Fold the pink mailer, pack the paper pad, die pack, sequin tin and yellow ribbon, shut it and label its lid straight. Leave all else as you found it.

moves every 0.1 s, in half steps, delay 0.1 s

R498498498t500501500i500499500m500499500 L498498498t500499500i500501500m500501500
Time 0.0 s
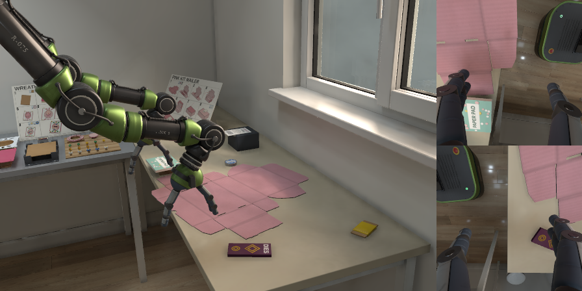C519 R473647519500600500590500543126t500425646i512574647m488574647e415559494 L433646614500600500410500457126t500575645i512426647m488426647e375555594

R503498504501514496500t500509500i500491500m500491500 L502496510497486496500t500491500i500509500m500509500
R510498510502538489500t500512500i500488500m500488500 L511492524493466493500t500488500i500512500m500512500
R517496515505558485500t500511499i500490499m500490499 L516486540488446490500t500489500i500511500m500511500
R520492519507570482500t500503500i500498500m500498500 L517480550486434488500t500489500i500511500m500511500
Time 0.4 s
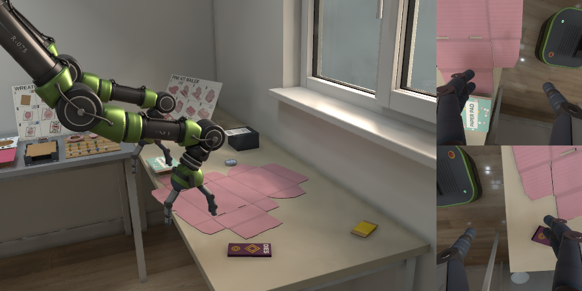C519 R474647520503600500594497533111t500435646i512563647m488563647e415559494 L434646615502600498414500448112t500565646i512436647m488436647e375554595

R519482517509574482500t500513501i500491501m500491501 L516474552483430487500t500489500i500511500m500511500
R515472515509576484500t500505501i500496501m500496501 L512466553481426487500t500489500i500511500m500511500
R510456512510578488500t500510501i500492501m500492501 L508458551479426486500t500489500i500511500m500511500
R506442509509576492500t500494499i500503499m500503499 L504450552479426486500t500489500i500511500m500511500
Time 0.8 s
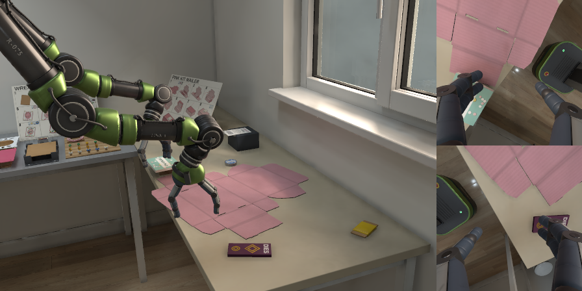C519 R478644523512599501599488494096t500444647i512557648m488557648e411561491 L437642623510599491440499420086t500552646i512449647m488449647e373554602

R503430504509576496500t500494499 L500440555477426486500t500489500i500511500m500511500
R500420500508576500500 L496432556475426488500t500489500i500511500m500511500
R498410498509576502500 L490422557473426489500t500489500i500512500m500512500
R498400498507576505500 L484414558472426491500t500488500i500512500m500512500
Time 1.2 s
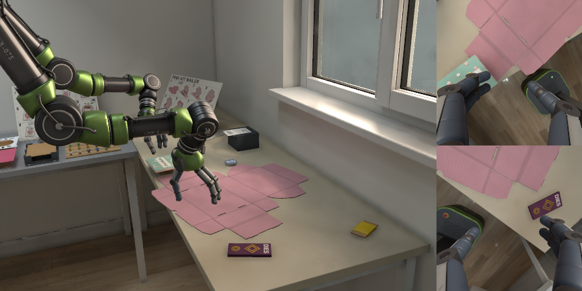C519 R479633524515599500588487454103t500439646i512559647m488559647e405565487 L438633632522597486476491403059t500539646i512462647m488462647e364557605

R495394495507578507500 L479404561470428493500t500488500i500512500m500512500
R495388493506578509500 L475396562469430496500t500495499i500504499m500504499
R493386493506578509500 L471390562467432496500t500487496i500510497m500510497
R493382493506578511500 L469388561467434498500t500496499i500502499m500502499
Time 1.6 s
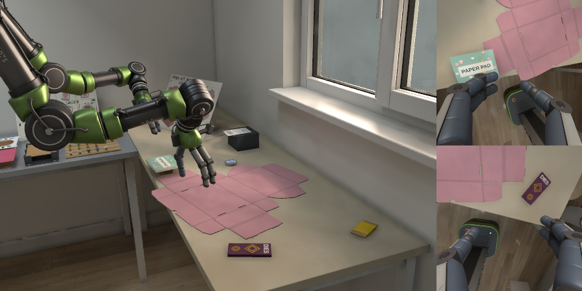C519 R479617523511599497561491421104t500439646i512560647m488560647e401567485 L435618642532593481514476404037t500527645i512474646m488474646e356560607

R490384492506578511500 L469386561465436500500t500491498i500507499m500507499
R490386492507578513500 L466388559465440500500t500503502i500500502m500500502
R493398493506568511500 L471400552470446502500t500497500i500502500m500502500
R493418493506556509500 L475418541474456501500t500504502i500498501m500498501
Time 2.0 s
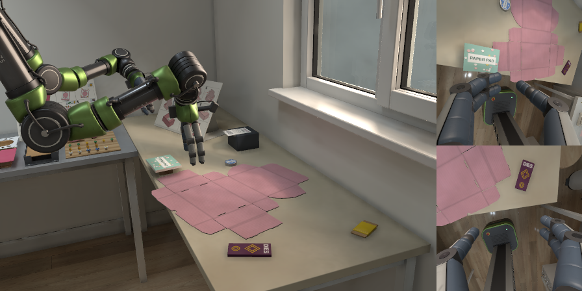C519 R477599522504600497524496403104t500439646i512560647m488560647e400567484 L430601652539589477545460420026t500521645i512478646m488478646e349562609

R495444495503538506500 L483444528482470501500t500503501
R497468496 L490468514
R498486498500510502500
R500494498
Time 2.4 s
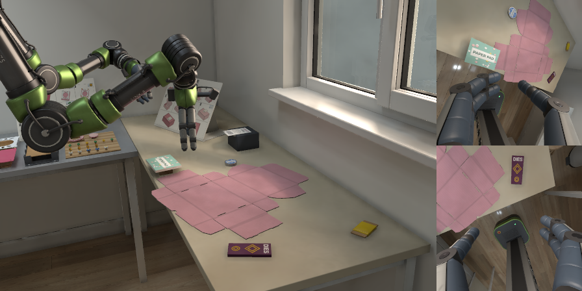C519 R477590522500600498503498400104t500439646i512560647m488560647e400567483 L428592656542587475557453433029t500524646i512477647m488477647e347562610

hold
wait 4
R497498496 L497496496
hold
hold
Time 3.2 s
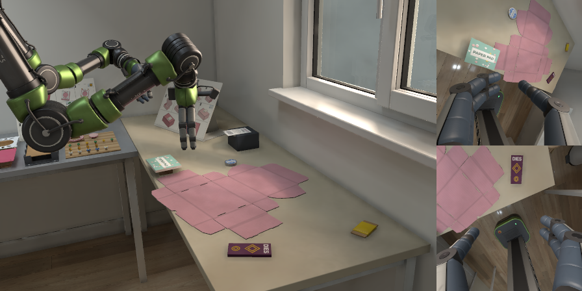C519 R477590522500600498502498400104t500439646i512560647m488560647e400567483 L428592656542587475558453433030t500524646i512477647m488477647e347562610

R497498496
hold
hold
B501500500
R498500498 B507498497
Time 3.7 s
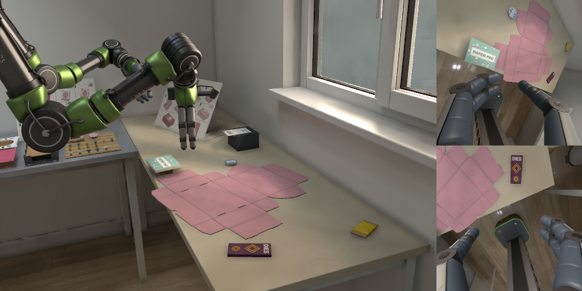C519 R477589521500600498502498400104t500439646i512560647m488560647e400567483 L428591656542587475558453433030t500524646i512477647m488477647e347562610

B517494493
B529489490
B538486487
B544484484
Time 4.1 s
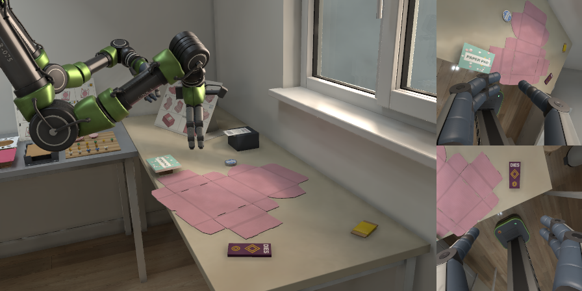C519 R485589519500600498500498400104t500439646i512560647m488560647e407567483 L439591655542587474556452432030t500524646i512477647m488477647e356562610

B547483482
B547483482
B544484484
B538486486
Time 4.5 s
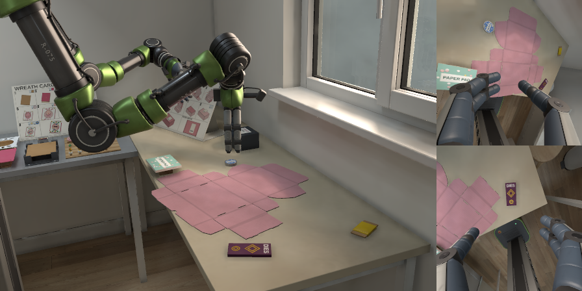C519 R508590513499600498495498400104t500439646i512560647m488560647e426567481 L470592651540587472553453429030t500524646i512477647m488477647e381562611

B529489489
B518494493
hold
hold
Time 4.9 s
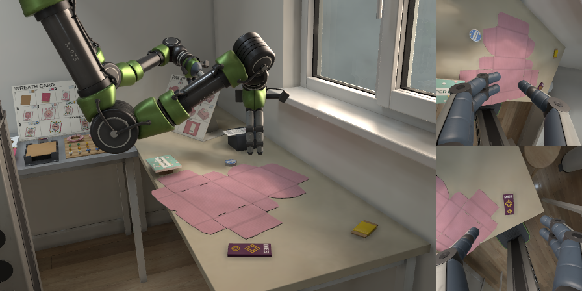C519 R519590509499600498492498400104t500439646i512560647m488560647e438567479 L484592648539587471551453428030t500524646i512477647m488477647e398562610

B500500500
R496500501 L496500501
R506512499e506508501 L506510499e507506505
R508524499e504518501 L508522499e505518503
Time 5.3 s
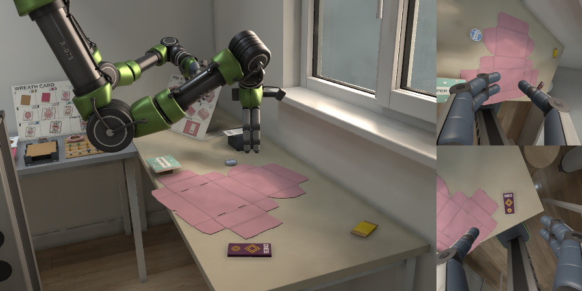C519 R518589509500600498492498400104t500439646i512560647m488560647e438567479 L483591648540587471550453428030t500524646i512477647m488477647e398562610

R504534497e502534502 L504532497e502532502
R498542498e502544500 L498542498e500544500
R493552497e500552500 L493552497e500552500
R494562499e498556500 L494562499e502556500
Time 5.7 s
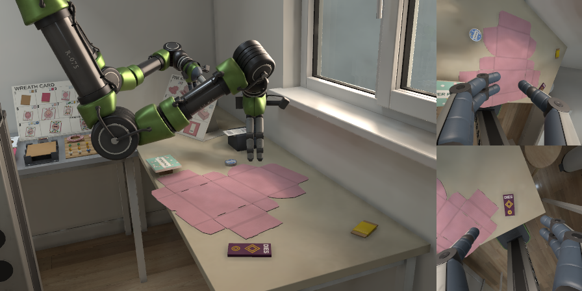C519 R519595509500600498492498400104t500439646i512560647m488560647e439571479 L484597648539587471551453428030t500524646i512477647m488477647e399566610

R498566498e500558500 L498564498e502556502
R500564498e502558500 L500562498e502556502
R500560498e502558500 L502558498e502556502
R500556498e502558500 L500556498e502556502
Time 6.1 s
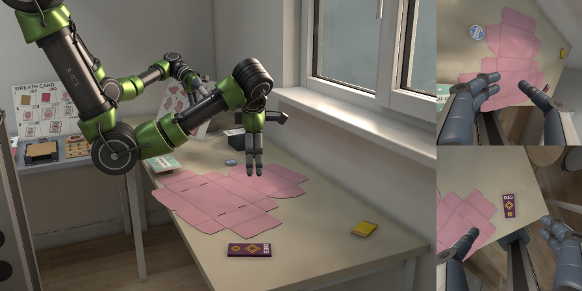C519 R519605509500600498492498400104t500439646i512560647m488560647e438580479 L484607648539587471551453428030t500524646i512477647m488477647e398575610

R498556498e502558500 L498556498e502556502
R498554498e502556502 L498554498e502556502
R498556498e502556502 L498556498e502556502
R498556498e502556502 L498556498e502556502
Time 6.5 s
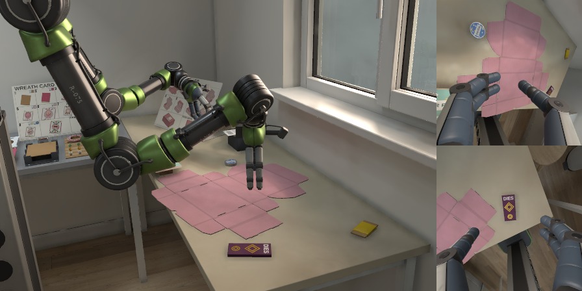C519 R519614509500600498492498400104t500439646i512560647m488560647e438589479 L484616648539587471551453428030t500524646i512477647m488477647e398584610

R498558498e502556502 L498558498e502556502
R498556498e502556502 L498556498e502556502
R498554498e504556501 L498552498e502556502
R498554498e504556501 L498554498e502556502
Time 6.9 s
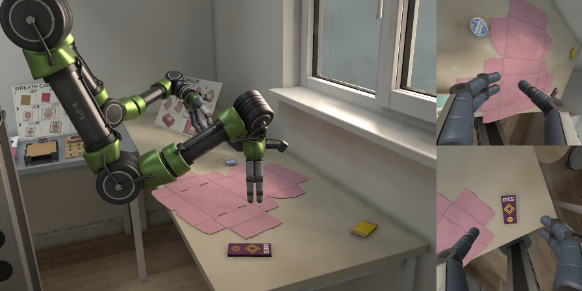C519 R519624509500600498492498400104t500439646i512560647m488560647e438598479 L484625648539587471551453428030t500524646i512477647m488477647e398593610

R500556498e504556501 L500554498e502556502
R500556498e502556502 L500556498e502556502
R500556498e502556502 L500556498e502556502
R498556498e502556502 L498554498e502556502
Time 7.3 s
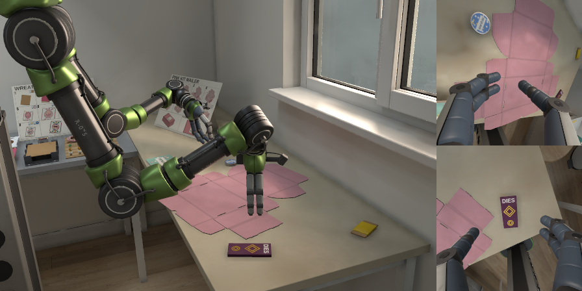C519 R519632509500600498492498400104t500439646i512560647m488560647e438607479 L484634648539587471551453428030t500524646i512477647m488477647e398602610

R498556498e502556502 L498556498e502556502
R498556498e502556502 L498554498e502556502
R498556500e502556502 L498556498e502556502
R498554500e504556501 L500554498e502556502
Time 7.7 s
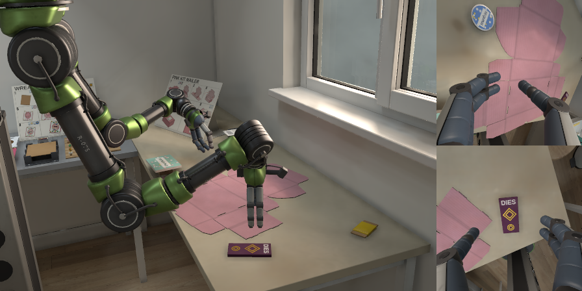C519 R519641509500600498492498400104t500439646i512560647m488560647e438616479 L484643648539587471551453428030t500524646i512477647m488477647e398611610

R498552500e504556501 L500552498e502556502
R500546498e506556501 L500546498e502556502
R500538498e506550501 L498538500e503552504
R500528498e506538501 L498526500e503538504
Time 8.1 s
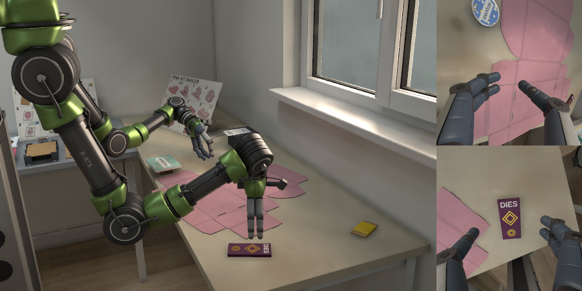C519 R519650509500600498492498400104t500439646i512560647m488560647e438625479 L484651648539587471551453428030t500524646i512477647m488477647e398620610

L498514500
hold
hold
hold
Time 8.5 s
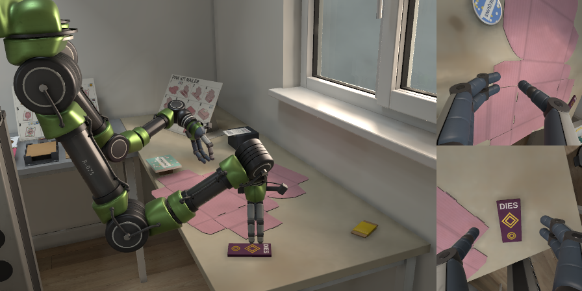C519 R519652509500600498492498400104t500439646i512560647m488560647e439630479 L484654648539587471551453428030t500524646i512477647m488477647e399625610

R473548499t500503500i500496500m500496500
R451588499t500511500i500488500m500488500
R451602499t500511500i500488500m500488500
R467584498t500511500i500488500m500488500
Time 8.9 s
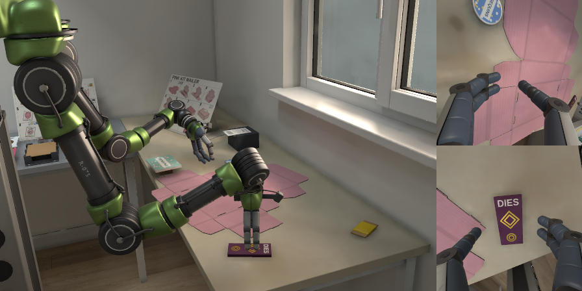C519 R515660509499600498492498400090t500446646i512552647m488552647e435631478 L484654648539587471551453428030t500524646i512477647m488477647e399625610

R486552499t500511500i500488500m500488500
R494528499t500511500i500488500m500488500 L500500498
Rt500511500i500488500m500488500
Rt500512500i500488500m500488500
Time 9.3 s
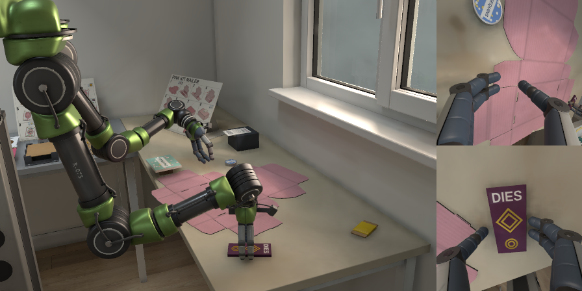C519 R512668509500600499492499400066t500456646i512538647m488538647e428633477 L484654648539587471551453428030t500524646i512477647m488477647e399625610

Rt500512500i500488500m500488500
Rt500512500i500488500m500488500
Rt500502500i500499500m500499500
Rt500506499i500498499m500498499
Rt500509498i500495498m500496498
Rt500510498m500495498
Ri500493499m500493499
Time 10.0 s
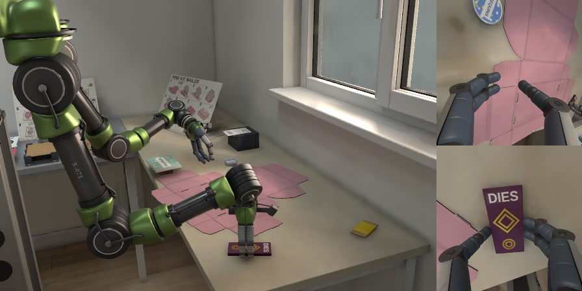C519 R512668509500600499492499400052t500462645i512531647m488531646e428633477 L484654648539587471551453428030t500524646i512477647m488477647e399625610

Rt500510499
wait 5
R512490498
R526472497
R551462499500502500500
R571460499500504500500
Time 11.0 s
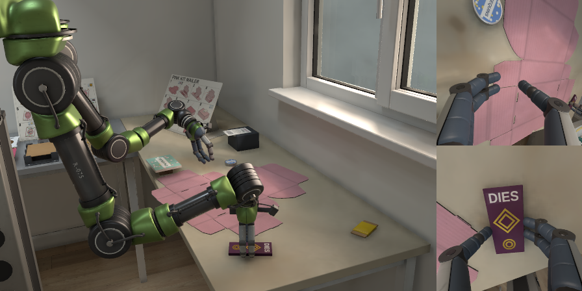C519 R514667509500600499492499400052t500463645i512531647m488531647e430632478 L484654648539587471551453428030t500524646i512477647m488477647e399625610

R595470498
R615480497500504500500
R629490496500504498500
R633494495500504498500
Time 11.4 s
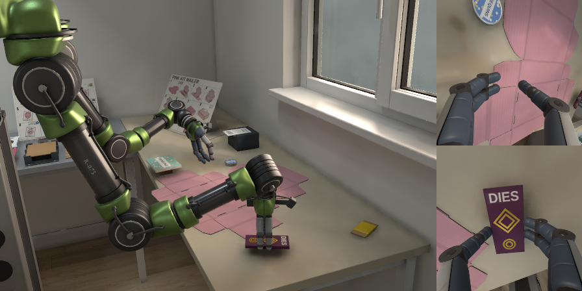C519 R527662509499600499490498400052t500463645i512531647m488531647e443628479 L484654648539587471551453428030t500524646i512477647m488477647e399625610

R631500496500504498500
R626504497500504498500
R609518496
R591528497500504498500
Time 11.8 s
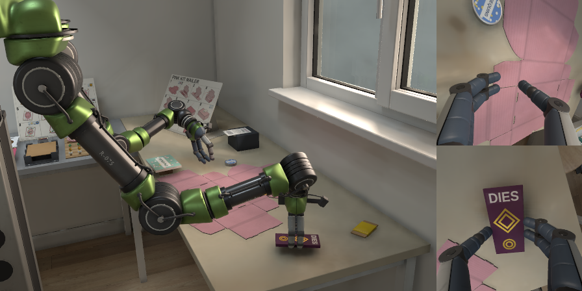C519 R548662509499600498488498401052t500463645i512531647m488531647e461619481 L484654648539587471551453428030t500524646i512477647m488477647e398625610

R558532497
R532528498
R510520498
R502510500
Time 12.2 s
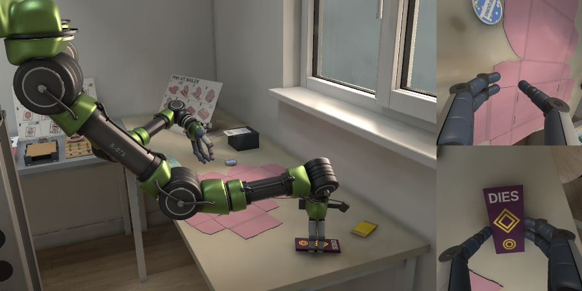C519 R560667509499600498487498401052t500463645i512531647m488531647e472611482 L484654648539587471551453428030t500524646i512477647m488477647e398625610

hold
hold
hold
R500500498
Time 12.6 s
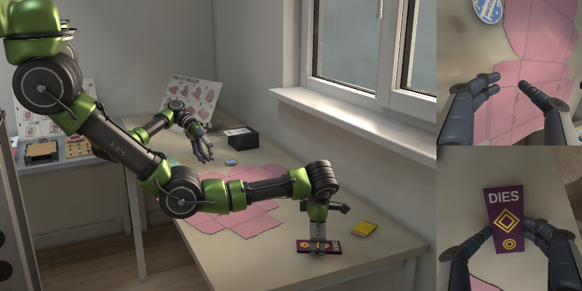C519 R560668509500600498486498401052t500463645i512531647m488531647e472610481 L484654648539587471551453428030t500524646i512477647m488477647e398625610

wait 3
Rt500507499
Rt500503500i500497500m500497500
R496502501500500500500t500499500i500501500m500501500
Rt500498500i500502500m500502500
Rt500497500i500503500m500503500
Rt500496500i500504500m500504500
Rt500492500i500510500m500510500
Rt500492500i500511499m500511499
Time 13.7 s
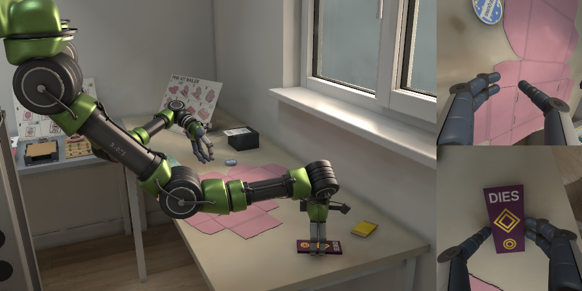C519 R560668509500600498486498401057t500460645i512534647m488534647e472610481 L484654648539587471551453428030t500524646i512477647m488477647e398625610

Rt500493500i500510499m500510499
Rt500495501i500504500m500504500
Ri500499500m500499500
hold
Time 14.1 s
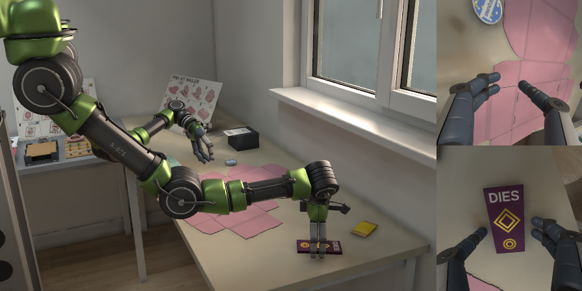C519 R560668509500600499486499401076t500453645i512545646m488545646e472611481 L484654648539587471551453428030t500524646i512477647m488477647e399625610

R498498500t500499500m500497500
R498474500i500498500
R498444500i500499500
R498438498t500503500
R498456498t500505500
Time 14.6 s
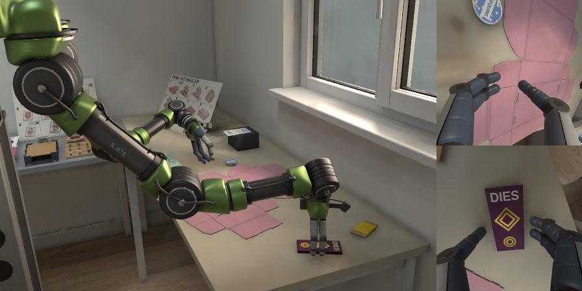C519 R560665509500600498487498401074t500451646i512542646m488542646e472611481 L484654648539587471551453428030t500524646i512477647m488477647e398625610

Rt500505500
hold
hold
hold
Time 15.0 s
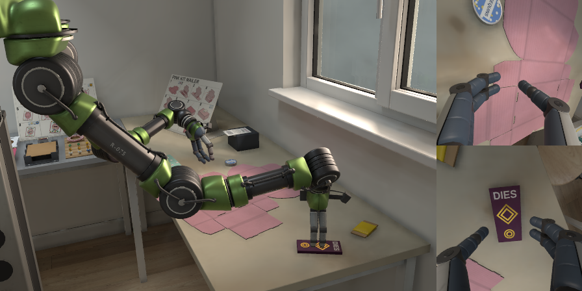C519 R560660509500600498486498401069t500456646i512542646m488542646e472610482 L484654648539587471551453428030t500524646i512477647m488477647e398625610

R486498535509488502500t500502500i500497500m500497500 L498502498
R474498570519476505500t500511500i500489500m500489500 L498504500
R465500596525466505500t500512500i500488500m500488500 L498508500
R464500600527466505500t500512500i500488500m500488500 L498508500
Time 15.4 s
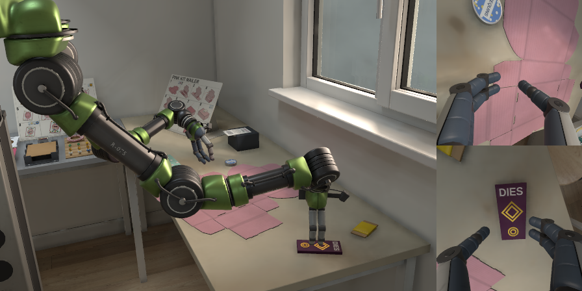C519 R559660513499600502491502400062t500460646i512539646m488539646e472610482 L484654648539587471551453428030t500524646i512477647m488477647e398625610

R468500589523470504500t500511500i500489500m500489500 L498506500
R473498574519474503500t500507498i500495499m500495499 L498506498
R477498561517478503500t500503500i500498500m500498500 L498504498
R478498557516480501500t500504499i500497500m500497500 L498504498
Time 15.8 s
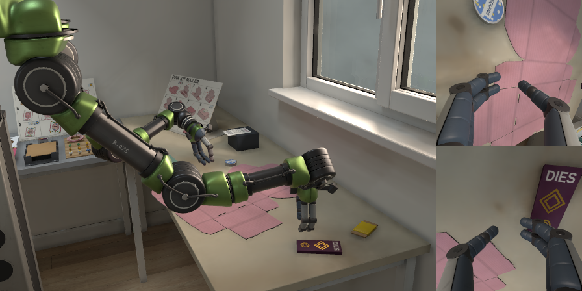C519 R554660528495599514508514401035t500474645i512526646m488526646e473609486 L484656648539587471551453428030t500524646i512477647m488477647e398625610

R477500553516482501500t500511497i500491498m500491498 L498504500
R478500555516482499500t500501500i500499500m500499500
R478498555514482499500t500506499i500495499m500495499 L498502500
R479498553514482499500t500495502i500502501m500503501 L498502498
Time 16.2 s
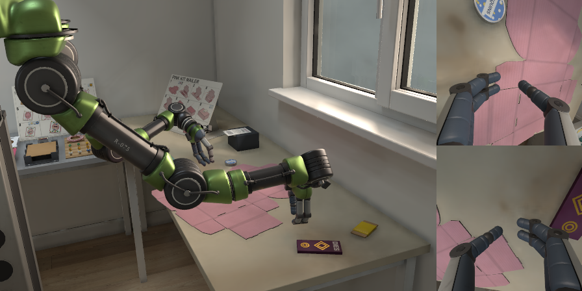C519 R551660537493597522518523404023t500481643i512521645m488520645e473608489 L484657648539587471551453428030t500524646i512477647m488477647e398625610

R479498553514482499500m500502501 L498504498
R477498553516482499500 L498504498
R477498553516482499500 L498504498
R477498553516482497500
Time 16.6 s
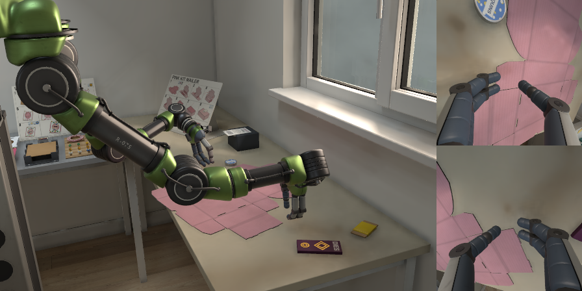C519 R547660546490596528528530409029t500477645i512522646m488522646e474607491 L484658648539587471551453428030t500524646i512477647m488477647e398625610

R477500553516484497500 L498502500
R477498553516484497500 L498502500
R477498553516484497500 L498504500
R477496553516484497500 L498504498
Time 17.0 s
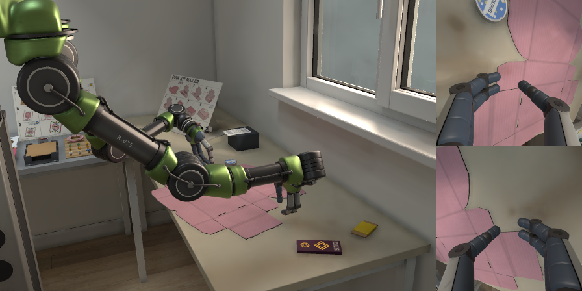C519 R544660554489593535537537414029t500476645i512522646m488523646e474606494 L484658648539587471551453428030t500524646i512477647m488477647e398625610

R477498553515484495500 L498504498
R477498551515484495500
R477498551515484495500 L498502498
R477498549515486495500 L498502498
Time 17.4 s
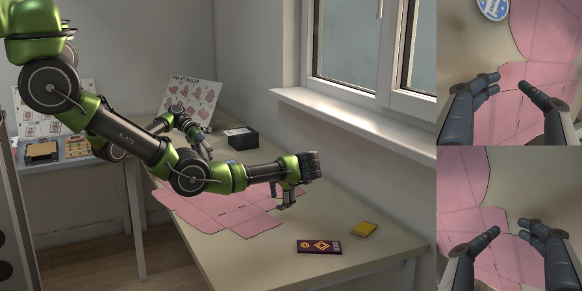C519 R541660563487590541545542421029t500476645i512522646m488523646e475604497 L483659648539587471551453428030t500524646i512477647m488477647e398625610

R482498536511490496500 L498502498
R490498520
R495498507504498499500
hold
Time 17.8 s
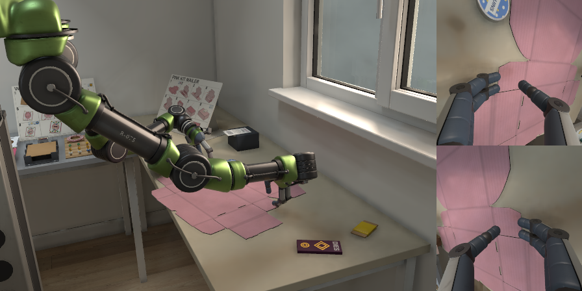C519 R538660570486588546550546427029t500476645i512522646m488523646e475603500 L483660649539587471551453428030t500524646i512477647m488477647e398625610

hold
hold
R494518503 L498518498
R489534508 L497534496
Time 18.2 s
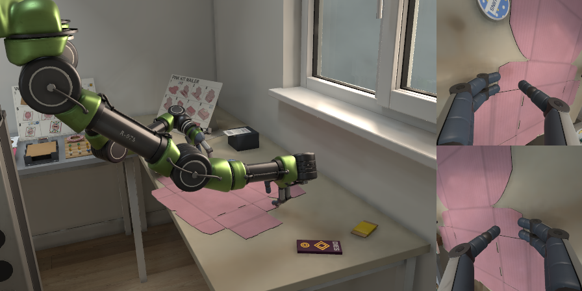C519 R538660570486587547551547428029t500476645i512522646m488523646e475602500 L483660648539587471551453428030t500524646i512477647m488477647e398625610

R483532515 L502534489
R481518520 L509520482
R481504520 L512504477
R484496513 L514496475
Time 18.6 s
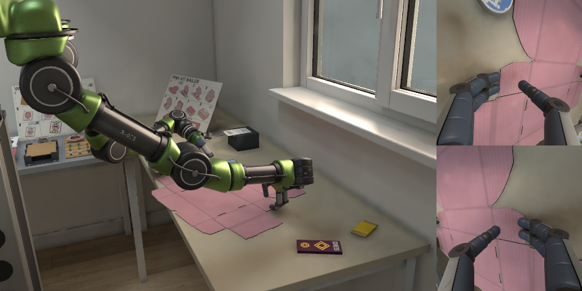C519 R536664573486587547550547428029t500476645i512522646m488523646e475602501 L484664647539587471551453428030t500524646i512477647m488477647e398626609

R487496486500504500500 L518494466502504500500
R492496457500508500500 L524496457500508500500
R494496434500512500500 L529496448500512500500
R494498424500512500500 L532496443500512500500m500501500
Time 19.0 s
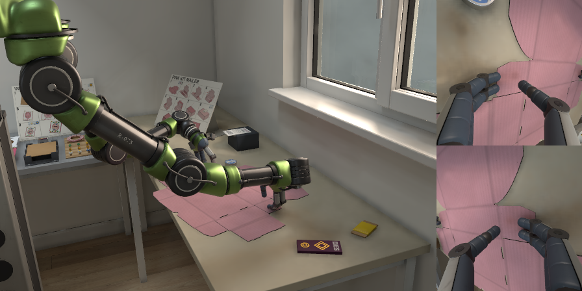C519 R535664571487587547549547426029t500476645i512522646m488523646e472606500 L487664642539587470549453426030t500524646i512477647m488476647e398626607

R495498420502514500500 L534496441500514500500
R495498420500514500500 L534498441500514500500
R495498420500514500500 L534498441500514500500
R495498420500514500500 L533498439500514498500
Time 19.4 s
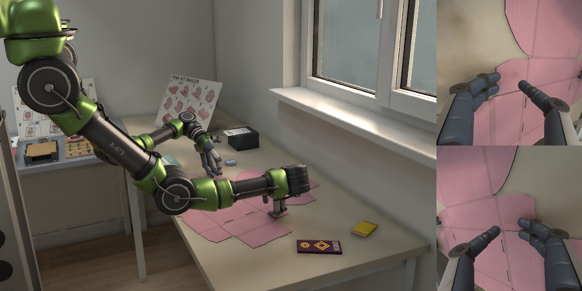C519 R534664559491587548543547423029t500476645i512522646m488523646e465614493 L493664633536587467543453423030t500524646i512477647m488476647e401626606

R493498420500514500500 L533498439500514498500
R493498420500514500500 L533498437500514498500
R493498420500514500500 L531498437500514500500
R493500420500514500500 L531498437500514500500
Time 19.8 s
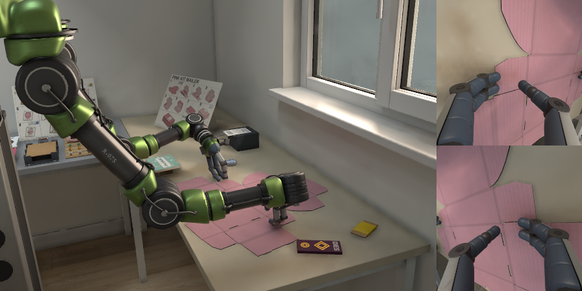C519 R534664546495587549537547420029t500476645i512522646m488523646e459619486 L498664623534587465537453420030t500524646i512477647m488476647e404625604

R493500420500514500500 L533498437500514500500
R492500424500512500500 L531498439500514500500
R494498444500508500500 L522498455
Lm500502499
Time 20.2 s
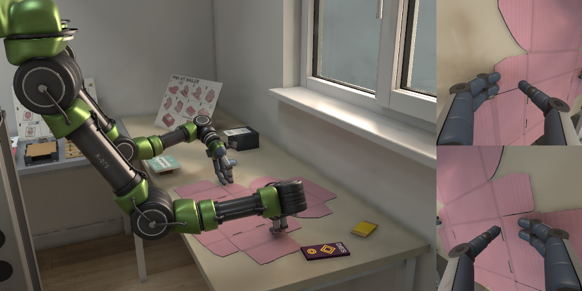C519 R533664534499587549531547417029t500476645i512522646m488523646e454623481 L503664614531587462531453417030t500524646i512477647m488476647e408624602

hold
hold
L500500498m500501500
hold
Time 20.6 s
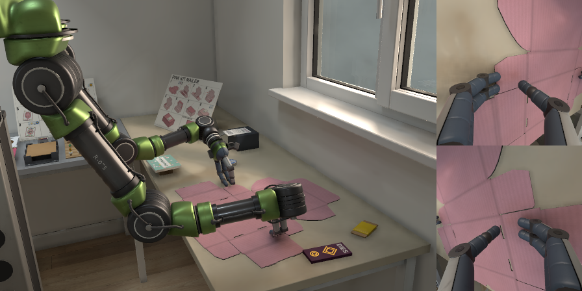C519 R533664531499587549530547417029t500476645i512522646m488523646e453624479 L504664612530587462530453417030t500524646i512477647m488477646e409624601

R502498498 L500498498
R516490497500496500500 L498492502500496500500
R536484497500492500500 L499488506500492500500
R557484498500486500500 L500486510500486500500
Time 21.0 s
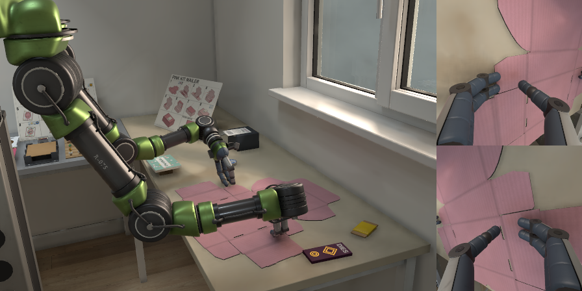C519 R534663531499587549531547417029t500476645i512522646m488523646e453624479 L504663612531587462531453417030t500524646i512477647m488478646e409624601

R571488497500484500500 L503488514500482498500m500499500
R580494495500480500500 L503494514500480500500
R580500495500480500500 L503498516500480500500
R558510497 L502510510500484500500
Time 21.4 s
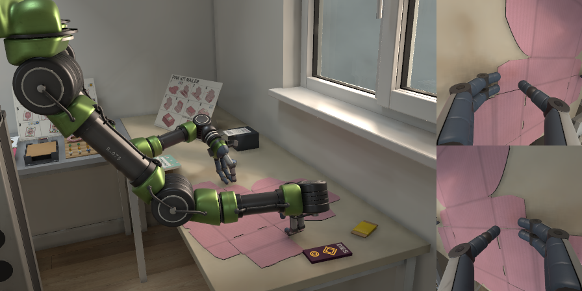C519 R545662531494587549538547421029t500476645i512522646m488523646e467615480 L505662614534587465538453420030t500524646i512477647m488477646e407625600

R529518503 L502520500
R503518514 L506520487
R488510523500498498500 L510512476
R484502525 L511502473
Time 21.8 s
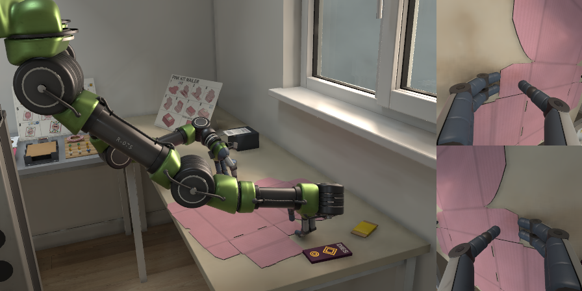C519 R551665532491587549542547423029t500476645i512522646m488523646e479604481 L506665614536587467543453423030t500524646i512477647m488477646e405626599

R486496523 L510498476
R487498519 L508500480
Rm500494499 Lm500506500
Rm500490499 Lm500509500
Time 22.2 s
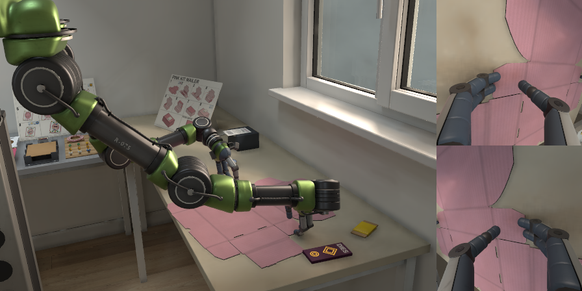C519 R549664534492588548543546422034t500476645i512522646m488531647e478605483 L507664612536588468543454422034t500524646i512477647m488469647e406626598

Rm500488499 Lm500512500
Rm500486498 Lm500514500
Rm500484498 Lm500515499
R491506508502502502500m500482498 L501508494498502498500m500517498
R472506505502506502500m500481497 L496508499497506496500m500518498
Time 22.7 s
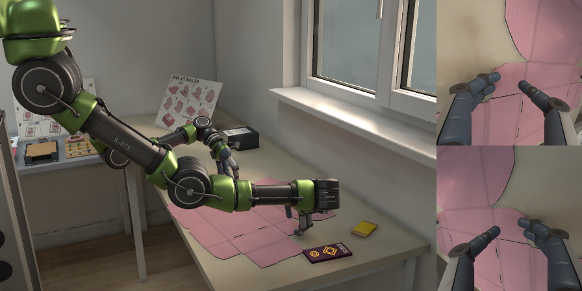C519 R549664534492588547543546422034t500476645i512522646m488532647e477605483 L507664612535588468543455422034t500524646i512477647m488469648e406626598

R452506503502512502500m500479496 L491506504495512497500m500519497
R433506498503516504500m500478496 L487504505495516497500m500519497
R422506494505518503500m500476495 L486504501496518499500m500519497
R421506490505518503500m500475494 L487504496496518499500m500519496
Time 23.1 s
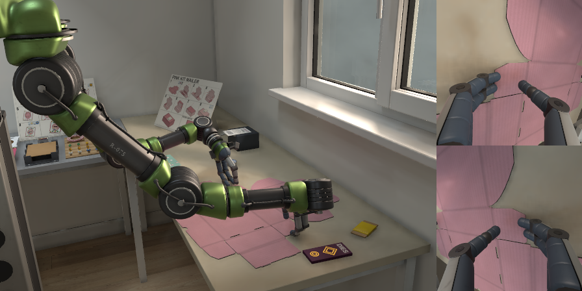C519 R545664533495588547539545420034t500476645i512522646m488531648e470612482 L506664613534588467539454420032t500524646i512477647m488472648e407625600

R424506488505518503500m500473494 L488504490496518499500m500520495
R444506492505514503500m500472493 L492504487496514499500m500521495
R463504499m500471492 Lm500521494
Rm500470492 Lm500522494
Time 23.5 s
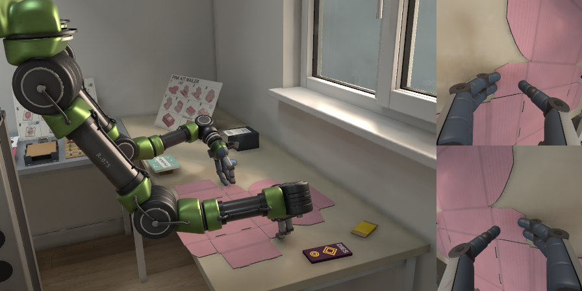C519 R536664530500588547532545416033t500476645i512522646m488530648e455623479 L504664614531588464531454417032t500524646i512477647m488472648e409624602

Rm500469491 Lm500523493
Rm500468490 Lm500524493
Rm500468490 Lm500525492
R490502512m500467489 Lm500526492
R490492514m500466488 L501494486m500526491
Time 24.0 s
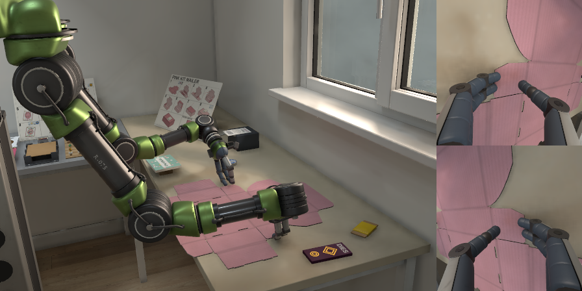C519 R534664529500588547531545416033t500476645i512522646m488529648e453624479 L504664614530588463530455416032t500524646i512477647m488472648e409624602

R489480516m500465488 L503482483m500527491
R489466518m500465487 L504468479m500528490
R488456523m500464486 L505456475m500531490
R485452527m500463486 L507450470m500533489
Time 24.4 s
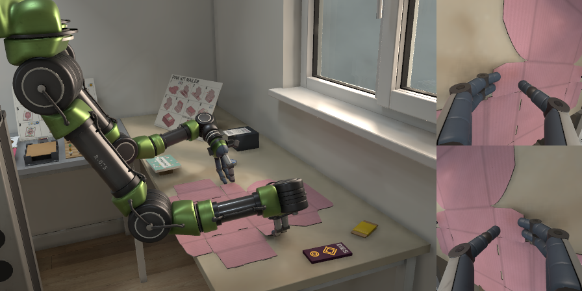C519 R534661530500588547531545416032t500476645i512522646m488528648e453624479 L504661613530588463530455416034t500524646i512477647m488469648e409624602

R482450536 L509450464m500535488
R479456543m500464486 L512456457m500536487
R479472543 L512468457m500535487
R497494507m500511505 L502492491m500514494
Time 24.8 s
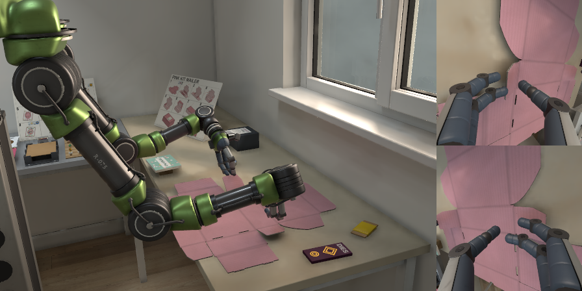C519 R532653535499588548531545416016t500476645i512522646m488496636e453624480 L506654608530588462530454416020t500524646i512477647m488497639e410624601

R507518472m500524511 L486518525m500489506
R513532451m500527510 L480532544m500477510
R515528450m500517505 L481528548m500476509
R512516465m500509502 L486516535m500484505
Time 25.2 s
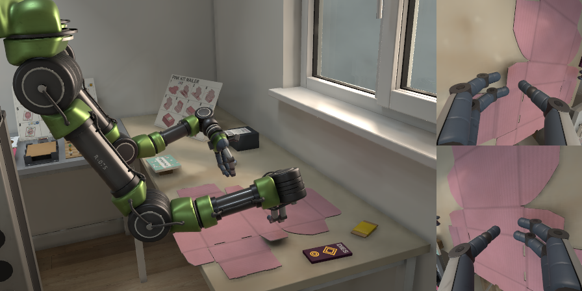C519 R533655532499587549530547417027t500476645i512522646m488517645e453624480 L504655611530587461530453417024t500524646i512477647m488489643e409624601

R505508481 L492508520
hold
hold
Lm500499500
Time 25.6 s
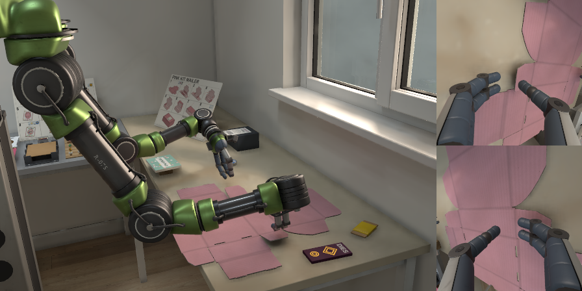C519 R534657528499587549530547417029t500476645i512522646m488522646e454624478 L503657615530587461530453417029t500524646i512477647m488478647e409624603

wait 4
R498498500
hold
hold
R500494500 L498494500
R500484500e504482501 L498484500e502484502
R500468500e504466501 L498468500e502468502
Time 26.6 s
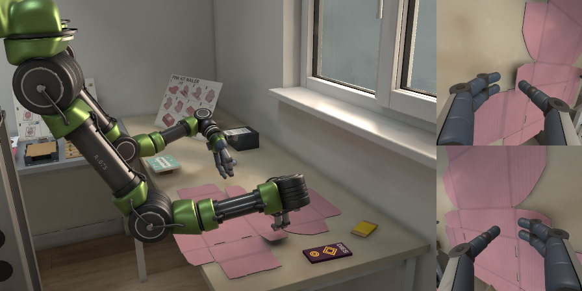C519 R534657529499587549530547417029t500476645i512522646m488522646e454624478 L503657615530587461530453417030t500524646i512477647m488477647e409624603

R498450500e504452501 L498450498e502452502
R498434500e504444501 L498434498e504444501
R498430498e504442501 L498430498e504442501
R498434498e504442501 L498434498e504442501
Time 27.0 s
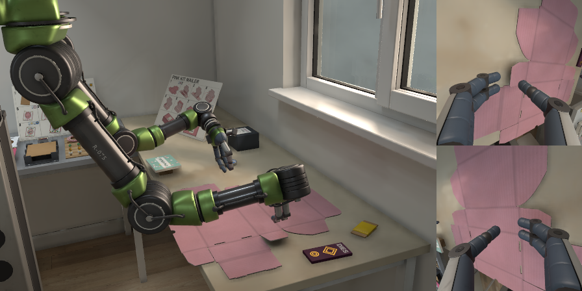C519 R534649529499587549530547417029t500476645i512522646m488522646e454618478 L503649615530587461530453417030t500524646i512477647m488477647e409618603

R498440498e504442499 L500440500e502442502
R498444500e502442500 L500444500e502442502
R498444500e502442502 L500444500e502442502
R498444500e504442501 L498444498e502442502
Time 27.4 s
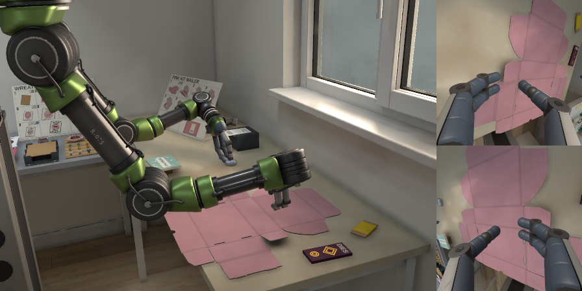C519 R534639529499587549530547417029t500476645i512522646m488522646e454609478 L503640615530587461530453417030t500524646i512477647m488477647e409609603

R498444500e504442499 L498444498e502442500
R498448498e502442500 L498448498e502442500
R498460498e502446500 L498460500e502446500
hold
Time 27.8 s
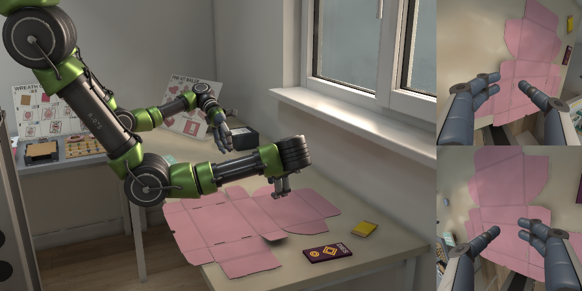C519 R534631529499587549530547417029t500476645i512522646m488522646e454600478 L503631615530587461530453417030t500524646i512477647m488477647e409600603

hold
hold
hold
R482528461498502502500 L468526502500502502500
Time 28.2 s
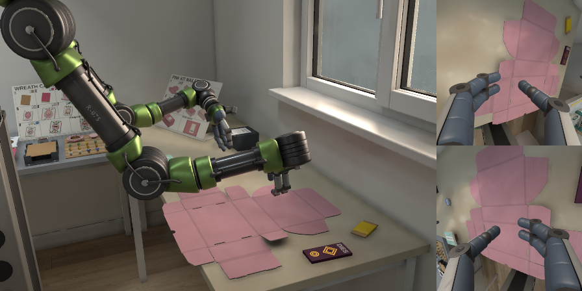C519 R534630529499587549530547417029t500476645i512522646m488522646e454596478 L503630615530587461530453417030t500524646i512477647m488477647e409596603

R467558421496502503500 L438554506499504504500
R452584387493504505500 L414580508497504507500
R446592374493506505500 L404586508496504509500
R443596370491506506500 L400590509496504509500
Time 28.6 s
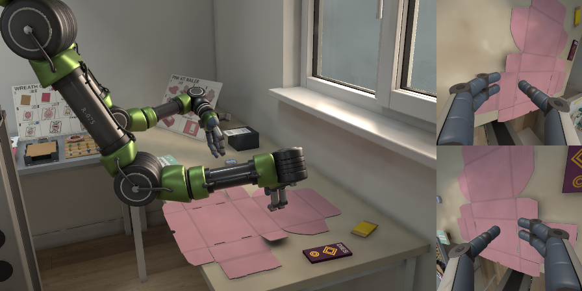C519 R530638517498588547528545415029t500476645i512522646m488522646e450598475 L495638616528587460529453417030t500524646i512477647m488477647e405598601

R443594370491504506500 L402590510496506509500
R446586376491498506500 L408584509498506509500
R448572388493492507500 L418576509498506509500
R458554406493488507500 L432558507497506507500
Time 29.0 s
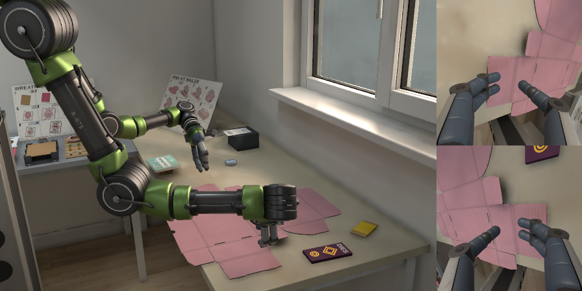C519 R521653497496590543525543413029t500476645i512522646m488522646e443601470 L480652617523588457529452417030t500524646i512477647m488477647e397601599

R466538427495488507500 L446542506497508505500
R479520455 L466524504
R487510476
R494502491498498502500
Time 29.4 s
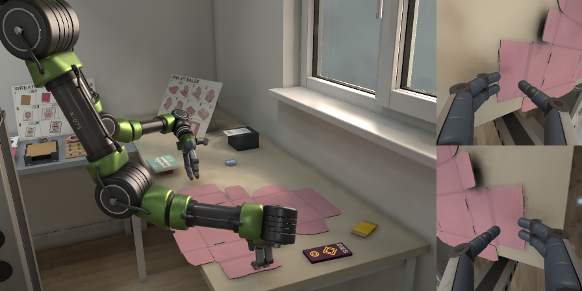C519 R516659486491591541528542414029t500476645i512522646m488522646e443600466 L472659618519587455528451417030t500524646i512477647m488477647e394602599

hold
hold
hold
R499524494503498506500 L501522494499502504500
R500542492508496509500 L502542487499504506500
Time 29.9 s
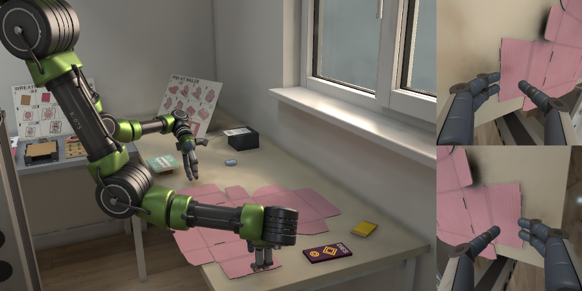C519 R516659485490591541529542414029t500476645i512522646m488522646e443600466 L471659618519587455527452417030t500524646i512477647m488477647e394602599

R496542501508496509500 L506542479
R495524515 L507526472499502504500
R490508524 L507508470
R487496529 L503498475
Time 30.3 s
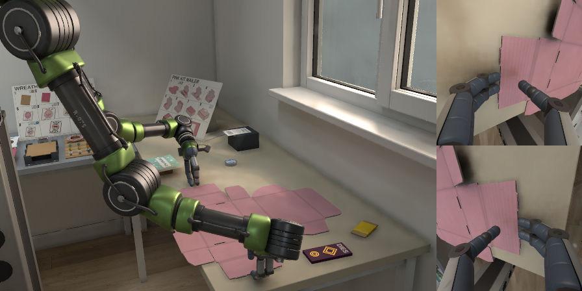C519 R516665485485589544528546416029t500476645i512522646m488522646e448598465 L472665616516588454527452417030t500524646i512477647m488477647e396601600

R488494543502500500500 L496496501
R487498561504498501500 L487498527500498500500i500503500
R490502575507496503500i500493499m500493499 L481500550i500505499m500505499
R488500579i500491499m500491499 L480500557498496498500i500508499m500508499
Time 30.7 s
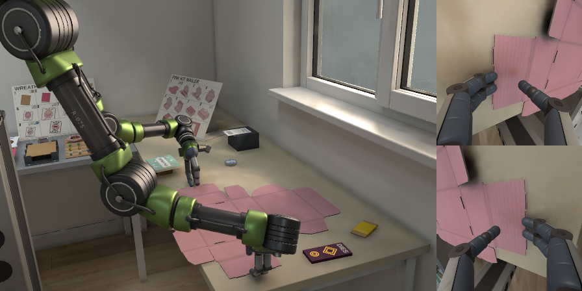C519 R515664490486589544529546416037t500476645i512529647m488530647e446599467 L472664615515588455528453416036t500524646i512471647m488471647e396601600

R489490563i500490499m500490499 L485490539i500510498m500510498
R488478545i500488498m500488498 L491480518i500511498m500510498
R491470526i500486498m500486498 L498468498i500512498m500512498
R491462518i500484497m500484497 L500462488i500514497m500514497
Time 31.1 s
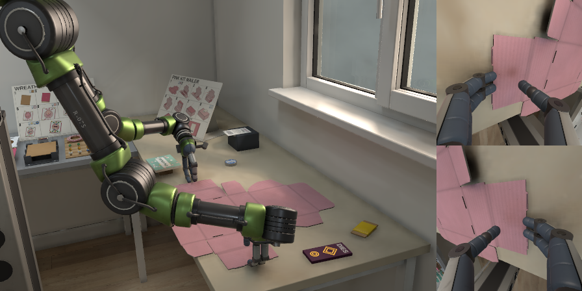C519 R514663499484588544529547417038t500476645i512531648m488531648e445600470 L470663623516588456530453417037t500524646i512470648m488470648e397600603

R489462518i500483496m500482496 L503460481i500515497m500515497
R488462521i500482496m500481496 L504462479i500516497m500516497
R487464527i500481495m500481495 L505464473498500500500i500517496m500517496
R484466534502500502500i500482495m500481495 L508466466500500500500i500517496m500517496
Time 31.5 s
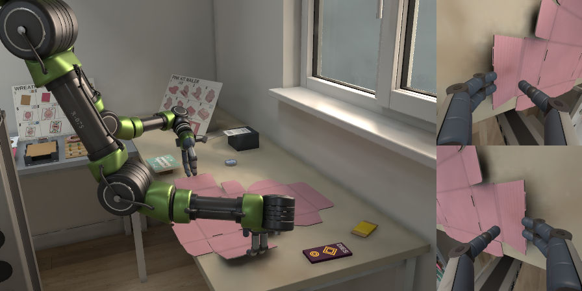C519 R514657501485589544530546417035t500476645i512528648m488528647e443601470 L470657623516589456530454417035t500524646i512472648m488472648e395601601

R481468542498500500500i500484496m500483496 L510466457502500502500i500516496m500516496
R479472549496500499500 L513470451505502503500i500513497m500513497
R478476555491500498500i500495500m500495500 L516476444507502505500
R477480551489500496500i500501501m500501501 L516482446509500504500i500501501m500501501
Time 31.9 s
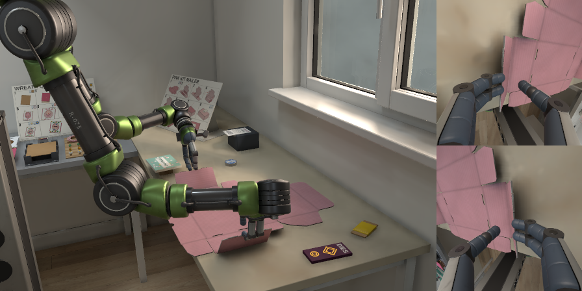C519 R512651506485589542530545416018t500476645i512511643m488511643e440602472 L472650618515590459530456415020t500524646i512487644m488486643e394602598

R488494523493500497500i500505502m500505502 L505494473i500497502m500497502
R502508487500500500500i500510503m500509503 L494508509500500500500i500492503m500492503
R512522457506500501500i500511503m500511503 L481520540495500497500i500490502m500490502
R516526446509500502500 L478526555491500496500
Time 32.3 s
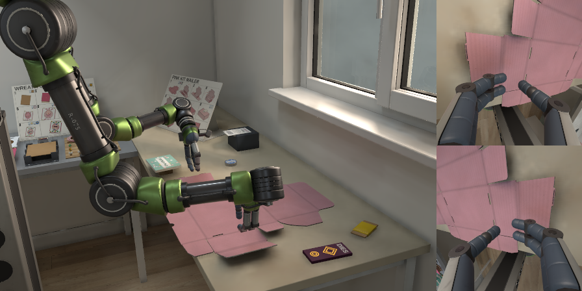C519 R510649510486591538531541414021t500476645i512514645m488514644e437603474 L473649613513592462531460414021t500524646i512486645m488486645e393603595

R518524446509500502500i500505501m500505501 L480524555i500495501m500495501
R516518452 L483518548493500497500
R510510466504500501500 L488510533
Rm500501500 Li500499500m500499500
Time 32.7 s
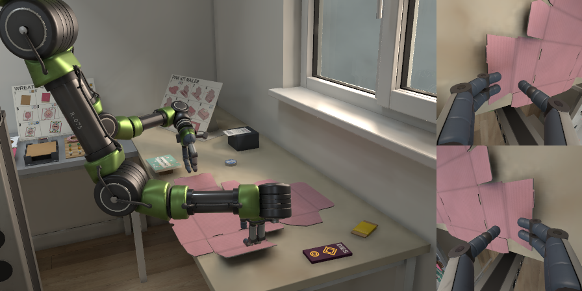C519 R513653502485589542530545416029t500476645i512522647m488522646e441602471 L470653622515590459530456415029t500524646i512478647m488478646e394602600

L495500507
hold
hold
hold
R501512494502500502500 L497514505498500498500
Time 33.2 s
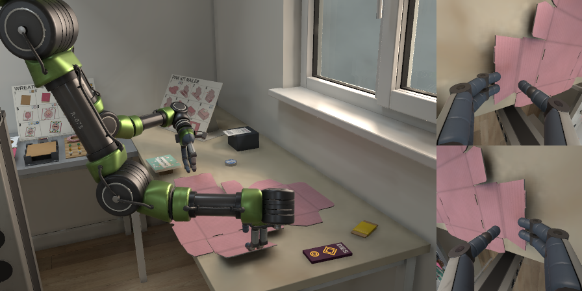C519 R514654500485589543530546416030t500476645i512523647m488523647e442601470 L469654624515589458530455416030t500524646i512477647m488477647e395601601

R502522491504500501500 L496524509494500499500
R501520496506500501500 L497524505493500497500
R499510506504500501500 L499512494
R494502513 L503502485
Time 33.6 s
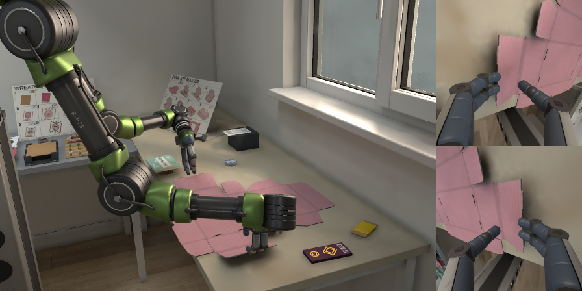C519 R514656499484588545530548417030t500476645i512523647m488523647e443601470 L469657625516588456530453417030t500524646i512477647m488477647e396601603

R491498518 L505496481
R491490518 L504488479
R491482518 L506478479
R492472522 L508470476
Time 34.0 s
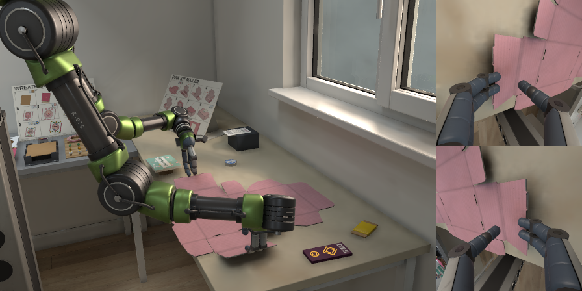C519 R513656502484587546529549418030t500476645i512523647m488523647e443601470 L470657622516588455529452417030t500524646i512477647m488477647e395601602

R489468527498500498500 L509466472502500502500
R486466533493500497500 L510466468507500503500
R483466538491500496500 L511466461509500504500
R482470546487500496500 L514470453513500504500
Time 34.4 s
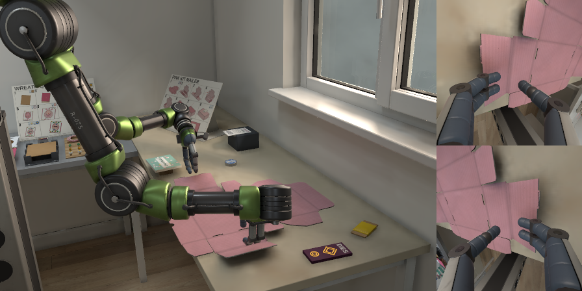C519 R512652506484588544530547417030t500476645i512523647m488523647e440602472 L472652618516588456530453417030t500524646i512477647m488477647e394602599

R481476548487500494500 L513476451513500506500
R485484537489500496500 L511484461511500504500
hold
hold
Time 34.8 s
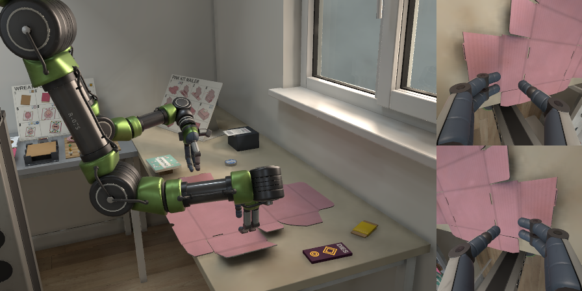C519 R510648512487591538531540414030t500476645i512523647m488523647e436603474 L474648612513592462531460414030t500524646i512477647m488477647e393603594

hold
hold
hold
R510510468502500502500 L487510531498500498500
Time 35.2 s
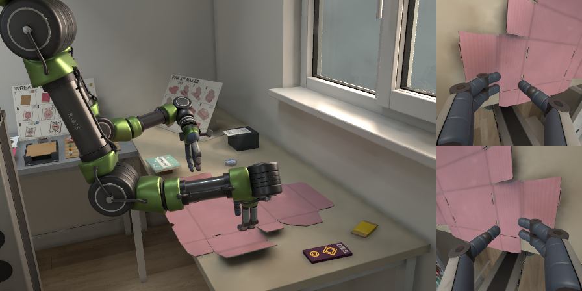C519 R509648513487592537531539413030t500476645i512523647m488523647e435603475 L474648610513592463531461413030t500524646i512477647m488477647e393603594

R521520439507500503500 L477522559493500497500
R526532422509500502500 L472534577491500496500
R527538426511500504500 L473542574489500496500
R521544437511500504500 L477546561489500496500
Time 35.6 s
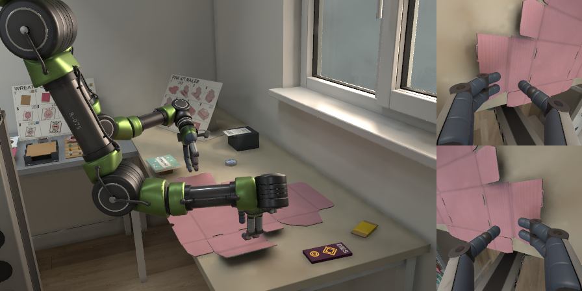C519 R512651505486590540530543415030t500476645i512523647m488523647e439602473 L471651619514591460530458415030t500524646i512477647m488477647e394603597

R516544452511500504500 L480546546491500496500
R506532477 L490532520493500497500
R498516500504500501500 L498518498496500499500
R491504516 L503504483
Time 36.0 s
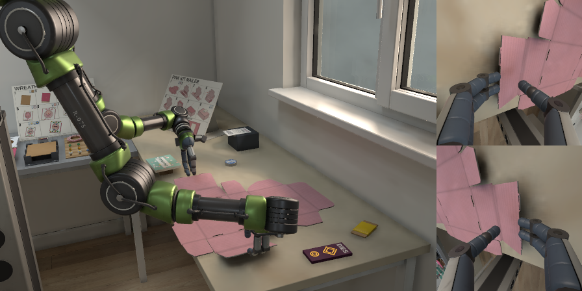C519 R515658499484588545529548417030t500476645i512523647m488523647e445600469 L469658625516588455529453417030t500524646i512477647m488477647e396600603

R490498520 L506500479
R491498516 L503498483
hold
Ri500496500m500496500 L502502489
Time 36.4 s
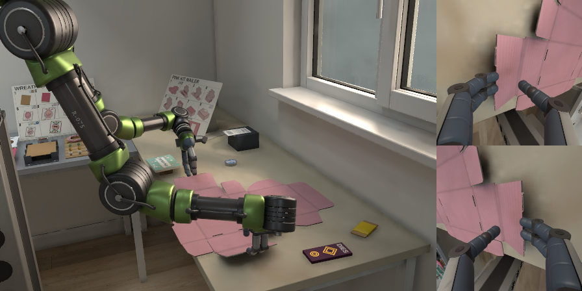C519 R514657501484588545530548417033t500476645i512526647m488527647e444600470 L470658623516588455530453417033t500524646i512474647m488474647e396601602

R495504507 Li500505500m500505500
Ri500494499m500494499
Ri500493499m500492499 L500502492498500498500i500507499m500507499
Ri500492499 Li500508499m500508499
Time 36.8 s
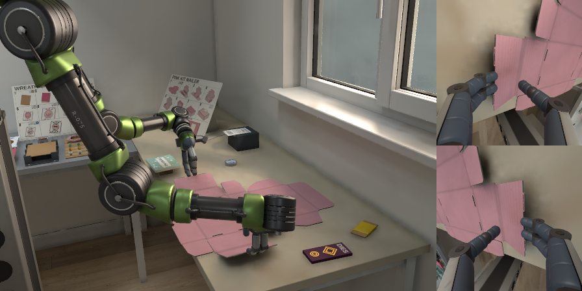C519 R514657501484588545529547417034t500476645i512527647m488527647e444600470 L470658623516588456530453417035t500524646i512472647m488472647e396601602

Ri500491499m500491499 Li500509499m500509499
Ri500491498m500491499 L500504492i500509499m500509499
Ri500491498m500491498 Li500510498m500510498
Ri500491498m500491498
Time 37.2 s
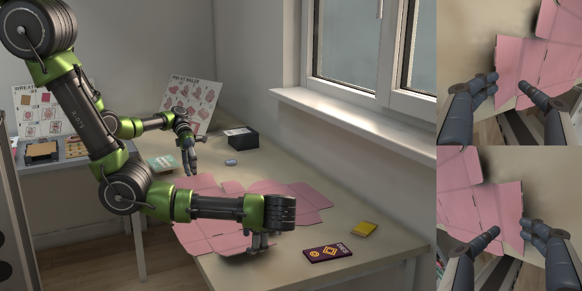C519 R514657501484588545529547417032t500476645i512525647m488525647e444600470 L470657623516588456530453417033t500524646i512474647m488474647e396601602

Rm500491499 Li500510498m500510498
Ri500492499 Li500509498
hold
hold
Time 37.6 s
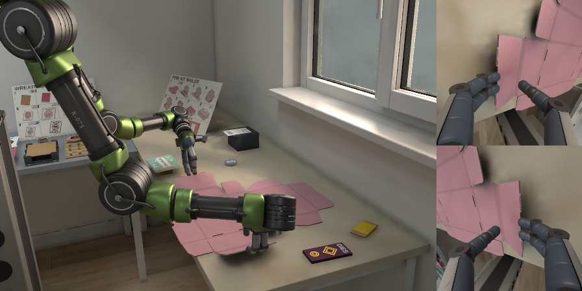C519 R514657501484588544530547417030t500476645i512523646m488523646e444600470 L470657623516588456530453417030t500524646i512477646m488477646e396601602

R491496516 L505494481
R488486523 L507482474
R485476531 L510472466498500500500
R484472535500498500500i500495500 L511470461500500500500
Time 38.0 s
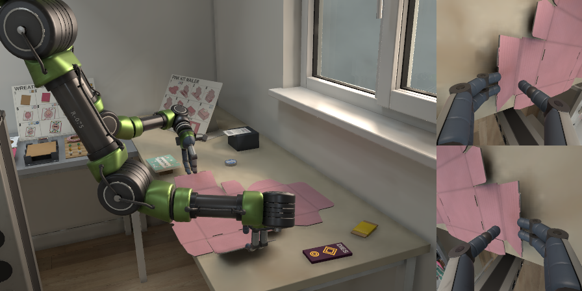C519 R514655502484588544530547417028t500476645i512521646m488521646e443601470 L470655622516588456530453417028t500524646i512479646m488479646e395601601

R481474542498498498500m500496500 L512470457502500502500i500505500m500505500
R480476546493500497500i500498500 L514474453507500503500m500503501
R479480551489500498500m500499501 L516478446509500504500i500501501m500501501
R479484551487500496500i500501501m500501501 L516484446511500504500i500499502m500499502
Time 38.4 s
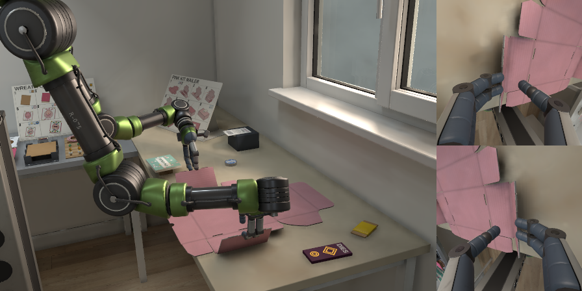C519 R512650507485590542531544416024t500476645i512518645m488517645e440602472 L472650617515590459531456415024t500524646i512483645m488483645e394602598

R483490540i500503501m500503501 L512490457509500502500i500497502m500497502
R488496525i500504502m500504502 Li500495502m500495502
Ri500505502m500505502 Li500494502m500494502
Ri500505501m500505501 Li500494501m500494501
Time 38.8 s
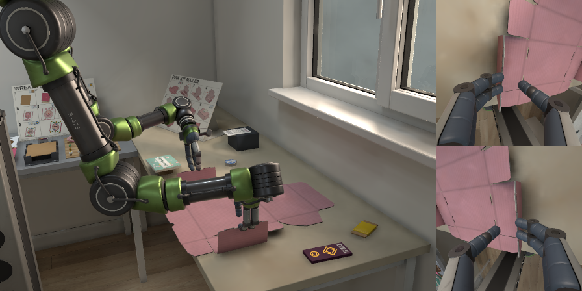C519 R510648513487592537531539414026t500476645i512519646m488519646e436603475 L474648611514592464531461413025t500524646i512482646m488482646e393603594

Ri500505501m500505501 Li500494501m500494501
Ri500505501m500505501 Li500494501m500494501
Ri500505501 Li500494501m500494501
Rm500504501
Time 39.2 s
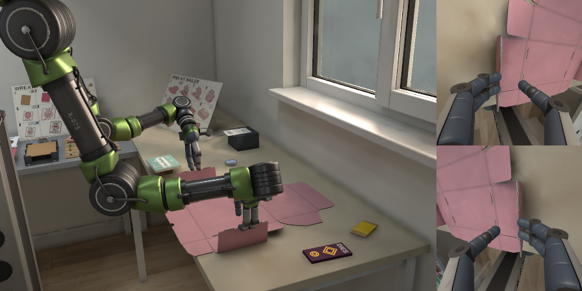C519 R510648513487592537531539414029t500476645i512522646m488522646e436603475 L474648611514592464531461413029t500524646i512478646m488478646e393603594

Ri500504501
Rm500503501
Lm500497502
R499510494 L495510505
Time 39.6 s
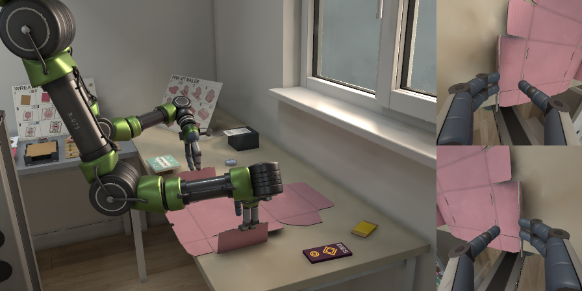C519 R510648513487592537531539414031t500476645i512524646m488524646e436603475 L474647611514592464531461413031t500524646i512476646m488476646e393603594

R506518477504500501500 L490518522496500499500
R512528457507500503500 L483528540492500500500
R516534446509500504500 L479534551489500498500i500499501
R518536444509500504500 L477534553489500498500
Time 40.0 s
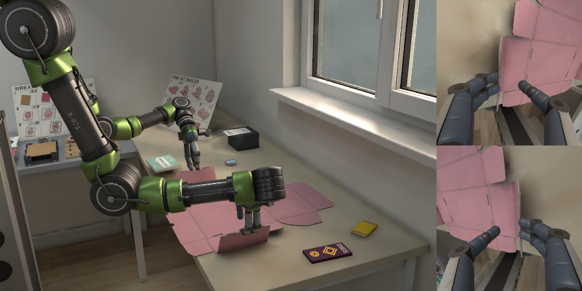C519 R511649509487591539531541414031t500476645i512524646m488524646e437603474 L473649615514592462531460414031t500524646i512474647m488477646e393603595

R515530448509500504500i500501501 L479530549491500498500
R513520459m500499501 L483520538493500497500i500502500
R507508472504500501500i500498500 L488508525i500503500m500501500
Ri500498499m500497499 Li500503499m500503499
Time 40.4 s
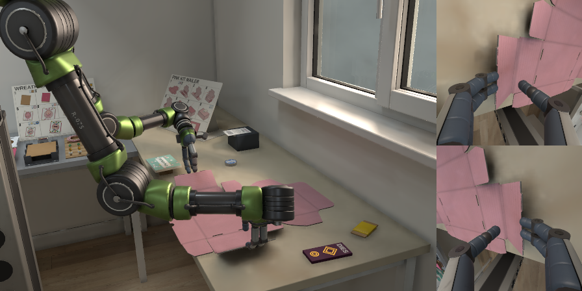C519 R514654502485589542530545416033t500476645i512526647m488526647e442601471 L470654622515590458530456416033t500524646i512474648m488473648e395602600

Ri500498499
hold
Ri500499500 L498500500
hold
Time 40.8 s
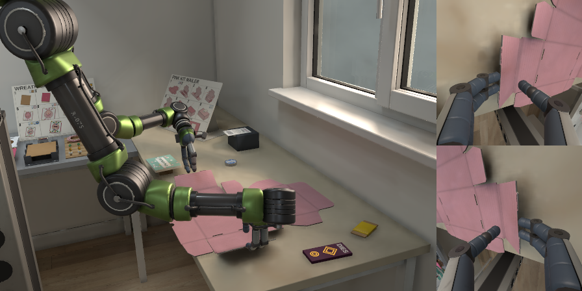C519 R514654500484589543530546416030t500476645i512524646m488523647e443601470 L470654623516589458530455416031t500524646i512477647m488476647e395601601

hold
R482486514495500485500 L507490484504498497500t500496500i500504500m500505500
R466474527492498467500 L517480470507496495500t500495500i500505500m500506500
R450472538488494456500 L524480457511494492500t500495500i500505500m500506500
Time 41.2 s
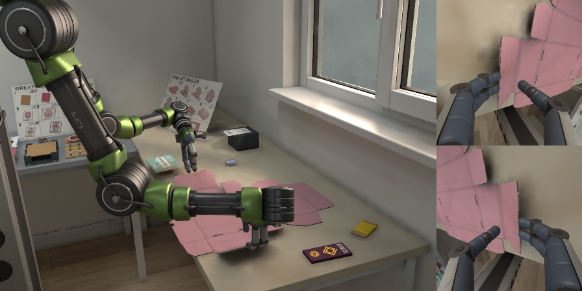C519 R514653501488590542532544416030t500476645i512523647m488523647e442601471 L470653623516590458530456416027t500522646i512479647m488478647e395601601

R441480542487488452500 L527484450511494492500t500495500i500505500m500506500
R429494546486476448500 L529496440512494490500t500495500i500505500m500506500
R420506550484462446500 L536506430512494488500t500495500i500505500m500507500
R413514549480450449500 L539514424514492485500t500495500i500506500m500506499
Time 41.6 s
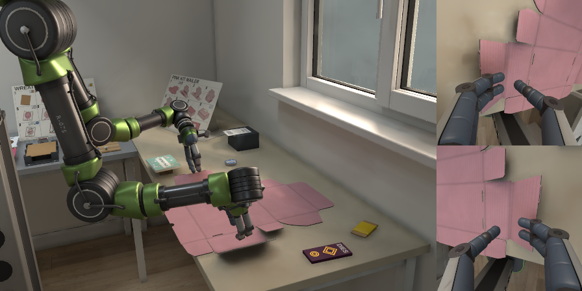C519 R505651507509593535548526416030t500476645i512523647m488523647e424606474 L475651615521591465531460414014t500516646i512485647m488485647e392603595

R409516548477444451500 L540516419514492485500t500497499i500502499m500503499
R407518546473440454500 L540516419514492485500t500492497i500506498m500506498
R406520544471438455500 L540516419514494485500t500498499i500502499m500502499
R408520542470438457500 L538518420515494485500t500495499i500504499m500504499
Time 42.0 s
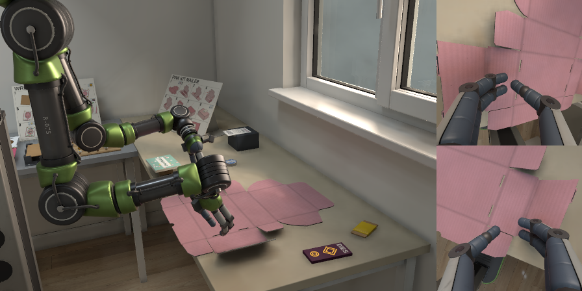C519 R491654515525593528575500433030t500476645i512523647m488523647e407607474 L482654603529592473532464412002t500509644i512490646m488491646e387605588

R408520540470436459500 L538518420515494483500t500494498i500506498m500505498
R408520540468436461500 L538518420515494483500i500505498
R409520537466436462500 L538518422513494483500t500505502i500498501m500496501
R411522537466438462500 L536518420513494483500i500496502m500495502
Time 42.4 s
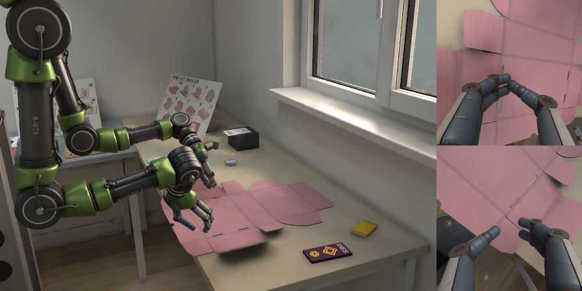C519 R477657521537590523589472465030t500476645i512523647m488523647e394606468 L489657590537591482532469411000t500505643i512494644m488495645e383606583

R415524536464438462500 L536518422514494485500
R423526535467442463500 L533516427514494485500t500502501
R433528535469446465500 L530514431514496485500
R447530532472452469500 L527514440512496488500
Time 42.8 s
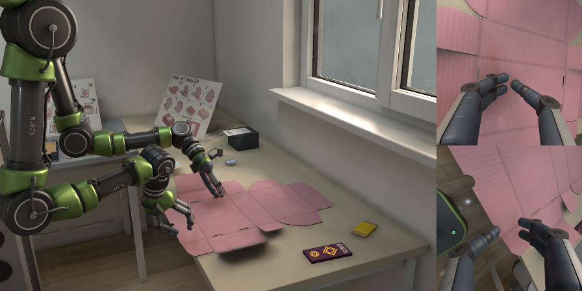C519 R465661527549585520587450502030t500476645i512523647m488523647e391604457 L495660579544589490533473409004t500511645i512491646m488490646e381607580

R461532530475460474500 L523514449510498488500
R478530522483474483500 L516518465
R495528515 L507522480
R503526507 L500526492
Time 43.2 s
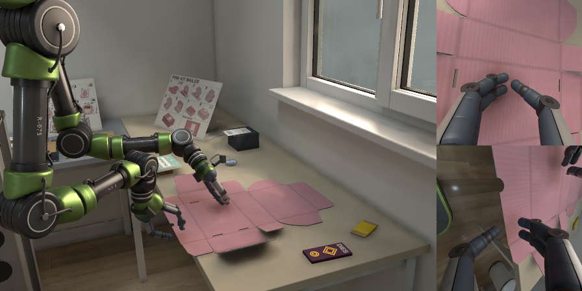C519 R459666531556581520576441525030t500476645i512523647m488523647e395603452 L498663571549587495532476408004t500511646i512491646m488490647e380607579

R509524504500498498500 L500526498
R507516503
L498512500
hold
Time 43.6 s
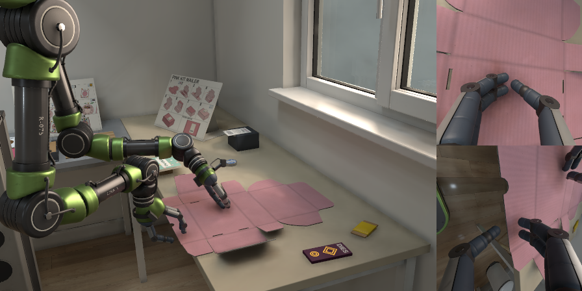C519 R460669532557580520575440527030t500476645i512523647m488523647e396604453 L499665571550586495532476408003t500511646i512491646m488492645e381607579

Lm500497502
L497508496m500496503
Lm500495503
R502500502 Lm500494504
R520498507 L497512496
R537494511 L497516496m500493504
R537478511
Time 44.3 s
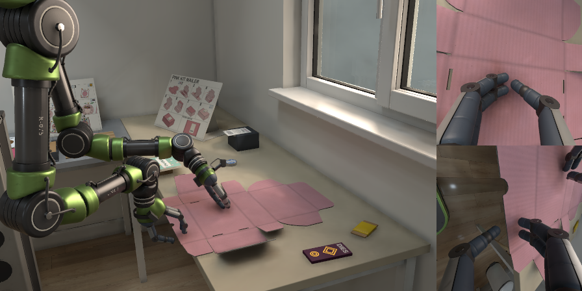C519 R461670533557580520575440527030t500476645i512523647m488523647e397604454 L499666571550586495532476408003t500511646i512491646m488493645e381607579

R528460511 Lm500492504
R524436518504500499500 Lm500491505
R529422527510500498500
R547418532516500497500t500504499 Lm500489506
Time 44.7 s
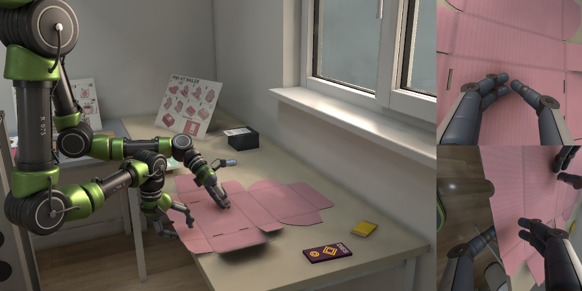C519 R466665535556580520575440527033t500473646i512523647m488523647e398605458 L499666571550586495532476408002t500511646i512491646m488494644e381607579

R565424533522500498500t500506499 Lm500488506
R583442529528502497500t500507499 Lm500487506
R591464528532502498500t500508498 Lm500486506
R590488526532502498500t500509498 Lm500486506
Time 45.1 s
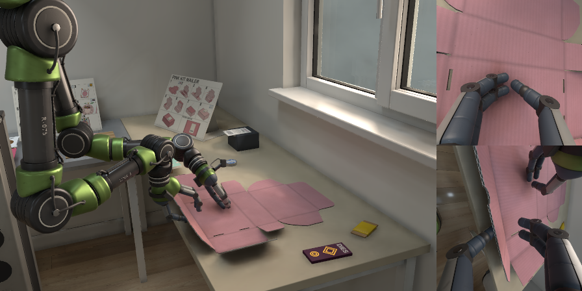C519 R474654539557577528575437521035t500471646i512523647m488523647e399606462 L499666571551586495532476408002t500511646i512491646m488494645e381607579

R582506523530502498500t500508498 Lm500485506
R568518518527502501500t500507499 Lm500484507
R556524514523502502500
R538522509 Lm500483507
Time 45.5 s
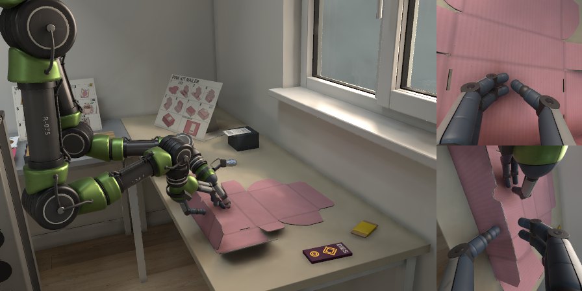C519 R486653543557572540575435510030t500477645i512523647m488523647e402607468 L499666571551586495532476408002t500511646i512491646m488493645e381607579

R525516505 Lm500482506
R513510504504500499500
Rt500501500 Lm500481506
Lm500481506
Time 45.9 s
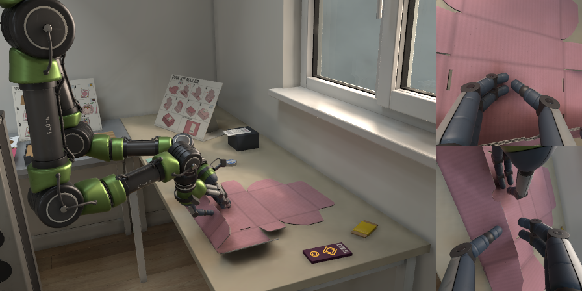C519 R491655544556570544576436506027t500480644i512523647m488523647e403607470 L499665571551586495532476408003t500511646i512491646m488493646e381607579

Rt500499501 Lm500480506
Lm500480506
Rt500498501 Lm500479506
R504502501t500502501i500496500m500496500
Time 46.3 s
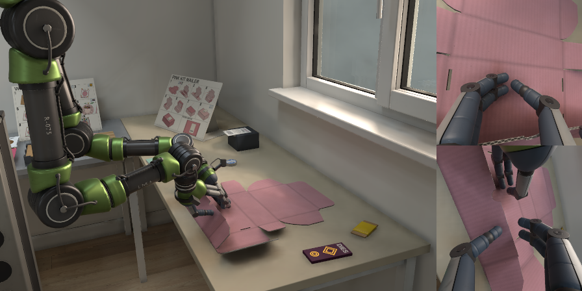C519 R491655544556570544576436506027t500479645i512523647m488523647e404607470 L499665571551586495532476408003t500511646i512491646m488492646e381607579

R492490489502502500500t500501500i500498499m500498499 Lm500479506
R475476476t500509498i500492498m500492498 Lm500478506
R454468462t500516494i500487496m500487496
R437466449502500500500t500516493i500487496m500487496 Lm500477506
R429466438t500510496i500492498m500492498
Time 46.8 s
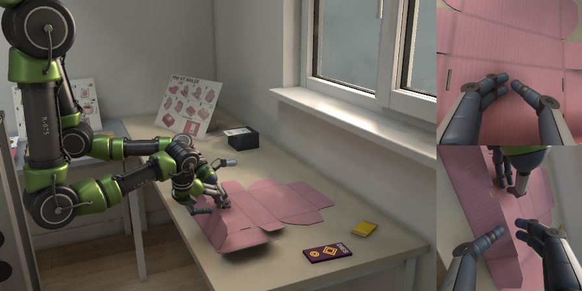C519 R489653542556570545577436505017t500484644i512518645m488518645e400606467 L499665571551586495532476409003t500511646i512491646m488492646e381607579

R430466432502500502500t500487506i500507504m500508504 Lm500476507
R443466433503504504500t500481508i500510504m500510504 Lm500476507
R464468438506508509500t500486506 Lm500476507
R501474451512518518500
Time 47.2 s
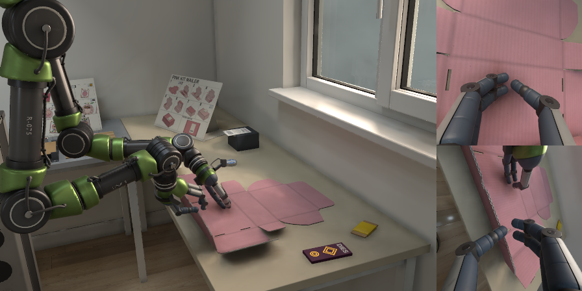C519 R477647531556570545577436503014t500484645i512514646m488515646e388603460 L499665571551586495532476408003t500511646i512491646m488492646e381607579

R540484466518528529500t500501499 Lm500475507
R576500484524538542500t500502499
R601516493528546552500 Lm500475507
R616526499529550558500
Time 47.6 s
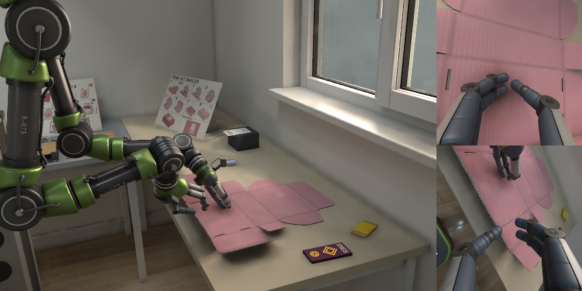C519 R480644525552573544584447488021t500480646i512518646m488518646e388604465 L499665571551586495532476408003t500511646i512491646m488491646e381607579

R620532498529552560500 Lm500474507
R622532498527554560500
R620534498526554562500
R620534498522554563500 Lm500473507
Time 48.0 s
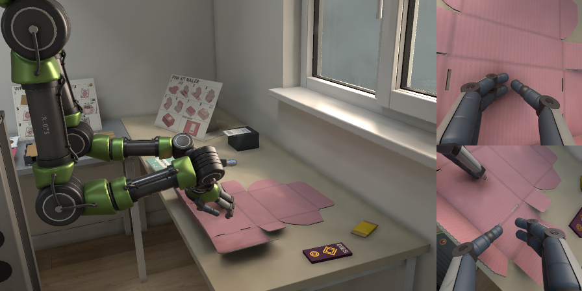C519 R498649525539581544588480458021t500480646i512518646m488518646e408607474 L499665571551586495532476409003t500511646i512491646m488491646e381607579

R620534498520552565500
R618534498518552566500
R616534499514550566500 Lm500472507
R608534502512548565500
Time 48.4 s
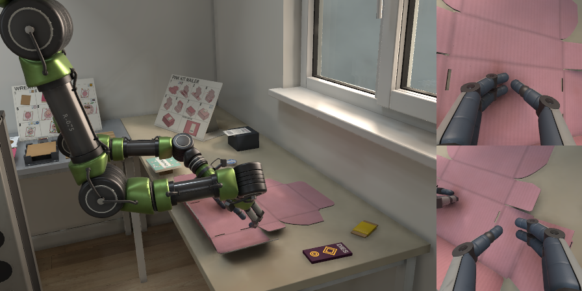C519 R517655525522587545574515434021t500480646i512518646m488518646e432604477 L499665571551586495532476409003t500511646i512491646m488491646e381607579

R598530504509546561500
R583528507508542555500
R568522506505536548500 Lm500471507
R543514504504524532500
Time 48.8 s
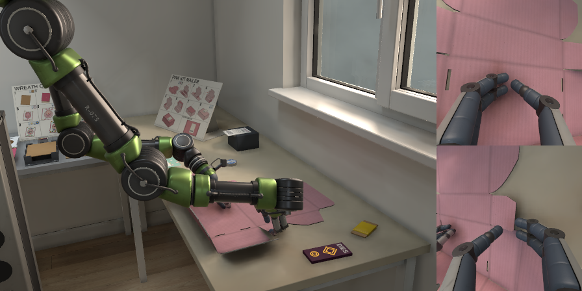C519 R533660525503588547545541421021t500480646i512518646m488518646e456594478 L499665571550586495532476409003t500511646i512491646m488491646e381607579

R523508502501514518500
Lm500471507
R500500502 Lm500470507
hold
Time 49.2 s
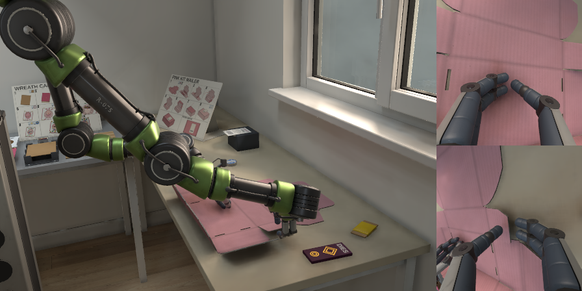C519 R538662525495587548530547417021t500480646i512518646m488518646e467587478 L499665571550586495532476409003t500511646i512491646m488491646e381607579

hold
R505512513500498500500
R509522525500496500500
R505520538
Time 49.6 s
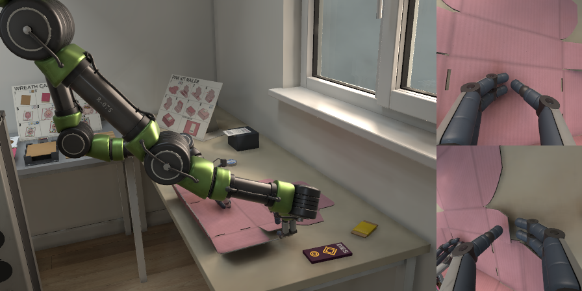C519 R538662526495587548530547417021t500480646i512518646m488518646e468587478 L499665571551586495532476409004t500511646i512491646m488491646e381607579

R494508546498496498500
R487488549489498494500
R485470552478500492500
R485462550470500489500
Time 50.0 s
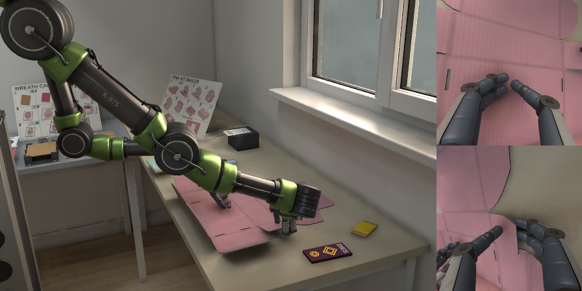C519 R539665532495588547532546417021t500480646i512518646m488518646e471584482 L499665571550586495532476409004t500511646i512491646m488491646e381607579

R484462546465500488500
R484468544463500489500i500499500
R483472542463500489500
R484478544464500491500
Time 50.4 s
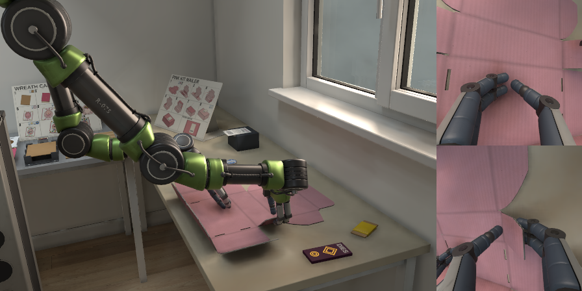C519 R536660539500595531534529411022t500480646i512519647m488519647e461591486 L499665571551586495532476409004t500511646i512491646m488491646e381607579

R484484546464500491500i500498500m500499500
R483490548464500491500
R483492548464500492500i500498499
R486494535475500495500i500498499
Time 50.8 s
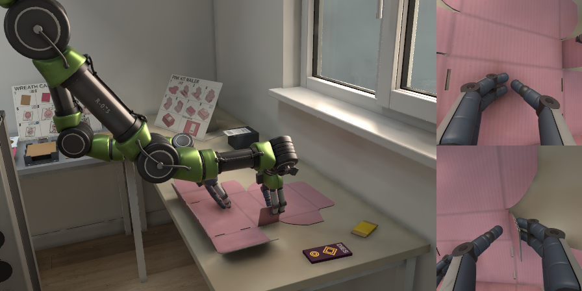C519 R534657545505599511535509407022t500480646i512519647m488519647e457592492 L499665571551586495532476409004t500511646i512491646m488491646e381607579

R492496522485500497500i500498499m500498500
R498498509
hold
Ri500498500
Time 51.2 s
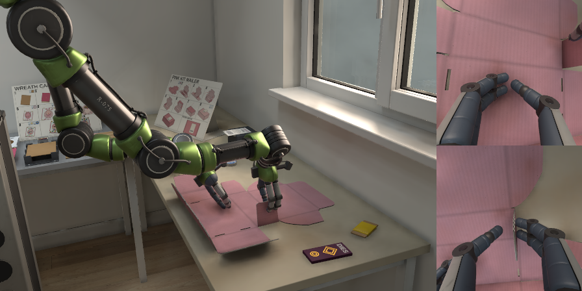C519 R533656549508600500536497407021t500480646i512518646m488518647e457591496 L499665571551586495532476409004t500511646i512491646m488491646e381607579

hold
hold
Rm500499499
hold
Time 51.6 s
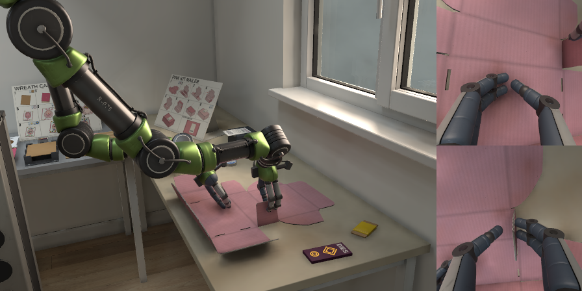C519 R533656549508600500536497407020t500480646i512517647m488518647e457591496 L499665571551586495532476409004t500511646i512491646m488491646e381607579

R500502502
Ri500499500
hold
Ri500500499
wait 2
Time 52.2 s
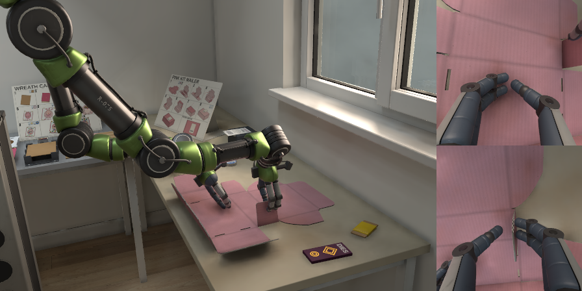C519 R533657549508600500536497407020t500480646i512517646m488517646e457591496 L499665571551586495532476409004t500511646i512491646m488491646e381607579

R500500498t500505500i500501500m500501500
R501500496498500500500
R500500492t500505500i500501501
R502500491t500506500
R502500491498500498500t500505500
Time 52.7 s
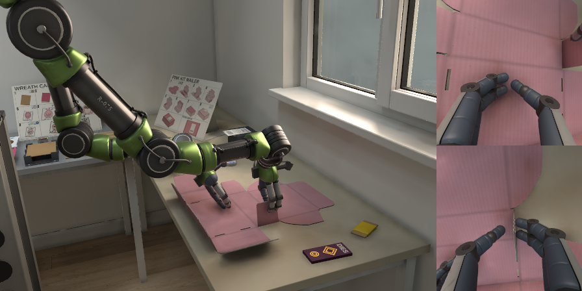C519 R533657549508600499536497407017t500485646i512519646m488519646e457591496 L499665571551586495532476409004t500511646i512491646m488491646e381607579

R502500491t500506500
R502500491t500506500
R502500491t500502499i500498499m500499500
Rt500504497i500494498m500496499
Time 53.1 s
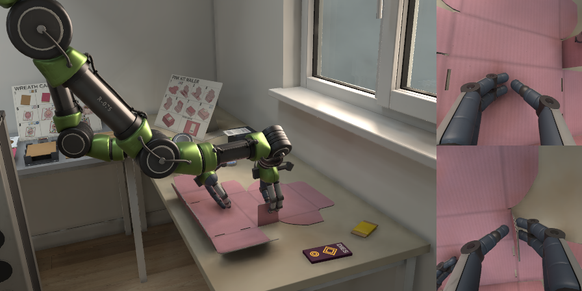C519 R533657547508600499536496407010t500492646i512519647m488519646e457591496 L499665571551586495532476409004t500511646i512491646m488491646e381607579

Rt500508495i500490497m500492498
Rt500511494i500489496m500489496
R500500500i500491497m500492497
Rt500508496i500491497m500492497
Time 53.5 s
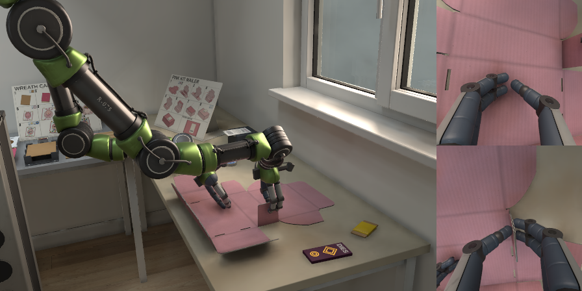C519 R534657546508600498536496407000t500498642i512514645m488514645e457591496 L499665571551586495532476409004t500511646i512491646m488491646e381607579

Rm500493498
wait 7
R489490498506500499500
R477482496511500496500
R462478491515500491500
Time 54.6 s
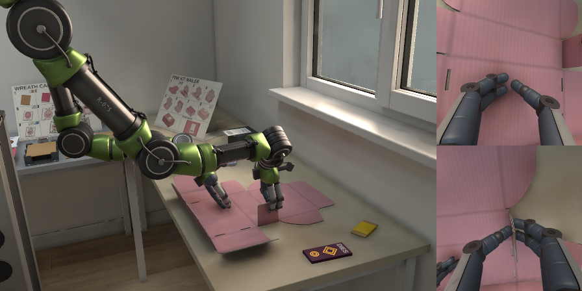C519 R534657546508600499536496407000t500498642i512513645m488513645e457591495 L499665571551586495532476409004t500511646i512491646m488491646e381607579

R451476487514500485500
R438480483511498482500
R430488483508498480500
R424496486508500480500
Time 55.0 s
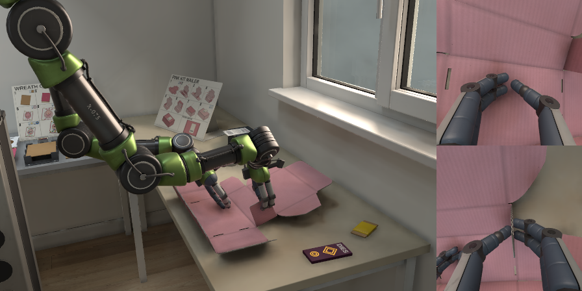C519 R527653544517598507536500407000t500497643i512513645m488513645e446598490 L499665571550586495532476409004t500511646i512491646m488491646e381607579

R424506488507500482500
R427516491
R436524494500500500500
R453524497 Lm500471507
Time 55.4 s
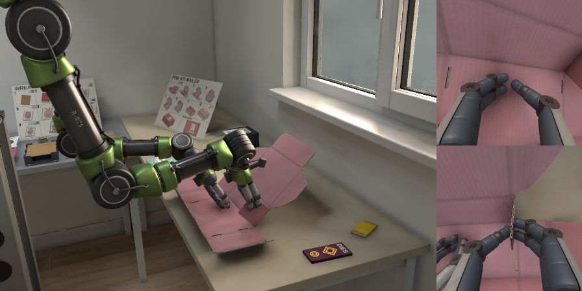C519 R517652543527596511536500407000t500497643i512514645m488513645e432604484 L499665570550586495532476409004t500511646i512491646m488490646e381607579

Rt500509496i500489497
hold
hold
Lm500472507
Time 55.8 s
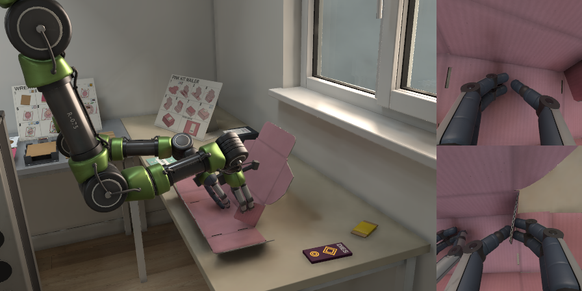C519 R512654542526596510535500406000t500497643i512515645m488512645e427605483 L499665570550586495532476409004t500511646i512491646m488490646e381607579

hold
R494514501499500504500t500511494i500486495m500493497
R482516501498502509500t500512493i500485495m500492497
R470522502496506513500
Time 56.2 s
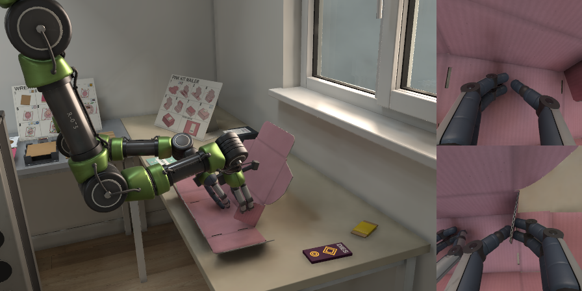C519 R512654542526596510535500406000t500498643i512515645m488512645e427605483 L499665570550586495532476408004t500511646i512491646m488490646e381607579

R462534501496506511500
R460540501i500484495
R468536502
Lm500473507
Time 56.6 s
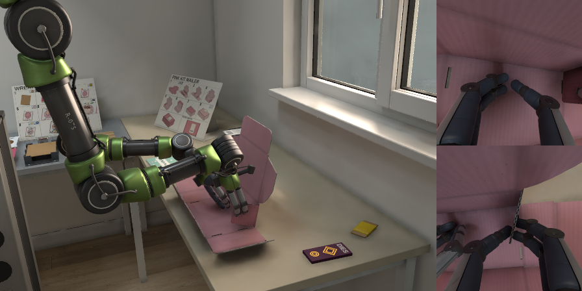C519 R507657542522597507532500405000t500498643i512516645m488511645e425605482 L499665570550586495532476408004t500511646i512491646m488490646e381607579

R491518504
hold
hold
hold
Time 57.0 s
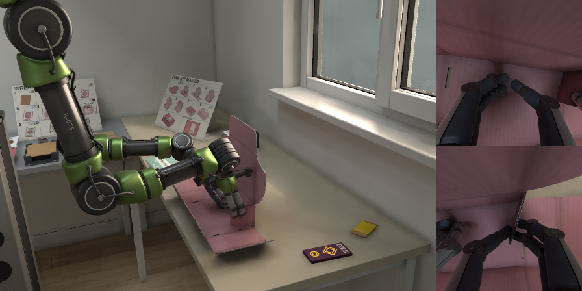C519 R506658542522597507531500405000t500498643i512517645m488510645e423606481 L499665570550586495532476408004t500511646i512491646m488490646e381607579

R496514503t500516491i500479493m500492497
R496516503t500517490i500478492m500491496
hold
R497516505 Lm500474507
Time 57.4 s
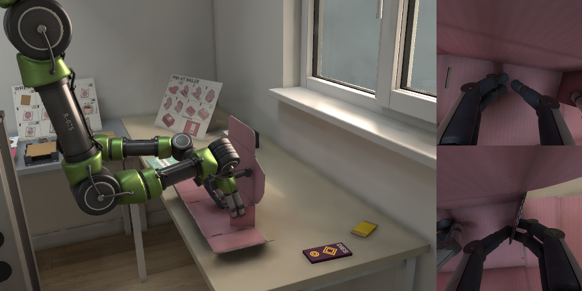C519 R506659542522597507531500405000t500498643i512517645m488510645e423606481 L499665570550586495532476408004t500511646i512491646m488490646e381607579

hold
hold
hold
R498516502 L495496505
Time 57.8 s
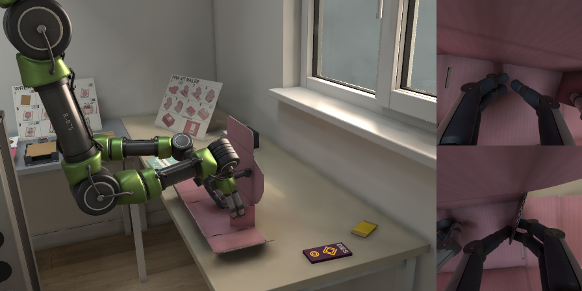C519 R506659542523597507531500405000t500498643i512517645m488510645e423606481 L499665570550586495532476408004t500511646i512491646m488490646e381607579

R498518502 L488472510
R498518502 L472456524498500498500
R498516502 L453450541495502497500m500483504
R496516501 L425458565493502495500m500505499
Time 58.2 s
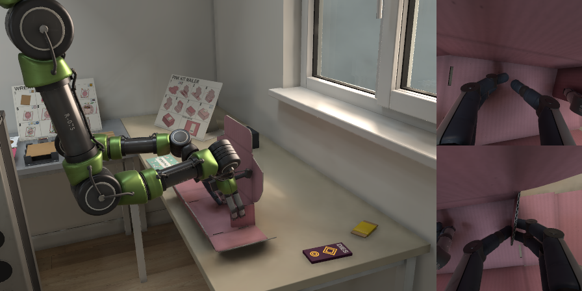C519 R506660543522597507532500405000t500498642i512515645m488511645e423606481 L497661572550586494532475409015t500511646i512491646m488468653e379607579

Ri500481493m500489495 L400470586491502494500m500520495
L383482601489502494500m500521494
R496518499 L375488607487502494500m500514495
L374490609486502492500
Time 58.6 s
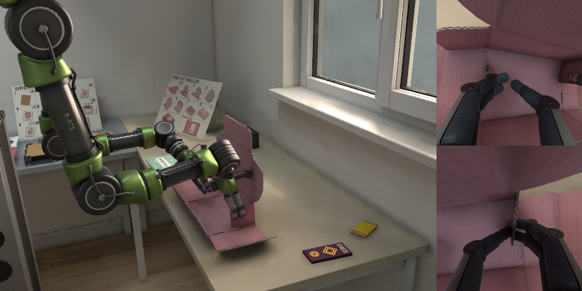C519 R506660543522597507532500405000t500499642i512515645m488511645e423606481 L481656586553584489530470410006t500511646i512491646m488485648e368607577

R496520499 L374492607488500492500m500503499
L380494596490500492500
L389498582491500494500
Ri500483495m500487495 L404506561493500495500
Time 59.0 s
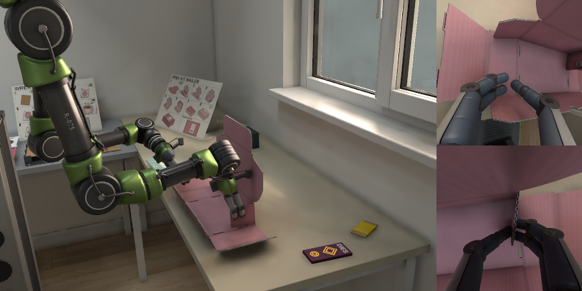C519 R506660543522597508532500405000t500499642i512515645m488511644e423606481 L462655602557581483528462412004t500511646i512491646m488490647e362606570

L418516538493500497500
L430528509493500497500
L446534486495500495500
L466540462495500495500
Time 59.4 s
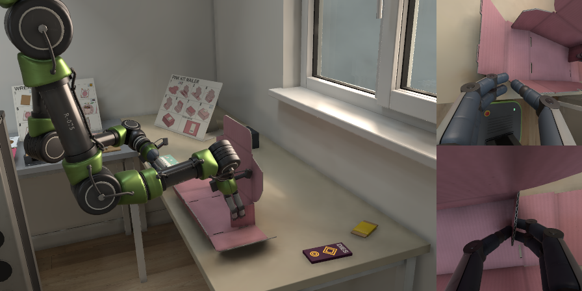C519 R506660543522597508532500405000t500499642i512515645m488511645e423606481 L449657607559578480527458413004t500511646i512491646m488490647e363606565

L485540444497500494500
L503534438497498494500
L509526441497496494500
L511516459
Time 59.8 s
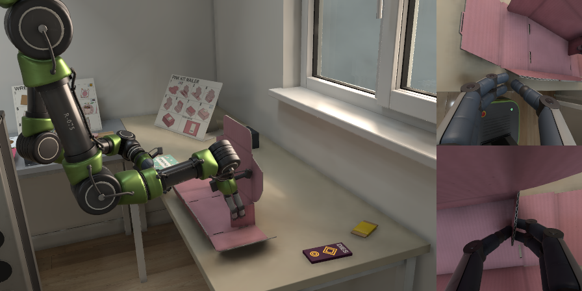C519 R506660543522597507532500405000t500499642i512515645m488511645e423606481 L447663599562576479526455414004t500511646i512491646m488490647e359604560

hold
hold
hold
hold
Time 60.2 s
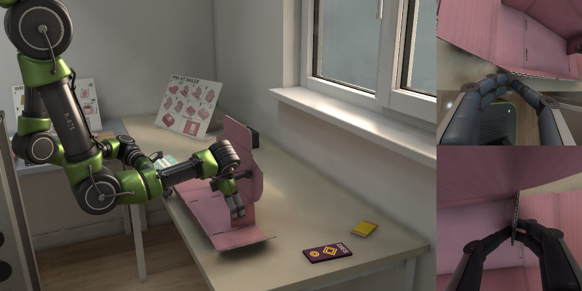C519 R506660543522597507532500405000t500499642i512515645m488511645e423606481 L448664595563575479526454415004t500511646i512491646m488490647e356604559

hold
hold
hold
L504502501
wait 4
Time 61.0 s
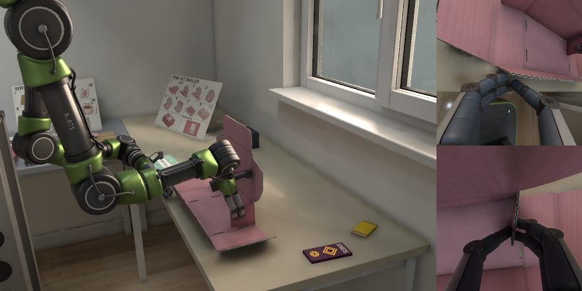C519 R506660543523597507532500405000t500499642i512515645m488511645e423606481 L448665595563575479526454415004t500511646i512491646m488490647e357604559

L521500514500492498500
L544498528498486498500
L565496535489488498500
L577494530484494499500
L581492517478500500500
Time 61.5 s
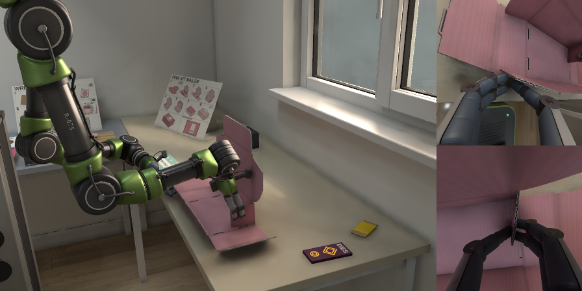C519 R506660543522597507532500405000t500499642i512515645m488511645e423606481 L453664599565574481530453417004t500511646i512491646m488490647e358605562

L582490501478506504500
L578486481483508507500
L570480460490510510500
L556478439502506512500
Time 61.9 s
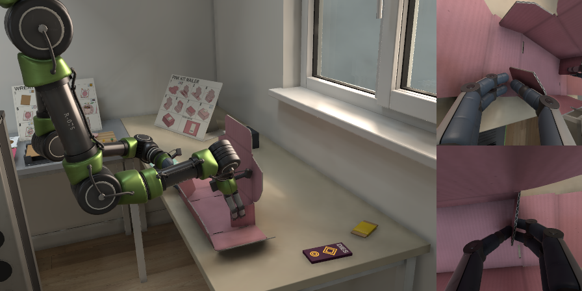C519 R506660543523597507532500405000t500499642i512515645m488511644e423606481 L466663600563572472529444423003t500510645i512491646m488490647e366607572

L538480420514504512500t500501500
L520490409527500511500
L505498409530498509500
L498502433523498506500
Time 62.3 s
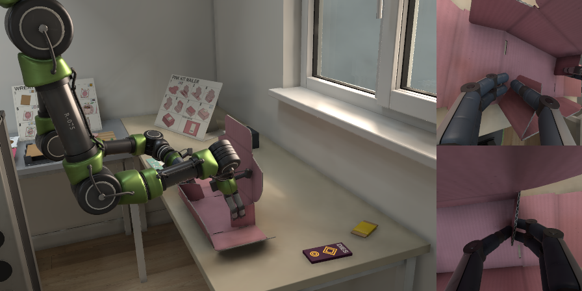C519 R506660543523597507532500405000t500499642i512515645m488511644e423606481 L473661591558577472531448420003t500511645i512491646m488490647e365607573

L496502466
L496498511502500500500
L495496548494502499500
L496492574489502498500
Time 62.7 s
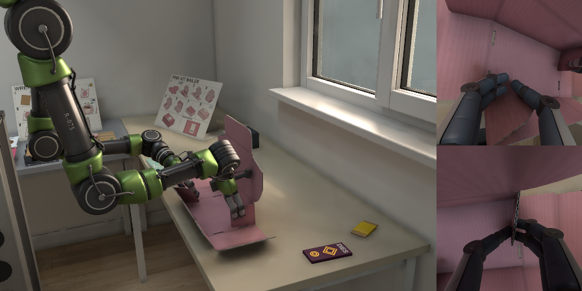C519 R506660543523597507532500405000t500499642i512515645m488511644e423606481 L473661582555581482533459415004t500511645i512491646m488490647e359606572

L493490585489502498500
L487478584489500498500
L481470575
L484472554496500499500
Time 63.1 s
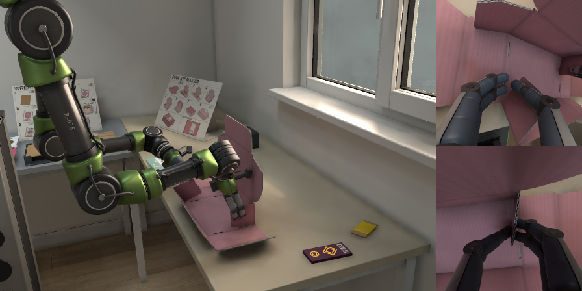C519 R506660543523597507532500405000t500499642i512515645m488511644e423606481 L472659594556579477532454417004t500511645i512491646m488490647e365607573

hold
hold
hold
hold
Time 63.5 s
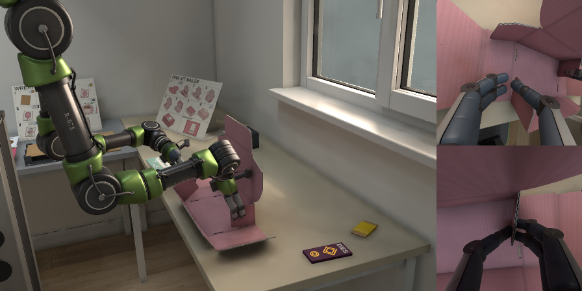C519 R506660543523597507532500405000t500499642i512515645m488511644e423606481 L469656601557579475531452418004t500511645i512491646m488490647e367607574

hold
L508498513515518495500t500509500i500491500m500491500
L517500527530534488500t500517500i500482500m500483500
L525502536542550484500t500519500i500481500m500481500
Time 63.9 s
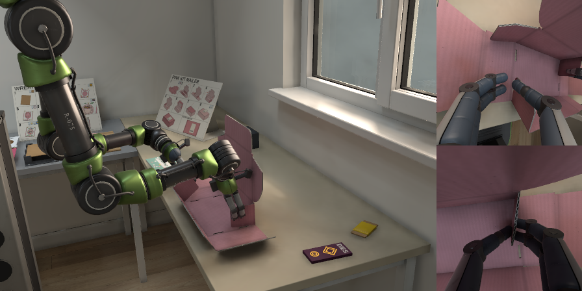C519 R506660543523597507532500405000t500499642i512515645m488511644e423606481 L470655602557579476527454415013t500516645i512486646m488486647e368607574

L527506538548556483500
L529508535550558483500t500506500
L529510533552558482500
L528512531550558485500
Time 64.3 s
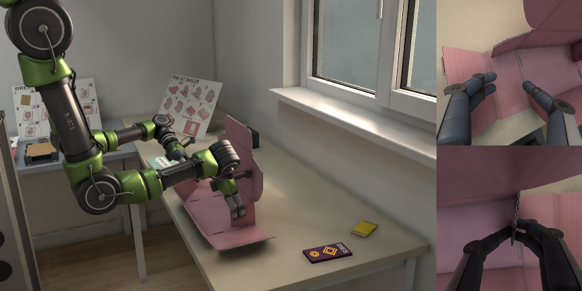C519 R506660543523597507532500405000t500499642i512515645m488511644e423606481 L474657608558579479497477403044t500531645i512470646m488470647e376607581

L528514531550558485500
L530514529550560487500
L529514527550560487500
L531512523550560487500
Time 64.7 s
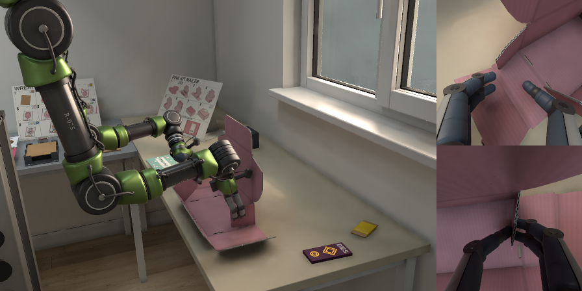C519 R506660543523597507532500405000t500499642i512515645m488511644e423606481 L479659613559579482465505406045t500531645i512470646m488470647e383606586

L530510519551560488500
L531508513551562488500
L530508509549562491500
L530506507548562493500
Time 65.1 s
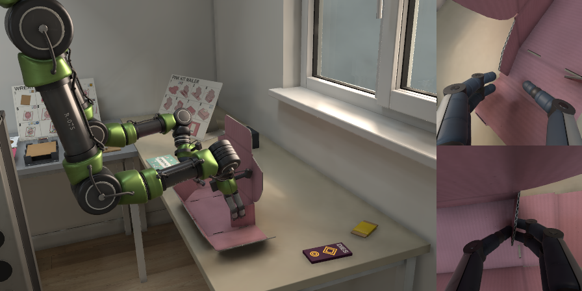C519 R506660543523597507532500405000t500499642i512515645m488511644e423606481 L484661616559579485438532428045t500531645i512470646m488470647e389605589

L527504503546562494500
L523502502546562495500
L516500497542558496500
L492500487535542500500
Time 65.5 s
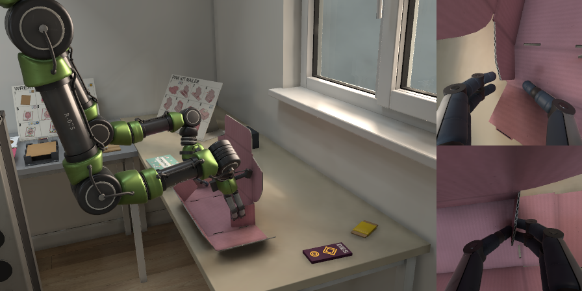C519 R506660543523597507532500405000t500499642i512515645m488511644e423606481 L488662617557581485421548462045t500531645i512470646m488470647e394604590

L467498474524524500500
L451498458
L451496446506504499500
L463494434500498502500
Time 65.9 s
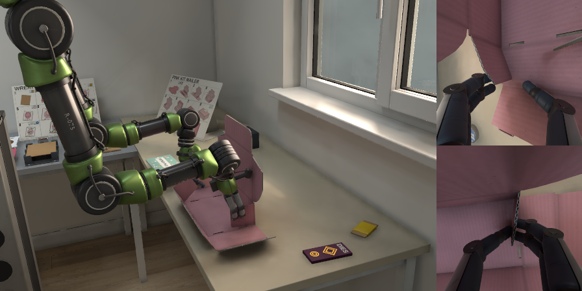C519 R506660543523597507532500405000t500499642i512515645m488511644e423606481 L483661613555583488417552480045t500531645i512470646m488470647e390605587

L474492428499494506500
L489494439503504504500
L500496457507518497500
L505502475512530490500i500499501
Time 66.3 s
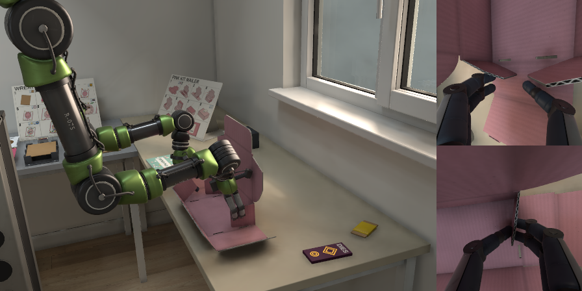C519 R506660543523597507532500405000t500499642i512515645m488511644e423606481 L479661603554584489416551481045t500531645i512470646m488470647e384606582

L509502482512534488500
L506502487510526490500
hold
hold
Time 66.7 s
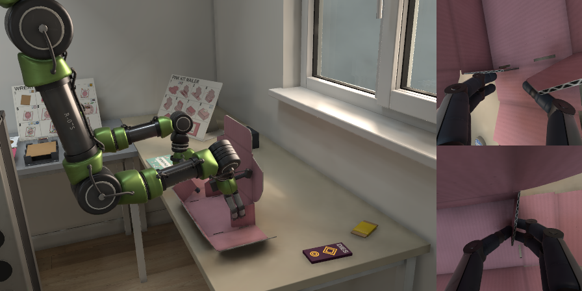C519 R506660543523597507532500405000t500499642i512515645m488511645e423606481 L480661601556581486418557496044t500531645i512471646m488470647e382606581

Li500497501
L503502493500504500500
Li500496501
Li500495501
hold
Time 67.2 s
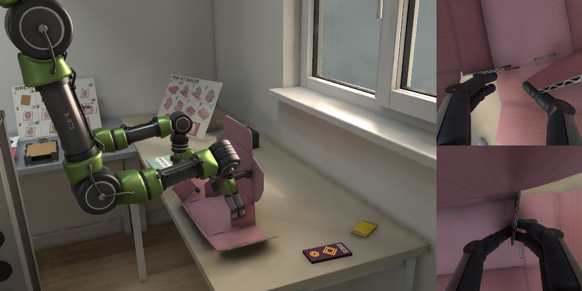C519 R506660543523597507532500405000t500499642i512515645m488511645e423606481 L480661600557581485418557498044t500531645i512472646m488470647e382606581

L501500496t500504500i500491501m500497500
L496492511498494502500t500512500i500480500m500488500
L491484530496484503500t500512500i500477500m500488500
L488478547492468501500i500477499
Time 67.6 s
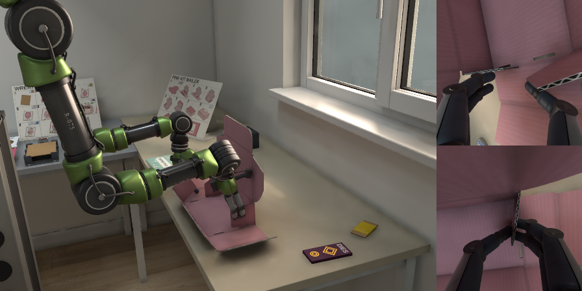C519 R506660543523597507532500405000t500499642i512515645m488511645e423606481 L480660601557581485418557497058t500538646i512463647m488463647e382607581

L486480556488454502500i500493499
L486484557484438503500i500504500
L488486557482428503500i500508501
L490488557479420506500i500506500
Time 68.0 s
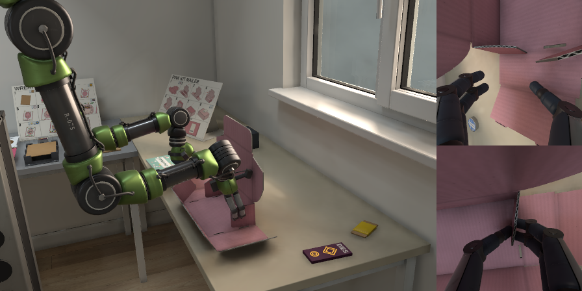C519 R506660543523597507532500405000t500499642i512515645m488511645e423606481 L478657609558581495421555473072t500544645i512452646m488457647e381606582

L492488554477418506500
L494486556475416509500
L494486556476416511500
L496486556474416511500
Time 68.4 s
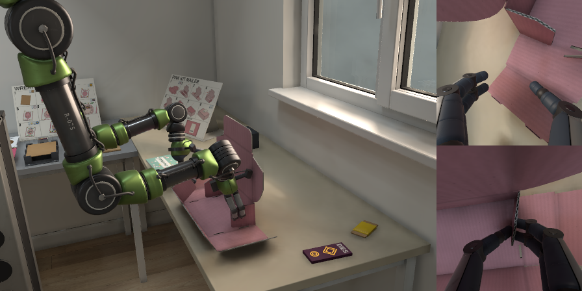C519 R506660543523597507532500405000t500499642i512515645m488511645e423606481 L477655619554584510440546435070t500544645i512457646m488457647e382606583

L496486556474418511500
L496488554474418513500
L498488553474418513500
L499488551474418515500
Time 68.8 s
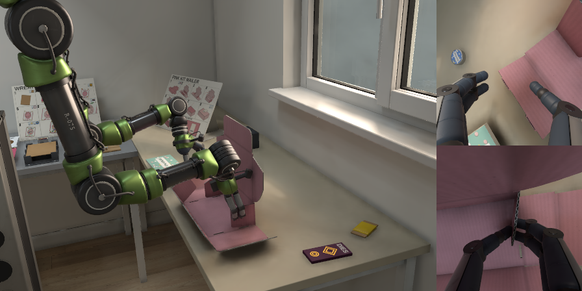C519 R506660543523597507532500405000t500499642i512515645m488511645e423606481 L476653628541589520473532409070t500544645i512457646m488457647e385606586

L501488551474418515500
L501490549474418515500
L503492546474418515500
L500496543474418515500
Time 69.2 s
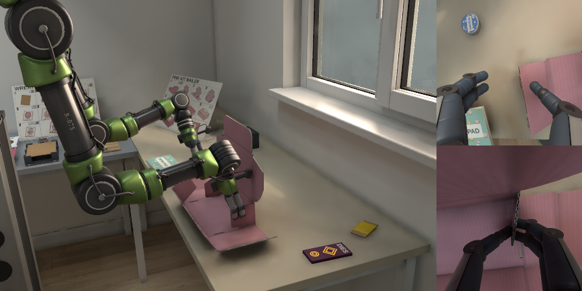C519 R506660543523597507532500405000t500499642i512515645m488511645e423606481 L476652636524595521514518403070t500544645i512457646m488457647e390604590

L501498540475418517500
L500504535475418517500
L500508531475418517500
L496516521475418517500
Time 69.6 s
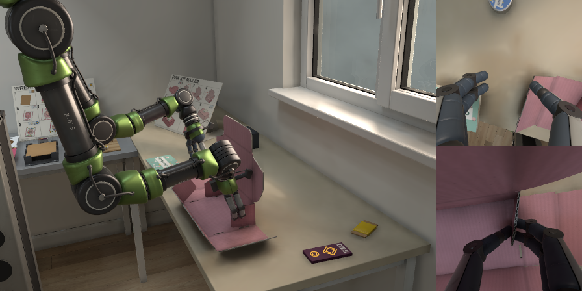C519 R506660543523597507532500405000t500499642i512515645m488511645e423606481 L476652642507599515554509416070t500544645i512457646m488457647e394603595

L492518514475418517500
L489522504473420519500
L483524497471420520500
L475524486467422520500
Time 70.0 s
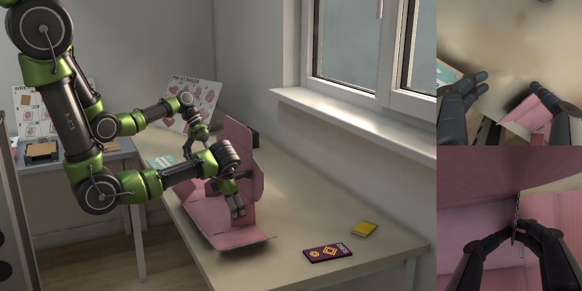C519 R506660543523597507532500405000t500499642i512515645m488511645e423606481 L474655644493600500584506447070t500544645i512457646m488457647e397602598

L463526476463424519500
L442528464455430519500
L420530454448436516500
L402528445445448510500
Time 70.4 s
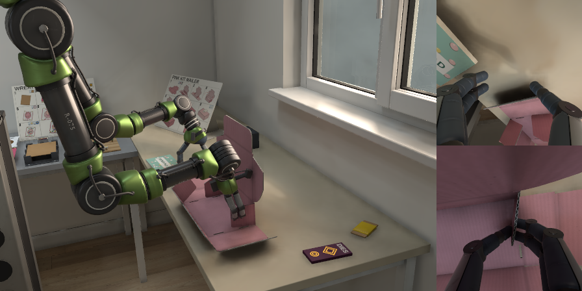C519 R506660543523597507532500405000t500499642i512515645m488511645e423606481 L468659640488596475598508483070t500544645i512457646m488457647e395602598

L396526442444460506500
L405518449451472501500
L425514459463482499500
L452506474475490499500
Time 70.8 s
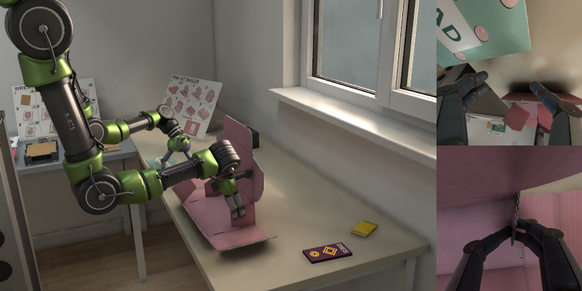C519 R506660543523597507532500405000t500499642i512515645m488511645e423606481 L452663631494584447600509503070t500544645i512457646m488457647e386605594

hold
hold
hold
hold
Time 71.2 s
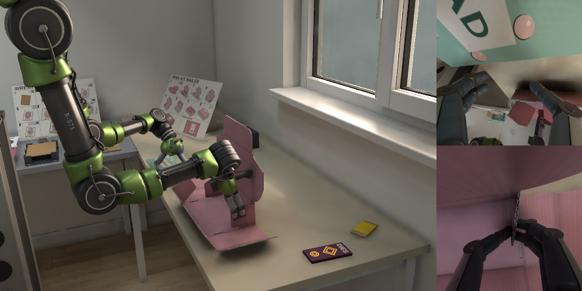C519 R506660543523597507532500405000t500499642i512515645m488511645e423606481 L448663628496580440599509505070t500544645i512457646m488457647e383605592

L500500498
L501502496
L506504479
L513508459
L520510443
L522512435
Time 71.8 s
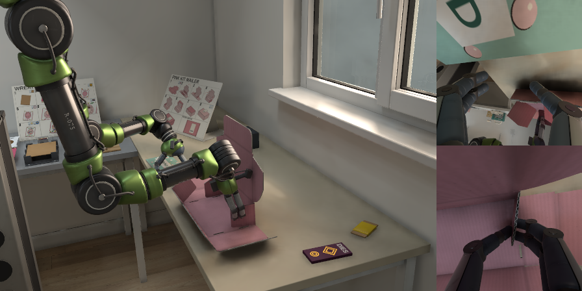C519 R506660543523597507532500405000t500499642i512515645m488511645e423606481 L449664626496580440599509505070t500544645i512457646m488457647e382606591

L524512432
L522508435502498498500
L512494443509494482500
L501476451516488466500
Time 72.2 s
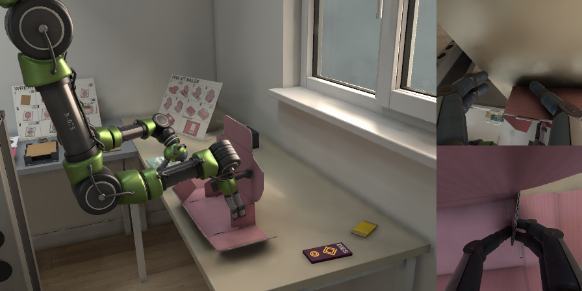C519 R506660543523597507532500405000t500499642i512515645m488511645e423606481 L453666616496580440599509505070t500544645i512457646m488457647e380606586

L493458452529486458500
L492444449537486458500
L495438442539492468500
L500440437538498477500t500503500
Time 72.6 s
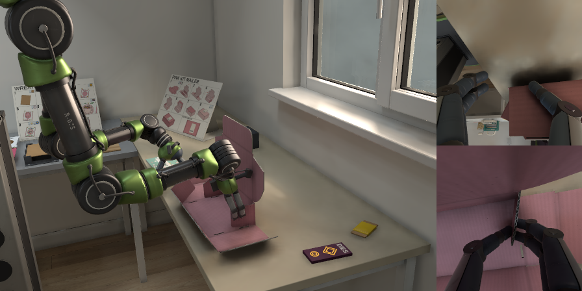C519 R506660543523597507532500405000t500499642i512515645m488511645e423606481 L453661609515586451599490512068t500542645i512457646m488457647e367607573

R493520497 L507454428544494472500
L514470420545484457500t500503500
L511484419530480445500
L510494423511480441500
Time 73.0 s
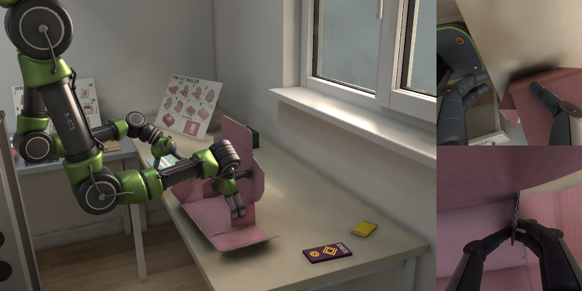C519 R506660543522597507532500405000t500499642i512515645m488511645e423606481 L455654599531591473595472512070t500544645i512457646m488457647e350603563

L508502431492480449500
L511506437480480459500
R496520499 L507508452481484473500t500500501
L505508471t500499501
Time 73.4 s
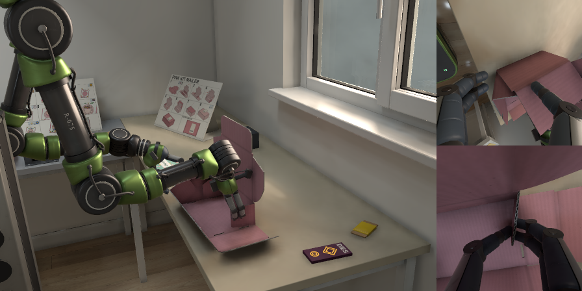C519 R506660543523597507532500405000t500499642i512515645m488511645e423606481 L457652588558579480581445520072t500546645i512457646m488457647e334597561

L501506486493496495500
Lt500497500
Lt500496500
Lt500495500
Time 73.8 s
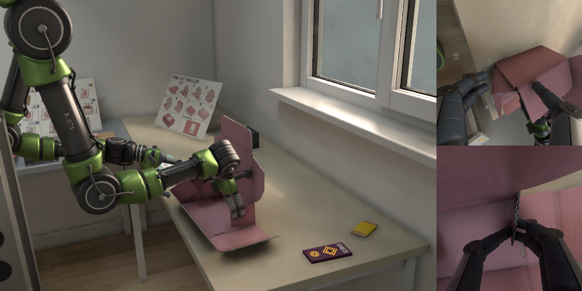C519 R506660543523597507532500405000t500499642i512515645m488511645e423606481 L458653584564574478576442528074t500548646i512457646m488457647e331596563

Lt500494500
Lt500497500i500501501m500501500
L510500500502502502500t500495500i500505501m500505500
L521496504505504503500i500505500
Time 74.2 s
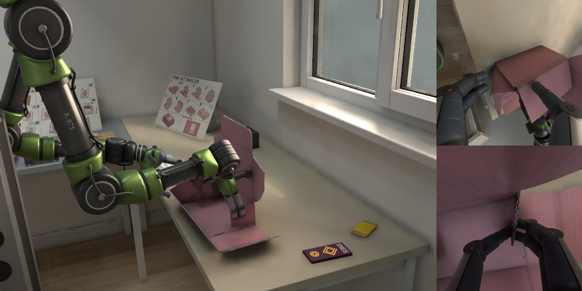C519 R506660543523597507532500405000t500499642i512515645m488511645e423606481 L458653584564573478576442528073t500547646i512457647m488458647e331596563

L532494508507504503500i500505500m500505500
L539492511509504504500t500495500m500500499
L541490513511504504500t500495500i500502500m500499500
L541488513511502504500t500499500m500501500
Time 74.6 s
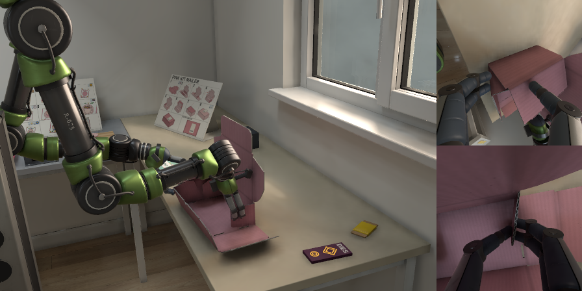C519 R506660543523597507532500405000t500499642i512515645m488511645e423606481 L462651586563575480577442525063t500541645i512462647m488460646e334598564

L535492512509502504500t500496500i500504500m500506500
L524494508
Lt500495499i500505499m500508499
Lt500495499i500504499m500509499
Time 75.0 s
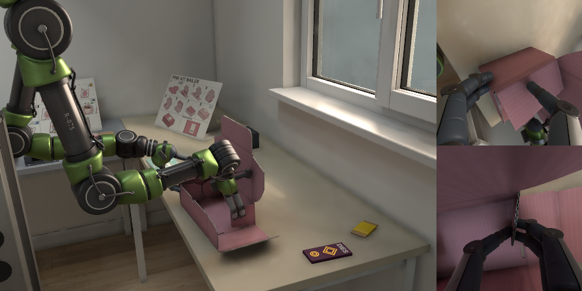C519 R506660543523597507532500405000t500499642i512515645m488511645e423606481 L466650587562577483578442522058t500538645i512466647m488460647e338600567

Li500504499
hold
Li500501500
L499498492514510499500t500496500i500501500m500510499
L492496479538524497500
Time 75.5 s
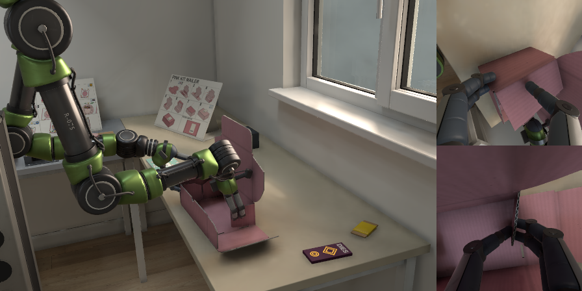C519 R506660543523597507532500405000t500499642i512515645m488511645e423606481 L466650587562577483579442521054t500536645i512470646m488460647e338600567

L493494471551538501500i500501500
L499498472551546511500t500496500i500502500m500509500
L508502478545544522500t500496500i500503500m500506500
L511512484540540531500t500496500i500503500m500505500
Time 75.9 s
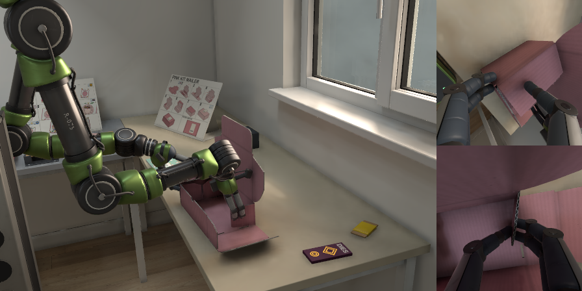C519 R506660543523597507532500405000t500499642i512515645m488511645e423606481 L465649584558581491581441492047t500533645i512471646m488468646e336600568

L512516488537534536500t500496500i500504500m500505500
L512520490533528537500
L511520494529522535500
L511520496520514533500t500497500
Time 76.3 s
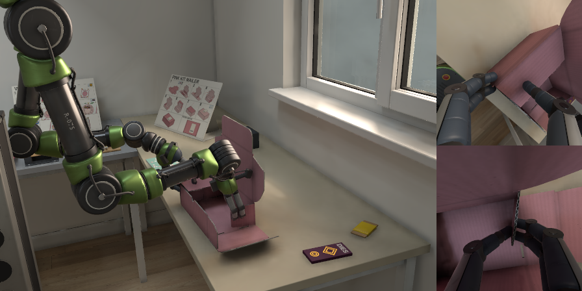C519 R506660543523597507532500405000t500499642i512515645m488511645e423606481 L466651582542591499586460467043t500531645i512472646m488471646e343602572

L510518498513508526500
L506514501507504517500t500499500i500501500
Lt500501500m500502500
Lt500502500i500499500m500501500
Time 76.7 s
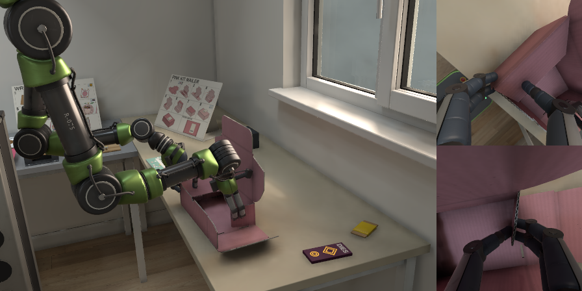C519 R506660543523597507532500405000t500499642i512515645m488511645e423606481 L467653581530595504588474460041t500530645i512473646m488471646e349604575

hold
Lt500502500i500498500m500499500
hold
L502516500504506499500t500497500i500503500m500502500
L501530496510518498500t500496500
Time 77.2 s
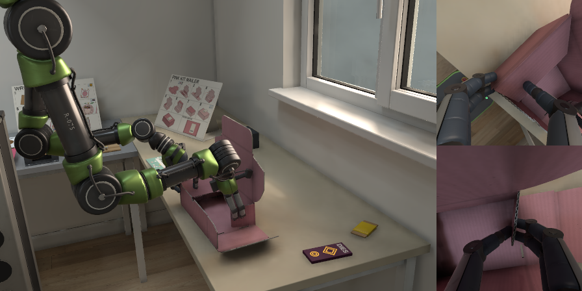C519 R506660543522597507532500405000t500499642i512515645m488511645e423606481 L467653581529596504588475460044t500532645i512471646m488470646e350604575

L501542496512520500500t500495500m500503500
L499548496513516504500t500496500m500504500
L500544500509508506500
L498536502507504507500t500499500i500503500
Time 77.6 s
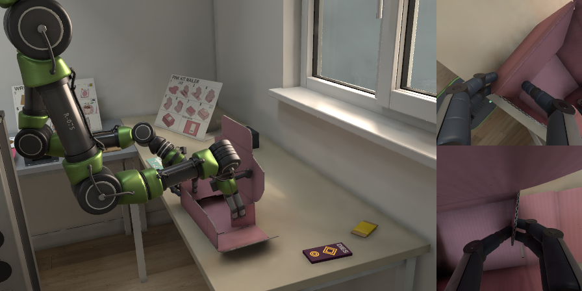C519 R506660543523597507532500405000t500499642i512515645m488511645e423606481 L467657581530595507584477451041t500529645i512473646m488471646e350604575

L499526504505502507500
L497520505505500507500t500497499i500504499m500503499
L497516505t500493499i500506499m500505500
L495514505t500492499i500506499m500505500
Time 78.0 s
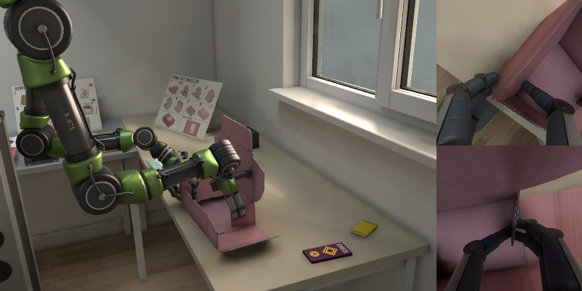C519 R506660543523597507532500405000t500499642i512515645m488511645e423606481 L466661581526596510584482449038t500529644i512475646m488474645e351605576

L495510507t500492499i500506499m500505500
L495508507t500492499i500507499m500506500
L493508507t500491498i500507499m500507500
L493508507t500489497i500507499m500507499
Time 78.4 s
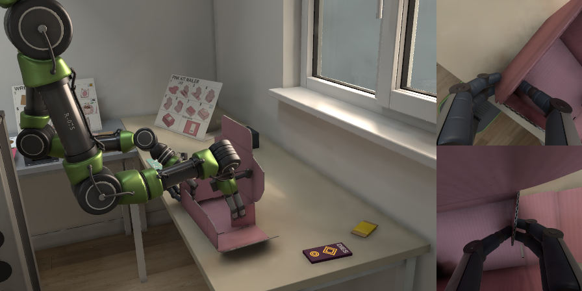C519 R506660543523597507532500405000t500499642i512515645m488511645e423606481 L465662581525596511584484449029t500525644i512479645m488478645e351605576

Lt500488497i500507499m500507499
L497508505t500486496
L497508505t500485495i500506498m500507499
Lt500484495i500507498m500508499
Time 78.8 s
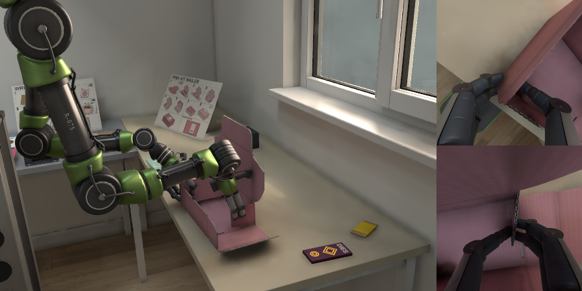C519 R506660543523597507532500405000t500499642i512515645m488511645e423606481 L465662582525596511584484449025t500524645i512483645m488481645e351604576

hold
Lt500483494i500508498m500509498
L499506504500500500500
Lt500481493i500509497m500510497
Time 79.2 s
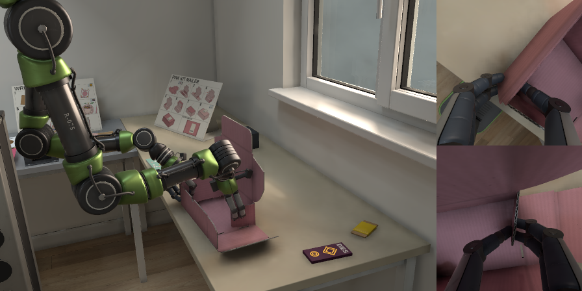C519 R506660543523597507532500405000t500499642i512515645m488511645e423606481 L465663582525596511584484449023t500523644i512484645m488481645e350604576

hold
Lt500480493i500510497m500512497
Lt500480492i500511496m500513496
hold
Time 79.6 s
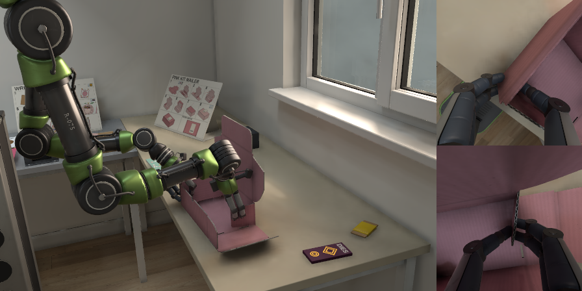C519 R506660543523597507532500405000t500499642i512515645m488511645e423606481 L465663582525596511584484448022t500522644i512484645m488482645e350604576

Lt500479492i500512496m500514496
Lt500478491i500513496
hold
hold
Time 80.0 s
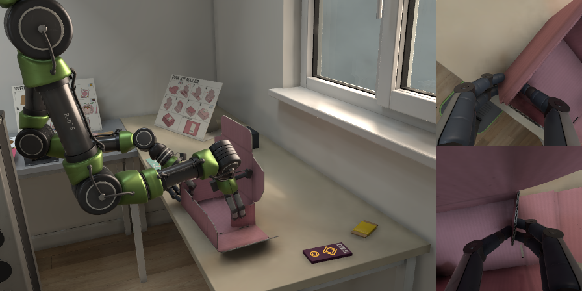C519 R506660543523597507532500405000t500499642i512515645m488511645e423606481 L465663582525596511584484448021t500521644i512485645m488482645e350604576

hold
R494518499t500510494i500488496m500492496
R493514497t500502499i500497500m500498500 Lm500514495
R493510497t500499500i500501500m500501500
R493506497t500498500i500502500m500502500
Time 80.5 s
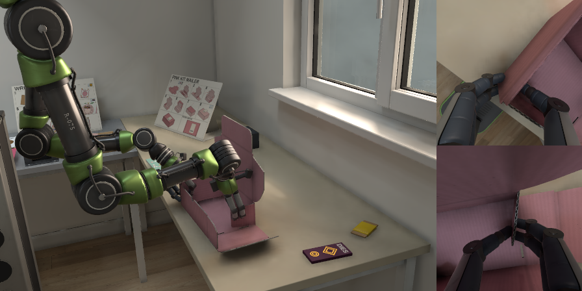C519 R506660543522597507532500405000t500499642i512516646m488512644e423606481 L464663582525596511584484448020t500521644i512485645m488482645e350604576

Rt500497500i500503500m500503500
R496498499500500502500t500493501i500504500m500504500
R498498500t500487502i500505500m500506501
Rt500488503i500502501m500506502
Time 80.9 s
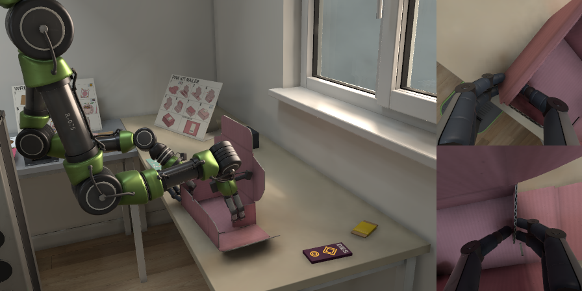C519 R505661542521598507532500405006t500495642i512519646m488516645e423606481 L465663582525596511584484448018t500519643i512485645m488483645e350605576

Rt500491502i500498500m500506501
Ri500496500m500504501
Rm500501500
Rt500499501i500497500m500497500
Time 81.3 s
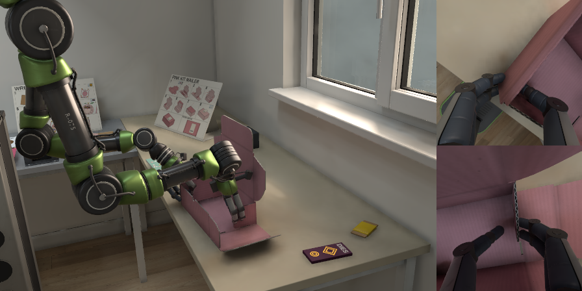C519 R505661542520598507532500405023t500482645i512520646m488523647e423606481 L465663582525596511584484448017t500518643i512485645m488483645e350604576

R490482500t500503501i500501500m500495500
R475452499502500500500t500504500m500495500 Li500513495m500515495
R462430513508498499500t500505500m500495500
R452426537516498497500t500505500m500495500
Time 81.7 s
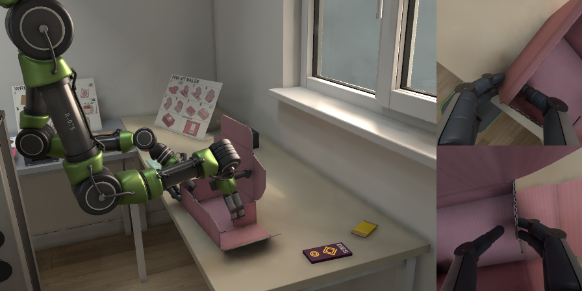C519 R504658542520598507532501405019t500484646i512521647m488519647e422606481 L465663582525596511584484448017t500518643i512485645m488483645e350604575

R449438575528496495500m500495500
R450456611537496493500m500495500
R453468641544496494500m500498500
R456474657546496497500t500506498i500495499m500496499
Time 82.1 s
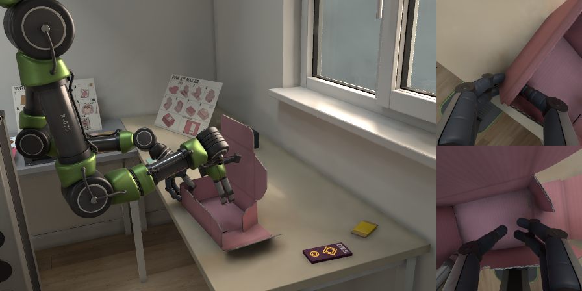C519 R497648552523595519534511406012t500488646i512521646m488514647e418607479 L465663582525596511584484448016t500518643i512486645m488483645e350604575

R462478654545496500500t500501500i500497500m500497500
R469480640541498502500t500499500i500496500
R478484620533498504500i500496501
R484486599527498503500i500496500
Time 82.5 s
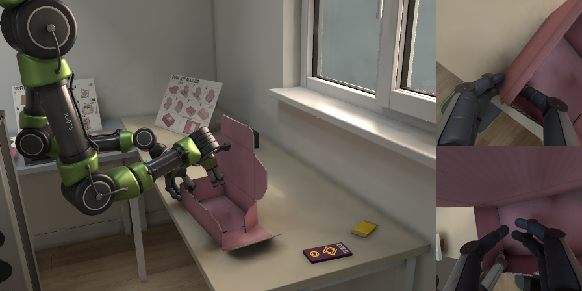C519 R491644576523588541535532412007t500490645i512518646m488510647e419606482 L465663582525596511584484448016t500518643i512486645m488483645e350604576

R491488581521498504500i500495500
R494490568517498505500i500497500
R500492553513498506500t500506497i500496498m500495498
R500494533t500500501i500497500m500501500
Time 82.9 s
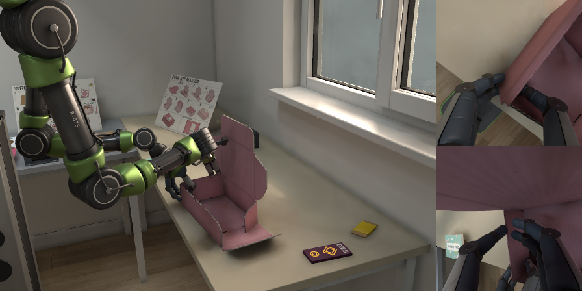C519 R489642591520583552535543417006t500489645i512513647m488510647e422605487 L465663582525596511584484448016t500518643i512486645m488483645e350604576

R499496516t500499501m500501500
hold
R498500500
hold
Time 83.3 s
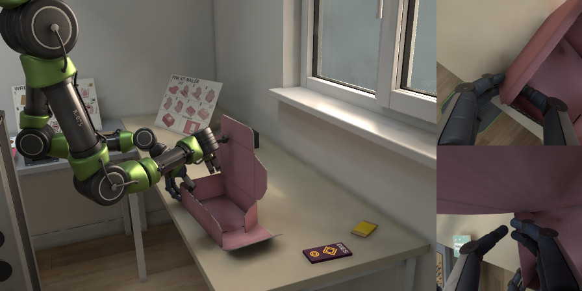C519 R489642595519581555535547419003t500490646i512510647m488510646e424605489 L465663582525596511584484448016t500518643i512486645m488483645e350604576

hold
hold
hold
R499498496
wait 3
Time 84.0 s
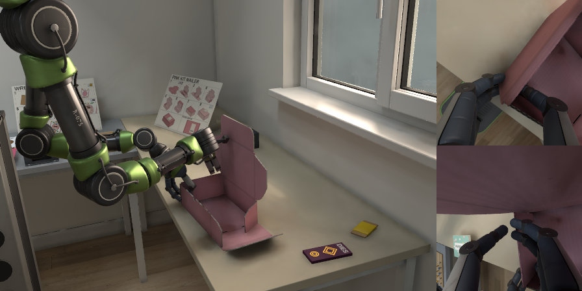C519 R489642595519581555535547419004t500489646i512510647m488510646e424605489 L465663582525596511584484448016t500517643i512486645m488483645e350604576

Lt500483493i500513495
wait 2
R499514504500496500500 Lt500484493i500512495m500513495
R498526509500492500500 Lt500485494m500512496
R500536508
R500536502 Lt500486494i500511496
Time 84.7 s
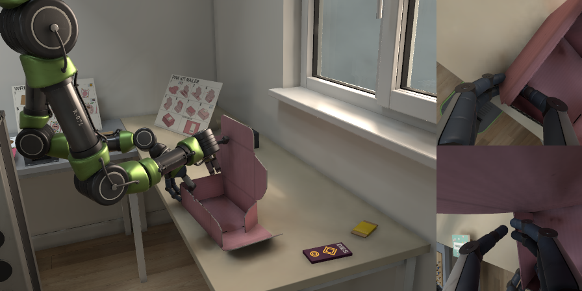C519 R489643595518581555536547419004t500489646i512510647m488510646e425604489 L465663582525596511584484448016t500518643i512486645m488484645e350604575

R502536498 Li500510496m500511496
R501538494500498500500m500504502 Lt500487495
R497532496m500509505 Li500511496
R495526497m500514508
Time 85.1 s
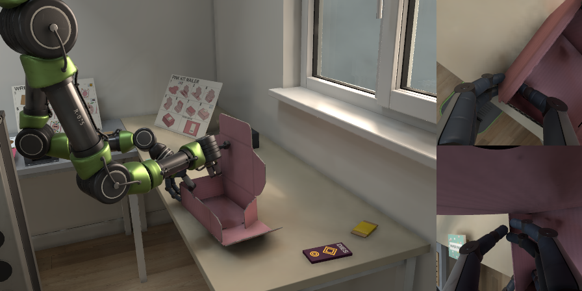C519 R490648596517581556538547420000t500489646i512510647m488500641e426604490 L464663582525596511584484448015t500516643i512485645m488483645e350604575

Rm500518510
Rm500522511 Lt500490496i500512495
Rm500526512
Rm500529512 Lm500511497
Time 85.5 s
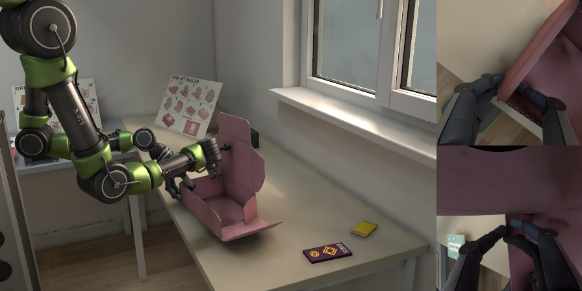C519 R490648596517581557538548421000t500488646i512510647m488496639e426604490 L464663583525596511584484448013t500515642i512485645m488484645e350604575

Rm500532513 L502504498
Rm500535513 Lt500492497m500510497
R495522497m500538513 Lt500493498i500510497m500508498
R495524497m500541513 Lt500494498
Rm500544513 Lt500495498i500509497m500507498
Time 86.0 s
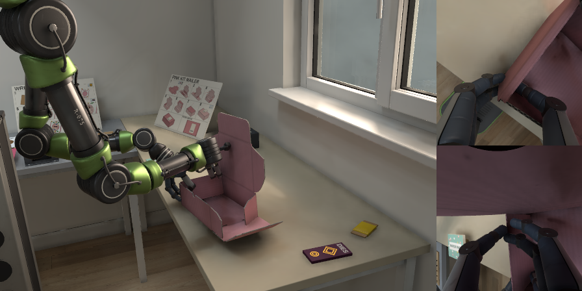C519 R490648596516581557538548421000t500488646i512510647m488497640e426604490 L464663582525596511584484448013t500515642i512485645m488484645e350604575

R495526497m500546513
Rm500547512 Lt500496499i500508497m500506498
Rm500549512
Rm500551511
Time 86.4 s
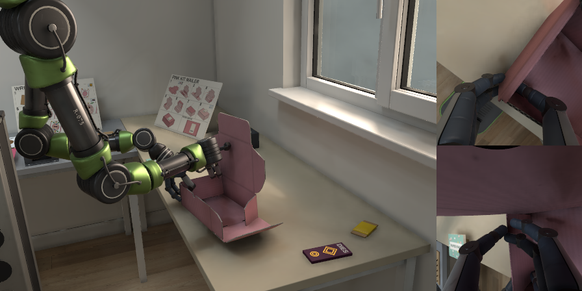C519 R490648596516581557538548421000t500488646i512510647m488498641e426604490 L464663582525596511584484448014t500516643i512485645m488484645e350604575

Rm500552511
Rm500553510 Lt500496499i500507498m500505499
R497536496m500553510 Lt500497499i500506498m500504499
R497540494m500554510 Lt500498499i500505498m500503499
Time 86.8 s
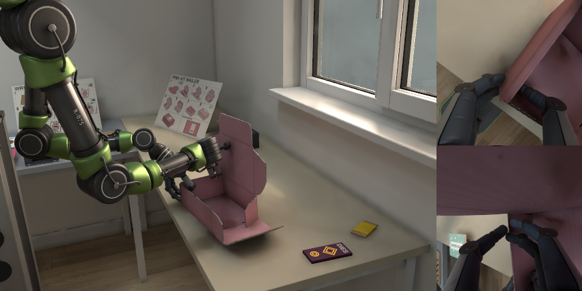C519 R490647596516580557538548421000t500489646i512510647m488501641e426604490 L464663582525596511584484448014t500516643i512486645m488485645e350604575

Rm500554510 Lm500502500
R497540494m500554510 Lt500498500i500504499
Lt500499500
Li500503499m500501500
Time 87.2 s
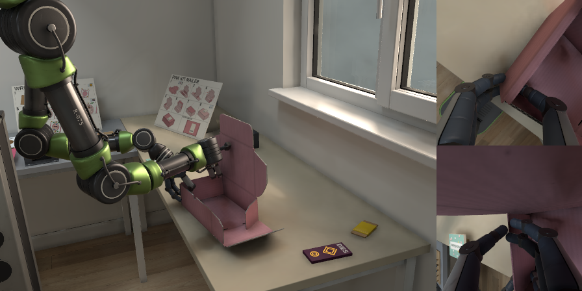C519 R490648595516580557538549421000t500489646i512510647m488500640e426604490 L464663582525596511584484448014t500516643i512486644m488485645e350604575

Rm500554511
hold
hold
hold
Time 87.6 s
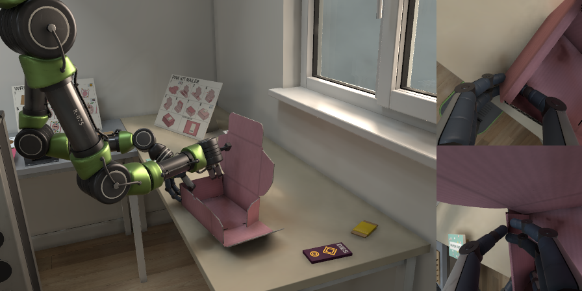C519 R490648595516580557538548421000t500489646i512510647m488500640e426604490 L464663582525596511584484448014t500517643i512486645m488485645e350604575

R495532497 Lt500494498i500507498m500504499
R497528494 Lt500492497i500509497m500506498
Lt500490496i500512496m500509497
Lt500493498i500512496m500510497
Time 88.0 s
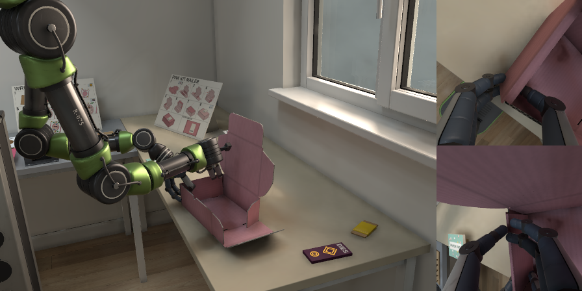C519 R490648595516580557538548421000t500489646i512510647m488501641e426604490 L464663582525596511584484448010t500513642i512487644m488486645e350604575

Li500511496m500510497
Li500510497m500510498
hold
Lt500496499m500509497
R496530499 Lt500493497i500512495m500511495
R498518498 Lt500490495i500514493m500513494
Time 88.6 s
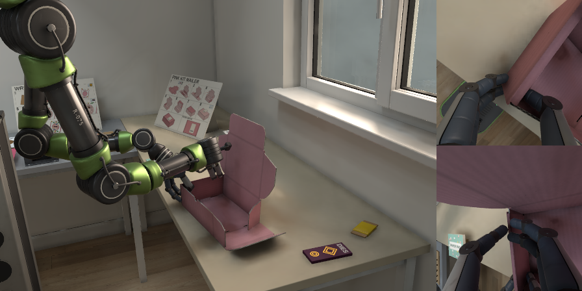C519 R490648595516581557538548421001t500489646i512510647m488503641e426604490 L464663582525596511584484448003t500510642i512491644m488489645e350604575

R497504496498500500500 Lt500489495m500514494
R499492496500500500500 Lt500488495i500516493m500516494
R501486496
R504474499m500495499 Li500514494m500514494
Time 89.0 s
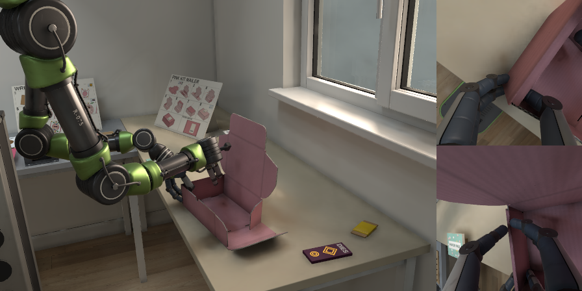C519 R490648594516581556538548421021t500489646i512510647m488542652e426604489 L464663582525596511584484448001t500510642i512493644m488491645e350605575

Rm500467496 Lt500486494
Rm500465495
Rm500478496
R498498500 Lt500488495i500512494m500512494
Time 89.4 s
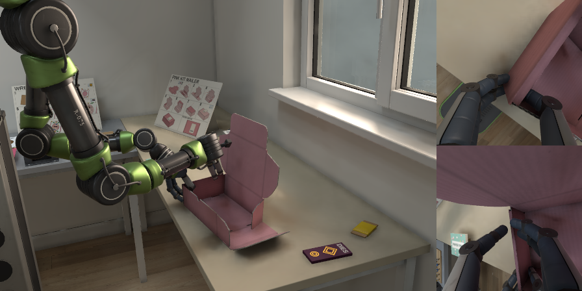C519 R490645594516581557538548421008t500489646i512510647m488517648e425604489 L465663582525596511584484448001t500510642i512493644m488491645e350605575

Rm500495499 Lt500492497i500510496m500509496
Rm500498499 Lt500489496i500511495m500511495
Lt500487494i500513494m500513494
R499496496500504500500 L498502500500502500500t500486493i500514493m500514493
R502492489500508500500 L498502500500508500500t500485493i500515493m500515493
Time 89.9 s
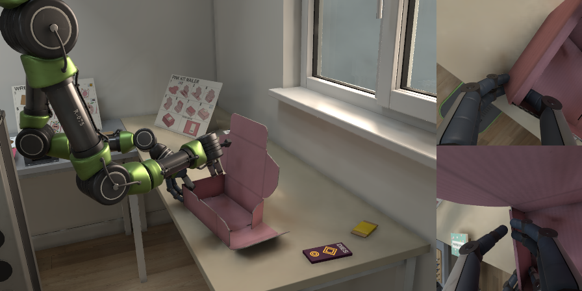C519 R490645594516581557538548421004t500489646i512510647m488510647e425604489 L465663582525596511584484448001t500510643i512493644m488491645e350604575

R503490485500514500500 L498502500500514500500
R503486483500516500500 L498502500500516500500
R503486481500518500500 L498502500500518500500
R505486481500518500500 L498502500500518500500
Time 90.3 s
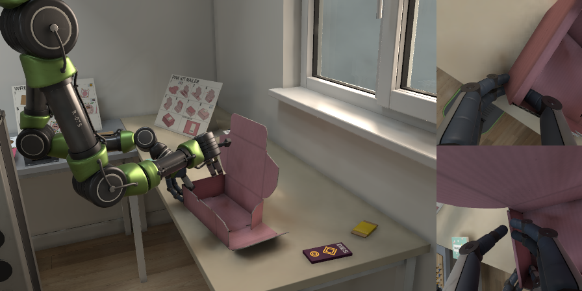C519 R491643592520581555533548418004t500489646i512510647m488510646e424605488 L465663582526596510581484443001t500510643i512493644m488492645e351605575

R503488483500516500500 L498502500500516500500
hold
hold
R500498498
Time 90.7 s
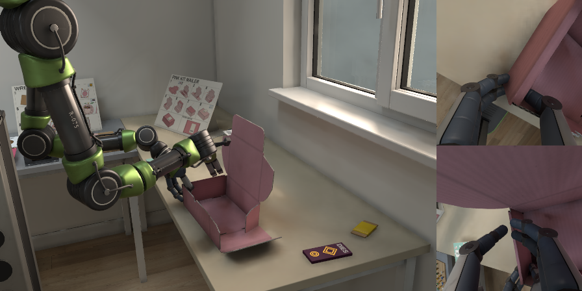C519 R492641590524581554526548416004t500489646i512510647m488510646e421606485 L465663582526596508576484437001t500510643i512493644m488492645e352605574

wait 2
R500498498 Lt500492497i500508497m500507497
R500496498 L500500500t500501500i500501500m500501500
L500498502t500502500i500499500m500498500
R498494498 Lt500503500i500497500m500497500
R498496498 L502498502t500503500i500496500m500495500
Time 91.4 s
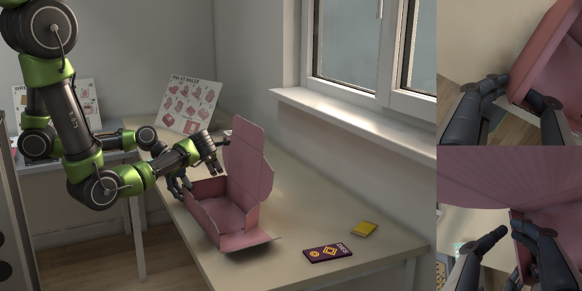C519 R492641590524581554526548416004t500489646i512510647m488510646e421606485 L465663582526596507576484437003t500512643i512492645m488492645e352605574

Lt500507501i500491501m500490501
Lt500509502i500490501m500491501
Lt500510502i500489501m500493501
Lt500508502i500495501
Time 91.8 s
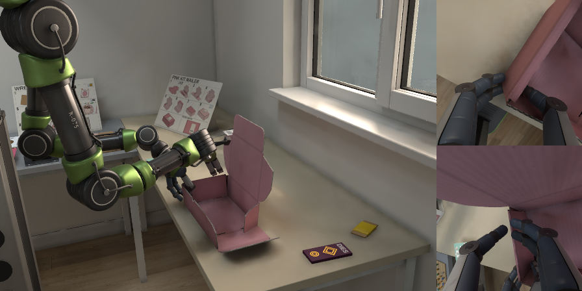C519 R492641590524581554526548416004t500489646i512510647m488510646e421606485 L465663583526596507576484436019t500519644i512483646m488483646e352605574

Lt500506501i500499500
hold
Li500501500
L496500499t500499500
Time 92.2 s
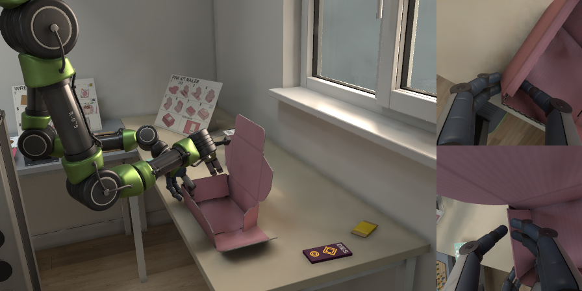C519 R492641590524581554526548416004t500489646i512510647m488510646e421606485 L465663583526596507576484436032t500528646i512479646m488480646e352605574

Lt500496499i500502500m500502500
L496498499t500491498i500505499m500505499
Lt500492498
Li500505498
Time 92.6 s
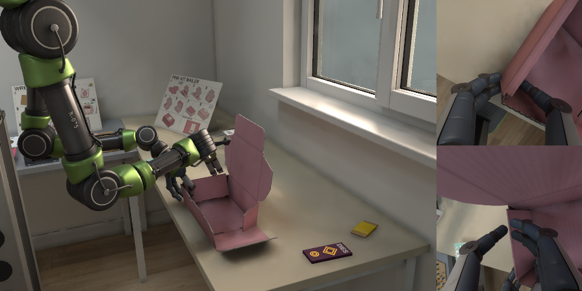C519 R492641590524581554526548416004t500489646i512510647m488510646e421606485 L465663583526596507576484437028t500526645i512480646m488482646e352605574

Li500506499m500502500
Lt500498500i500505499
Lt500499500i500504499m500499500
R507500474493496493500t500492500i500508500m500508500 Li500502499
R524502434483488483500t500489500i500511500m500511500 Li500503499
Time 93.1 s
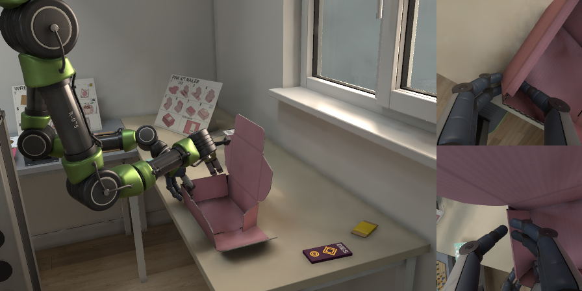C519 R492641590524581554526548416004t500489646i512510647m488510646e421606485 L465663583526596507576484437023t500523645i512481646m488485645e352605574

R539506393471478473500
R547508369463472466500 Li500504499
R551508360459470465500
R553508358457470467500
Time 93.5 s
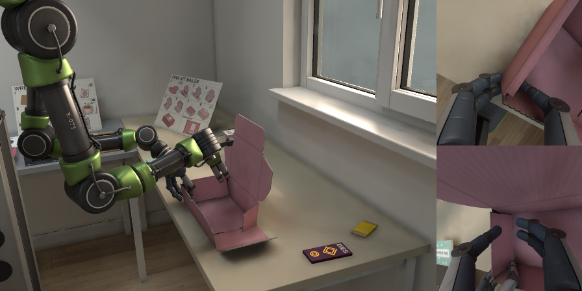C519 R497642577529584546538534414025t500478646i512520647m488520646e420606482 L465663583526596507576484437024t500523645i512480646m488484645e352605574

R552508356456470470500
R552508354454470470500
R550506363454470474500
R544506378457474479500
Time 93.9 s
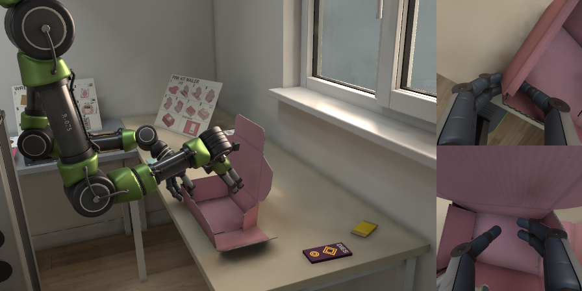C519 R506643554538586533556506417026t500478646i512521647m488521647e419606480 L465663583526596507576484437024t500523645i512481646m488484645e352605574

R536504400465478484500
R528502420471484487500
R518502444480488492500
R510500468487494494500
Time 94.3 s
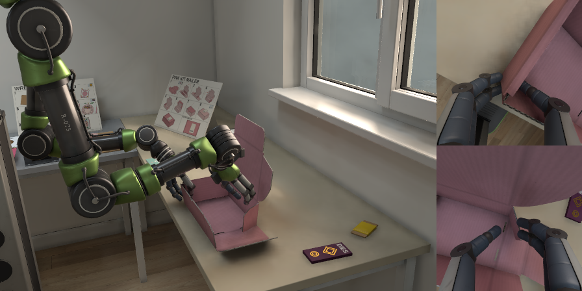C519 R512644537544587521566484426026t500478646i512521647m488521647e421606479 L465663583526596507576484437024t500523645i512481646m488484645e352605574

hold
hold
hold
hold
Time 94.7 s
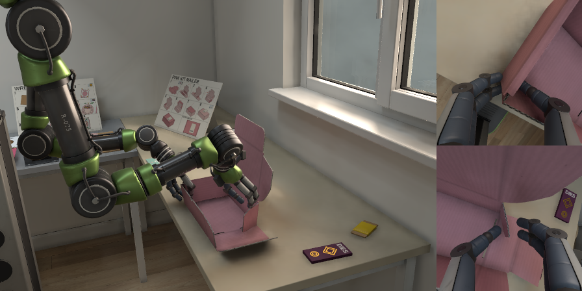C519 R514644533545587517568479429026t500478646i512521647m488521647e421606479 L465663583526596507576484437024t500523645i512481646m488484645e352605574

R501516496500498498500
R503532495497494496500
R503546493497492496500
R503550493497492496500
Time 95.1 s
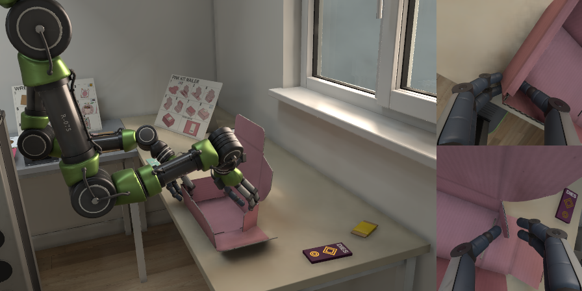C519 R514647532546587517568478431026t500478646i512521647m488521647e421606479 L465663583526596507576484437024t500523645i512481646m488484645e352605574

R501548496
R499540496
R498528498
hold
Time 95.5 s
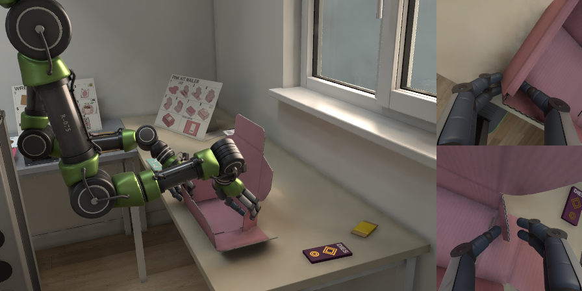C519 R515654532546587518570476433026t500478646i512521647m488521647e421606478 L465663583526596507576484437024t500523645i512481646m488484645e352605574

R498504500500500498500
R498500500
hold
hold
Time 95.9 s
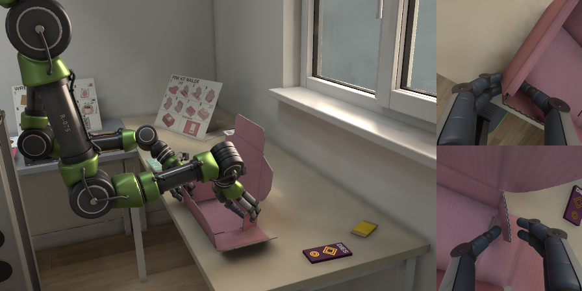C519 R515656532547587517570476433026t500478646i512521647m488521647e420606478 L465663583526596507576484437024t500523645i512481646m488484645e352605574

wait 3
R498498500
hold
hold
Rt500506500i500495500m500495500
hold
Rt500506500i500495500m500495500
Rt500506500i500495500m500495500
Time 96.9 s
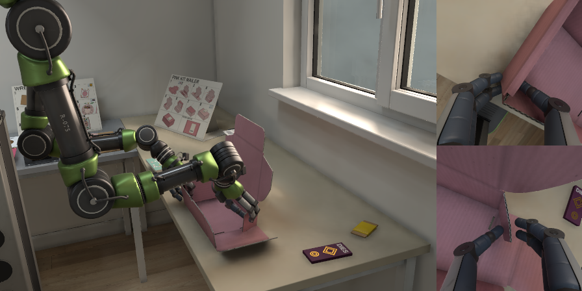C519 R514656532547587517570476433017t500483646i512517647m488517647e420606478 L465663583526596507576484437024t500523645i512481646m488484645e352605574

Rt500506500i500495500m500495500
Rt500506500i500495500m500495500
Rt500506500i500495500m500495500
Rt500506500i500495500m500495500
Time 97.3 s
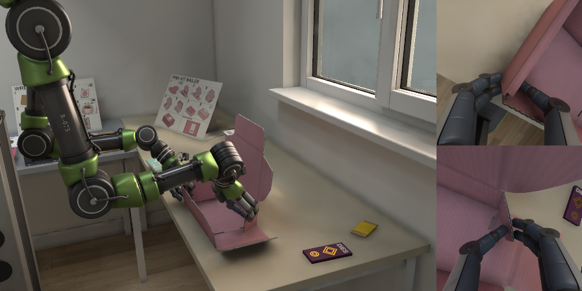C519 R514656532547587517570476433005t500490646i512512647m488512647e420606478 L465663583526596507576484437024t500523645i512481646m488484645e352605574

Ri500495500m500495500
Rt500504498i500498499m500498499
Rt500509495i500494497m500494497
Rt500514492i500490495m500490495
Rt500515492i500488494m500488494
hold
Ri500488495m500488495
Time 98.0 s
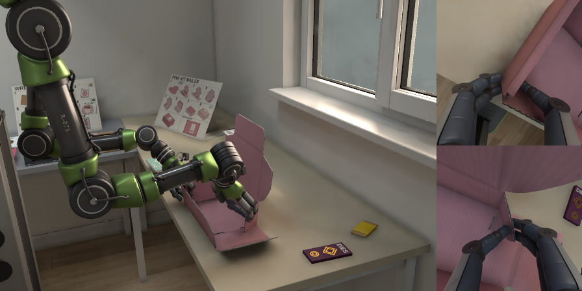C519 R514656532547587518570476433000t500494645i512509646m488509646e420606478 L465663583526596507576484437024t500523645i512481646m488484645e352605574

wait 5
R496500499503500493500 L504498501500496500500
R491504498504500489500 L511496502500490500500
R489506496505500485500 L517496503500486500500
R489506496507500482500 L517494503500484498500
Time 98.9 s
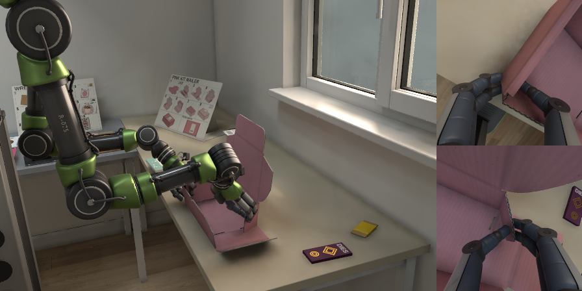C519 R514656532550585519569474432000t500494645i512510647m488509646e419606478 L466663583526596508577484439024t500523645i512481646m488484645e352605574

R489506496 L513496502500488498500
Rt500513494i500486494
R495502497501500496500
hold
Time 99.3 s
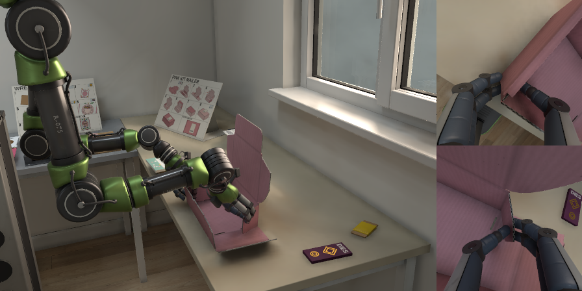C519 R513657531555581521567472432000t500494645i512510647m488508646e414607476 L467662583526596509581484443024t500523645i512480646m488484645e354605575

Li500504499
hold
R498502500t500515492i500483492m500488495
R496508501t500520488i500479489m500484492
R496512499t500521488i500478489
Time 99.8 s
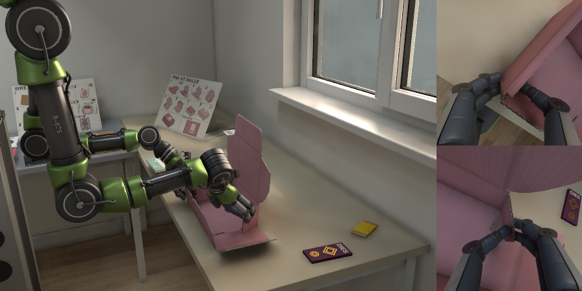C519 R513657531556581521567471432000t500494645i512510647m488508646e414607476 L468662583526596509581484444024t500523645i512480647m488484645e354605575

hold
R496508499i500478489m500483492
hold
hold
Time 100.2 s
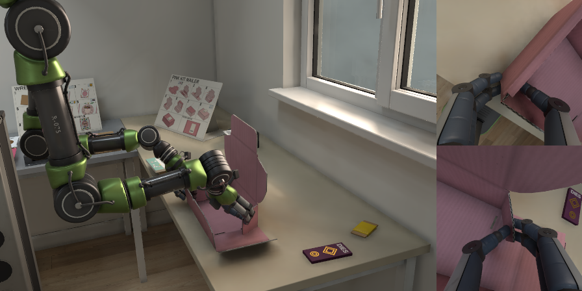C519 R512658531556580521567471431000t500495644i512510647m488508646e413607475 L468662583526596509581484444024t500523645i512480647m488484645e354605575

hold
R498508500
R500510500
R500512500
hold
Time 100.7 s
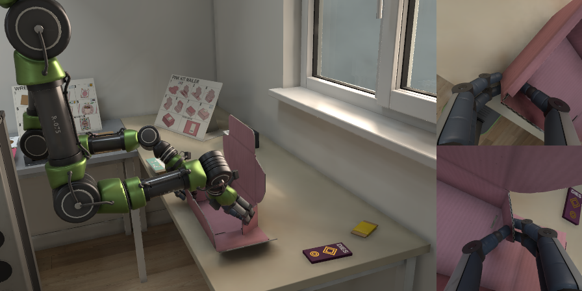C519 R512658531556580521567471432000t500495644i512510646m488508646e413607475 L468662583526596509581484444024t500523645i512480647m488484645e354605575

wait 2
R498510500 L506500501500502500500
R498514500 L511500504500504500500
L515500505500506500500
R498516500 L517500505500508500500t500500501i500504499m500500501
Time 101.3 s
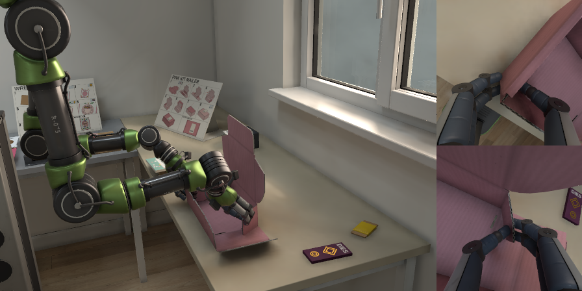C519 R512658531556580521567471431000t500495644i512510646m488508646e413607475 L468662583526596509581484443024t500522645i512480647m488484645e354605575

Rt500519490i500478489 L515500503
R500518500
Li500504499m500499500
Rt500521488i500481491 Lt500501500
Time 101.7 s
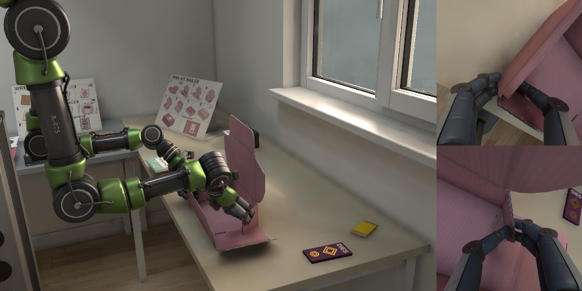C519 R512658531557580521567471431000t500495644i512510646m488508646e413607475 L470662584526596508579484440025t500523646i512478647m488483646e357606575

Li500504499
Lm500499500
hold
Lt500499499i500507498m500501500
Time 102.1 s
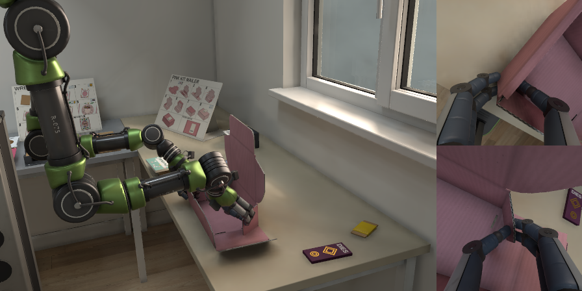C519 R513658531557580521567471431000t500496643i512511646m488509646e413607475 L470662584526596508579484440027t500524646i512477647m488482646e357606575

L505502503t500492497i500514496m500508498
L506502509500502500500t500483494i500520493m500515495
Lt500479491i500524491m500518493
L505500505t500484493i500522491
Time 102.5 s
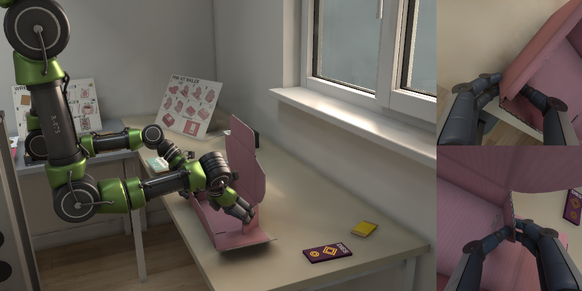C519 R513658531557580521567471432000t500496643i512511647m488509646e413607475 L470662585526596508578484440012t500515643i512483645m488488645e357606575

R498516498 L502500502t500488495i500521492m500514494
L502500500t500491497
R498518498i500478490
L502500498
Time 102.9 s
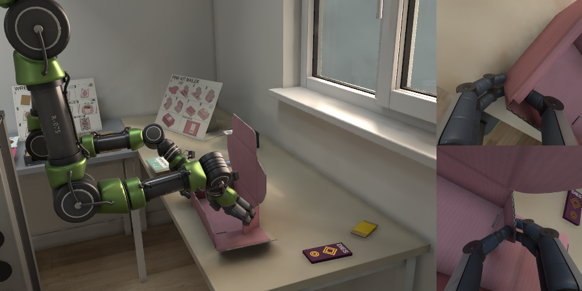C519 R513659531557580521567471431000t500496643i512512647m488509646e413607475 L470663586526596508578484440002t500510641i512488644m488493643e358606575

L502500498m500510496
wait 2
L502502502
L501506504
L501510504
L501512504
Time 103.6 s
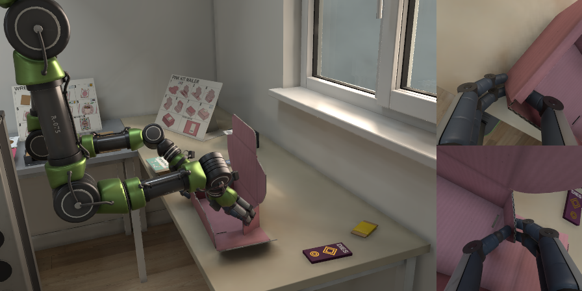C519 R513659531557580521566471431000t500497643i512512647m488509646e413607475 L470663586526596508578484440001t500510641i512490644m488495643e358606575

L500514502
R496518499 L502516502
hold
hold
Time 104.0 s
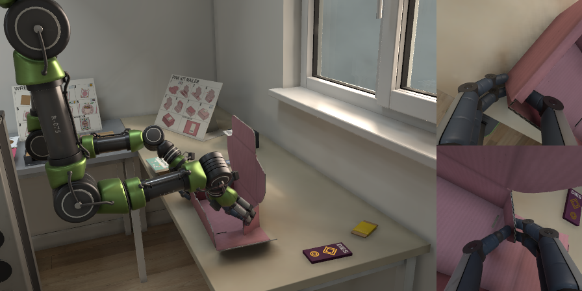C519 R513658531557579521567471431000t500497643i512512647m488509646e413607475 L470664587526596508578484440000t500510641i512491644m488496643e358606575

Lm500507497
hold
Lm500506497
hold
Rt500515492i500484494m500486494
R495516497t500505497i500494498m500495498
R495512497t500499500i500501500m500501500
R495508497t500498500i500502500m500502500
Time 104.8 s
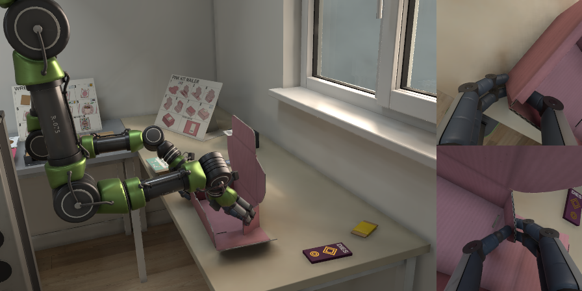C519 R513659532557580521567471431000t500497643i512513647m488510646e413607475 L470664587526596508578484440000t500510641i512491643m488496642e358606575

R497500496t500496501i500502500m500502500
R500496498t500495500i500503499m500503499 Lt500490497i500516493m500508498
Rt500488501i500506499m500507500
Rt500489501i500504499m500505500
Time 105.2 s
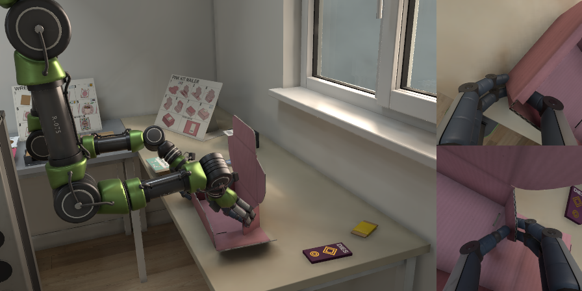C519 R512659531556580521567471432006t500492643i512516647m488513646e413607475 L470665587526596508578484440000t500510642i512492643m488497642e358606575

Rt500492502i500501500
Rt500496501m500501500
Rm500501500
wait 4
R500502500
hold
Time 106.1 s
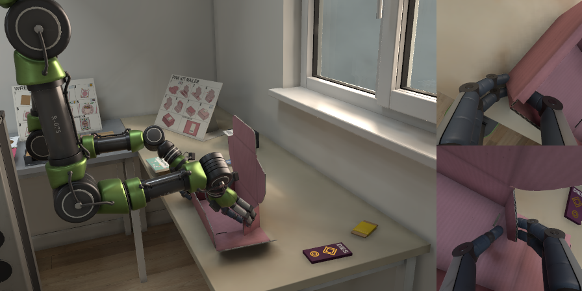C519 R512659531556580521567471432020t500481645i512518647m488518646e413607475 L470664587526596508578484440000t500510642i512492643m488497643e358606575

hold
hold
R491466504502502502500t500504500i500496500m500496500
R480436514505504503500i500495500m500495500
R469422542514508508500t500504500i500495500
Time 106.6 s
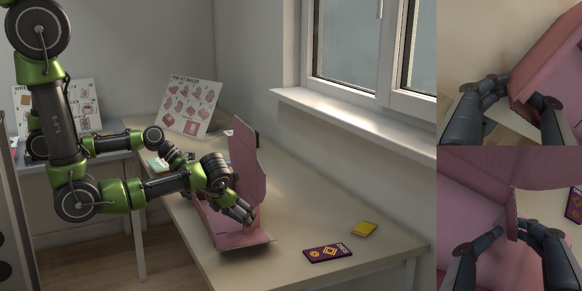C519 R512659531556581521567472431019t500482645i512518647m488517646e413607475 L470664587526596508578484440000t500510642i512492643m488497643e358606575

R463430574525514514500t500504500i500495500m500495500
R462450613537522522500t500501500i500499500m500499500
R463466641544528528500t500506498i500495498m500495498
R462478658549530532500t500502500i500498500m500498500
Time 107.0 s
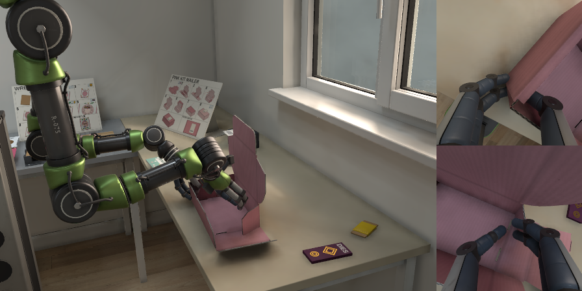C519 R507648541552581526563483425009t500487645i512512647m488512647e412607475 L470664587526596508578484440000t500511642i512492643m488497643e358606575

R464484665549532536500t500504499i500496499m500497499
R462486668550532537500t500508497i500493498m500494498
R462486666548532540500t500501500i500499500m500499500
R466486653544530539500t500503499i500497499m500497499
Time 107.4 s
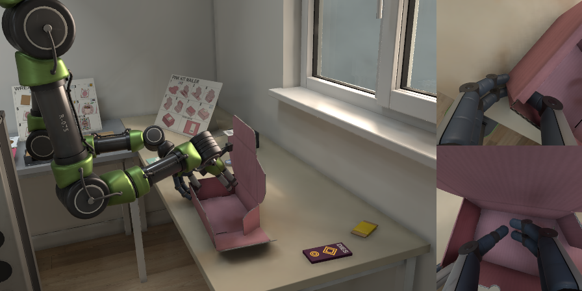C519 R501645566543582538550514414000t500492644i512508645m488508645e417607479 L470664587526596508578484440000t500511642i512492643m488497643e358606575

R470488634537526536500t500495503i500504502m500503502
R475490606530520529500t500496502
R481492581522514522500
R489494551515510515500
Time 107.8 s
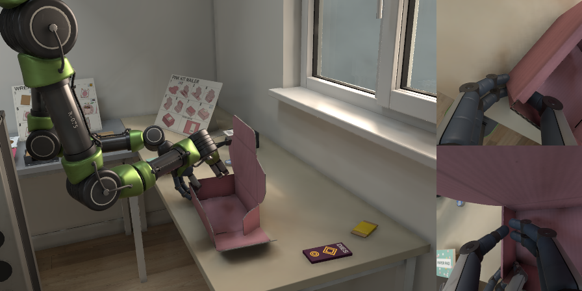C519 R496643589533580549531540414001t500490645i512509646m488509646e421606486 L470664587526596508578484440000t500511642i512492643m488498643e358606575

hold
R498498511
hold
hold
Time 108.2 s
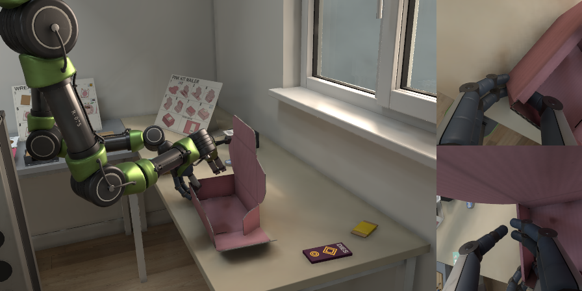C519 R495642595530580553525547415004t500489645i512510647m488510647e423605488 L470664587526596508578484440000t500511642i512492643m488498643e358606575

Lt500489496i500516492
R500502498
R504512499
R508524499500502500500
R507532497
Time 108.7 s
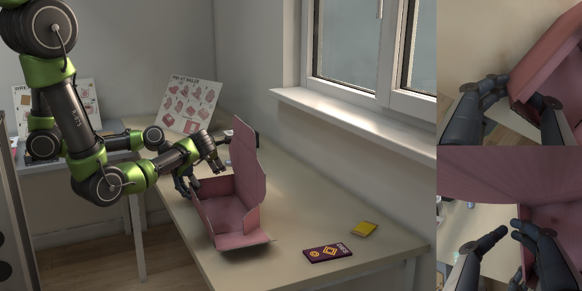C519 R495642595530579553525547415004t500489645i512510647m488510647e423605488 L470664587526596508578483440000t500510642i512492643m488498643e358606575

R505534495 L498510498
R503536493
R501538494
R499534496m500507503
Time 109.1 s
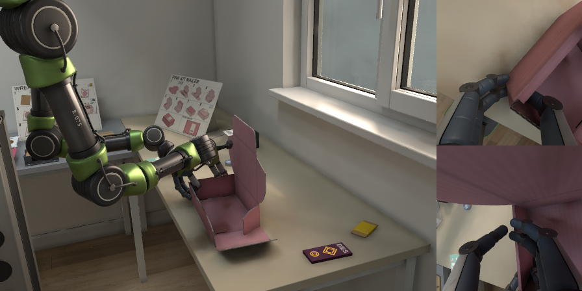C519 R496646595531579553524547415001t500489645i512510647m488504644e423605489 L470664587527596508578483440000t500510642i512492643m488498643e358606575

Rm500512506
Rm500517509 Lt500491496m500505497
Rm500521510 L499512496
Rm500524511
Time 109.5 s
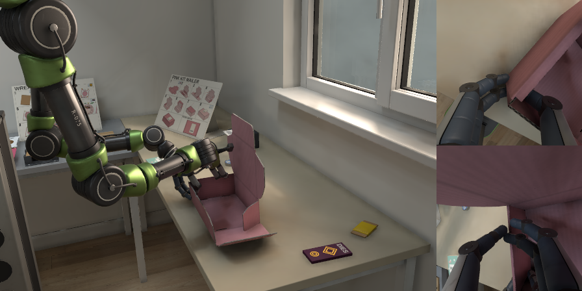C519 R496648594531579553524548415000t500488646i512510647m488497639e424605489 L470664587527596508578483440000t500510642i512492644m488498642e358606575

Rm500527512
R496522499m500530512
R497524494m500533512 Lt500493498i500515493m500504499
R498524490m500535512 Lt500494498i500514493m500503499
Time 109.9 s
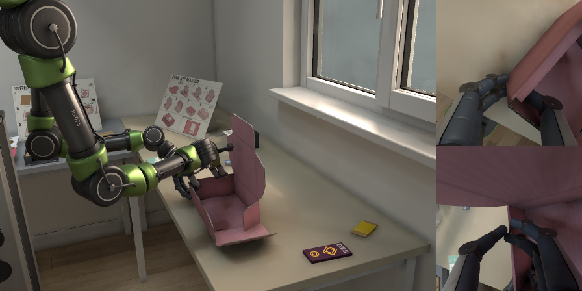C519 R496648594531579553524548416000t500488646i512510647m488498640e424605489 L470665587527596508578483440000t500510642i512492644m488498642e358606575

R498526488m500538513 L502510498t500495499m500502500
Rm500541513 L504510499i500513494
R495528495m500543512 L508510500m500501500
R493528495m500545512 L511510502i500512494
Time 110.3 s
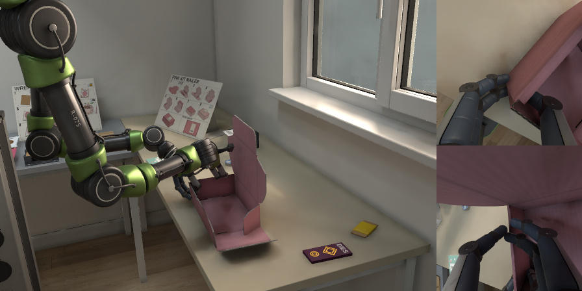C519 R497648593531579554524548416000t500488646i512510647m488498641e423605488 L470665587527596508578483440000t500511643i512493643m488498642e358606575

Rm500547511
R495530495496500501500m500549510 L511510502t500496499
Rm500550510 Li500512495
Rm500552509
Rm500553509
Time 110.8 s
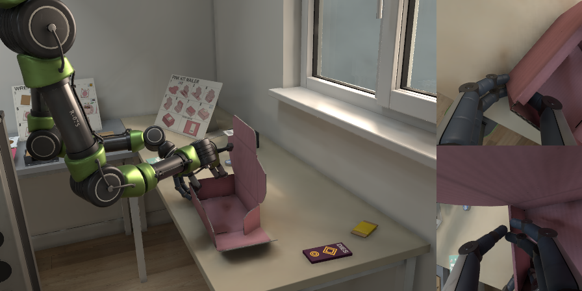C519 R496647594532578554524548416000t500488646i512510647m488499643e423605488 L470665587526596508578484440000t500510643i512492643m488497642e359606575

R495532493m500555508
R495530493t500497500i500504500m500558507 Lt500493497i500513494m500504499
R495516493t500489500i500512500m500565503 L504508499t500490495i500516492m500506497
R495502495494498501500i500511500m500561504 L498506498t500489495
R491500496483496505500m500560503
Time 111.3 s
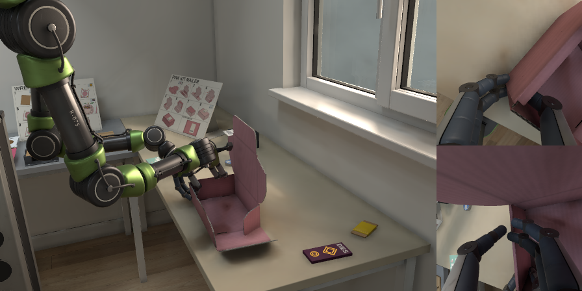C519 R496647594532578554523548416008t500485646i512514647m488505643e423605488 L470665587526596508578484440000t500510643i512493643m488497642e359606575

R492492501472494505500m500514500 Lt500488495i500517492m500507497
R488486502461492507500m500474499 L495506497m500507498
R484496501459492510500m500466499
R487520498467494508500m500476498
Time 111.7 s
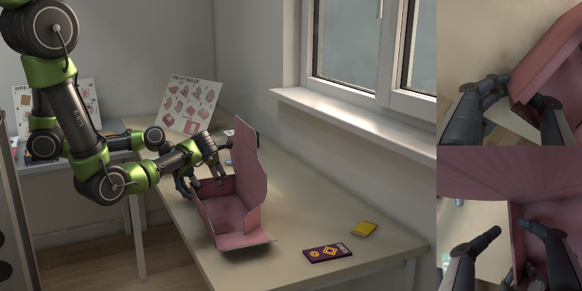C519 R495647593528585544525538411039t500478646i512522647m488546649e424605490 L471665587526596508578484440000t500510643i512493643m488498642e358606575

R493546497m500488498
R497562496
R498562498 Lt500486494
R498546498
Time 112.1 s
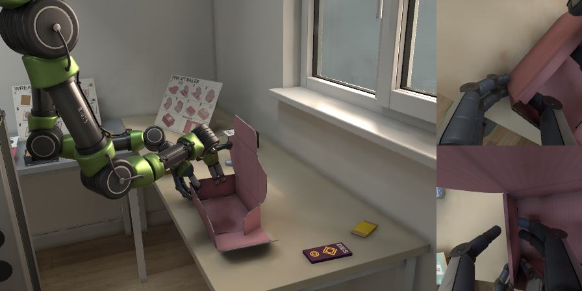C519 R493652593523592532526526407028t500478646i512522647m488523647e427603494 L471665587527596508578483440000t500511643i512494643m488498643e358606575

hold
hold
hold
hold
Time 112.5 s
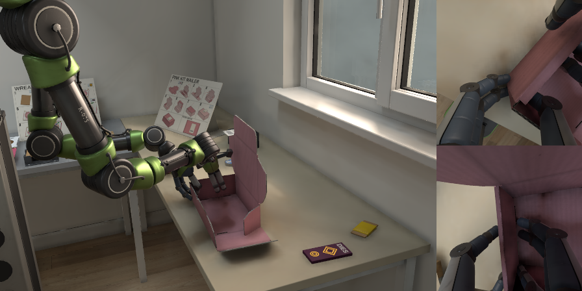C519 R493658593523592532526526407027t500478646i512522647m488522647e427603494 L471665587527596508578483440000t500511643i512494643m488498643e358606575

hold
R500496500t500505500i500494500m500495500
R502494500502500498500
R502492502t500505500i500494500m500495500
R502492500t500505500i500494500m500495500
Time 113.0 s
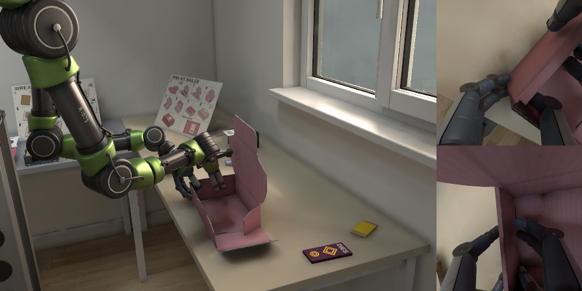C519 R493658593524592532526526407019t500482646i512517647m488518647e427603494 L471665587527596508578483440000t500511643i512494643m488498643e358606575

R502490500502502500500t500505500i500494500m500495500
R502490502502502500500t500505500i500494500m500495500
R502490502t500505500i500494500m500494500
R502492502t500500499i500494500m500494500
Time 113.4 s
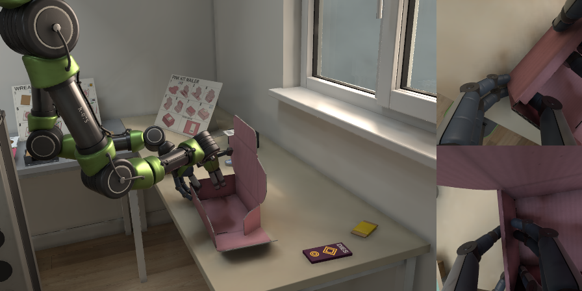C519 R494657593524591533526527407009t500486646i512511647m488513647e427603494 L471665587527596508578483440000t500511643i512494643m488498643e358606575

R502492500502500500500t500505498i500495498m500496498 Lt500486493i500515493
Rt500515493i500489494m500490495
Rt500524488i500484491m500484492
Rt500525487i500482491m500482492
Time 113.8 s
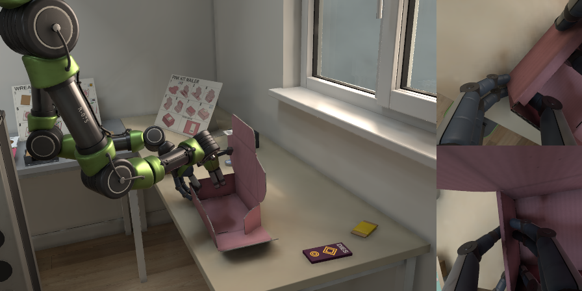C519 R494656593524591533526527407005t500488645i512509647m488511647e427603494 L471665587527596508578483440000t500511643i512494643m488499643e358606575

Rm500482491
R502496500
Ri500482491 Lt500489495i500512495m500504498
L496504499t500496499i500504499m500501500
L496502499t500501500i500499500m500499500
L496500501t500502500i500498500m500498500
L498494498500500498500t500503500i500497500m500496500
L502476491495502487500t500504500i500496500m500495500
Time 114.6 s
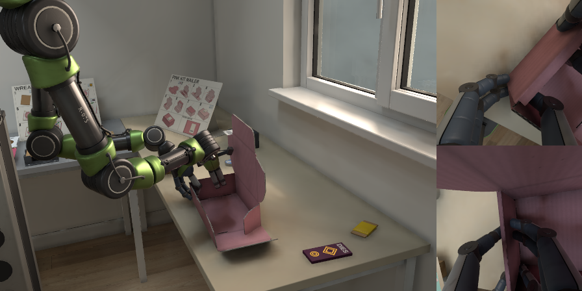C519 R494656593524591533526527407004t500489645i512509646m488511646e427603494 L471665587526596508578484440002t500513643i512492643m488497643e358606575

L503458485491506475500t500507501i500491502m500487502
L502446487489504463500t500509502i500491503m500487503
L499444492489502461500t500505502i500491503m500489503
L500460500492498469500t500501501i500494502
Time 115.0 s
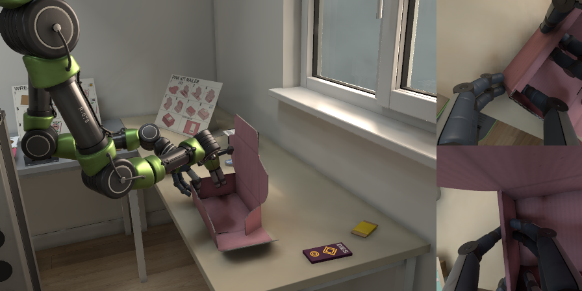C519 R494656594524591534526527407004t500489645i512509646m488511646e428603494 L471659585539592503574471439021t500521645i512482646m488485645e354605574

L504476501i500497500m500496501
L511490504i500501500
L513496502
hold
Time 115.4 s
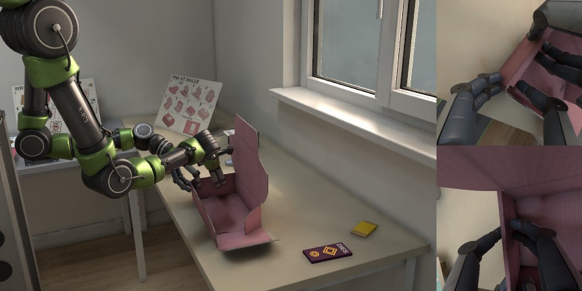C519 R494656594525591534526527407004t500489645i512509646m488511646e428603494 L472655586548588501571462441025t500521645i512479647m488480646e350604572

hold
hold
L502498502m500502500
Lm500503500
Li500502499
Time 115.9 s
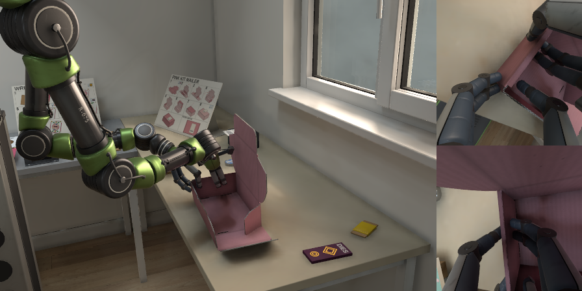C519 R495655594525591534525527407004t500489645i512509646m488511646e428603494 L473655586548588501571462441026t500521645i512479647m488478647e351604572

R495500497500500500500t500522489i500483492m500484493
R493500497t500520490i500485493m500485494 L506498499
R491502498t500518491i500486493m500487494 L510496498m500504500
R489502496t500517492i500487494 L512496498
Rt500516492m500488494 L514496499m500505499
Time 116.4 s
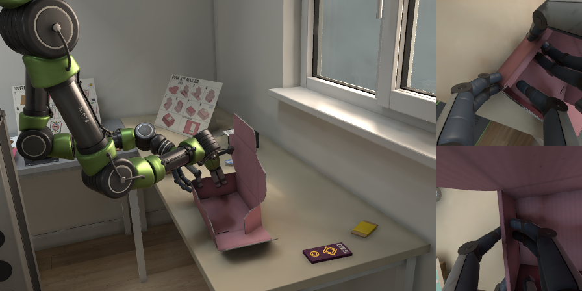C519 R495655594525591533525527407005t500488645i512509646m488511646e428603494 L473655586548588501571462441026t500521645i512479647m488478647e351605572

Rt500516493m500488495
Ri500488495 Li500504499m500507498
Rt500515493 L510494500i500505499m500509498
hold
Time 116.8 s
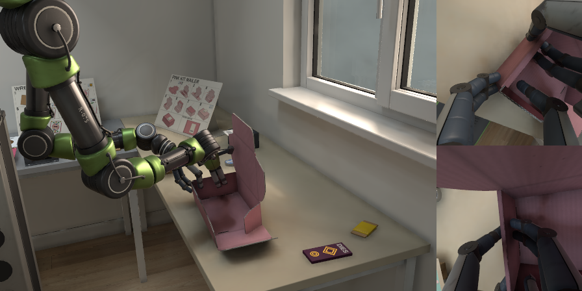C519 R495655594526591534525527407005t500488645i512509646m488511646e427603494 L474655586547588501571462441028t500521645i512477647m488476648e352605572

Rm500489495 Li500506499m500510497
R487504496 Lm500511497
Rt500514494i500489495m500489496 Li500507499m500512497
R487506496t500512495i500491496m500491496 Lm500512497
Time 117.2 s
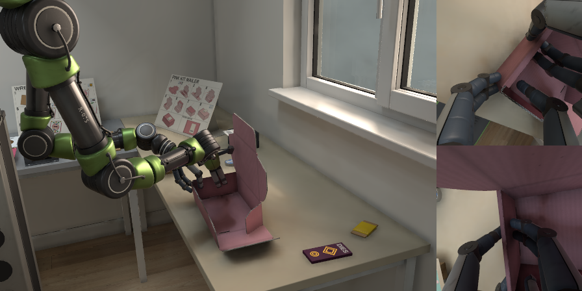C519 R495655594526591534525527407005t500488645i512509647m488511646e427603494 L474655585547588501571462441027t500521645i512478647m488477647e352605572

R487508496t500511496m500492497 L509492502i500507499
Rt500510496i500492497 L511490502m500513497
R487508496t500509496i500493497m500493497
Rt500509496
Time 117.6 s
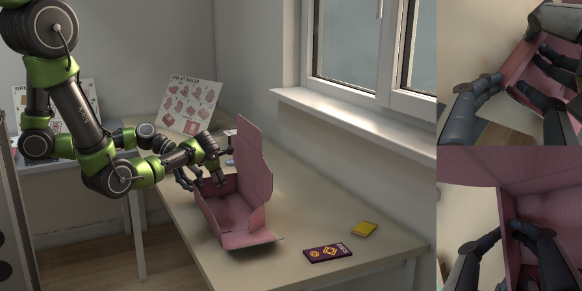C519 R495656594526591534525527407005t500488646i512509646m488511646e427603494 L475654586547588501571462441023t500521645i512482647m488480647e352605572

Ri500494498 L506494501m500510497
Ri500495498 Li500502499m500509497
Rt500508497m500494498
Li500501498
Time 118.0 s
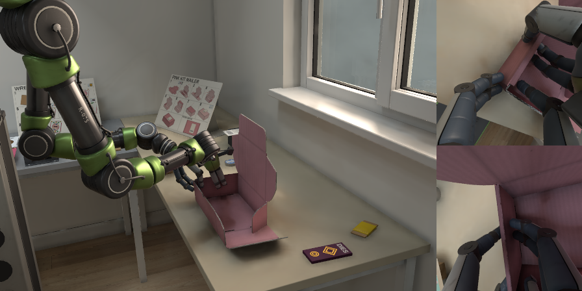C519 R495656594526591534525527407006t500488646i512509646m488512646e427603494 L475654586547588501571462441022t500521645i512483647m488481646e352605573

Li500501499m500508497
Rt500510496i500494498m500493498 L504496501i500500499
R496502499500500500500t500513494i500492496m500490496 L494498501500500498500m500507498
R502500500i500491496 L486504499500500502500i500499500
L491520496505496513500
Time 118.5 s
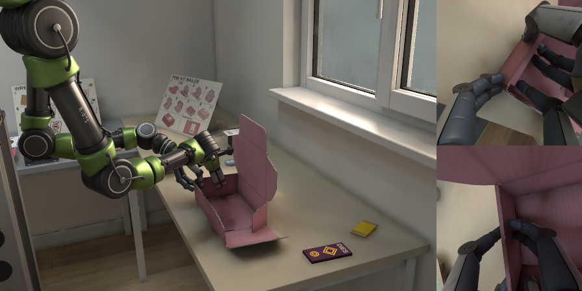C519 R495656594526591534525527407006t500488646i512508646m488512646e427603494 L475654586548588501571462441022t500521645i512482646m488482646e352605572

R504502499t500513494i500492497 L502534491508492523500i500498501
L509532492508492521500m500496501
Lm500493502
L501508496m500493502
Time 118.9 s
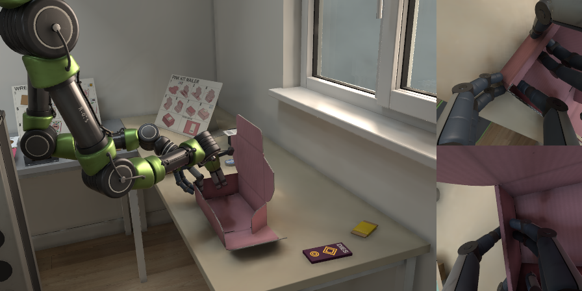C519 R495657594526591533525527407005t500488645i512508646m488511646e428603495 L474658585540592504576470442020t500521645i512481646m488487645e354605574

hold
hold
Li500499500
hold
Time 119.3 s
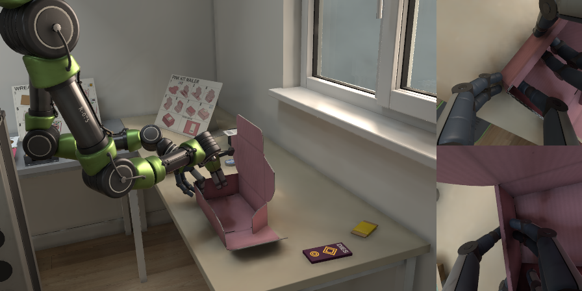C519 R495657594526591533525527407005t500488645i512508646m488512646e428603495 L474659585538592506577472443024t500521645i512480646m488481646e355605575

hold
hold
R498496498 Li500501500
hold
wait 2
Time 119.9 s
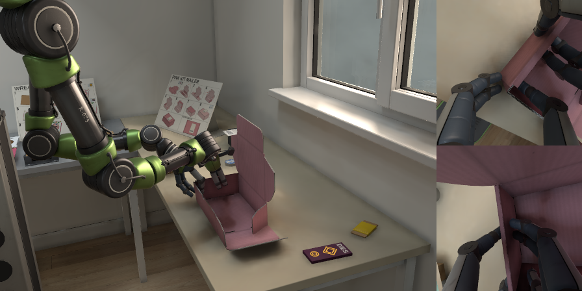C519 R495657594526591533525527407005t500488645i512508646m488512646e428603495 L474659585538593506577472443024t500521645i512480646m488481647e355605575

Rt500510496i500494498m500492497 L500498502
R500498498t500503499i500498499m500497499 L503498506500500502500
R500496498t500499500i500501500m500501500 L509500506501502508500
R500494498t500498500i500502500m500502500 L515500505504504511500
Rt500497500i500503500m500503500 L515498503504504511500
Rt500497500i500504500m500504500
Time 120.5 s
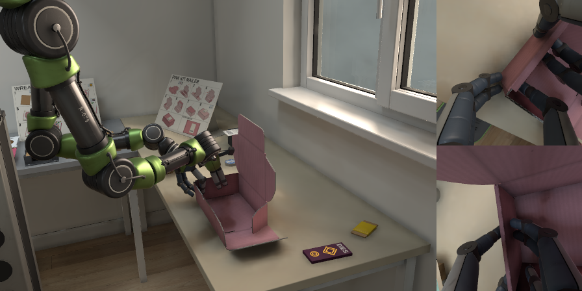C519 R495656594526591534525527407010t500485646i512510646m488514647e428603495 L475660586535594506577475442024t500521645i512480646m488480647e358606575

Rt500493499i500511500m500508500 L502498500
Rt500493499m500508500
Rt500495499i500507500m500507499
Rt500499500m500505499
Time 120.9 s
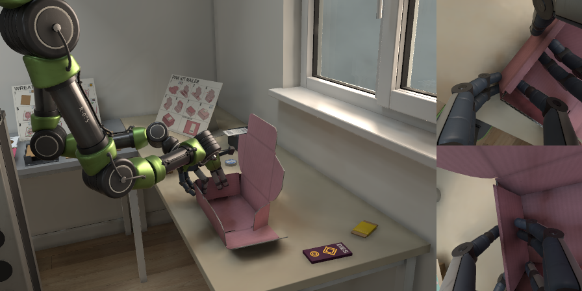C519 R495656594526591534525527407024t500479645i512519646m488521647e428603495 L477660586532595507577478441025t500521645i512479647m488480647e360606576

hold
Rm500501500 L500498498
R500488498
R499460496m500499501
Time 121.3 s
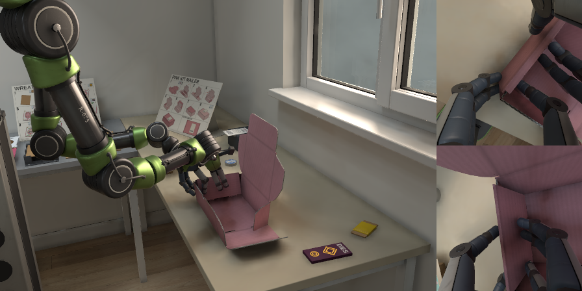C519 R495656594525591534525527407029t500477645i512521646m488526646e428603495 L477660586532595507577478441025t500521645i512479647m488480647e360606576

R502436489500500498500m500497501
R508422476497496494500m500495500 Li500502500
R517432452492492491500m500496500
R535456414485482485500
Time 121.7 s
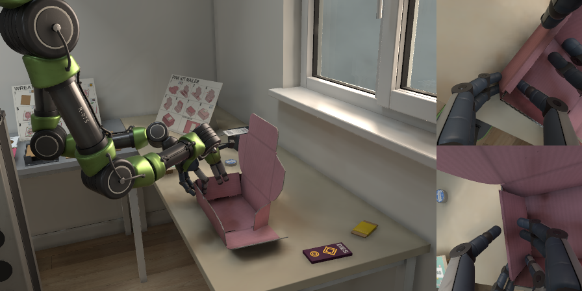C519 R496648593526591533526527407028t500478645i512521646m488524647e427603494 L477660586532595507577478441025t500521645i512479647m488480647e360606576

R549480383480476479500
R558494363475470474500
R560500354473468475500 Li500502499
R561502350471466475500
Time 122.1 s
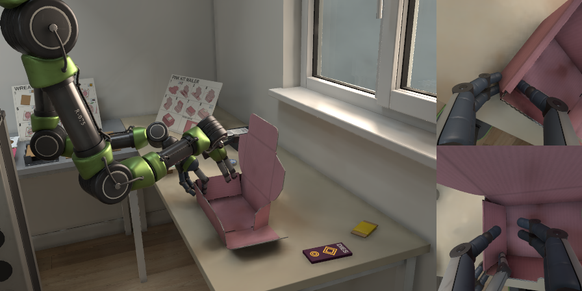C519 R503643577532590529538515409027t500478645i512521646m488521647e427604489 L477660586532595507577478441025t500521645i512480647m488480647e360606576

R561504350469466475500
R560506351469466475500
R557508359472468479500
R550510377474472482500 Lm500501499
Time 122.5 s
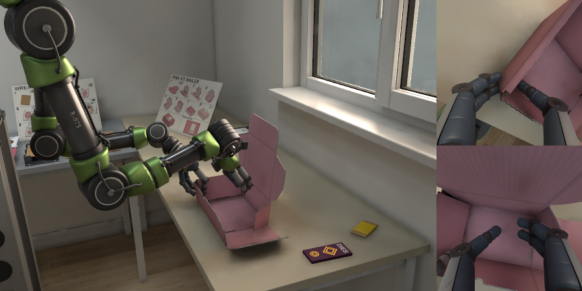C519 R513644554540589521555495417027t500478645i512521646m488521647e426605484 L477660586532595507577478441025t500522645i512480647m488480647e360606576

R542516399477478486500 Li500502499
R534520422482482489500
R524520445486486492500
R514512467 Lt500499500
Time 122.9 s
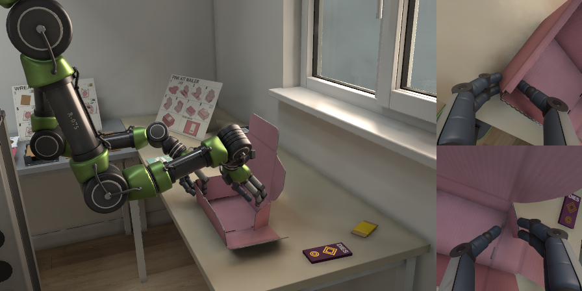C519 R520646536545588517565481427027t500478645i512521646m488521647e427605481 L477660586532595507577478441025t500522645i512480646m488480646e360606576

R507506482495496497500 Lm500501500
R501502494
hold
Lm500500501
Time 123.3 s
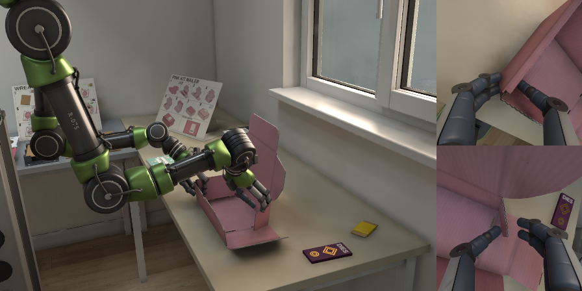C519 R522648532546587515568477430027t500478645i512521646m488521647e428605481 L477660586532595507577478441024t500522645i512480646m488480646e360606576

Lt500498501
R500506500 Li500502500
R500524502502500498500 Lt500498500
R501538504501500496500
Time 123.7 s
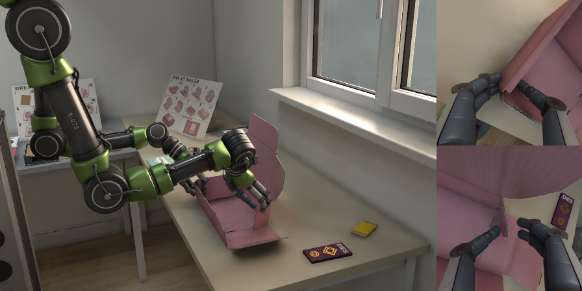C519 R522649532546587515567476430027t500478645i512521646m488521647e428605481 L477660586532595507577478441024t500521647i512480647m488480647e360606576

R500542502
R500534502 Lt500499499i500503499m500501499
hold
R498510500
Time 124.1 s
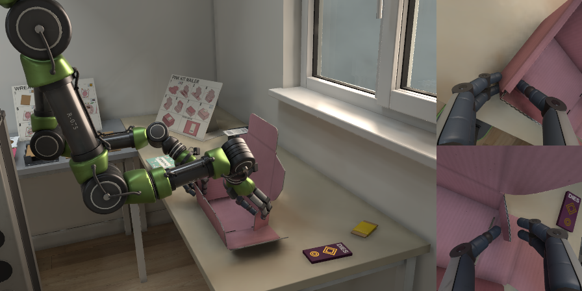C519 R523655533548587516567476430027t500478645i512521646m488521647e427605481 L477660586532595507577478441024t500521646i512480647m488480647e360606576

Lt500499499
hold
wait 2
Rt500505500i500496500m500495500
hold
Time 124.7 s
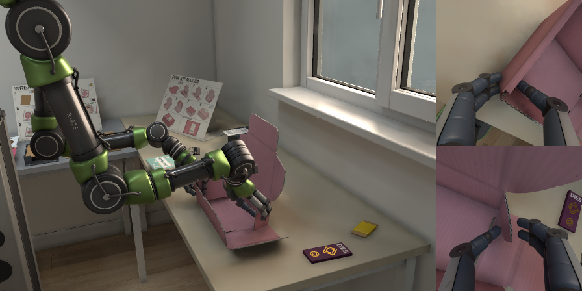C519 R523656533548586516567476430027t500478645i512521646m488521647e427605481 L477660586532595507577478441024t500521645i512480647m488480646e360606576

Rt500505500i500496500m500495500
Rt500505500i500495500m500495500
Rt500505500m500495500 Lt500499500
Rt500505500i500495500m500495500
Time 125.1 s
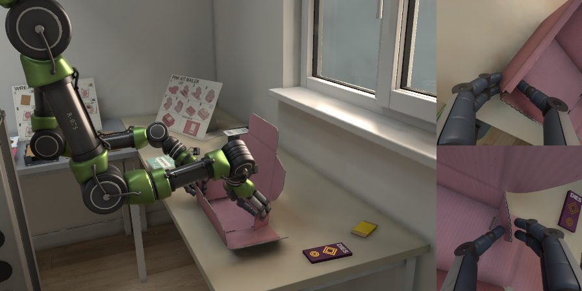C519 R523656533548586516567476430014t500484645i512516646m488515647e427605481 L477660586532595507577478441024t500521645i512480647m488480646e360606576

Rt500505500i500495500m500495500
Rt500505500i500495500m500495500
Rt500505500i500495500m500495500
Rt500505500i500495500m500495500
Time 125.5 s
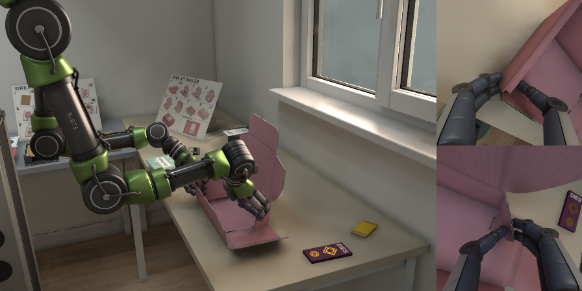C519 R523656533548586516567476430003t500490646i512511647m488509647e427605481 L477660586532595507577478441024t500521645i512480647m488480646e360606576

Rt500501500i500499500m500499500
Rt500507496i500495497m500494497
Rt500515492i500489495m500488494 Lt500498500
Rt500521488i500484492m500483491
Rt500519489m500484492
Rm500484492
hold
Rt500518490
Lt500498499
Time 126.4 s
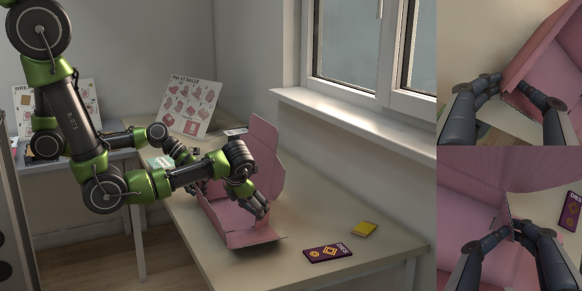C519 R523656533548586516567476430000t500493644i512508646m488507646e427605481 L477660586532595507577478441024t500521646i512480647m488480646e360606576

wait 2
R493502497503500493500t500519489i500483492m500483491
R489508496505500485500t500520489m500482491
R485512495506500479500i500482491
R485512495508500476500 Li500502499m500500501
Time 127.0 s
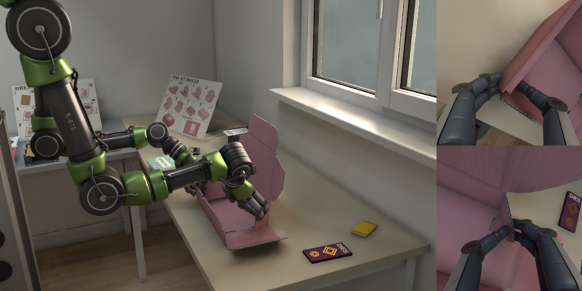C519 R522656533551584517566474430000t500494644i512509646m488507646e425605480 L477660586532595507577478441024t500521645i512480647m488480646e360606576

R487510496
Li500501500
Lt500499500m500500499
hold
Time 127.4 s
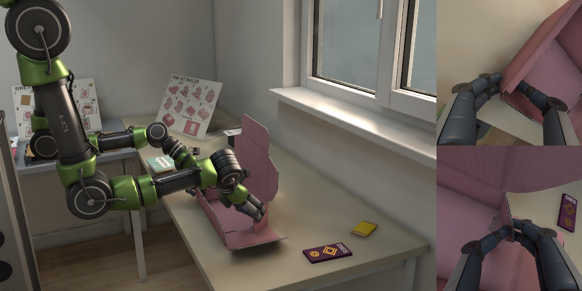C519 R521657532558579519564471429000t500494644i512508646m488507646e419606478 L477660586532595507577478441024t500521645i512480647m488480647e360606576

hold
R498504498
R498508498
R498512498
hold
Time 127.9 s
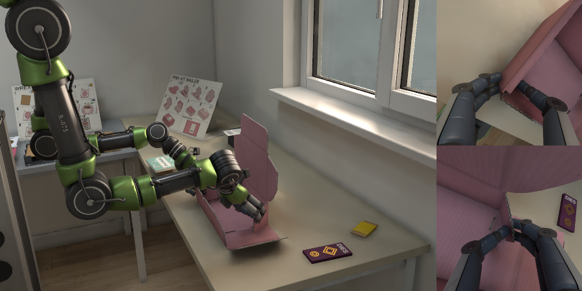C519 R521657532559579520564470429000t500494644i512508646m488507646e419606478 L477660586532595507577478441024t500521646i512480647m488480646e360606576

Lt500499499
hold
hold
hold
Rm500481490 L500492498498500502500t500504500i500497499m500495500
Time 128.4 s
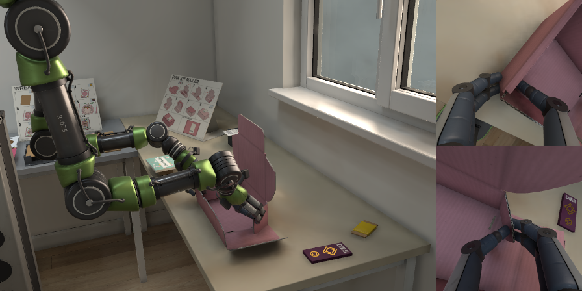C519 R521658532559578520564470429000t500494644i512508646m488507646e419606478 L477659586532595507577478441024t500521645i512480647m488480646e361606576

R500510500 L500484498496500503500t500512500i500489499m500490500
R500514500 L502478498497502505500t500513500i500488499
R500516500 L504476497495500505500t500511500i500491500
L510478498493496503500i500497501
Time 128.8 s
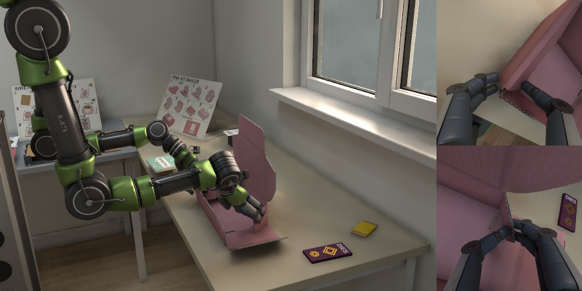C519 R521658532559578520564470429000t500494644i512508646m488507646e419606478 L477658586531595506578478441042t500531645i512472646m488472646e361606576

L516482501490488502500t500501500
R498516502 L523486504490484500500t500497500
L525488503490482500500t500496500i500501500
L519490503t500499500i500501500m500501500
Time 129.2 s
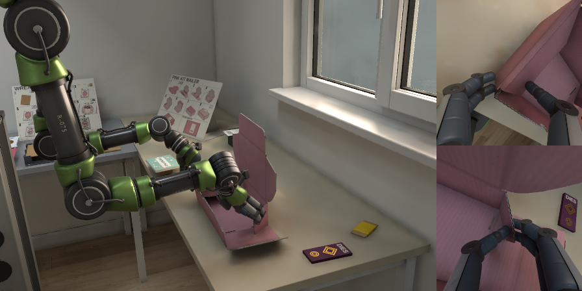C519 R521658532559578520563470429000t500494644i512509646m488508646e419606478 L478655585529596503580477445049t500535645i512469647m488469646e364607576

R498516500t500518490i500480490m500480490 Lt500496499i500505499m500506499
Lt500492498i500508498m500510498
Lt500492498i500509498m500511498
R498516498 Lt500494499i500510498m500509499
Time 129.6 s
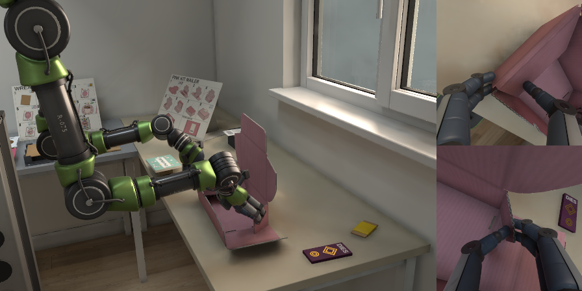C519 R521658532559578520563470429000t500495643i512509646m488508646e419606478 L481654586529596501583476450044t500530644i512469647m488469646e365607577

Lt500498501i500507499m500506500
Lt500501501i500505499m500502500
R498518498t500517491 Lt500503501i500503500m500501500
Lt500504501m500499500
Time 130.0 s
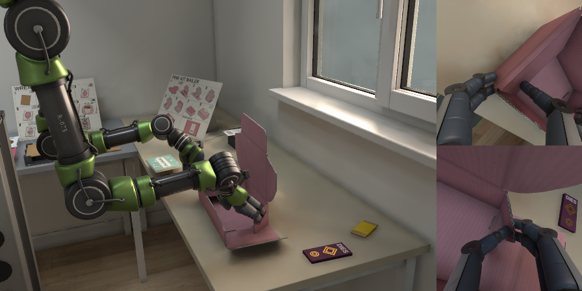C519 R521658532559578520563470429000t500495643i512509646m488508646e419606478 L481654586529596501583475450037t500527644i512472646m488474646e365607577

Rt500520489i500482492m500482491 L502502500i500502500m500501500
L502506500m500501500
L504508501498500502500t500502500m500501500
R498516498 L511508502499502504500i500502500
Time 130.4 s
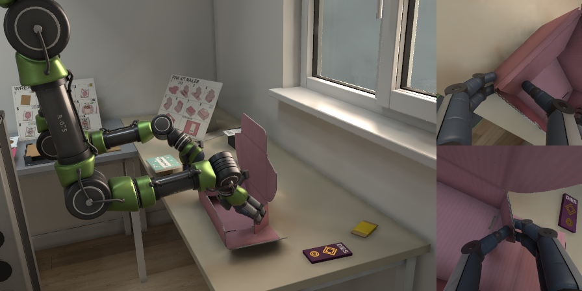C519 R521658532559578520563470429000t500495643i512509646m488508646e419606478 L481654586529596501583475450041t500530645i512471647m488473646e365607577

L517506503499504506500m500500501
R498518498 L521506502499504506500
L517504503499504506500m500501500
hold
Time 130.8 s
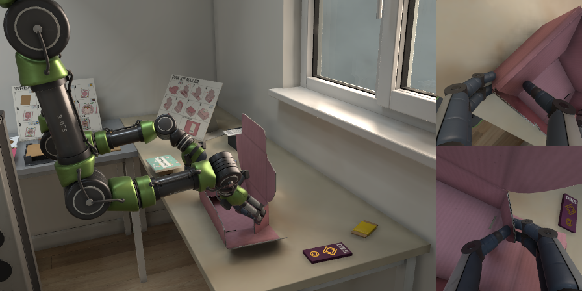C519 R521658532559578520563470429000t500495643i512510646m488508646e419606478 L482655587527596501583477449044t500532645i512469647m488471647e369607577

Li500504499m500502499
hold
hold
L504510501504506497500t500499500i500505499m500503499
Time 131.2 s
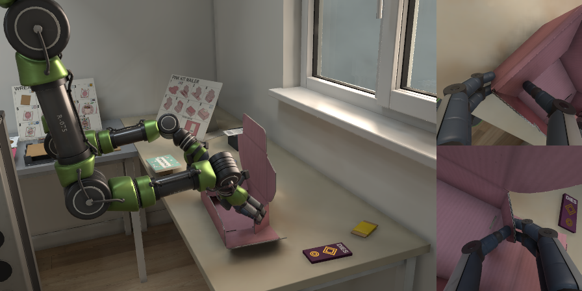C519 R521658532560578520563470429000t500496643i512510646m488509646e419606478 L483655587525597500583479448045t500532645i512468647m488471647e371607578

L505520505506512497500t500491498i500511498m500509498
L503526506509514496500t500482495i500518496m500516496
L501528504509514496500t500477492i500523494m500519495
L498524500509510496500t500483494
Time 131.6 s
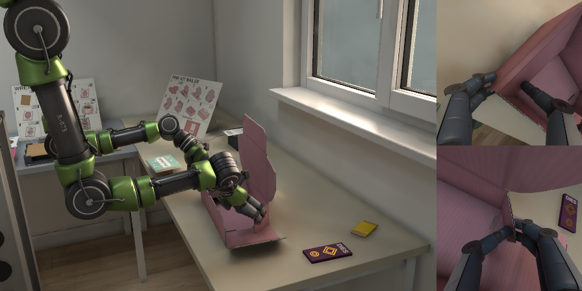C519 R521658532560578520563470429000t500496643i512510646m488509646e419606478 L484657588526597501580479444033t500525644i512473646m488476645e371607578

L496520499510508498500t500487496i500520495m500516496
L495518497508506499500i500517496m500514497
L495518497508504499500t500494499m500511498
R498518498 L497516496t500493498i500514496m500511497
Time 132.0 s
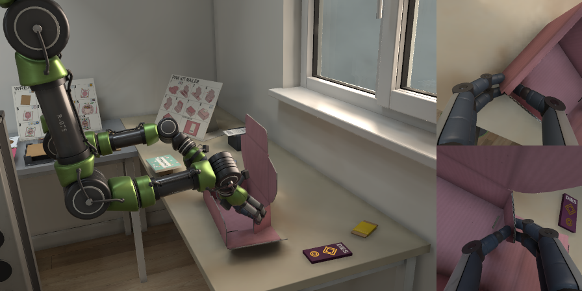C519 R521658532560578520563470428000t500496643i512512647m488508646e419606478 L483659589528596506577481439004t500509639i512486643m488489642e370607577

L496516499502502500500m500509498
L496516499t500492498i500512497
L494518501500504500500
L494518501t500491497i500510497m500506499
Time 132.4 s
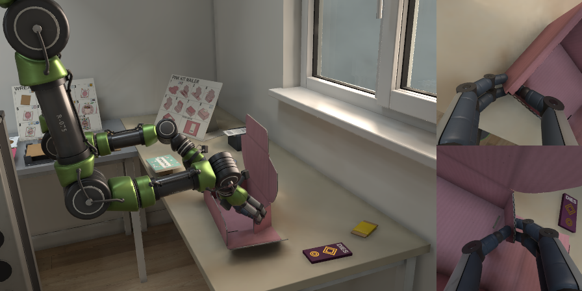C519 R521659532560578520563470428000t500496643i512512647m488508646e419606478 L482659589528596507577482438001t500510640i512490643m488493642e369607577

L494518501t500491496
L494518501500502502500
Lt500490495m500504499
Li500508497
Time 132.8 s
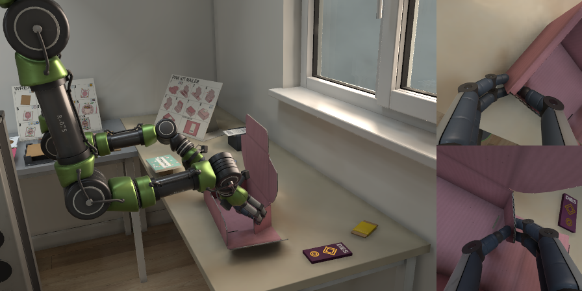C519 R521659532560578520563470428000t500496643i512512647m488508646e419606478 L482659589529595507576482437000t500510641i512491643m488495642e368607577

L496518499
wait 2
R496516499t500509495i500489496m500490496 Lm500502500
R496512499t500499500i500499500m500499500
R496510499t500498500i500501500m500501500
R496506499t500497500i500502500m500502500 Lt500489495i500508497m500505498
R498498498t500497500i500503499m500503499
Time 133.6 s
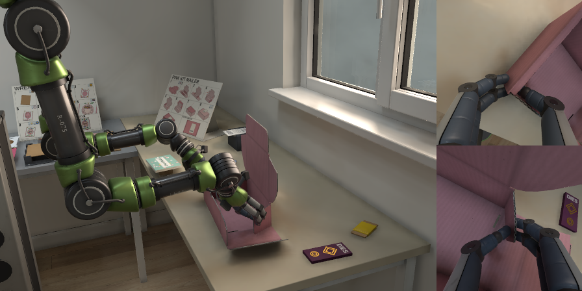C519 R521659532559578520563470429000t500495643i512514648m488510646e419607478 L482659589529596507576482437000t500511641i512492643m488495642e368607577

Rt500491501i500506499m500507500
Rt500490502m500507500
Rt500491502i500502500
hold
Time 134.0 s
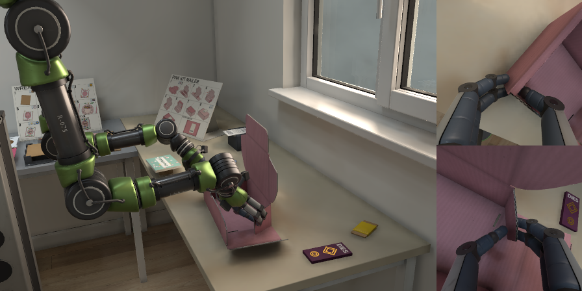C519 R521659532558579520564470429013t500487644i512518647m488515646e419607478 L482659589529596507576482437000t500511641i512492642m488495641e368607577

Rt500497501
hold
hold
hold
R500502502
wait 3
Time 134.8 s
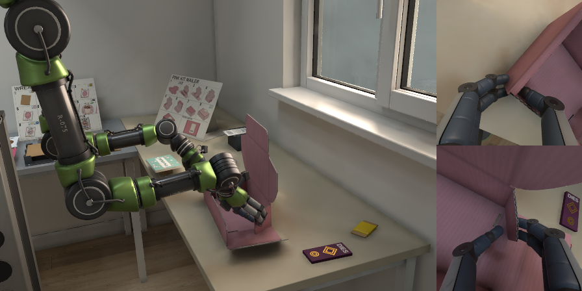C519 R521659532558579520564470429020t500481645i512518647m488518646e419606478 L482659589529596507576482437000t500511641i512492642m488495641e368607577

R489468506502502500500t500504500i500496500m500497500
R480438514507504503500i500495500m500496500
R472424544516508507500t500505500i500495500
R469434575525514514500t500505500i500494499m500496500
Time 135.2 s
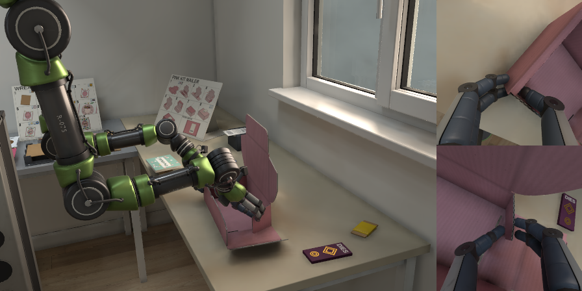C519 R519654533558579520563472427014t500485645i512516647m488515646e418607477 L482659589528596507576482437000t500511641i512492642m488495641e368607577

R470454613535522522500m500496500
R472468642544528528500i500497500m500496500
R471480658549530534500t500503499i500497500m500498500
R470484666550532537500t500501500i500499500m500498500
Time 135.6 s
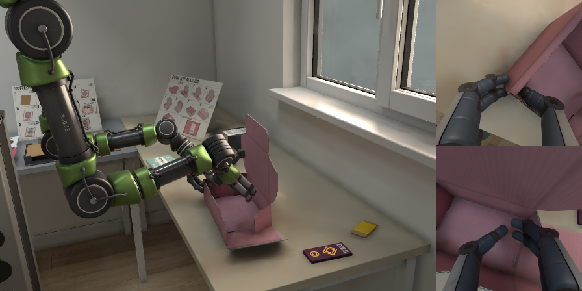C519 R514647551552581528555493417005t500489645i512511646m488511646e419606479 L482659589529596507576482437000t500511641i512492642m488495641e368607577

R470486668550532539500t500499500
R472484666549532542500
R474486653544530541500t500499500
R476488633537526536500
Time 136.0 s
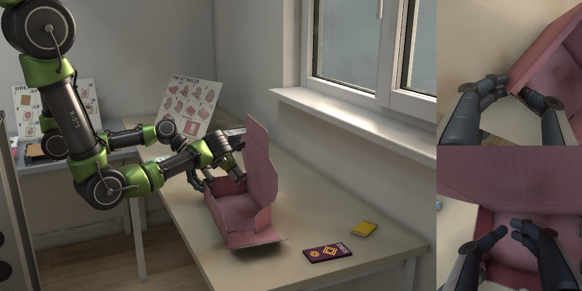C519 R510644577541582541538526411004t500489645i512510646m488510646e425605485 L482659589529596507576482437000t500511641i512492642m488495641e368607577

R481490607530520529500
R485492582522514522500
R489494551515508515500
hold
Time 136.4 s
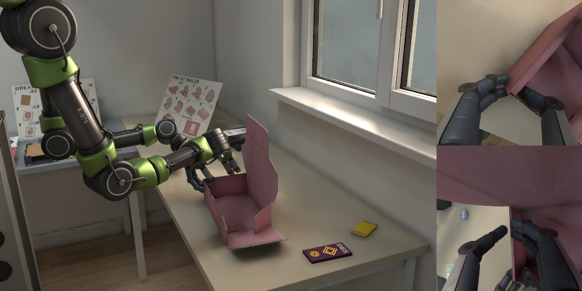C519 R507643594533581549523544413004t500489645i512510646m488510646e429603492 L482659590529596507576482437000t500511641i512492642m488495641e368607577

R498498511
hold
hold
hold
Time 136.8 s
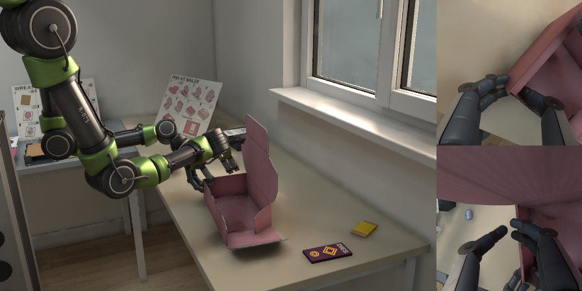C519 R506643597531580551521547414004t500489645i512510646m488510646e430603494 L482660590529596507576482437000t500511641i512492642m488495641e368607577

R502510498500502500500
R501520496 Lt500492497i500505499m500503500
R501528494 Lt500493497m500502500
R500528492 Lt500494498i500504500m500501501
R500526492 Lt500495498i500503499m500500501
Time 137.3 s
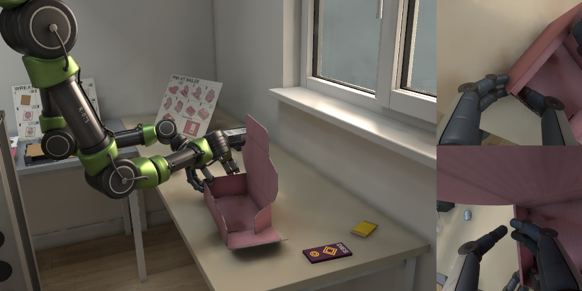C519 R506645596531580551520547414004t500489645i512510646m488510646e430603493 L482659590529596507576482437000t500511641i512492642m488495641e368607577

R500528492m500502501
R499532494m500505503 Li500503499
R497534494m500509505 Lt500496499
R497530496m500513507 Li500503500
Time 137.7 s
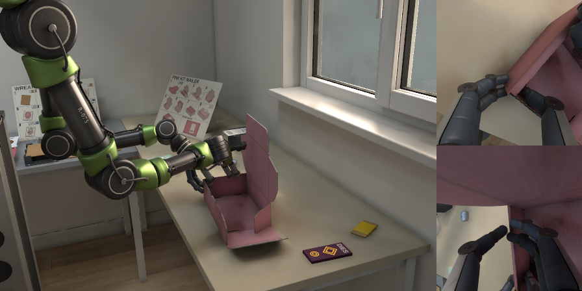C519 R507648595532580551520547414000t500489645i512510646m488501641e430603493 L482660590529596508576482437001t500511641i512491642m488494642e368607577

R496526499m500518509
Rm500522510
Rt500501500m500526511 Lt500494499i500507499m500504500
Rm500529512
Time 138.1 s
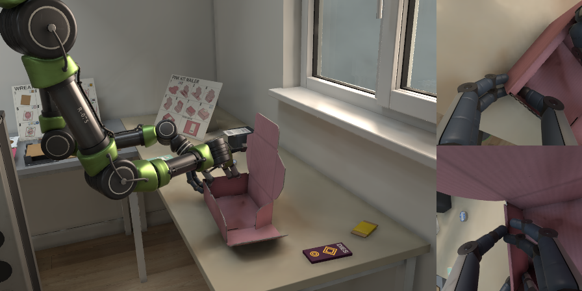C519 R508649594532580552520548414000t500488645i512510646m488496639e430603493 L482660590529596508576482437001t500510641i512491643m488494642e368607577

Rm500532512 Li500507498m500504499
Rm500534513
Rm500537513
Rm500539513
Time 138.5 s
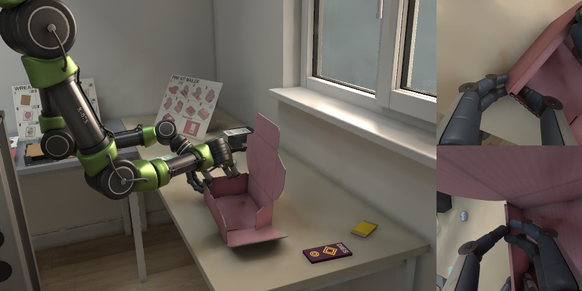C519 R507648594532579552520548414000t500489645i512510646m488498640e430603493 L481660590529596508576482437000t500510642i512491644m488495643e368607577

Rm500541512
Rm500542512
Rm500543511
Rm500544510
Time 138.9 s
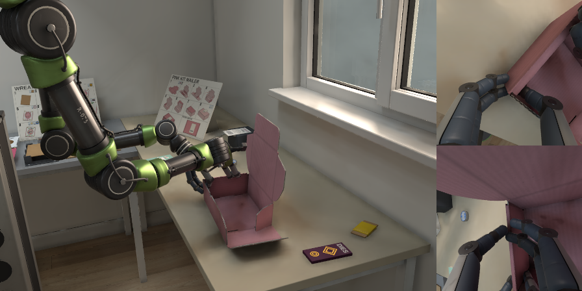C519 R507648594532579552520548415000t500489645i512510646m488500642e430603493 L481660590529596508576482437000t500510642i512492643m488495643e368607577

Rm500545510
Rm500546510
Rm500546509
Rm500547509
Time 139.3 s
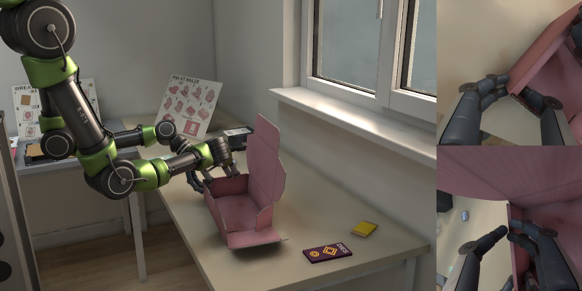C519 R507648595531579552520548415000t500489645i512510646m488502643e430603493 L481660589529596508576482437000t500511642i512492643m488495643e368607577

R497532496m500548509
R499536492 Lt500493497i500505499
R498538490m500549508
R498542490m500550508
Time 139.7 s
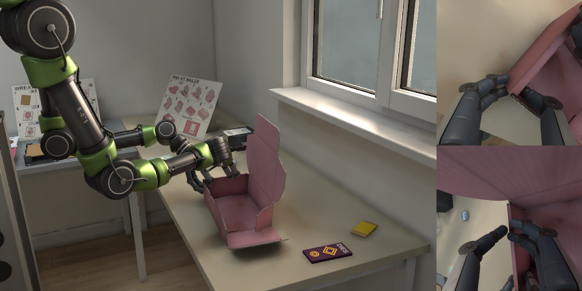C519 R507647595531579552520548415000t500489645i512510646m488503643e430603493 L481660589529596508576482437000t500511642i512492643m488495643e368607577

R498542490
R498544490m500553509
hold
R497542493
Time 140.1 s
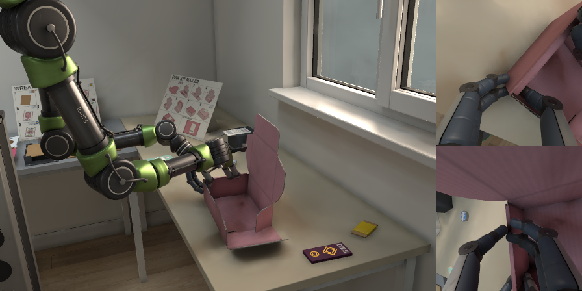C519 R507648594532579552520548415000t500489645i512510646m488501641e430603493 L481660590529596507576482437000t500511642i512492643m488495642e368607577

Rm500553510
hold
Rm500553511
Rm500553511
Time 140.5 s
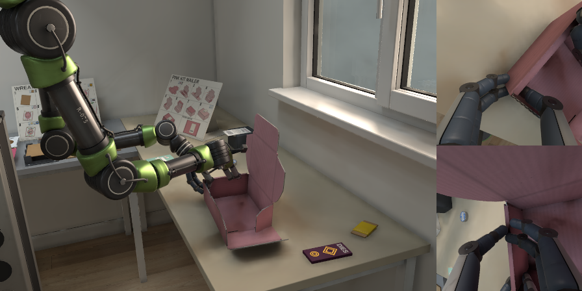C519 R508649594532579552520549415000t500489645i512510646m488499639e430603493 L481660589529596507576482437000t500511642i512492643m488495642e368607577

hold
R497520494 Lt500487493i500508497m500507497
R498490498498500500500m500552511 L500504498t500485492i500509496m500508496
R488472500500498500500m500552511 L489502496500498500500t500484492i500511496m500510496
R474468501502494498500m500532507 L472502491500494500500
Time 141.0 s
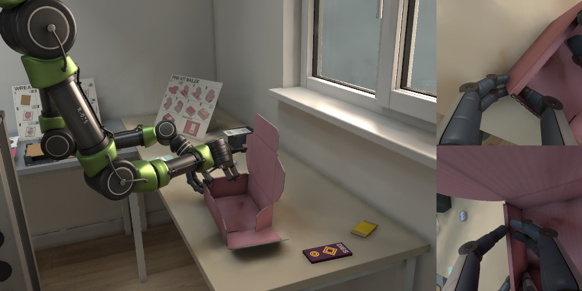C519 R507650593531580551519548414014t500489645i512510646m488530650e430603492 L481661590528596507576483437000t500510642i512492643m488495642e368607577

R455464498502490498500m500480498 L454502484500490500500i500512496m500510496
R440476493500488498500m500468497 L439502481500488500500t500484492
R436480494500488498500m500470495 L435502480500488500500
R436484494500486500500 L436502482500488500500
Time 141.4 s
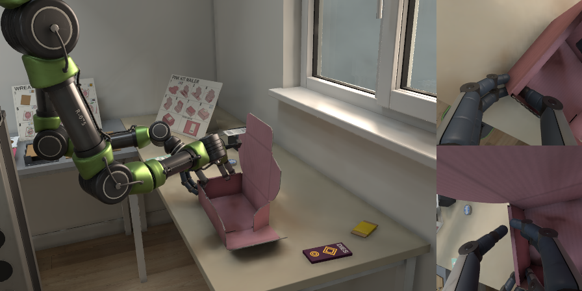C519 R501644593529579554524548416010t500489645i512510646m488522649e426604490 L475660588528596509579483441000t500511642i512493644m488496643e362607576

R448488495m500492498 L448502485500490500500
R467494496500492500500 L466502490
Lt500486493i500509496m500508496
Lt500485492i500510496
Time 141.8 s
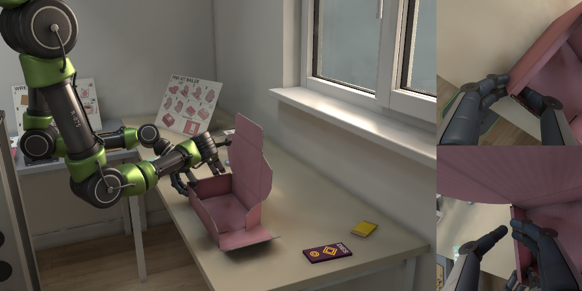C519 R494643593526579555528548417004t500489645i512510646m488511647e422605487 L468660586527596510582483445000t500511642i512493644m488496643e354605575

Lt500483492i500511496m500510495
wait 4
R498498498
hold
hold
R498500498
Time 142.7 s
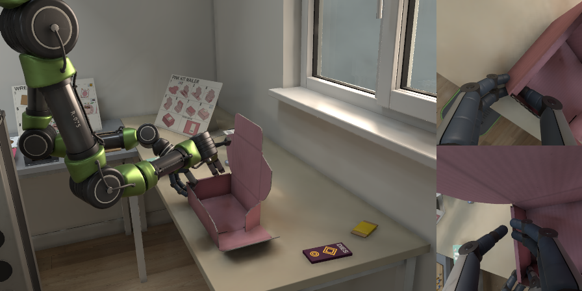C519 R493642593526579555529548417004t500489645i512510646m488510646e422605487 L467660585527596510582483445000t500510642i512493644m488496643e353605575

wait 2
R498498498t500491500i500509500m500509500 Lt500492496i500506498m500505498
R498496498t500483500i500518500m500517500 L498500500t500501500i500501500m500501500
R498494500t500476500i500522500m500522500 L498498500t500501500i500499500m500498500
Rt500474500i500526500m500525500 Lt500502500i500497500m500496500
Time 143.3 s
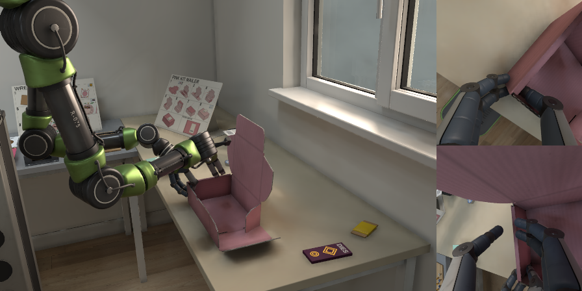C519 R493642593526579555529548417027t500477646i512521646m488521647e422605486 L467660586527596510582483445001t500512643i512493644m488497643e353605575

Rt500477500i500524500m500524500 L500496500t500503500i500496500m500495500
Lt500505501i500492501m500491502
R498498498t500493500 Lt500508502i500490502m500490503
Ri500503500 Lt500506502m500490503
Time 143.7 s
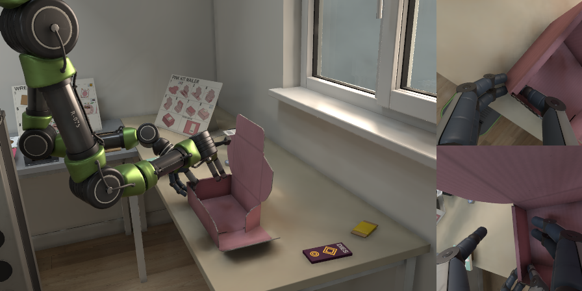C519 R493642593526579555529548417078t500452646i512546647m488546647e422605487 L467660586527596510582483445011t500516644i512487645m488489644e353605575

Rm500501500 Lt500503502m500493502
Li500498501
R500498492 L498494498t500497500i500502501m500503501
R511488463 L498466498t500494500i500504501
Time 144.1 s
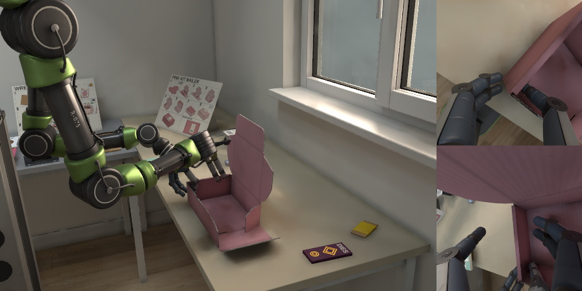C519 R493642593526579555529548417080t500451646i512548647m488548647e422605487 L467660586527596510582483445023t500521646i512480646m488481646e353605575

R522478431 L498434498i500505500m500505500
R529472403497496496500 L501412496500502500500t500495500i500505500m500506500
R524474392496490491500 L503408495500506498500t500495500i500506500
R509488384490476478500 L514426489499514496500t500499500i500501500m500501500
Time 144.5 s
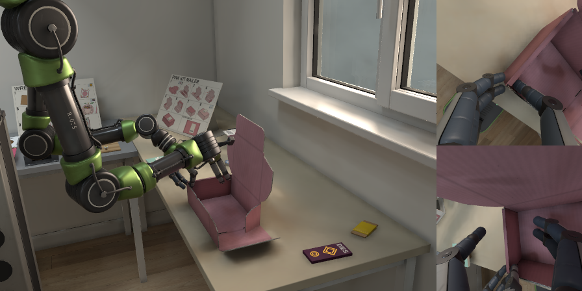C519 R496639583526579555530547417080t500451646i512548647m488548647e420606483 L468651586527596510581483445011t500515646i512486647m488487647e353605574

R492502383483462464500 L526450485500520492500t500495498i500504498m500504498
R480512382479450453500 L539478480500528490500t500499500i500501500m500501500
R472518381476444448500 L551500478502530489500t500496499i500504499m500504499
R470520382474440446500 L562518474502532489500t500494497i500505498m500505498
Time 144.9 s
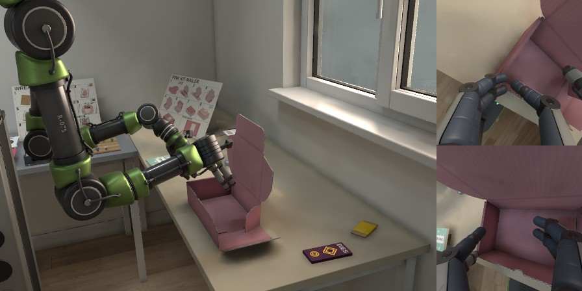C519 R496639564531578554554533422080t500451646i512548647m488548647e415607477 L472643583532594507574480436005t500511645i512489646m488490646e356606575

R467522380474438446500 L570528471504534489500t500492496i500507497m500507497
R469522380472436448500 L572536470504534487500t500502501i500499501m500498501
R470524382472436448500 L572542472506532487500t500505503
R478530384470436449500 L571546475506532487500
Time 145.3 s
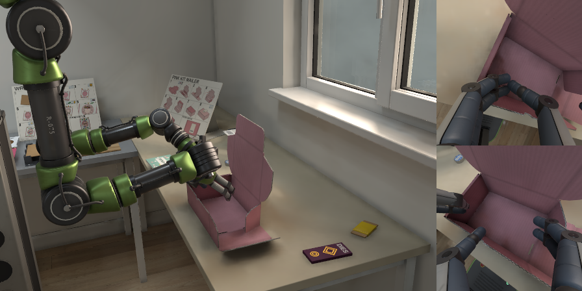C519 R492642545535576555582503443080t500451646i512548647m488548647e407607473 L483648579538592502560477423000t500507643i512493645m488493645e365607577

R489536386470438447500 L571550477506532487500
R504544391468440449500 L569550479506530487500
R520546399469442453500 L566550482506528487500
R527540416471448463500 L556542483504524487500
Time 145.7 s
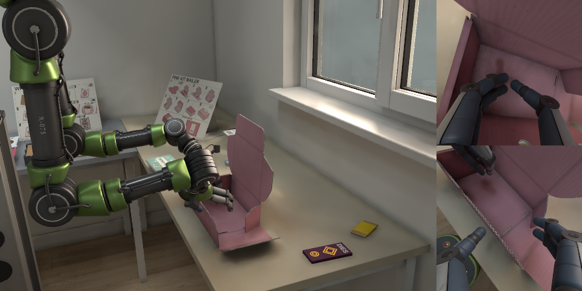C519 R491648528539573556592471474080t500451646i512548647m488548647e402607472 L495655575545589499545476414003t500511645i512490646m488491646e375607578

R530530431474456472500 L543536488502520489500
R525520449480468481500 L531532490503514493500
R520514464486476488500 L521532494501510496500
R510508478491486494500 L511538496
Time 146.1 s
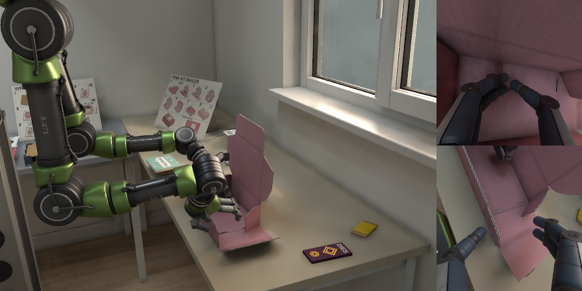C519 R495653517537574556590456500080t500451646i512548647m488548647e404607473 L502662573549587495534476409003t500511645i512490646m488491646e383606579

L504540497
L500532500
Lm500498501
L495516497500500500500
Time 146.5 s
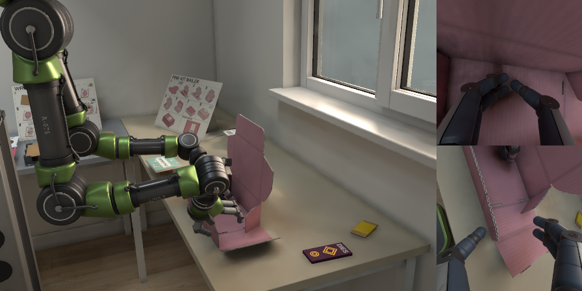C519 R496653515536575555589454505080t500451646i512548647m488548647e406607474 L503666573550587495532476408001t500511645i512490646m488494644e386606580

Lm500494503
Lm500493504
Lm500491505
R500498498 Lm500490506
Lm500489507
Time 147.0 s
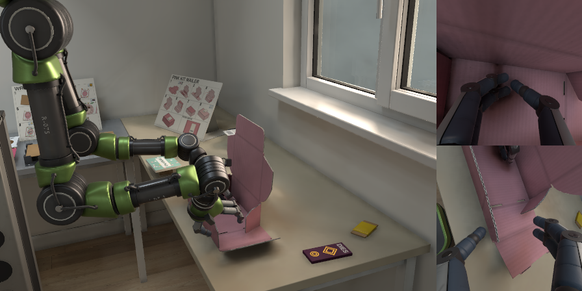C519 R496653515536575555589454505080t500451646i512548647m488548647e406607474 L503666573550586495532476408001t500511645i512490646m488495643e386606580

R511500504 L495512497m500487507
R531502515500498500500 Lm500486507
R547504524498498502500 Lm500485507
R555508530499496504500 Lm500484507
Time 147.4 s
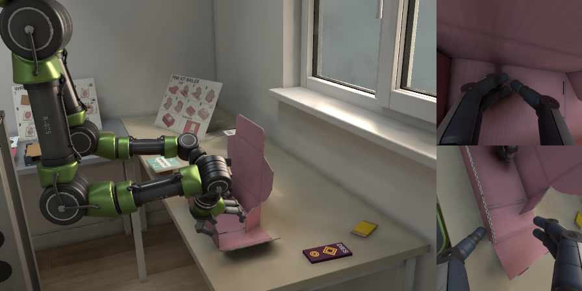C519 R498654516536575555589454506080t500451646i512548647m488548647e408607474 L503666573550586495532476408001t500511645i512490646m488495644e386606580

R551512535498496509500 Lm500483507
R544516541498494511500 Lm500482507
R535518548498494511500 Lm500481508
R523520557496494513500t500501500 Lm500480508
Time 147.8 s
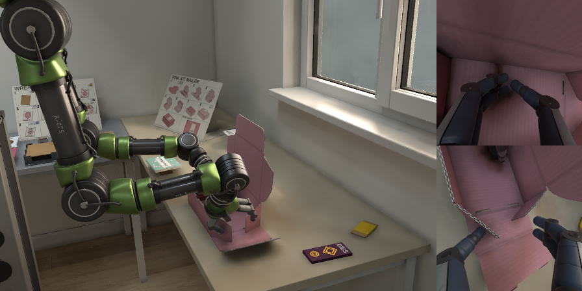C519 R506656522531578555590458509081t500450646i512548647m488548647e419606476 L503666573550586495532476408001t500511645i512490646m488494644e386606580

R513520567496494513500 Lm500480508
R500518575497492515500 Lm500479508
R491514581497492515500t500501500 Lm500478508
R485512584497492515500 Lm500477508
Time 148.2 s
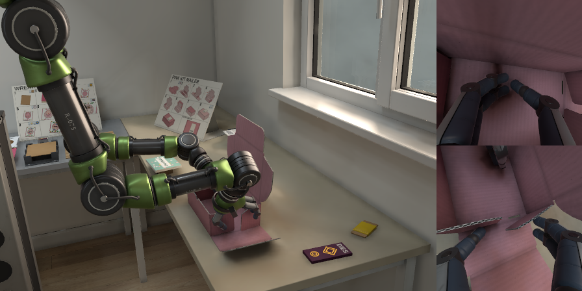C519 R508659532523581554593465513081t500451646i512548647m488548647e428605479 L503666573550586494532476408002t500511645i512490646m488494645e386606580

R485508572498494513500 Lm500476508
R489504549
Lm500475508
R496500511 Lm500474508
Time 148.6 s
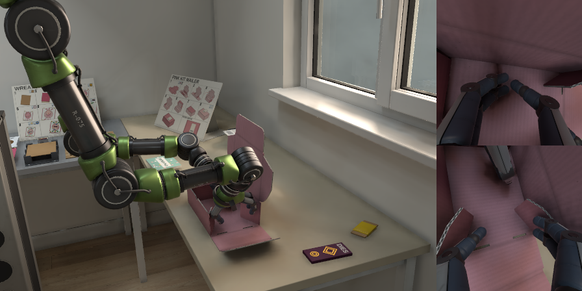C519 R506660542516583554594471517079t500452646i512547647m488548647e433603483 L503666573550586494532476408002t500511645i512490646m488493645e386606580

hold
Lm500473508
Lm500472508
Rt500499499i500501500
Lm500471508
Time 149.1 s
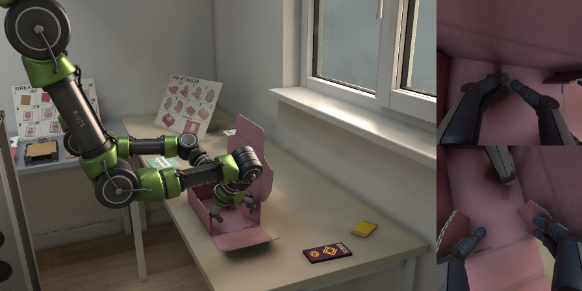C519 R506660543515582554594471517079t500452646i512547647m488548647e434603484 L503665573550586494532475408002t500511645i512490646m488493645e386606580

Rt500492500i500508500m500506500 Lm500470508
Rt500490500i500509500 Lm500469508
Rt500490500i500510500
Ri500508499 Lm500468507
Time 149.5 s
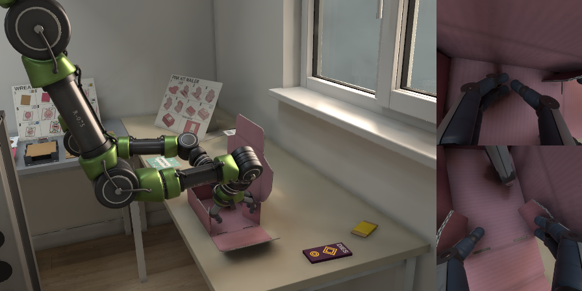C519 R506660543516582554594471516088t500447646i512551647m488552647e434603484 L503665573550586494532475408002t500511645i512490646m488493646e386606580

Rt500496499
Rt500502500i500500499m500498500 Lm500467507
Rt500508500i500495500m500495500 Lm500467507
Rt500512501i500491501m500492501 Lm500466507
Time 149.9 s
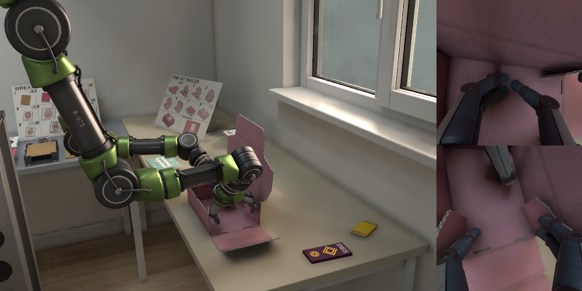C519 R506660543516582554594471516095t500442645i512556646m488553647e434603484 L503665573550586494532475409002t500511645i512490646m488492645e386606580

R501496486499502496500m500495501
R507488460500504492500t500503500i500497500m500499500
R512482433503508485500t500498500i500502500m500503500
R517476417505508483500t500495500i500504500
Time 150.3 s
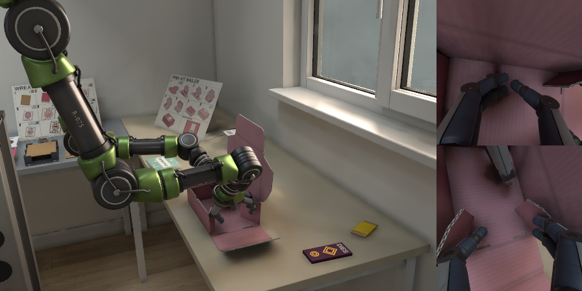C519 R506660541517582554594470516077t500454646i512547647m488547647e433604483 L503665572550586494532475409003t500511645i512490646m488492645e386606580

R518474409505510481500t500495500i500504500m500504500
R520474409505510481500t500495499i500504499m500504499
R514478424503508483500t500495499i500504499m500504499
R509486451 Lm500466507
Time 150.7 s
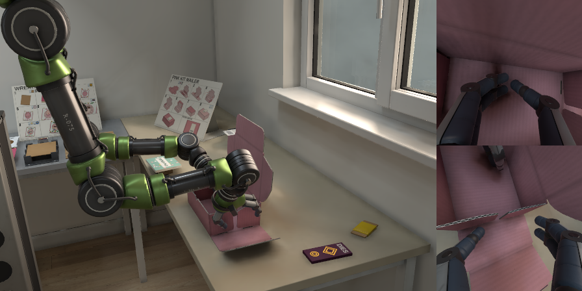C519 R509656527528578556591461510086t500448646i512551647m488551647e426605478 L503665572550586494532475409003t500511645i512490646m488491646e386606580

hold
hold
hold
hold
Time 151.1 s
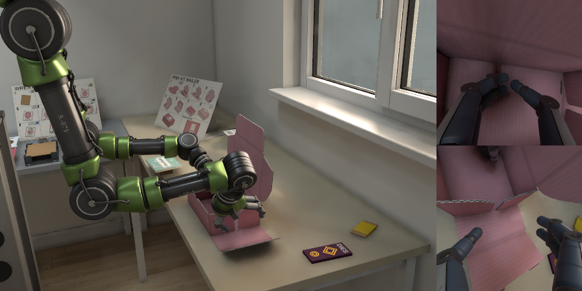C519 R510654521532577555590456508092t500445645i512554646m488554646e423606476 L503665572550586494532475409003t500511645i512490646m488491646e386606580

hold
hold
R500500502
R503500504
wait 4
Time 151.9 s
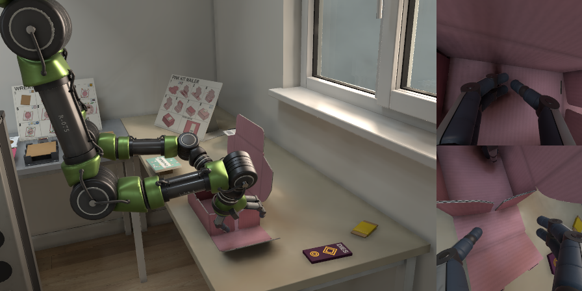C519 R511654521532577555590456508092t500445645i512554646m488554646e424606477 L503665572550586494532475409003t500511645i512490646m488491646e386606580

R500502490501524508500t500509500i500491500m500491500
R500502480503548516500t500512500i500487500m500488500
R502500469504568524500t500512500i500487500m500488500
R504498465507574529500t500512500i500487500m500488500
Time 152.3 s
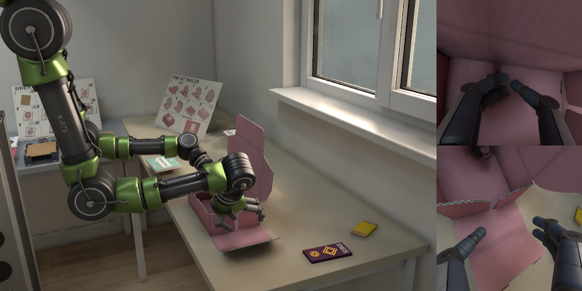C519 R511654519536578551592461495074t500454645i512545646m488545646e423606476 L503665572550586494532475409003t500511645i512490646m488491646e386606580

R503496461506576533500t500512500i500488500m500488500
R502492459507574537500t500503500i500498500m500498500
R504490455506574542500t500511498i500492499m500492499
R504492455506572544500t500502500i500499500m500499500
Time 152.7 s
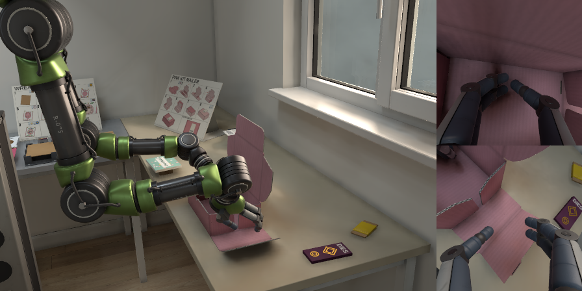C519 R512653513540583538587478457054t500464645i512535646m488536647e419606475 L503665572550586494532475409003t500511645i512490646m488491646e386606580

R503494453505572546500t500510498i500492499m500492499 Lm500465507
R502496455505570546500t500500501i500499501m500498501
R502500455503570548500t500505500i500496500m500496500
R502502457503568548500t500497501i500501500m500501500
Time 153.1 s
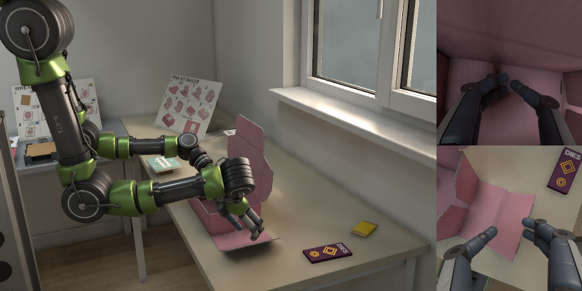C519 R512653505531592526567499426042t500471645i512530646m488530646e421606474 L503665572550586494532475409003t500511645i512490646m488491646e386606580

R502504457503568548500i500501500m500501500
R502502457503568548500
R502502457503568550500
R502504457503568550500
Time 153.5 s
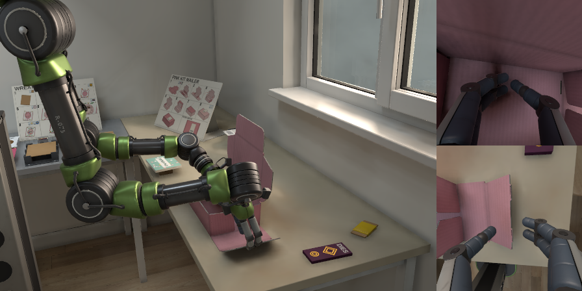C519 R512653498514597519533514407045t500469645i512530646m488530646e424606474 L503665572550586494532475409003t500511645i512490646m488491646e386606580

R501506459503568550500
R501508461501568551500
R499510464501568551500
R498514468501566551500
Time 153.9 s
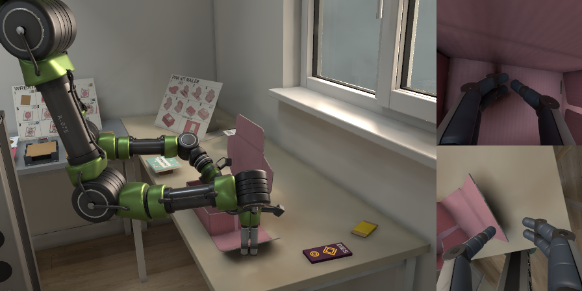C519 R512654491493598519493519402045t500469645i512530646m488530646e428605472 L503665572550586494532475409003t500511645i512490646m488491646e386606580

R497520472501566551500
R492524479501566551500
R488530490502566553500
R484532499502564553500
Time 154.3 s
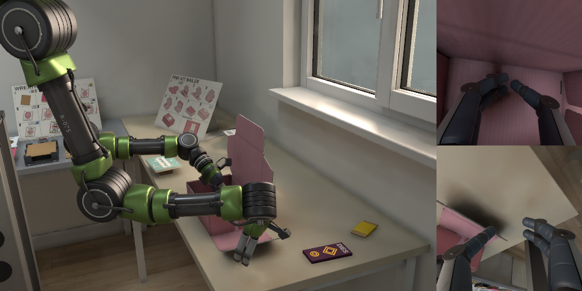C519 R511658487474593526454512412045t500469645i512530646m488530646e432604470 L503665572550586494532475409003t500511645i512490646m488491646e386606580

R480534512502564555500
R477534519502560553500
R483524517501544538500
R490514512
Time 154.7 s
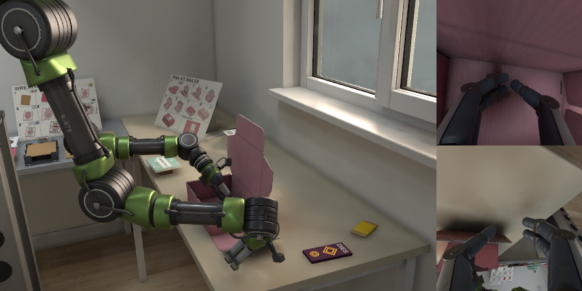C519 R508663488459583539426495433045t500469645i512530646m488530646e433604470 L503665572550586494532475409003t500511645i512490646m488491646e386606580

hold
hold
hold
hold
R492504522
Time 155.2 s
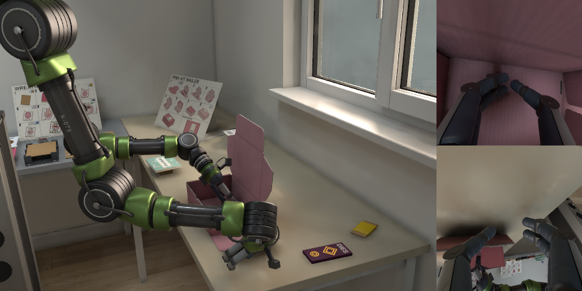C519 R507664489457580542422490438045t500469645i512530646m488530646e433604470 L503665572550586494532475409003t500511645i512490646m488491646e386606580

R485506541
R478510559
R478510565
R478512567 Lm500466507
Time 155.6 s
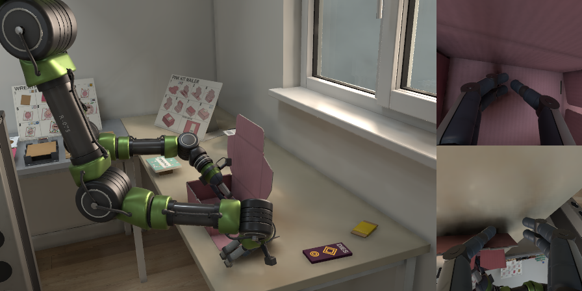C519 R505665495457580542422490438045t500469645i512530646m488530646e431604471 L503665572550586494532475409003t500511645i512490646m488491646e386606580

R476510566501502496500
R475492551507506480500
R470470538509512464500
R467452531507514450500
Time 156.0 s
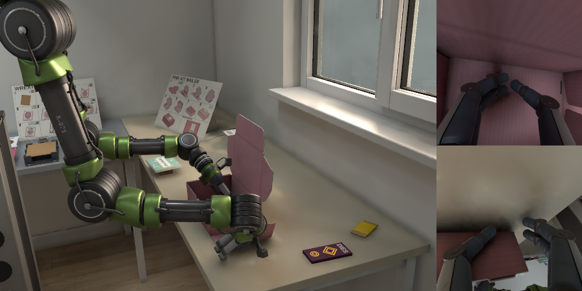C519 R501665504462582543421495439045t500468645i512530646m488531646e425606473 L503665572550586494532475409003t500511645i512490646m488491646e386606580

R463440531500514445500
R463438542495508442500
R468442549493500440500
R474450558493492440500 Lm500468507
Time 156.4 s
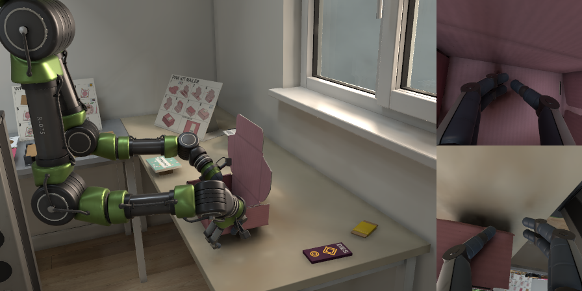C519 R497657509490589545419519445045t500468645i512530646m488531646e405607474 L503665573550586494532475408004t500511645i512490646m488489646e386606580

R479458563496484444500
R486468566498476447500 Lm500469507
R490478565499470451500t500499501 Lm500470507
R493488560499468453500
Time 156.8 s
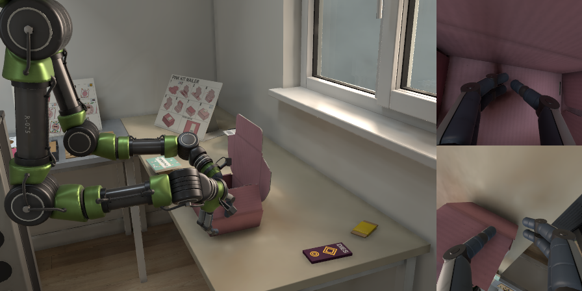C519 R494651519514589543433540437044t500469645i512530646m488531646e390605471 L503665573550586495532476408004t500511645i512490646m488489646e386606580

R494496556498466456500 Lm500471507
R502498544499464460500
R511496535500466465500
R512496522501474475500 Lm500472507
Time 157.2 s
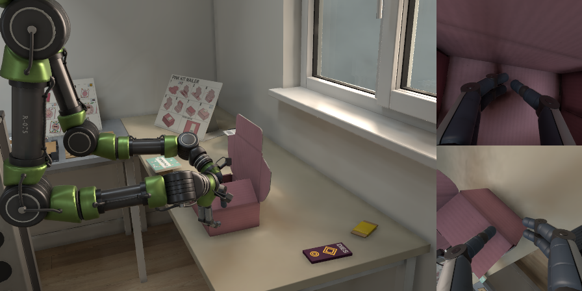C519 R494650527526585545457553427044t500469646i512530646m488531646e388604469 L503665573550586495532476408004t500511645i512490646m488489646e386606580

R508498513t500498500
hold
Rt500497500 Lm500473507
Rt500498500
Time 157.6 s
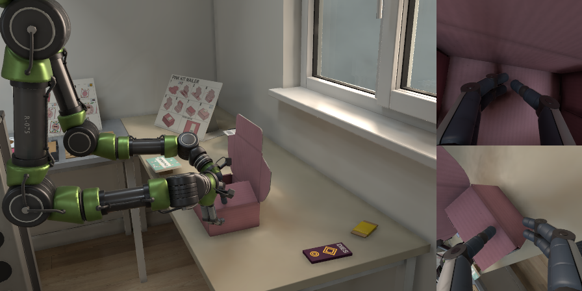C519 R495649529529582549468556424045t500469646i512530646m488531646e389605470 L503665573550586495532476408004t500511645i512490646m488489646e386606580

Lm500473507
R499502504498498498500
R497502519490488492500 Lm500473507
R494504534480474481500
R491510538465460468500 Lm500474507
R491516536452452460500
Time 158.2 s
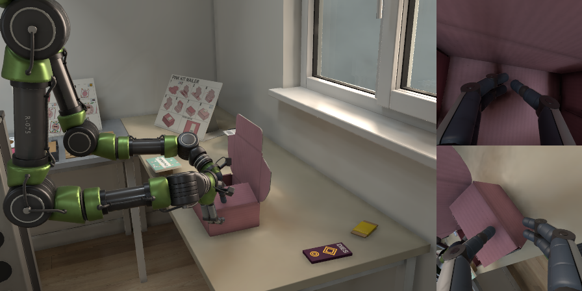C519 R495649530530583547475555420046t500468646i512530646m488531646e390605469 L503665573550586495532476408004t500511645i512490646m488489646e386606580

R498524531447462467500
R507528525447472475500t500501500
R511532524446470473500
R510532521449460467500 Lm500474507
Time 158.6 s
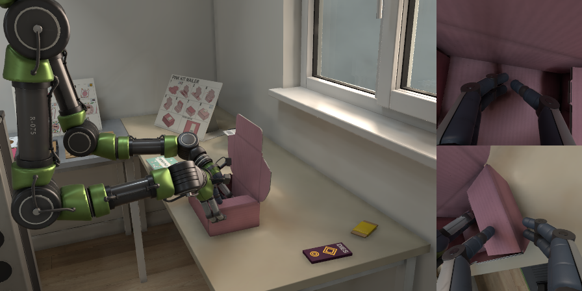C519 R494652535537587532502534406047t500467646i512530646m488531646e394606468 L503665573550586495532476408004t500511645i512490646m488490646e386606580

R507524517462464470500t500501500
Rt500501500
hold
R500504502496496499500t500501500 Lm500474507
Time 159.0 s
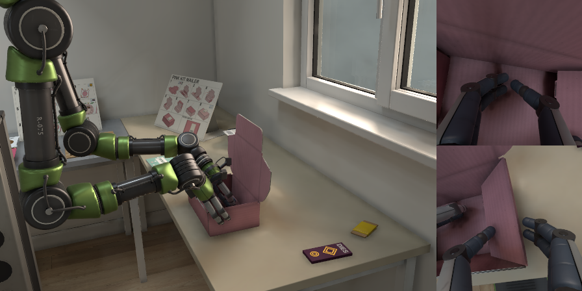C519 R495656538546587520522510403045t500468645i512530646m488531646e398606468 L503665573550586495532476408003t500511645i512490646m488490646e386606580

hold
hold
hold
R506510499498500498500i500496500m500496500 Lm500475507
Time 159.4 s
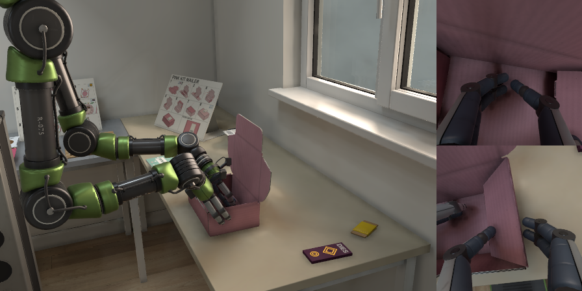C519 R495656538546586519524509403045t500469645i512530646m488531646e399606468 L503665573550586495532476408003t500511645i512490646m488490646e386606580

R510520498495498497500m500495500
R514528497495498495500i500496500
R515528495493498495500i500496500m500495500
R511524494i500496500m500501500
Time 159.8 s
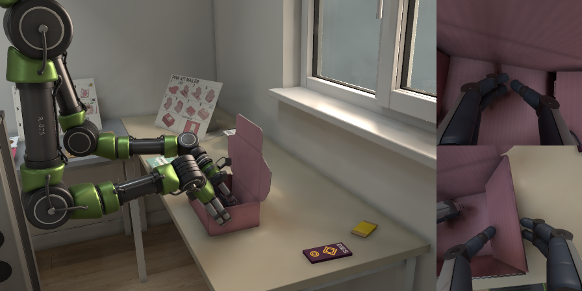C519 R496658537547586518525507403041t500469645i512527646m488527646e399606468 L503665573550586495532476408003t500511645i512490646m488490646e386606580

R509518494i500496500
R507514493i500496500m500502500
R505512493500500498500i500496500
R505510493i500496500
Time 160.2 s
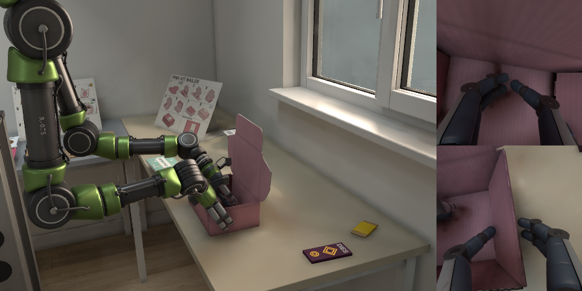C519 R498661536548586517525504403039t500469645i512522646m488527647e400606469 L503665573550586495532476408003t500511645i512490646m488490646e386606580

R503510493i500496500
R503508493i500496500
R503508495i500496500
Rt500501500i500496500
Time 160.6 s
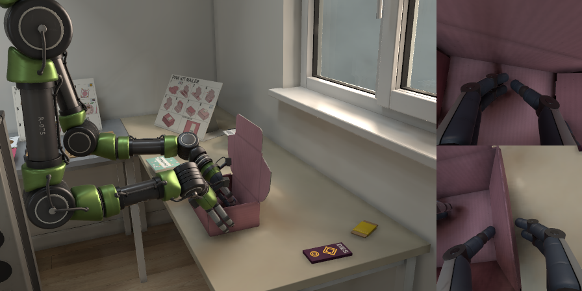C519 R498663535549585517525504403038t500468645i512518646m488527647e400606469 L503665573550586495532476408003t500511645i512490646m488490646e386606580

R502506498t500501500i500496500
R502506498t500501500i500496500
Rt500501500i500496500
Rt500501500i500499500
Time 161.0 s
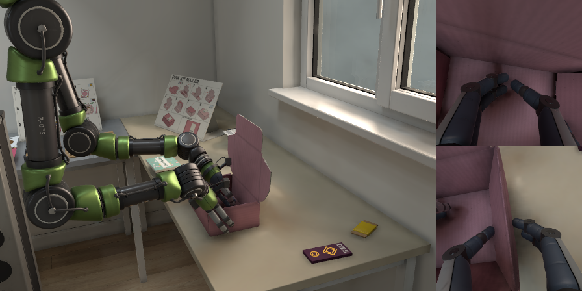C519 R498663535549585517525505403036t500467645i512513646m488527647e400606469 L503665573550586495532476408003t500511645i512490646m488490646e386606580

Rt500510498i500495498m500493499
Rt500519495i500488495m500486496
Rt500526491i500483492m500481494 Lm500475507
Rt500523492m500487495
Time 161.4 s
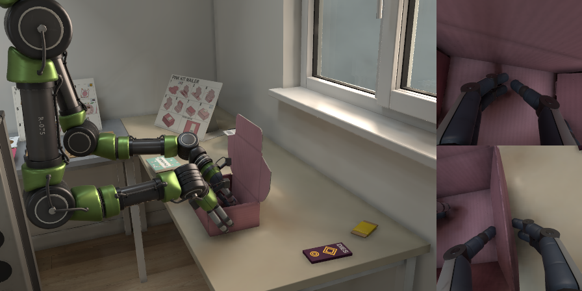C519 R499663535549585517525504403026t500472645i512511646m488518644e400606469 L503665573550586495532476408003t500511645i512490646m488490646e386606580

Rt500522493i500480492m500490498 L496520499
Ri500480492m500492498
Ri500480492m500492498
Rt500520493i500479491m500492497
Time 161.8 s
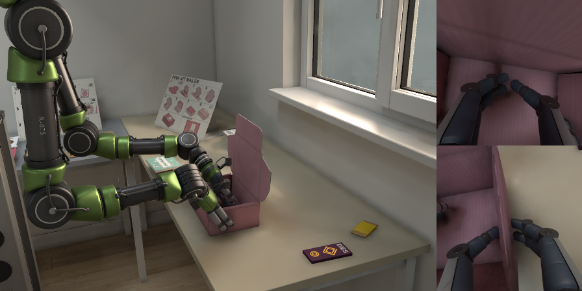C519 R499664535549585516525504403017t500477644i512509645m488512643e400606469 L503665573550586495532476408003t500511645i512490646m488490646e386606580

hold
hold
hold
hold
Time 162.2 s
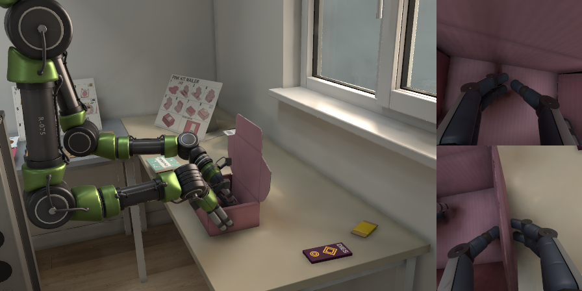C519 R499664535549585516525504403016t500478644i512509646m488511643e400606469 L503665573550586495532476408003t500511645i512490646m488490646e386606580

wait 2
L497494496m500476507
L502466489498500500500
L509442472494500499500
L517424450489502496500
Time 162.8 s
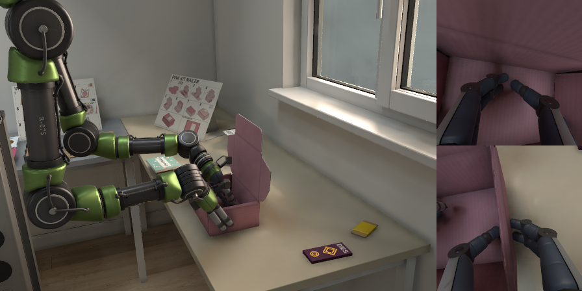C519 R499664535549586516525504403015t500478644i512508645m488510643e400606469 L504663572550587494532476409010t500511645i512490646m488477652e385606580

L527418416481502495500m500508498
L534418388475502495500m500519495
L539424373471502495500m500520494
L539432373471504497500
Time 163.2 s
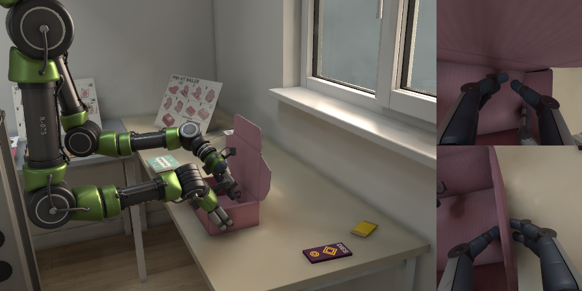C519 R499664535549585516525504403014t500478644i512507645m488510643e400606469 L508651559551584485531466411008t500511645i512490646m488481650e387606579

L533448392475504499500
L525462416481502497500
L512480447
hold
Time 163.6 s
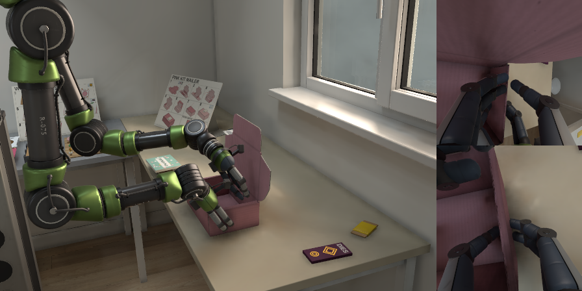C519 R499664535549586516525504403014t500478644i512507645m488510643e400606469 L514643542552581474529455416004t500511645i512490646m488489647e393605577

L500496490
hold
hold
hold
L498510502500498500500
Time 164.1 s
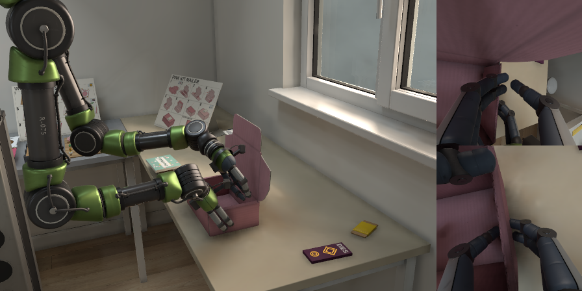C519 R499664535549586516525504403014t500478644i512507645m488510643e400606469 L514642540552581473529453416004t500511645i512490646m488489647e393605576

L496520503500496500500
L495526505
Rt500518493m500492497 L495526505
L495524505
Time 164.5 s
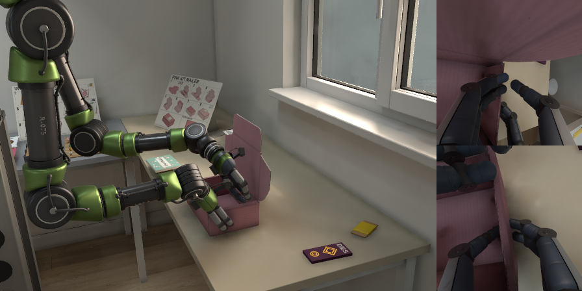C519 R499664535549586516525504403014t500478644i512507645m488510643e400606469 L514645541553581474530453417003t500511645i512490646m488490647e393605576

L495524505
L495526505
L493528505m500493503
L494526503m500489505
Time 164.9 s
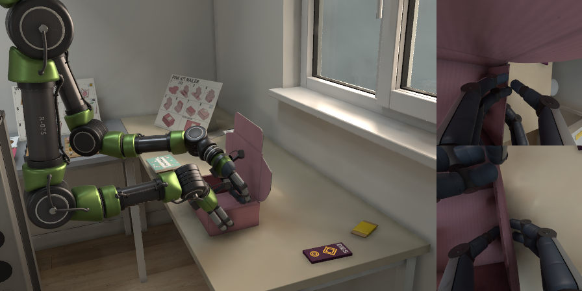C519 R499664535549585516525504403013t500479644i512507645m488510643e400606469 L514647542553580474530453417000t500511645i512490646m488499642e393605576

Lm500485507
Lm500481509
Lm500477510
L493516497m500474511
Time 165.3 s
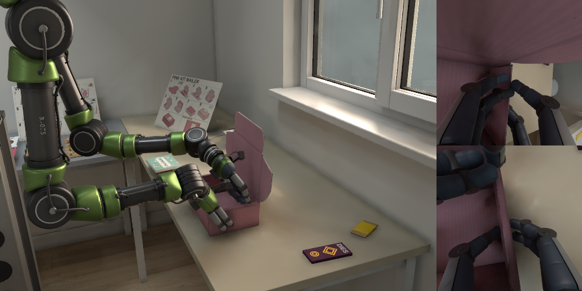C519 R499664535549585516525504403012t500479644i512507645m488510643e400606469 L514648542554580474530453417000t500511646i512490646m488502640e393605577

Lm500472512
Lm500469512
L494518499m500466512
L491520504m500464512
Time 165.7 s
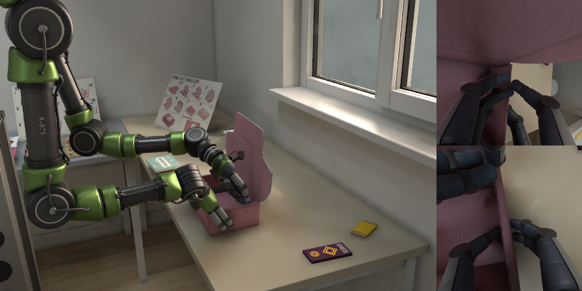C519 R499664535549585516525504403012t500480643i512507645m488510643e400606469 L514647542554580473530452417000t500511646i512490646m488501641e393605577

Rt500515494m500492496 L490522510m500461512
L490526512m500459512
Rt500517494i500480491m500490496 L490530510m500458512
Ri500480491m500490496 L491530508m500456511
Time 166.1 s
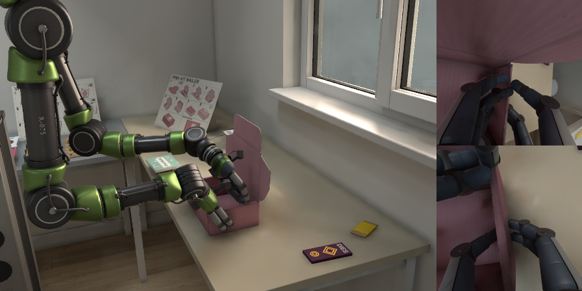C519 R499664535549585516525504403005t500484642i512504644m488507641e400606469 L513647543554580473530452418000t500511646i512490646m488501641e392605577

Ri500480491 Lm500455511
Rt500514495m500491497 Lm500453511
Rm500491496 L493528503m500451511
Rt500515494 Lm500450511
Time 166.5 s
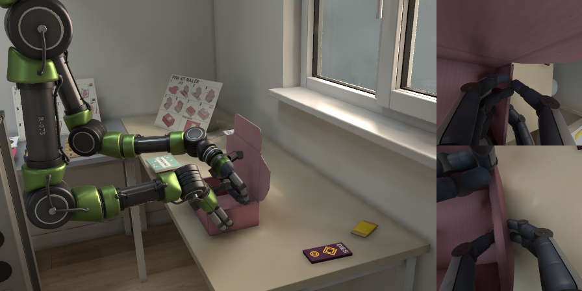C519 R499664534549585516525504403004t500483643i512503645m488506642e400606469 L513648544554580473530452418000t500511646i512490646m488501641e392605577

Lm500448510
Lm500447510
Lm500445509
hold
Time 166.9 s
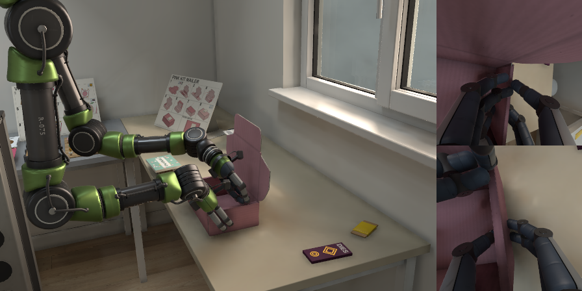C519 R499664534549585516525504403004t500483644i512503645m488506642e400606469 L513648544554580473530452418000t500511646i512490646m488500641e392605577

hold
hold
hold
Rt500515494i500484492m500493497 L493532503
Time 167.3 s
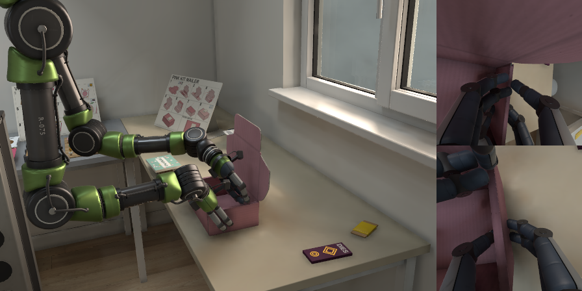C519 R499664534549585516525504403004t500483644i512503645m488505642e400606469 L513648544554580473530452418000t500511646i512490646m488498641e392605577

Rt500513495i500485493m500495498 L493536503
Rt500511496i500486493m500496498 L493540503
Rt500510496m500496498 L493542503m500447510
Rt500509496i500486493m500497498 L492542501m500447510
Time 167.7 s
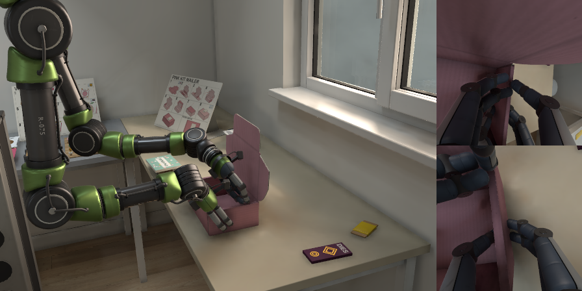C519 R499664534549585516525504403005t500483644i512503645m488506642e400606469 L513648544554580473530452418000t500511646i512490646m488500640e392605577

Rt500509497i500486494 Lm500447511
Rt500508497i500487494m500497499 Lm500448511
hold
hold
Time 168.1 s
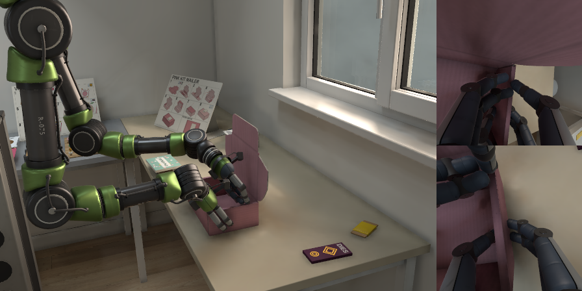C519 R499664534549585516525504403005t500483644i512503646m488506642e400606469 L513649544554580473530452418000t500511646i512490646m488501639e392605577

Lm500448512
Rt500510496i500485492m500495497
R500500500t500512495i500483491m500493496
R502502498t500513495
R503502495t500515494i500481491m500492497
R503502493
hold
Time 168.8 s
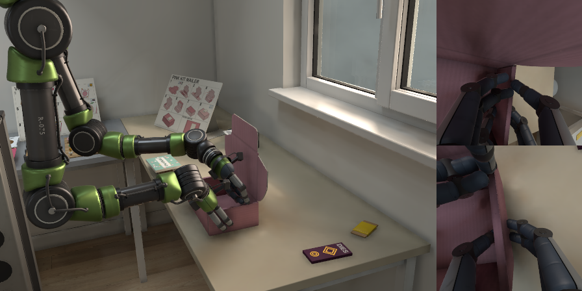C519 R499664534549585517525504403004t500482644i512502645m488505642e400606469 L513649544554580473530452418000t500511646i512490646m488501638e392605577

Rm500494497
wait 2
R502506498t500515494i500487493m500497498 L492536500
R502508498t500513495i500488494m500498499 L492540500
R502512500t500512497i500489495m500499500 L492542500
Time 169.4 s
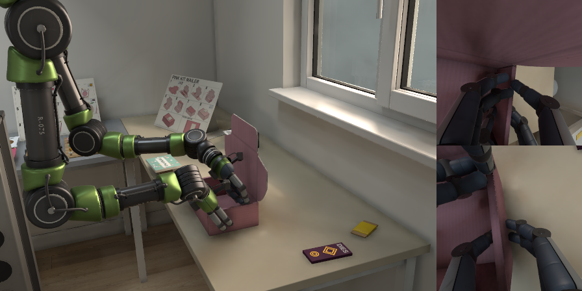C519 R499664534549585517525504403005t500481645i512501645m488504642e400606469 L513649544554580473530451418000t500511646i512490646m488501638e392605577

R502514500t500511497 L492544500
Rt500510497i500490495m500500499 Lm500462514
Rm500500499 Lt500497499i500501500m500479511
Ri500490496 Lt500494498i500504499m500485509
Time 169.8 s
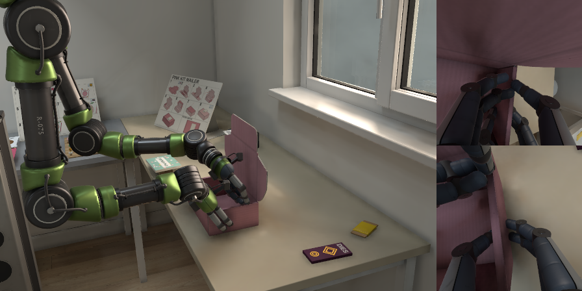C519 R499664534550585517525505403005t500481645i512501645m488505642e400606469 L513650545554579473530451418000t500512646i512490646m488503637e393605577

Rt500509498m500500501 Lm500485509
Lt500492497m500485509
Li500501499
Rt500506498i500492496 L493534495
R502510498t500502500i500497499 L493516497503500504500
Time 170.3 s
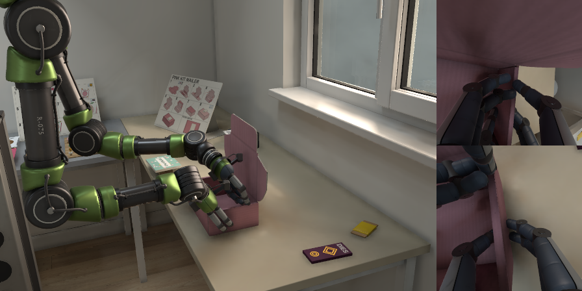C519 R499664534550585517525505403006t500481645i512502646m488506643e399606469 L513650545555579473530451418000t500514646i512494645m488505636e392605577

R502508498t500499500i500501500m500501500 L493498497t500491497
R502504498t500498500i500502500m500502500 L493478497500500502500t500490497i500501500m500486509
R502498498t500497500i500503500m500504500 L494462499500500500500
R500494498t500497500i500505500m500505500 L494464501
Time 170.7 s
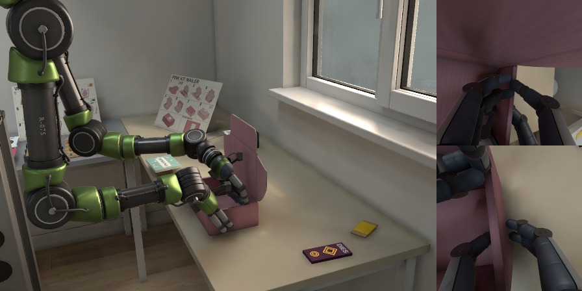C519 R499665534549586517525504403010t500479645i512503646m488507643e399607469 L513649544554580473530451418000t500509645i512495645m488499641e392605577

Rt500492500i500516501m500511502 L496472501t500504502i500495502m500494504
Rt500494500i500517501m500512503 Lt500506502
Rt500498500i500514501m500510503
Rt500503500m500506502
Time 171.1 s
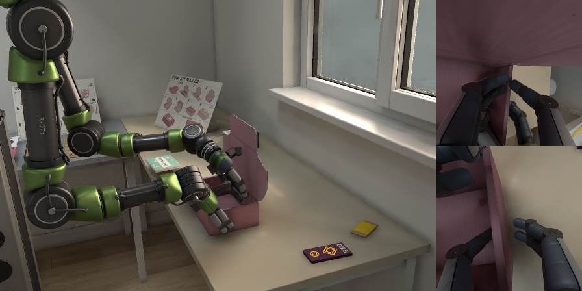C519 R499664533549586517525504403029t500472645i512518647m488518645e399606469 L512645545554580473530451418003t500510645i512491646m488490647e391605577

Rt500504500
R498498500m500502500
R496496503 L498498500
R494496503502500498500m500501500
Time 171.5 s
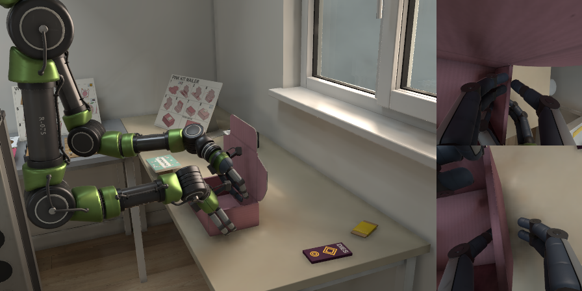C519 R499664533549586517525504403030t500476645i512523647m488522646e399606469 L513645545554580473530451418004t500511646i512490647m488489647e391605577

hold
hold
hold
hold
hold
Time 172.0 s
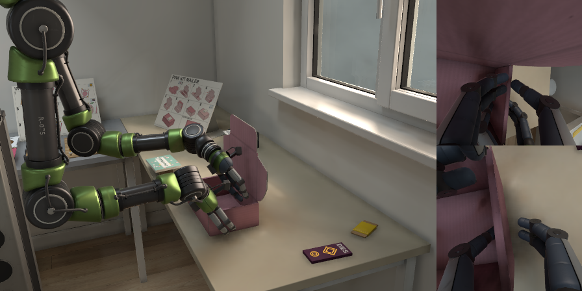C519 R499664534550585517525505403030t500476645i512523647m488522646e399606469 L513645545554580473530451418004t500511646i512490647m488489647e391605577

hold
R496500499
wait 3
L493482497
L486464501
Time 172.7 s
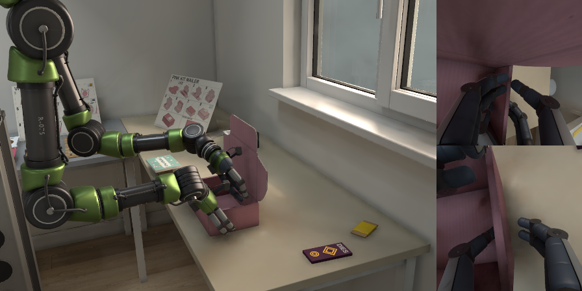C519 R499664534550585517525505403030t500476645i512523647m488522646e399606469 L513645545554580473530451418004t500511646i512490647m488489647e391605577

L468456524
L453458552
L441462574
L437464585
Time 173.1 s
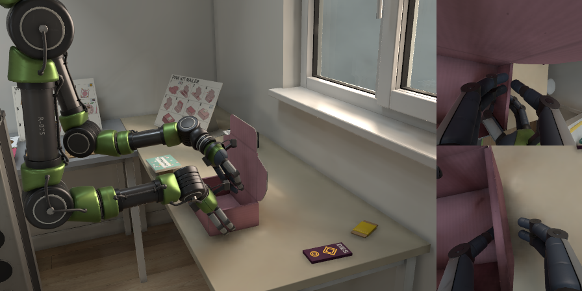C519 R499664534550585517525505403030t500476645i512523647m488522646e399606469 L508639549554579473530451418005t500511646i512490647m488490647e387606578

L435466587
L439468585
L455476561
L472486536
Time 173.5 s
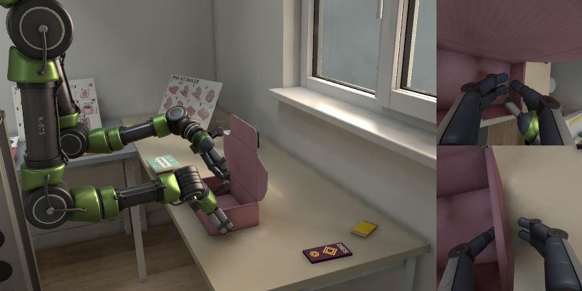C519 R499664534550585517525505403030t500476645i512523647m488522646e399606469 L498633562554579472530451418005t500511646i512490647m488490647e378607579

hold
hold
hold
hold
Rt500499500i500501499m500501500
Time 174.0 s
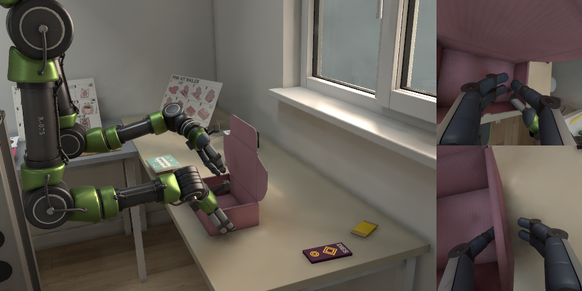C519 R499664534550585517525505403030t500476645i512523647m488523646e399606469 L496632565554579473530451418005t500511646i512490647m488490647e376607579

R498496498
Ri500501500
R496492499m500501500
R493470497
R489444496
R487424494
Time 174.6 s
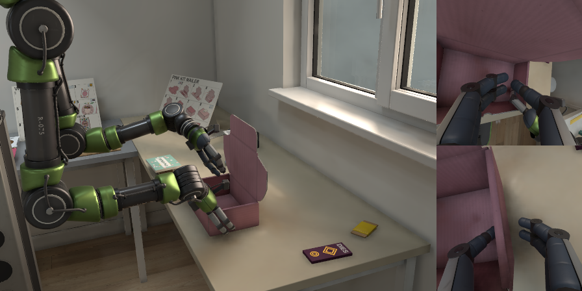C519 R498663534550585517525505403032t500475645i512524647m488524646e398606468 L496632565554580473530451418005t500511646i512490647m488490647e376607579

R485416495
R483412495
R483416495
R487438496
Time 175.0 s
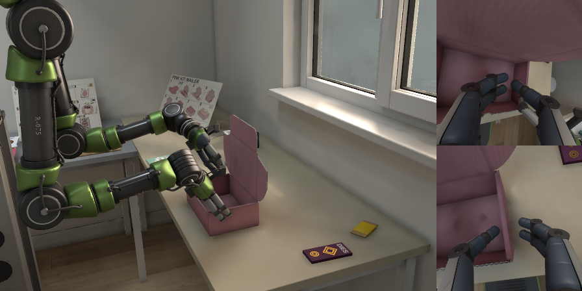C519 R496651533550585517525505403032t500475645i512524647m488524646e396606467 L496632565554579473530451418005t500511646i512490647m488490647e376607579

hold
hold
R498494498
hold
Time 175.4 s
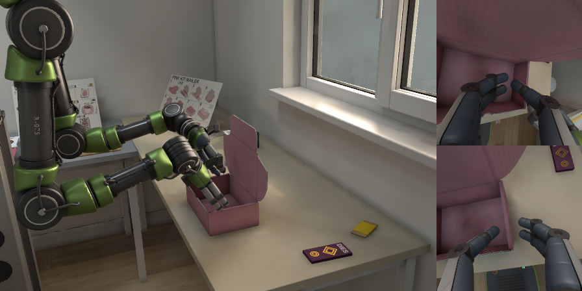C519 R495643532550585517525505403032t500475645i512524647m488524646e395606467 L496632565554579473530451418005t500511646i512490647m488490647e376607579

hold
hold
hold
B499496504
B498486517
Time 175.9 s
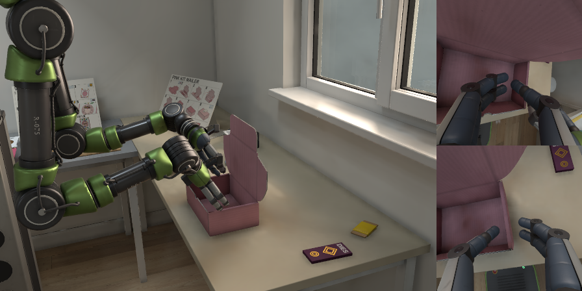C519 R495643532550585517525505403032t500475645i512524647m488524646e395606467 L496632565554579473530451418005t500511646i512490647m488490647e376607579

B497472534
B495458550
B494449560
B495446563
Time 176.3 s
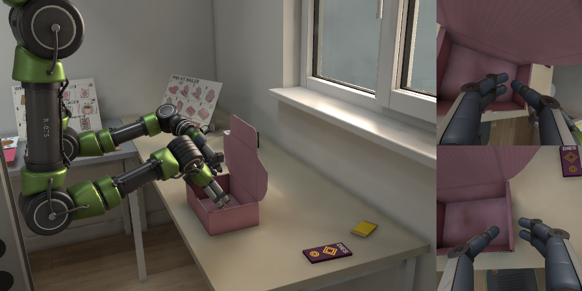C519 R495643534548585522536504407032t500475645i512524647m488524646e402606458 L493632567557579479539451422005t500511646i512490647m488490647e373607568

B495449561
B495456553
B496468540
B498482522
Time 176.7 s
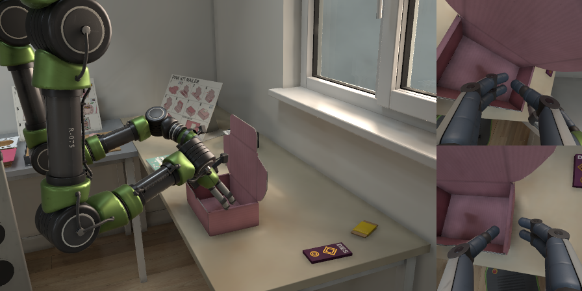C519 R498643533543585531552505414032t500475645i512524647m488524646e418606444 L489632565560580489552452430005t500511646i512490647m488490647e370607547

hold
hold
hold
hold
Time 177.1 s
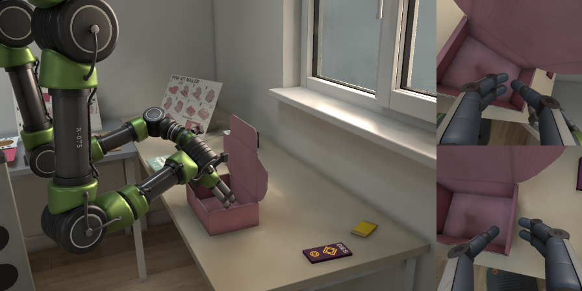C519 R497643534542585531554504416032t500475645i512524647m488524646e423606441 L488632566560579490554451431005t500511646i512490647m488490647e370607542

hold
hold
hold
hold
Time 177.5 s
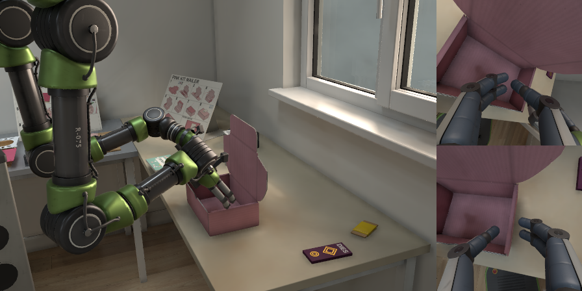C519 R497643534542585532554505416032t500475645i512524647m488524646e422606441 L489632566560580491554451431005t500511646i512490647m488490647e370607542

hold
R516490487498502502500t500491500i500509500m500509500 L486502525520516496500t500508500i500492500m500492500
R534482473499504506500t500483500i500517500m500517500 L474508548542532494500t500517500i500483500m500484500
R548478465498504509500t500476500i500524500m500524500 L466512569558544493500t500523500i500476500m500479500
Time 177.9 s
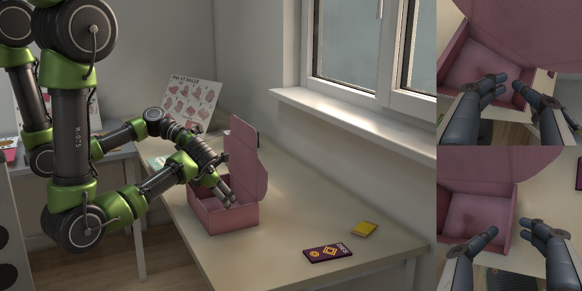C519 R498642533542585531553505415041t500470645i512528647m488528646e422606441 L488633568560579492551454427012t500515646i512486647m488486647e370607542

R555482459496504509500t500474500i500527500m500527500 L462514578564550494500t500526500i500473500m500476500
R555490459496504509500t500478500i500523500m500523500 L460512581566554496500t500527500i500472500m500472500
R557496457494504509500i500515499 L458514581567556498500t500527500i500472500m500470500
R557502457494504511500 L456514581567556500500t500527499i500474499m500470499
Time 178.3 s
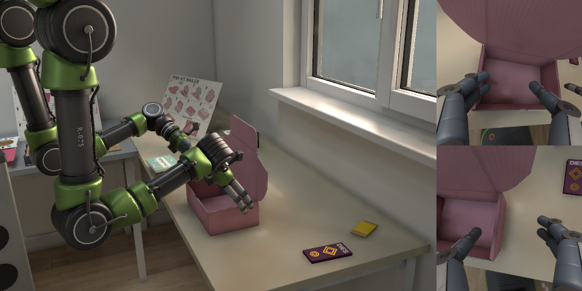C519 R507640527538588529551506414100t500441646i512558647m488558647e425606446 L482635580563578503526482405075t500547646i512454647m488456648e373607544

R557506457494504511500 L456514581565556500500t500523499i500481500m500479500
R557508457494504509500 L458514581565556502500i500488499m500487499
R557510457494504509500t500499500 L458516581564558504500i500492499m500493499
R559510456494504509500 L460518579564558506500
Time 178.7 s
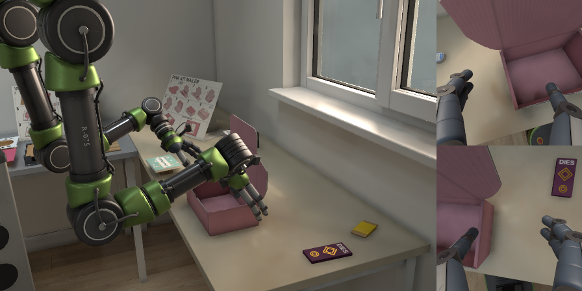C519 R516641520533591525549506413107t500438646i512562646m488561647e430607450 L476637593565575511496518402126t500574645i512431647m488429647e375606548

R559512456494504509500 L457522577565558508500i500497500
R559512458494504509500 L459524575563558511500
R558512461494504509500 L459522573563558513500
R558512463494506511500 L458522571560560517500
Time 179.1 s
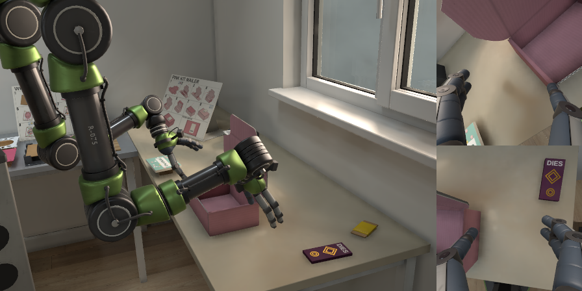C519 R525643514529593522547506412108t500437646i512562646m488561647e437607454 L469641606567573516466549419126t500574645i512427647m488427646e377606551

R560512464492506512500 L456520569559560520500
R561512468492506512500 L454514570555562522500
R562510474492506512500 L454508572551564525500
R563510478492508512500 L452504572548566528500
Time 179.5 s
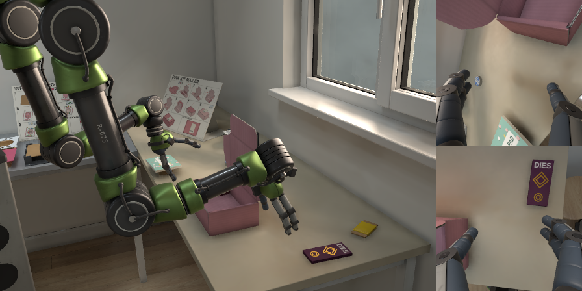C519 R535646509523596518544506410108t500437646i512562646m488561647e447606457 L463644617565574517439564453126t500574645i512427647m488427646e379605553

R566510484492508512500 L452504570546568530500
R566510486490508512500 L452502570544568530500
R565510488490508512500 L452500570541570533500
R565510490490508512500 L452498570539570533500
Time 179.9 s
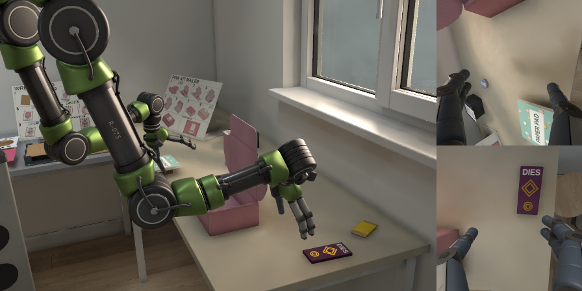C519 R545648506517598512540504408108t500437646i512562646m488561647e458604459 L455645628559580513420560496126t500574645i512427647m488427646e381605556

R565510490492510512500 L452498570535572534500
R566508492492510512500 L452498568533572535500
R566508492492510512500 L452500568531574535500
R564508492492510512500 L450500570529574537500
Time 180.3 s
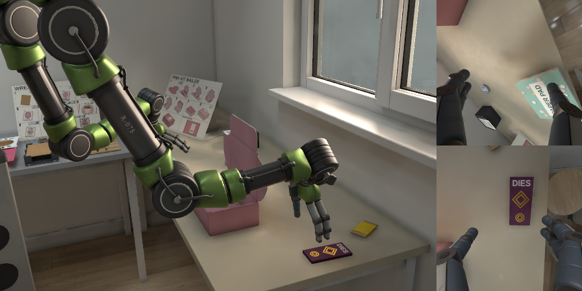C519 R556649505511599507535503406108t500437646i512562646m488561647e470599462 L448645639548588507417542538126t500574645i512427647m488427646e383603561

R563508490492510512500 L452502568527574538500
R561506491492510510500 L452502568525572538500
R560506493492510510500 L453502566523570538500
R555506492491510508500 L458502559520564539500
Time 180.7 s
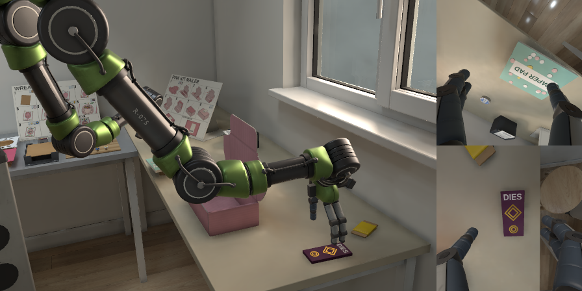C519 R566651503505600502530501405108t500437646i512562646m488561647e483592464 L440646650532595504434519573126t500574645i512427647m488427646e384602564

R548504493493508507500 L463502552517556536500
R531502494 L472500538513540524500
hold
R506498497 L491498508503510506500
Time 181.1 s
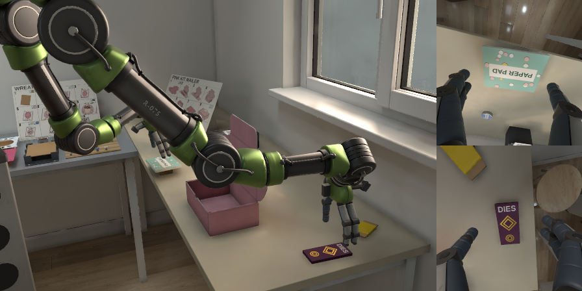C519 R573652502501600498526498403108t500437646i512562646m488561647e493585466 L434646658516599505456502590126t500574645i512427647m488427646e385601567

L496498501
hold
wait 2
Lt500504498i500495498m500495498
Lt500514493i500486493m500485493
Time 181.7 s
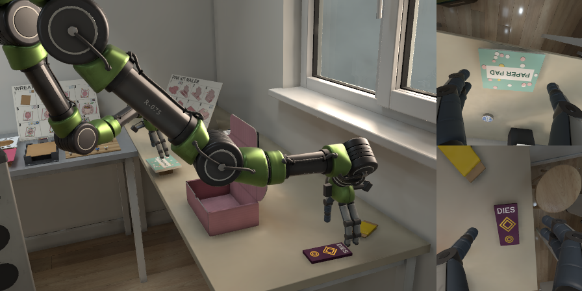C519 R574652502501600498526498403108t500437646i512562646m488561647e494584466 L434646659515599506459501591126t500574645i512427647m488427646e385601568

Lt500523486i500477486m500477486
Lt500523484i500476484m500476484
Lt500516488
hold
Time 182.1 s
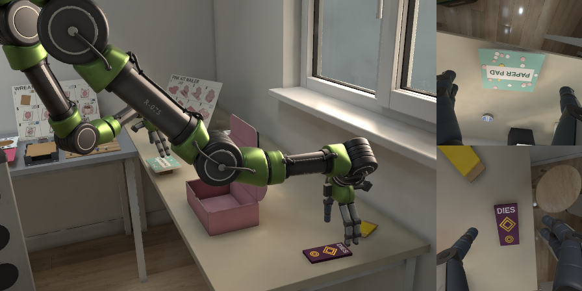C519 R574652502501600498526498403108t500437646i512562646m488561647e494584466 L434646658515599506459501591126t500595633i512406635m488406635e385601568

hold
hold
L517542513t500495503i500504502m500505503
L533582524t500487509i500513508m500513508
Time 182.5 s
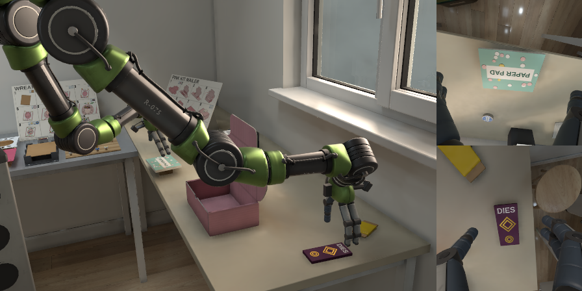C519 R574652502501600498526498403108t500437646i512562646m488561647e494584466 L434646658515599506459501591126t500603627i512398629m488398629e385601568

L535596524i500513508m500513508
L523580514t500489507i500512508m500512508
L509550504t500490507i500511508m500512508
Lt500488508i500512508m500512508
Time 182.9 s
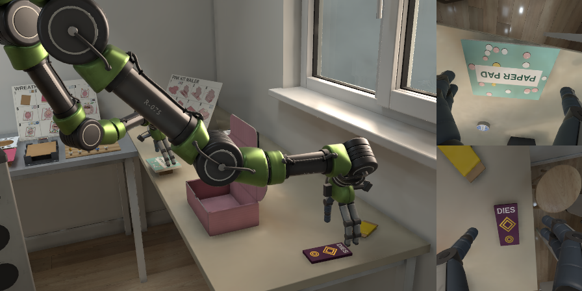C519 R574652502501600498526498403108t500437646i512562646m488561647e494584466 L439659662514599505459501591126t500591636i512411637m488412637e388599572

L498508498t500489507i500513507m500512507
Lt500488505i500514504m500512504
Lt500492502i500501500m500501500
Lt500497502i500501501m500501501
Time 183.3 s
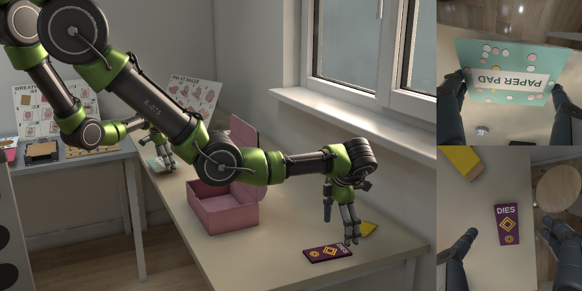C519 R573652502501600498526498403108t500437646i512562646m488561647e494584466 L439662662515599506459501591126t500579643i512423645m488424645e389599572

L498500500500502500500t500494503i500504502m500504502
Lt500492504i500510504m500509504
Li500509504
L498500498500500500500
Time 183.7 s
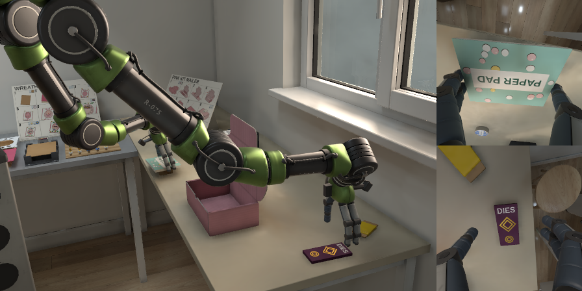C519 R574652502501600498526498403108t500437646i512562646m488561647e494584466 L439662662514599506459501591126t500578643i512422644m488423645e389599572

hold
Lm500507502
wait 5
L504474491
L514448477
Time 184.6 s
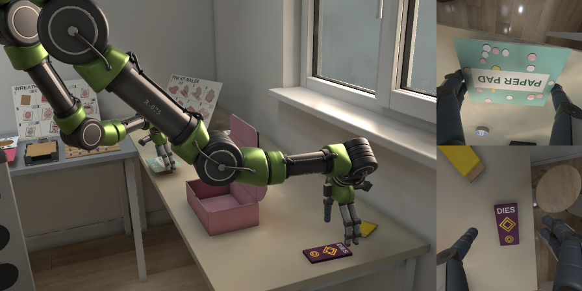C519 R574652502501600498526498403108t500437646i512562646m488561647e494584466 L439662662514599506459501591126t500579643i512423645m488424645e389599572

L536430444500502500500
L557428412
L572436383498502502500
L581446367496502503500
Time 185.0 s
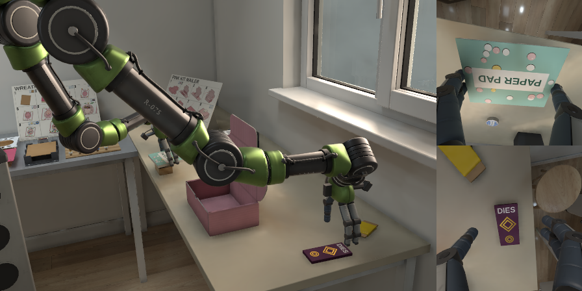C519 R574652502501600498526498403108t500437646i512562646m488561647e494584466 L445652653514599506460500591126t500579643i512423645m488424645e389600568

L583452358
L587456354496504501500
L587458354496504499500
L587460354496504499500
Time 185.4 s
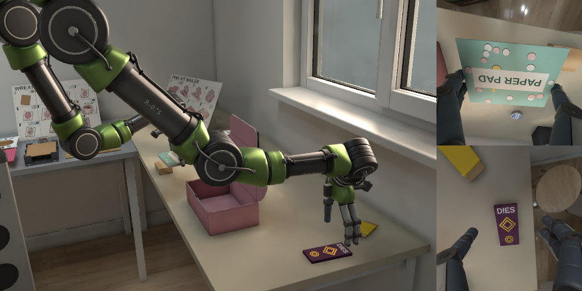C519 R574652502501600498526498403108t500437646i512562646m488561647e494584466 L456646634513599505460501592126t500579643i512423645m488424645e390602560

L586464352
L586470350498504500500
L586480350
L585488348500506500500i500506502m500507503
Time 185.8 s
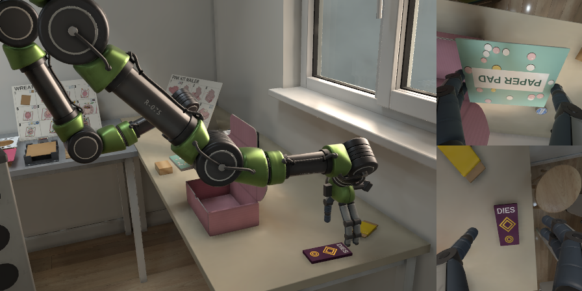C519 R574652502501600498526498403108t500437646i512562646m488561647e494584466 L472640608513599503462502593126t500579643i512423645m488424645e394602554

L585494348502506500500
L585498348
L581504355502504498500
L575508368
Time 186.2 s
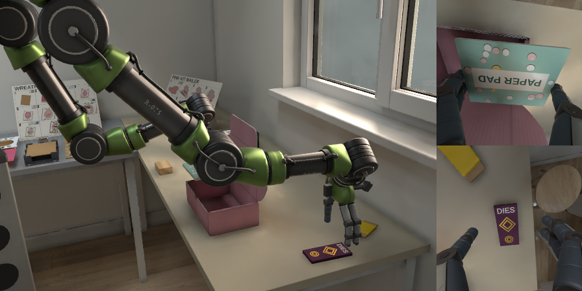C519 R574652502501600498526498403108t500437646i512562646m488561647e494584466 L486639585513599505465500594126t500579643i512423645m488424645e400600548

L561510393
L546510420500502498500
L528506452
hold
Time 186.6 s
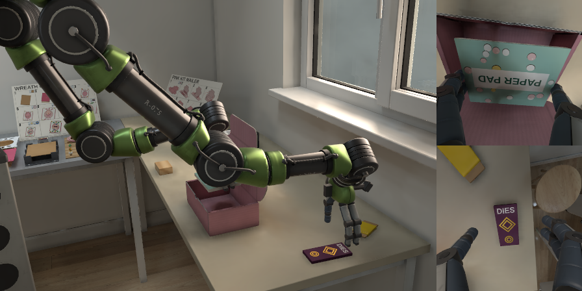C519 R574652502501600498526498403108t500437646i512562646m488561647e494584466 L496641568514599505466500594126t500579643i512423645m488424645e408598543

hold
hold
hold
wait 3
L496496501
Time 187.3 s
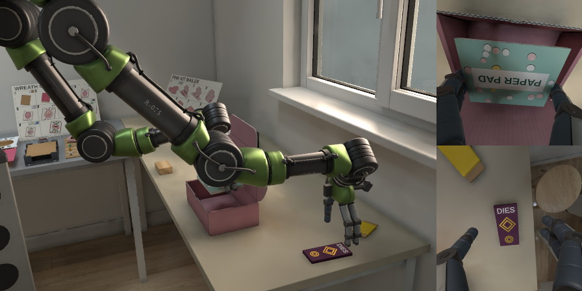C519 R574652502501600498526498403108t500437646i512562646m488561647e494584466 L497641566515599505466501594126t500579643i512423645m488424645e409597542

hold
hold
L496498501
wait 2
L496544501
L494588501500502498500
L492628501
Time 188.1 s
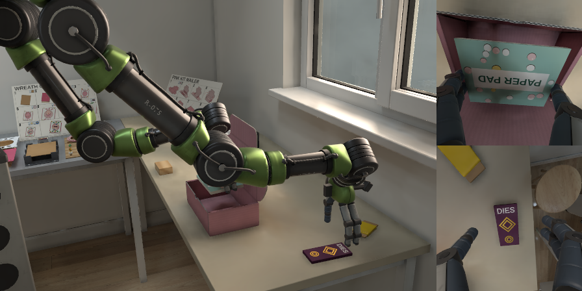C519 R574652502501600498526498403108t500437646i512562646m488561647e494584466 L497642566515599505466501594126t500579643i512423645m488424645e409597542

L490636502500504498500
L490612500
L492578500
L496542499
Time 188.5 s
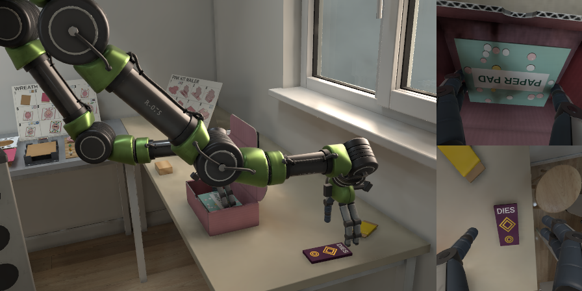C519 R574652502501600498526498403108t500437646i512562646m488561647e494584466 L496662567515599504468501595126t500579643i512423645m488424645e407598542

hold
L496506501500500500500
hold
hold
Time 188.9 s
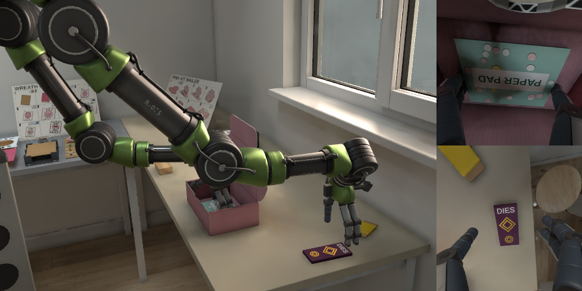C519 R574652502501600498526498403108t500437646i512562646m488561647e494584466 L496667566515599504468501595126t500579643i512423645m488424645e408598542

hold
Lt500494502i500505502m500505502
L498498500t500498501i500502501m500502501
Lt500501500i500499500m500499500
Lt500502499i500498499m500498499
Lt500503498i500497498m500497498
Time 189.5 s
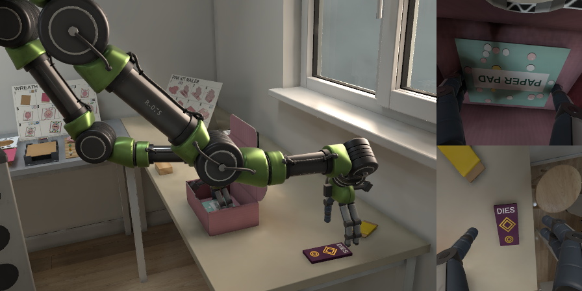C519 R574652502501600498526498403108t500437646i512562646m488561647e494584466 L496667567515599504468501595126t500580643i512422644m488423645e408598542

Lt500505497i500495497m500495497
Lt500506495i500493495m500493495
Lm500494496
Lt500503498
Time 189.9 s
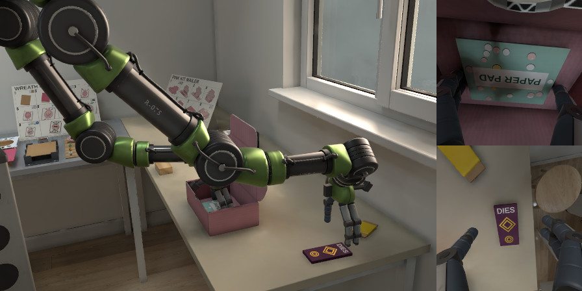C519 R574652502501600498526498403108t500437646i512562646m488561647e494584466 L496667567515599504468501595126t500584640i512417642m488418642e408598542

hold
L498496500t500501500
L498486500
L498472500
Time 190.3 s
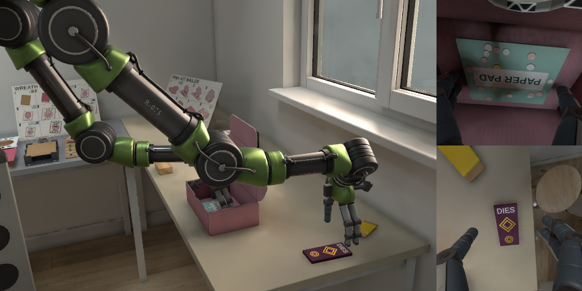C519 R574652502501600498526498403108t500437646i512562646m488561647e494584466 L496667567515599504468501595126t500588638i512414639m488415639e408598542

L498448500m500499500
L496426501
L495402505
L492388514
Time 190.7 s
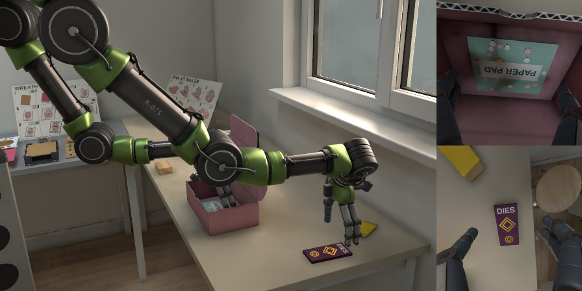C519 R574652502501600498526498403108t500437646i512562646m488561647e494584466 L496661567515599504468501595126t500588638i512414639m488413639e407598542

L486390535
L478404559
L467434596500500502500
L456462626
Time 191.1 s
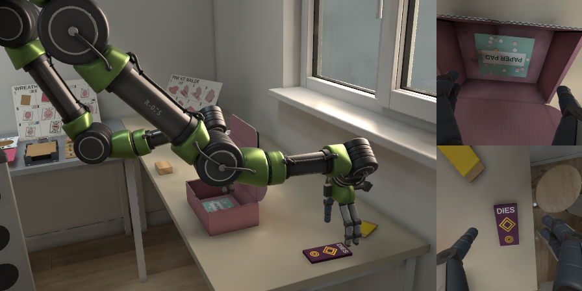C519 R574652502501600498526498403108t500437646i512562646m488561647e494584466 L494643572515599504468501595126t500588638i512414639m488413639e406598544

L448484648
L444494657
L442498659500500500500
L442498659
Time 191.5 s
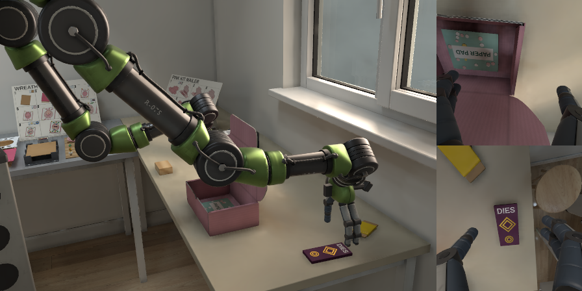C519 R574652502501600498526498403108t500437646i512562646m488561647e494584466 L487640595514599504468501595126t500588638i512414639m488413639e403599550

L446500646
L451502631
L461504605
L468504579
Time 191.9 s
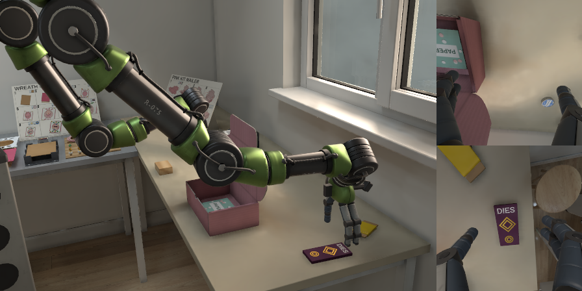C519 R574652502501600498526498403108t500437646i512562646m488561647e494584466 L480640615515599503468501595126t500588638i512414639m488413639e401599558

L479502549
hold
L494500509
hold
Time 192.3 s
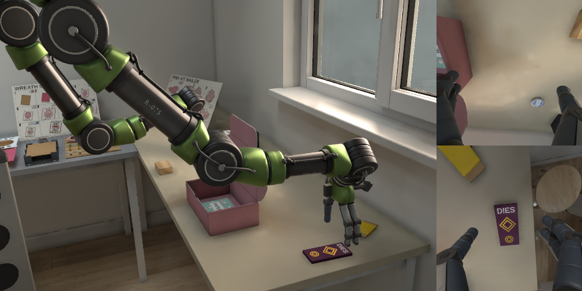C519 R574652502501600498526498403108t500437646i512562646m488561647e494584466 L476641626515599504468501595126t500588638i512414639m488413639e401598561

hold
hold
R479520498t500508500i500491500m500492500
R463544497t500511500i500488500m500489500
R446564496t500511500i500488500m500489500
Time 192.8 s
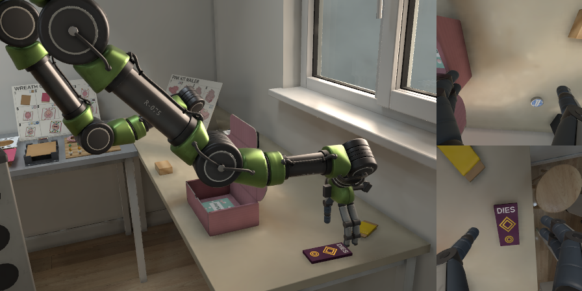C519 R573654502501600498526498403100t500441646i512557647m488557647e494584466 L476641626515599504468501595126t500588638i512414639m488413639e400598561

R444568494t500511500i500488500m500489500
R457566496t500511500i500488500m500489500
R473558497t500511500i500488500m500488500
R487540498t500511500i500488500m500488500
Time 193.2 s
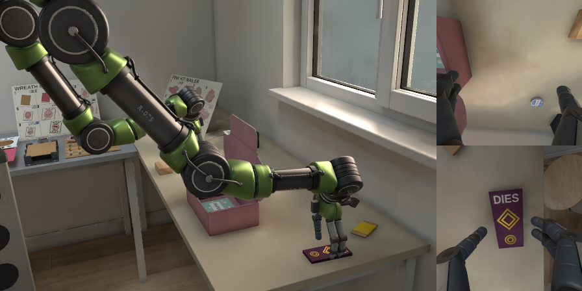C519 R565664501501600498526498403071t500455646i512542646m488544647e487589465 L476641626515599504468501595126t500588638i512414639m488413639e400598561

Rt500512500i500488500m500488500
R498508500t500512500i500488500m500488500
Rt500512500i500488500m500488500
Rt500502499i500499499m500499499
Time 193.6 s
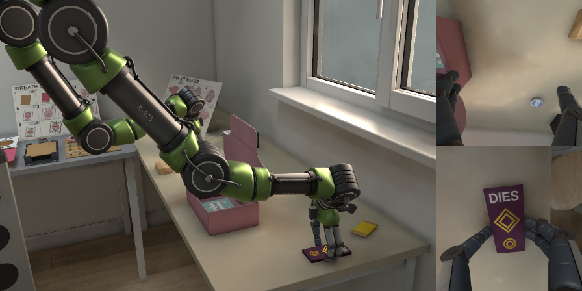C519 R564667501501600499526499403052t500463646i512532647m488532647e487589465 L476641626515599504468501595126t500588638i512414639m488413639e401598561

Rt500506499i500497499m500497499
Rt500509498i500494498m500495498
Rt500510499m500494499
Rt500510498i500493499m500493499
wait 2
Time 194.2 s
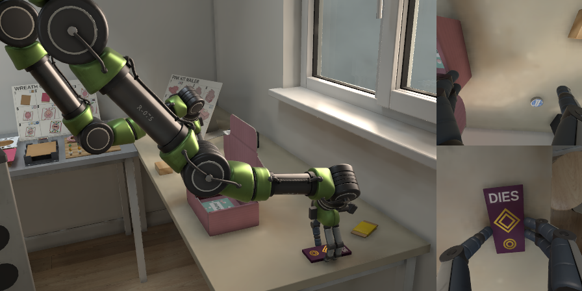C519 R565668501501600499526499403052t500463645i512532646m488532647e487589465 L476641626515599504468501595126t500588638i512414639m488413639e401598561

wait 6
R489478498
R476454500498502502500
R438436506497506505500
R394432510495512507500
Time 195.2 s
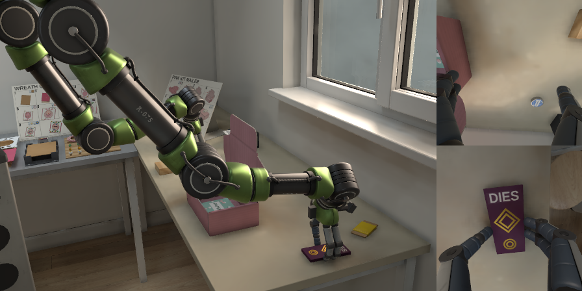C519 R564666501500600499526498403052t500464645i512532647m488532647e485591465 L476641626514599504468501595126t500588638i512414639m488413639e401598561

R360436512494516509500
R344438513494518509500
R340436514494520509500
R342434515496522511500
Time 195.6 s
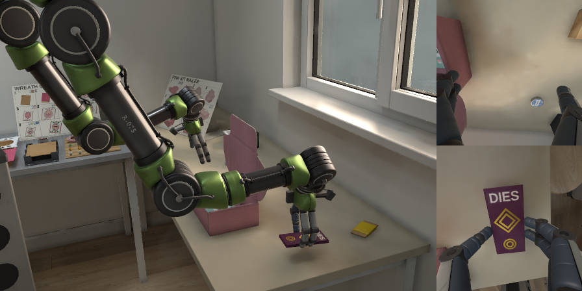C519 R546656503497600496519497402052t500464645i512532647m488532647e468600463 L476641626515599504468501595126t500588638i512414639m488413639e400598561

R352428526498524513500
R365426541498526513500
R379434559500520512500
R388450578500510508500
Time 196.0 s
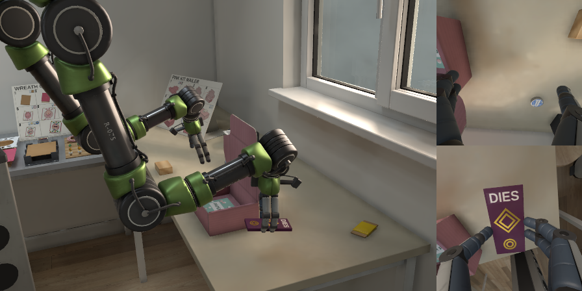C519 R523645507491599495507495400052t500464645i512532647m488532647e450605459 L476641626515599504468501595126t500588638i512414639m488413639e401598561

R392468598500496502500
R398480617502482498500
R415490634503472493500
R437496640504468491500
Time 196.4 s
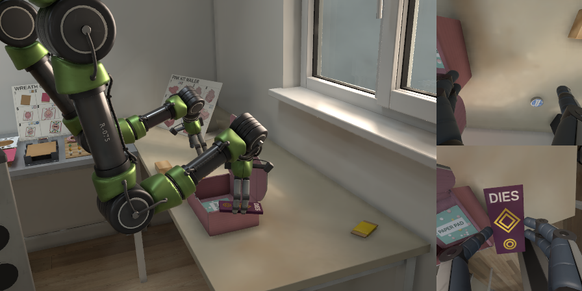C519 R506639521489599494506495400052t500464645i512532647m488532647e444606459 L476641626515599504468501595126t500588638i512414639m488413639e401598561

R458500624504474491500
R474502599506480491500
R481504575507484493500
R485506562505486495500
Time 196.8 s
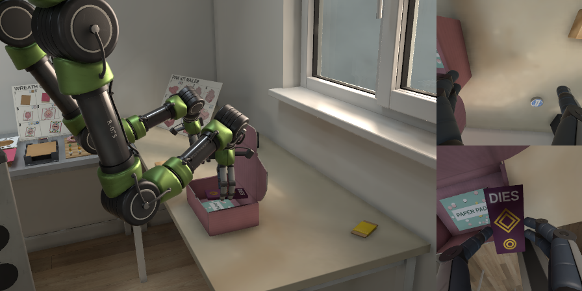C519 R498639539494600494519495402052t500464645i512532647m488532647e447605466 L476641626515599504468501595126t500588638i512414639m488413639e401598561

R487506559505488495500
R489506559505488495500
R489508559505488493500
R490506555503488493500
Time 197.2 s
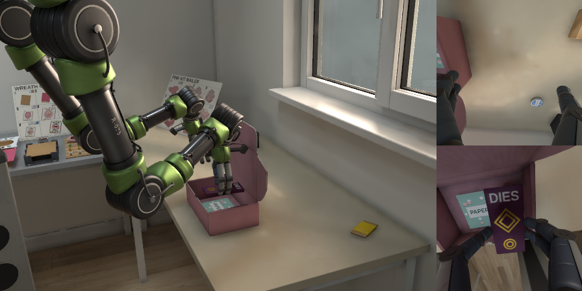C519 R496640550498600497527497404052t500464645i512532647m488532647e448604470 L476641626515599504468501595126t500588638i512414639m488413639e401598561

R491504538
R494502521
R496500509502498500500
hold
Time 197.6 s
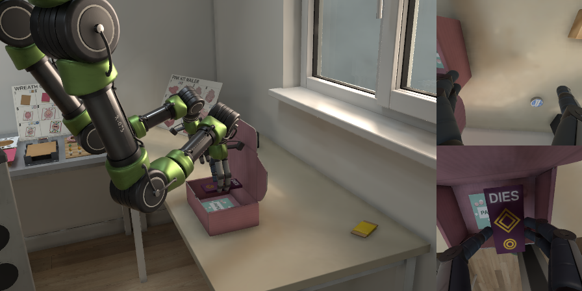C519 R495641558501600497532497405052t500464645i512532647m488532647e450603474 L476641626515599504468501595126t500588638i512414639m488413639e401598561

hold
hold
R500538498
R502578498500498500500
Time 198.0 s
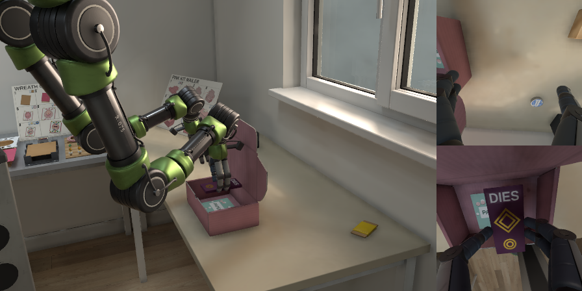C519 R494641558501600498532498405052t500464645i512532647m488532647e450603474 L476641626515599504468501595126t500588638i512414639m488413639e401598561

R502612498500496500500
R504620499
R502600498
R500570498
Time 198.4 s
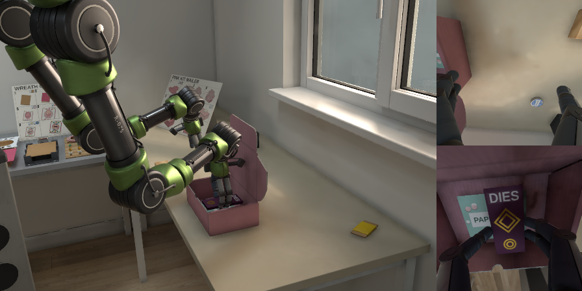C519 R495658558500600498534498406052t500464645i512532647m488532647e449603473 L476641626515599504468501595126t500588638i512414639m488413639e401598561

R498538498
R498518498
hold
hold
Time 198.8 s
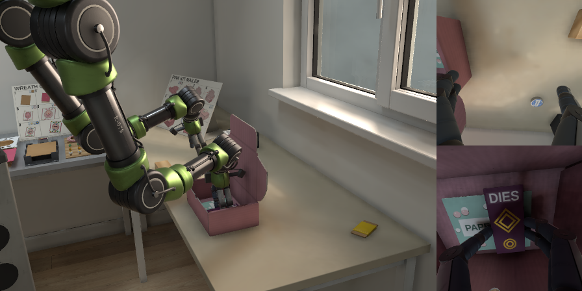C519 R495664558501600498534498406052t500464645i512532647m488532647e449603473 L476641626515599504468501595126t500588638i512414639m488413639e401598561

hold
Rt500507500i500494499m500494499
Rt500502500i500498500m500498500
Rt500499500i500501500m500501500
R500500500t500498500i500502500m500502500
Rt500497500i500503500m500503500
Rt500496500i500504500m500504500
Rt500489500i500510500m500510500
Rt500488500
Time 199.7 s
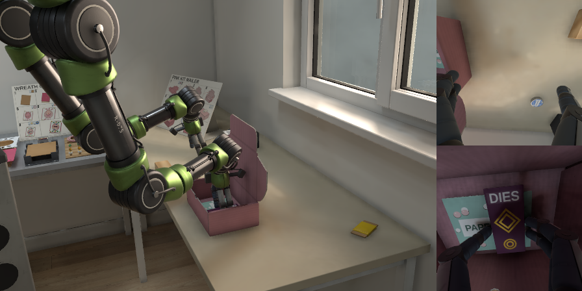C519 R495664558501600498534498406057t500461645i512535647m488536647e449603473 L476641626515599504468501595126t500588638i512414639m488413639e401598561

Rt500489500
Rt500493500
R498496498
R498488498t500499501
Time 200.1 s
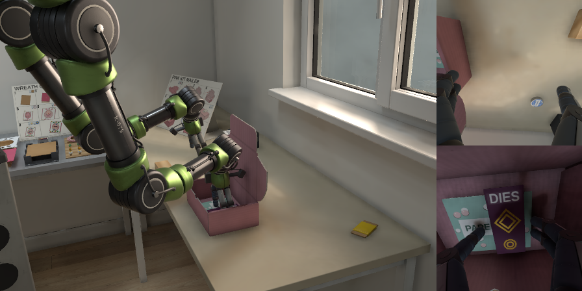C519 R495665558501600498534498406078t500449645i512544647m488544647e449603473 L476641626515599504468501595126t500588638i512414639m488413639e401598561

R500478498t500503501
R500460498t500506500
R498440498t500506500
R495412497
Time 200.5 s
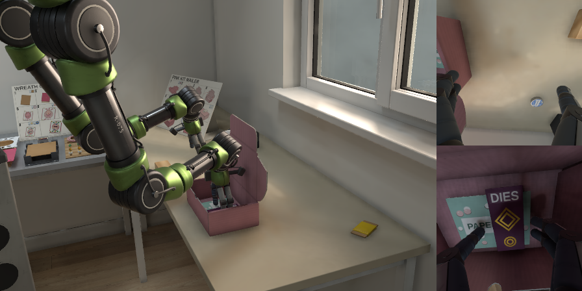C519 R495662558501600498534498406077t500450646i512544647m488544647e449603473 L476641626515599504468501595126t500588638i512414639m488413639e401598561

R489392494t500502500
R473382489
R454382482
R426390473
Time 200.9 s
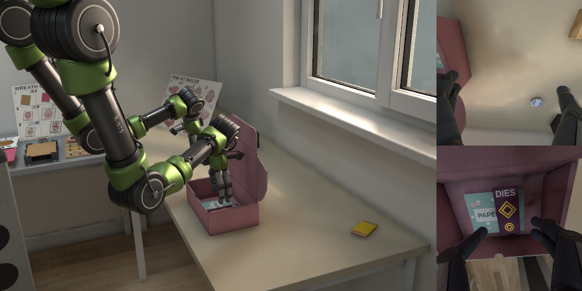C519 R494647558501600499534498406073t500454646i512544647m488544647e449604473 L476641626515599504468501595126t500588638i512414639m488413639e401598561

R402398463
R384404459
R380408455
R380412455
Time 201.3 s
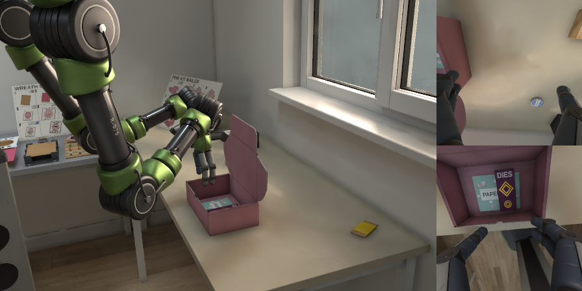C519 R481630553501600499534498406073t500454646i512544647m488544647e444605468 L476641626515599504468501595126t500588638i512414639m488413639e401598561

R388418456
R408432464
R430450472
R456470482
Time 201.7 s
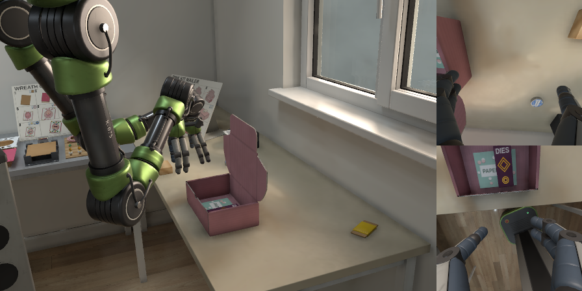C519 R463617547501600499534498406073t500454646i512544647m488544647e439606464 L476641626515599504468501595126t500588638i512414639m488413639e401598561

hold
hold
hold
hold
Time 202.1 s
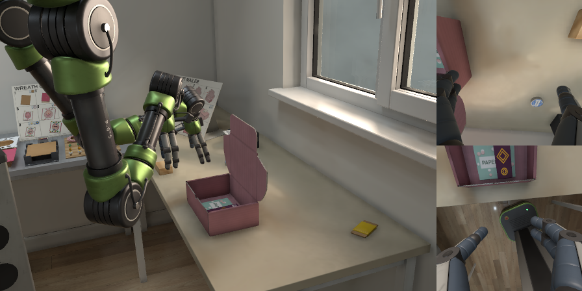C519 R458614545501600498534498406073t500454646i512544647m488544647e438606463 L476641626515599504468501595126t500588638i512414639m488413639e401598561

hold
B506503500
B515507500
R501500504 B526512500
B536516500
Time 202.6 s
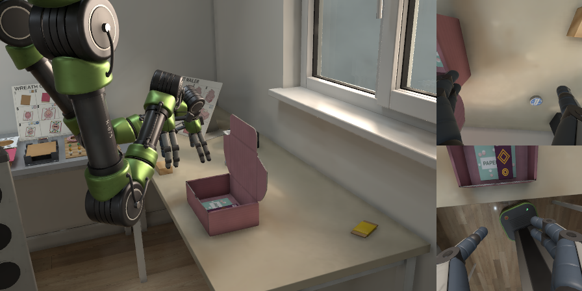C519 R459613546501600498534498406073t500454646i512544647m488544647e439606466 L477640628515599504468500595126t500588638i512414639m488413639e402598564

B545520500
B550523501
B552524501
B553524500
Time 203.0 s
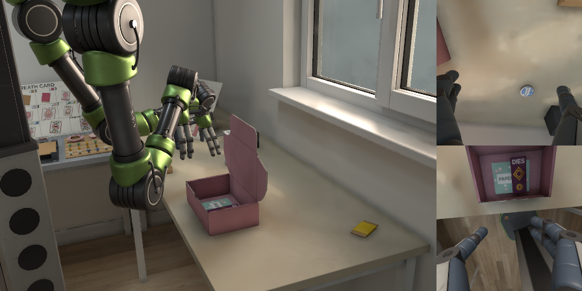C519 R469614565501600498534498406073t500454646i512544647m488544647e449606483 L487641646515599504468501595126t500588638i512414639m488413639e412598582

B551523500
B547521500
B541519500
B533515500
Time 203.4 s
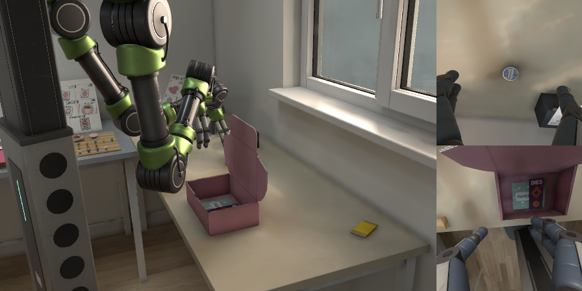C519 R480614587501600498534498406073t500454646i512544647m488544647e460606504 L498641668515599504468501595126t500588638i512414639m488413639e423598603

B522510501
B511505501
hold
hold
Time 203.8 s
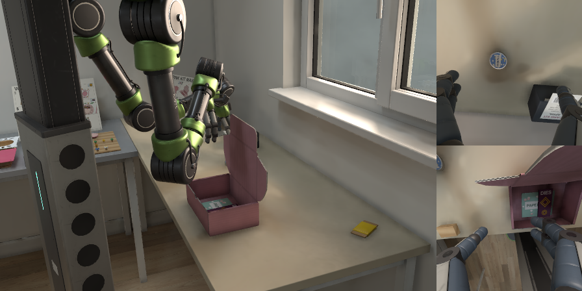C519 R485614598501600498534498406073t500454646i512544647m488544647e465606515 L503642679514599504468501595126t500588638i512414639m488413639e428598613

hold
hold
hold
hold
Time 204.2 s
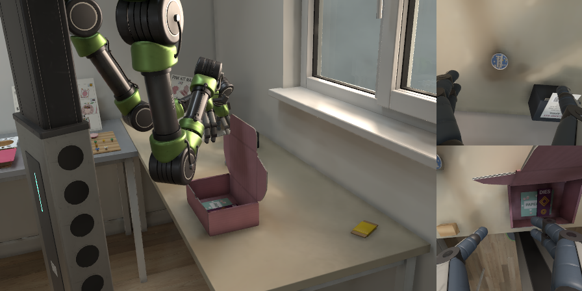C519 R485613596501600498534498406073t500454646i512544647m488544647e465606515 L502641677515599504468501595126t500588638i512414639m488413639e428598613

hold
hold
hold
hold
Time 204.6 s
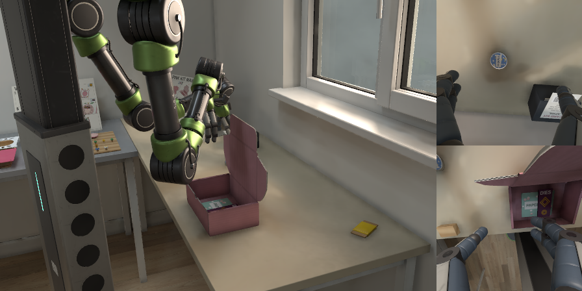C519 R485613597501600498534498406073t500454646i512544647m488544647e465606515 L503641678515599504468501595126t500588638i512414639m488413639e428598613

hold
R500494498499500496500t500499500i500502500m500501500 Lt500499501i500499500m500503502
R507464493501496475500t500491500i500510500m500510500 L499502496500504502500t500491506i500508506m500511507
R514428489503492451500t500489500i500511500m500511500 L499504494500510502500t500488507i500511507m500514507
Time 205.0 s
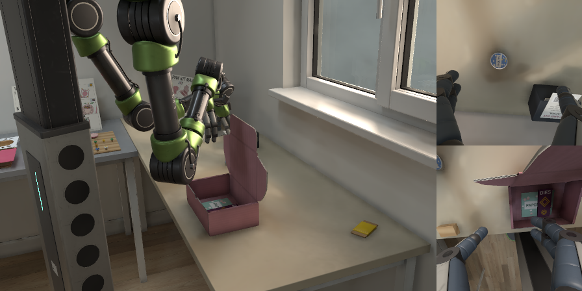C519 R485613597501600498534498406073t500454646i512544647m488544647e465606515 L503641678515599504468501595126t500587638i512414639m488414640e428598613

R524402487501488431500 L499508492499514504500t500487506i500513507m500514505
R534392486500486423500 L499510492499516504500t500488503i500514504m500513502
R557398489497478421500 L499510492499516504500t500490502i500512502m500512501
R582410493494472424500i500501500 L500510492499516504500t500487500i500512500m500512500
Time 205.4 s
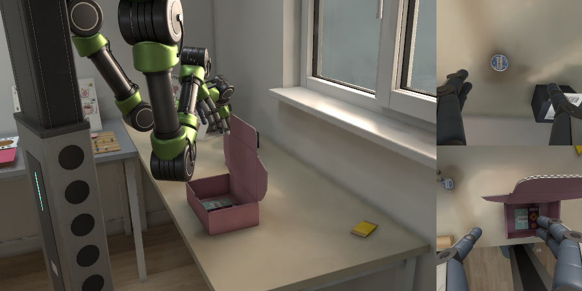C519 R489601595531595500537488408094t500444646i512554647m488555647e465606519 L503642677513599503474501596126t500573645i512427646m488431647e428598613

R614438499486462434500 L500510492499516504500t500489500i500511500m500505500
R636466501480456445500 L500508492501514504500t500494500i500504500m500504500
R655494500473450454500 L500508492501514504500t500496500i500504500m500503500
R662512494470446461500 L501508494501512504500t500496500m500504500
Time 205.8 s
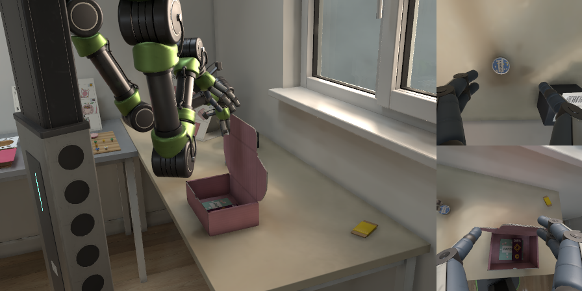C519 R506589595563577504545468417095t500443646i512555647m488555647e465605522 L503644676511599501482501598102t500560646i512441647m488441647e427598612

R664524484467440465500 L501506494499512504500t500498500m500502500
R660534474465436468500 L499506494499510504500t500496500i500503500m500504500
R652540463465432468500 L499504494500510502500t500501500i500501500m500499500
R640546453464432468500 L499506494500510502500m500499500
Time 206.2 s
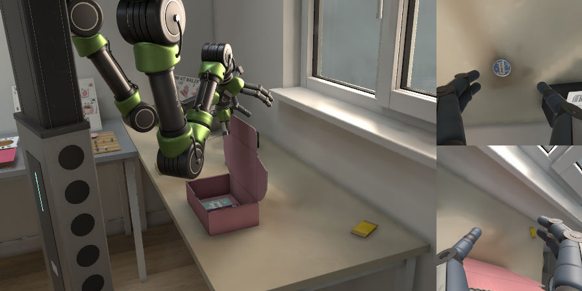C519 R532592594575565514559445441095t500443646i512555647m488555647e470605521 L503645675508600500489501599096t500556646i512443647m488444647e427599612

R624552446462432469500 L499506494500510502500
R611556439460432469500 L499506494500510502500
R596560435456432472500 L499504494500508502500
R585560431454434474500 L499504494500508502500
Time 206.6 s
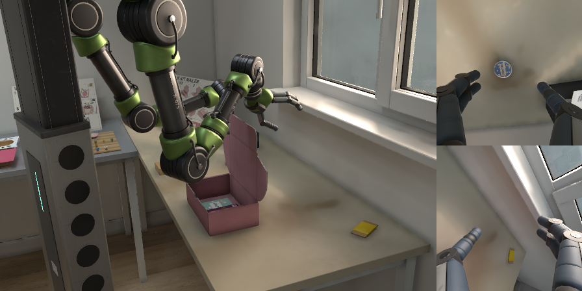C519 R553599587577556530563426477095t500443646i512555647m488555647e473606516 L503646675507600500494500600097t500558646i512444647m488444647e427599612

R572562428453434476500 L499504494498508502500
R565560425451434479500 L499506496498508502500
R557558426450436481500 L499504496498508502500
R552554427450438483500 L499504496500508502500
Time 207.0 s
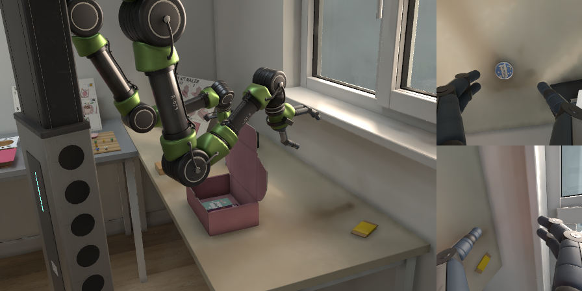C519 R566609577571555544553417518095t500443646i512555647m488555647e474606513 L503647674506600499498501600097t500558646i512444647m488444647e427599611

R543548435455446486500 L499504496500508502500
R534542445462454491500
R530536452466460492500 L499502496500506502500
R526534456468462494500 L497502496
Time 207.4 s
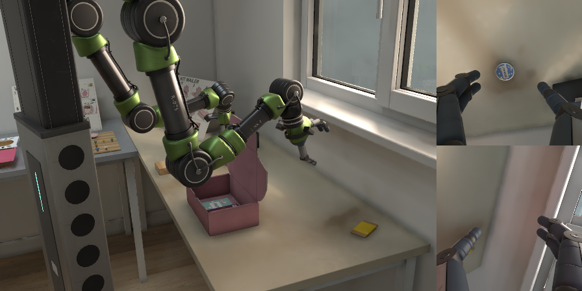C519 R574617566561561550535422552095t500443646i512555647m488555647e476606512 L503648673505600499502501600097t500558646i512444647m488444647e426599611

R526534456469462496500 L497502496500506502500
R526532456469462496500 L497502496
R524534457469462498500 L499502496500506500500
R524532457469462498500
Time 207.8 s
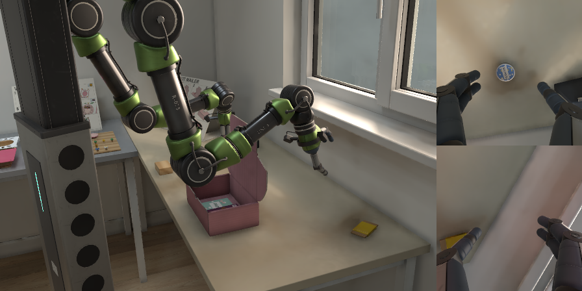C519 R578623560552568551520432571095t500443646i512555647m488555647e479605512 L503649673503600499505501600097t500558646i512444647m488444647e426599611

R524532457469462500500 L500502498500504500500
R524532457469462500500 L500502498500504502500
R524532457469462500500 L498502498500506502500
R526532456471460499500 L498502498
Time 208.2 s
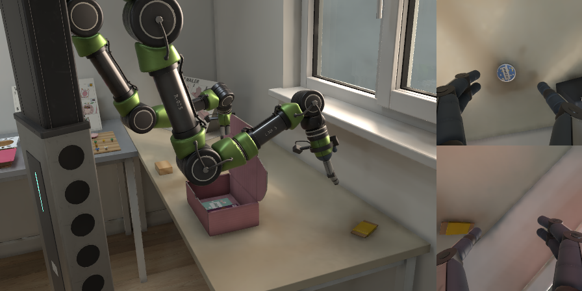C519 R582629553541576549503445583095t500443646i512555647m488555647e483604512 L503649673503600499508501600097t500558646i512444647m488444647e426599611

R524532457470460502500 L498502498498506502500
R524532457470460502500 L498502498
R524530457470462504500 L500502498500504500500
R524532457470462504500 L499502496500504500500
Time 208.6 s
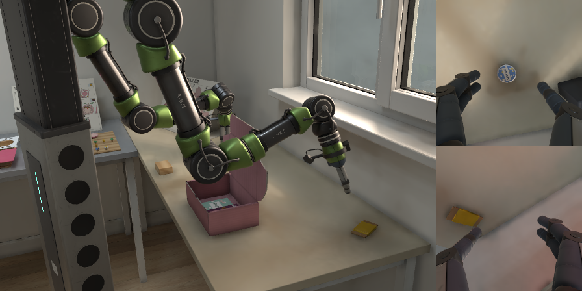C519 R586634546531584545484458589095t500443646i512555647m488555647e487603512 L503650672502600498510501599097t500558646i512444647m488444647e426599611

R524532457470462504500 L497502496500506500500
R524530457471460506500 L497502496500506502500
R523530457469460506500 L497502496
R524530457469462506500 L499502496500504502500
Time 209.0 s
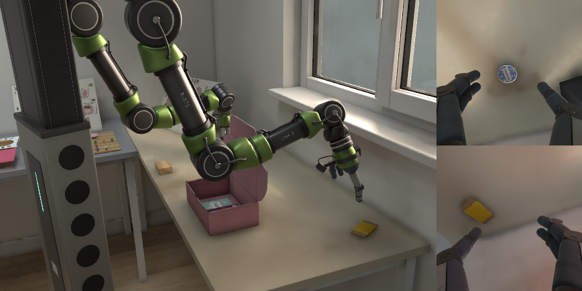C519 R590640539520591536466472590095t500443646i512555647m488555647e491602512 L503650672501600499513501599097t500558646i512444647m488444647e426599611

R524532457469462508500 L500502498500504500500
R525530459469462508500 L500502498498506500500
R525530459469462508500 L498502498
R523530459467462510500 L498502498500506502500
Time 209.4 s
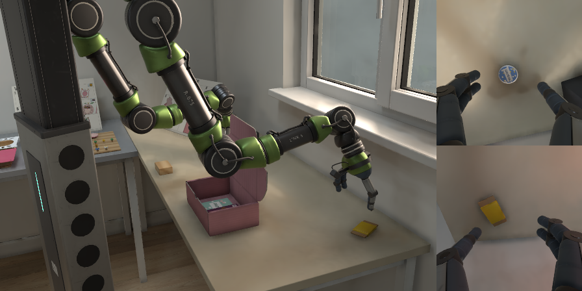C519 R594645532509597523448485584095t500443646i512555647m488555647e496600513 L504651672501600498515501599097t500558646i512444647m488444647e426599611

R523530459467462510500 L498502498
R521530459469462510500 L498502498500504502500
R515520471477472506500
R507512482 L498500498
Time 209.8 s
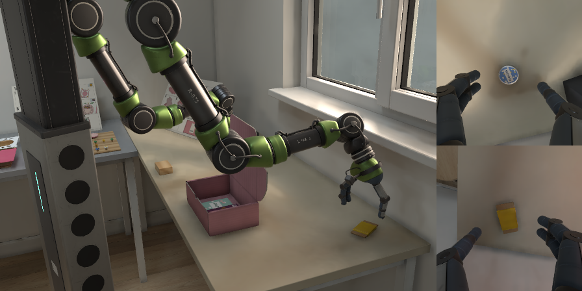C519 R598650526500600507432495573095t500443646i512555647m488555647e501598514 L504652671500600498518502598097t500558646i512444647m488444647e426599611

L498498498500502500500
hold
hold
hold
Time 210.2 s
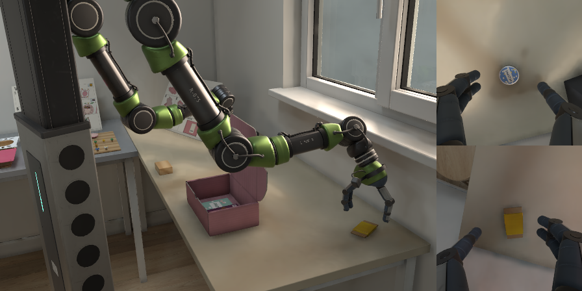C519 R599652523498600501427498568095t500443646i512555647m488555647e503597514 L504652671499600498519502598097t500558646i512444647m488444647e426599611

L498500500
hold
R498496500
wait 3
L510544498t500497500i500504500m500504500
L520584498t500489500i500512500m500512500
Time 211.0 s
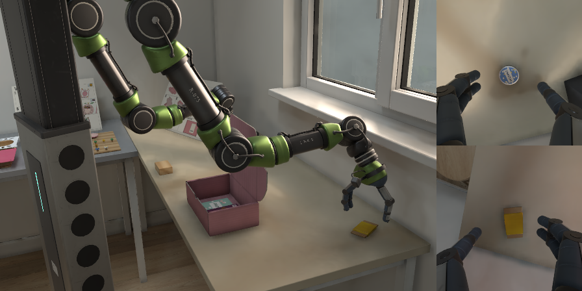C519 R599652523498600501427498568095t500443646i512555647m488555647e503597514 L504652671499600498519502598097t500558646i512444647m488444647e426599611

L520600498
L512584498t500489500i500512500m500512500
L504552499t500489500i500512500m500512500
Lt500489500i500512500m500512500
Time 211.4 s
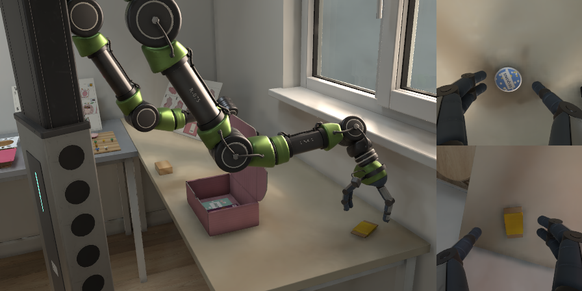C519 R599652523498600501427498568095t500443646i512555647m488555647e503597514 L507665671499600498519502598074t500547646i512455647m488455647e429598612

L498508498t500489500i500512500m500512500
Lt500488500i500512500m500512500
Lt500488500i500512500m500512500
Lm500512500
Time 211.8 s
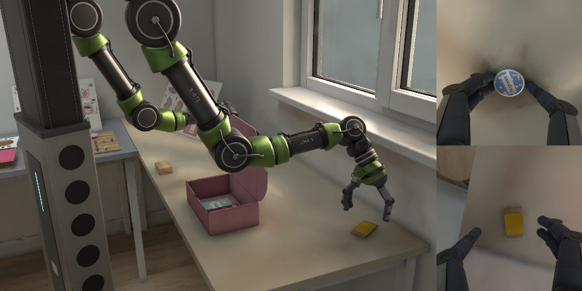C519 R599652523498600501427498568095t500443646i512555647m488555647e503597514 L507667671500600499519501598048t500535646i512469647m488470647e429598612

Lt500497499i500502499m500501499
Lt500493498i500504498m500503498
Lt500490497i500506498m500505498
Lt500489497i500507498m500506498
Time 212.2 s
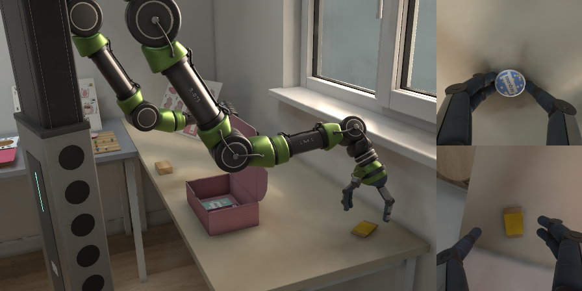C519 R599652523498600501427498568095t500443646i512555647m488555647e503597514 L507667671500600499519501598045t500533646i512471647m488472647e429598612

Lt500490498
Lm500507498
Lm500507499
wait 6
L494478489498502500500
L487454476498504498500
L476440439498510498500
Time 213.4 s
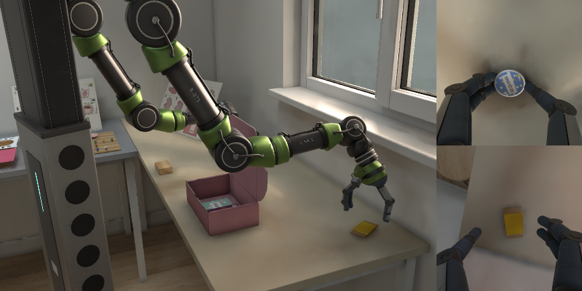C519 R599652523498600501427498568095t500443646i512555647m488555647e503597514 L507666670499600498520502598044t500533645i512471647m488472647e429598612

L462442403497518496500
L449450371495524497500
L441452356495528495500
L438452351493532495500
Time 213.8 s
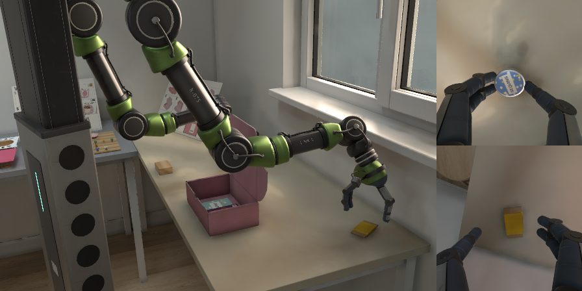C519 R599652523498600501427498568095t500443646i512555647m488555647e503597514 L502658656501600497529502596044t500533645i512471647m488472647e419603604

L435452349493534495500
L432450352493536493500
L430448352494538491500
L430446352494542491500
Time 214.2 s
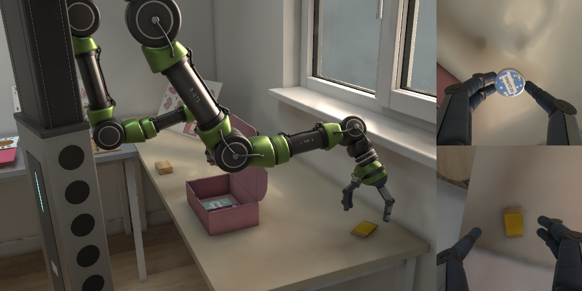C519 R599652523498600501427498568095t500443646i512555647m488555647e503597514 L492650632504600494545504589044t500533645i512471647m488472647e402607594

L434444352496546491500
L447448349499552494500
L467454345502558498500
L499468343505564503500
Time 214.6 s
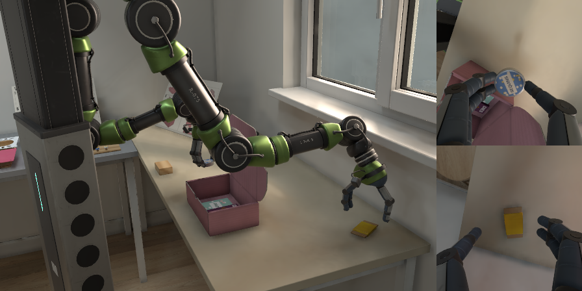C519 R599652523498600501427498568095t500443646i512555647m488555647e503597514 L483642609506599492566502575044t500533645i512471647m488472647e385607590

L528482346507568507500
L542496364509560506500
L544506386509550506500
L538510411507540505500
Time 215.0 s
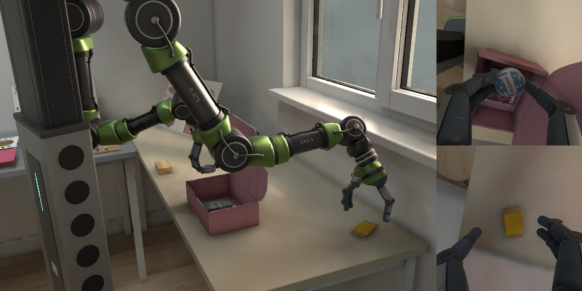C519 R599652523498600501427498568095t500443646i512555647m488555647e503597514 L486639586501600496587501549044t500533645i512471647m488472647e387607593

L532510431505530505500
L520506456503520504500
L510504476
hold
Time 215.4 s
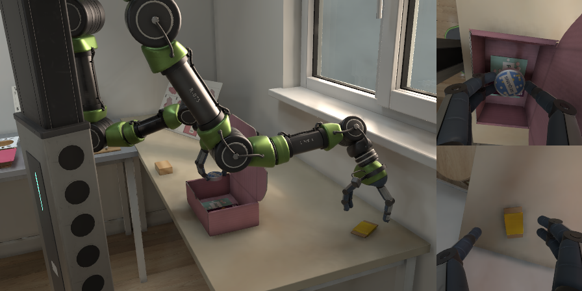C519 R599652523498600501427498568095t500443646i512555647m488555647e503597514 L491641576498600499594502534044t500533645i512471647m488472647e394607591

hold
hold
hold
L496538501
L494578501
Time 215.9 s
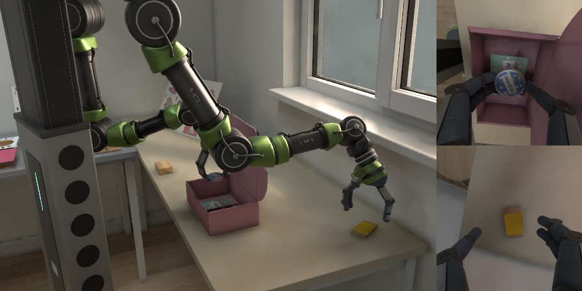C519 R599652523498600501427498568095t500443646i512555647m488555647e503597514 L492641575498600499594502533044t500533645i512471647m488472647e395607591

L492612501
L492620501
L494600501500502498500
L496572501
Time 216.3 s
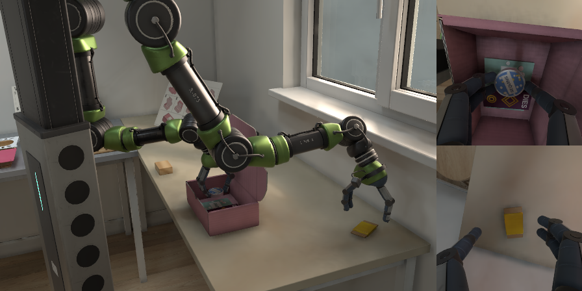C519 R599652523498600501427498568095t500443646i512555647m488555647e503597514 L491657575497600499594503533044t500533645i512471647m488472647e393607592

L496540501
hold
hold
hold
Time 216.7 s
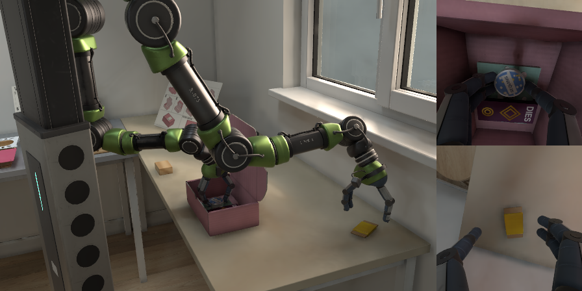C519 R599652523498600501427498568095t500443646i512555647m488555647e503597514 L491664576498600499595502532044t500533645i512471647m488472647e392607592

hold
Lt500496499i500504499m500504499
Lt500499500i500501500m500501500
L496492501t500502500i500499500m500498500
L496478501t500503500i500497500m500497500
L496454501t500504500i500496500m500496500
L496430501t500507500i500491500m500490500
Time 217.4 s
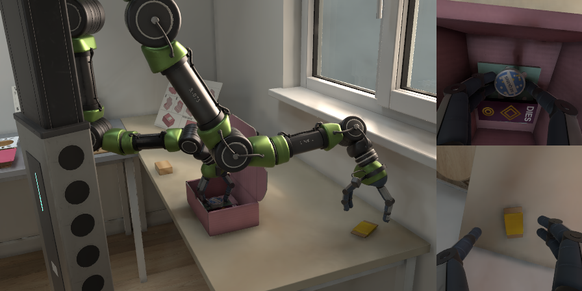C519 R599652523498600501427498568095t500443646i512555647m488555647e503597514 L491664576498600499595502532048t500535645i512469647m488470647e391607592

L495406505502498500500t500505500i500492500
L490390514502496500500
L474394537504492497500
L455412565506488497500
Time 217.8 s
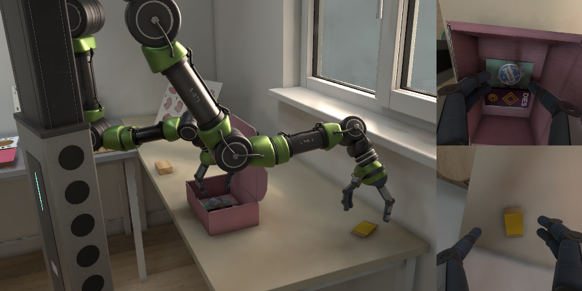C519 R599652523498600501427498568095t500443646i512555647m488555647e503597514 L491651576499600500594501533062t500540645i512461647m488461647e392607592

L441438599509482494500
L436460626511478492500
L439484644513476492500
L447500652515476491500
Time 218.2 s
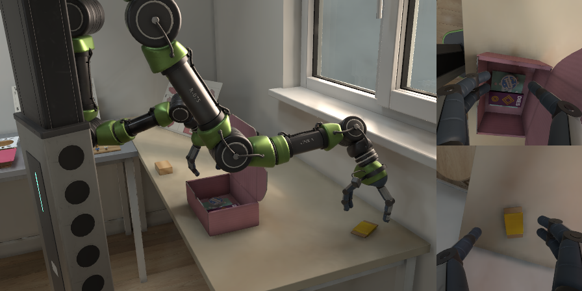C519 R599652523498600501427498568095t500443646i512555647m488555647e503597514 L483639589501600503591497541063t500541645i512460647m488460647e384606593

R498498500 L457510650517476493500
L465514641515476493500
L473514617513480495500
L480512589511484496500
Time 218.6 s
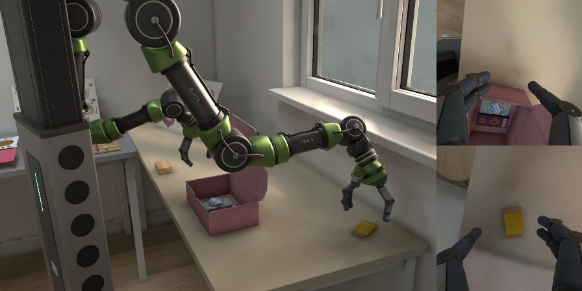C519 R599652523498600501427498568095t500443646i512555647m488555647e503597514 L476640613505599510585491552063t500541645i512460647m488460647e375605590

L486508556
hold
hold
hold
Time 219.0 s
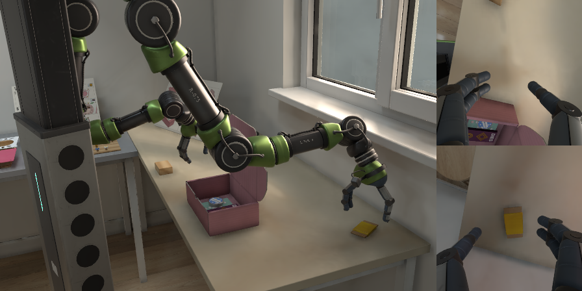C519 R599652523498600501427498568095t500443646i512555647m488555647e503597514 L474641624505599515581487557063t500541645i512460647m488460647e373605587

hold
hold
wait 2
R507544525t500508500i500492500m500493500
R515584548t500511500i500489500m500489500
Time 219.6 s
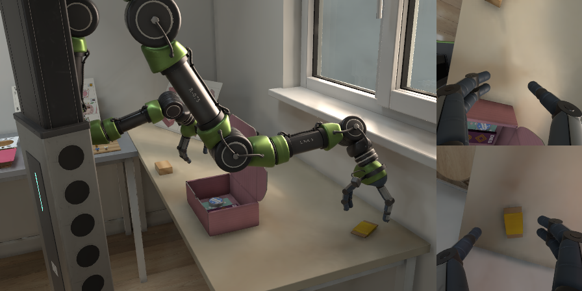C519 R599652523498600501427498568095t500443646i512555647m488555647e503597514 L474641625506599516581486557063t500541645i512460647m488460647e373605587

R515598548500498500500t500511500i500489500m500489500
R510582531t500511500i500488500m500489500
R503550514t500512500i500488500m500489500
R499524504t500512500i500488500m500488500
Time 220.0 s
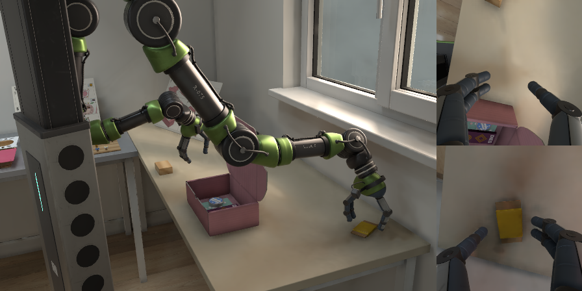C519 R601665530498600501427498568070t500456646i512543647m488543647e507594517 L474641625506599516581486557063t500541645i512460647m488460647e373605587

Rt500512500i500488500m500488500
Rt500512500i500488500m500488500
Rt500512500i500487500m500487500
Rt500502499i500498499m500499499
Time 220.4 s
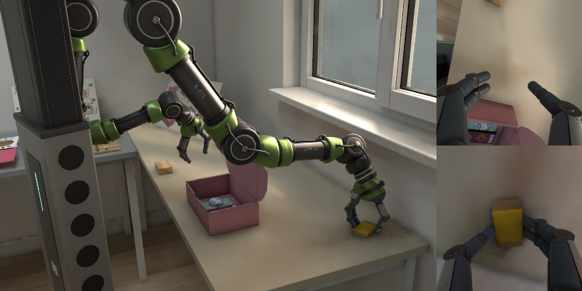C519 R602667530499600501426498568045t500468646i512530647m488530647e508594518 L474641624506599516581486557063t500541645i512460647m488460647e373605587

Rt500506498i500497498m500497498
Rt500509497i500495498m500495498
Rt500511497i500493498m500493498
Rt500510498
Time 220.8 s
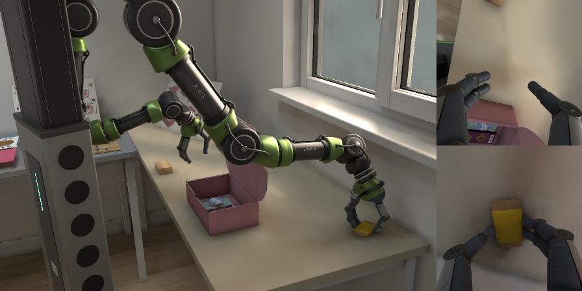C519 R602668530499600501426498568044t500469645i512529647m488530647e508594518 L474641625506599516581486557063t500541645i512460647m488460647e373605587

hold
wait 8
R491478496504510499500
R484456491509520496500
R477440484517534491500
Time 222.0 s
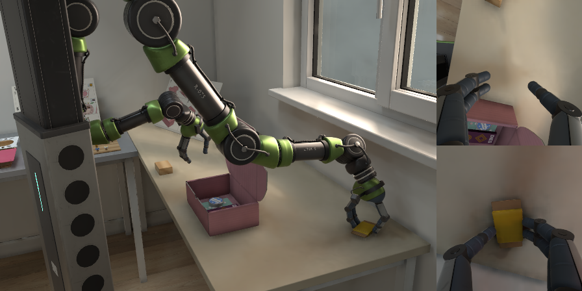C519 R601667530499600501427498568043t500469645i512529647m488530647e508594518 L474641625506599516581486557063t500541645i512460647m488460647e373605587

R469438477524546485500
R460446473529560482500
R454452470533568482500
R450456471533574482500
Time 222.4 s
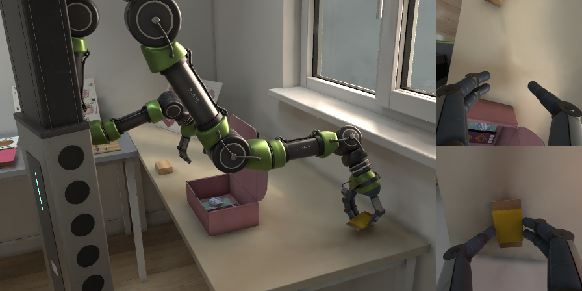C519 R597659528507599512444494582043t500469645i512529647m488530647e500598514 L474641625506599516581486557063t500541645i512460647m488460647e373605587

R446458471535576481500
R445458470535578481500
R443460470535578481500
R443460470533578482500
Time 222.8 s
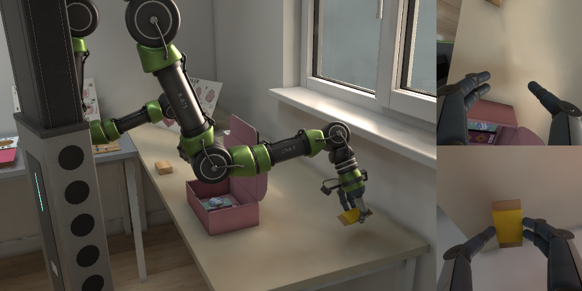C519 R590652523525594524479481596043t500469645i512529647m488530647e488603510 L474641625506599516581486557063t500541645i512460647m488460647e373605587

R444460472533578482500
R444460474534578484500
R442460474534580484500
R442462472534580484500
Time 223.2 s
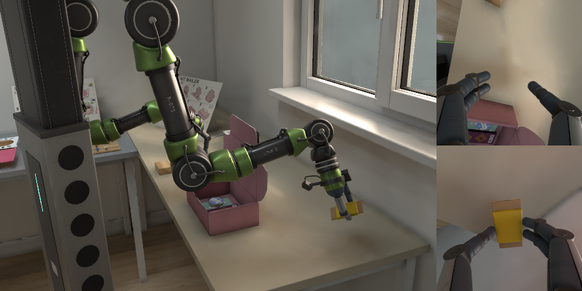C519 R582646519545585525517464591043t500469645i512529647m488530647e476606507 L474641625506599516581486557063t500541645i512460647m488460647e373605587

R442462472534580486500
R442462474536578485500
R441462477536578485500
R439462477536578485500
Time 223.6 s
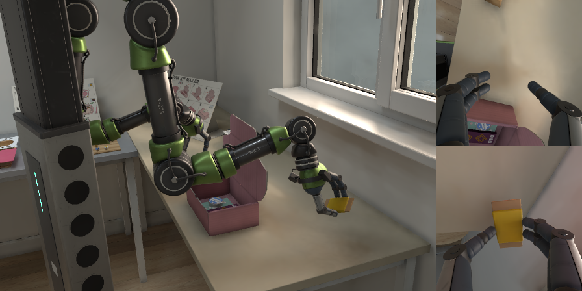C519 R574639515562577517549446568043t500469645i512529647m488530647e465607505 L474641625506599516581486557063t500541645i512460647m488460647e373605587

R437462477534580486500
R431464480534580487500
R426468483534580487500
R418470487532580488500
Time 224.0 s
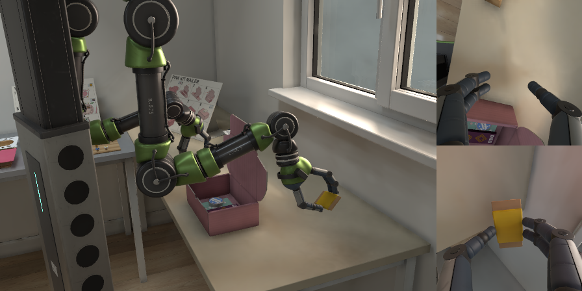C519 R564634511572570501566431531043t500469645i512529647m488530647e454607503 L474641625506599516581486557063t500541645i512460647m488460647e374605587

R408472489531582490500
R393476492528584495500
R381480496524582498500
R402488498516562499500
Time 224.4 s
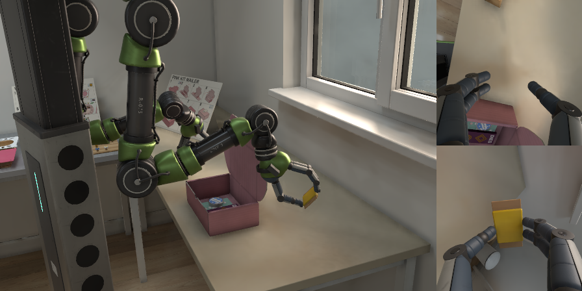C519 R551629509572567481566426489043t500469645i512529647m488530647e442605500 L474641625506599516581486557063t500541645i512460647m488460647e374605587

R439494499510536500500
hold
hold
hold
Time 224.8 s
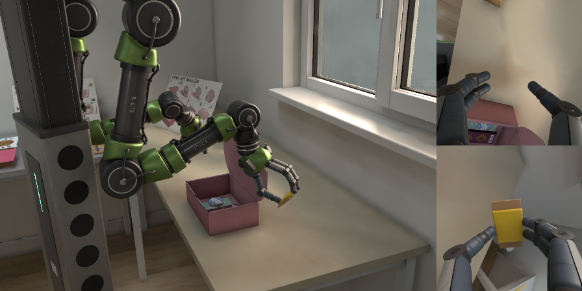C519 R539628508565569467560427467043t500469645i512529647m488530647e435603496 L474641625506599516581486557063t500541645i512460647m488460647e374605587

hold
hold
R498498500
R498490500e502492500 L500490498e500492500
R498474500e502476500 L500476500e500476500
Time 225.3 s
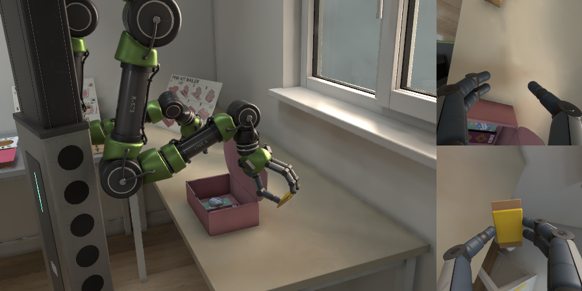C519 R538628508565569467560427466043t500469645i512529647m488530647e435603496 L474641625506599516581486557063t500541645i512460647m488460647e373605587

R500456500e502460500 L500456500e500460500
R500440498e504450501 L500440500e502448500
R498434498e504446501 L498432498e502444500
R498436498e502444502 L498436498e500444500
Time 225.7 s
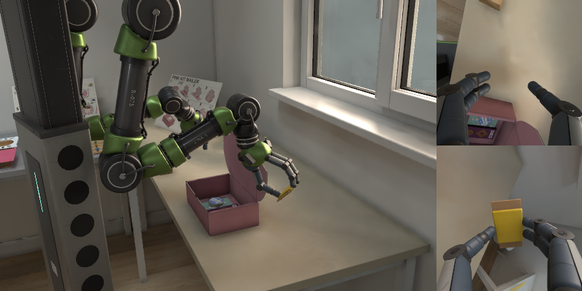C519 R539622508565569467560427466043t500469645i512529647m488530647e435598496 L474636625506599516581486557063t500541645i512460647m488460647e374600587

R498440500e502444500 L498438498e500444500
R500442500e502444500 L498442500e500444500
R500442500e502444500 L500444500e500444500
R500444498e500444500 L500444500e500444500
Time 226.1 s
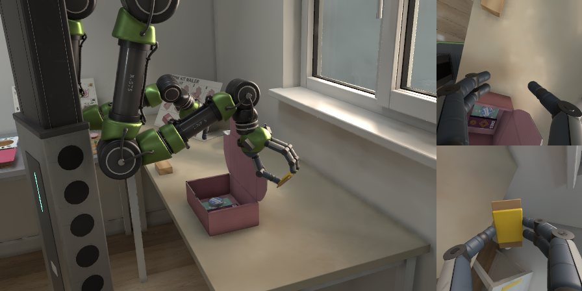C519 R538612508565569467560428466043t500469645i512529647m488530647e435589496 L474626624506599516581486557063t500541645i512460647m488460647e374591587

R498452498e498442498 L500452500e498444500
R498468498e496452499 L498466498e498454498
hold
L498494498
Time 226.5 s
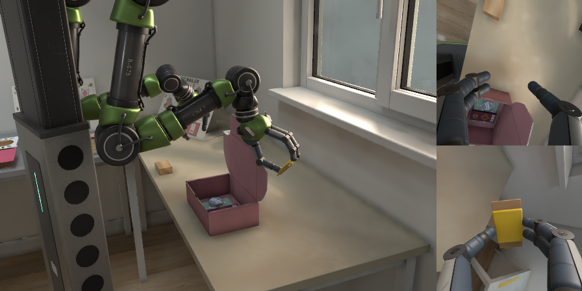C519 R539605508565569467560427466043t500469645i512529647m488530647e435581496 L474618625506599516581486557063t500541645i512460647m488460647e374583587

R498496500
hold
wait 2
B499500498
B494501488
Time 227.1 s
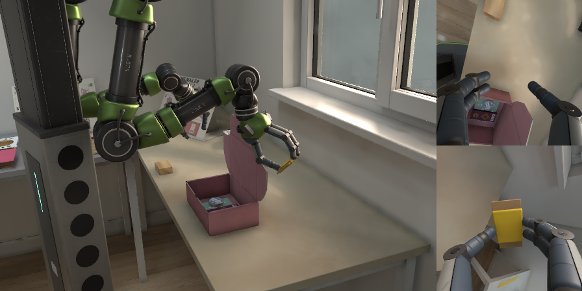C519 R538604508565569467560427466043t500469645i512529647m488530647e435579496 L474618624506599516581486557063t500541645i512460647m488460647e373581587

B486504471
B477506454
B471508443
R491496496 B467509437
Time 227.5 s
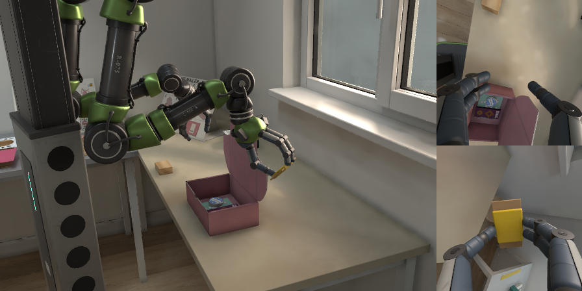C519 R532604497562569462558428462043t500469645i512529647m488530647e426579492 L476618618507599515585487550063t500541645i512460647m488460647e372581588

B467509436
B471508441
B477506451
B484504467
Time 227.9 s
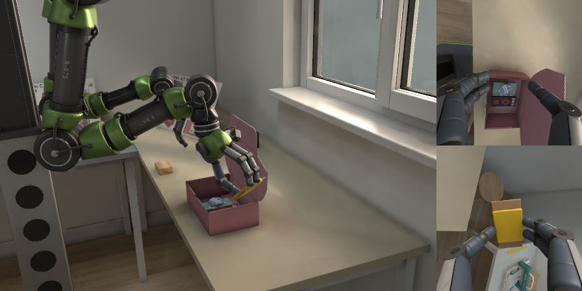C519 R507604469554569452549427452043t500469645i512529647m488530647e405579485 L475617599510599514593486534063t500541645i512460647m488460647e369581589

B493502485
hold
hold
hold
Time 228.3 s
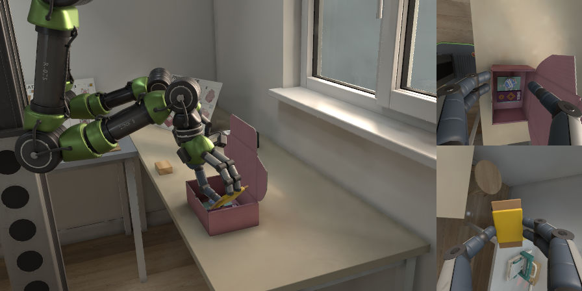C519 R499604462551569448546427449043t500469645i512529647m488530647e397579484 L475617593511599513595486528063t500541645i512460647m488460647e369581590

hold
hold
R500518543510506500500
R506540586521510502500
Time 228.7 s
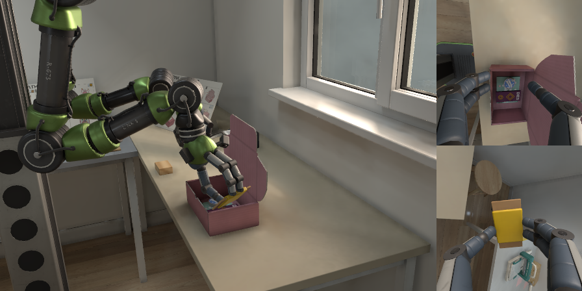C519 R500604463551569448546427449043t500469645i512529647m488530647e398579484 L476618593510599513595486528063t500541645i512460647m488460647e369581590

R509556622530514507500
R503560638534514510500
R497558645535516514500
R491556648535514516500
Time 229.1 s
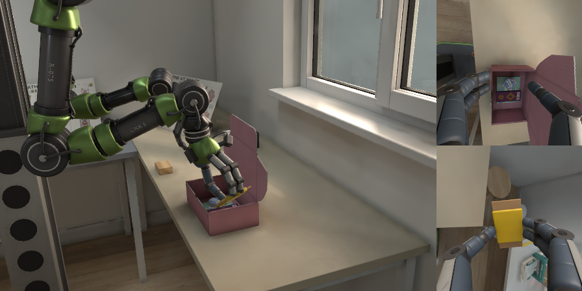C519 R501611478546576454544435438043t500469645i512529647m488530647e401580479 L476618593510599513595486528063t500541645i512460647m488460647e369581590

R489554649536514518500
R489554649536514520500
R489554649534516520500
R489554650533516522500
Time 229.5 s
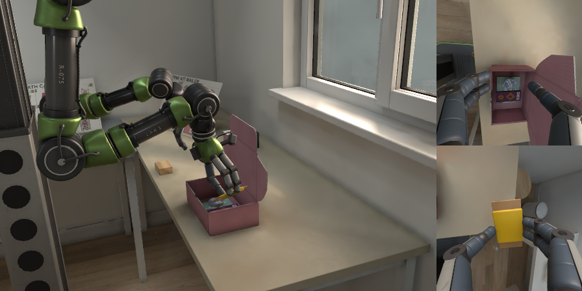C519 R500620501536587465543452424043t500469645i512529647m488530647e409582477 L476618593510599513595486528063t500541645i512460647m488460647e369581590

R489554650533516522500
R487552649533516524500
R487552649533516524500
R487550649531516525500
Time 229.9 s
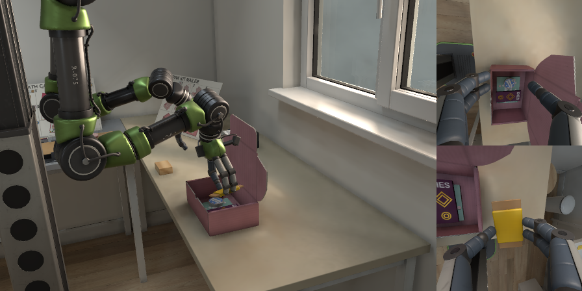C519 R498629525522595477540470414043t500469645i512529647m488530647e419583479 L476618593510599513595486528063t500541645i512460647m488460647e369581590

R488548643529514525500
R490544630527512523500
R491536605522510520500
R492526579517508515500
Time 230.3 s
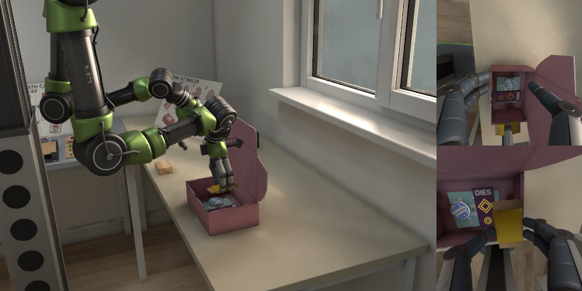C519 R496637548508599491536488408043t500469645i512530647m488530647e428583485 L476618594510599513595486528063t500541645i512460647m488460647e369581590

R495516550
hold
R498502511504502501500
hold
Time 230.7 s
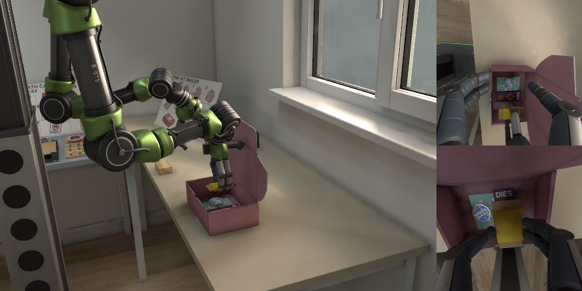C519 R495641558501600497533497406043t500469645i512530647m488530647e433583489 L476618594510599513595486528063t500541645i512460647m488460647e369581590

hold
hold
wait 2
R499500496
hold
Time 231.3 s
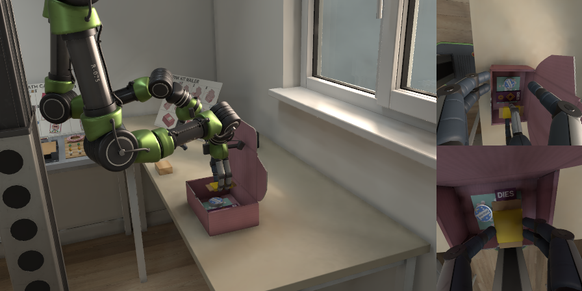C519 R495641558501600498533498406043t500469645i512530647m488530647e433583489 L476618594510599513595486528063t500541645i512460647m488460647e369581590

hold
hold
hold
R498536498
R498572498
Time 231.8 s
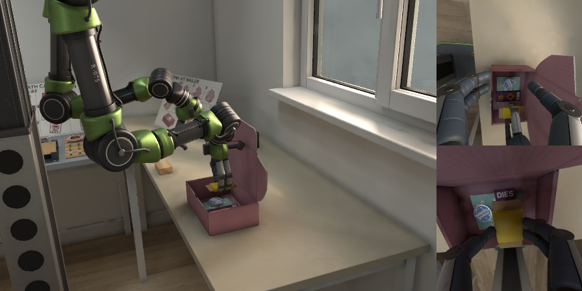C519 R495641558501600498533498406043t500469645i512530647m488530647e433583489 L476618593510599513595486528063t500541645i512460647m488460647e369581590

R498602498
R498610498t500508499i500492498
R498592498
R498566498
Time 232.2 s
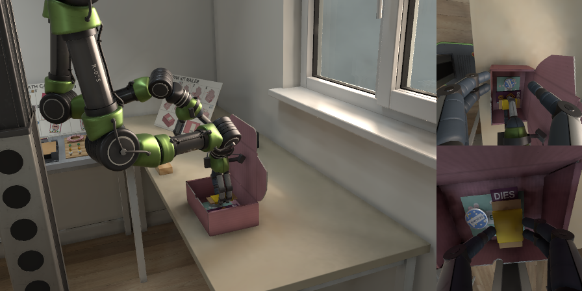C519 R495654558501600498533498406043t500469645i512529647m488530647e434583490 L476618593510599513595486528063t500541645i512460647m488460647e369581590

R498538498
hold
hold
hold
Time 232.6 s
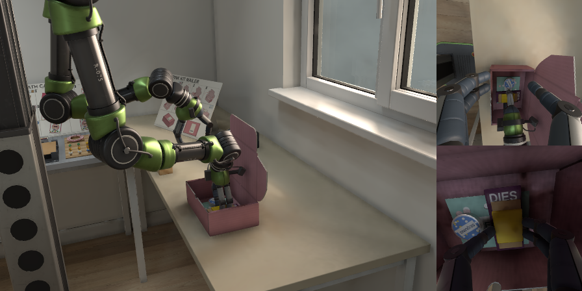C519 R495662558501600498533498406043t500469646i512529646m488529646e435583491 L476618594510599513595486528063t500541645i512460647m488460647e369581590

hold
hold
R500500500
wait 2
R498500498
Ri500493499m500494499
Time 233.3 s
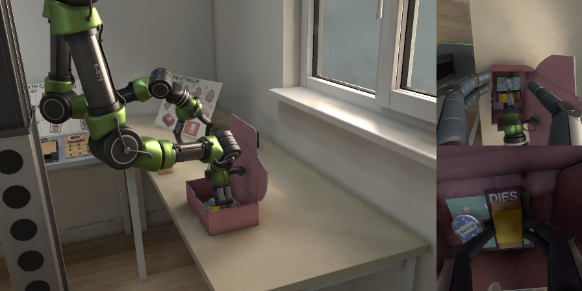C519 R495662558501600498533498406044t500469646i512529646m488530646e435583491 L476618593510599513595486528063t500541645i512460647m488460647e369581590

Rt500504499i500497499m500497499
R498502498t500499500i500501500m500501500
R498504498t500498500i500502500m500502500
Rt500497500i500503500m500503500
Rt500496500i500504500m500504500
Rt500491500i500508500m500508500
Rt500491500
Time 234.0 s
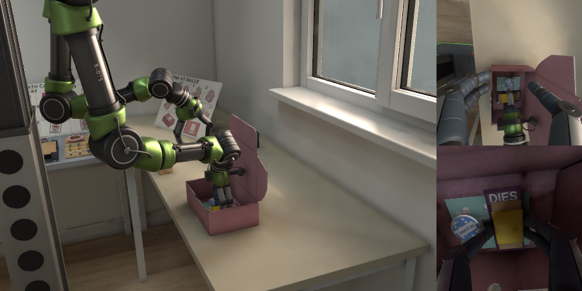C519 R495663558501600498533498406050t500466645i512532646m488533646e435583491 L476618594510599513595486528063t500541645i512460647m488460647e369581590

Rt500493500
R500498498t500498500
Rt500501500
hold
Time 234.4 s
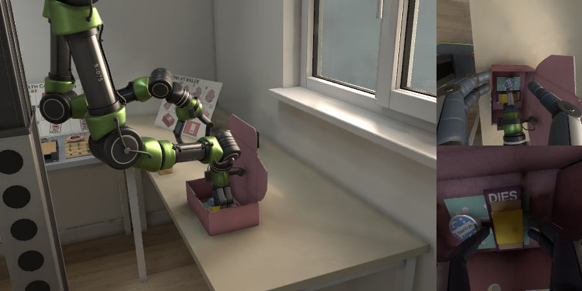C519 R495663558501600498533498406064t500458645i512539646m488539646e435583491 L476618594510599513595486528063t500541645i512460647m488460647e369581590

R498496498
R498468498
R498428500
R500390500
R498372500
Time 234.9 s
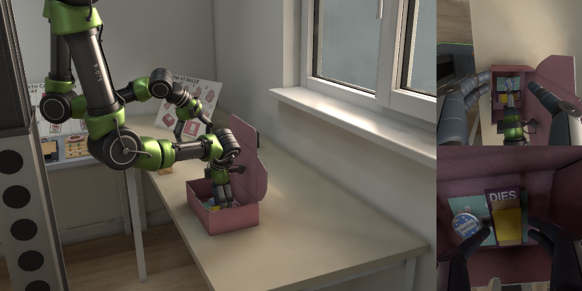C519 R495659558501600498533498406063t500459645i512539646m488539646e434583490 L476618594510599513595486528063t500541645i512460647m488460647e369581590

R498394498
R498434498
R498468498
hold
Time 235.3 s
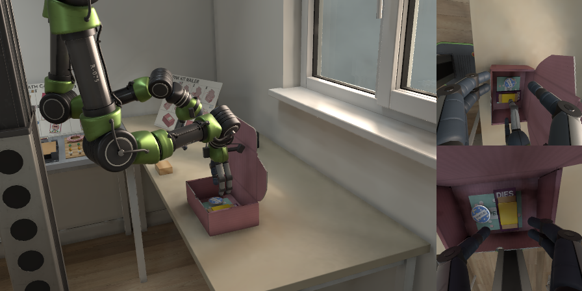C519 R495642558501600498533498406063t500459645i512539646m488539646e432583489 L476618593510599513595486528063t500541645i512460647m488460647e369581590

hold
hold
R504496489503496495500t500502500i500498500m500498500 L505492495487480494500t500498500i500502500m500502500
R508492478508490488500t500505500i500495500m500495500 L512486490473458489500t500490500i500510500m500510500
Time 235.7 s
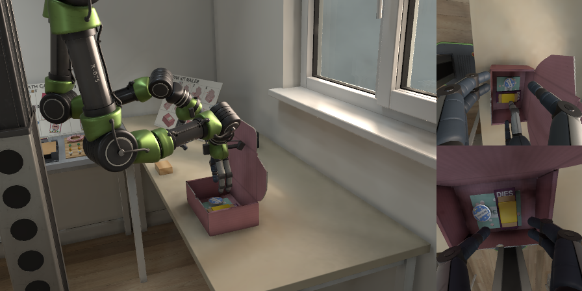C519 R495641558501600498533498406063t500459645i512539646m488539646e432583489 L476618594510599513595486528063t500541645i512460647m488460647e369581590

R512490467511488484500t500505500 L520480486460442483500t500488500i500512500m500512500
R514488465513486481500t500505500i500496500m500496500 L521478484456434482500t500492500i500507500m500507500
R513488463513486481500t500505499i500496500m500496500 L523476481456432482500t500494499i500505499m500505499
R514488465513486481500t500502500i500498500m500498500 L523476481456432482500t500498500i500503500m500504500
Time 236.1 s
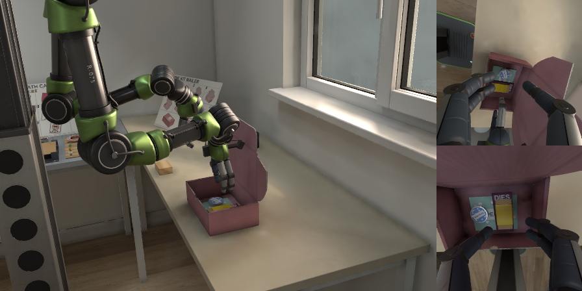C519 R497640554508600503538500407054t500464646i512535646m488535646e429583486 L479615591516599499584487553044t500530645i512470647m488470647e371581589

R514490465512486479500t500505500i500496500m500496500 L523476481456432482500t500494499i500505499m500506499
R516488465514486479500t500499500i500500501m500500501 L521476484456432480500t500487497i500511498m500511498
R513490463514486479500t500499500i500501500m500501500 L521478482456430480500t500499500i500502500m500502500
R515490463514486479500 L521478482456430482500t500504502i500498501m500498501
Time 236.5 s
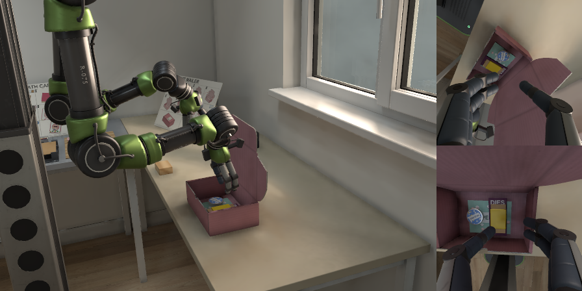C519 R500638549518598512545503411047t500468645i512532647m488532647e424583482 L483612588529594483557497582030t500523644i512476646m488476646e373582589

R513492463514486479500 L521478482454430482500
R515492463514488479500 L521478482454432482500t500503501
R514494465514488479500 L521478482454432482500
R514494465514488479500 L521478480456432482500
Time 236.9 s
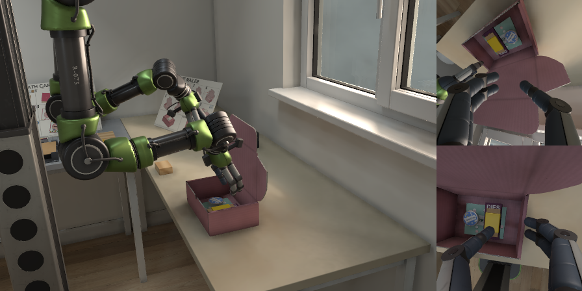C519 R503637543527594521552504415050t500466645i512533646m488533646e419583480 L487608585546585476523515596035t500527646i512474647m488475647e374582589

R513494463512488479500 L521476480456430482500
R513492463514490479500 L521476480456430482500
R513494463514490479500 L523478479454430482500
R514494465514490479500 L523478479454432484500
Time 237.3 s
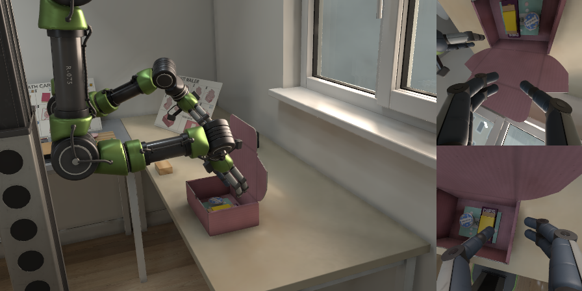C519 R505636539534589529557505418050t500466645i512533646m488533646e414583479 L490605582561575476494535594036t500527646i512474647m488475647e375582590

R514494465514490479500 L521478480454432484500
R514494465514490479500 L521478480454432484500
R514494465514490479500 L523478479454430484500
R514494465514490477500 L525478479454430484500
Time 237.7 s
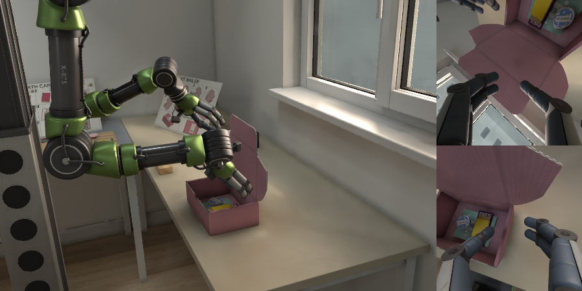C519 R508635533543581540563505422050t500466645i512533646m488533646e411582480 L495601579577563487463560571036t500527646i512474647m488475647e378583590

R516494466516490477500 L525480479454430484500
R516494468516490477500 L527480479454430484500
R519494470516490479500 L529482480454430484500
R522494474514490479500 L531482480454430484500
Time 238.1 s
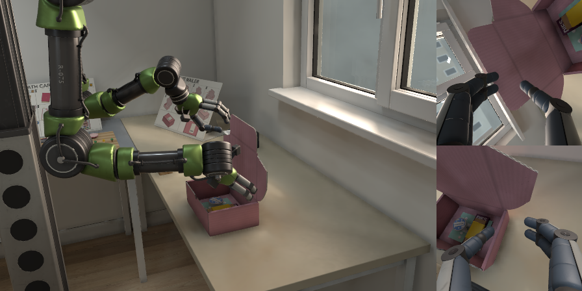C519 R511634528550571549568503427050t500466645i512533646m488533646e410582482 L499598576584554503449578536036t500527646i512474647m488475647e383583590

R526494477514490479500 L533484482455432486500
R527494483514490479500 L534486484457434486500
R520496488511494484500 L524490487468452490500
hold
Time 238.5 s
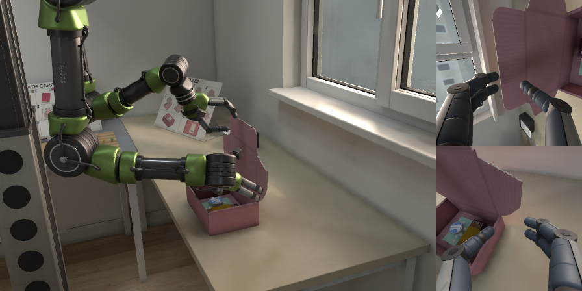C519 R515633524554561558572501431050t500466645i512533646m488533646e413582484 L505595574584550522449586497036t500527646i512474647m488475647e391583587

L504496497
hold
hold
R498498500
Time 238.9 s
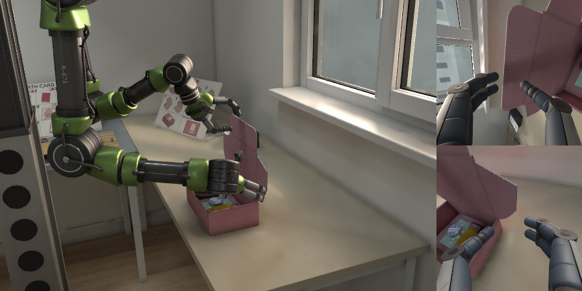C519 R517632523556557560573500432050t500466645i512533646m488533646e414583484 L507595573582550528453587484036t500527646i512474647m488475647e394583586

hold
hold
L514500508500498500500
L525506514500498502500
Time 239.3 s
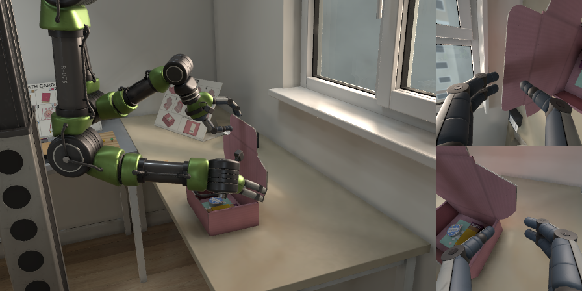C519 R517632523556557560573500432050t500466645i512533646m488533646e414583484 L507595573582550528453587484036t500527646i512474647m488475647e394583586

L527524515494498513500
L520542510491498526500
L511540506490500524500
hold
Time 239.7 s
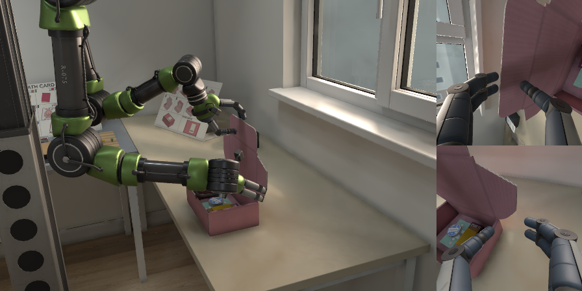C519 R517632523556557560573500432050t500466645i512533646m488533646e414583484 L511599575577557528446582481036t500527646i512474647m488474647e398583585

hold
hold
L496500501500500502500
hold
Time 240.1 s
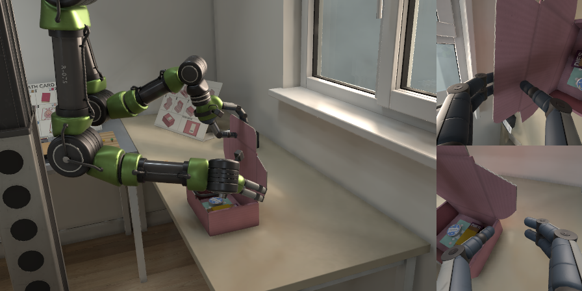C519 R517632523556557560573500432050t500466645i512533646m488533646e414583484 L511601575575561526443579479036t500527646i512474647m488474647e401583585

hold
L496498499t500496500i500504500m500505500
L494498499500500498500t500495500i500505500
L491498498t500495500i500505500m500505500
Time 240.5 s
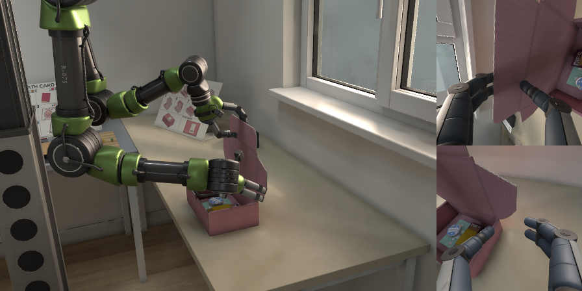C519 R517632523556557560573500432050t500466645i512533646m488533646e414583484 L511601575574562527442579480032t500525646i512476647m488476647e401583585

L489498498501500496500t500495500i500505500m500506500
L491496498t500495500i500505500m500506500
L491496498501500496500t500495500i500505500m500506500
L491498498t500495500i500505500m500506500
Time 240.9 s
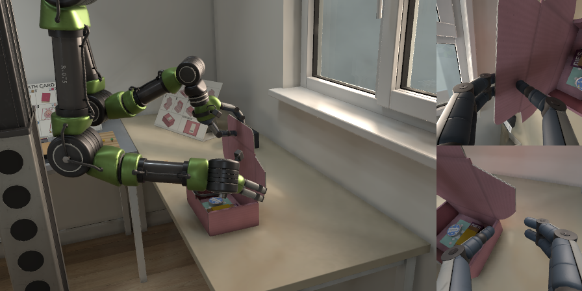C519 R517632523556557560573500432050t500466645i512533646m488533646e414583484 L510601575575560527443580480020t500519646i512482647m488482647e400583585

L489498498502500498500t500495500i500505500m500506500
L489498498502500498500t500495500i500505500m500506500
L489498498t500499500i500505500m500501499
L491498498501500496500i500502500
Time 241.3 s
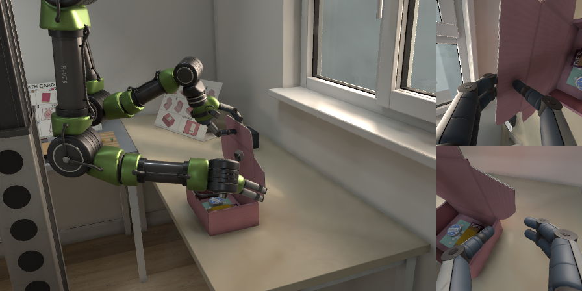C519 R517632523556557560573500432050t500466645i512533646m488533646e414583484 L509601574576559527444581480010t500514646i512487647m488487648e398583585

L491498498t500490496i500506498m500509497
Lt500481491i500512494m500516494
Lt500476487i500518491m500520491
Lt500479489
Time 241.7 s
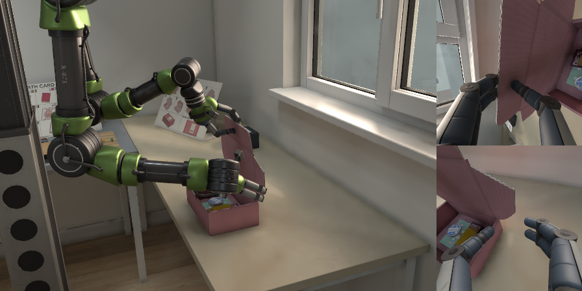C519 R517632523556557560573500432050t500466645i512533646m488533646e414583484 L508601574577558527445581481003t500510644i512490646m488490646e397583586

hold
Lt500483491m500518491
Li500516492
L496498501501500496500
L489502498504500489500
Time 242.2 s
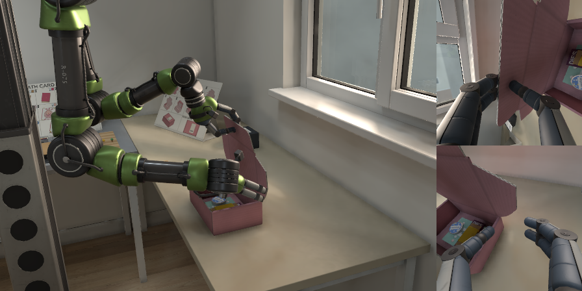C519 R517632523556557560573500432050t500466645i512533646m488533646e414583484 L508601574577558527445581481000t500508643i512491646m488491646e397583586

L479510494506500479500
L468524490512500465500
L459536487517500452500
L459550487521500439500
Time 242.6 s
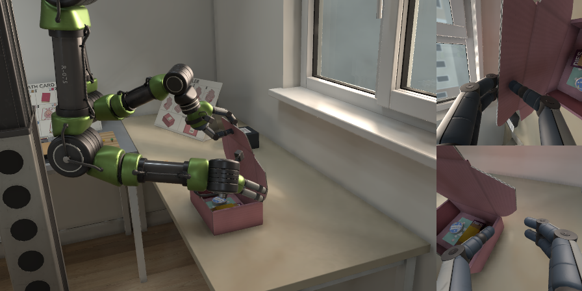C519 R517632523556557560573500432050t500466645i512533646m488533646e414583484 L505602573583548530455588484000t500508642i512490646m488490646e391583587

L464564491524500432500t500485493i500517491m500519491
L475574495525500428500t500488495i500519491m500521490
L483580497525502428500t500491497i500520490
L494582501524504432500
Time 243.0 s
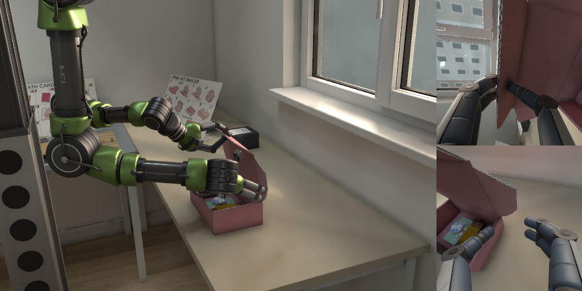C519 R516632523556557560573500432050t500466645i512533646m488533646e414583484 L501609572593511536490599496000t500503641i512490645m488490646e377582595

L504576501523506437500
L511566502519506448500
L514556501514504457500t500488494i500517492
L510540500509504472500
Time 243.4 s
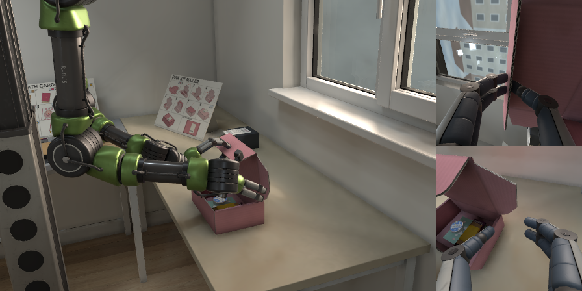C519 R517632523556557560573500432050t500466645i512533646m488533646e414583484 L502619572591475534523597509000t500506643i512491645m488491646e379582595

L506520501504502489500
L500492500495500517500
L494464501487500541500
L491446498478500559500
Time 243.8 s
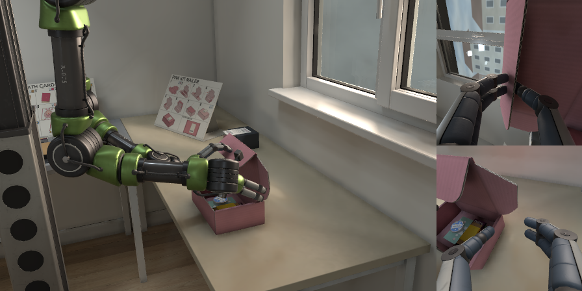C519 R517632523556557560573500432050t500466645i512533646m488533646e414583484 L503621572590471533528596510000t500507644i512492645m488492646e382583592

L489436496476500568500t500485492m500518491
L489432494472502570500
L488434492474504568500
L492450491481504550500
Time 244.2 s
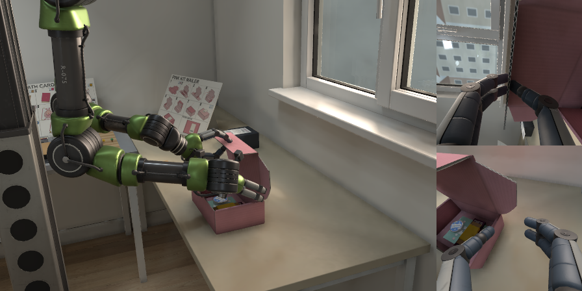C519 R517632523556557560573500432050t500466645i512533646m488533646e414583484 L502612573593507536493600498000t500506643i512492645m488492646e376582596

L494470491
L497486494494502513500
Lt500487494
hold
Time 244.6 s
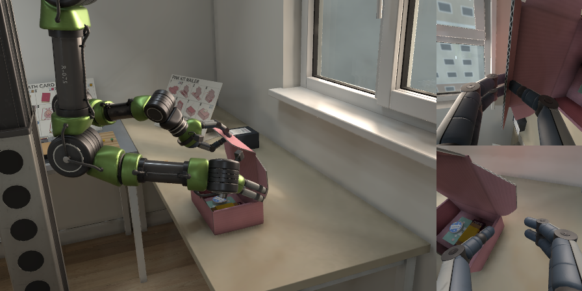C519 R517632523556557560573500432050t500466645i512533646m488533646e414583484 L501608572591526533475597491000t500506643i512492645m488492646e378582594

hold
Lt500490495i500512494m500514493
Lt500497498i500504498m500505498
Lt500501500i500499500m500499500
Lt500502500i500498500m500498500
Lt500503500i500497500m500497500
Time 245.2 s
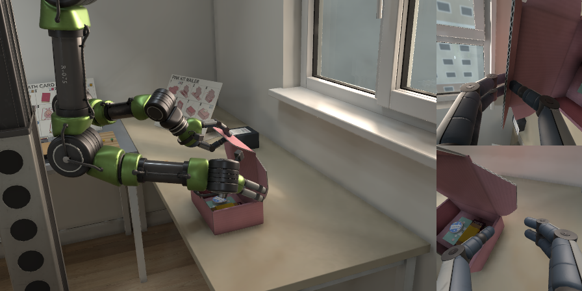C519 R517632523556557560573500432050t500466645i512533646m488533646e414583484 L501608572591527533475596491000t500508643i512491645m488491646e378582594

Lt500504500i500496500m500496500
Lt500514501i500487500m500487500
Lt500522502i500479501m500480500
Lt500520502m500482500
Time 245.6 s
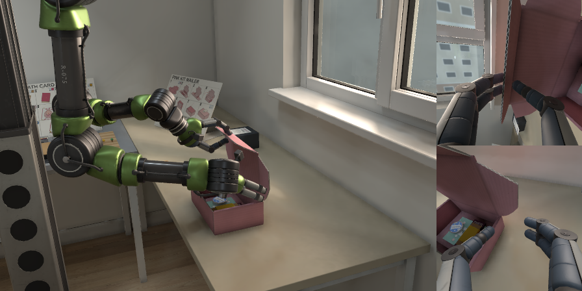C519 R517632523556557560573500432050t500466645i512533646m488533646e414583484 L501607571591526533475596491018t500517644i512482646m488482646e378582594

hold
hold
hold
L496500499t500501500
L487496496
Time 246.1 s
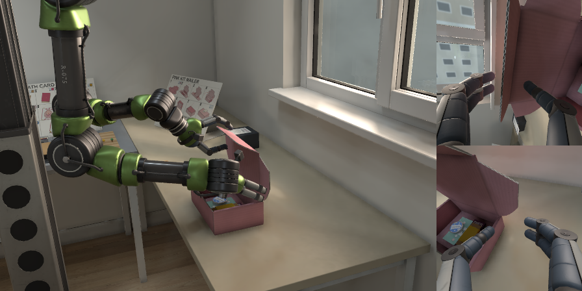C519 R517632523556557560573500432050t500466645i512533646m488533646e414583484 L501608572591526533475596491049t500533645i512468646m488468646e378582594

L477494494
L458490492496500499500
L441490491492500500500
L420496499480502502500
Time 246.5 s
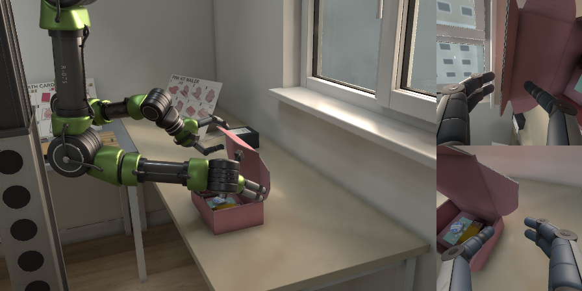C519 R517632523556557560573500432050t500466645i512533646m488533646e414583484 L497607571591527532475596490049t500534645i512468646m488467646e376582595

R498500500 L406510511466502504500
L409532535449500510500
R500500502 L421554557433494513500
L445564573423488514500
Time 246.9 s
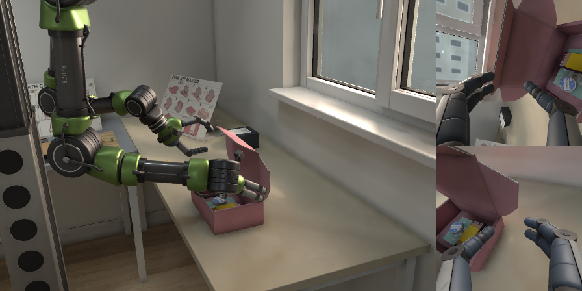C519 R517632523556557560573500432050t500466645i512533646m488533646e414583484 L484610573590536526472592472049t500534645i512468646m488467646e364579602

L467566584421482515500
R500500500 L492560589421478513500
R502502500 L511554594421478511500
L525548599419478511500
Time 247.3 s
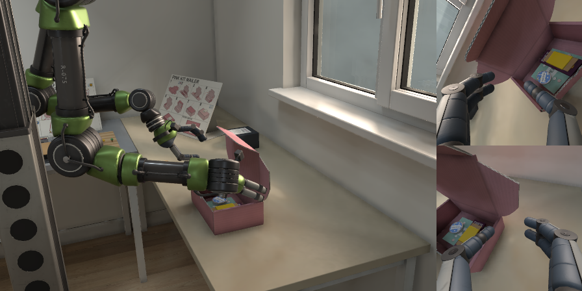C519 R517632524556557560573500432050t500466645i512533646m488533646e414583484 L479621586584552515469569435049t500534645i512468646m488467646e351575590

R502502502 L532544606416478510500
R503500504 L530542608418478507500
L526538607421478503500
R501500504500498500500 L522530594429480499500
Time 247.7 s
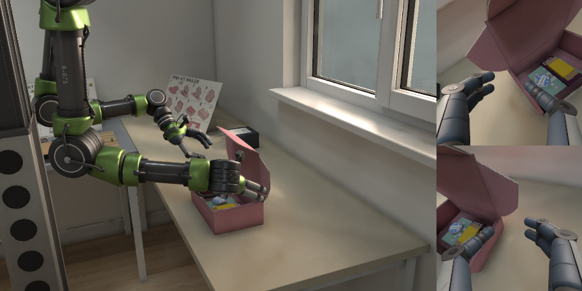C519 R518633524556557560573500432050t500466645i512533646m488533646e415583484 L483629601580560500475532409049t500534645i512468646m488467646e366579576

L523522577441482499500
R498500502 L518514552459488498500
hold
hold
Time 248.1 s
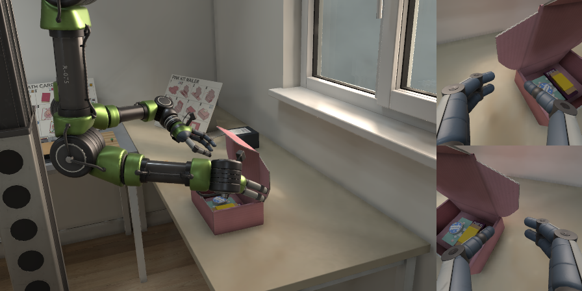C519 R518633525556557560573500432050t500466645i512533646m488533646e415583484 L487633613581558488484502401049t500534645i512468646m488467646e381583580

hold
hold
hold
hold
hold
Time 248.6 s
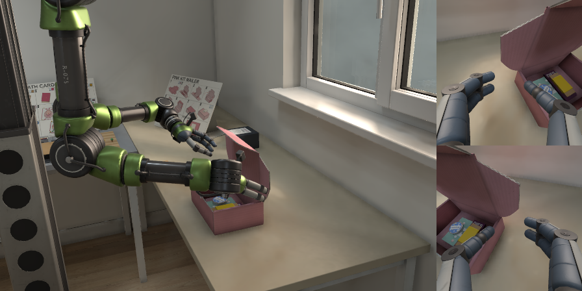C519 R518633525556557560573500432050t500466645i512533646m488533646e415583484 L487633613581557487484500401049t500534645i512468646m488467646e382583581

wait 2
R524496510500496500500 L525498501500504500500
R549496521500492500500 L552498507500508500500
R569496534500486500500 L576496512500512500500
R571498542500484500500 L581498509500514500500
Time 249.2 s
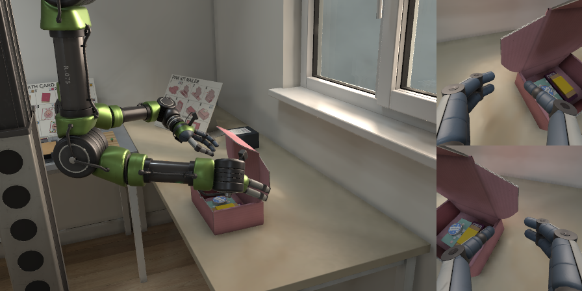C519 R520633526555557561574500433050t500466645i512533646m488533646e419583484 L490633614581557486483500401049t500534645i512468646m488467646e384583583

R548498550500486500500 L569498489500514500500
R518498562500490500500 L552498462500512500500
R492498569500492500500 L538498442500508500500
R480496567 L527498436
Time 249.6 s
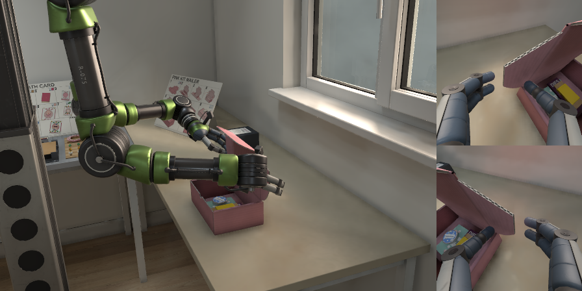C519 R530633534550557565579500439050t500466645i512533646m488533646e431583484 L502633613580557480476500403049t500534645i512468646m488467646e393583590

R476494545500512500500 L509496450500490500500
R473494521500530500500 L492494467500472500500
R472496505500548500500 L482496479500454500500
R474496501502558498500m500499500 L480496481500440498500
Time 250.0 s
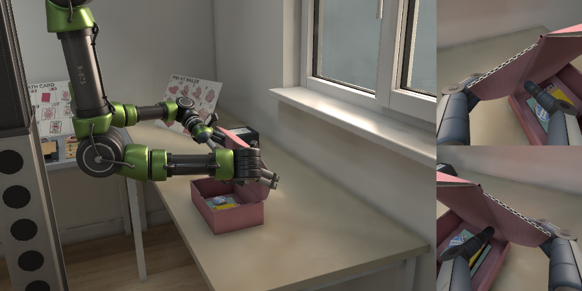C519 R527632542552558563577500436050t500466645i512533646m488534646e427583484 L505633605580558483479500402050t500534645i512468646m488467646e391583588

R474498503502566498500 L482498481500434498500
R474500505502570498500 L484500481500430498500
R475500509500572500500m500496500 L486500478500428500500
R474500511502568500500m500495500 L487500476500432498500m500504500
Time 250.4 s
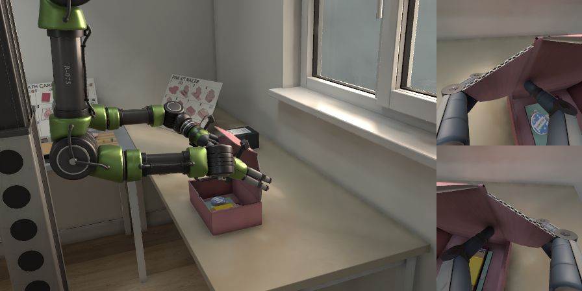C519 R523633542570558542552500415052t500466645i512533646m488536647e413582480 L503633603581558510512500401051t500534645i512467646m488464646e377582583

R466498516502550498500m500495500 L484498468499450496500m500505500
R459500520504526497500m500495500 L480498459
R453500523502500498500 L477500453499498496500
R450500526502482498500 L476500449500518498500m500505500
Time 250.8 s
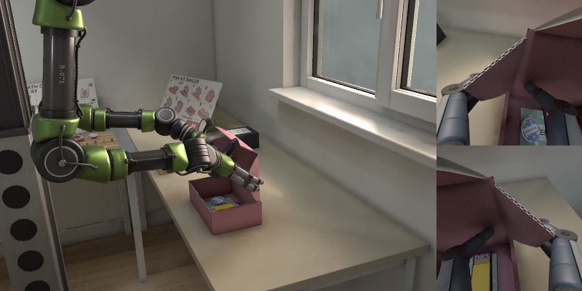C519 R519633543579558520525499403051t500466645i512533646m488534647e407581472 L500633599574558533541500409050t500534645i512467646m488465646e368581585

R454500527502474500500m500496500 L481500451500526500500
R460500528502474500500 L487498454500528500500
R476498523502480500500m500494499 L494498467m500506500
Lm500506500
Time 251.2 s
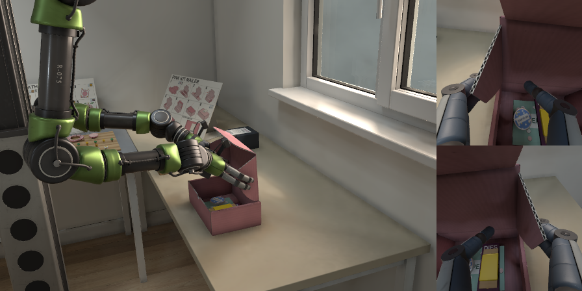C519 R512633547577557528535500406051t500466645i512534646m488535647e405580470 L497633591578558526531500405051t500534645i512467646m488465647e365580585

Ri500498500m500494499 Lm500506500
hold
Ri500497500 Lm500504499
Ri500496500
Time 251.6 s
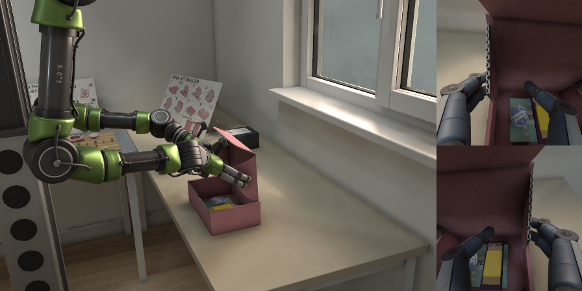C519 R511633549575557533540500408051t500466645i512535647m488532647e405580470 L497633589579558522527500404050t500534645i512465647m488468647e365580585

Rm500496499 Li500503500
Ri500496500 Lm500503499
R498500498t500505501i500499500m500498500 Lt500495500i500501500m500502499
Rt500505500m500499500 L498500500i500500499m500501500
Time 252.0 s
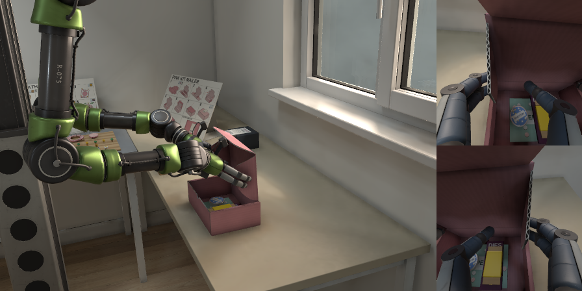C519 R511633549575557533540500408050t500466645i512534647m488532647e405580470 L497633589579558522527500404050t500534645i512466647m488468647e365580585

R499500496t500505500i500500499m500499500 Lt500495500i500500499m500501500
Rt500506500m500499500 L496500503t500495500i500501500m500501500
R501500496i500499500 L497500505t500495500i500500501
R501500496t500505500i500500501m500499500 Lt500495500
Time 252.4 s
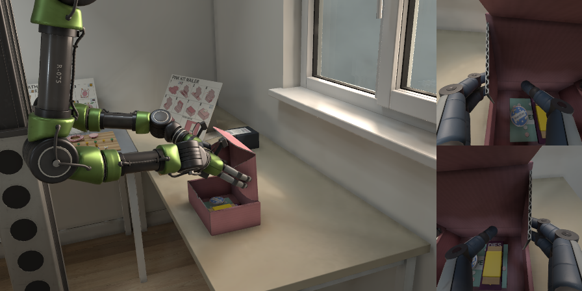C519 R511633549575557533540500408045t500472646i512535646m488533647e405580470 L497633589579558522527500404045t500528645i512465646m488467647e365580585

R501498494t500505500 L497498505t500495500m500501500
Rt500505500 Lt500495500
R499498496t500505500m500499500 L497498505t500495500i500500499
R499500496t500505500 Lt500495500m500501499
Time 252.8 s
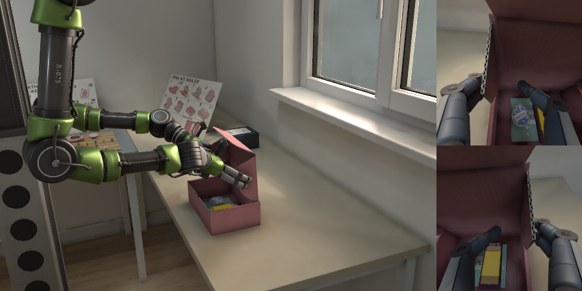C519 R511633548575557533540500408039t500478646i512535647m488534647e404580470 L497633590579558522527500404039t500522645i512465647m488466647e365580585

R501500496t500505500i500500499 L497500505t500495500
R501500494t500505500 Lt500495500
Rt500505500 L497500505t500495500m500501500
R499500496t500505500m500499499 Lt500495500m500501500
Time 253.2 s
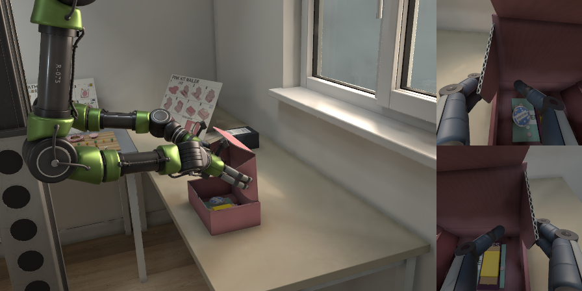C519 R511633548575557533540500408033t500484646i512535647m488534647e404580471 L496633590579558522527500404034t500516645i512465646m488465647e365580585

R499498496t500505500 L497498505t500495500
R499500496t500505500 Lt500495500m500501499
R499498496t500505500m500499500 L496498503t500495500
R499498496t500503499i500498500m500497500 Lt500497500m500501500
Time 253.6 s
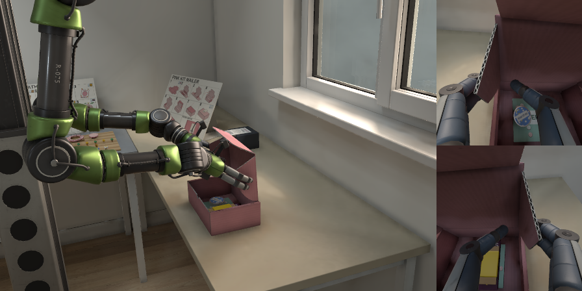C519 R511633547575557533540500408028t500490646i512535646m488535647e404580471 L496633591579558522527500404028t500510645i512465646m488464647e365580584

Rt500507496i500492499m500492499 Lt500497498i500503500m500504500
Rt500513492i500487498m500486497 L498500500t500492495i500508499m500510499
Rt500514491i500486497m500484496 Lt500487492i500514498m500516497
Rt500511494i500487497m500486497 Lt500487493i500514498m500515497
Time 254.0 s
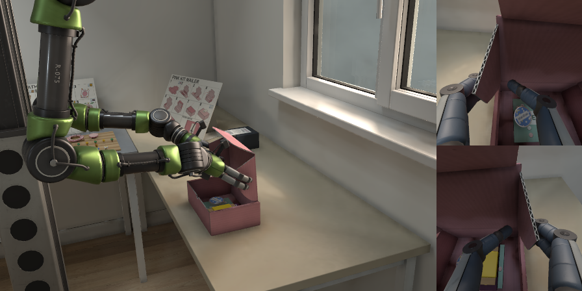C519 R511633546575557533540500408014t500499642i512530646m488530646e404580471 L496633591579558522527500404021t500504643i512467646m488465647e364580584

Rt500507498i500490498m500490498 Lt500490495i500512497m500513497
Rm500492498 Lt500493498i500510498m500510498
Rt500506498i500491498m500491498 Li500510498m500509498
Ri500490498m500490498 Lt500494498i500510498
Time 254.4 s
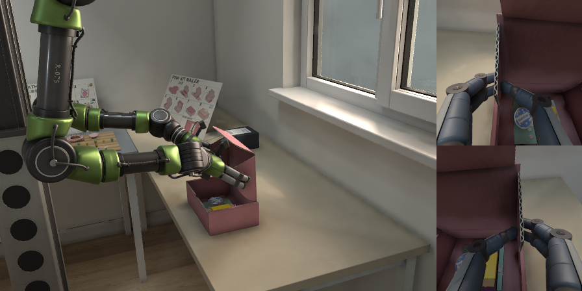C519 R511633546575557533540500408000t500507638i512524645m488523645e403580471 L496633592579558522527500404000t500493638i512476645m488477645e364580584

Rt500506497i500489498 Li500511498m500510498
Rt500507497i500489497m500489497 Lt500493497i500511497
Li500512497m500511497
Rt500508496i500488497m500488497
Lt500493496i500513497m500512497
Li500513496
R498502502500500500500 Lt500492496
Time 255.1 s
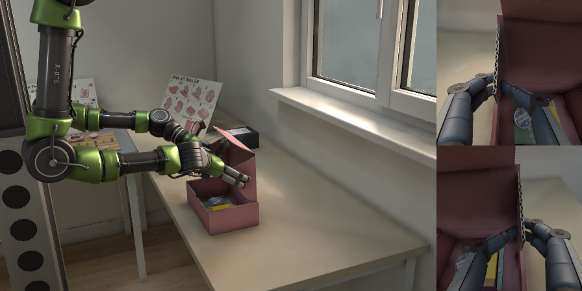C519 R511633546576557532539500408000t500508639i512524646m488523646e403580471 L496633592579557522527500404000t500492639i512476646m488477646e364580584

hold
hold
R495502507501510496500 L501502494501490494500
R488504510504520489500 L500504490504478487500
R481508510507522482500 L493508487505474483500
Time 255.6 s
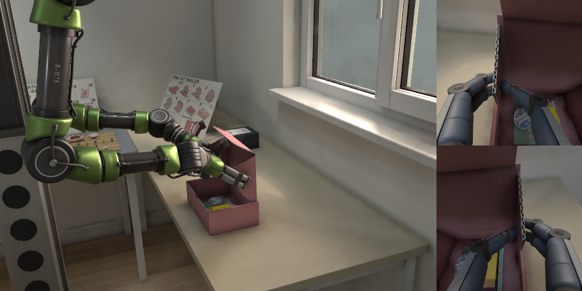C519 R511633547577556530537500407000t500508639i512524646m488523646e403580470 L496633591579556524529500404000t500491640i512476646m488476646e364580584

R476514504508518478500 L485514486506480479500
R475518499508510476500 L481518487508490476500
R475522495507502474500 L476522490511498473500
R474526493507498474500 L476524490511502473500
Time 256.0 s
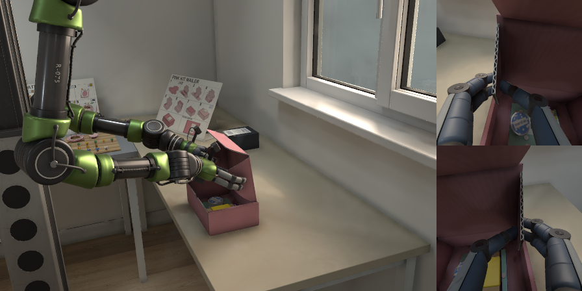C519 R508635547585546525528500404000t500508640i512524646m488523646e403579465 L494635590582546534539500408000t500491640i512475646m488476646e361579588

R476528490507494474500 L476526492511504473500
R478530492507494474500 L479528494512504475500
R480534492509492472500 L479532496511506473500
R480536492511490470500 L479534496511510472500
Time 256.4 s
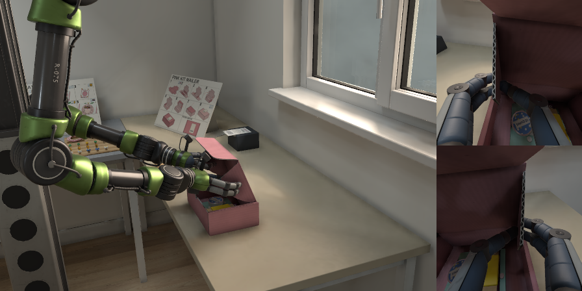C519 R505638546590532529531500405000t500508640i512525646m488523646e403578464 L491638588588532535537500407000t500491640i512475646m488477646e360578589

R482540491512490465500 L481538495512512465500
R486540492513488463500t500509494i500486496 L483538497513512463500t500492494
R491540494512488467500 L487536498510510468500
R493534495512488475500 L490530500507510474500
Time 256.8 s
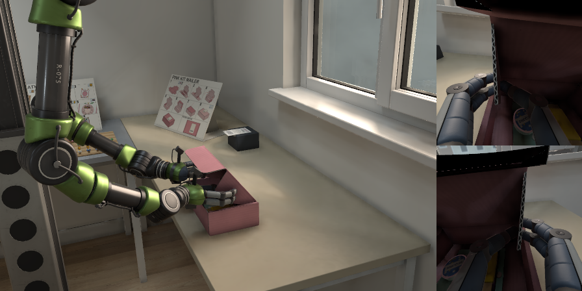C519 R502643545592513536536500407000t500508640i512525646m488523646e405580466 L488643587594513531531500405000t500492640i512475646m488477646e363580588

R495524497 L494520499
L498512498502506491500
R498506500502498498500
hold
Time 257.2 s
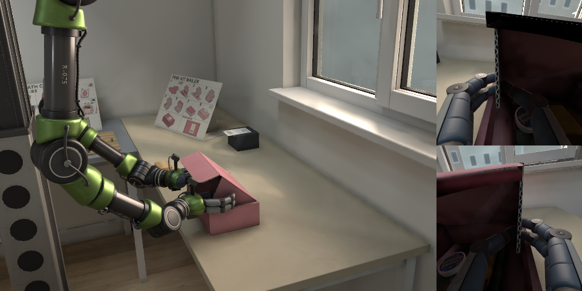C519 R501646544592504540540500408000t500508640i512524645m488523646e409581471 L486646588596504528528500404000t500492640i512475645m488477646e369581587

R500504502 Lt500490494i500513498
hold
hold
R501504496t500507495i500491498m500492497
R504504489t500502499i500497500m500498500
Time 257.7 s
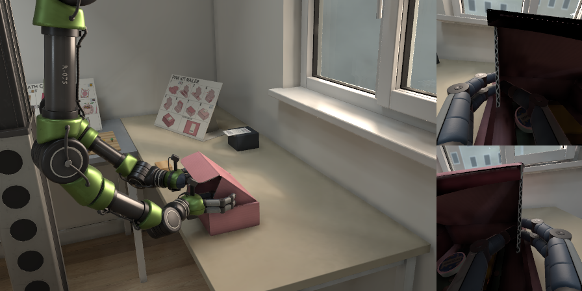C519 R501646544592503540540500408000t500508640i512524645m488523646e409581472 L486646587596503528528500404000t500492640i512475646m488477646e370581587

R507502482t500499500i500501500m500501500
R506502479t500497500i500503500m500502500
R500500476t500496500i500504500m500502500
R487500474t500494501i500505500m500503500
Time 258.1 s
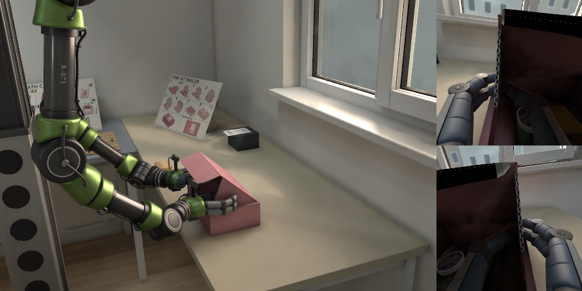C519 R502646541592503540540500408003t500506640i512526646m488526646e408581473 L487646588596503527527500404000t500492640i512477646m488476646e370581587

R468498471t500474504i500513501m500512500 Lt500490493i500510498m500513496
R451496466t500457503i500521501m500520500
R431496460502500498500t500457503i500526501m500526500
R422494452503500493500t500469501i500522500m500521500
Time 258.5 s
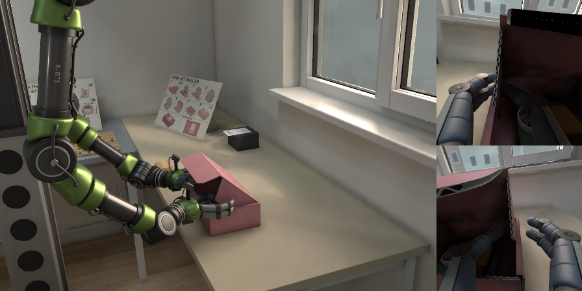C519 R497646537592503540540500408051t500473645i512543647m488540647e404580471 L487646587596503527527500404000t500492640i512477646m488476646e370581587

R422494443506498489500i500511499m500511499
R432492440509498482500t500494500i500502499m500501499
R457492443512496477500i500496500m500496500
R500500500500500500500i500494500m500495500 L500500500500500500500
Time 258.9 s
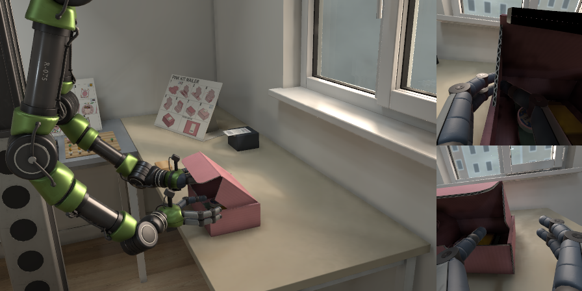C519 R485645528591496541541500409087t500451645i512557646m488554646e395577471 L487646587596503527527500404000t500492640i512477646m488476646e370581587

Ri500493500m500495500 Lt500489492i500510497
Ri500494500 Li500512497m500514496
Ri500496500
hold
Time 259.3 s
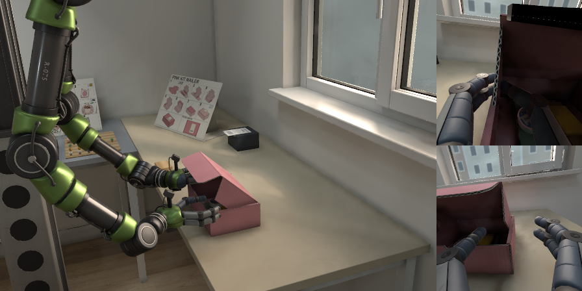C519 R486645529591497541541500409081t500451645i512550646m488549646e395577472 L487646587596503527527501404000t500492640i512477646m488476646e370581587

hold
R496498491500506500500
R491498471500514500500
R495496452500524500500
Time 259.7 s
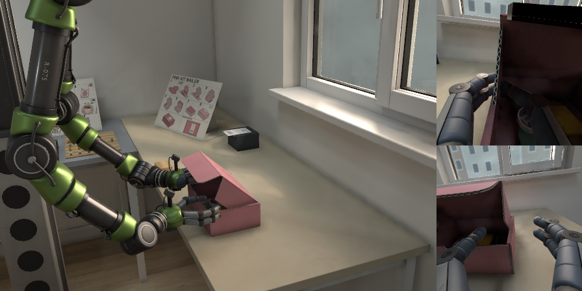C519 R486645528592498539539500408080t500451645i512549646m488549646e395577471 L487646587596502527527501404000t500492640i512477646m488477646e370581587

R509494439500532500500
R531486437500536500500
R556480439500536500500
R574472450500534502500
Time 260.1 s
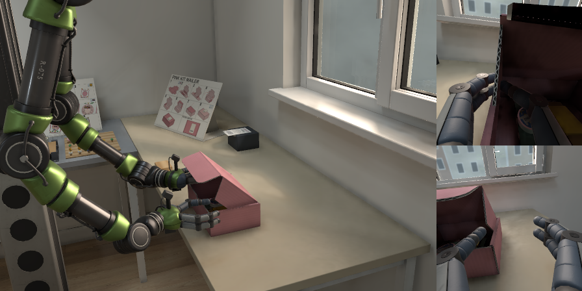C519 R488644519597498524524500403080t500451645i512548646m488548646e392576469 L487646587596502527527501404000t500492640i512477646m488477646e370581587

R587464465505526507500
R587456486512516518500
R577448500522506530500
R564444515531498545500 Lt500488491i500511497
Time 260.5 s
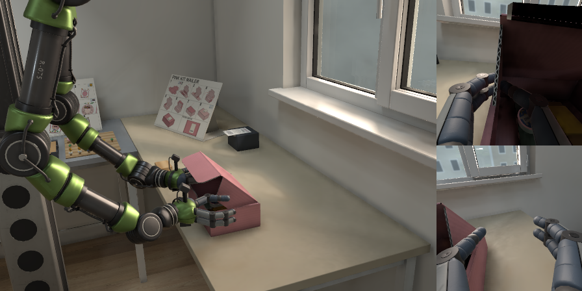C519 R502638514599503512511505401080t500451645i512548646m488548646e391576472 L487646587596502527527501404000t500492640i512477646m488477646e370581587

R551444523537492558500
R542454537537486566500
R534468553532480571500
R524486565522472575500
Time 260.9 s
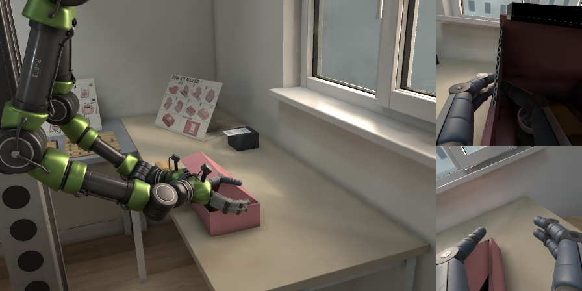C519 R510631519594530520512527404080t500451645i512548646m488548646e388575474 L487646587596502527527501404000t500492640i512477646m488477646e370581587

R517502570512464575500
R509512572504458577500
R505520568496454576500
R502520567492452575500
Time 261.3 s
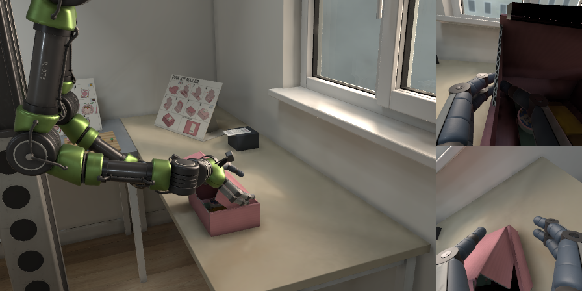C519 R512631531570560539517539410080t500451645i512548646m488548646e394578477 L487646587596503527527501404000t500492640i512477646m488477646e370581587

R502520565487452574500
R501518561485452572500
R499516559485452570500
R497512547486462556500
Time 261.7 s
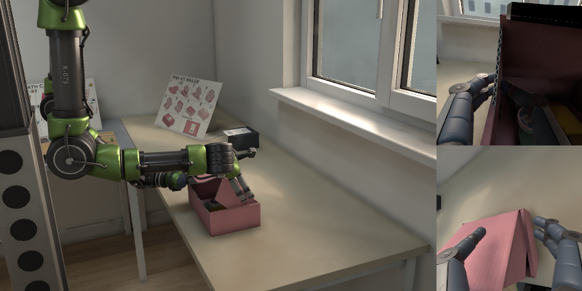C519 R512635542530582548524542412080t500451645i512548646m488548646e413582481 L487646587596503528527501404000t500492640i512477646m488477646e370581587

R497506529491476536500
hold
hold
hold
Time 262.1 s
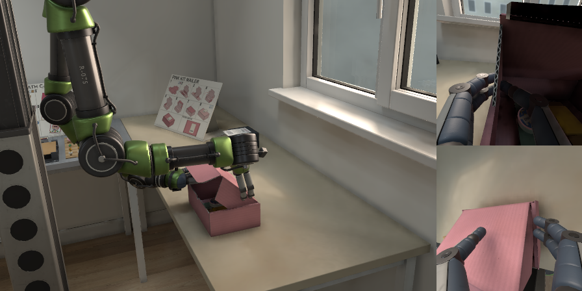C519 R511637546507589546528542414080t500451645i512548646m488548646e429583484 L487646587596503528528501404000t500492640i512477646m488477646e370581587

Lt500487491i500510498
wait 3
R498500502
hold
hold
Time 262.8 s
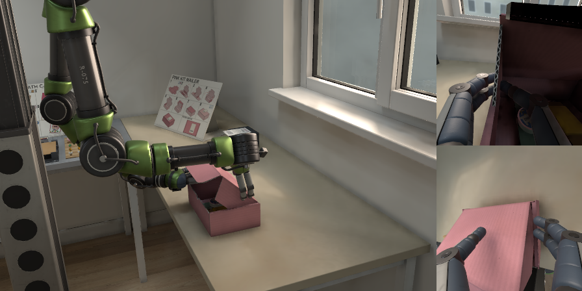C519 R511637546506589546528543414080t500451645i512548646m488548646e429583484 L487646587596503527527501404000t500492640i512477646m488477646e370581587

hold
R498502500502500500500
R493512503506498501500
R489526506508498500500
R489534508
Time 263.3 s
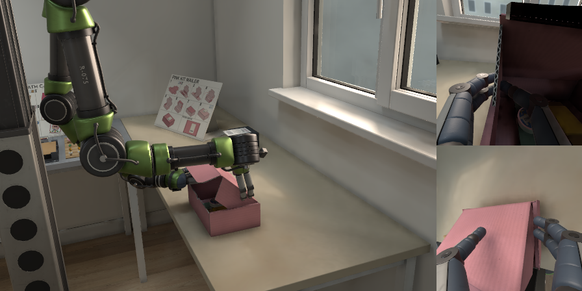C519 R511637547506588547528543414080t500451645i512548646m488548646e429583484 L487646587596503527527501404000t500492640i512477646m488477646e370581587

R493534505
R496524503
hold
Rm500499501
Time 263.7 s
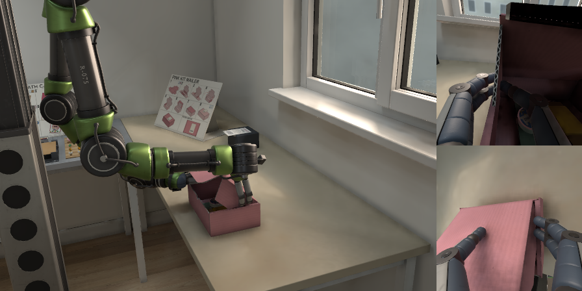C519 R510642548506587549528546416080t500451645i512548646m488549646e430583484 L487646587596503528527501404000t500491640i512477646m488476646e370581587

hold
hold
L497500505t500493495i500505499m500507498
Rm500501501 L496500511t500501500i500501500m500501500
L495500515t500501500i500498500m500498500
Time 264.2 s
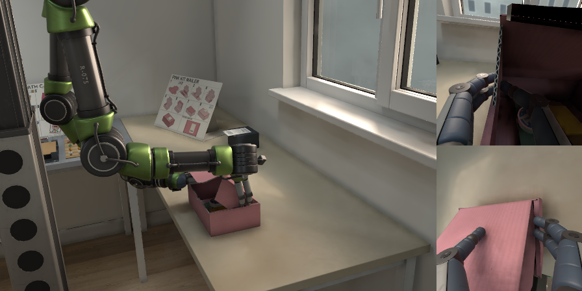C519 R510642548506587549528545415081t500450645i512548646m488547646e430583484 L487646588596503527527501404000t500492640i512477646m488476646e370581587

L493500518t500502500i500497500m500497500
Rm500503501 L487498517t500502499i500495500m500495500
Rt500502501 L480498514t500512501i500492500m500492500
Rm500505501 L467496506t500520501
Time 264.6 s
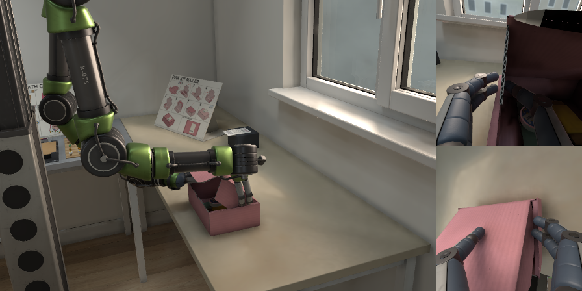C519 R510642548506587549528545415081t500449645i512548646m488545647e430583484 L485646590596503527527500404010t500500642i512473646m488473647e369581586

Rt500503501 L453496499t500527501i500498500m500498500
Rt500503500m500506500 L431496489t500520502i500503500m500503500
L411494482t500508502i500505500m500505500
Rm500506500 L398492474503502504500i500506500m500506500
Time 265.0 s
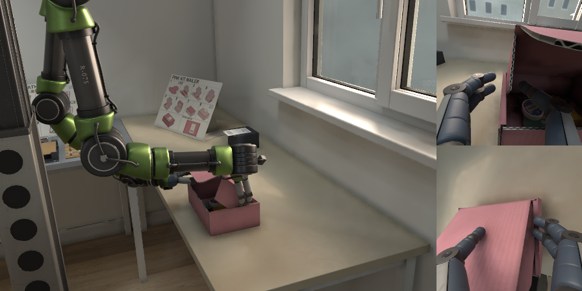C519 R510642548506587549528546416080t500450646i512548646m488546647e430583484 L478646590596503527527500404038t500525644i512470647m488470647e364580585

Rm500507500 L397486470507506507500t500498501i500506500m500506500
Rt500503500 L408478464517512515500
Rm500507500 L423470459525518524500
Rm500508500 L443460458536524530500
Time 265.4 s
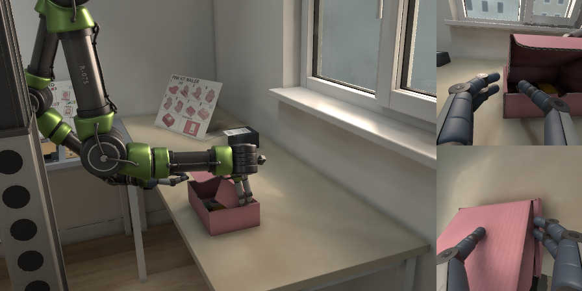C519 R510642548506587549528546416080t500451646i512548646m488546647e430583484 L462644585597507524523506403031t500524645i512477646m488476647e350574586

R498506498 L460454459543528535500
L473450464547530534500
Rm500508500 L482450469549530532500
L488452470550530529500
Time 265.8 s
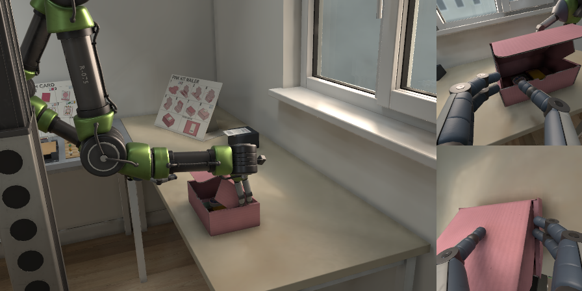C519 R510642548506587549528546416080t500451646i512548646m488547647e430583484 L456637577597521511505530405030t500524645i512477646m488477647e336566588

Rm500509500 L496452468550530525500
L502452469551530523500
L510456468553528523500
Rm500510500 L520460466555526522500
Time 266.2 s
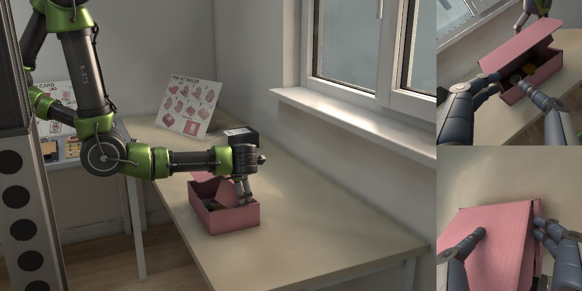C519 R510642548506587549528546416080t500451646i512548646m488547647e430583484 L455631571594533502483553417030t500524645i512477646m488477647e330562597

L530464464557522520500
L542472462563516521500
Rt500502500m500510500 L551478456569512522500
L556488451573504521500
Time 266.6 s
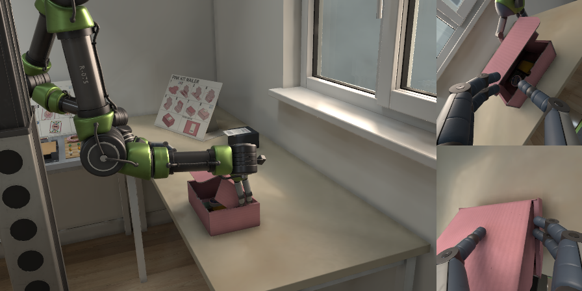C519 R510642548506587549528546416080t500451646i512548646m488547647e430583484 L459626565590544501465572441030t500524645i512477646m488477647e339565611

Rm500511500 L558496449573498521500
L554504449568494518500
L546508453562494517500
Rt500501499 L532506464545494512500
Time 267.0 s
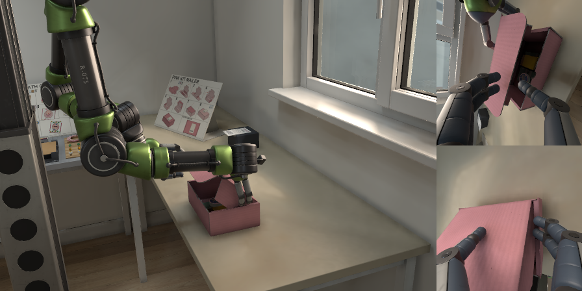C519 R510642548506587549528545415079t500451646i512548646m488547647e430583484 L468626558585550518456585472030t500524645i512477646m488477647e362576612

Rm500512499
Rt500501500
hold
Rm500513499
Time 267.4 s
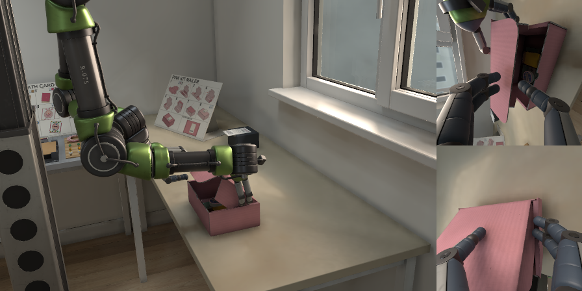C519 R510642548506587549528546415079t500451645i512548646m488546647e430583484 L471627554582550528453587484030t500524645i512477646m488477647e374580605

Rm500513499
Rm500513499 L500502500
R496506501m500514499 L503516504
R496506503498500498500 L503536507500502500500
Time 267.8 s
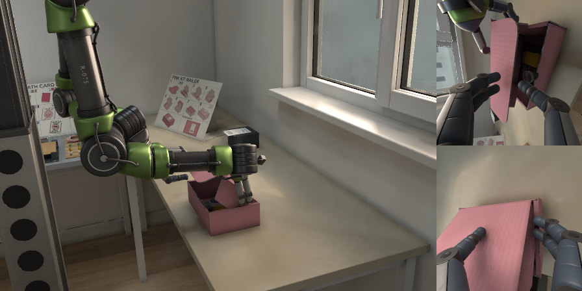C519 R510642548506587549528546416079t500451645i512548646m488547646e430583484 L471627554582550528453586484030t500524645i512477646m488477647e374581604

R495508505493500497500 L508556509
R495510507487500496500 L509568506500502502500
R495512507485500495500t500499500 L513568506499500504500
R495514505482500493500t500499501 L518564507497500507500
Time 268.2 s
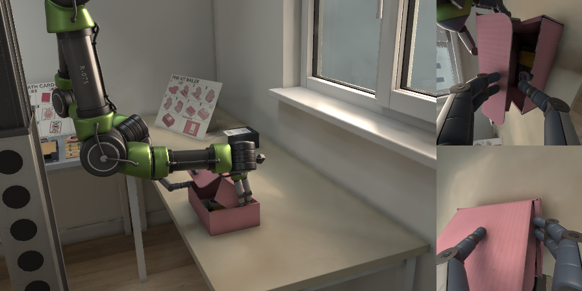C519 R509642549507589545528542414080t500452645i512548646m488549646e429583484 L472635556582550527452586484030t500524645i512477647m488477647e374581604

R495514505482500493500m500512500 L520556507496500509500
R496514503483500495500 L520548507496500511500
R496514503483500495500 L515540505496500513500
R496516503483500495500 L509534502496500513500m500501500
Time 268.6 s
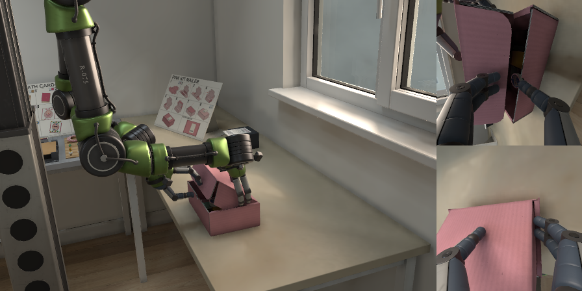C519 R509643550510592537529532410082t500450646i512548646m488549646e429583484 L475644557580554526448584483030t500524645i512477647m488477646e375581600

R494516503482500493500t500501500i500498500m500502500 L504530499494500513500
R494516503482498493500t500505499i500495500m500496500 L498528498495500515500
R496516503483498495500t500509499i500493500m500493500 L495524497495500515500
R496514503483498495500t500508500 L493520497495500515500
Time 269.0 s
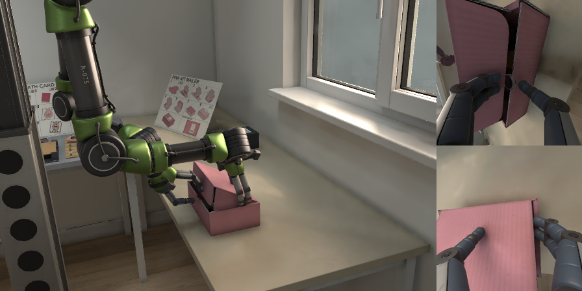C519 R509644550514595528530523408081t500450645i512547646m488548646e428583485 L475649557575561525442579481029t500524645i512478646m488478646e377582598

Rt500507500i500495500 L493514497i500498501
R496510501491500498500t500505500i500497500m500496500 Lm500498501
R496510501t500503500i500498500m500497500 Li500497501
Rt500502501m500498500 Li500497501m500497501
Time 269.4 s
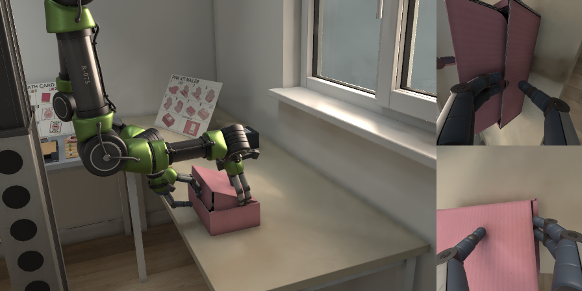C519 R509645550515596523531518407078t500451645i512546647m488547646e429583485 L474652556572565524438576479028t500524645i512479646m488479646e377582597

Ri500499500 Li500497501
Rt500501501m500499500 Li500496501m500497501
hold
R496512501491500498500 L491496498m500496501
R494514503485502497500 L479492494i500496501
R494516503481502495500t500501500 L455484496i500496501
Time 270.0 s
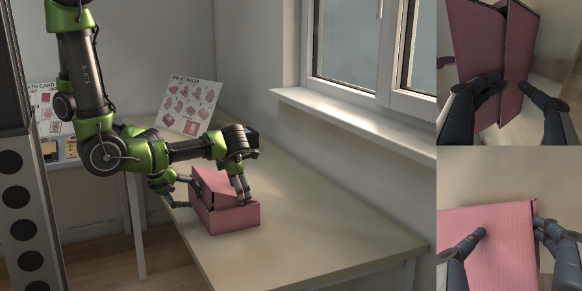C519 R509645550515596523531518407079t500451645i512546647m488547646e429583485 L473652556572565524438576479029t500524645i512478647m488478647e377582597

R495518505477500494500 L434478504
R494518503474500493500 L417472524i500501500m500501500
R494518503474500493500 L412466543i500502499m500502499
R494518503476500492500t500500501 L417466568
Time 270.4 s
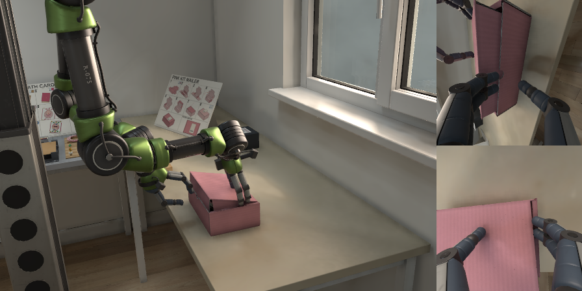C519 R509646551518597514531508405079t500451645i512546647m488547646e429583485 L465649556572565524438576479032t500524645i512475647m488475647e373580603

R496516503483500495500 L429470587
R498512500487502496500i500502500m500500501 L450478572
L472488546
hold
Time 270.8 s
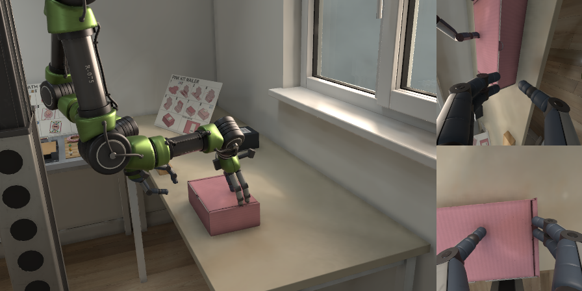C519 R509648551521598504531497405078t500452645i512546647m488547646e430583486 L453644568572566524438576479030t500524645i512477647m488477646e360575613

L497498505
hold
hold
R498490498500500500500
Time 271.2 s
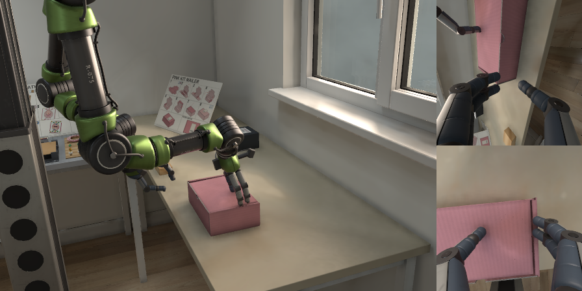C519 R508648551521598502531496405079t500451645i512547647m488547647e430583486 L451643570572565524438576479030t500524645i512477647m488477646e358574614

R498470498
R498450500
R498440500i500501500m500501500
R498454500
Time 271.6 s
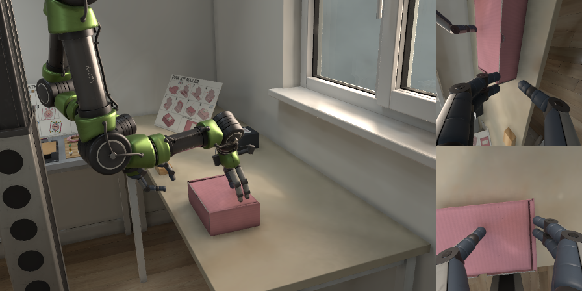C519 R508643551521598503531496405079t500451646i512547647m488547647e430583486 L452644570572565524438576479030t500524645i512477647m488477646e358574614

hold
hold
hold
hold
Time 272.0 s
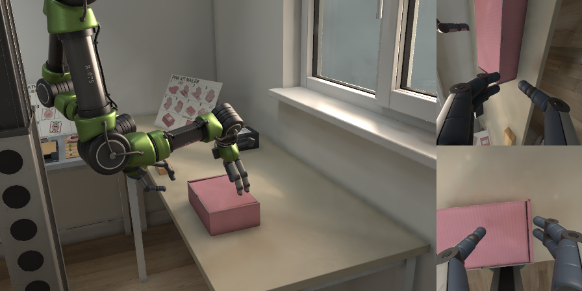C519 R508639551521598502531496405080t500451646i512548647m488548647e430583486 L452643570572565524438576479030t500524645i512477647m488477646e358574614

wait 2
L498498500
R498498498e500512500 Le498510500
Re500520500 Le496518501
Re500528500 Le496526503
Re500532500 Le496530503
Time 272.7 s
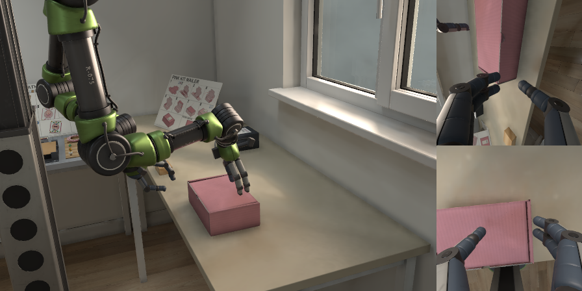C519 R508639551521598502531496405080t500451646i512548647m488548647e430584486 L452644570572565524438576479030t500524645i512477647m488477646e358575615

Re502538502 Le496536503
Re502544502 Le496542503
Re505550503 L500498498e496548503
Re507552503 Le496552503
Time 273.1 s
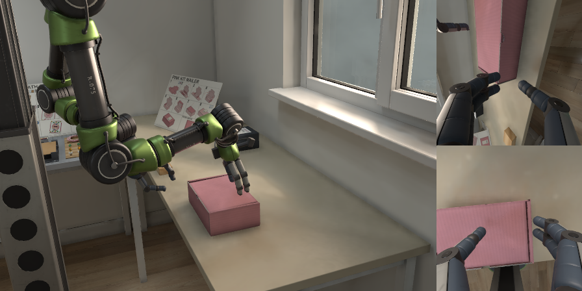C519 R508639551521598503531496405080t500451646i512548647m488548647e430590486 L452643570572565524438576479030t500524645i512477647m488477646e357580615

R500496500e507556505 Le498554502
Re509556506 Le498556502
Re509556506 Le500558500
Re511556506 Le500558500
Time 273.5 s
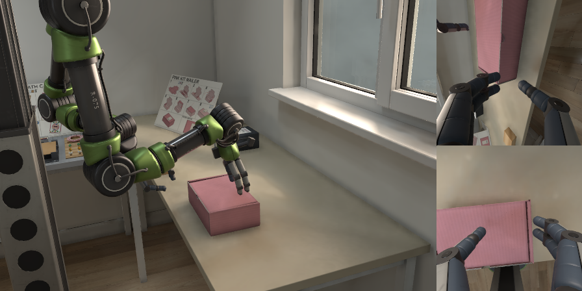C519 R508639551521598503531496405080t500451646i512548647m488548647e431598487 L452643570572565524438576479030t500524645i512477647m488477646e356588616

R498500498e512556508 Le502558500
Re514556508 Le504558497
Re514556510 Le504560497
Re516554509 Le506560497
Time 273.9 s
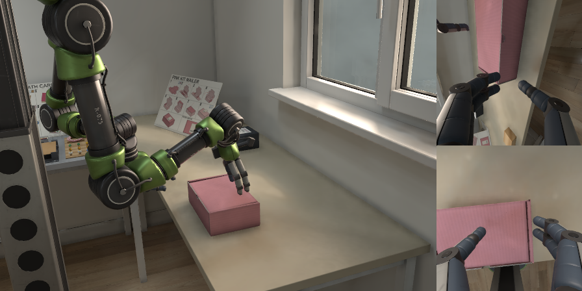C519 R508639551521598502531496405080t500451646i512548647m488548647e432607488 L452643570572566524438576479030t500524645i512477646m488477646e356597616

Re516550509 Le505556495
R498500498e514544510 Le507550495
Re512536508 Le505542495
Re511528506 L498502498e505534495
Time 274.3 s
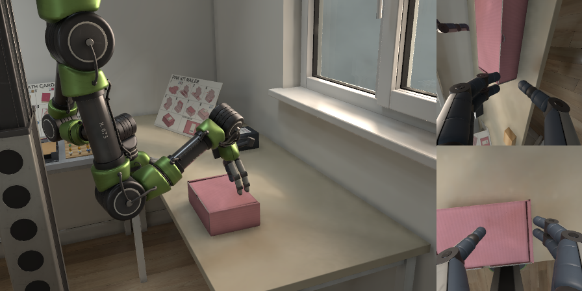C519 R508639551521598503531496405080t500451646i512548647m488548647e435615489 L452643570572566524438576479030t500524645i512477647m488477646e357606615

Le506526497
hold
hold
hold
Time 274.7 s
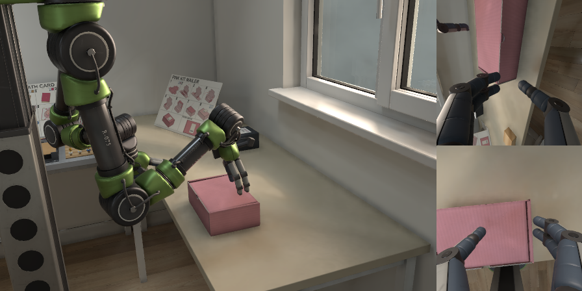C519 R508639551521598502531496405080t500451646i512548647m488548647e436619490 L452643570572565524438576479030t500524645i512477647m488477646e358610615

hold
R499500496504500499500t500505500i500495500m500496500 L515502550507496497500
R499498492506500501500 L531502600513492493500t500495499i500503499m500503499
R496496491508500500500i500495500m500495500 L545502642517488491500t500497500i500503500m500503500
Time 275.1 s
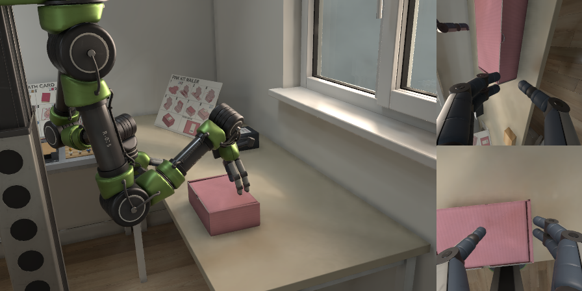C519 R508639551521598503531496405078t500452646i512547647m488547647e436620490 L452643571572565524438576479030t500524645i512477646m488477646e357611614

R496494489509500502500t500505500i500495500m500495500 L550502658519486490500t500495498i500504499m500504499
R496494489509500502500t500505500i500495500m500495500 L553502663518486488500t500500501i500501501m500501501
R496496489509500502500t500505500i500495500m500495500 L555504665518486488500t500497500i500502500m500502500
R498496490508500500500t500505500i500495500m500495500 L557504664518488486500t500502501i500499501m500499501
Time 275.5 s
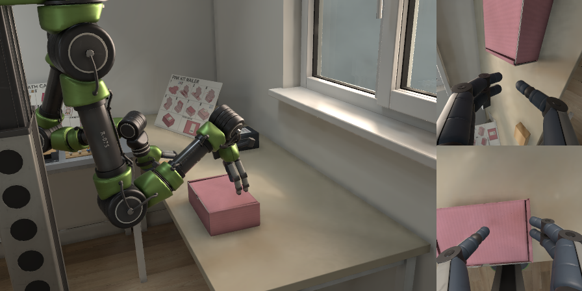C519 R508638550520598507531500405066t500458646i512541647m488541647e435620489 L460644594573559534443580482022t500520645i512480646m488480646e346609598

R498498490508500500500t500505500i500495500m500495500 L556504658518488486500i500500501
R497498493508500500500t500505500i500495500m500495500 L545502632514490489500i500499500m500499500
R497498494t500505500i500495500m500495500 L533502602511492492500t500501500
R497498494504500501500t500505500i500495500m500495500 L525502579507496493500
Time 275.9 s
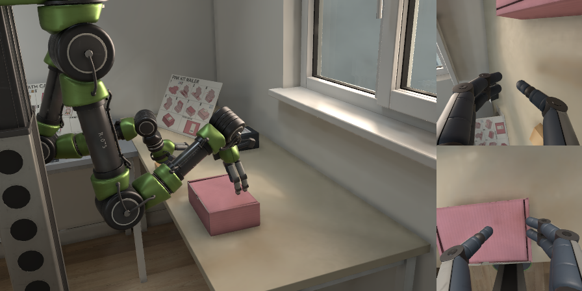C519 R508638549520597512531505405054t500464646i512535647m488536647e434620488 L469645619574551543450585486024t500521645i512480647m488480647e352613580

Rt500505500i500495500m500495500 L522502565507496493500
R497498494504500501500t500506500i500495500m500495500 L522500561
Rt500506500i500495500m500494500 L519502559505498495500i500501500
R497498496t500506500i500495500m500494500 L519500559505498493500
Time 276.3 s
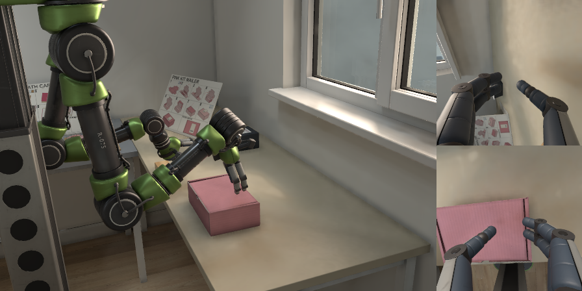C519 R508637548519597514531507405043t500470646i512529647m488530647e433620487 L473645630575547546453587488025t500521645i512479647m488480646e359615576

R497498496504500499500t500506500i500495500m500494500 L517502560
Rt500506500i500495500m500494500 L517500560503498493500
R497498496t500506500i500495500m500494500 L517500560503498493500
R497498496502500500500t500506500i500495500m500494500 L517500560503500493500
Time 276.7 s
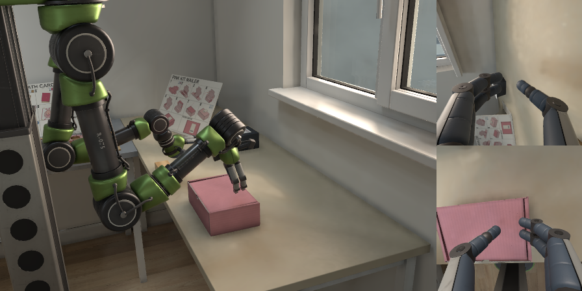C519 R507637548519597516531509405029t500478646i512524647m488523647e432620487 L476645640576544548456589489024t500521645i512480646m488480646e366617575

R497498494504500501500t500506500i500495500m500494500 L515500560503500493500
Rt500506500i500495500m500494500 L515500560501502494500
Rt500506500i500495500m500494500 L513502561501502494500
R497498496502500500500i500495500m500494500 L513500561500502492500
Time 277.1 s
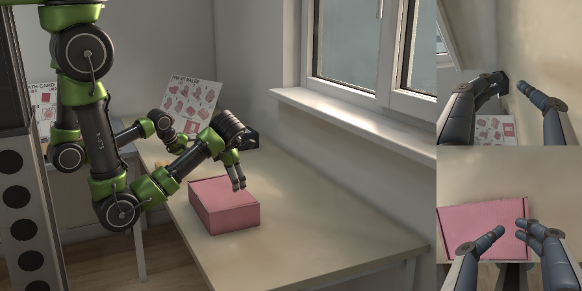C519 R507637547519597517531511406015t500485646i512518647m488516647e432620486 L479646650578540548459591490024t500521645i512480646m488480646e372618576

R497498496502500500500i500495500 L513502561500502492500
R497498496504500499500i500498500m500499500 L513500561500504492500
R497498496i500496500m500499500 L513500561499504494500
R497498496504500501500 L511500561499504494500
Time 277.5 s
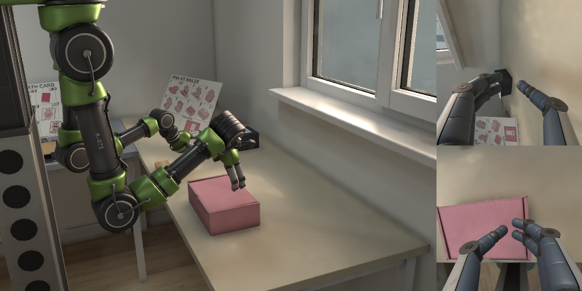C519 R507637547519597518531512406006t500489646i512513647m488511647e431620486 L482646659580537547463592491024t500521645i512480646m488480646e379619578

R499498496i500498500 L513500561499504492500
R499498496 L511502561500504492500
R499498494502500500500 L513500561500504492500
R497498494502500500500 L511500561500504492500
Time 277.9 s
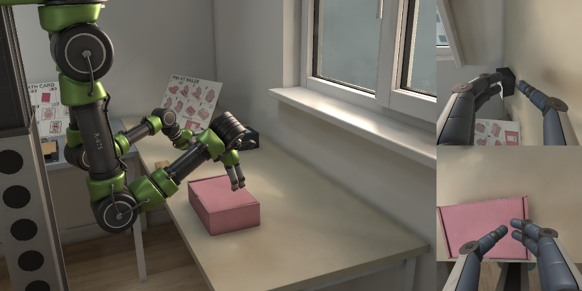C519 R507637546518596520531514406004t500489646i512510647m488510647e431620486 L484646669583534544466594492024t500521645i512480646m488480646e385620583

R497498494504500501500 L511500561500504492500
L511500561500504492500
L511502561499504494500
R497500496502500500500 L511502561499504494500
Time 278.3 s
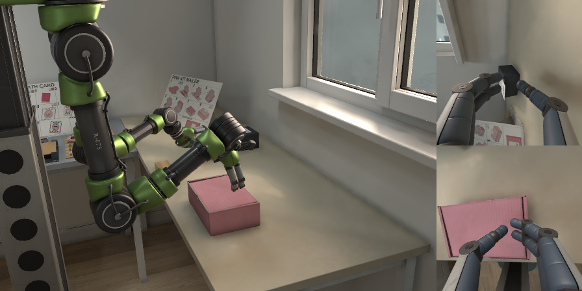C519 R507637546518596522531515406004t500489646i512510647m488510647e430620485 L486646679586530542470595493024t500521645i512480646m488480646e390621589

R497498496502500500500 L511500561499506492500
R497498494504502499500 L511500561500506492500
L511500561500506492500
R497500494504500501500 L511500561500504492500
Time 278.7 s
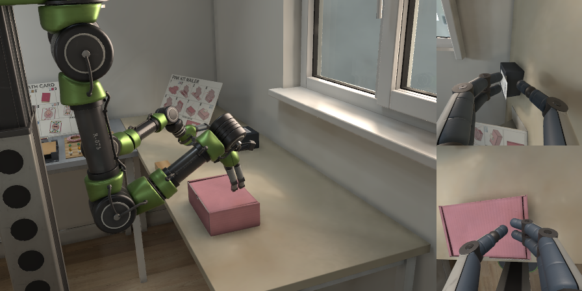C519 R507637546518596523531517406004t500489646i512510647m488510647e429621485 L489647688588527539474596493024t500521645i512480646m488480646e395620596

L511500561501504494500
R497500496502500502500 L511498561501506494500
R497500496502500502500 L511498561501506494500
L511500561499506492500
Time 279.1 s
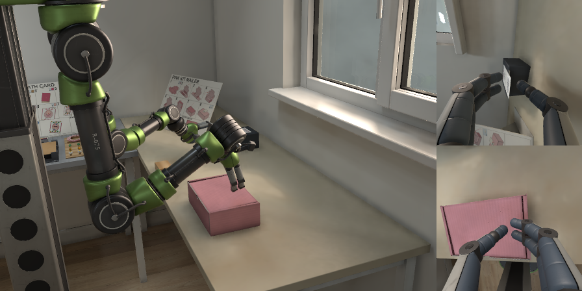C519 R507637545517595524530518407004t500489646i512510647m488510647e429621485 L491647698590523537477597494024t500521645i512480646m488480646e400619604

R497500496504500499500 L511500561499504492500
R497500496504500499500 L511498561500504492500
R497500496 L511498557501504494500
L506498542501504496500
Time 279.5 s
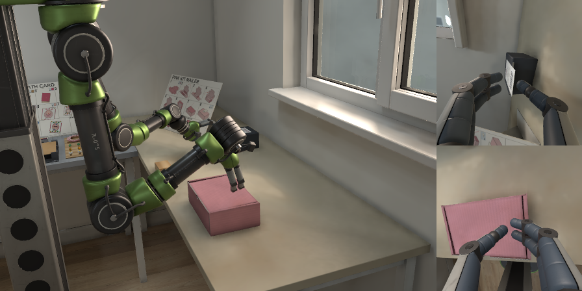C519 R506637545517595526530520407004t500489646i512510647m488510647e428621484 L493647708592519534482598494024t500521645i512480646m488480646e404616614

R499500496
hold
hold
hold
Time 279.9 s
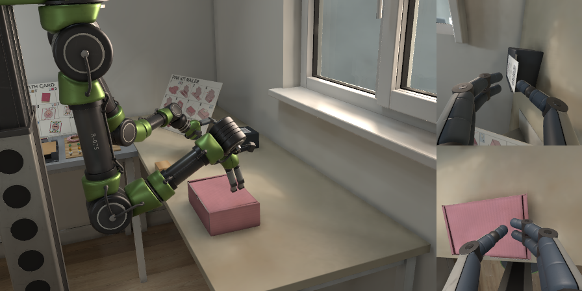C519 R506637545517595526530521407004t500489646i512510647m488510647e428621484 L494647713593517532483598495024t500521645i512480646m488480646e406614619

L500498498
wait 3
R499498496 L501496496
hold
hold
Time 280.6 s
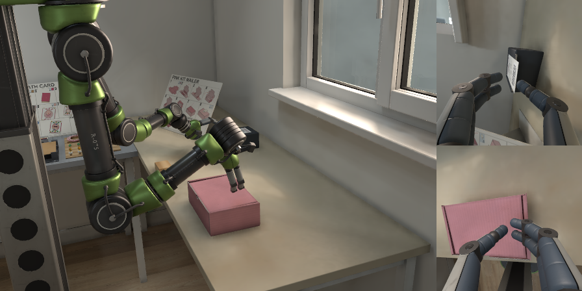C519 R506637545517595526530521407004t500489646i512510647m488510647e428621484 L494647713593517532483598495024t500521645i512480646m488480646e406614619

L500498498
hold
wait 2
L512514508502500489500
L526530518507498480500
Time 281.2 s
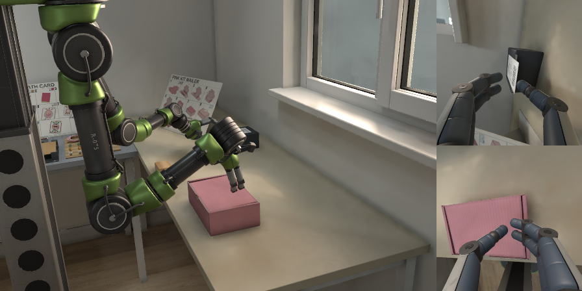C519 R507637544517595526530521407004t500489646i512510647m488510647e428621484 L494647713593517532483598495024t500521645i512480646m488480646e406614619

L539536523508498478500
L545532524507498480500
L536518518506498487500
L520508508503498493500
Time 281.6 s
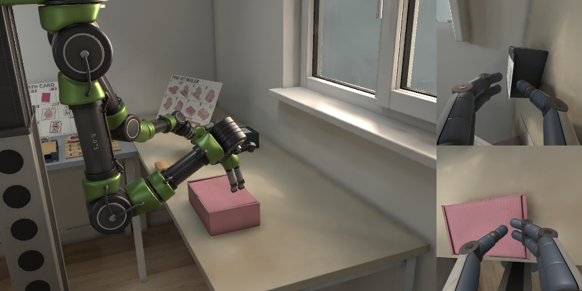C519 R507637545517595526530521407004t500489646i512510647m488510647e428621484 L500652717594506533495600498024t500521645i512480646m488480646e409612623

hold
hold
L500498498
hold
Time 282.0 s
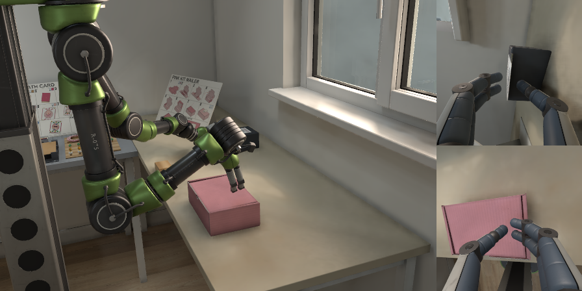C519 R506637544517595527530521407004t500489646i512510647m488510647e428621484 L502653718594504534496600499024t500521645i512480646m488480646e410610626

Lt500496500i500504500m500504500
Lt500495500i500505500m500505500
Lt500495500i500505500
Lt500495500i500505500m500505500
Lt500495500i500505500m500505500
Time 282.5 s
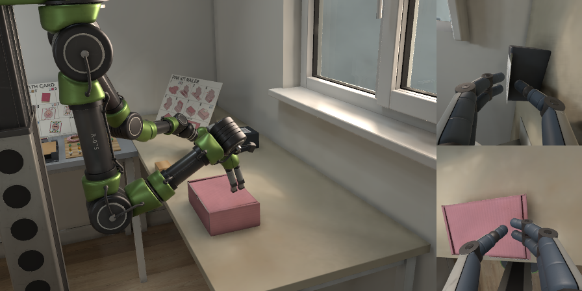C519 R507637544517595526530521407004t500489646i512510647m488510647e428621484 L502653718594504534496600499016t500517645i512485647m488484646e410610626

Lt500495500i500505500m500505500
Lt500495500i500505500m500505500
Lt500495500i500505500m500505500
Lt500495500i500505500m500505500
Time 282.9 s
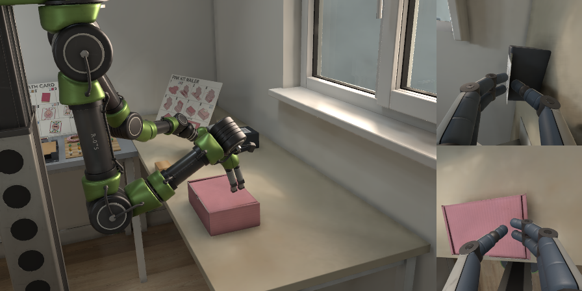C519 R507637544517595526530521407004t500489646i512510647m488510647e428621484 L502653718594504534496600499004t500511645i512490647m488489647e410610626

Lt500496500i500505500m500505500
Lt500498499i500502499m500502499
Lt500494496i500506497m500505497
Lt500489494i500509495m500508496
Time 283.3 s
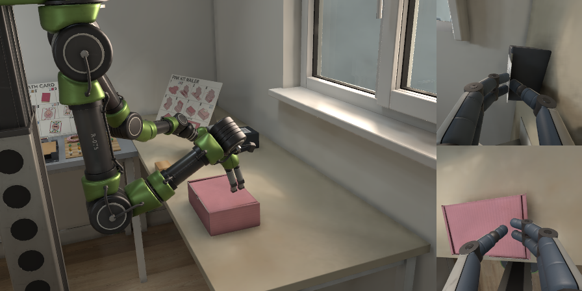C519 R506637544517595527530521407004t500489646i512510647m488510647e428621484 L502653718594504534496600499000t500508646i512493647m488493647e410610626

Lt500489494i500510495m500509496
Lt500489495
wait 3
L491484496
L482470493
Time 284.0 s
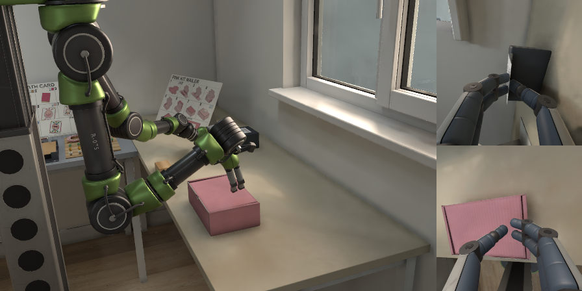C519 R507637544517595526530521407004t500489646i512510647m488510647e428621484 L502653718594504534496600499000t500506644i512493646m488493646e410610626

L473456489
L463448485
L458436483
L458426481
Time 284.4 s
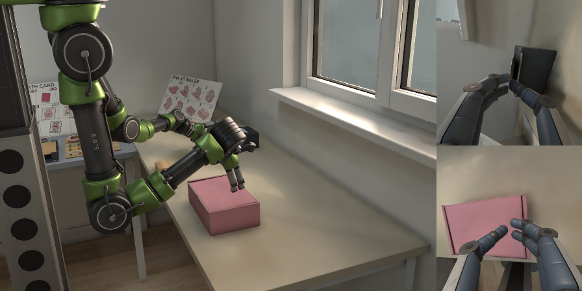C519 R506637544517595527530521407004t500489646i512510647m488510647e428621484 L498647716594504534496600499000t500506644i512493646m488493646e408612622

L459420467
L464418448
L472426414500498500500
L482440381500496502500
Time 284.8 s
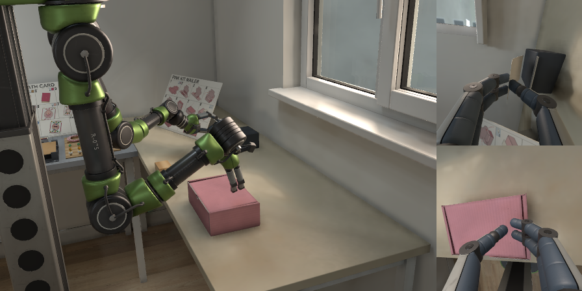C519 R507637545517595526530520407004t500489646i512510647m488510647e428621484 L492635711594504534496600499000t500506644i512493646m488493646e403615616

L493458353501496504500
L500472335501496504500
L502480327501496506500
L501484323501496506500
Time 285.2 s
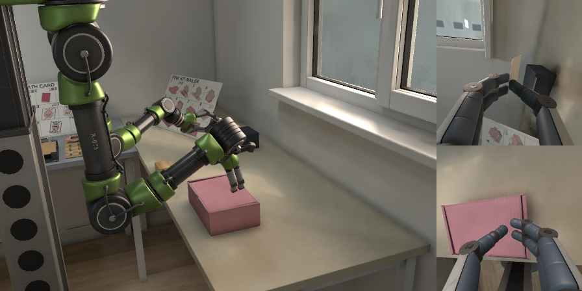C519 R506637544517595526530520407004t500489646i512510647m488510647e428621484 L491629689593507537493600498000t500506644i512493646m488493646e396620599

L499486323499496506500
L497486323499496506500
L497488323499498506500
L496488324499500506500
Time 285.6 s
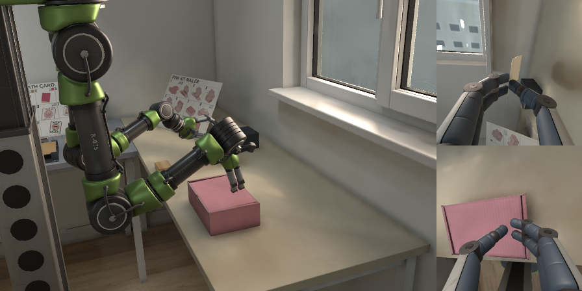C519 R507637544517595526530521407004t500489646i512510647m488510647e428621484 L492627661591511540489599498000t500506644i512493646m488493646e384620582

L494490324
L492490325499504504500
L488490325499506504500
L488490325
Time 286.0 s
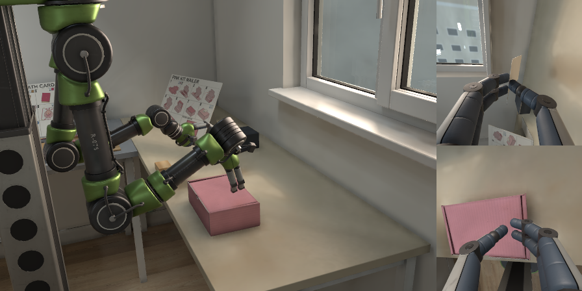C519 R507637544517595527530521407004t500489646i512510647m488510647e428621484 L491626633591514540485599497000t500506644i512493646m488493646e368617577

L486492326498508502500
L485494324498508500500
L483498324496510503500
L483502324
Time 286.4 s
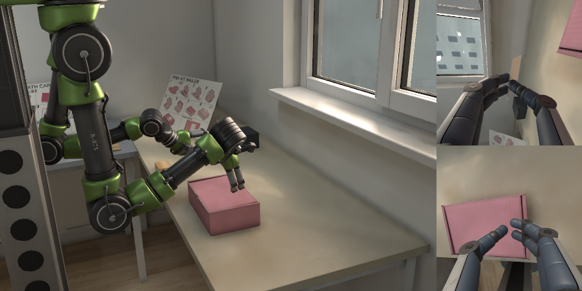C519 R507637544517595527530521407004t500489646i512510647m488510647e428621484 L489625606592516537484599497000t500506644i512493646m488493646e357615587

L481510324496508503500
L481516331494508503500
L481518353494508503500
L482516383
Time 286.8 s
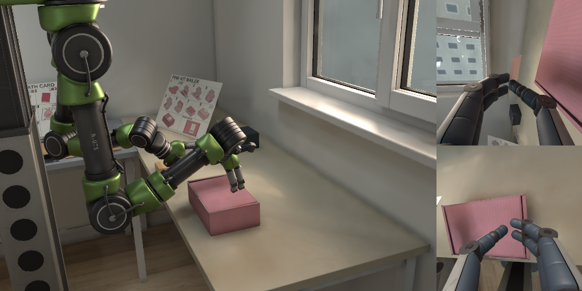C519 R507637544517595527530521407004t500489646i512510647m488510647e428621484 L487627579593518533482598495000t500506644i512493646m488493646e362616601

L485514409496504503500
L488512427
L493508450498502502500
Lt500491496m500509496
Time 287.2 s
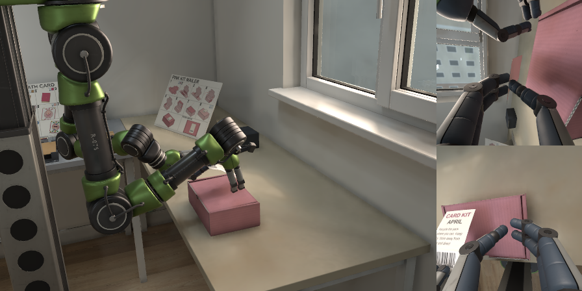C519 R507637544517595527530521407004t500489646i512510647m488510647e428621484 L485629565593520531481598494000t500506644i512493646m488493646e371617603

hold
hold
hold
hold
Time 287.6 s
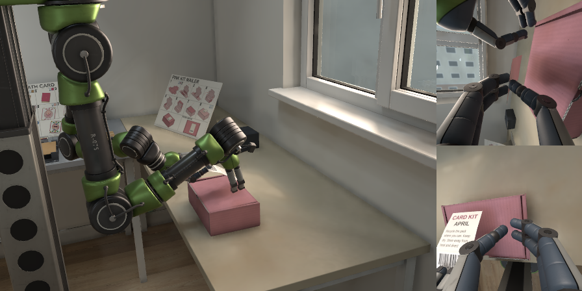C519 R507637544517595527530521407004t500489646i512510647m488510647e428621484 L485629562593521530480598494000t500506644i512494646m488493646e373618603

hold
hold
L496500501
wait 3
L503520481500498500500
L506540464500496500500
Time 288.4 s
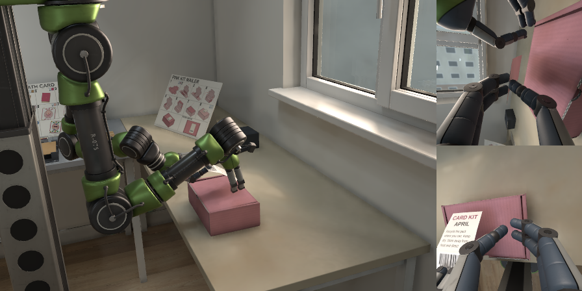C519 R507637544517595527530521407004t500489646i512510647m488510647e428621484 L484629562593521530480598494000t500506644i512494646m488493646e373618603

L508546464
L506540477
L502534489
R496500501 L500530498498500502500
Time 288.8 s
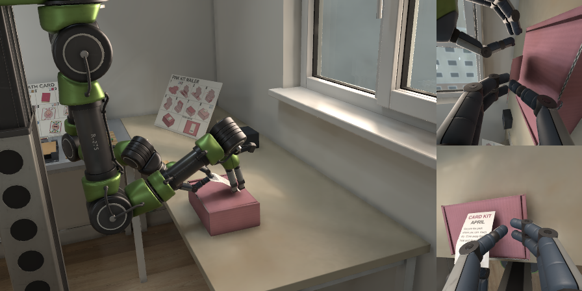C519 R507637544517595527530521407004t500489646i512510647m488510647e428621484 L486636558592521532480598494000t500506644i512494646m488493646e376619601

R493502507500502500500 L496528499496500511500
R490506514 L494528499492500522500
R488508521 L491526498489500530500
R486510525502502502500 L491524498488500533500
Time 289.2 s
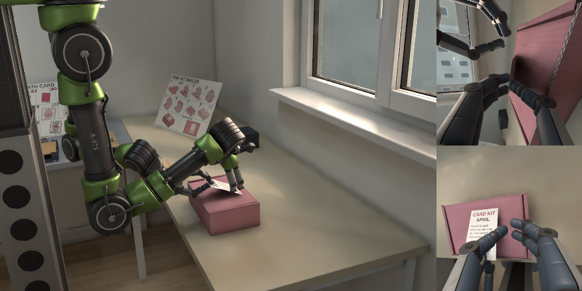C519 R506638545517595526530521407004t500489646i512510647m488510647e428621484 L485641558591527532474596491000t500506644i512494646m488493646e377619600

R482512544 L493518497491500526500
R477516561
R474522570
R476528566
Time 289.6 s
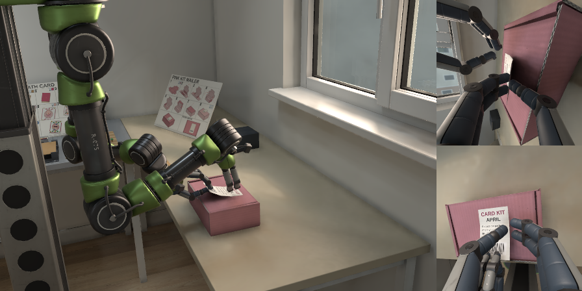C519 R503640553517595527529521407004t500489646i512510647m488510647e427621484 L485644557586541530462591487000t500506644i512494646m488493646e378619598

R482532554
R486536543
R491540526
R492542514
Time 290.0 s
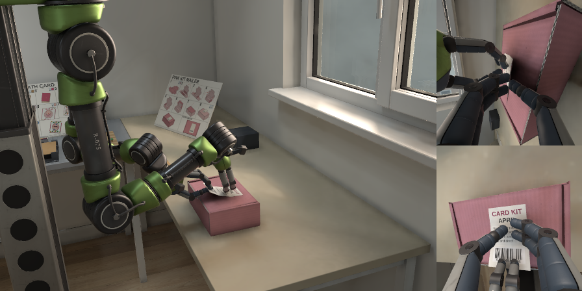C519 R501645561517595527529521407004t500489646i512510647m488510647e427621484 L485644557586541530461591487000t500506644i512494646m488493646e378619598

R495532505
hold
Rm500507504
Rm500510505
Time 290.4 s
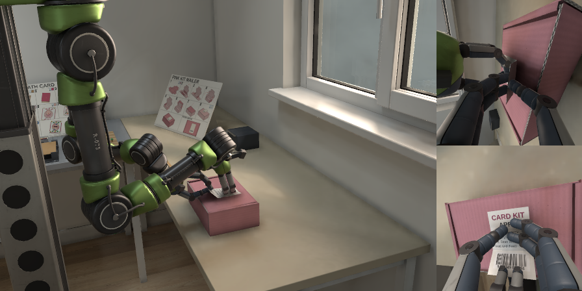C519 R501648562517595527529522407000t500489646i512510646m488502642e427621484 L485645557586541530461591487000t500506645i512493646m488493646e378619598

Rm500512506
Rm500514507
Rm500515508 Lt500493497i500508497m500507497
Rm500517508 L498494500t500498499i500503499m500503499
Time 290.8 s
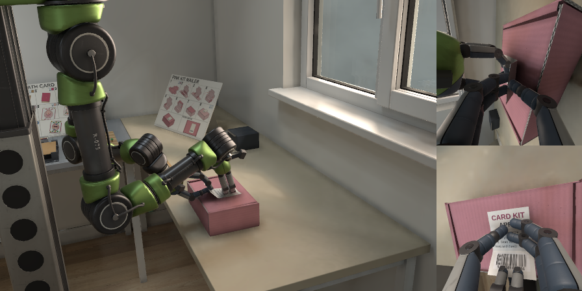C519 R501648562517595527529522407000t500489646i512509646m488502642e427621484 L485645557586541530461591487000t500506645i512493646m488493646e378619597

Rm500519509 L498492500t500501500i500499500m500499500
R496514499m500520509 L498490500t500502500i500497500m500498500
Ri500501501m500522509 L496490499t500502499i500496500m500496500
Ri500501500m500523509 L496490499t500502499i500495500m500495500
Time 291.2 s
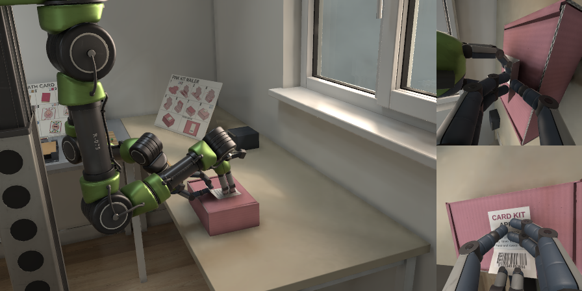C519 R500648563517595528529522407000t500489646i512510646m488503643e427621484 L485644557586541530461591487001t500510646i512493647m488493646e378619597

Rm500524509 Lt500506499i500492500m500492500
Rm500525509 L492494500t500505499m500493500
Rm500527509 L487496496t500504498
Rm500528509 L485498497
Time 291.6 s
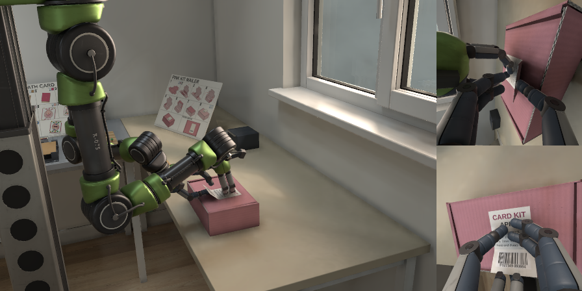C519 R500648563517595528529522407001t500489646i512510647m488504644e427621484 L484643557586541530461591487019t500521646i512485647m488485646e378619597

Ri500499500m500530510 L483500495t500498498
Rm500531510 L479500494t500495498
R497516496498500498500m500531509 L477498494t500493498
Rm500532509 L472498493t500492498
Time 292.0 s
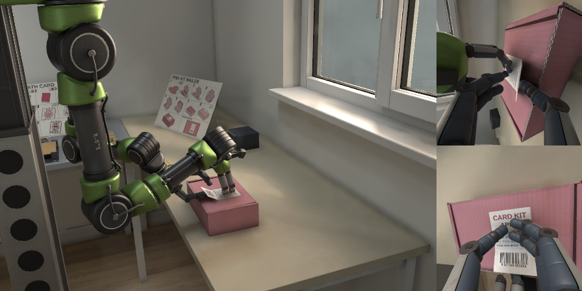C519 R500648563516595528529522407002t500489646i512510647m488506645e427621484 L483643557586541530462591487024t500524646i512483647m488483646e378619598

Rm500532508 L470496493t500491498
Rm500533508 L468496492t500491498
L470496491t500490497
Rm500532507 L474496493
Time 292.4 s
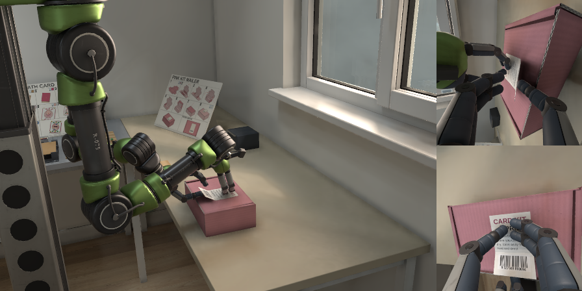C519 R500647562516595527529522407003t500489646i512510646m488509646e427621484 L479643556586540530462591487021t500521646i512483647m488483646e377619600

Rm500531507 Lt500491497
hold
Lt500499500
Lt500504501
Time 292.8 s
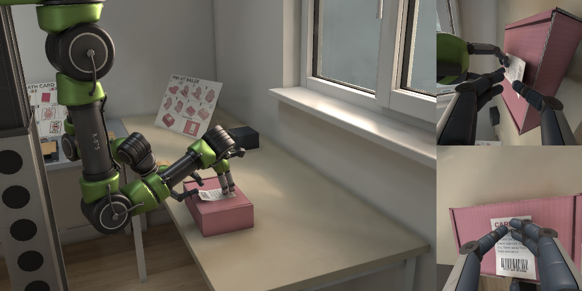C519 R500647562517595527529521407004t500489646i512510646m488510647e427621484 L476642555586541530462591487012t500513644i512483647m488483646e376619601

Lt500505502
hold
hold
L504502501t500501500
hold
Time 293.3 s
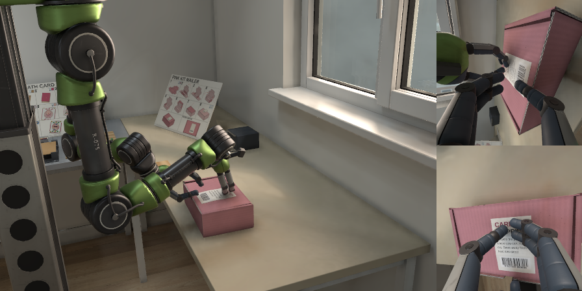C519 R500647562517595527529521407004t500489646i512510646m488510647e427621484 L476642555586541530461591487017t500517646i512483647m488483646e376619602

L504502501
hold
hold
R500506498 L502488500
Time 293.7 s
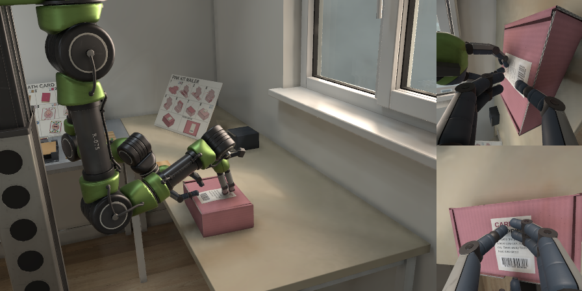C519 R500647562517595527529521407004t500489646i512510646m488510647e427621484 L477643555586541530461591487018t500518646i512483647m488483646e376619601

R502490498 L504480501500500502500
R504486497500502500500 L517482505495502519500
R507488497m500528505 L530494509489506539500
R509494494500504500500m500521503 L541504511484508554500
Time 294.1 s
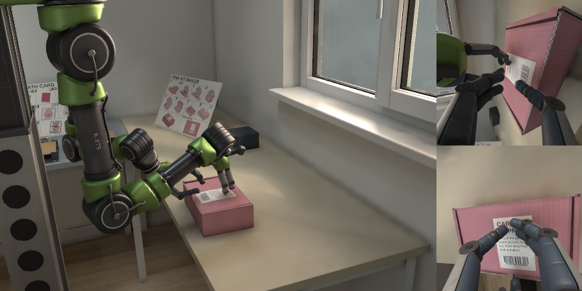C519 R500645563517595527528521406009t500489646i512510646m488521651e427621485 L478641556584545529457589486018t500518646i512483647m488483646e377619600

R511500494m500514501 L543512510480510559500
R507516495m500507500 L534524508484508546500
R506530497m500502499 L519536505
R502532498m500498499 L507532503
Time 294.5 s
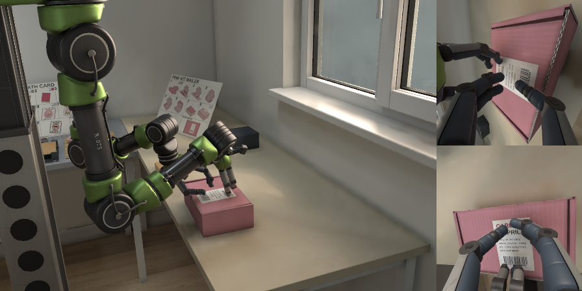C519 R502645562517595526527521406013t500489646i512510646m488528651e428621485 L484644557569569520433572481018t500518646i512483647m488483646e386620590

Rm500495500
Rm500493500
Rm500491501
Rm500490500 Lt500503501
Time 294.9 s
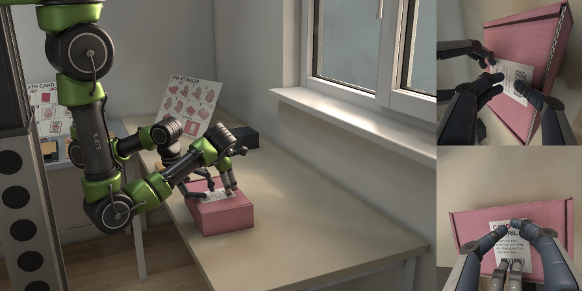C519 R502646561518595525527520406010t500489646i512510646m488523648e428620485 L484647557567572519431570481015t500516645i512483647m488483646e387620589

Rm500491500
R498512502m500495501 L501500504500500498500t500505502
R498488498m500498502 L497480505498500490500
R497462493m500502503 L494458509498498480500t500505502
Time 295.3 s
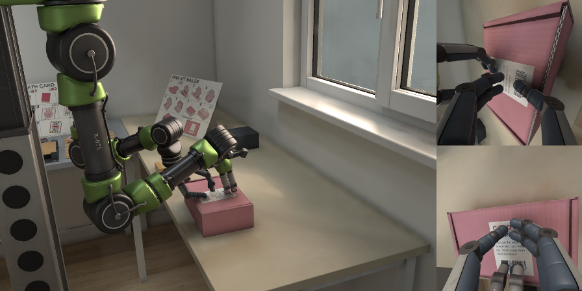C519 R502647562517595526527521406002t500489646i512510646m488507646e428621485 L484646557567571518431570481016t500516645i512483647m488483646e387621589

R494442479m500503502 L483442519501496473500t500504501
R493432463m500501499 L471436530507494472500t500500499
R487436443 L457438545515492473500t500498499
R486442425 L446444557523488473500
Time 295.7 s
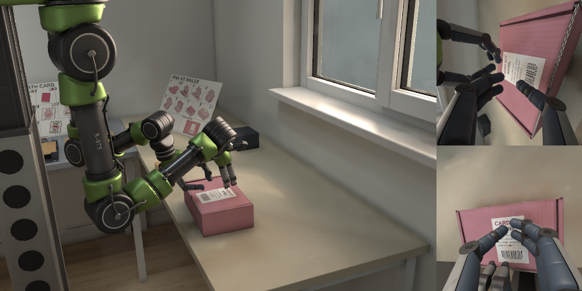C519 R501639559517595527527521406004t500489646i512510646m488509647e428621485 L482638560575562521441578480020t500520646i512483647m488483646e382620593

R484446414 L440448568529484472500
R484450405 L435452575534482473500
R482450404 L433452578534480473500
R482450402 L432452580534480473500
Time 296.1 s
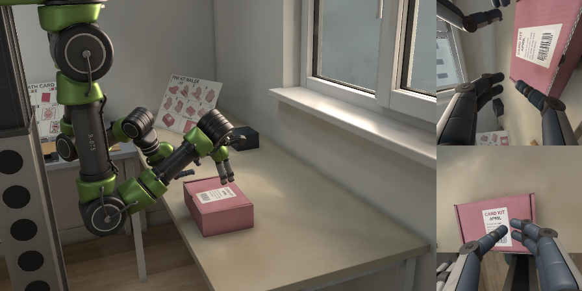C519 R499631545517595527527522406004t500489646i512510646m488509647e424621483 L473630571581547535454588489018t500518645i512483647m488483646e372618601

R481452400 L432454580534480473500
R484454405 L435456575532480476500
R487466429 L453468554525486481500
L473480531
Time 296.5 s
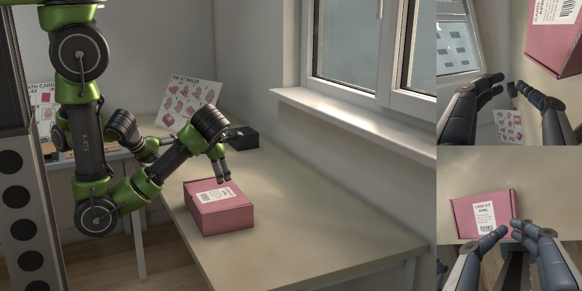C519 R497623530517595527527522406004t500489646i512510646m488510647e421620482 L462622584582528550467594501018t500518645i512483647m488483646e364614612

hold
hold
hold
hold
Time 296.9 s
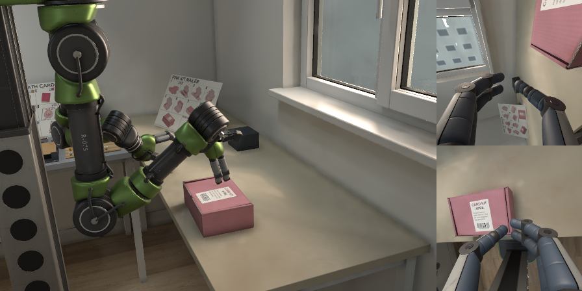C519 R496622527517595527527521406004t500489646i512510646m488510647e421620482 L460621586581523554470595504018t500518645i512483647m488483646e363612616

L498500498
hold
R501500494t500492500i500508500m500508500 L497500505t500508500i500491500m500491500
R505500481t500485500i500515500m500516500 L493500516t500513500i500487500m500487500
R507500470i500514500m500514500 L491500528
R510500466 L488500535i500493500
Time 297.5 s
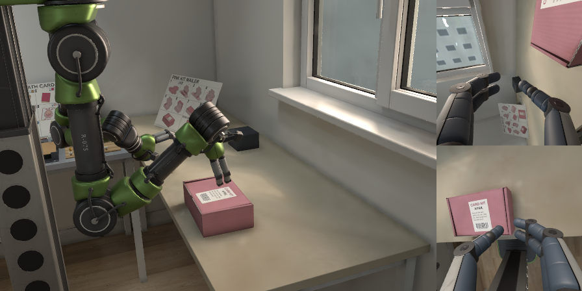C519 R497622525517595526527521406023t500479646i512519646m488519647e421620483 L460621588581523554470595505036t500527646i512475647m488474646e362612617

R509498464 L489500537
R511500461 L487500537
R511498461 L487500537
R511500459 L487500537
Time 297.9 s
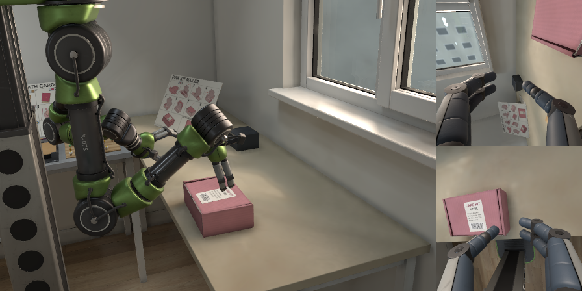C519 R498622520517595527527522406034t500474646i512525647m488525647e422621483 L458621594581523554470595504044t500531645i512470647m488470646e356609618

R508500466 L489500530
L493498520
L496498509
hold
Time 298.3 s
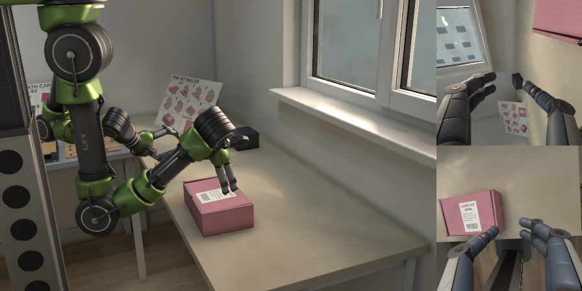C519 R500622515517595527527522406034t500474646i512525647m488525647e423621483 L457621598581523554470595504044t500531645i512470647m488470646e349606619

hold
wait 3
L496498499
hold
hold
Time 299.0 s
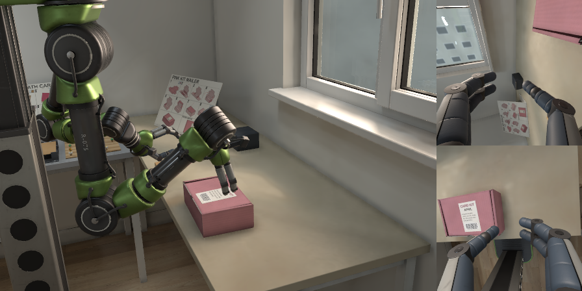C519 R500622515517595527527521406034t500474646i512525647m488525647e423621483 L457621598581523554470595504044t500531645i512470647m488470646e349605619

hold
hold
hold
hold
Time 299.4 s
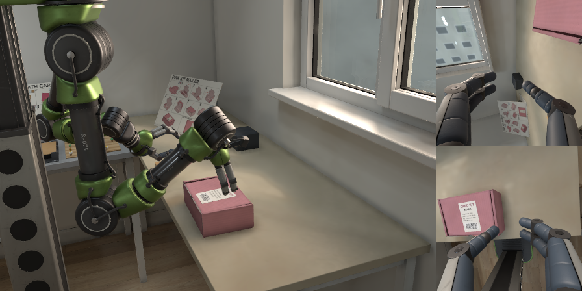C519 R500622515517595527527521406034t500474646i512525647m488525647e423621483 L456620598581523554470595504044t500531645i512470647m488470646e349605619

hold
hold
hold
hold
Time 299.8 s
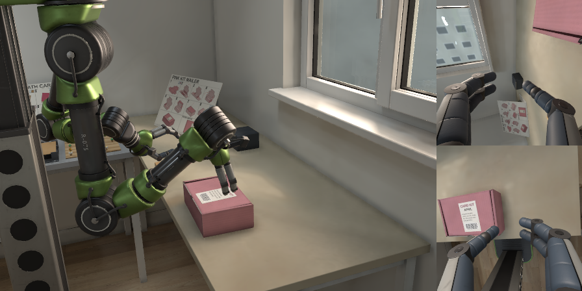C519 R500622515517595527527521406034t500474646i512525647m488525647e423621483 L456621598581523554470595504044t500531645i512470647m488470646e349605619

done
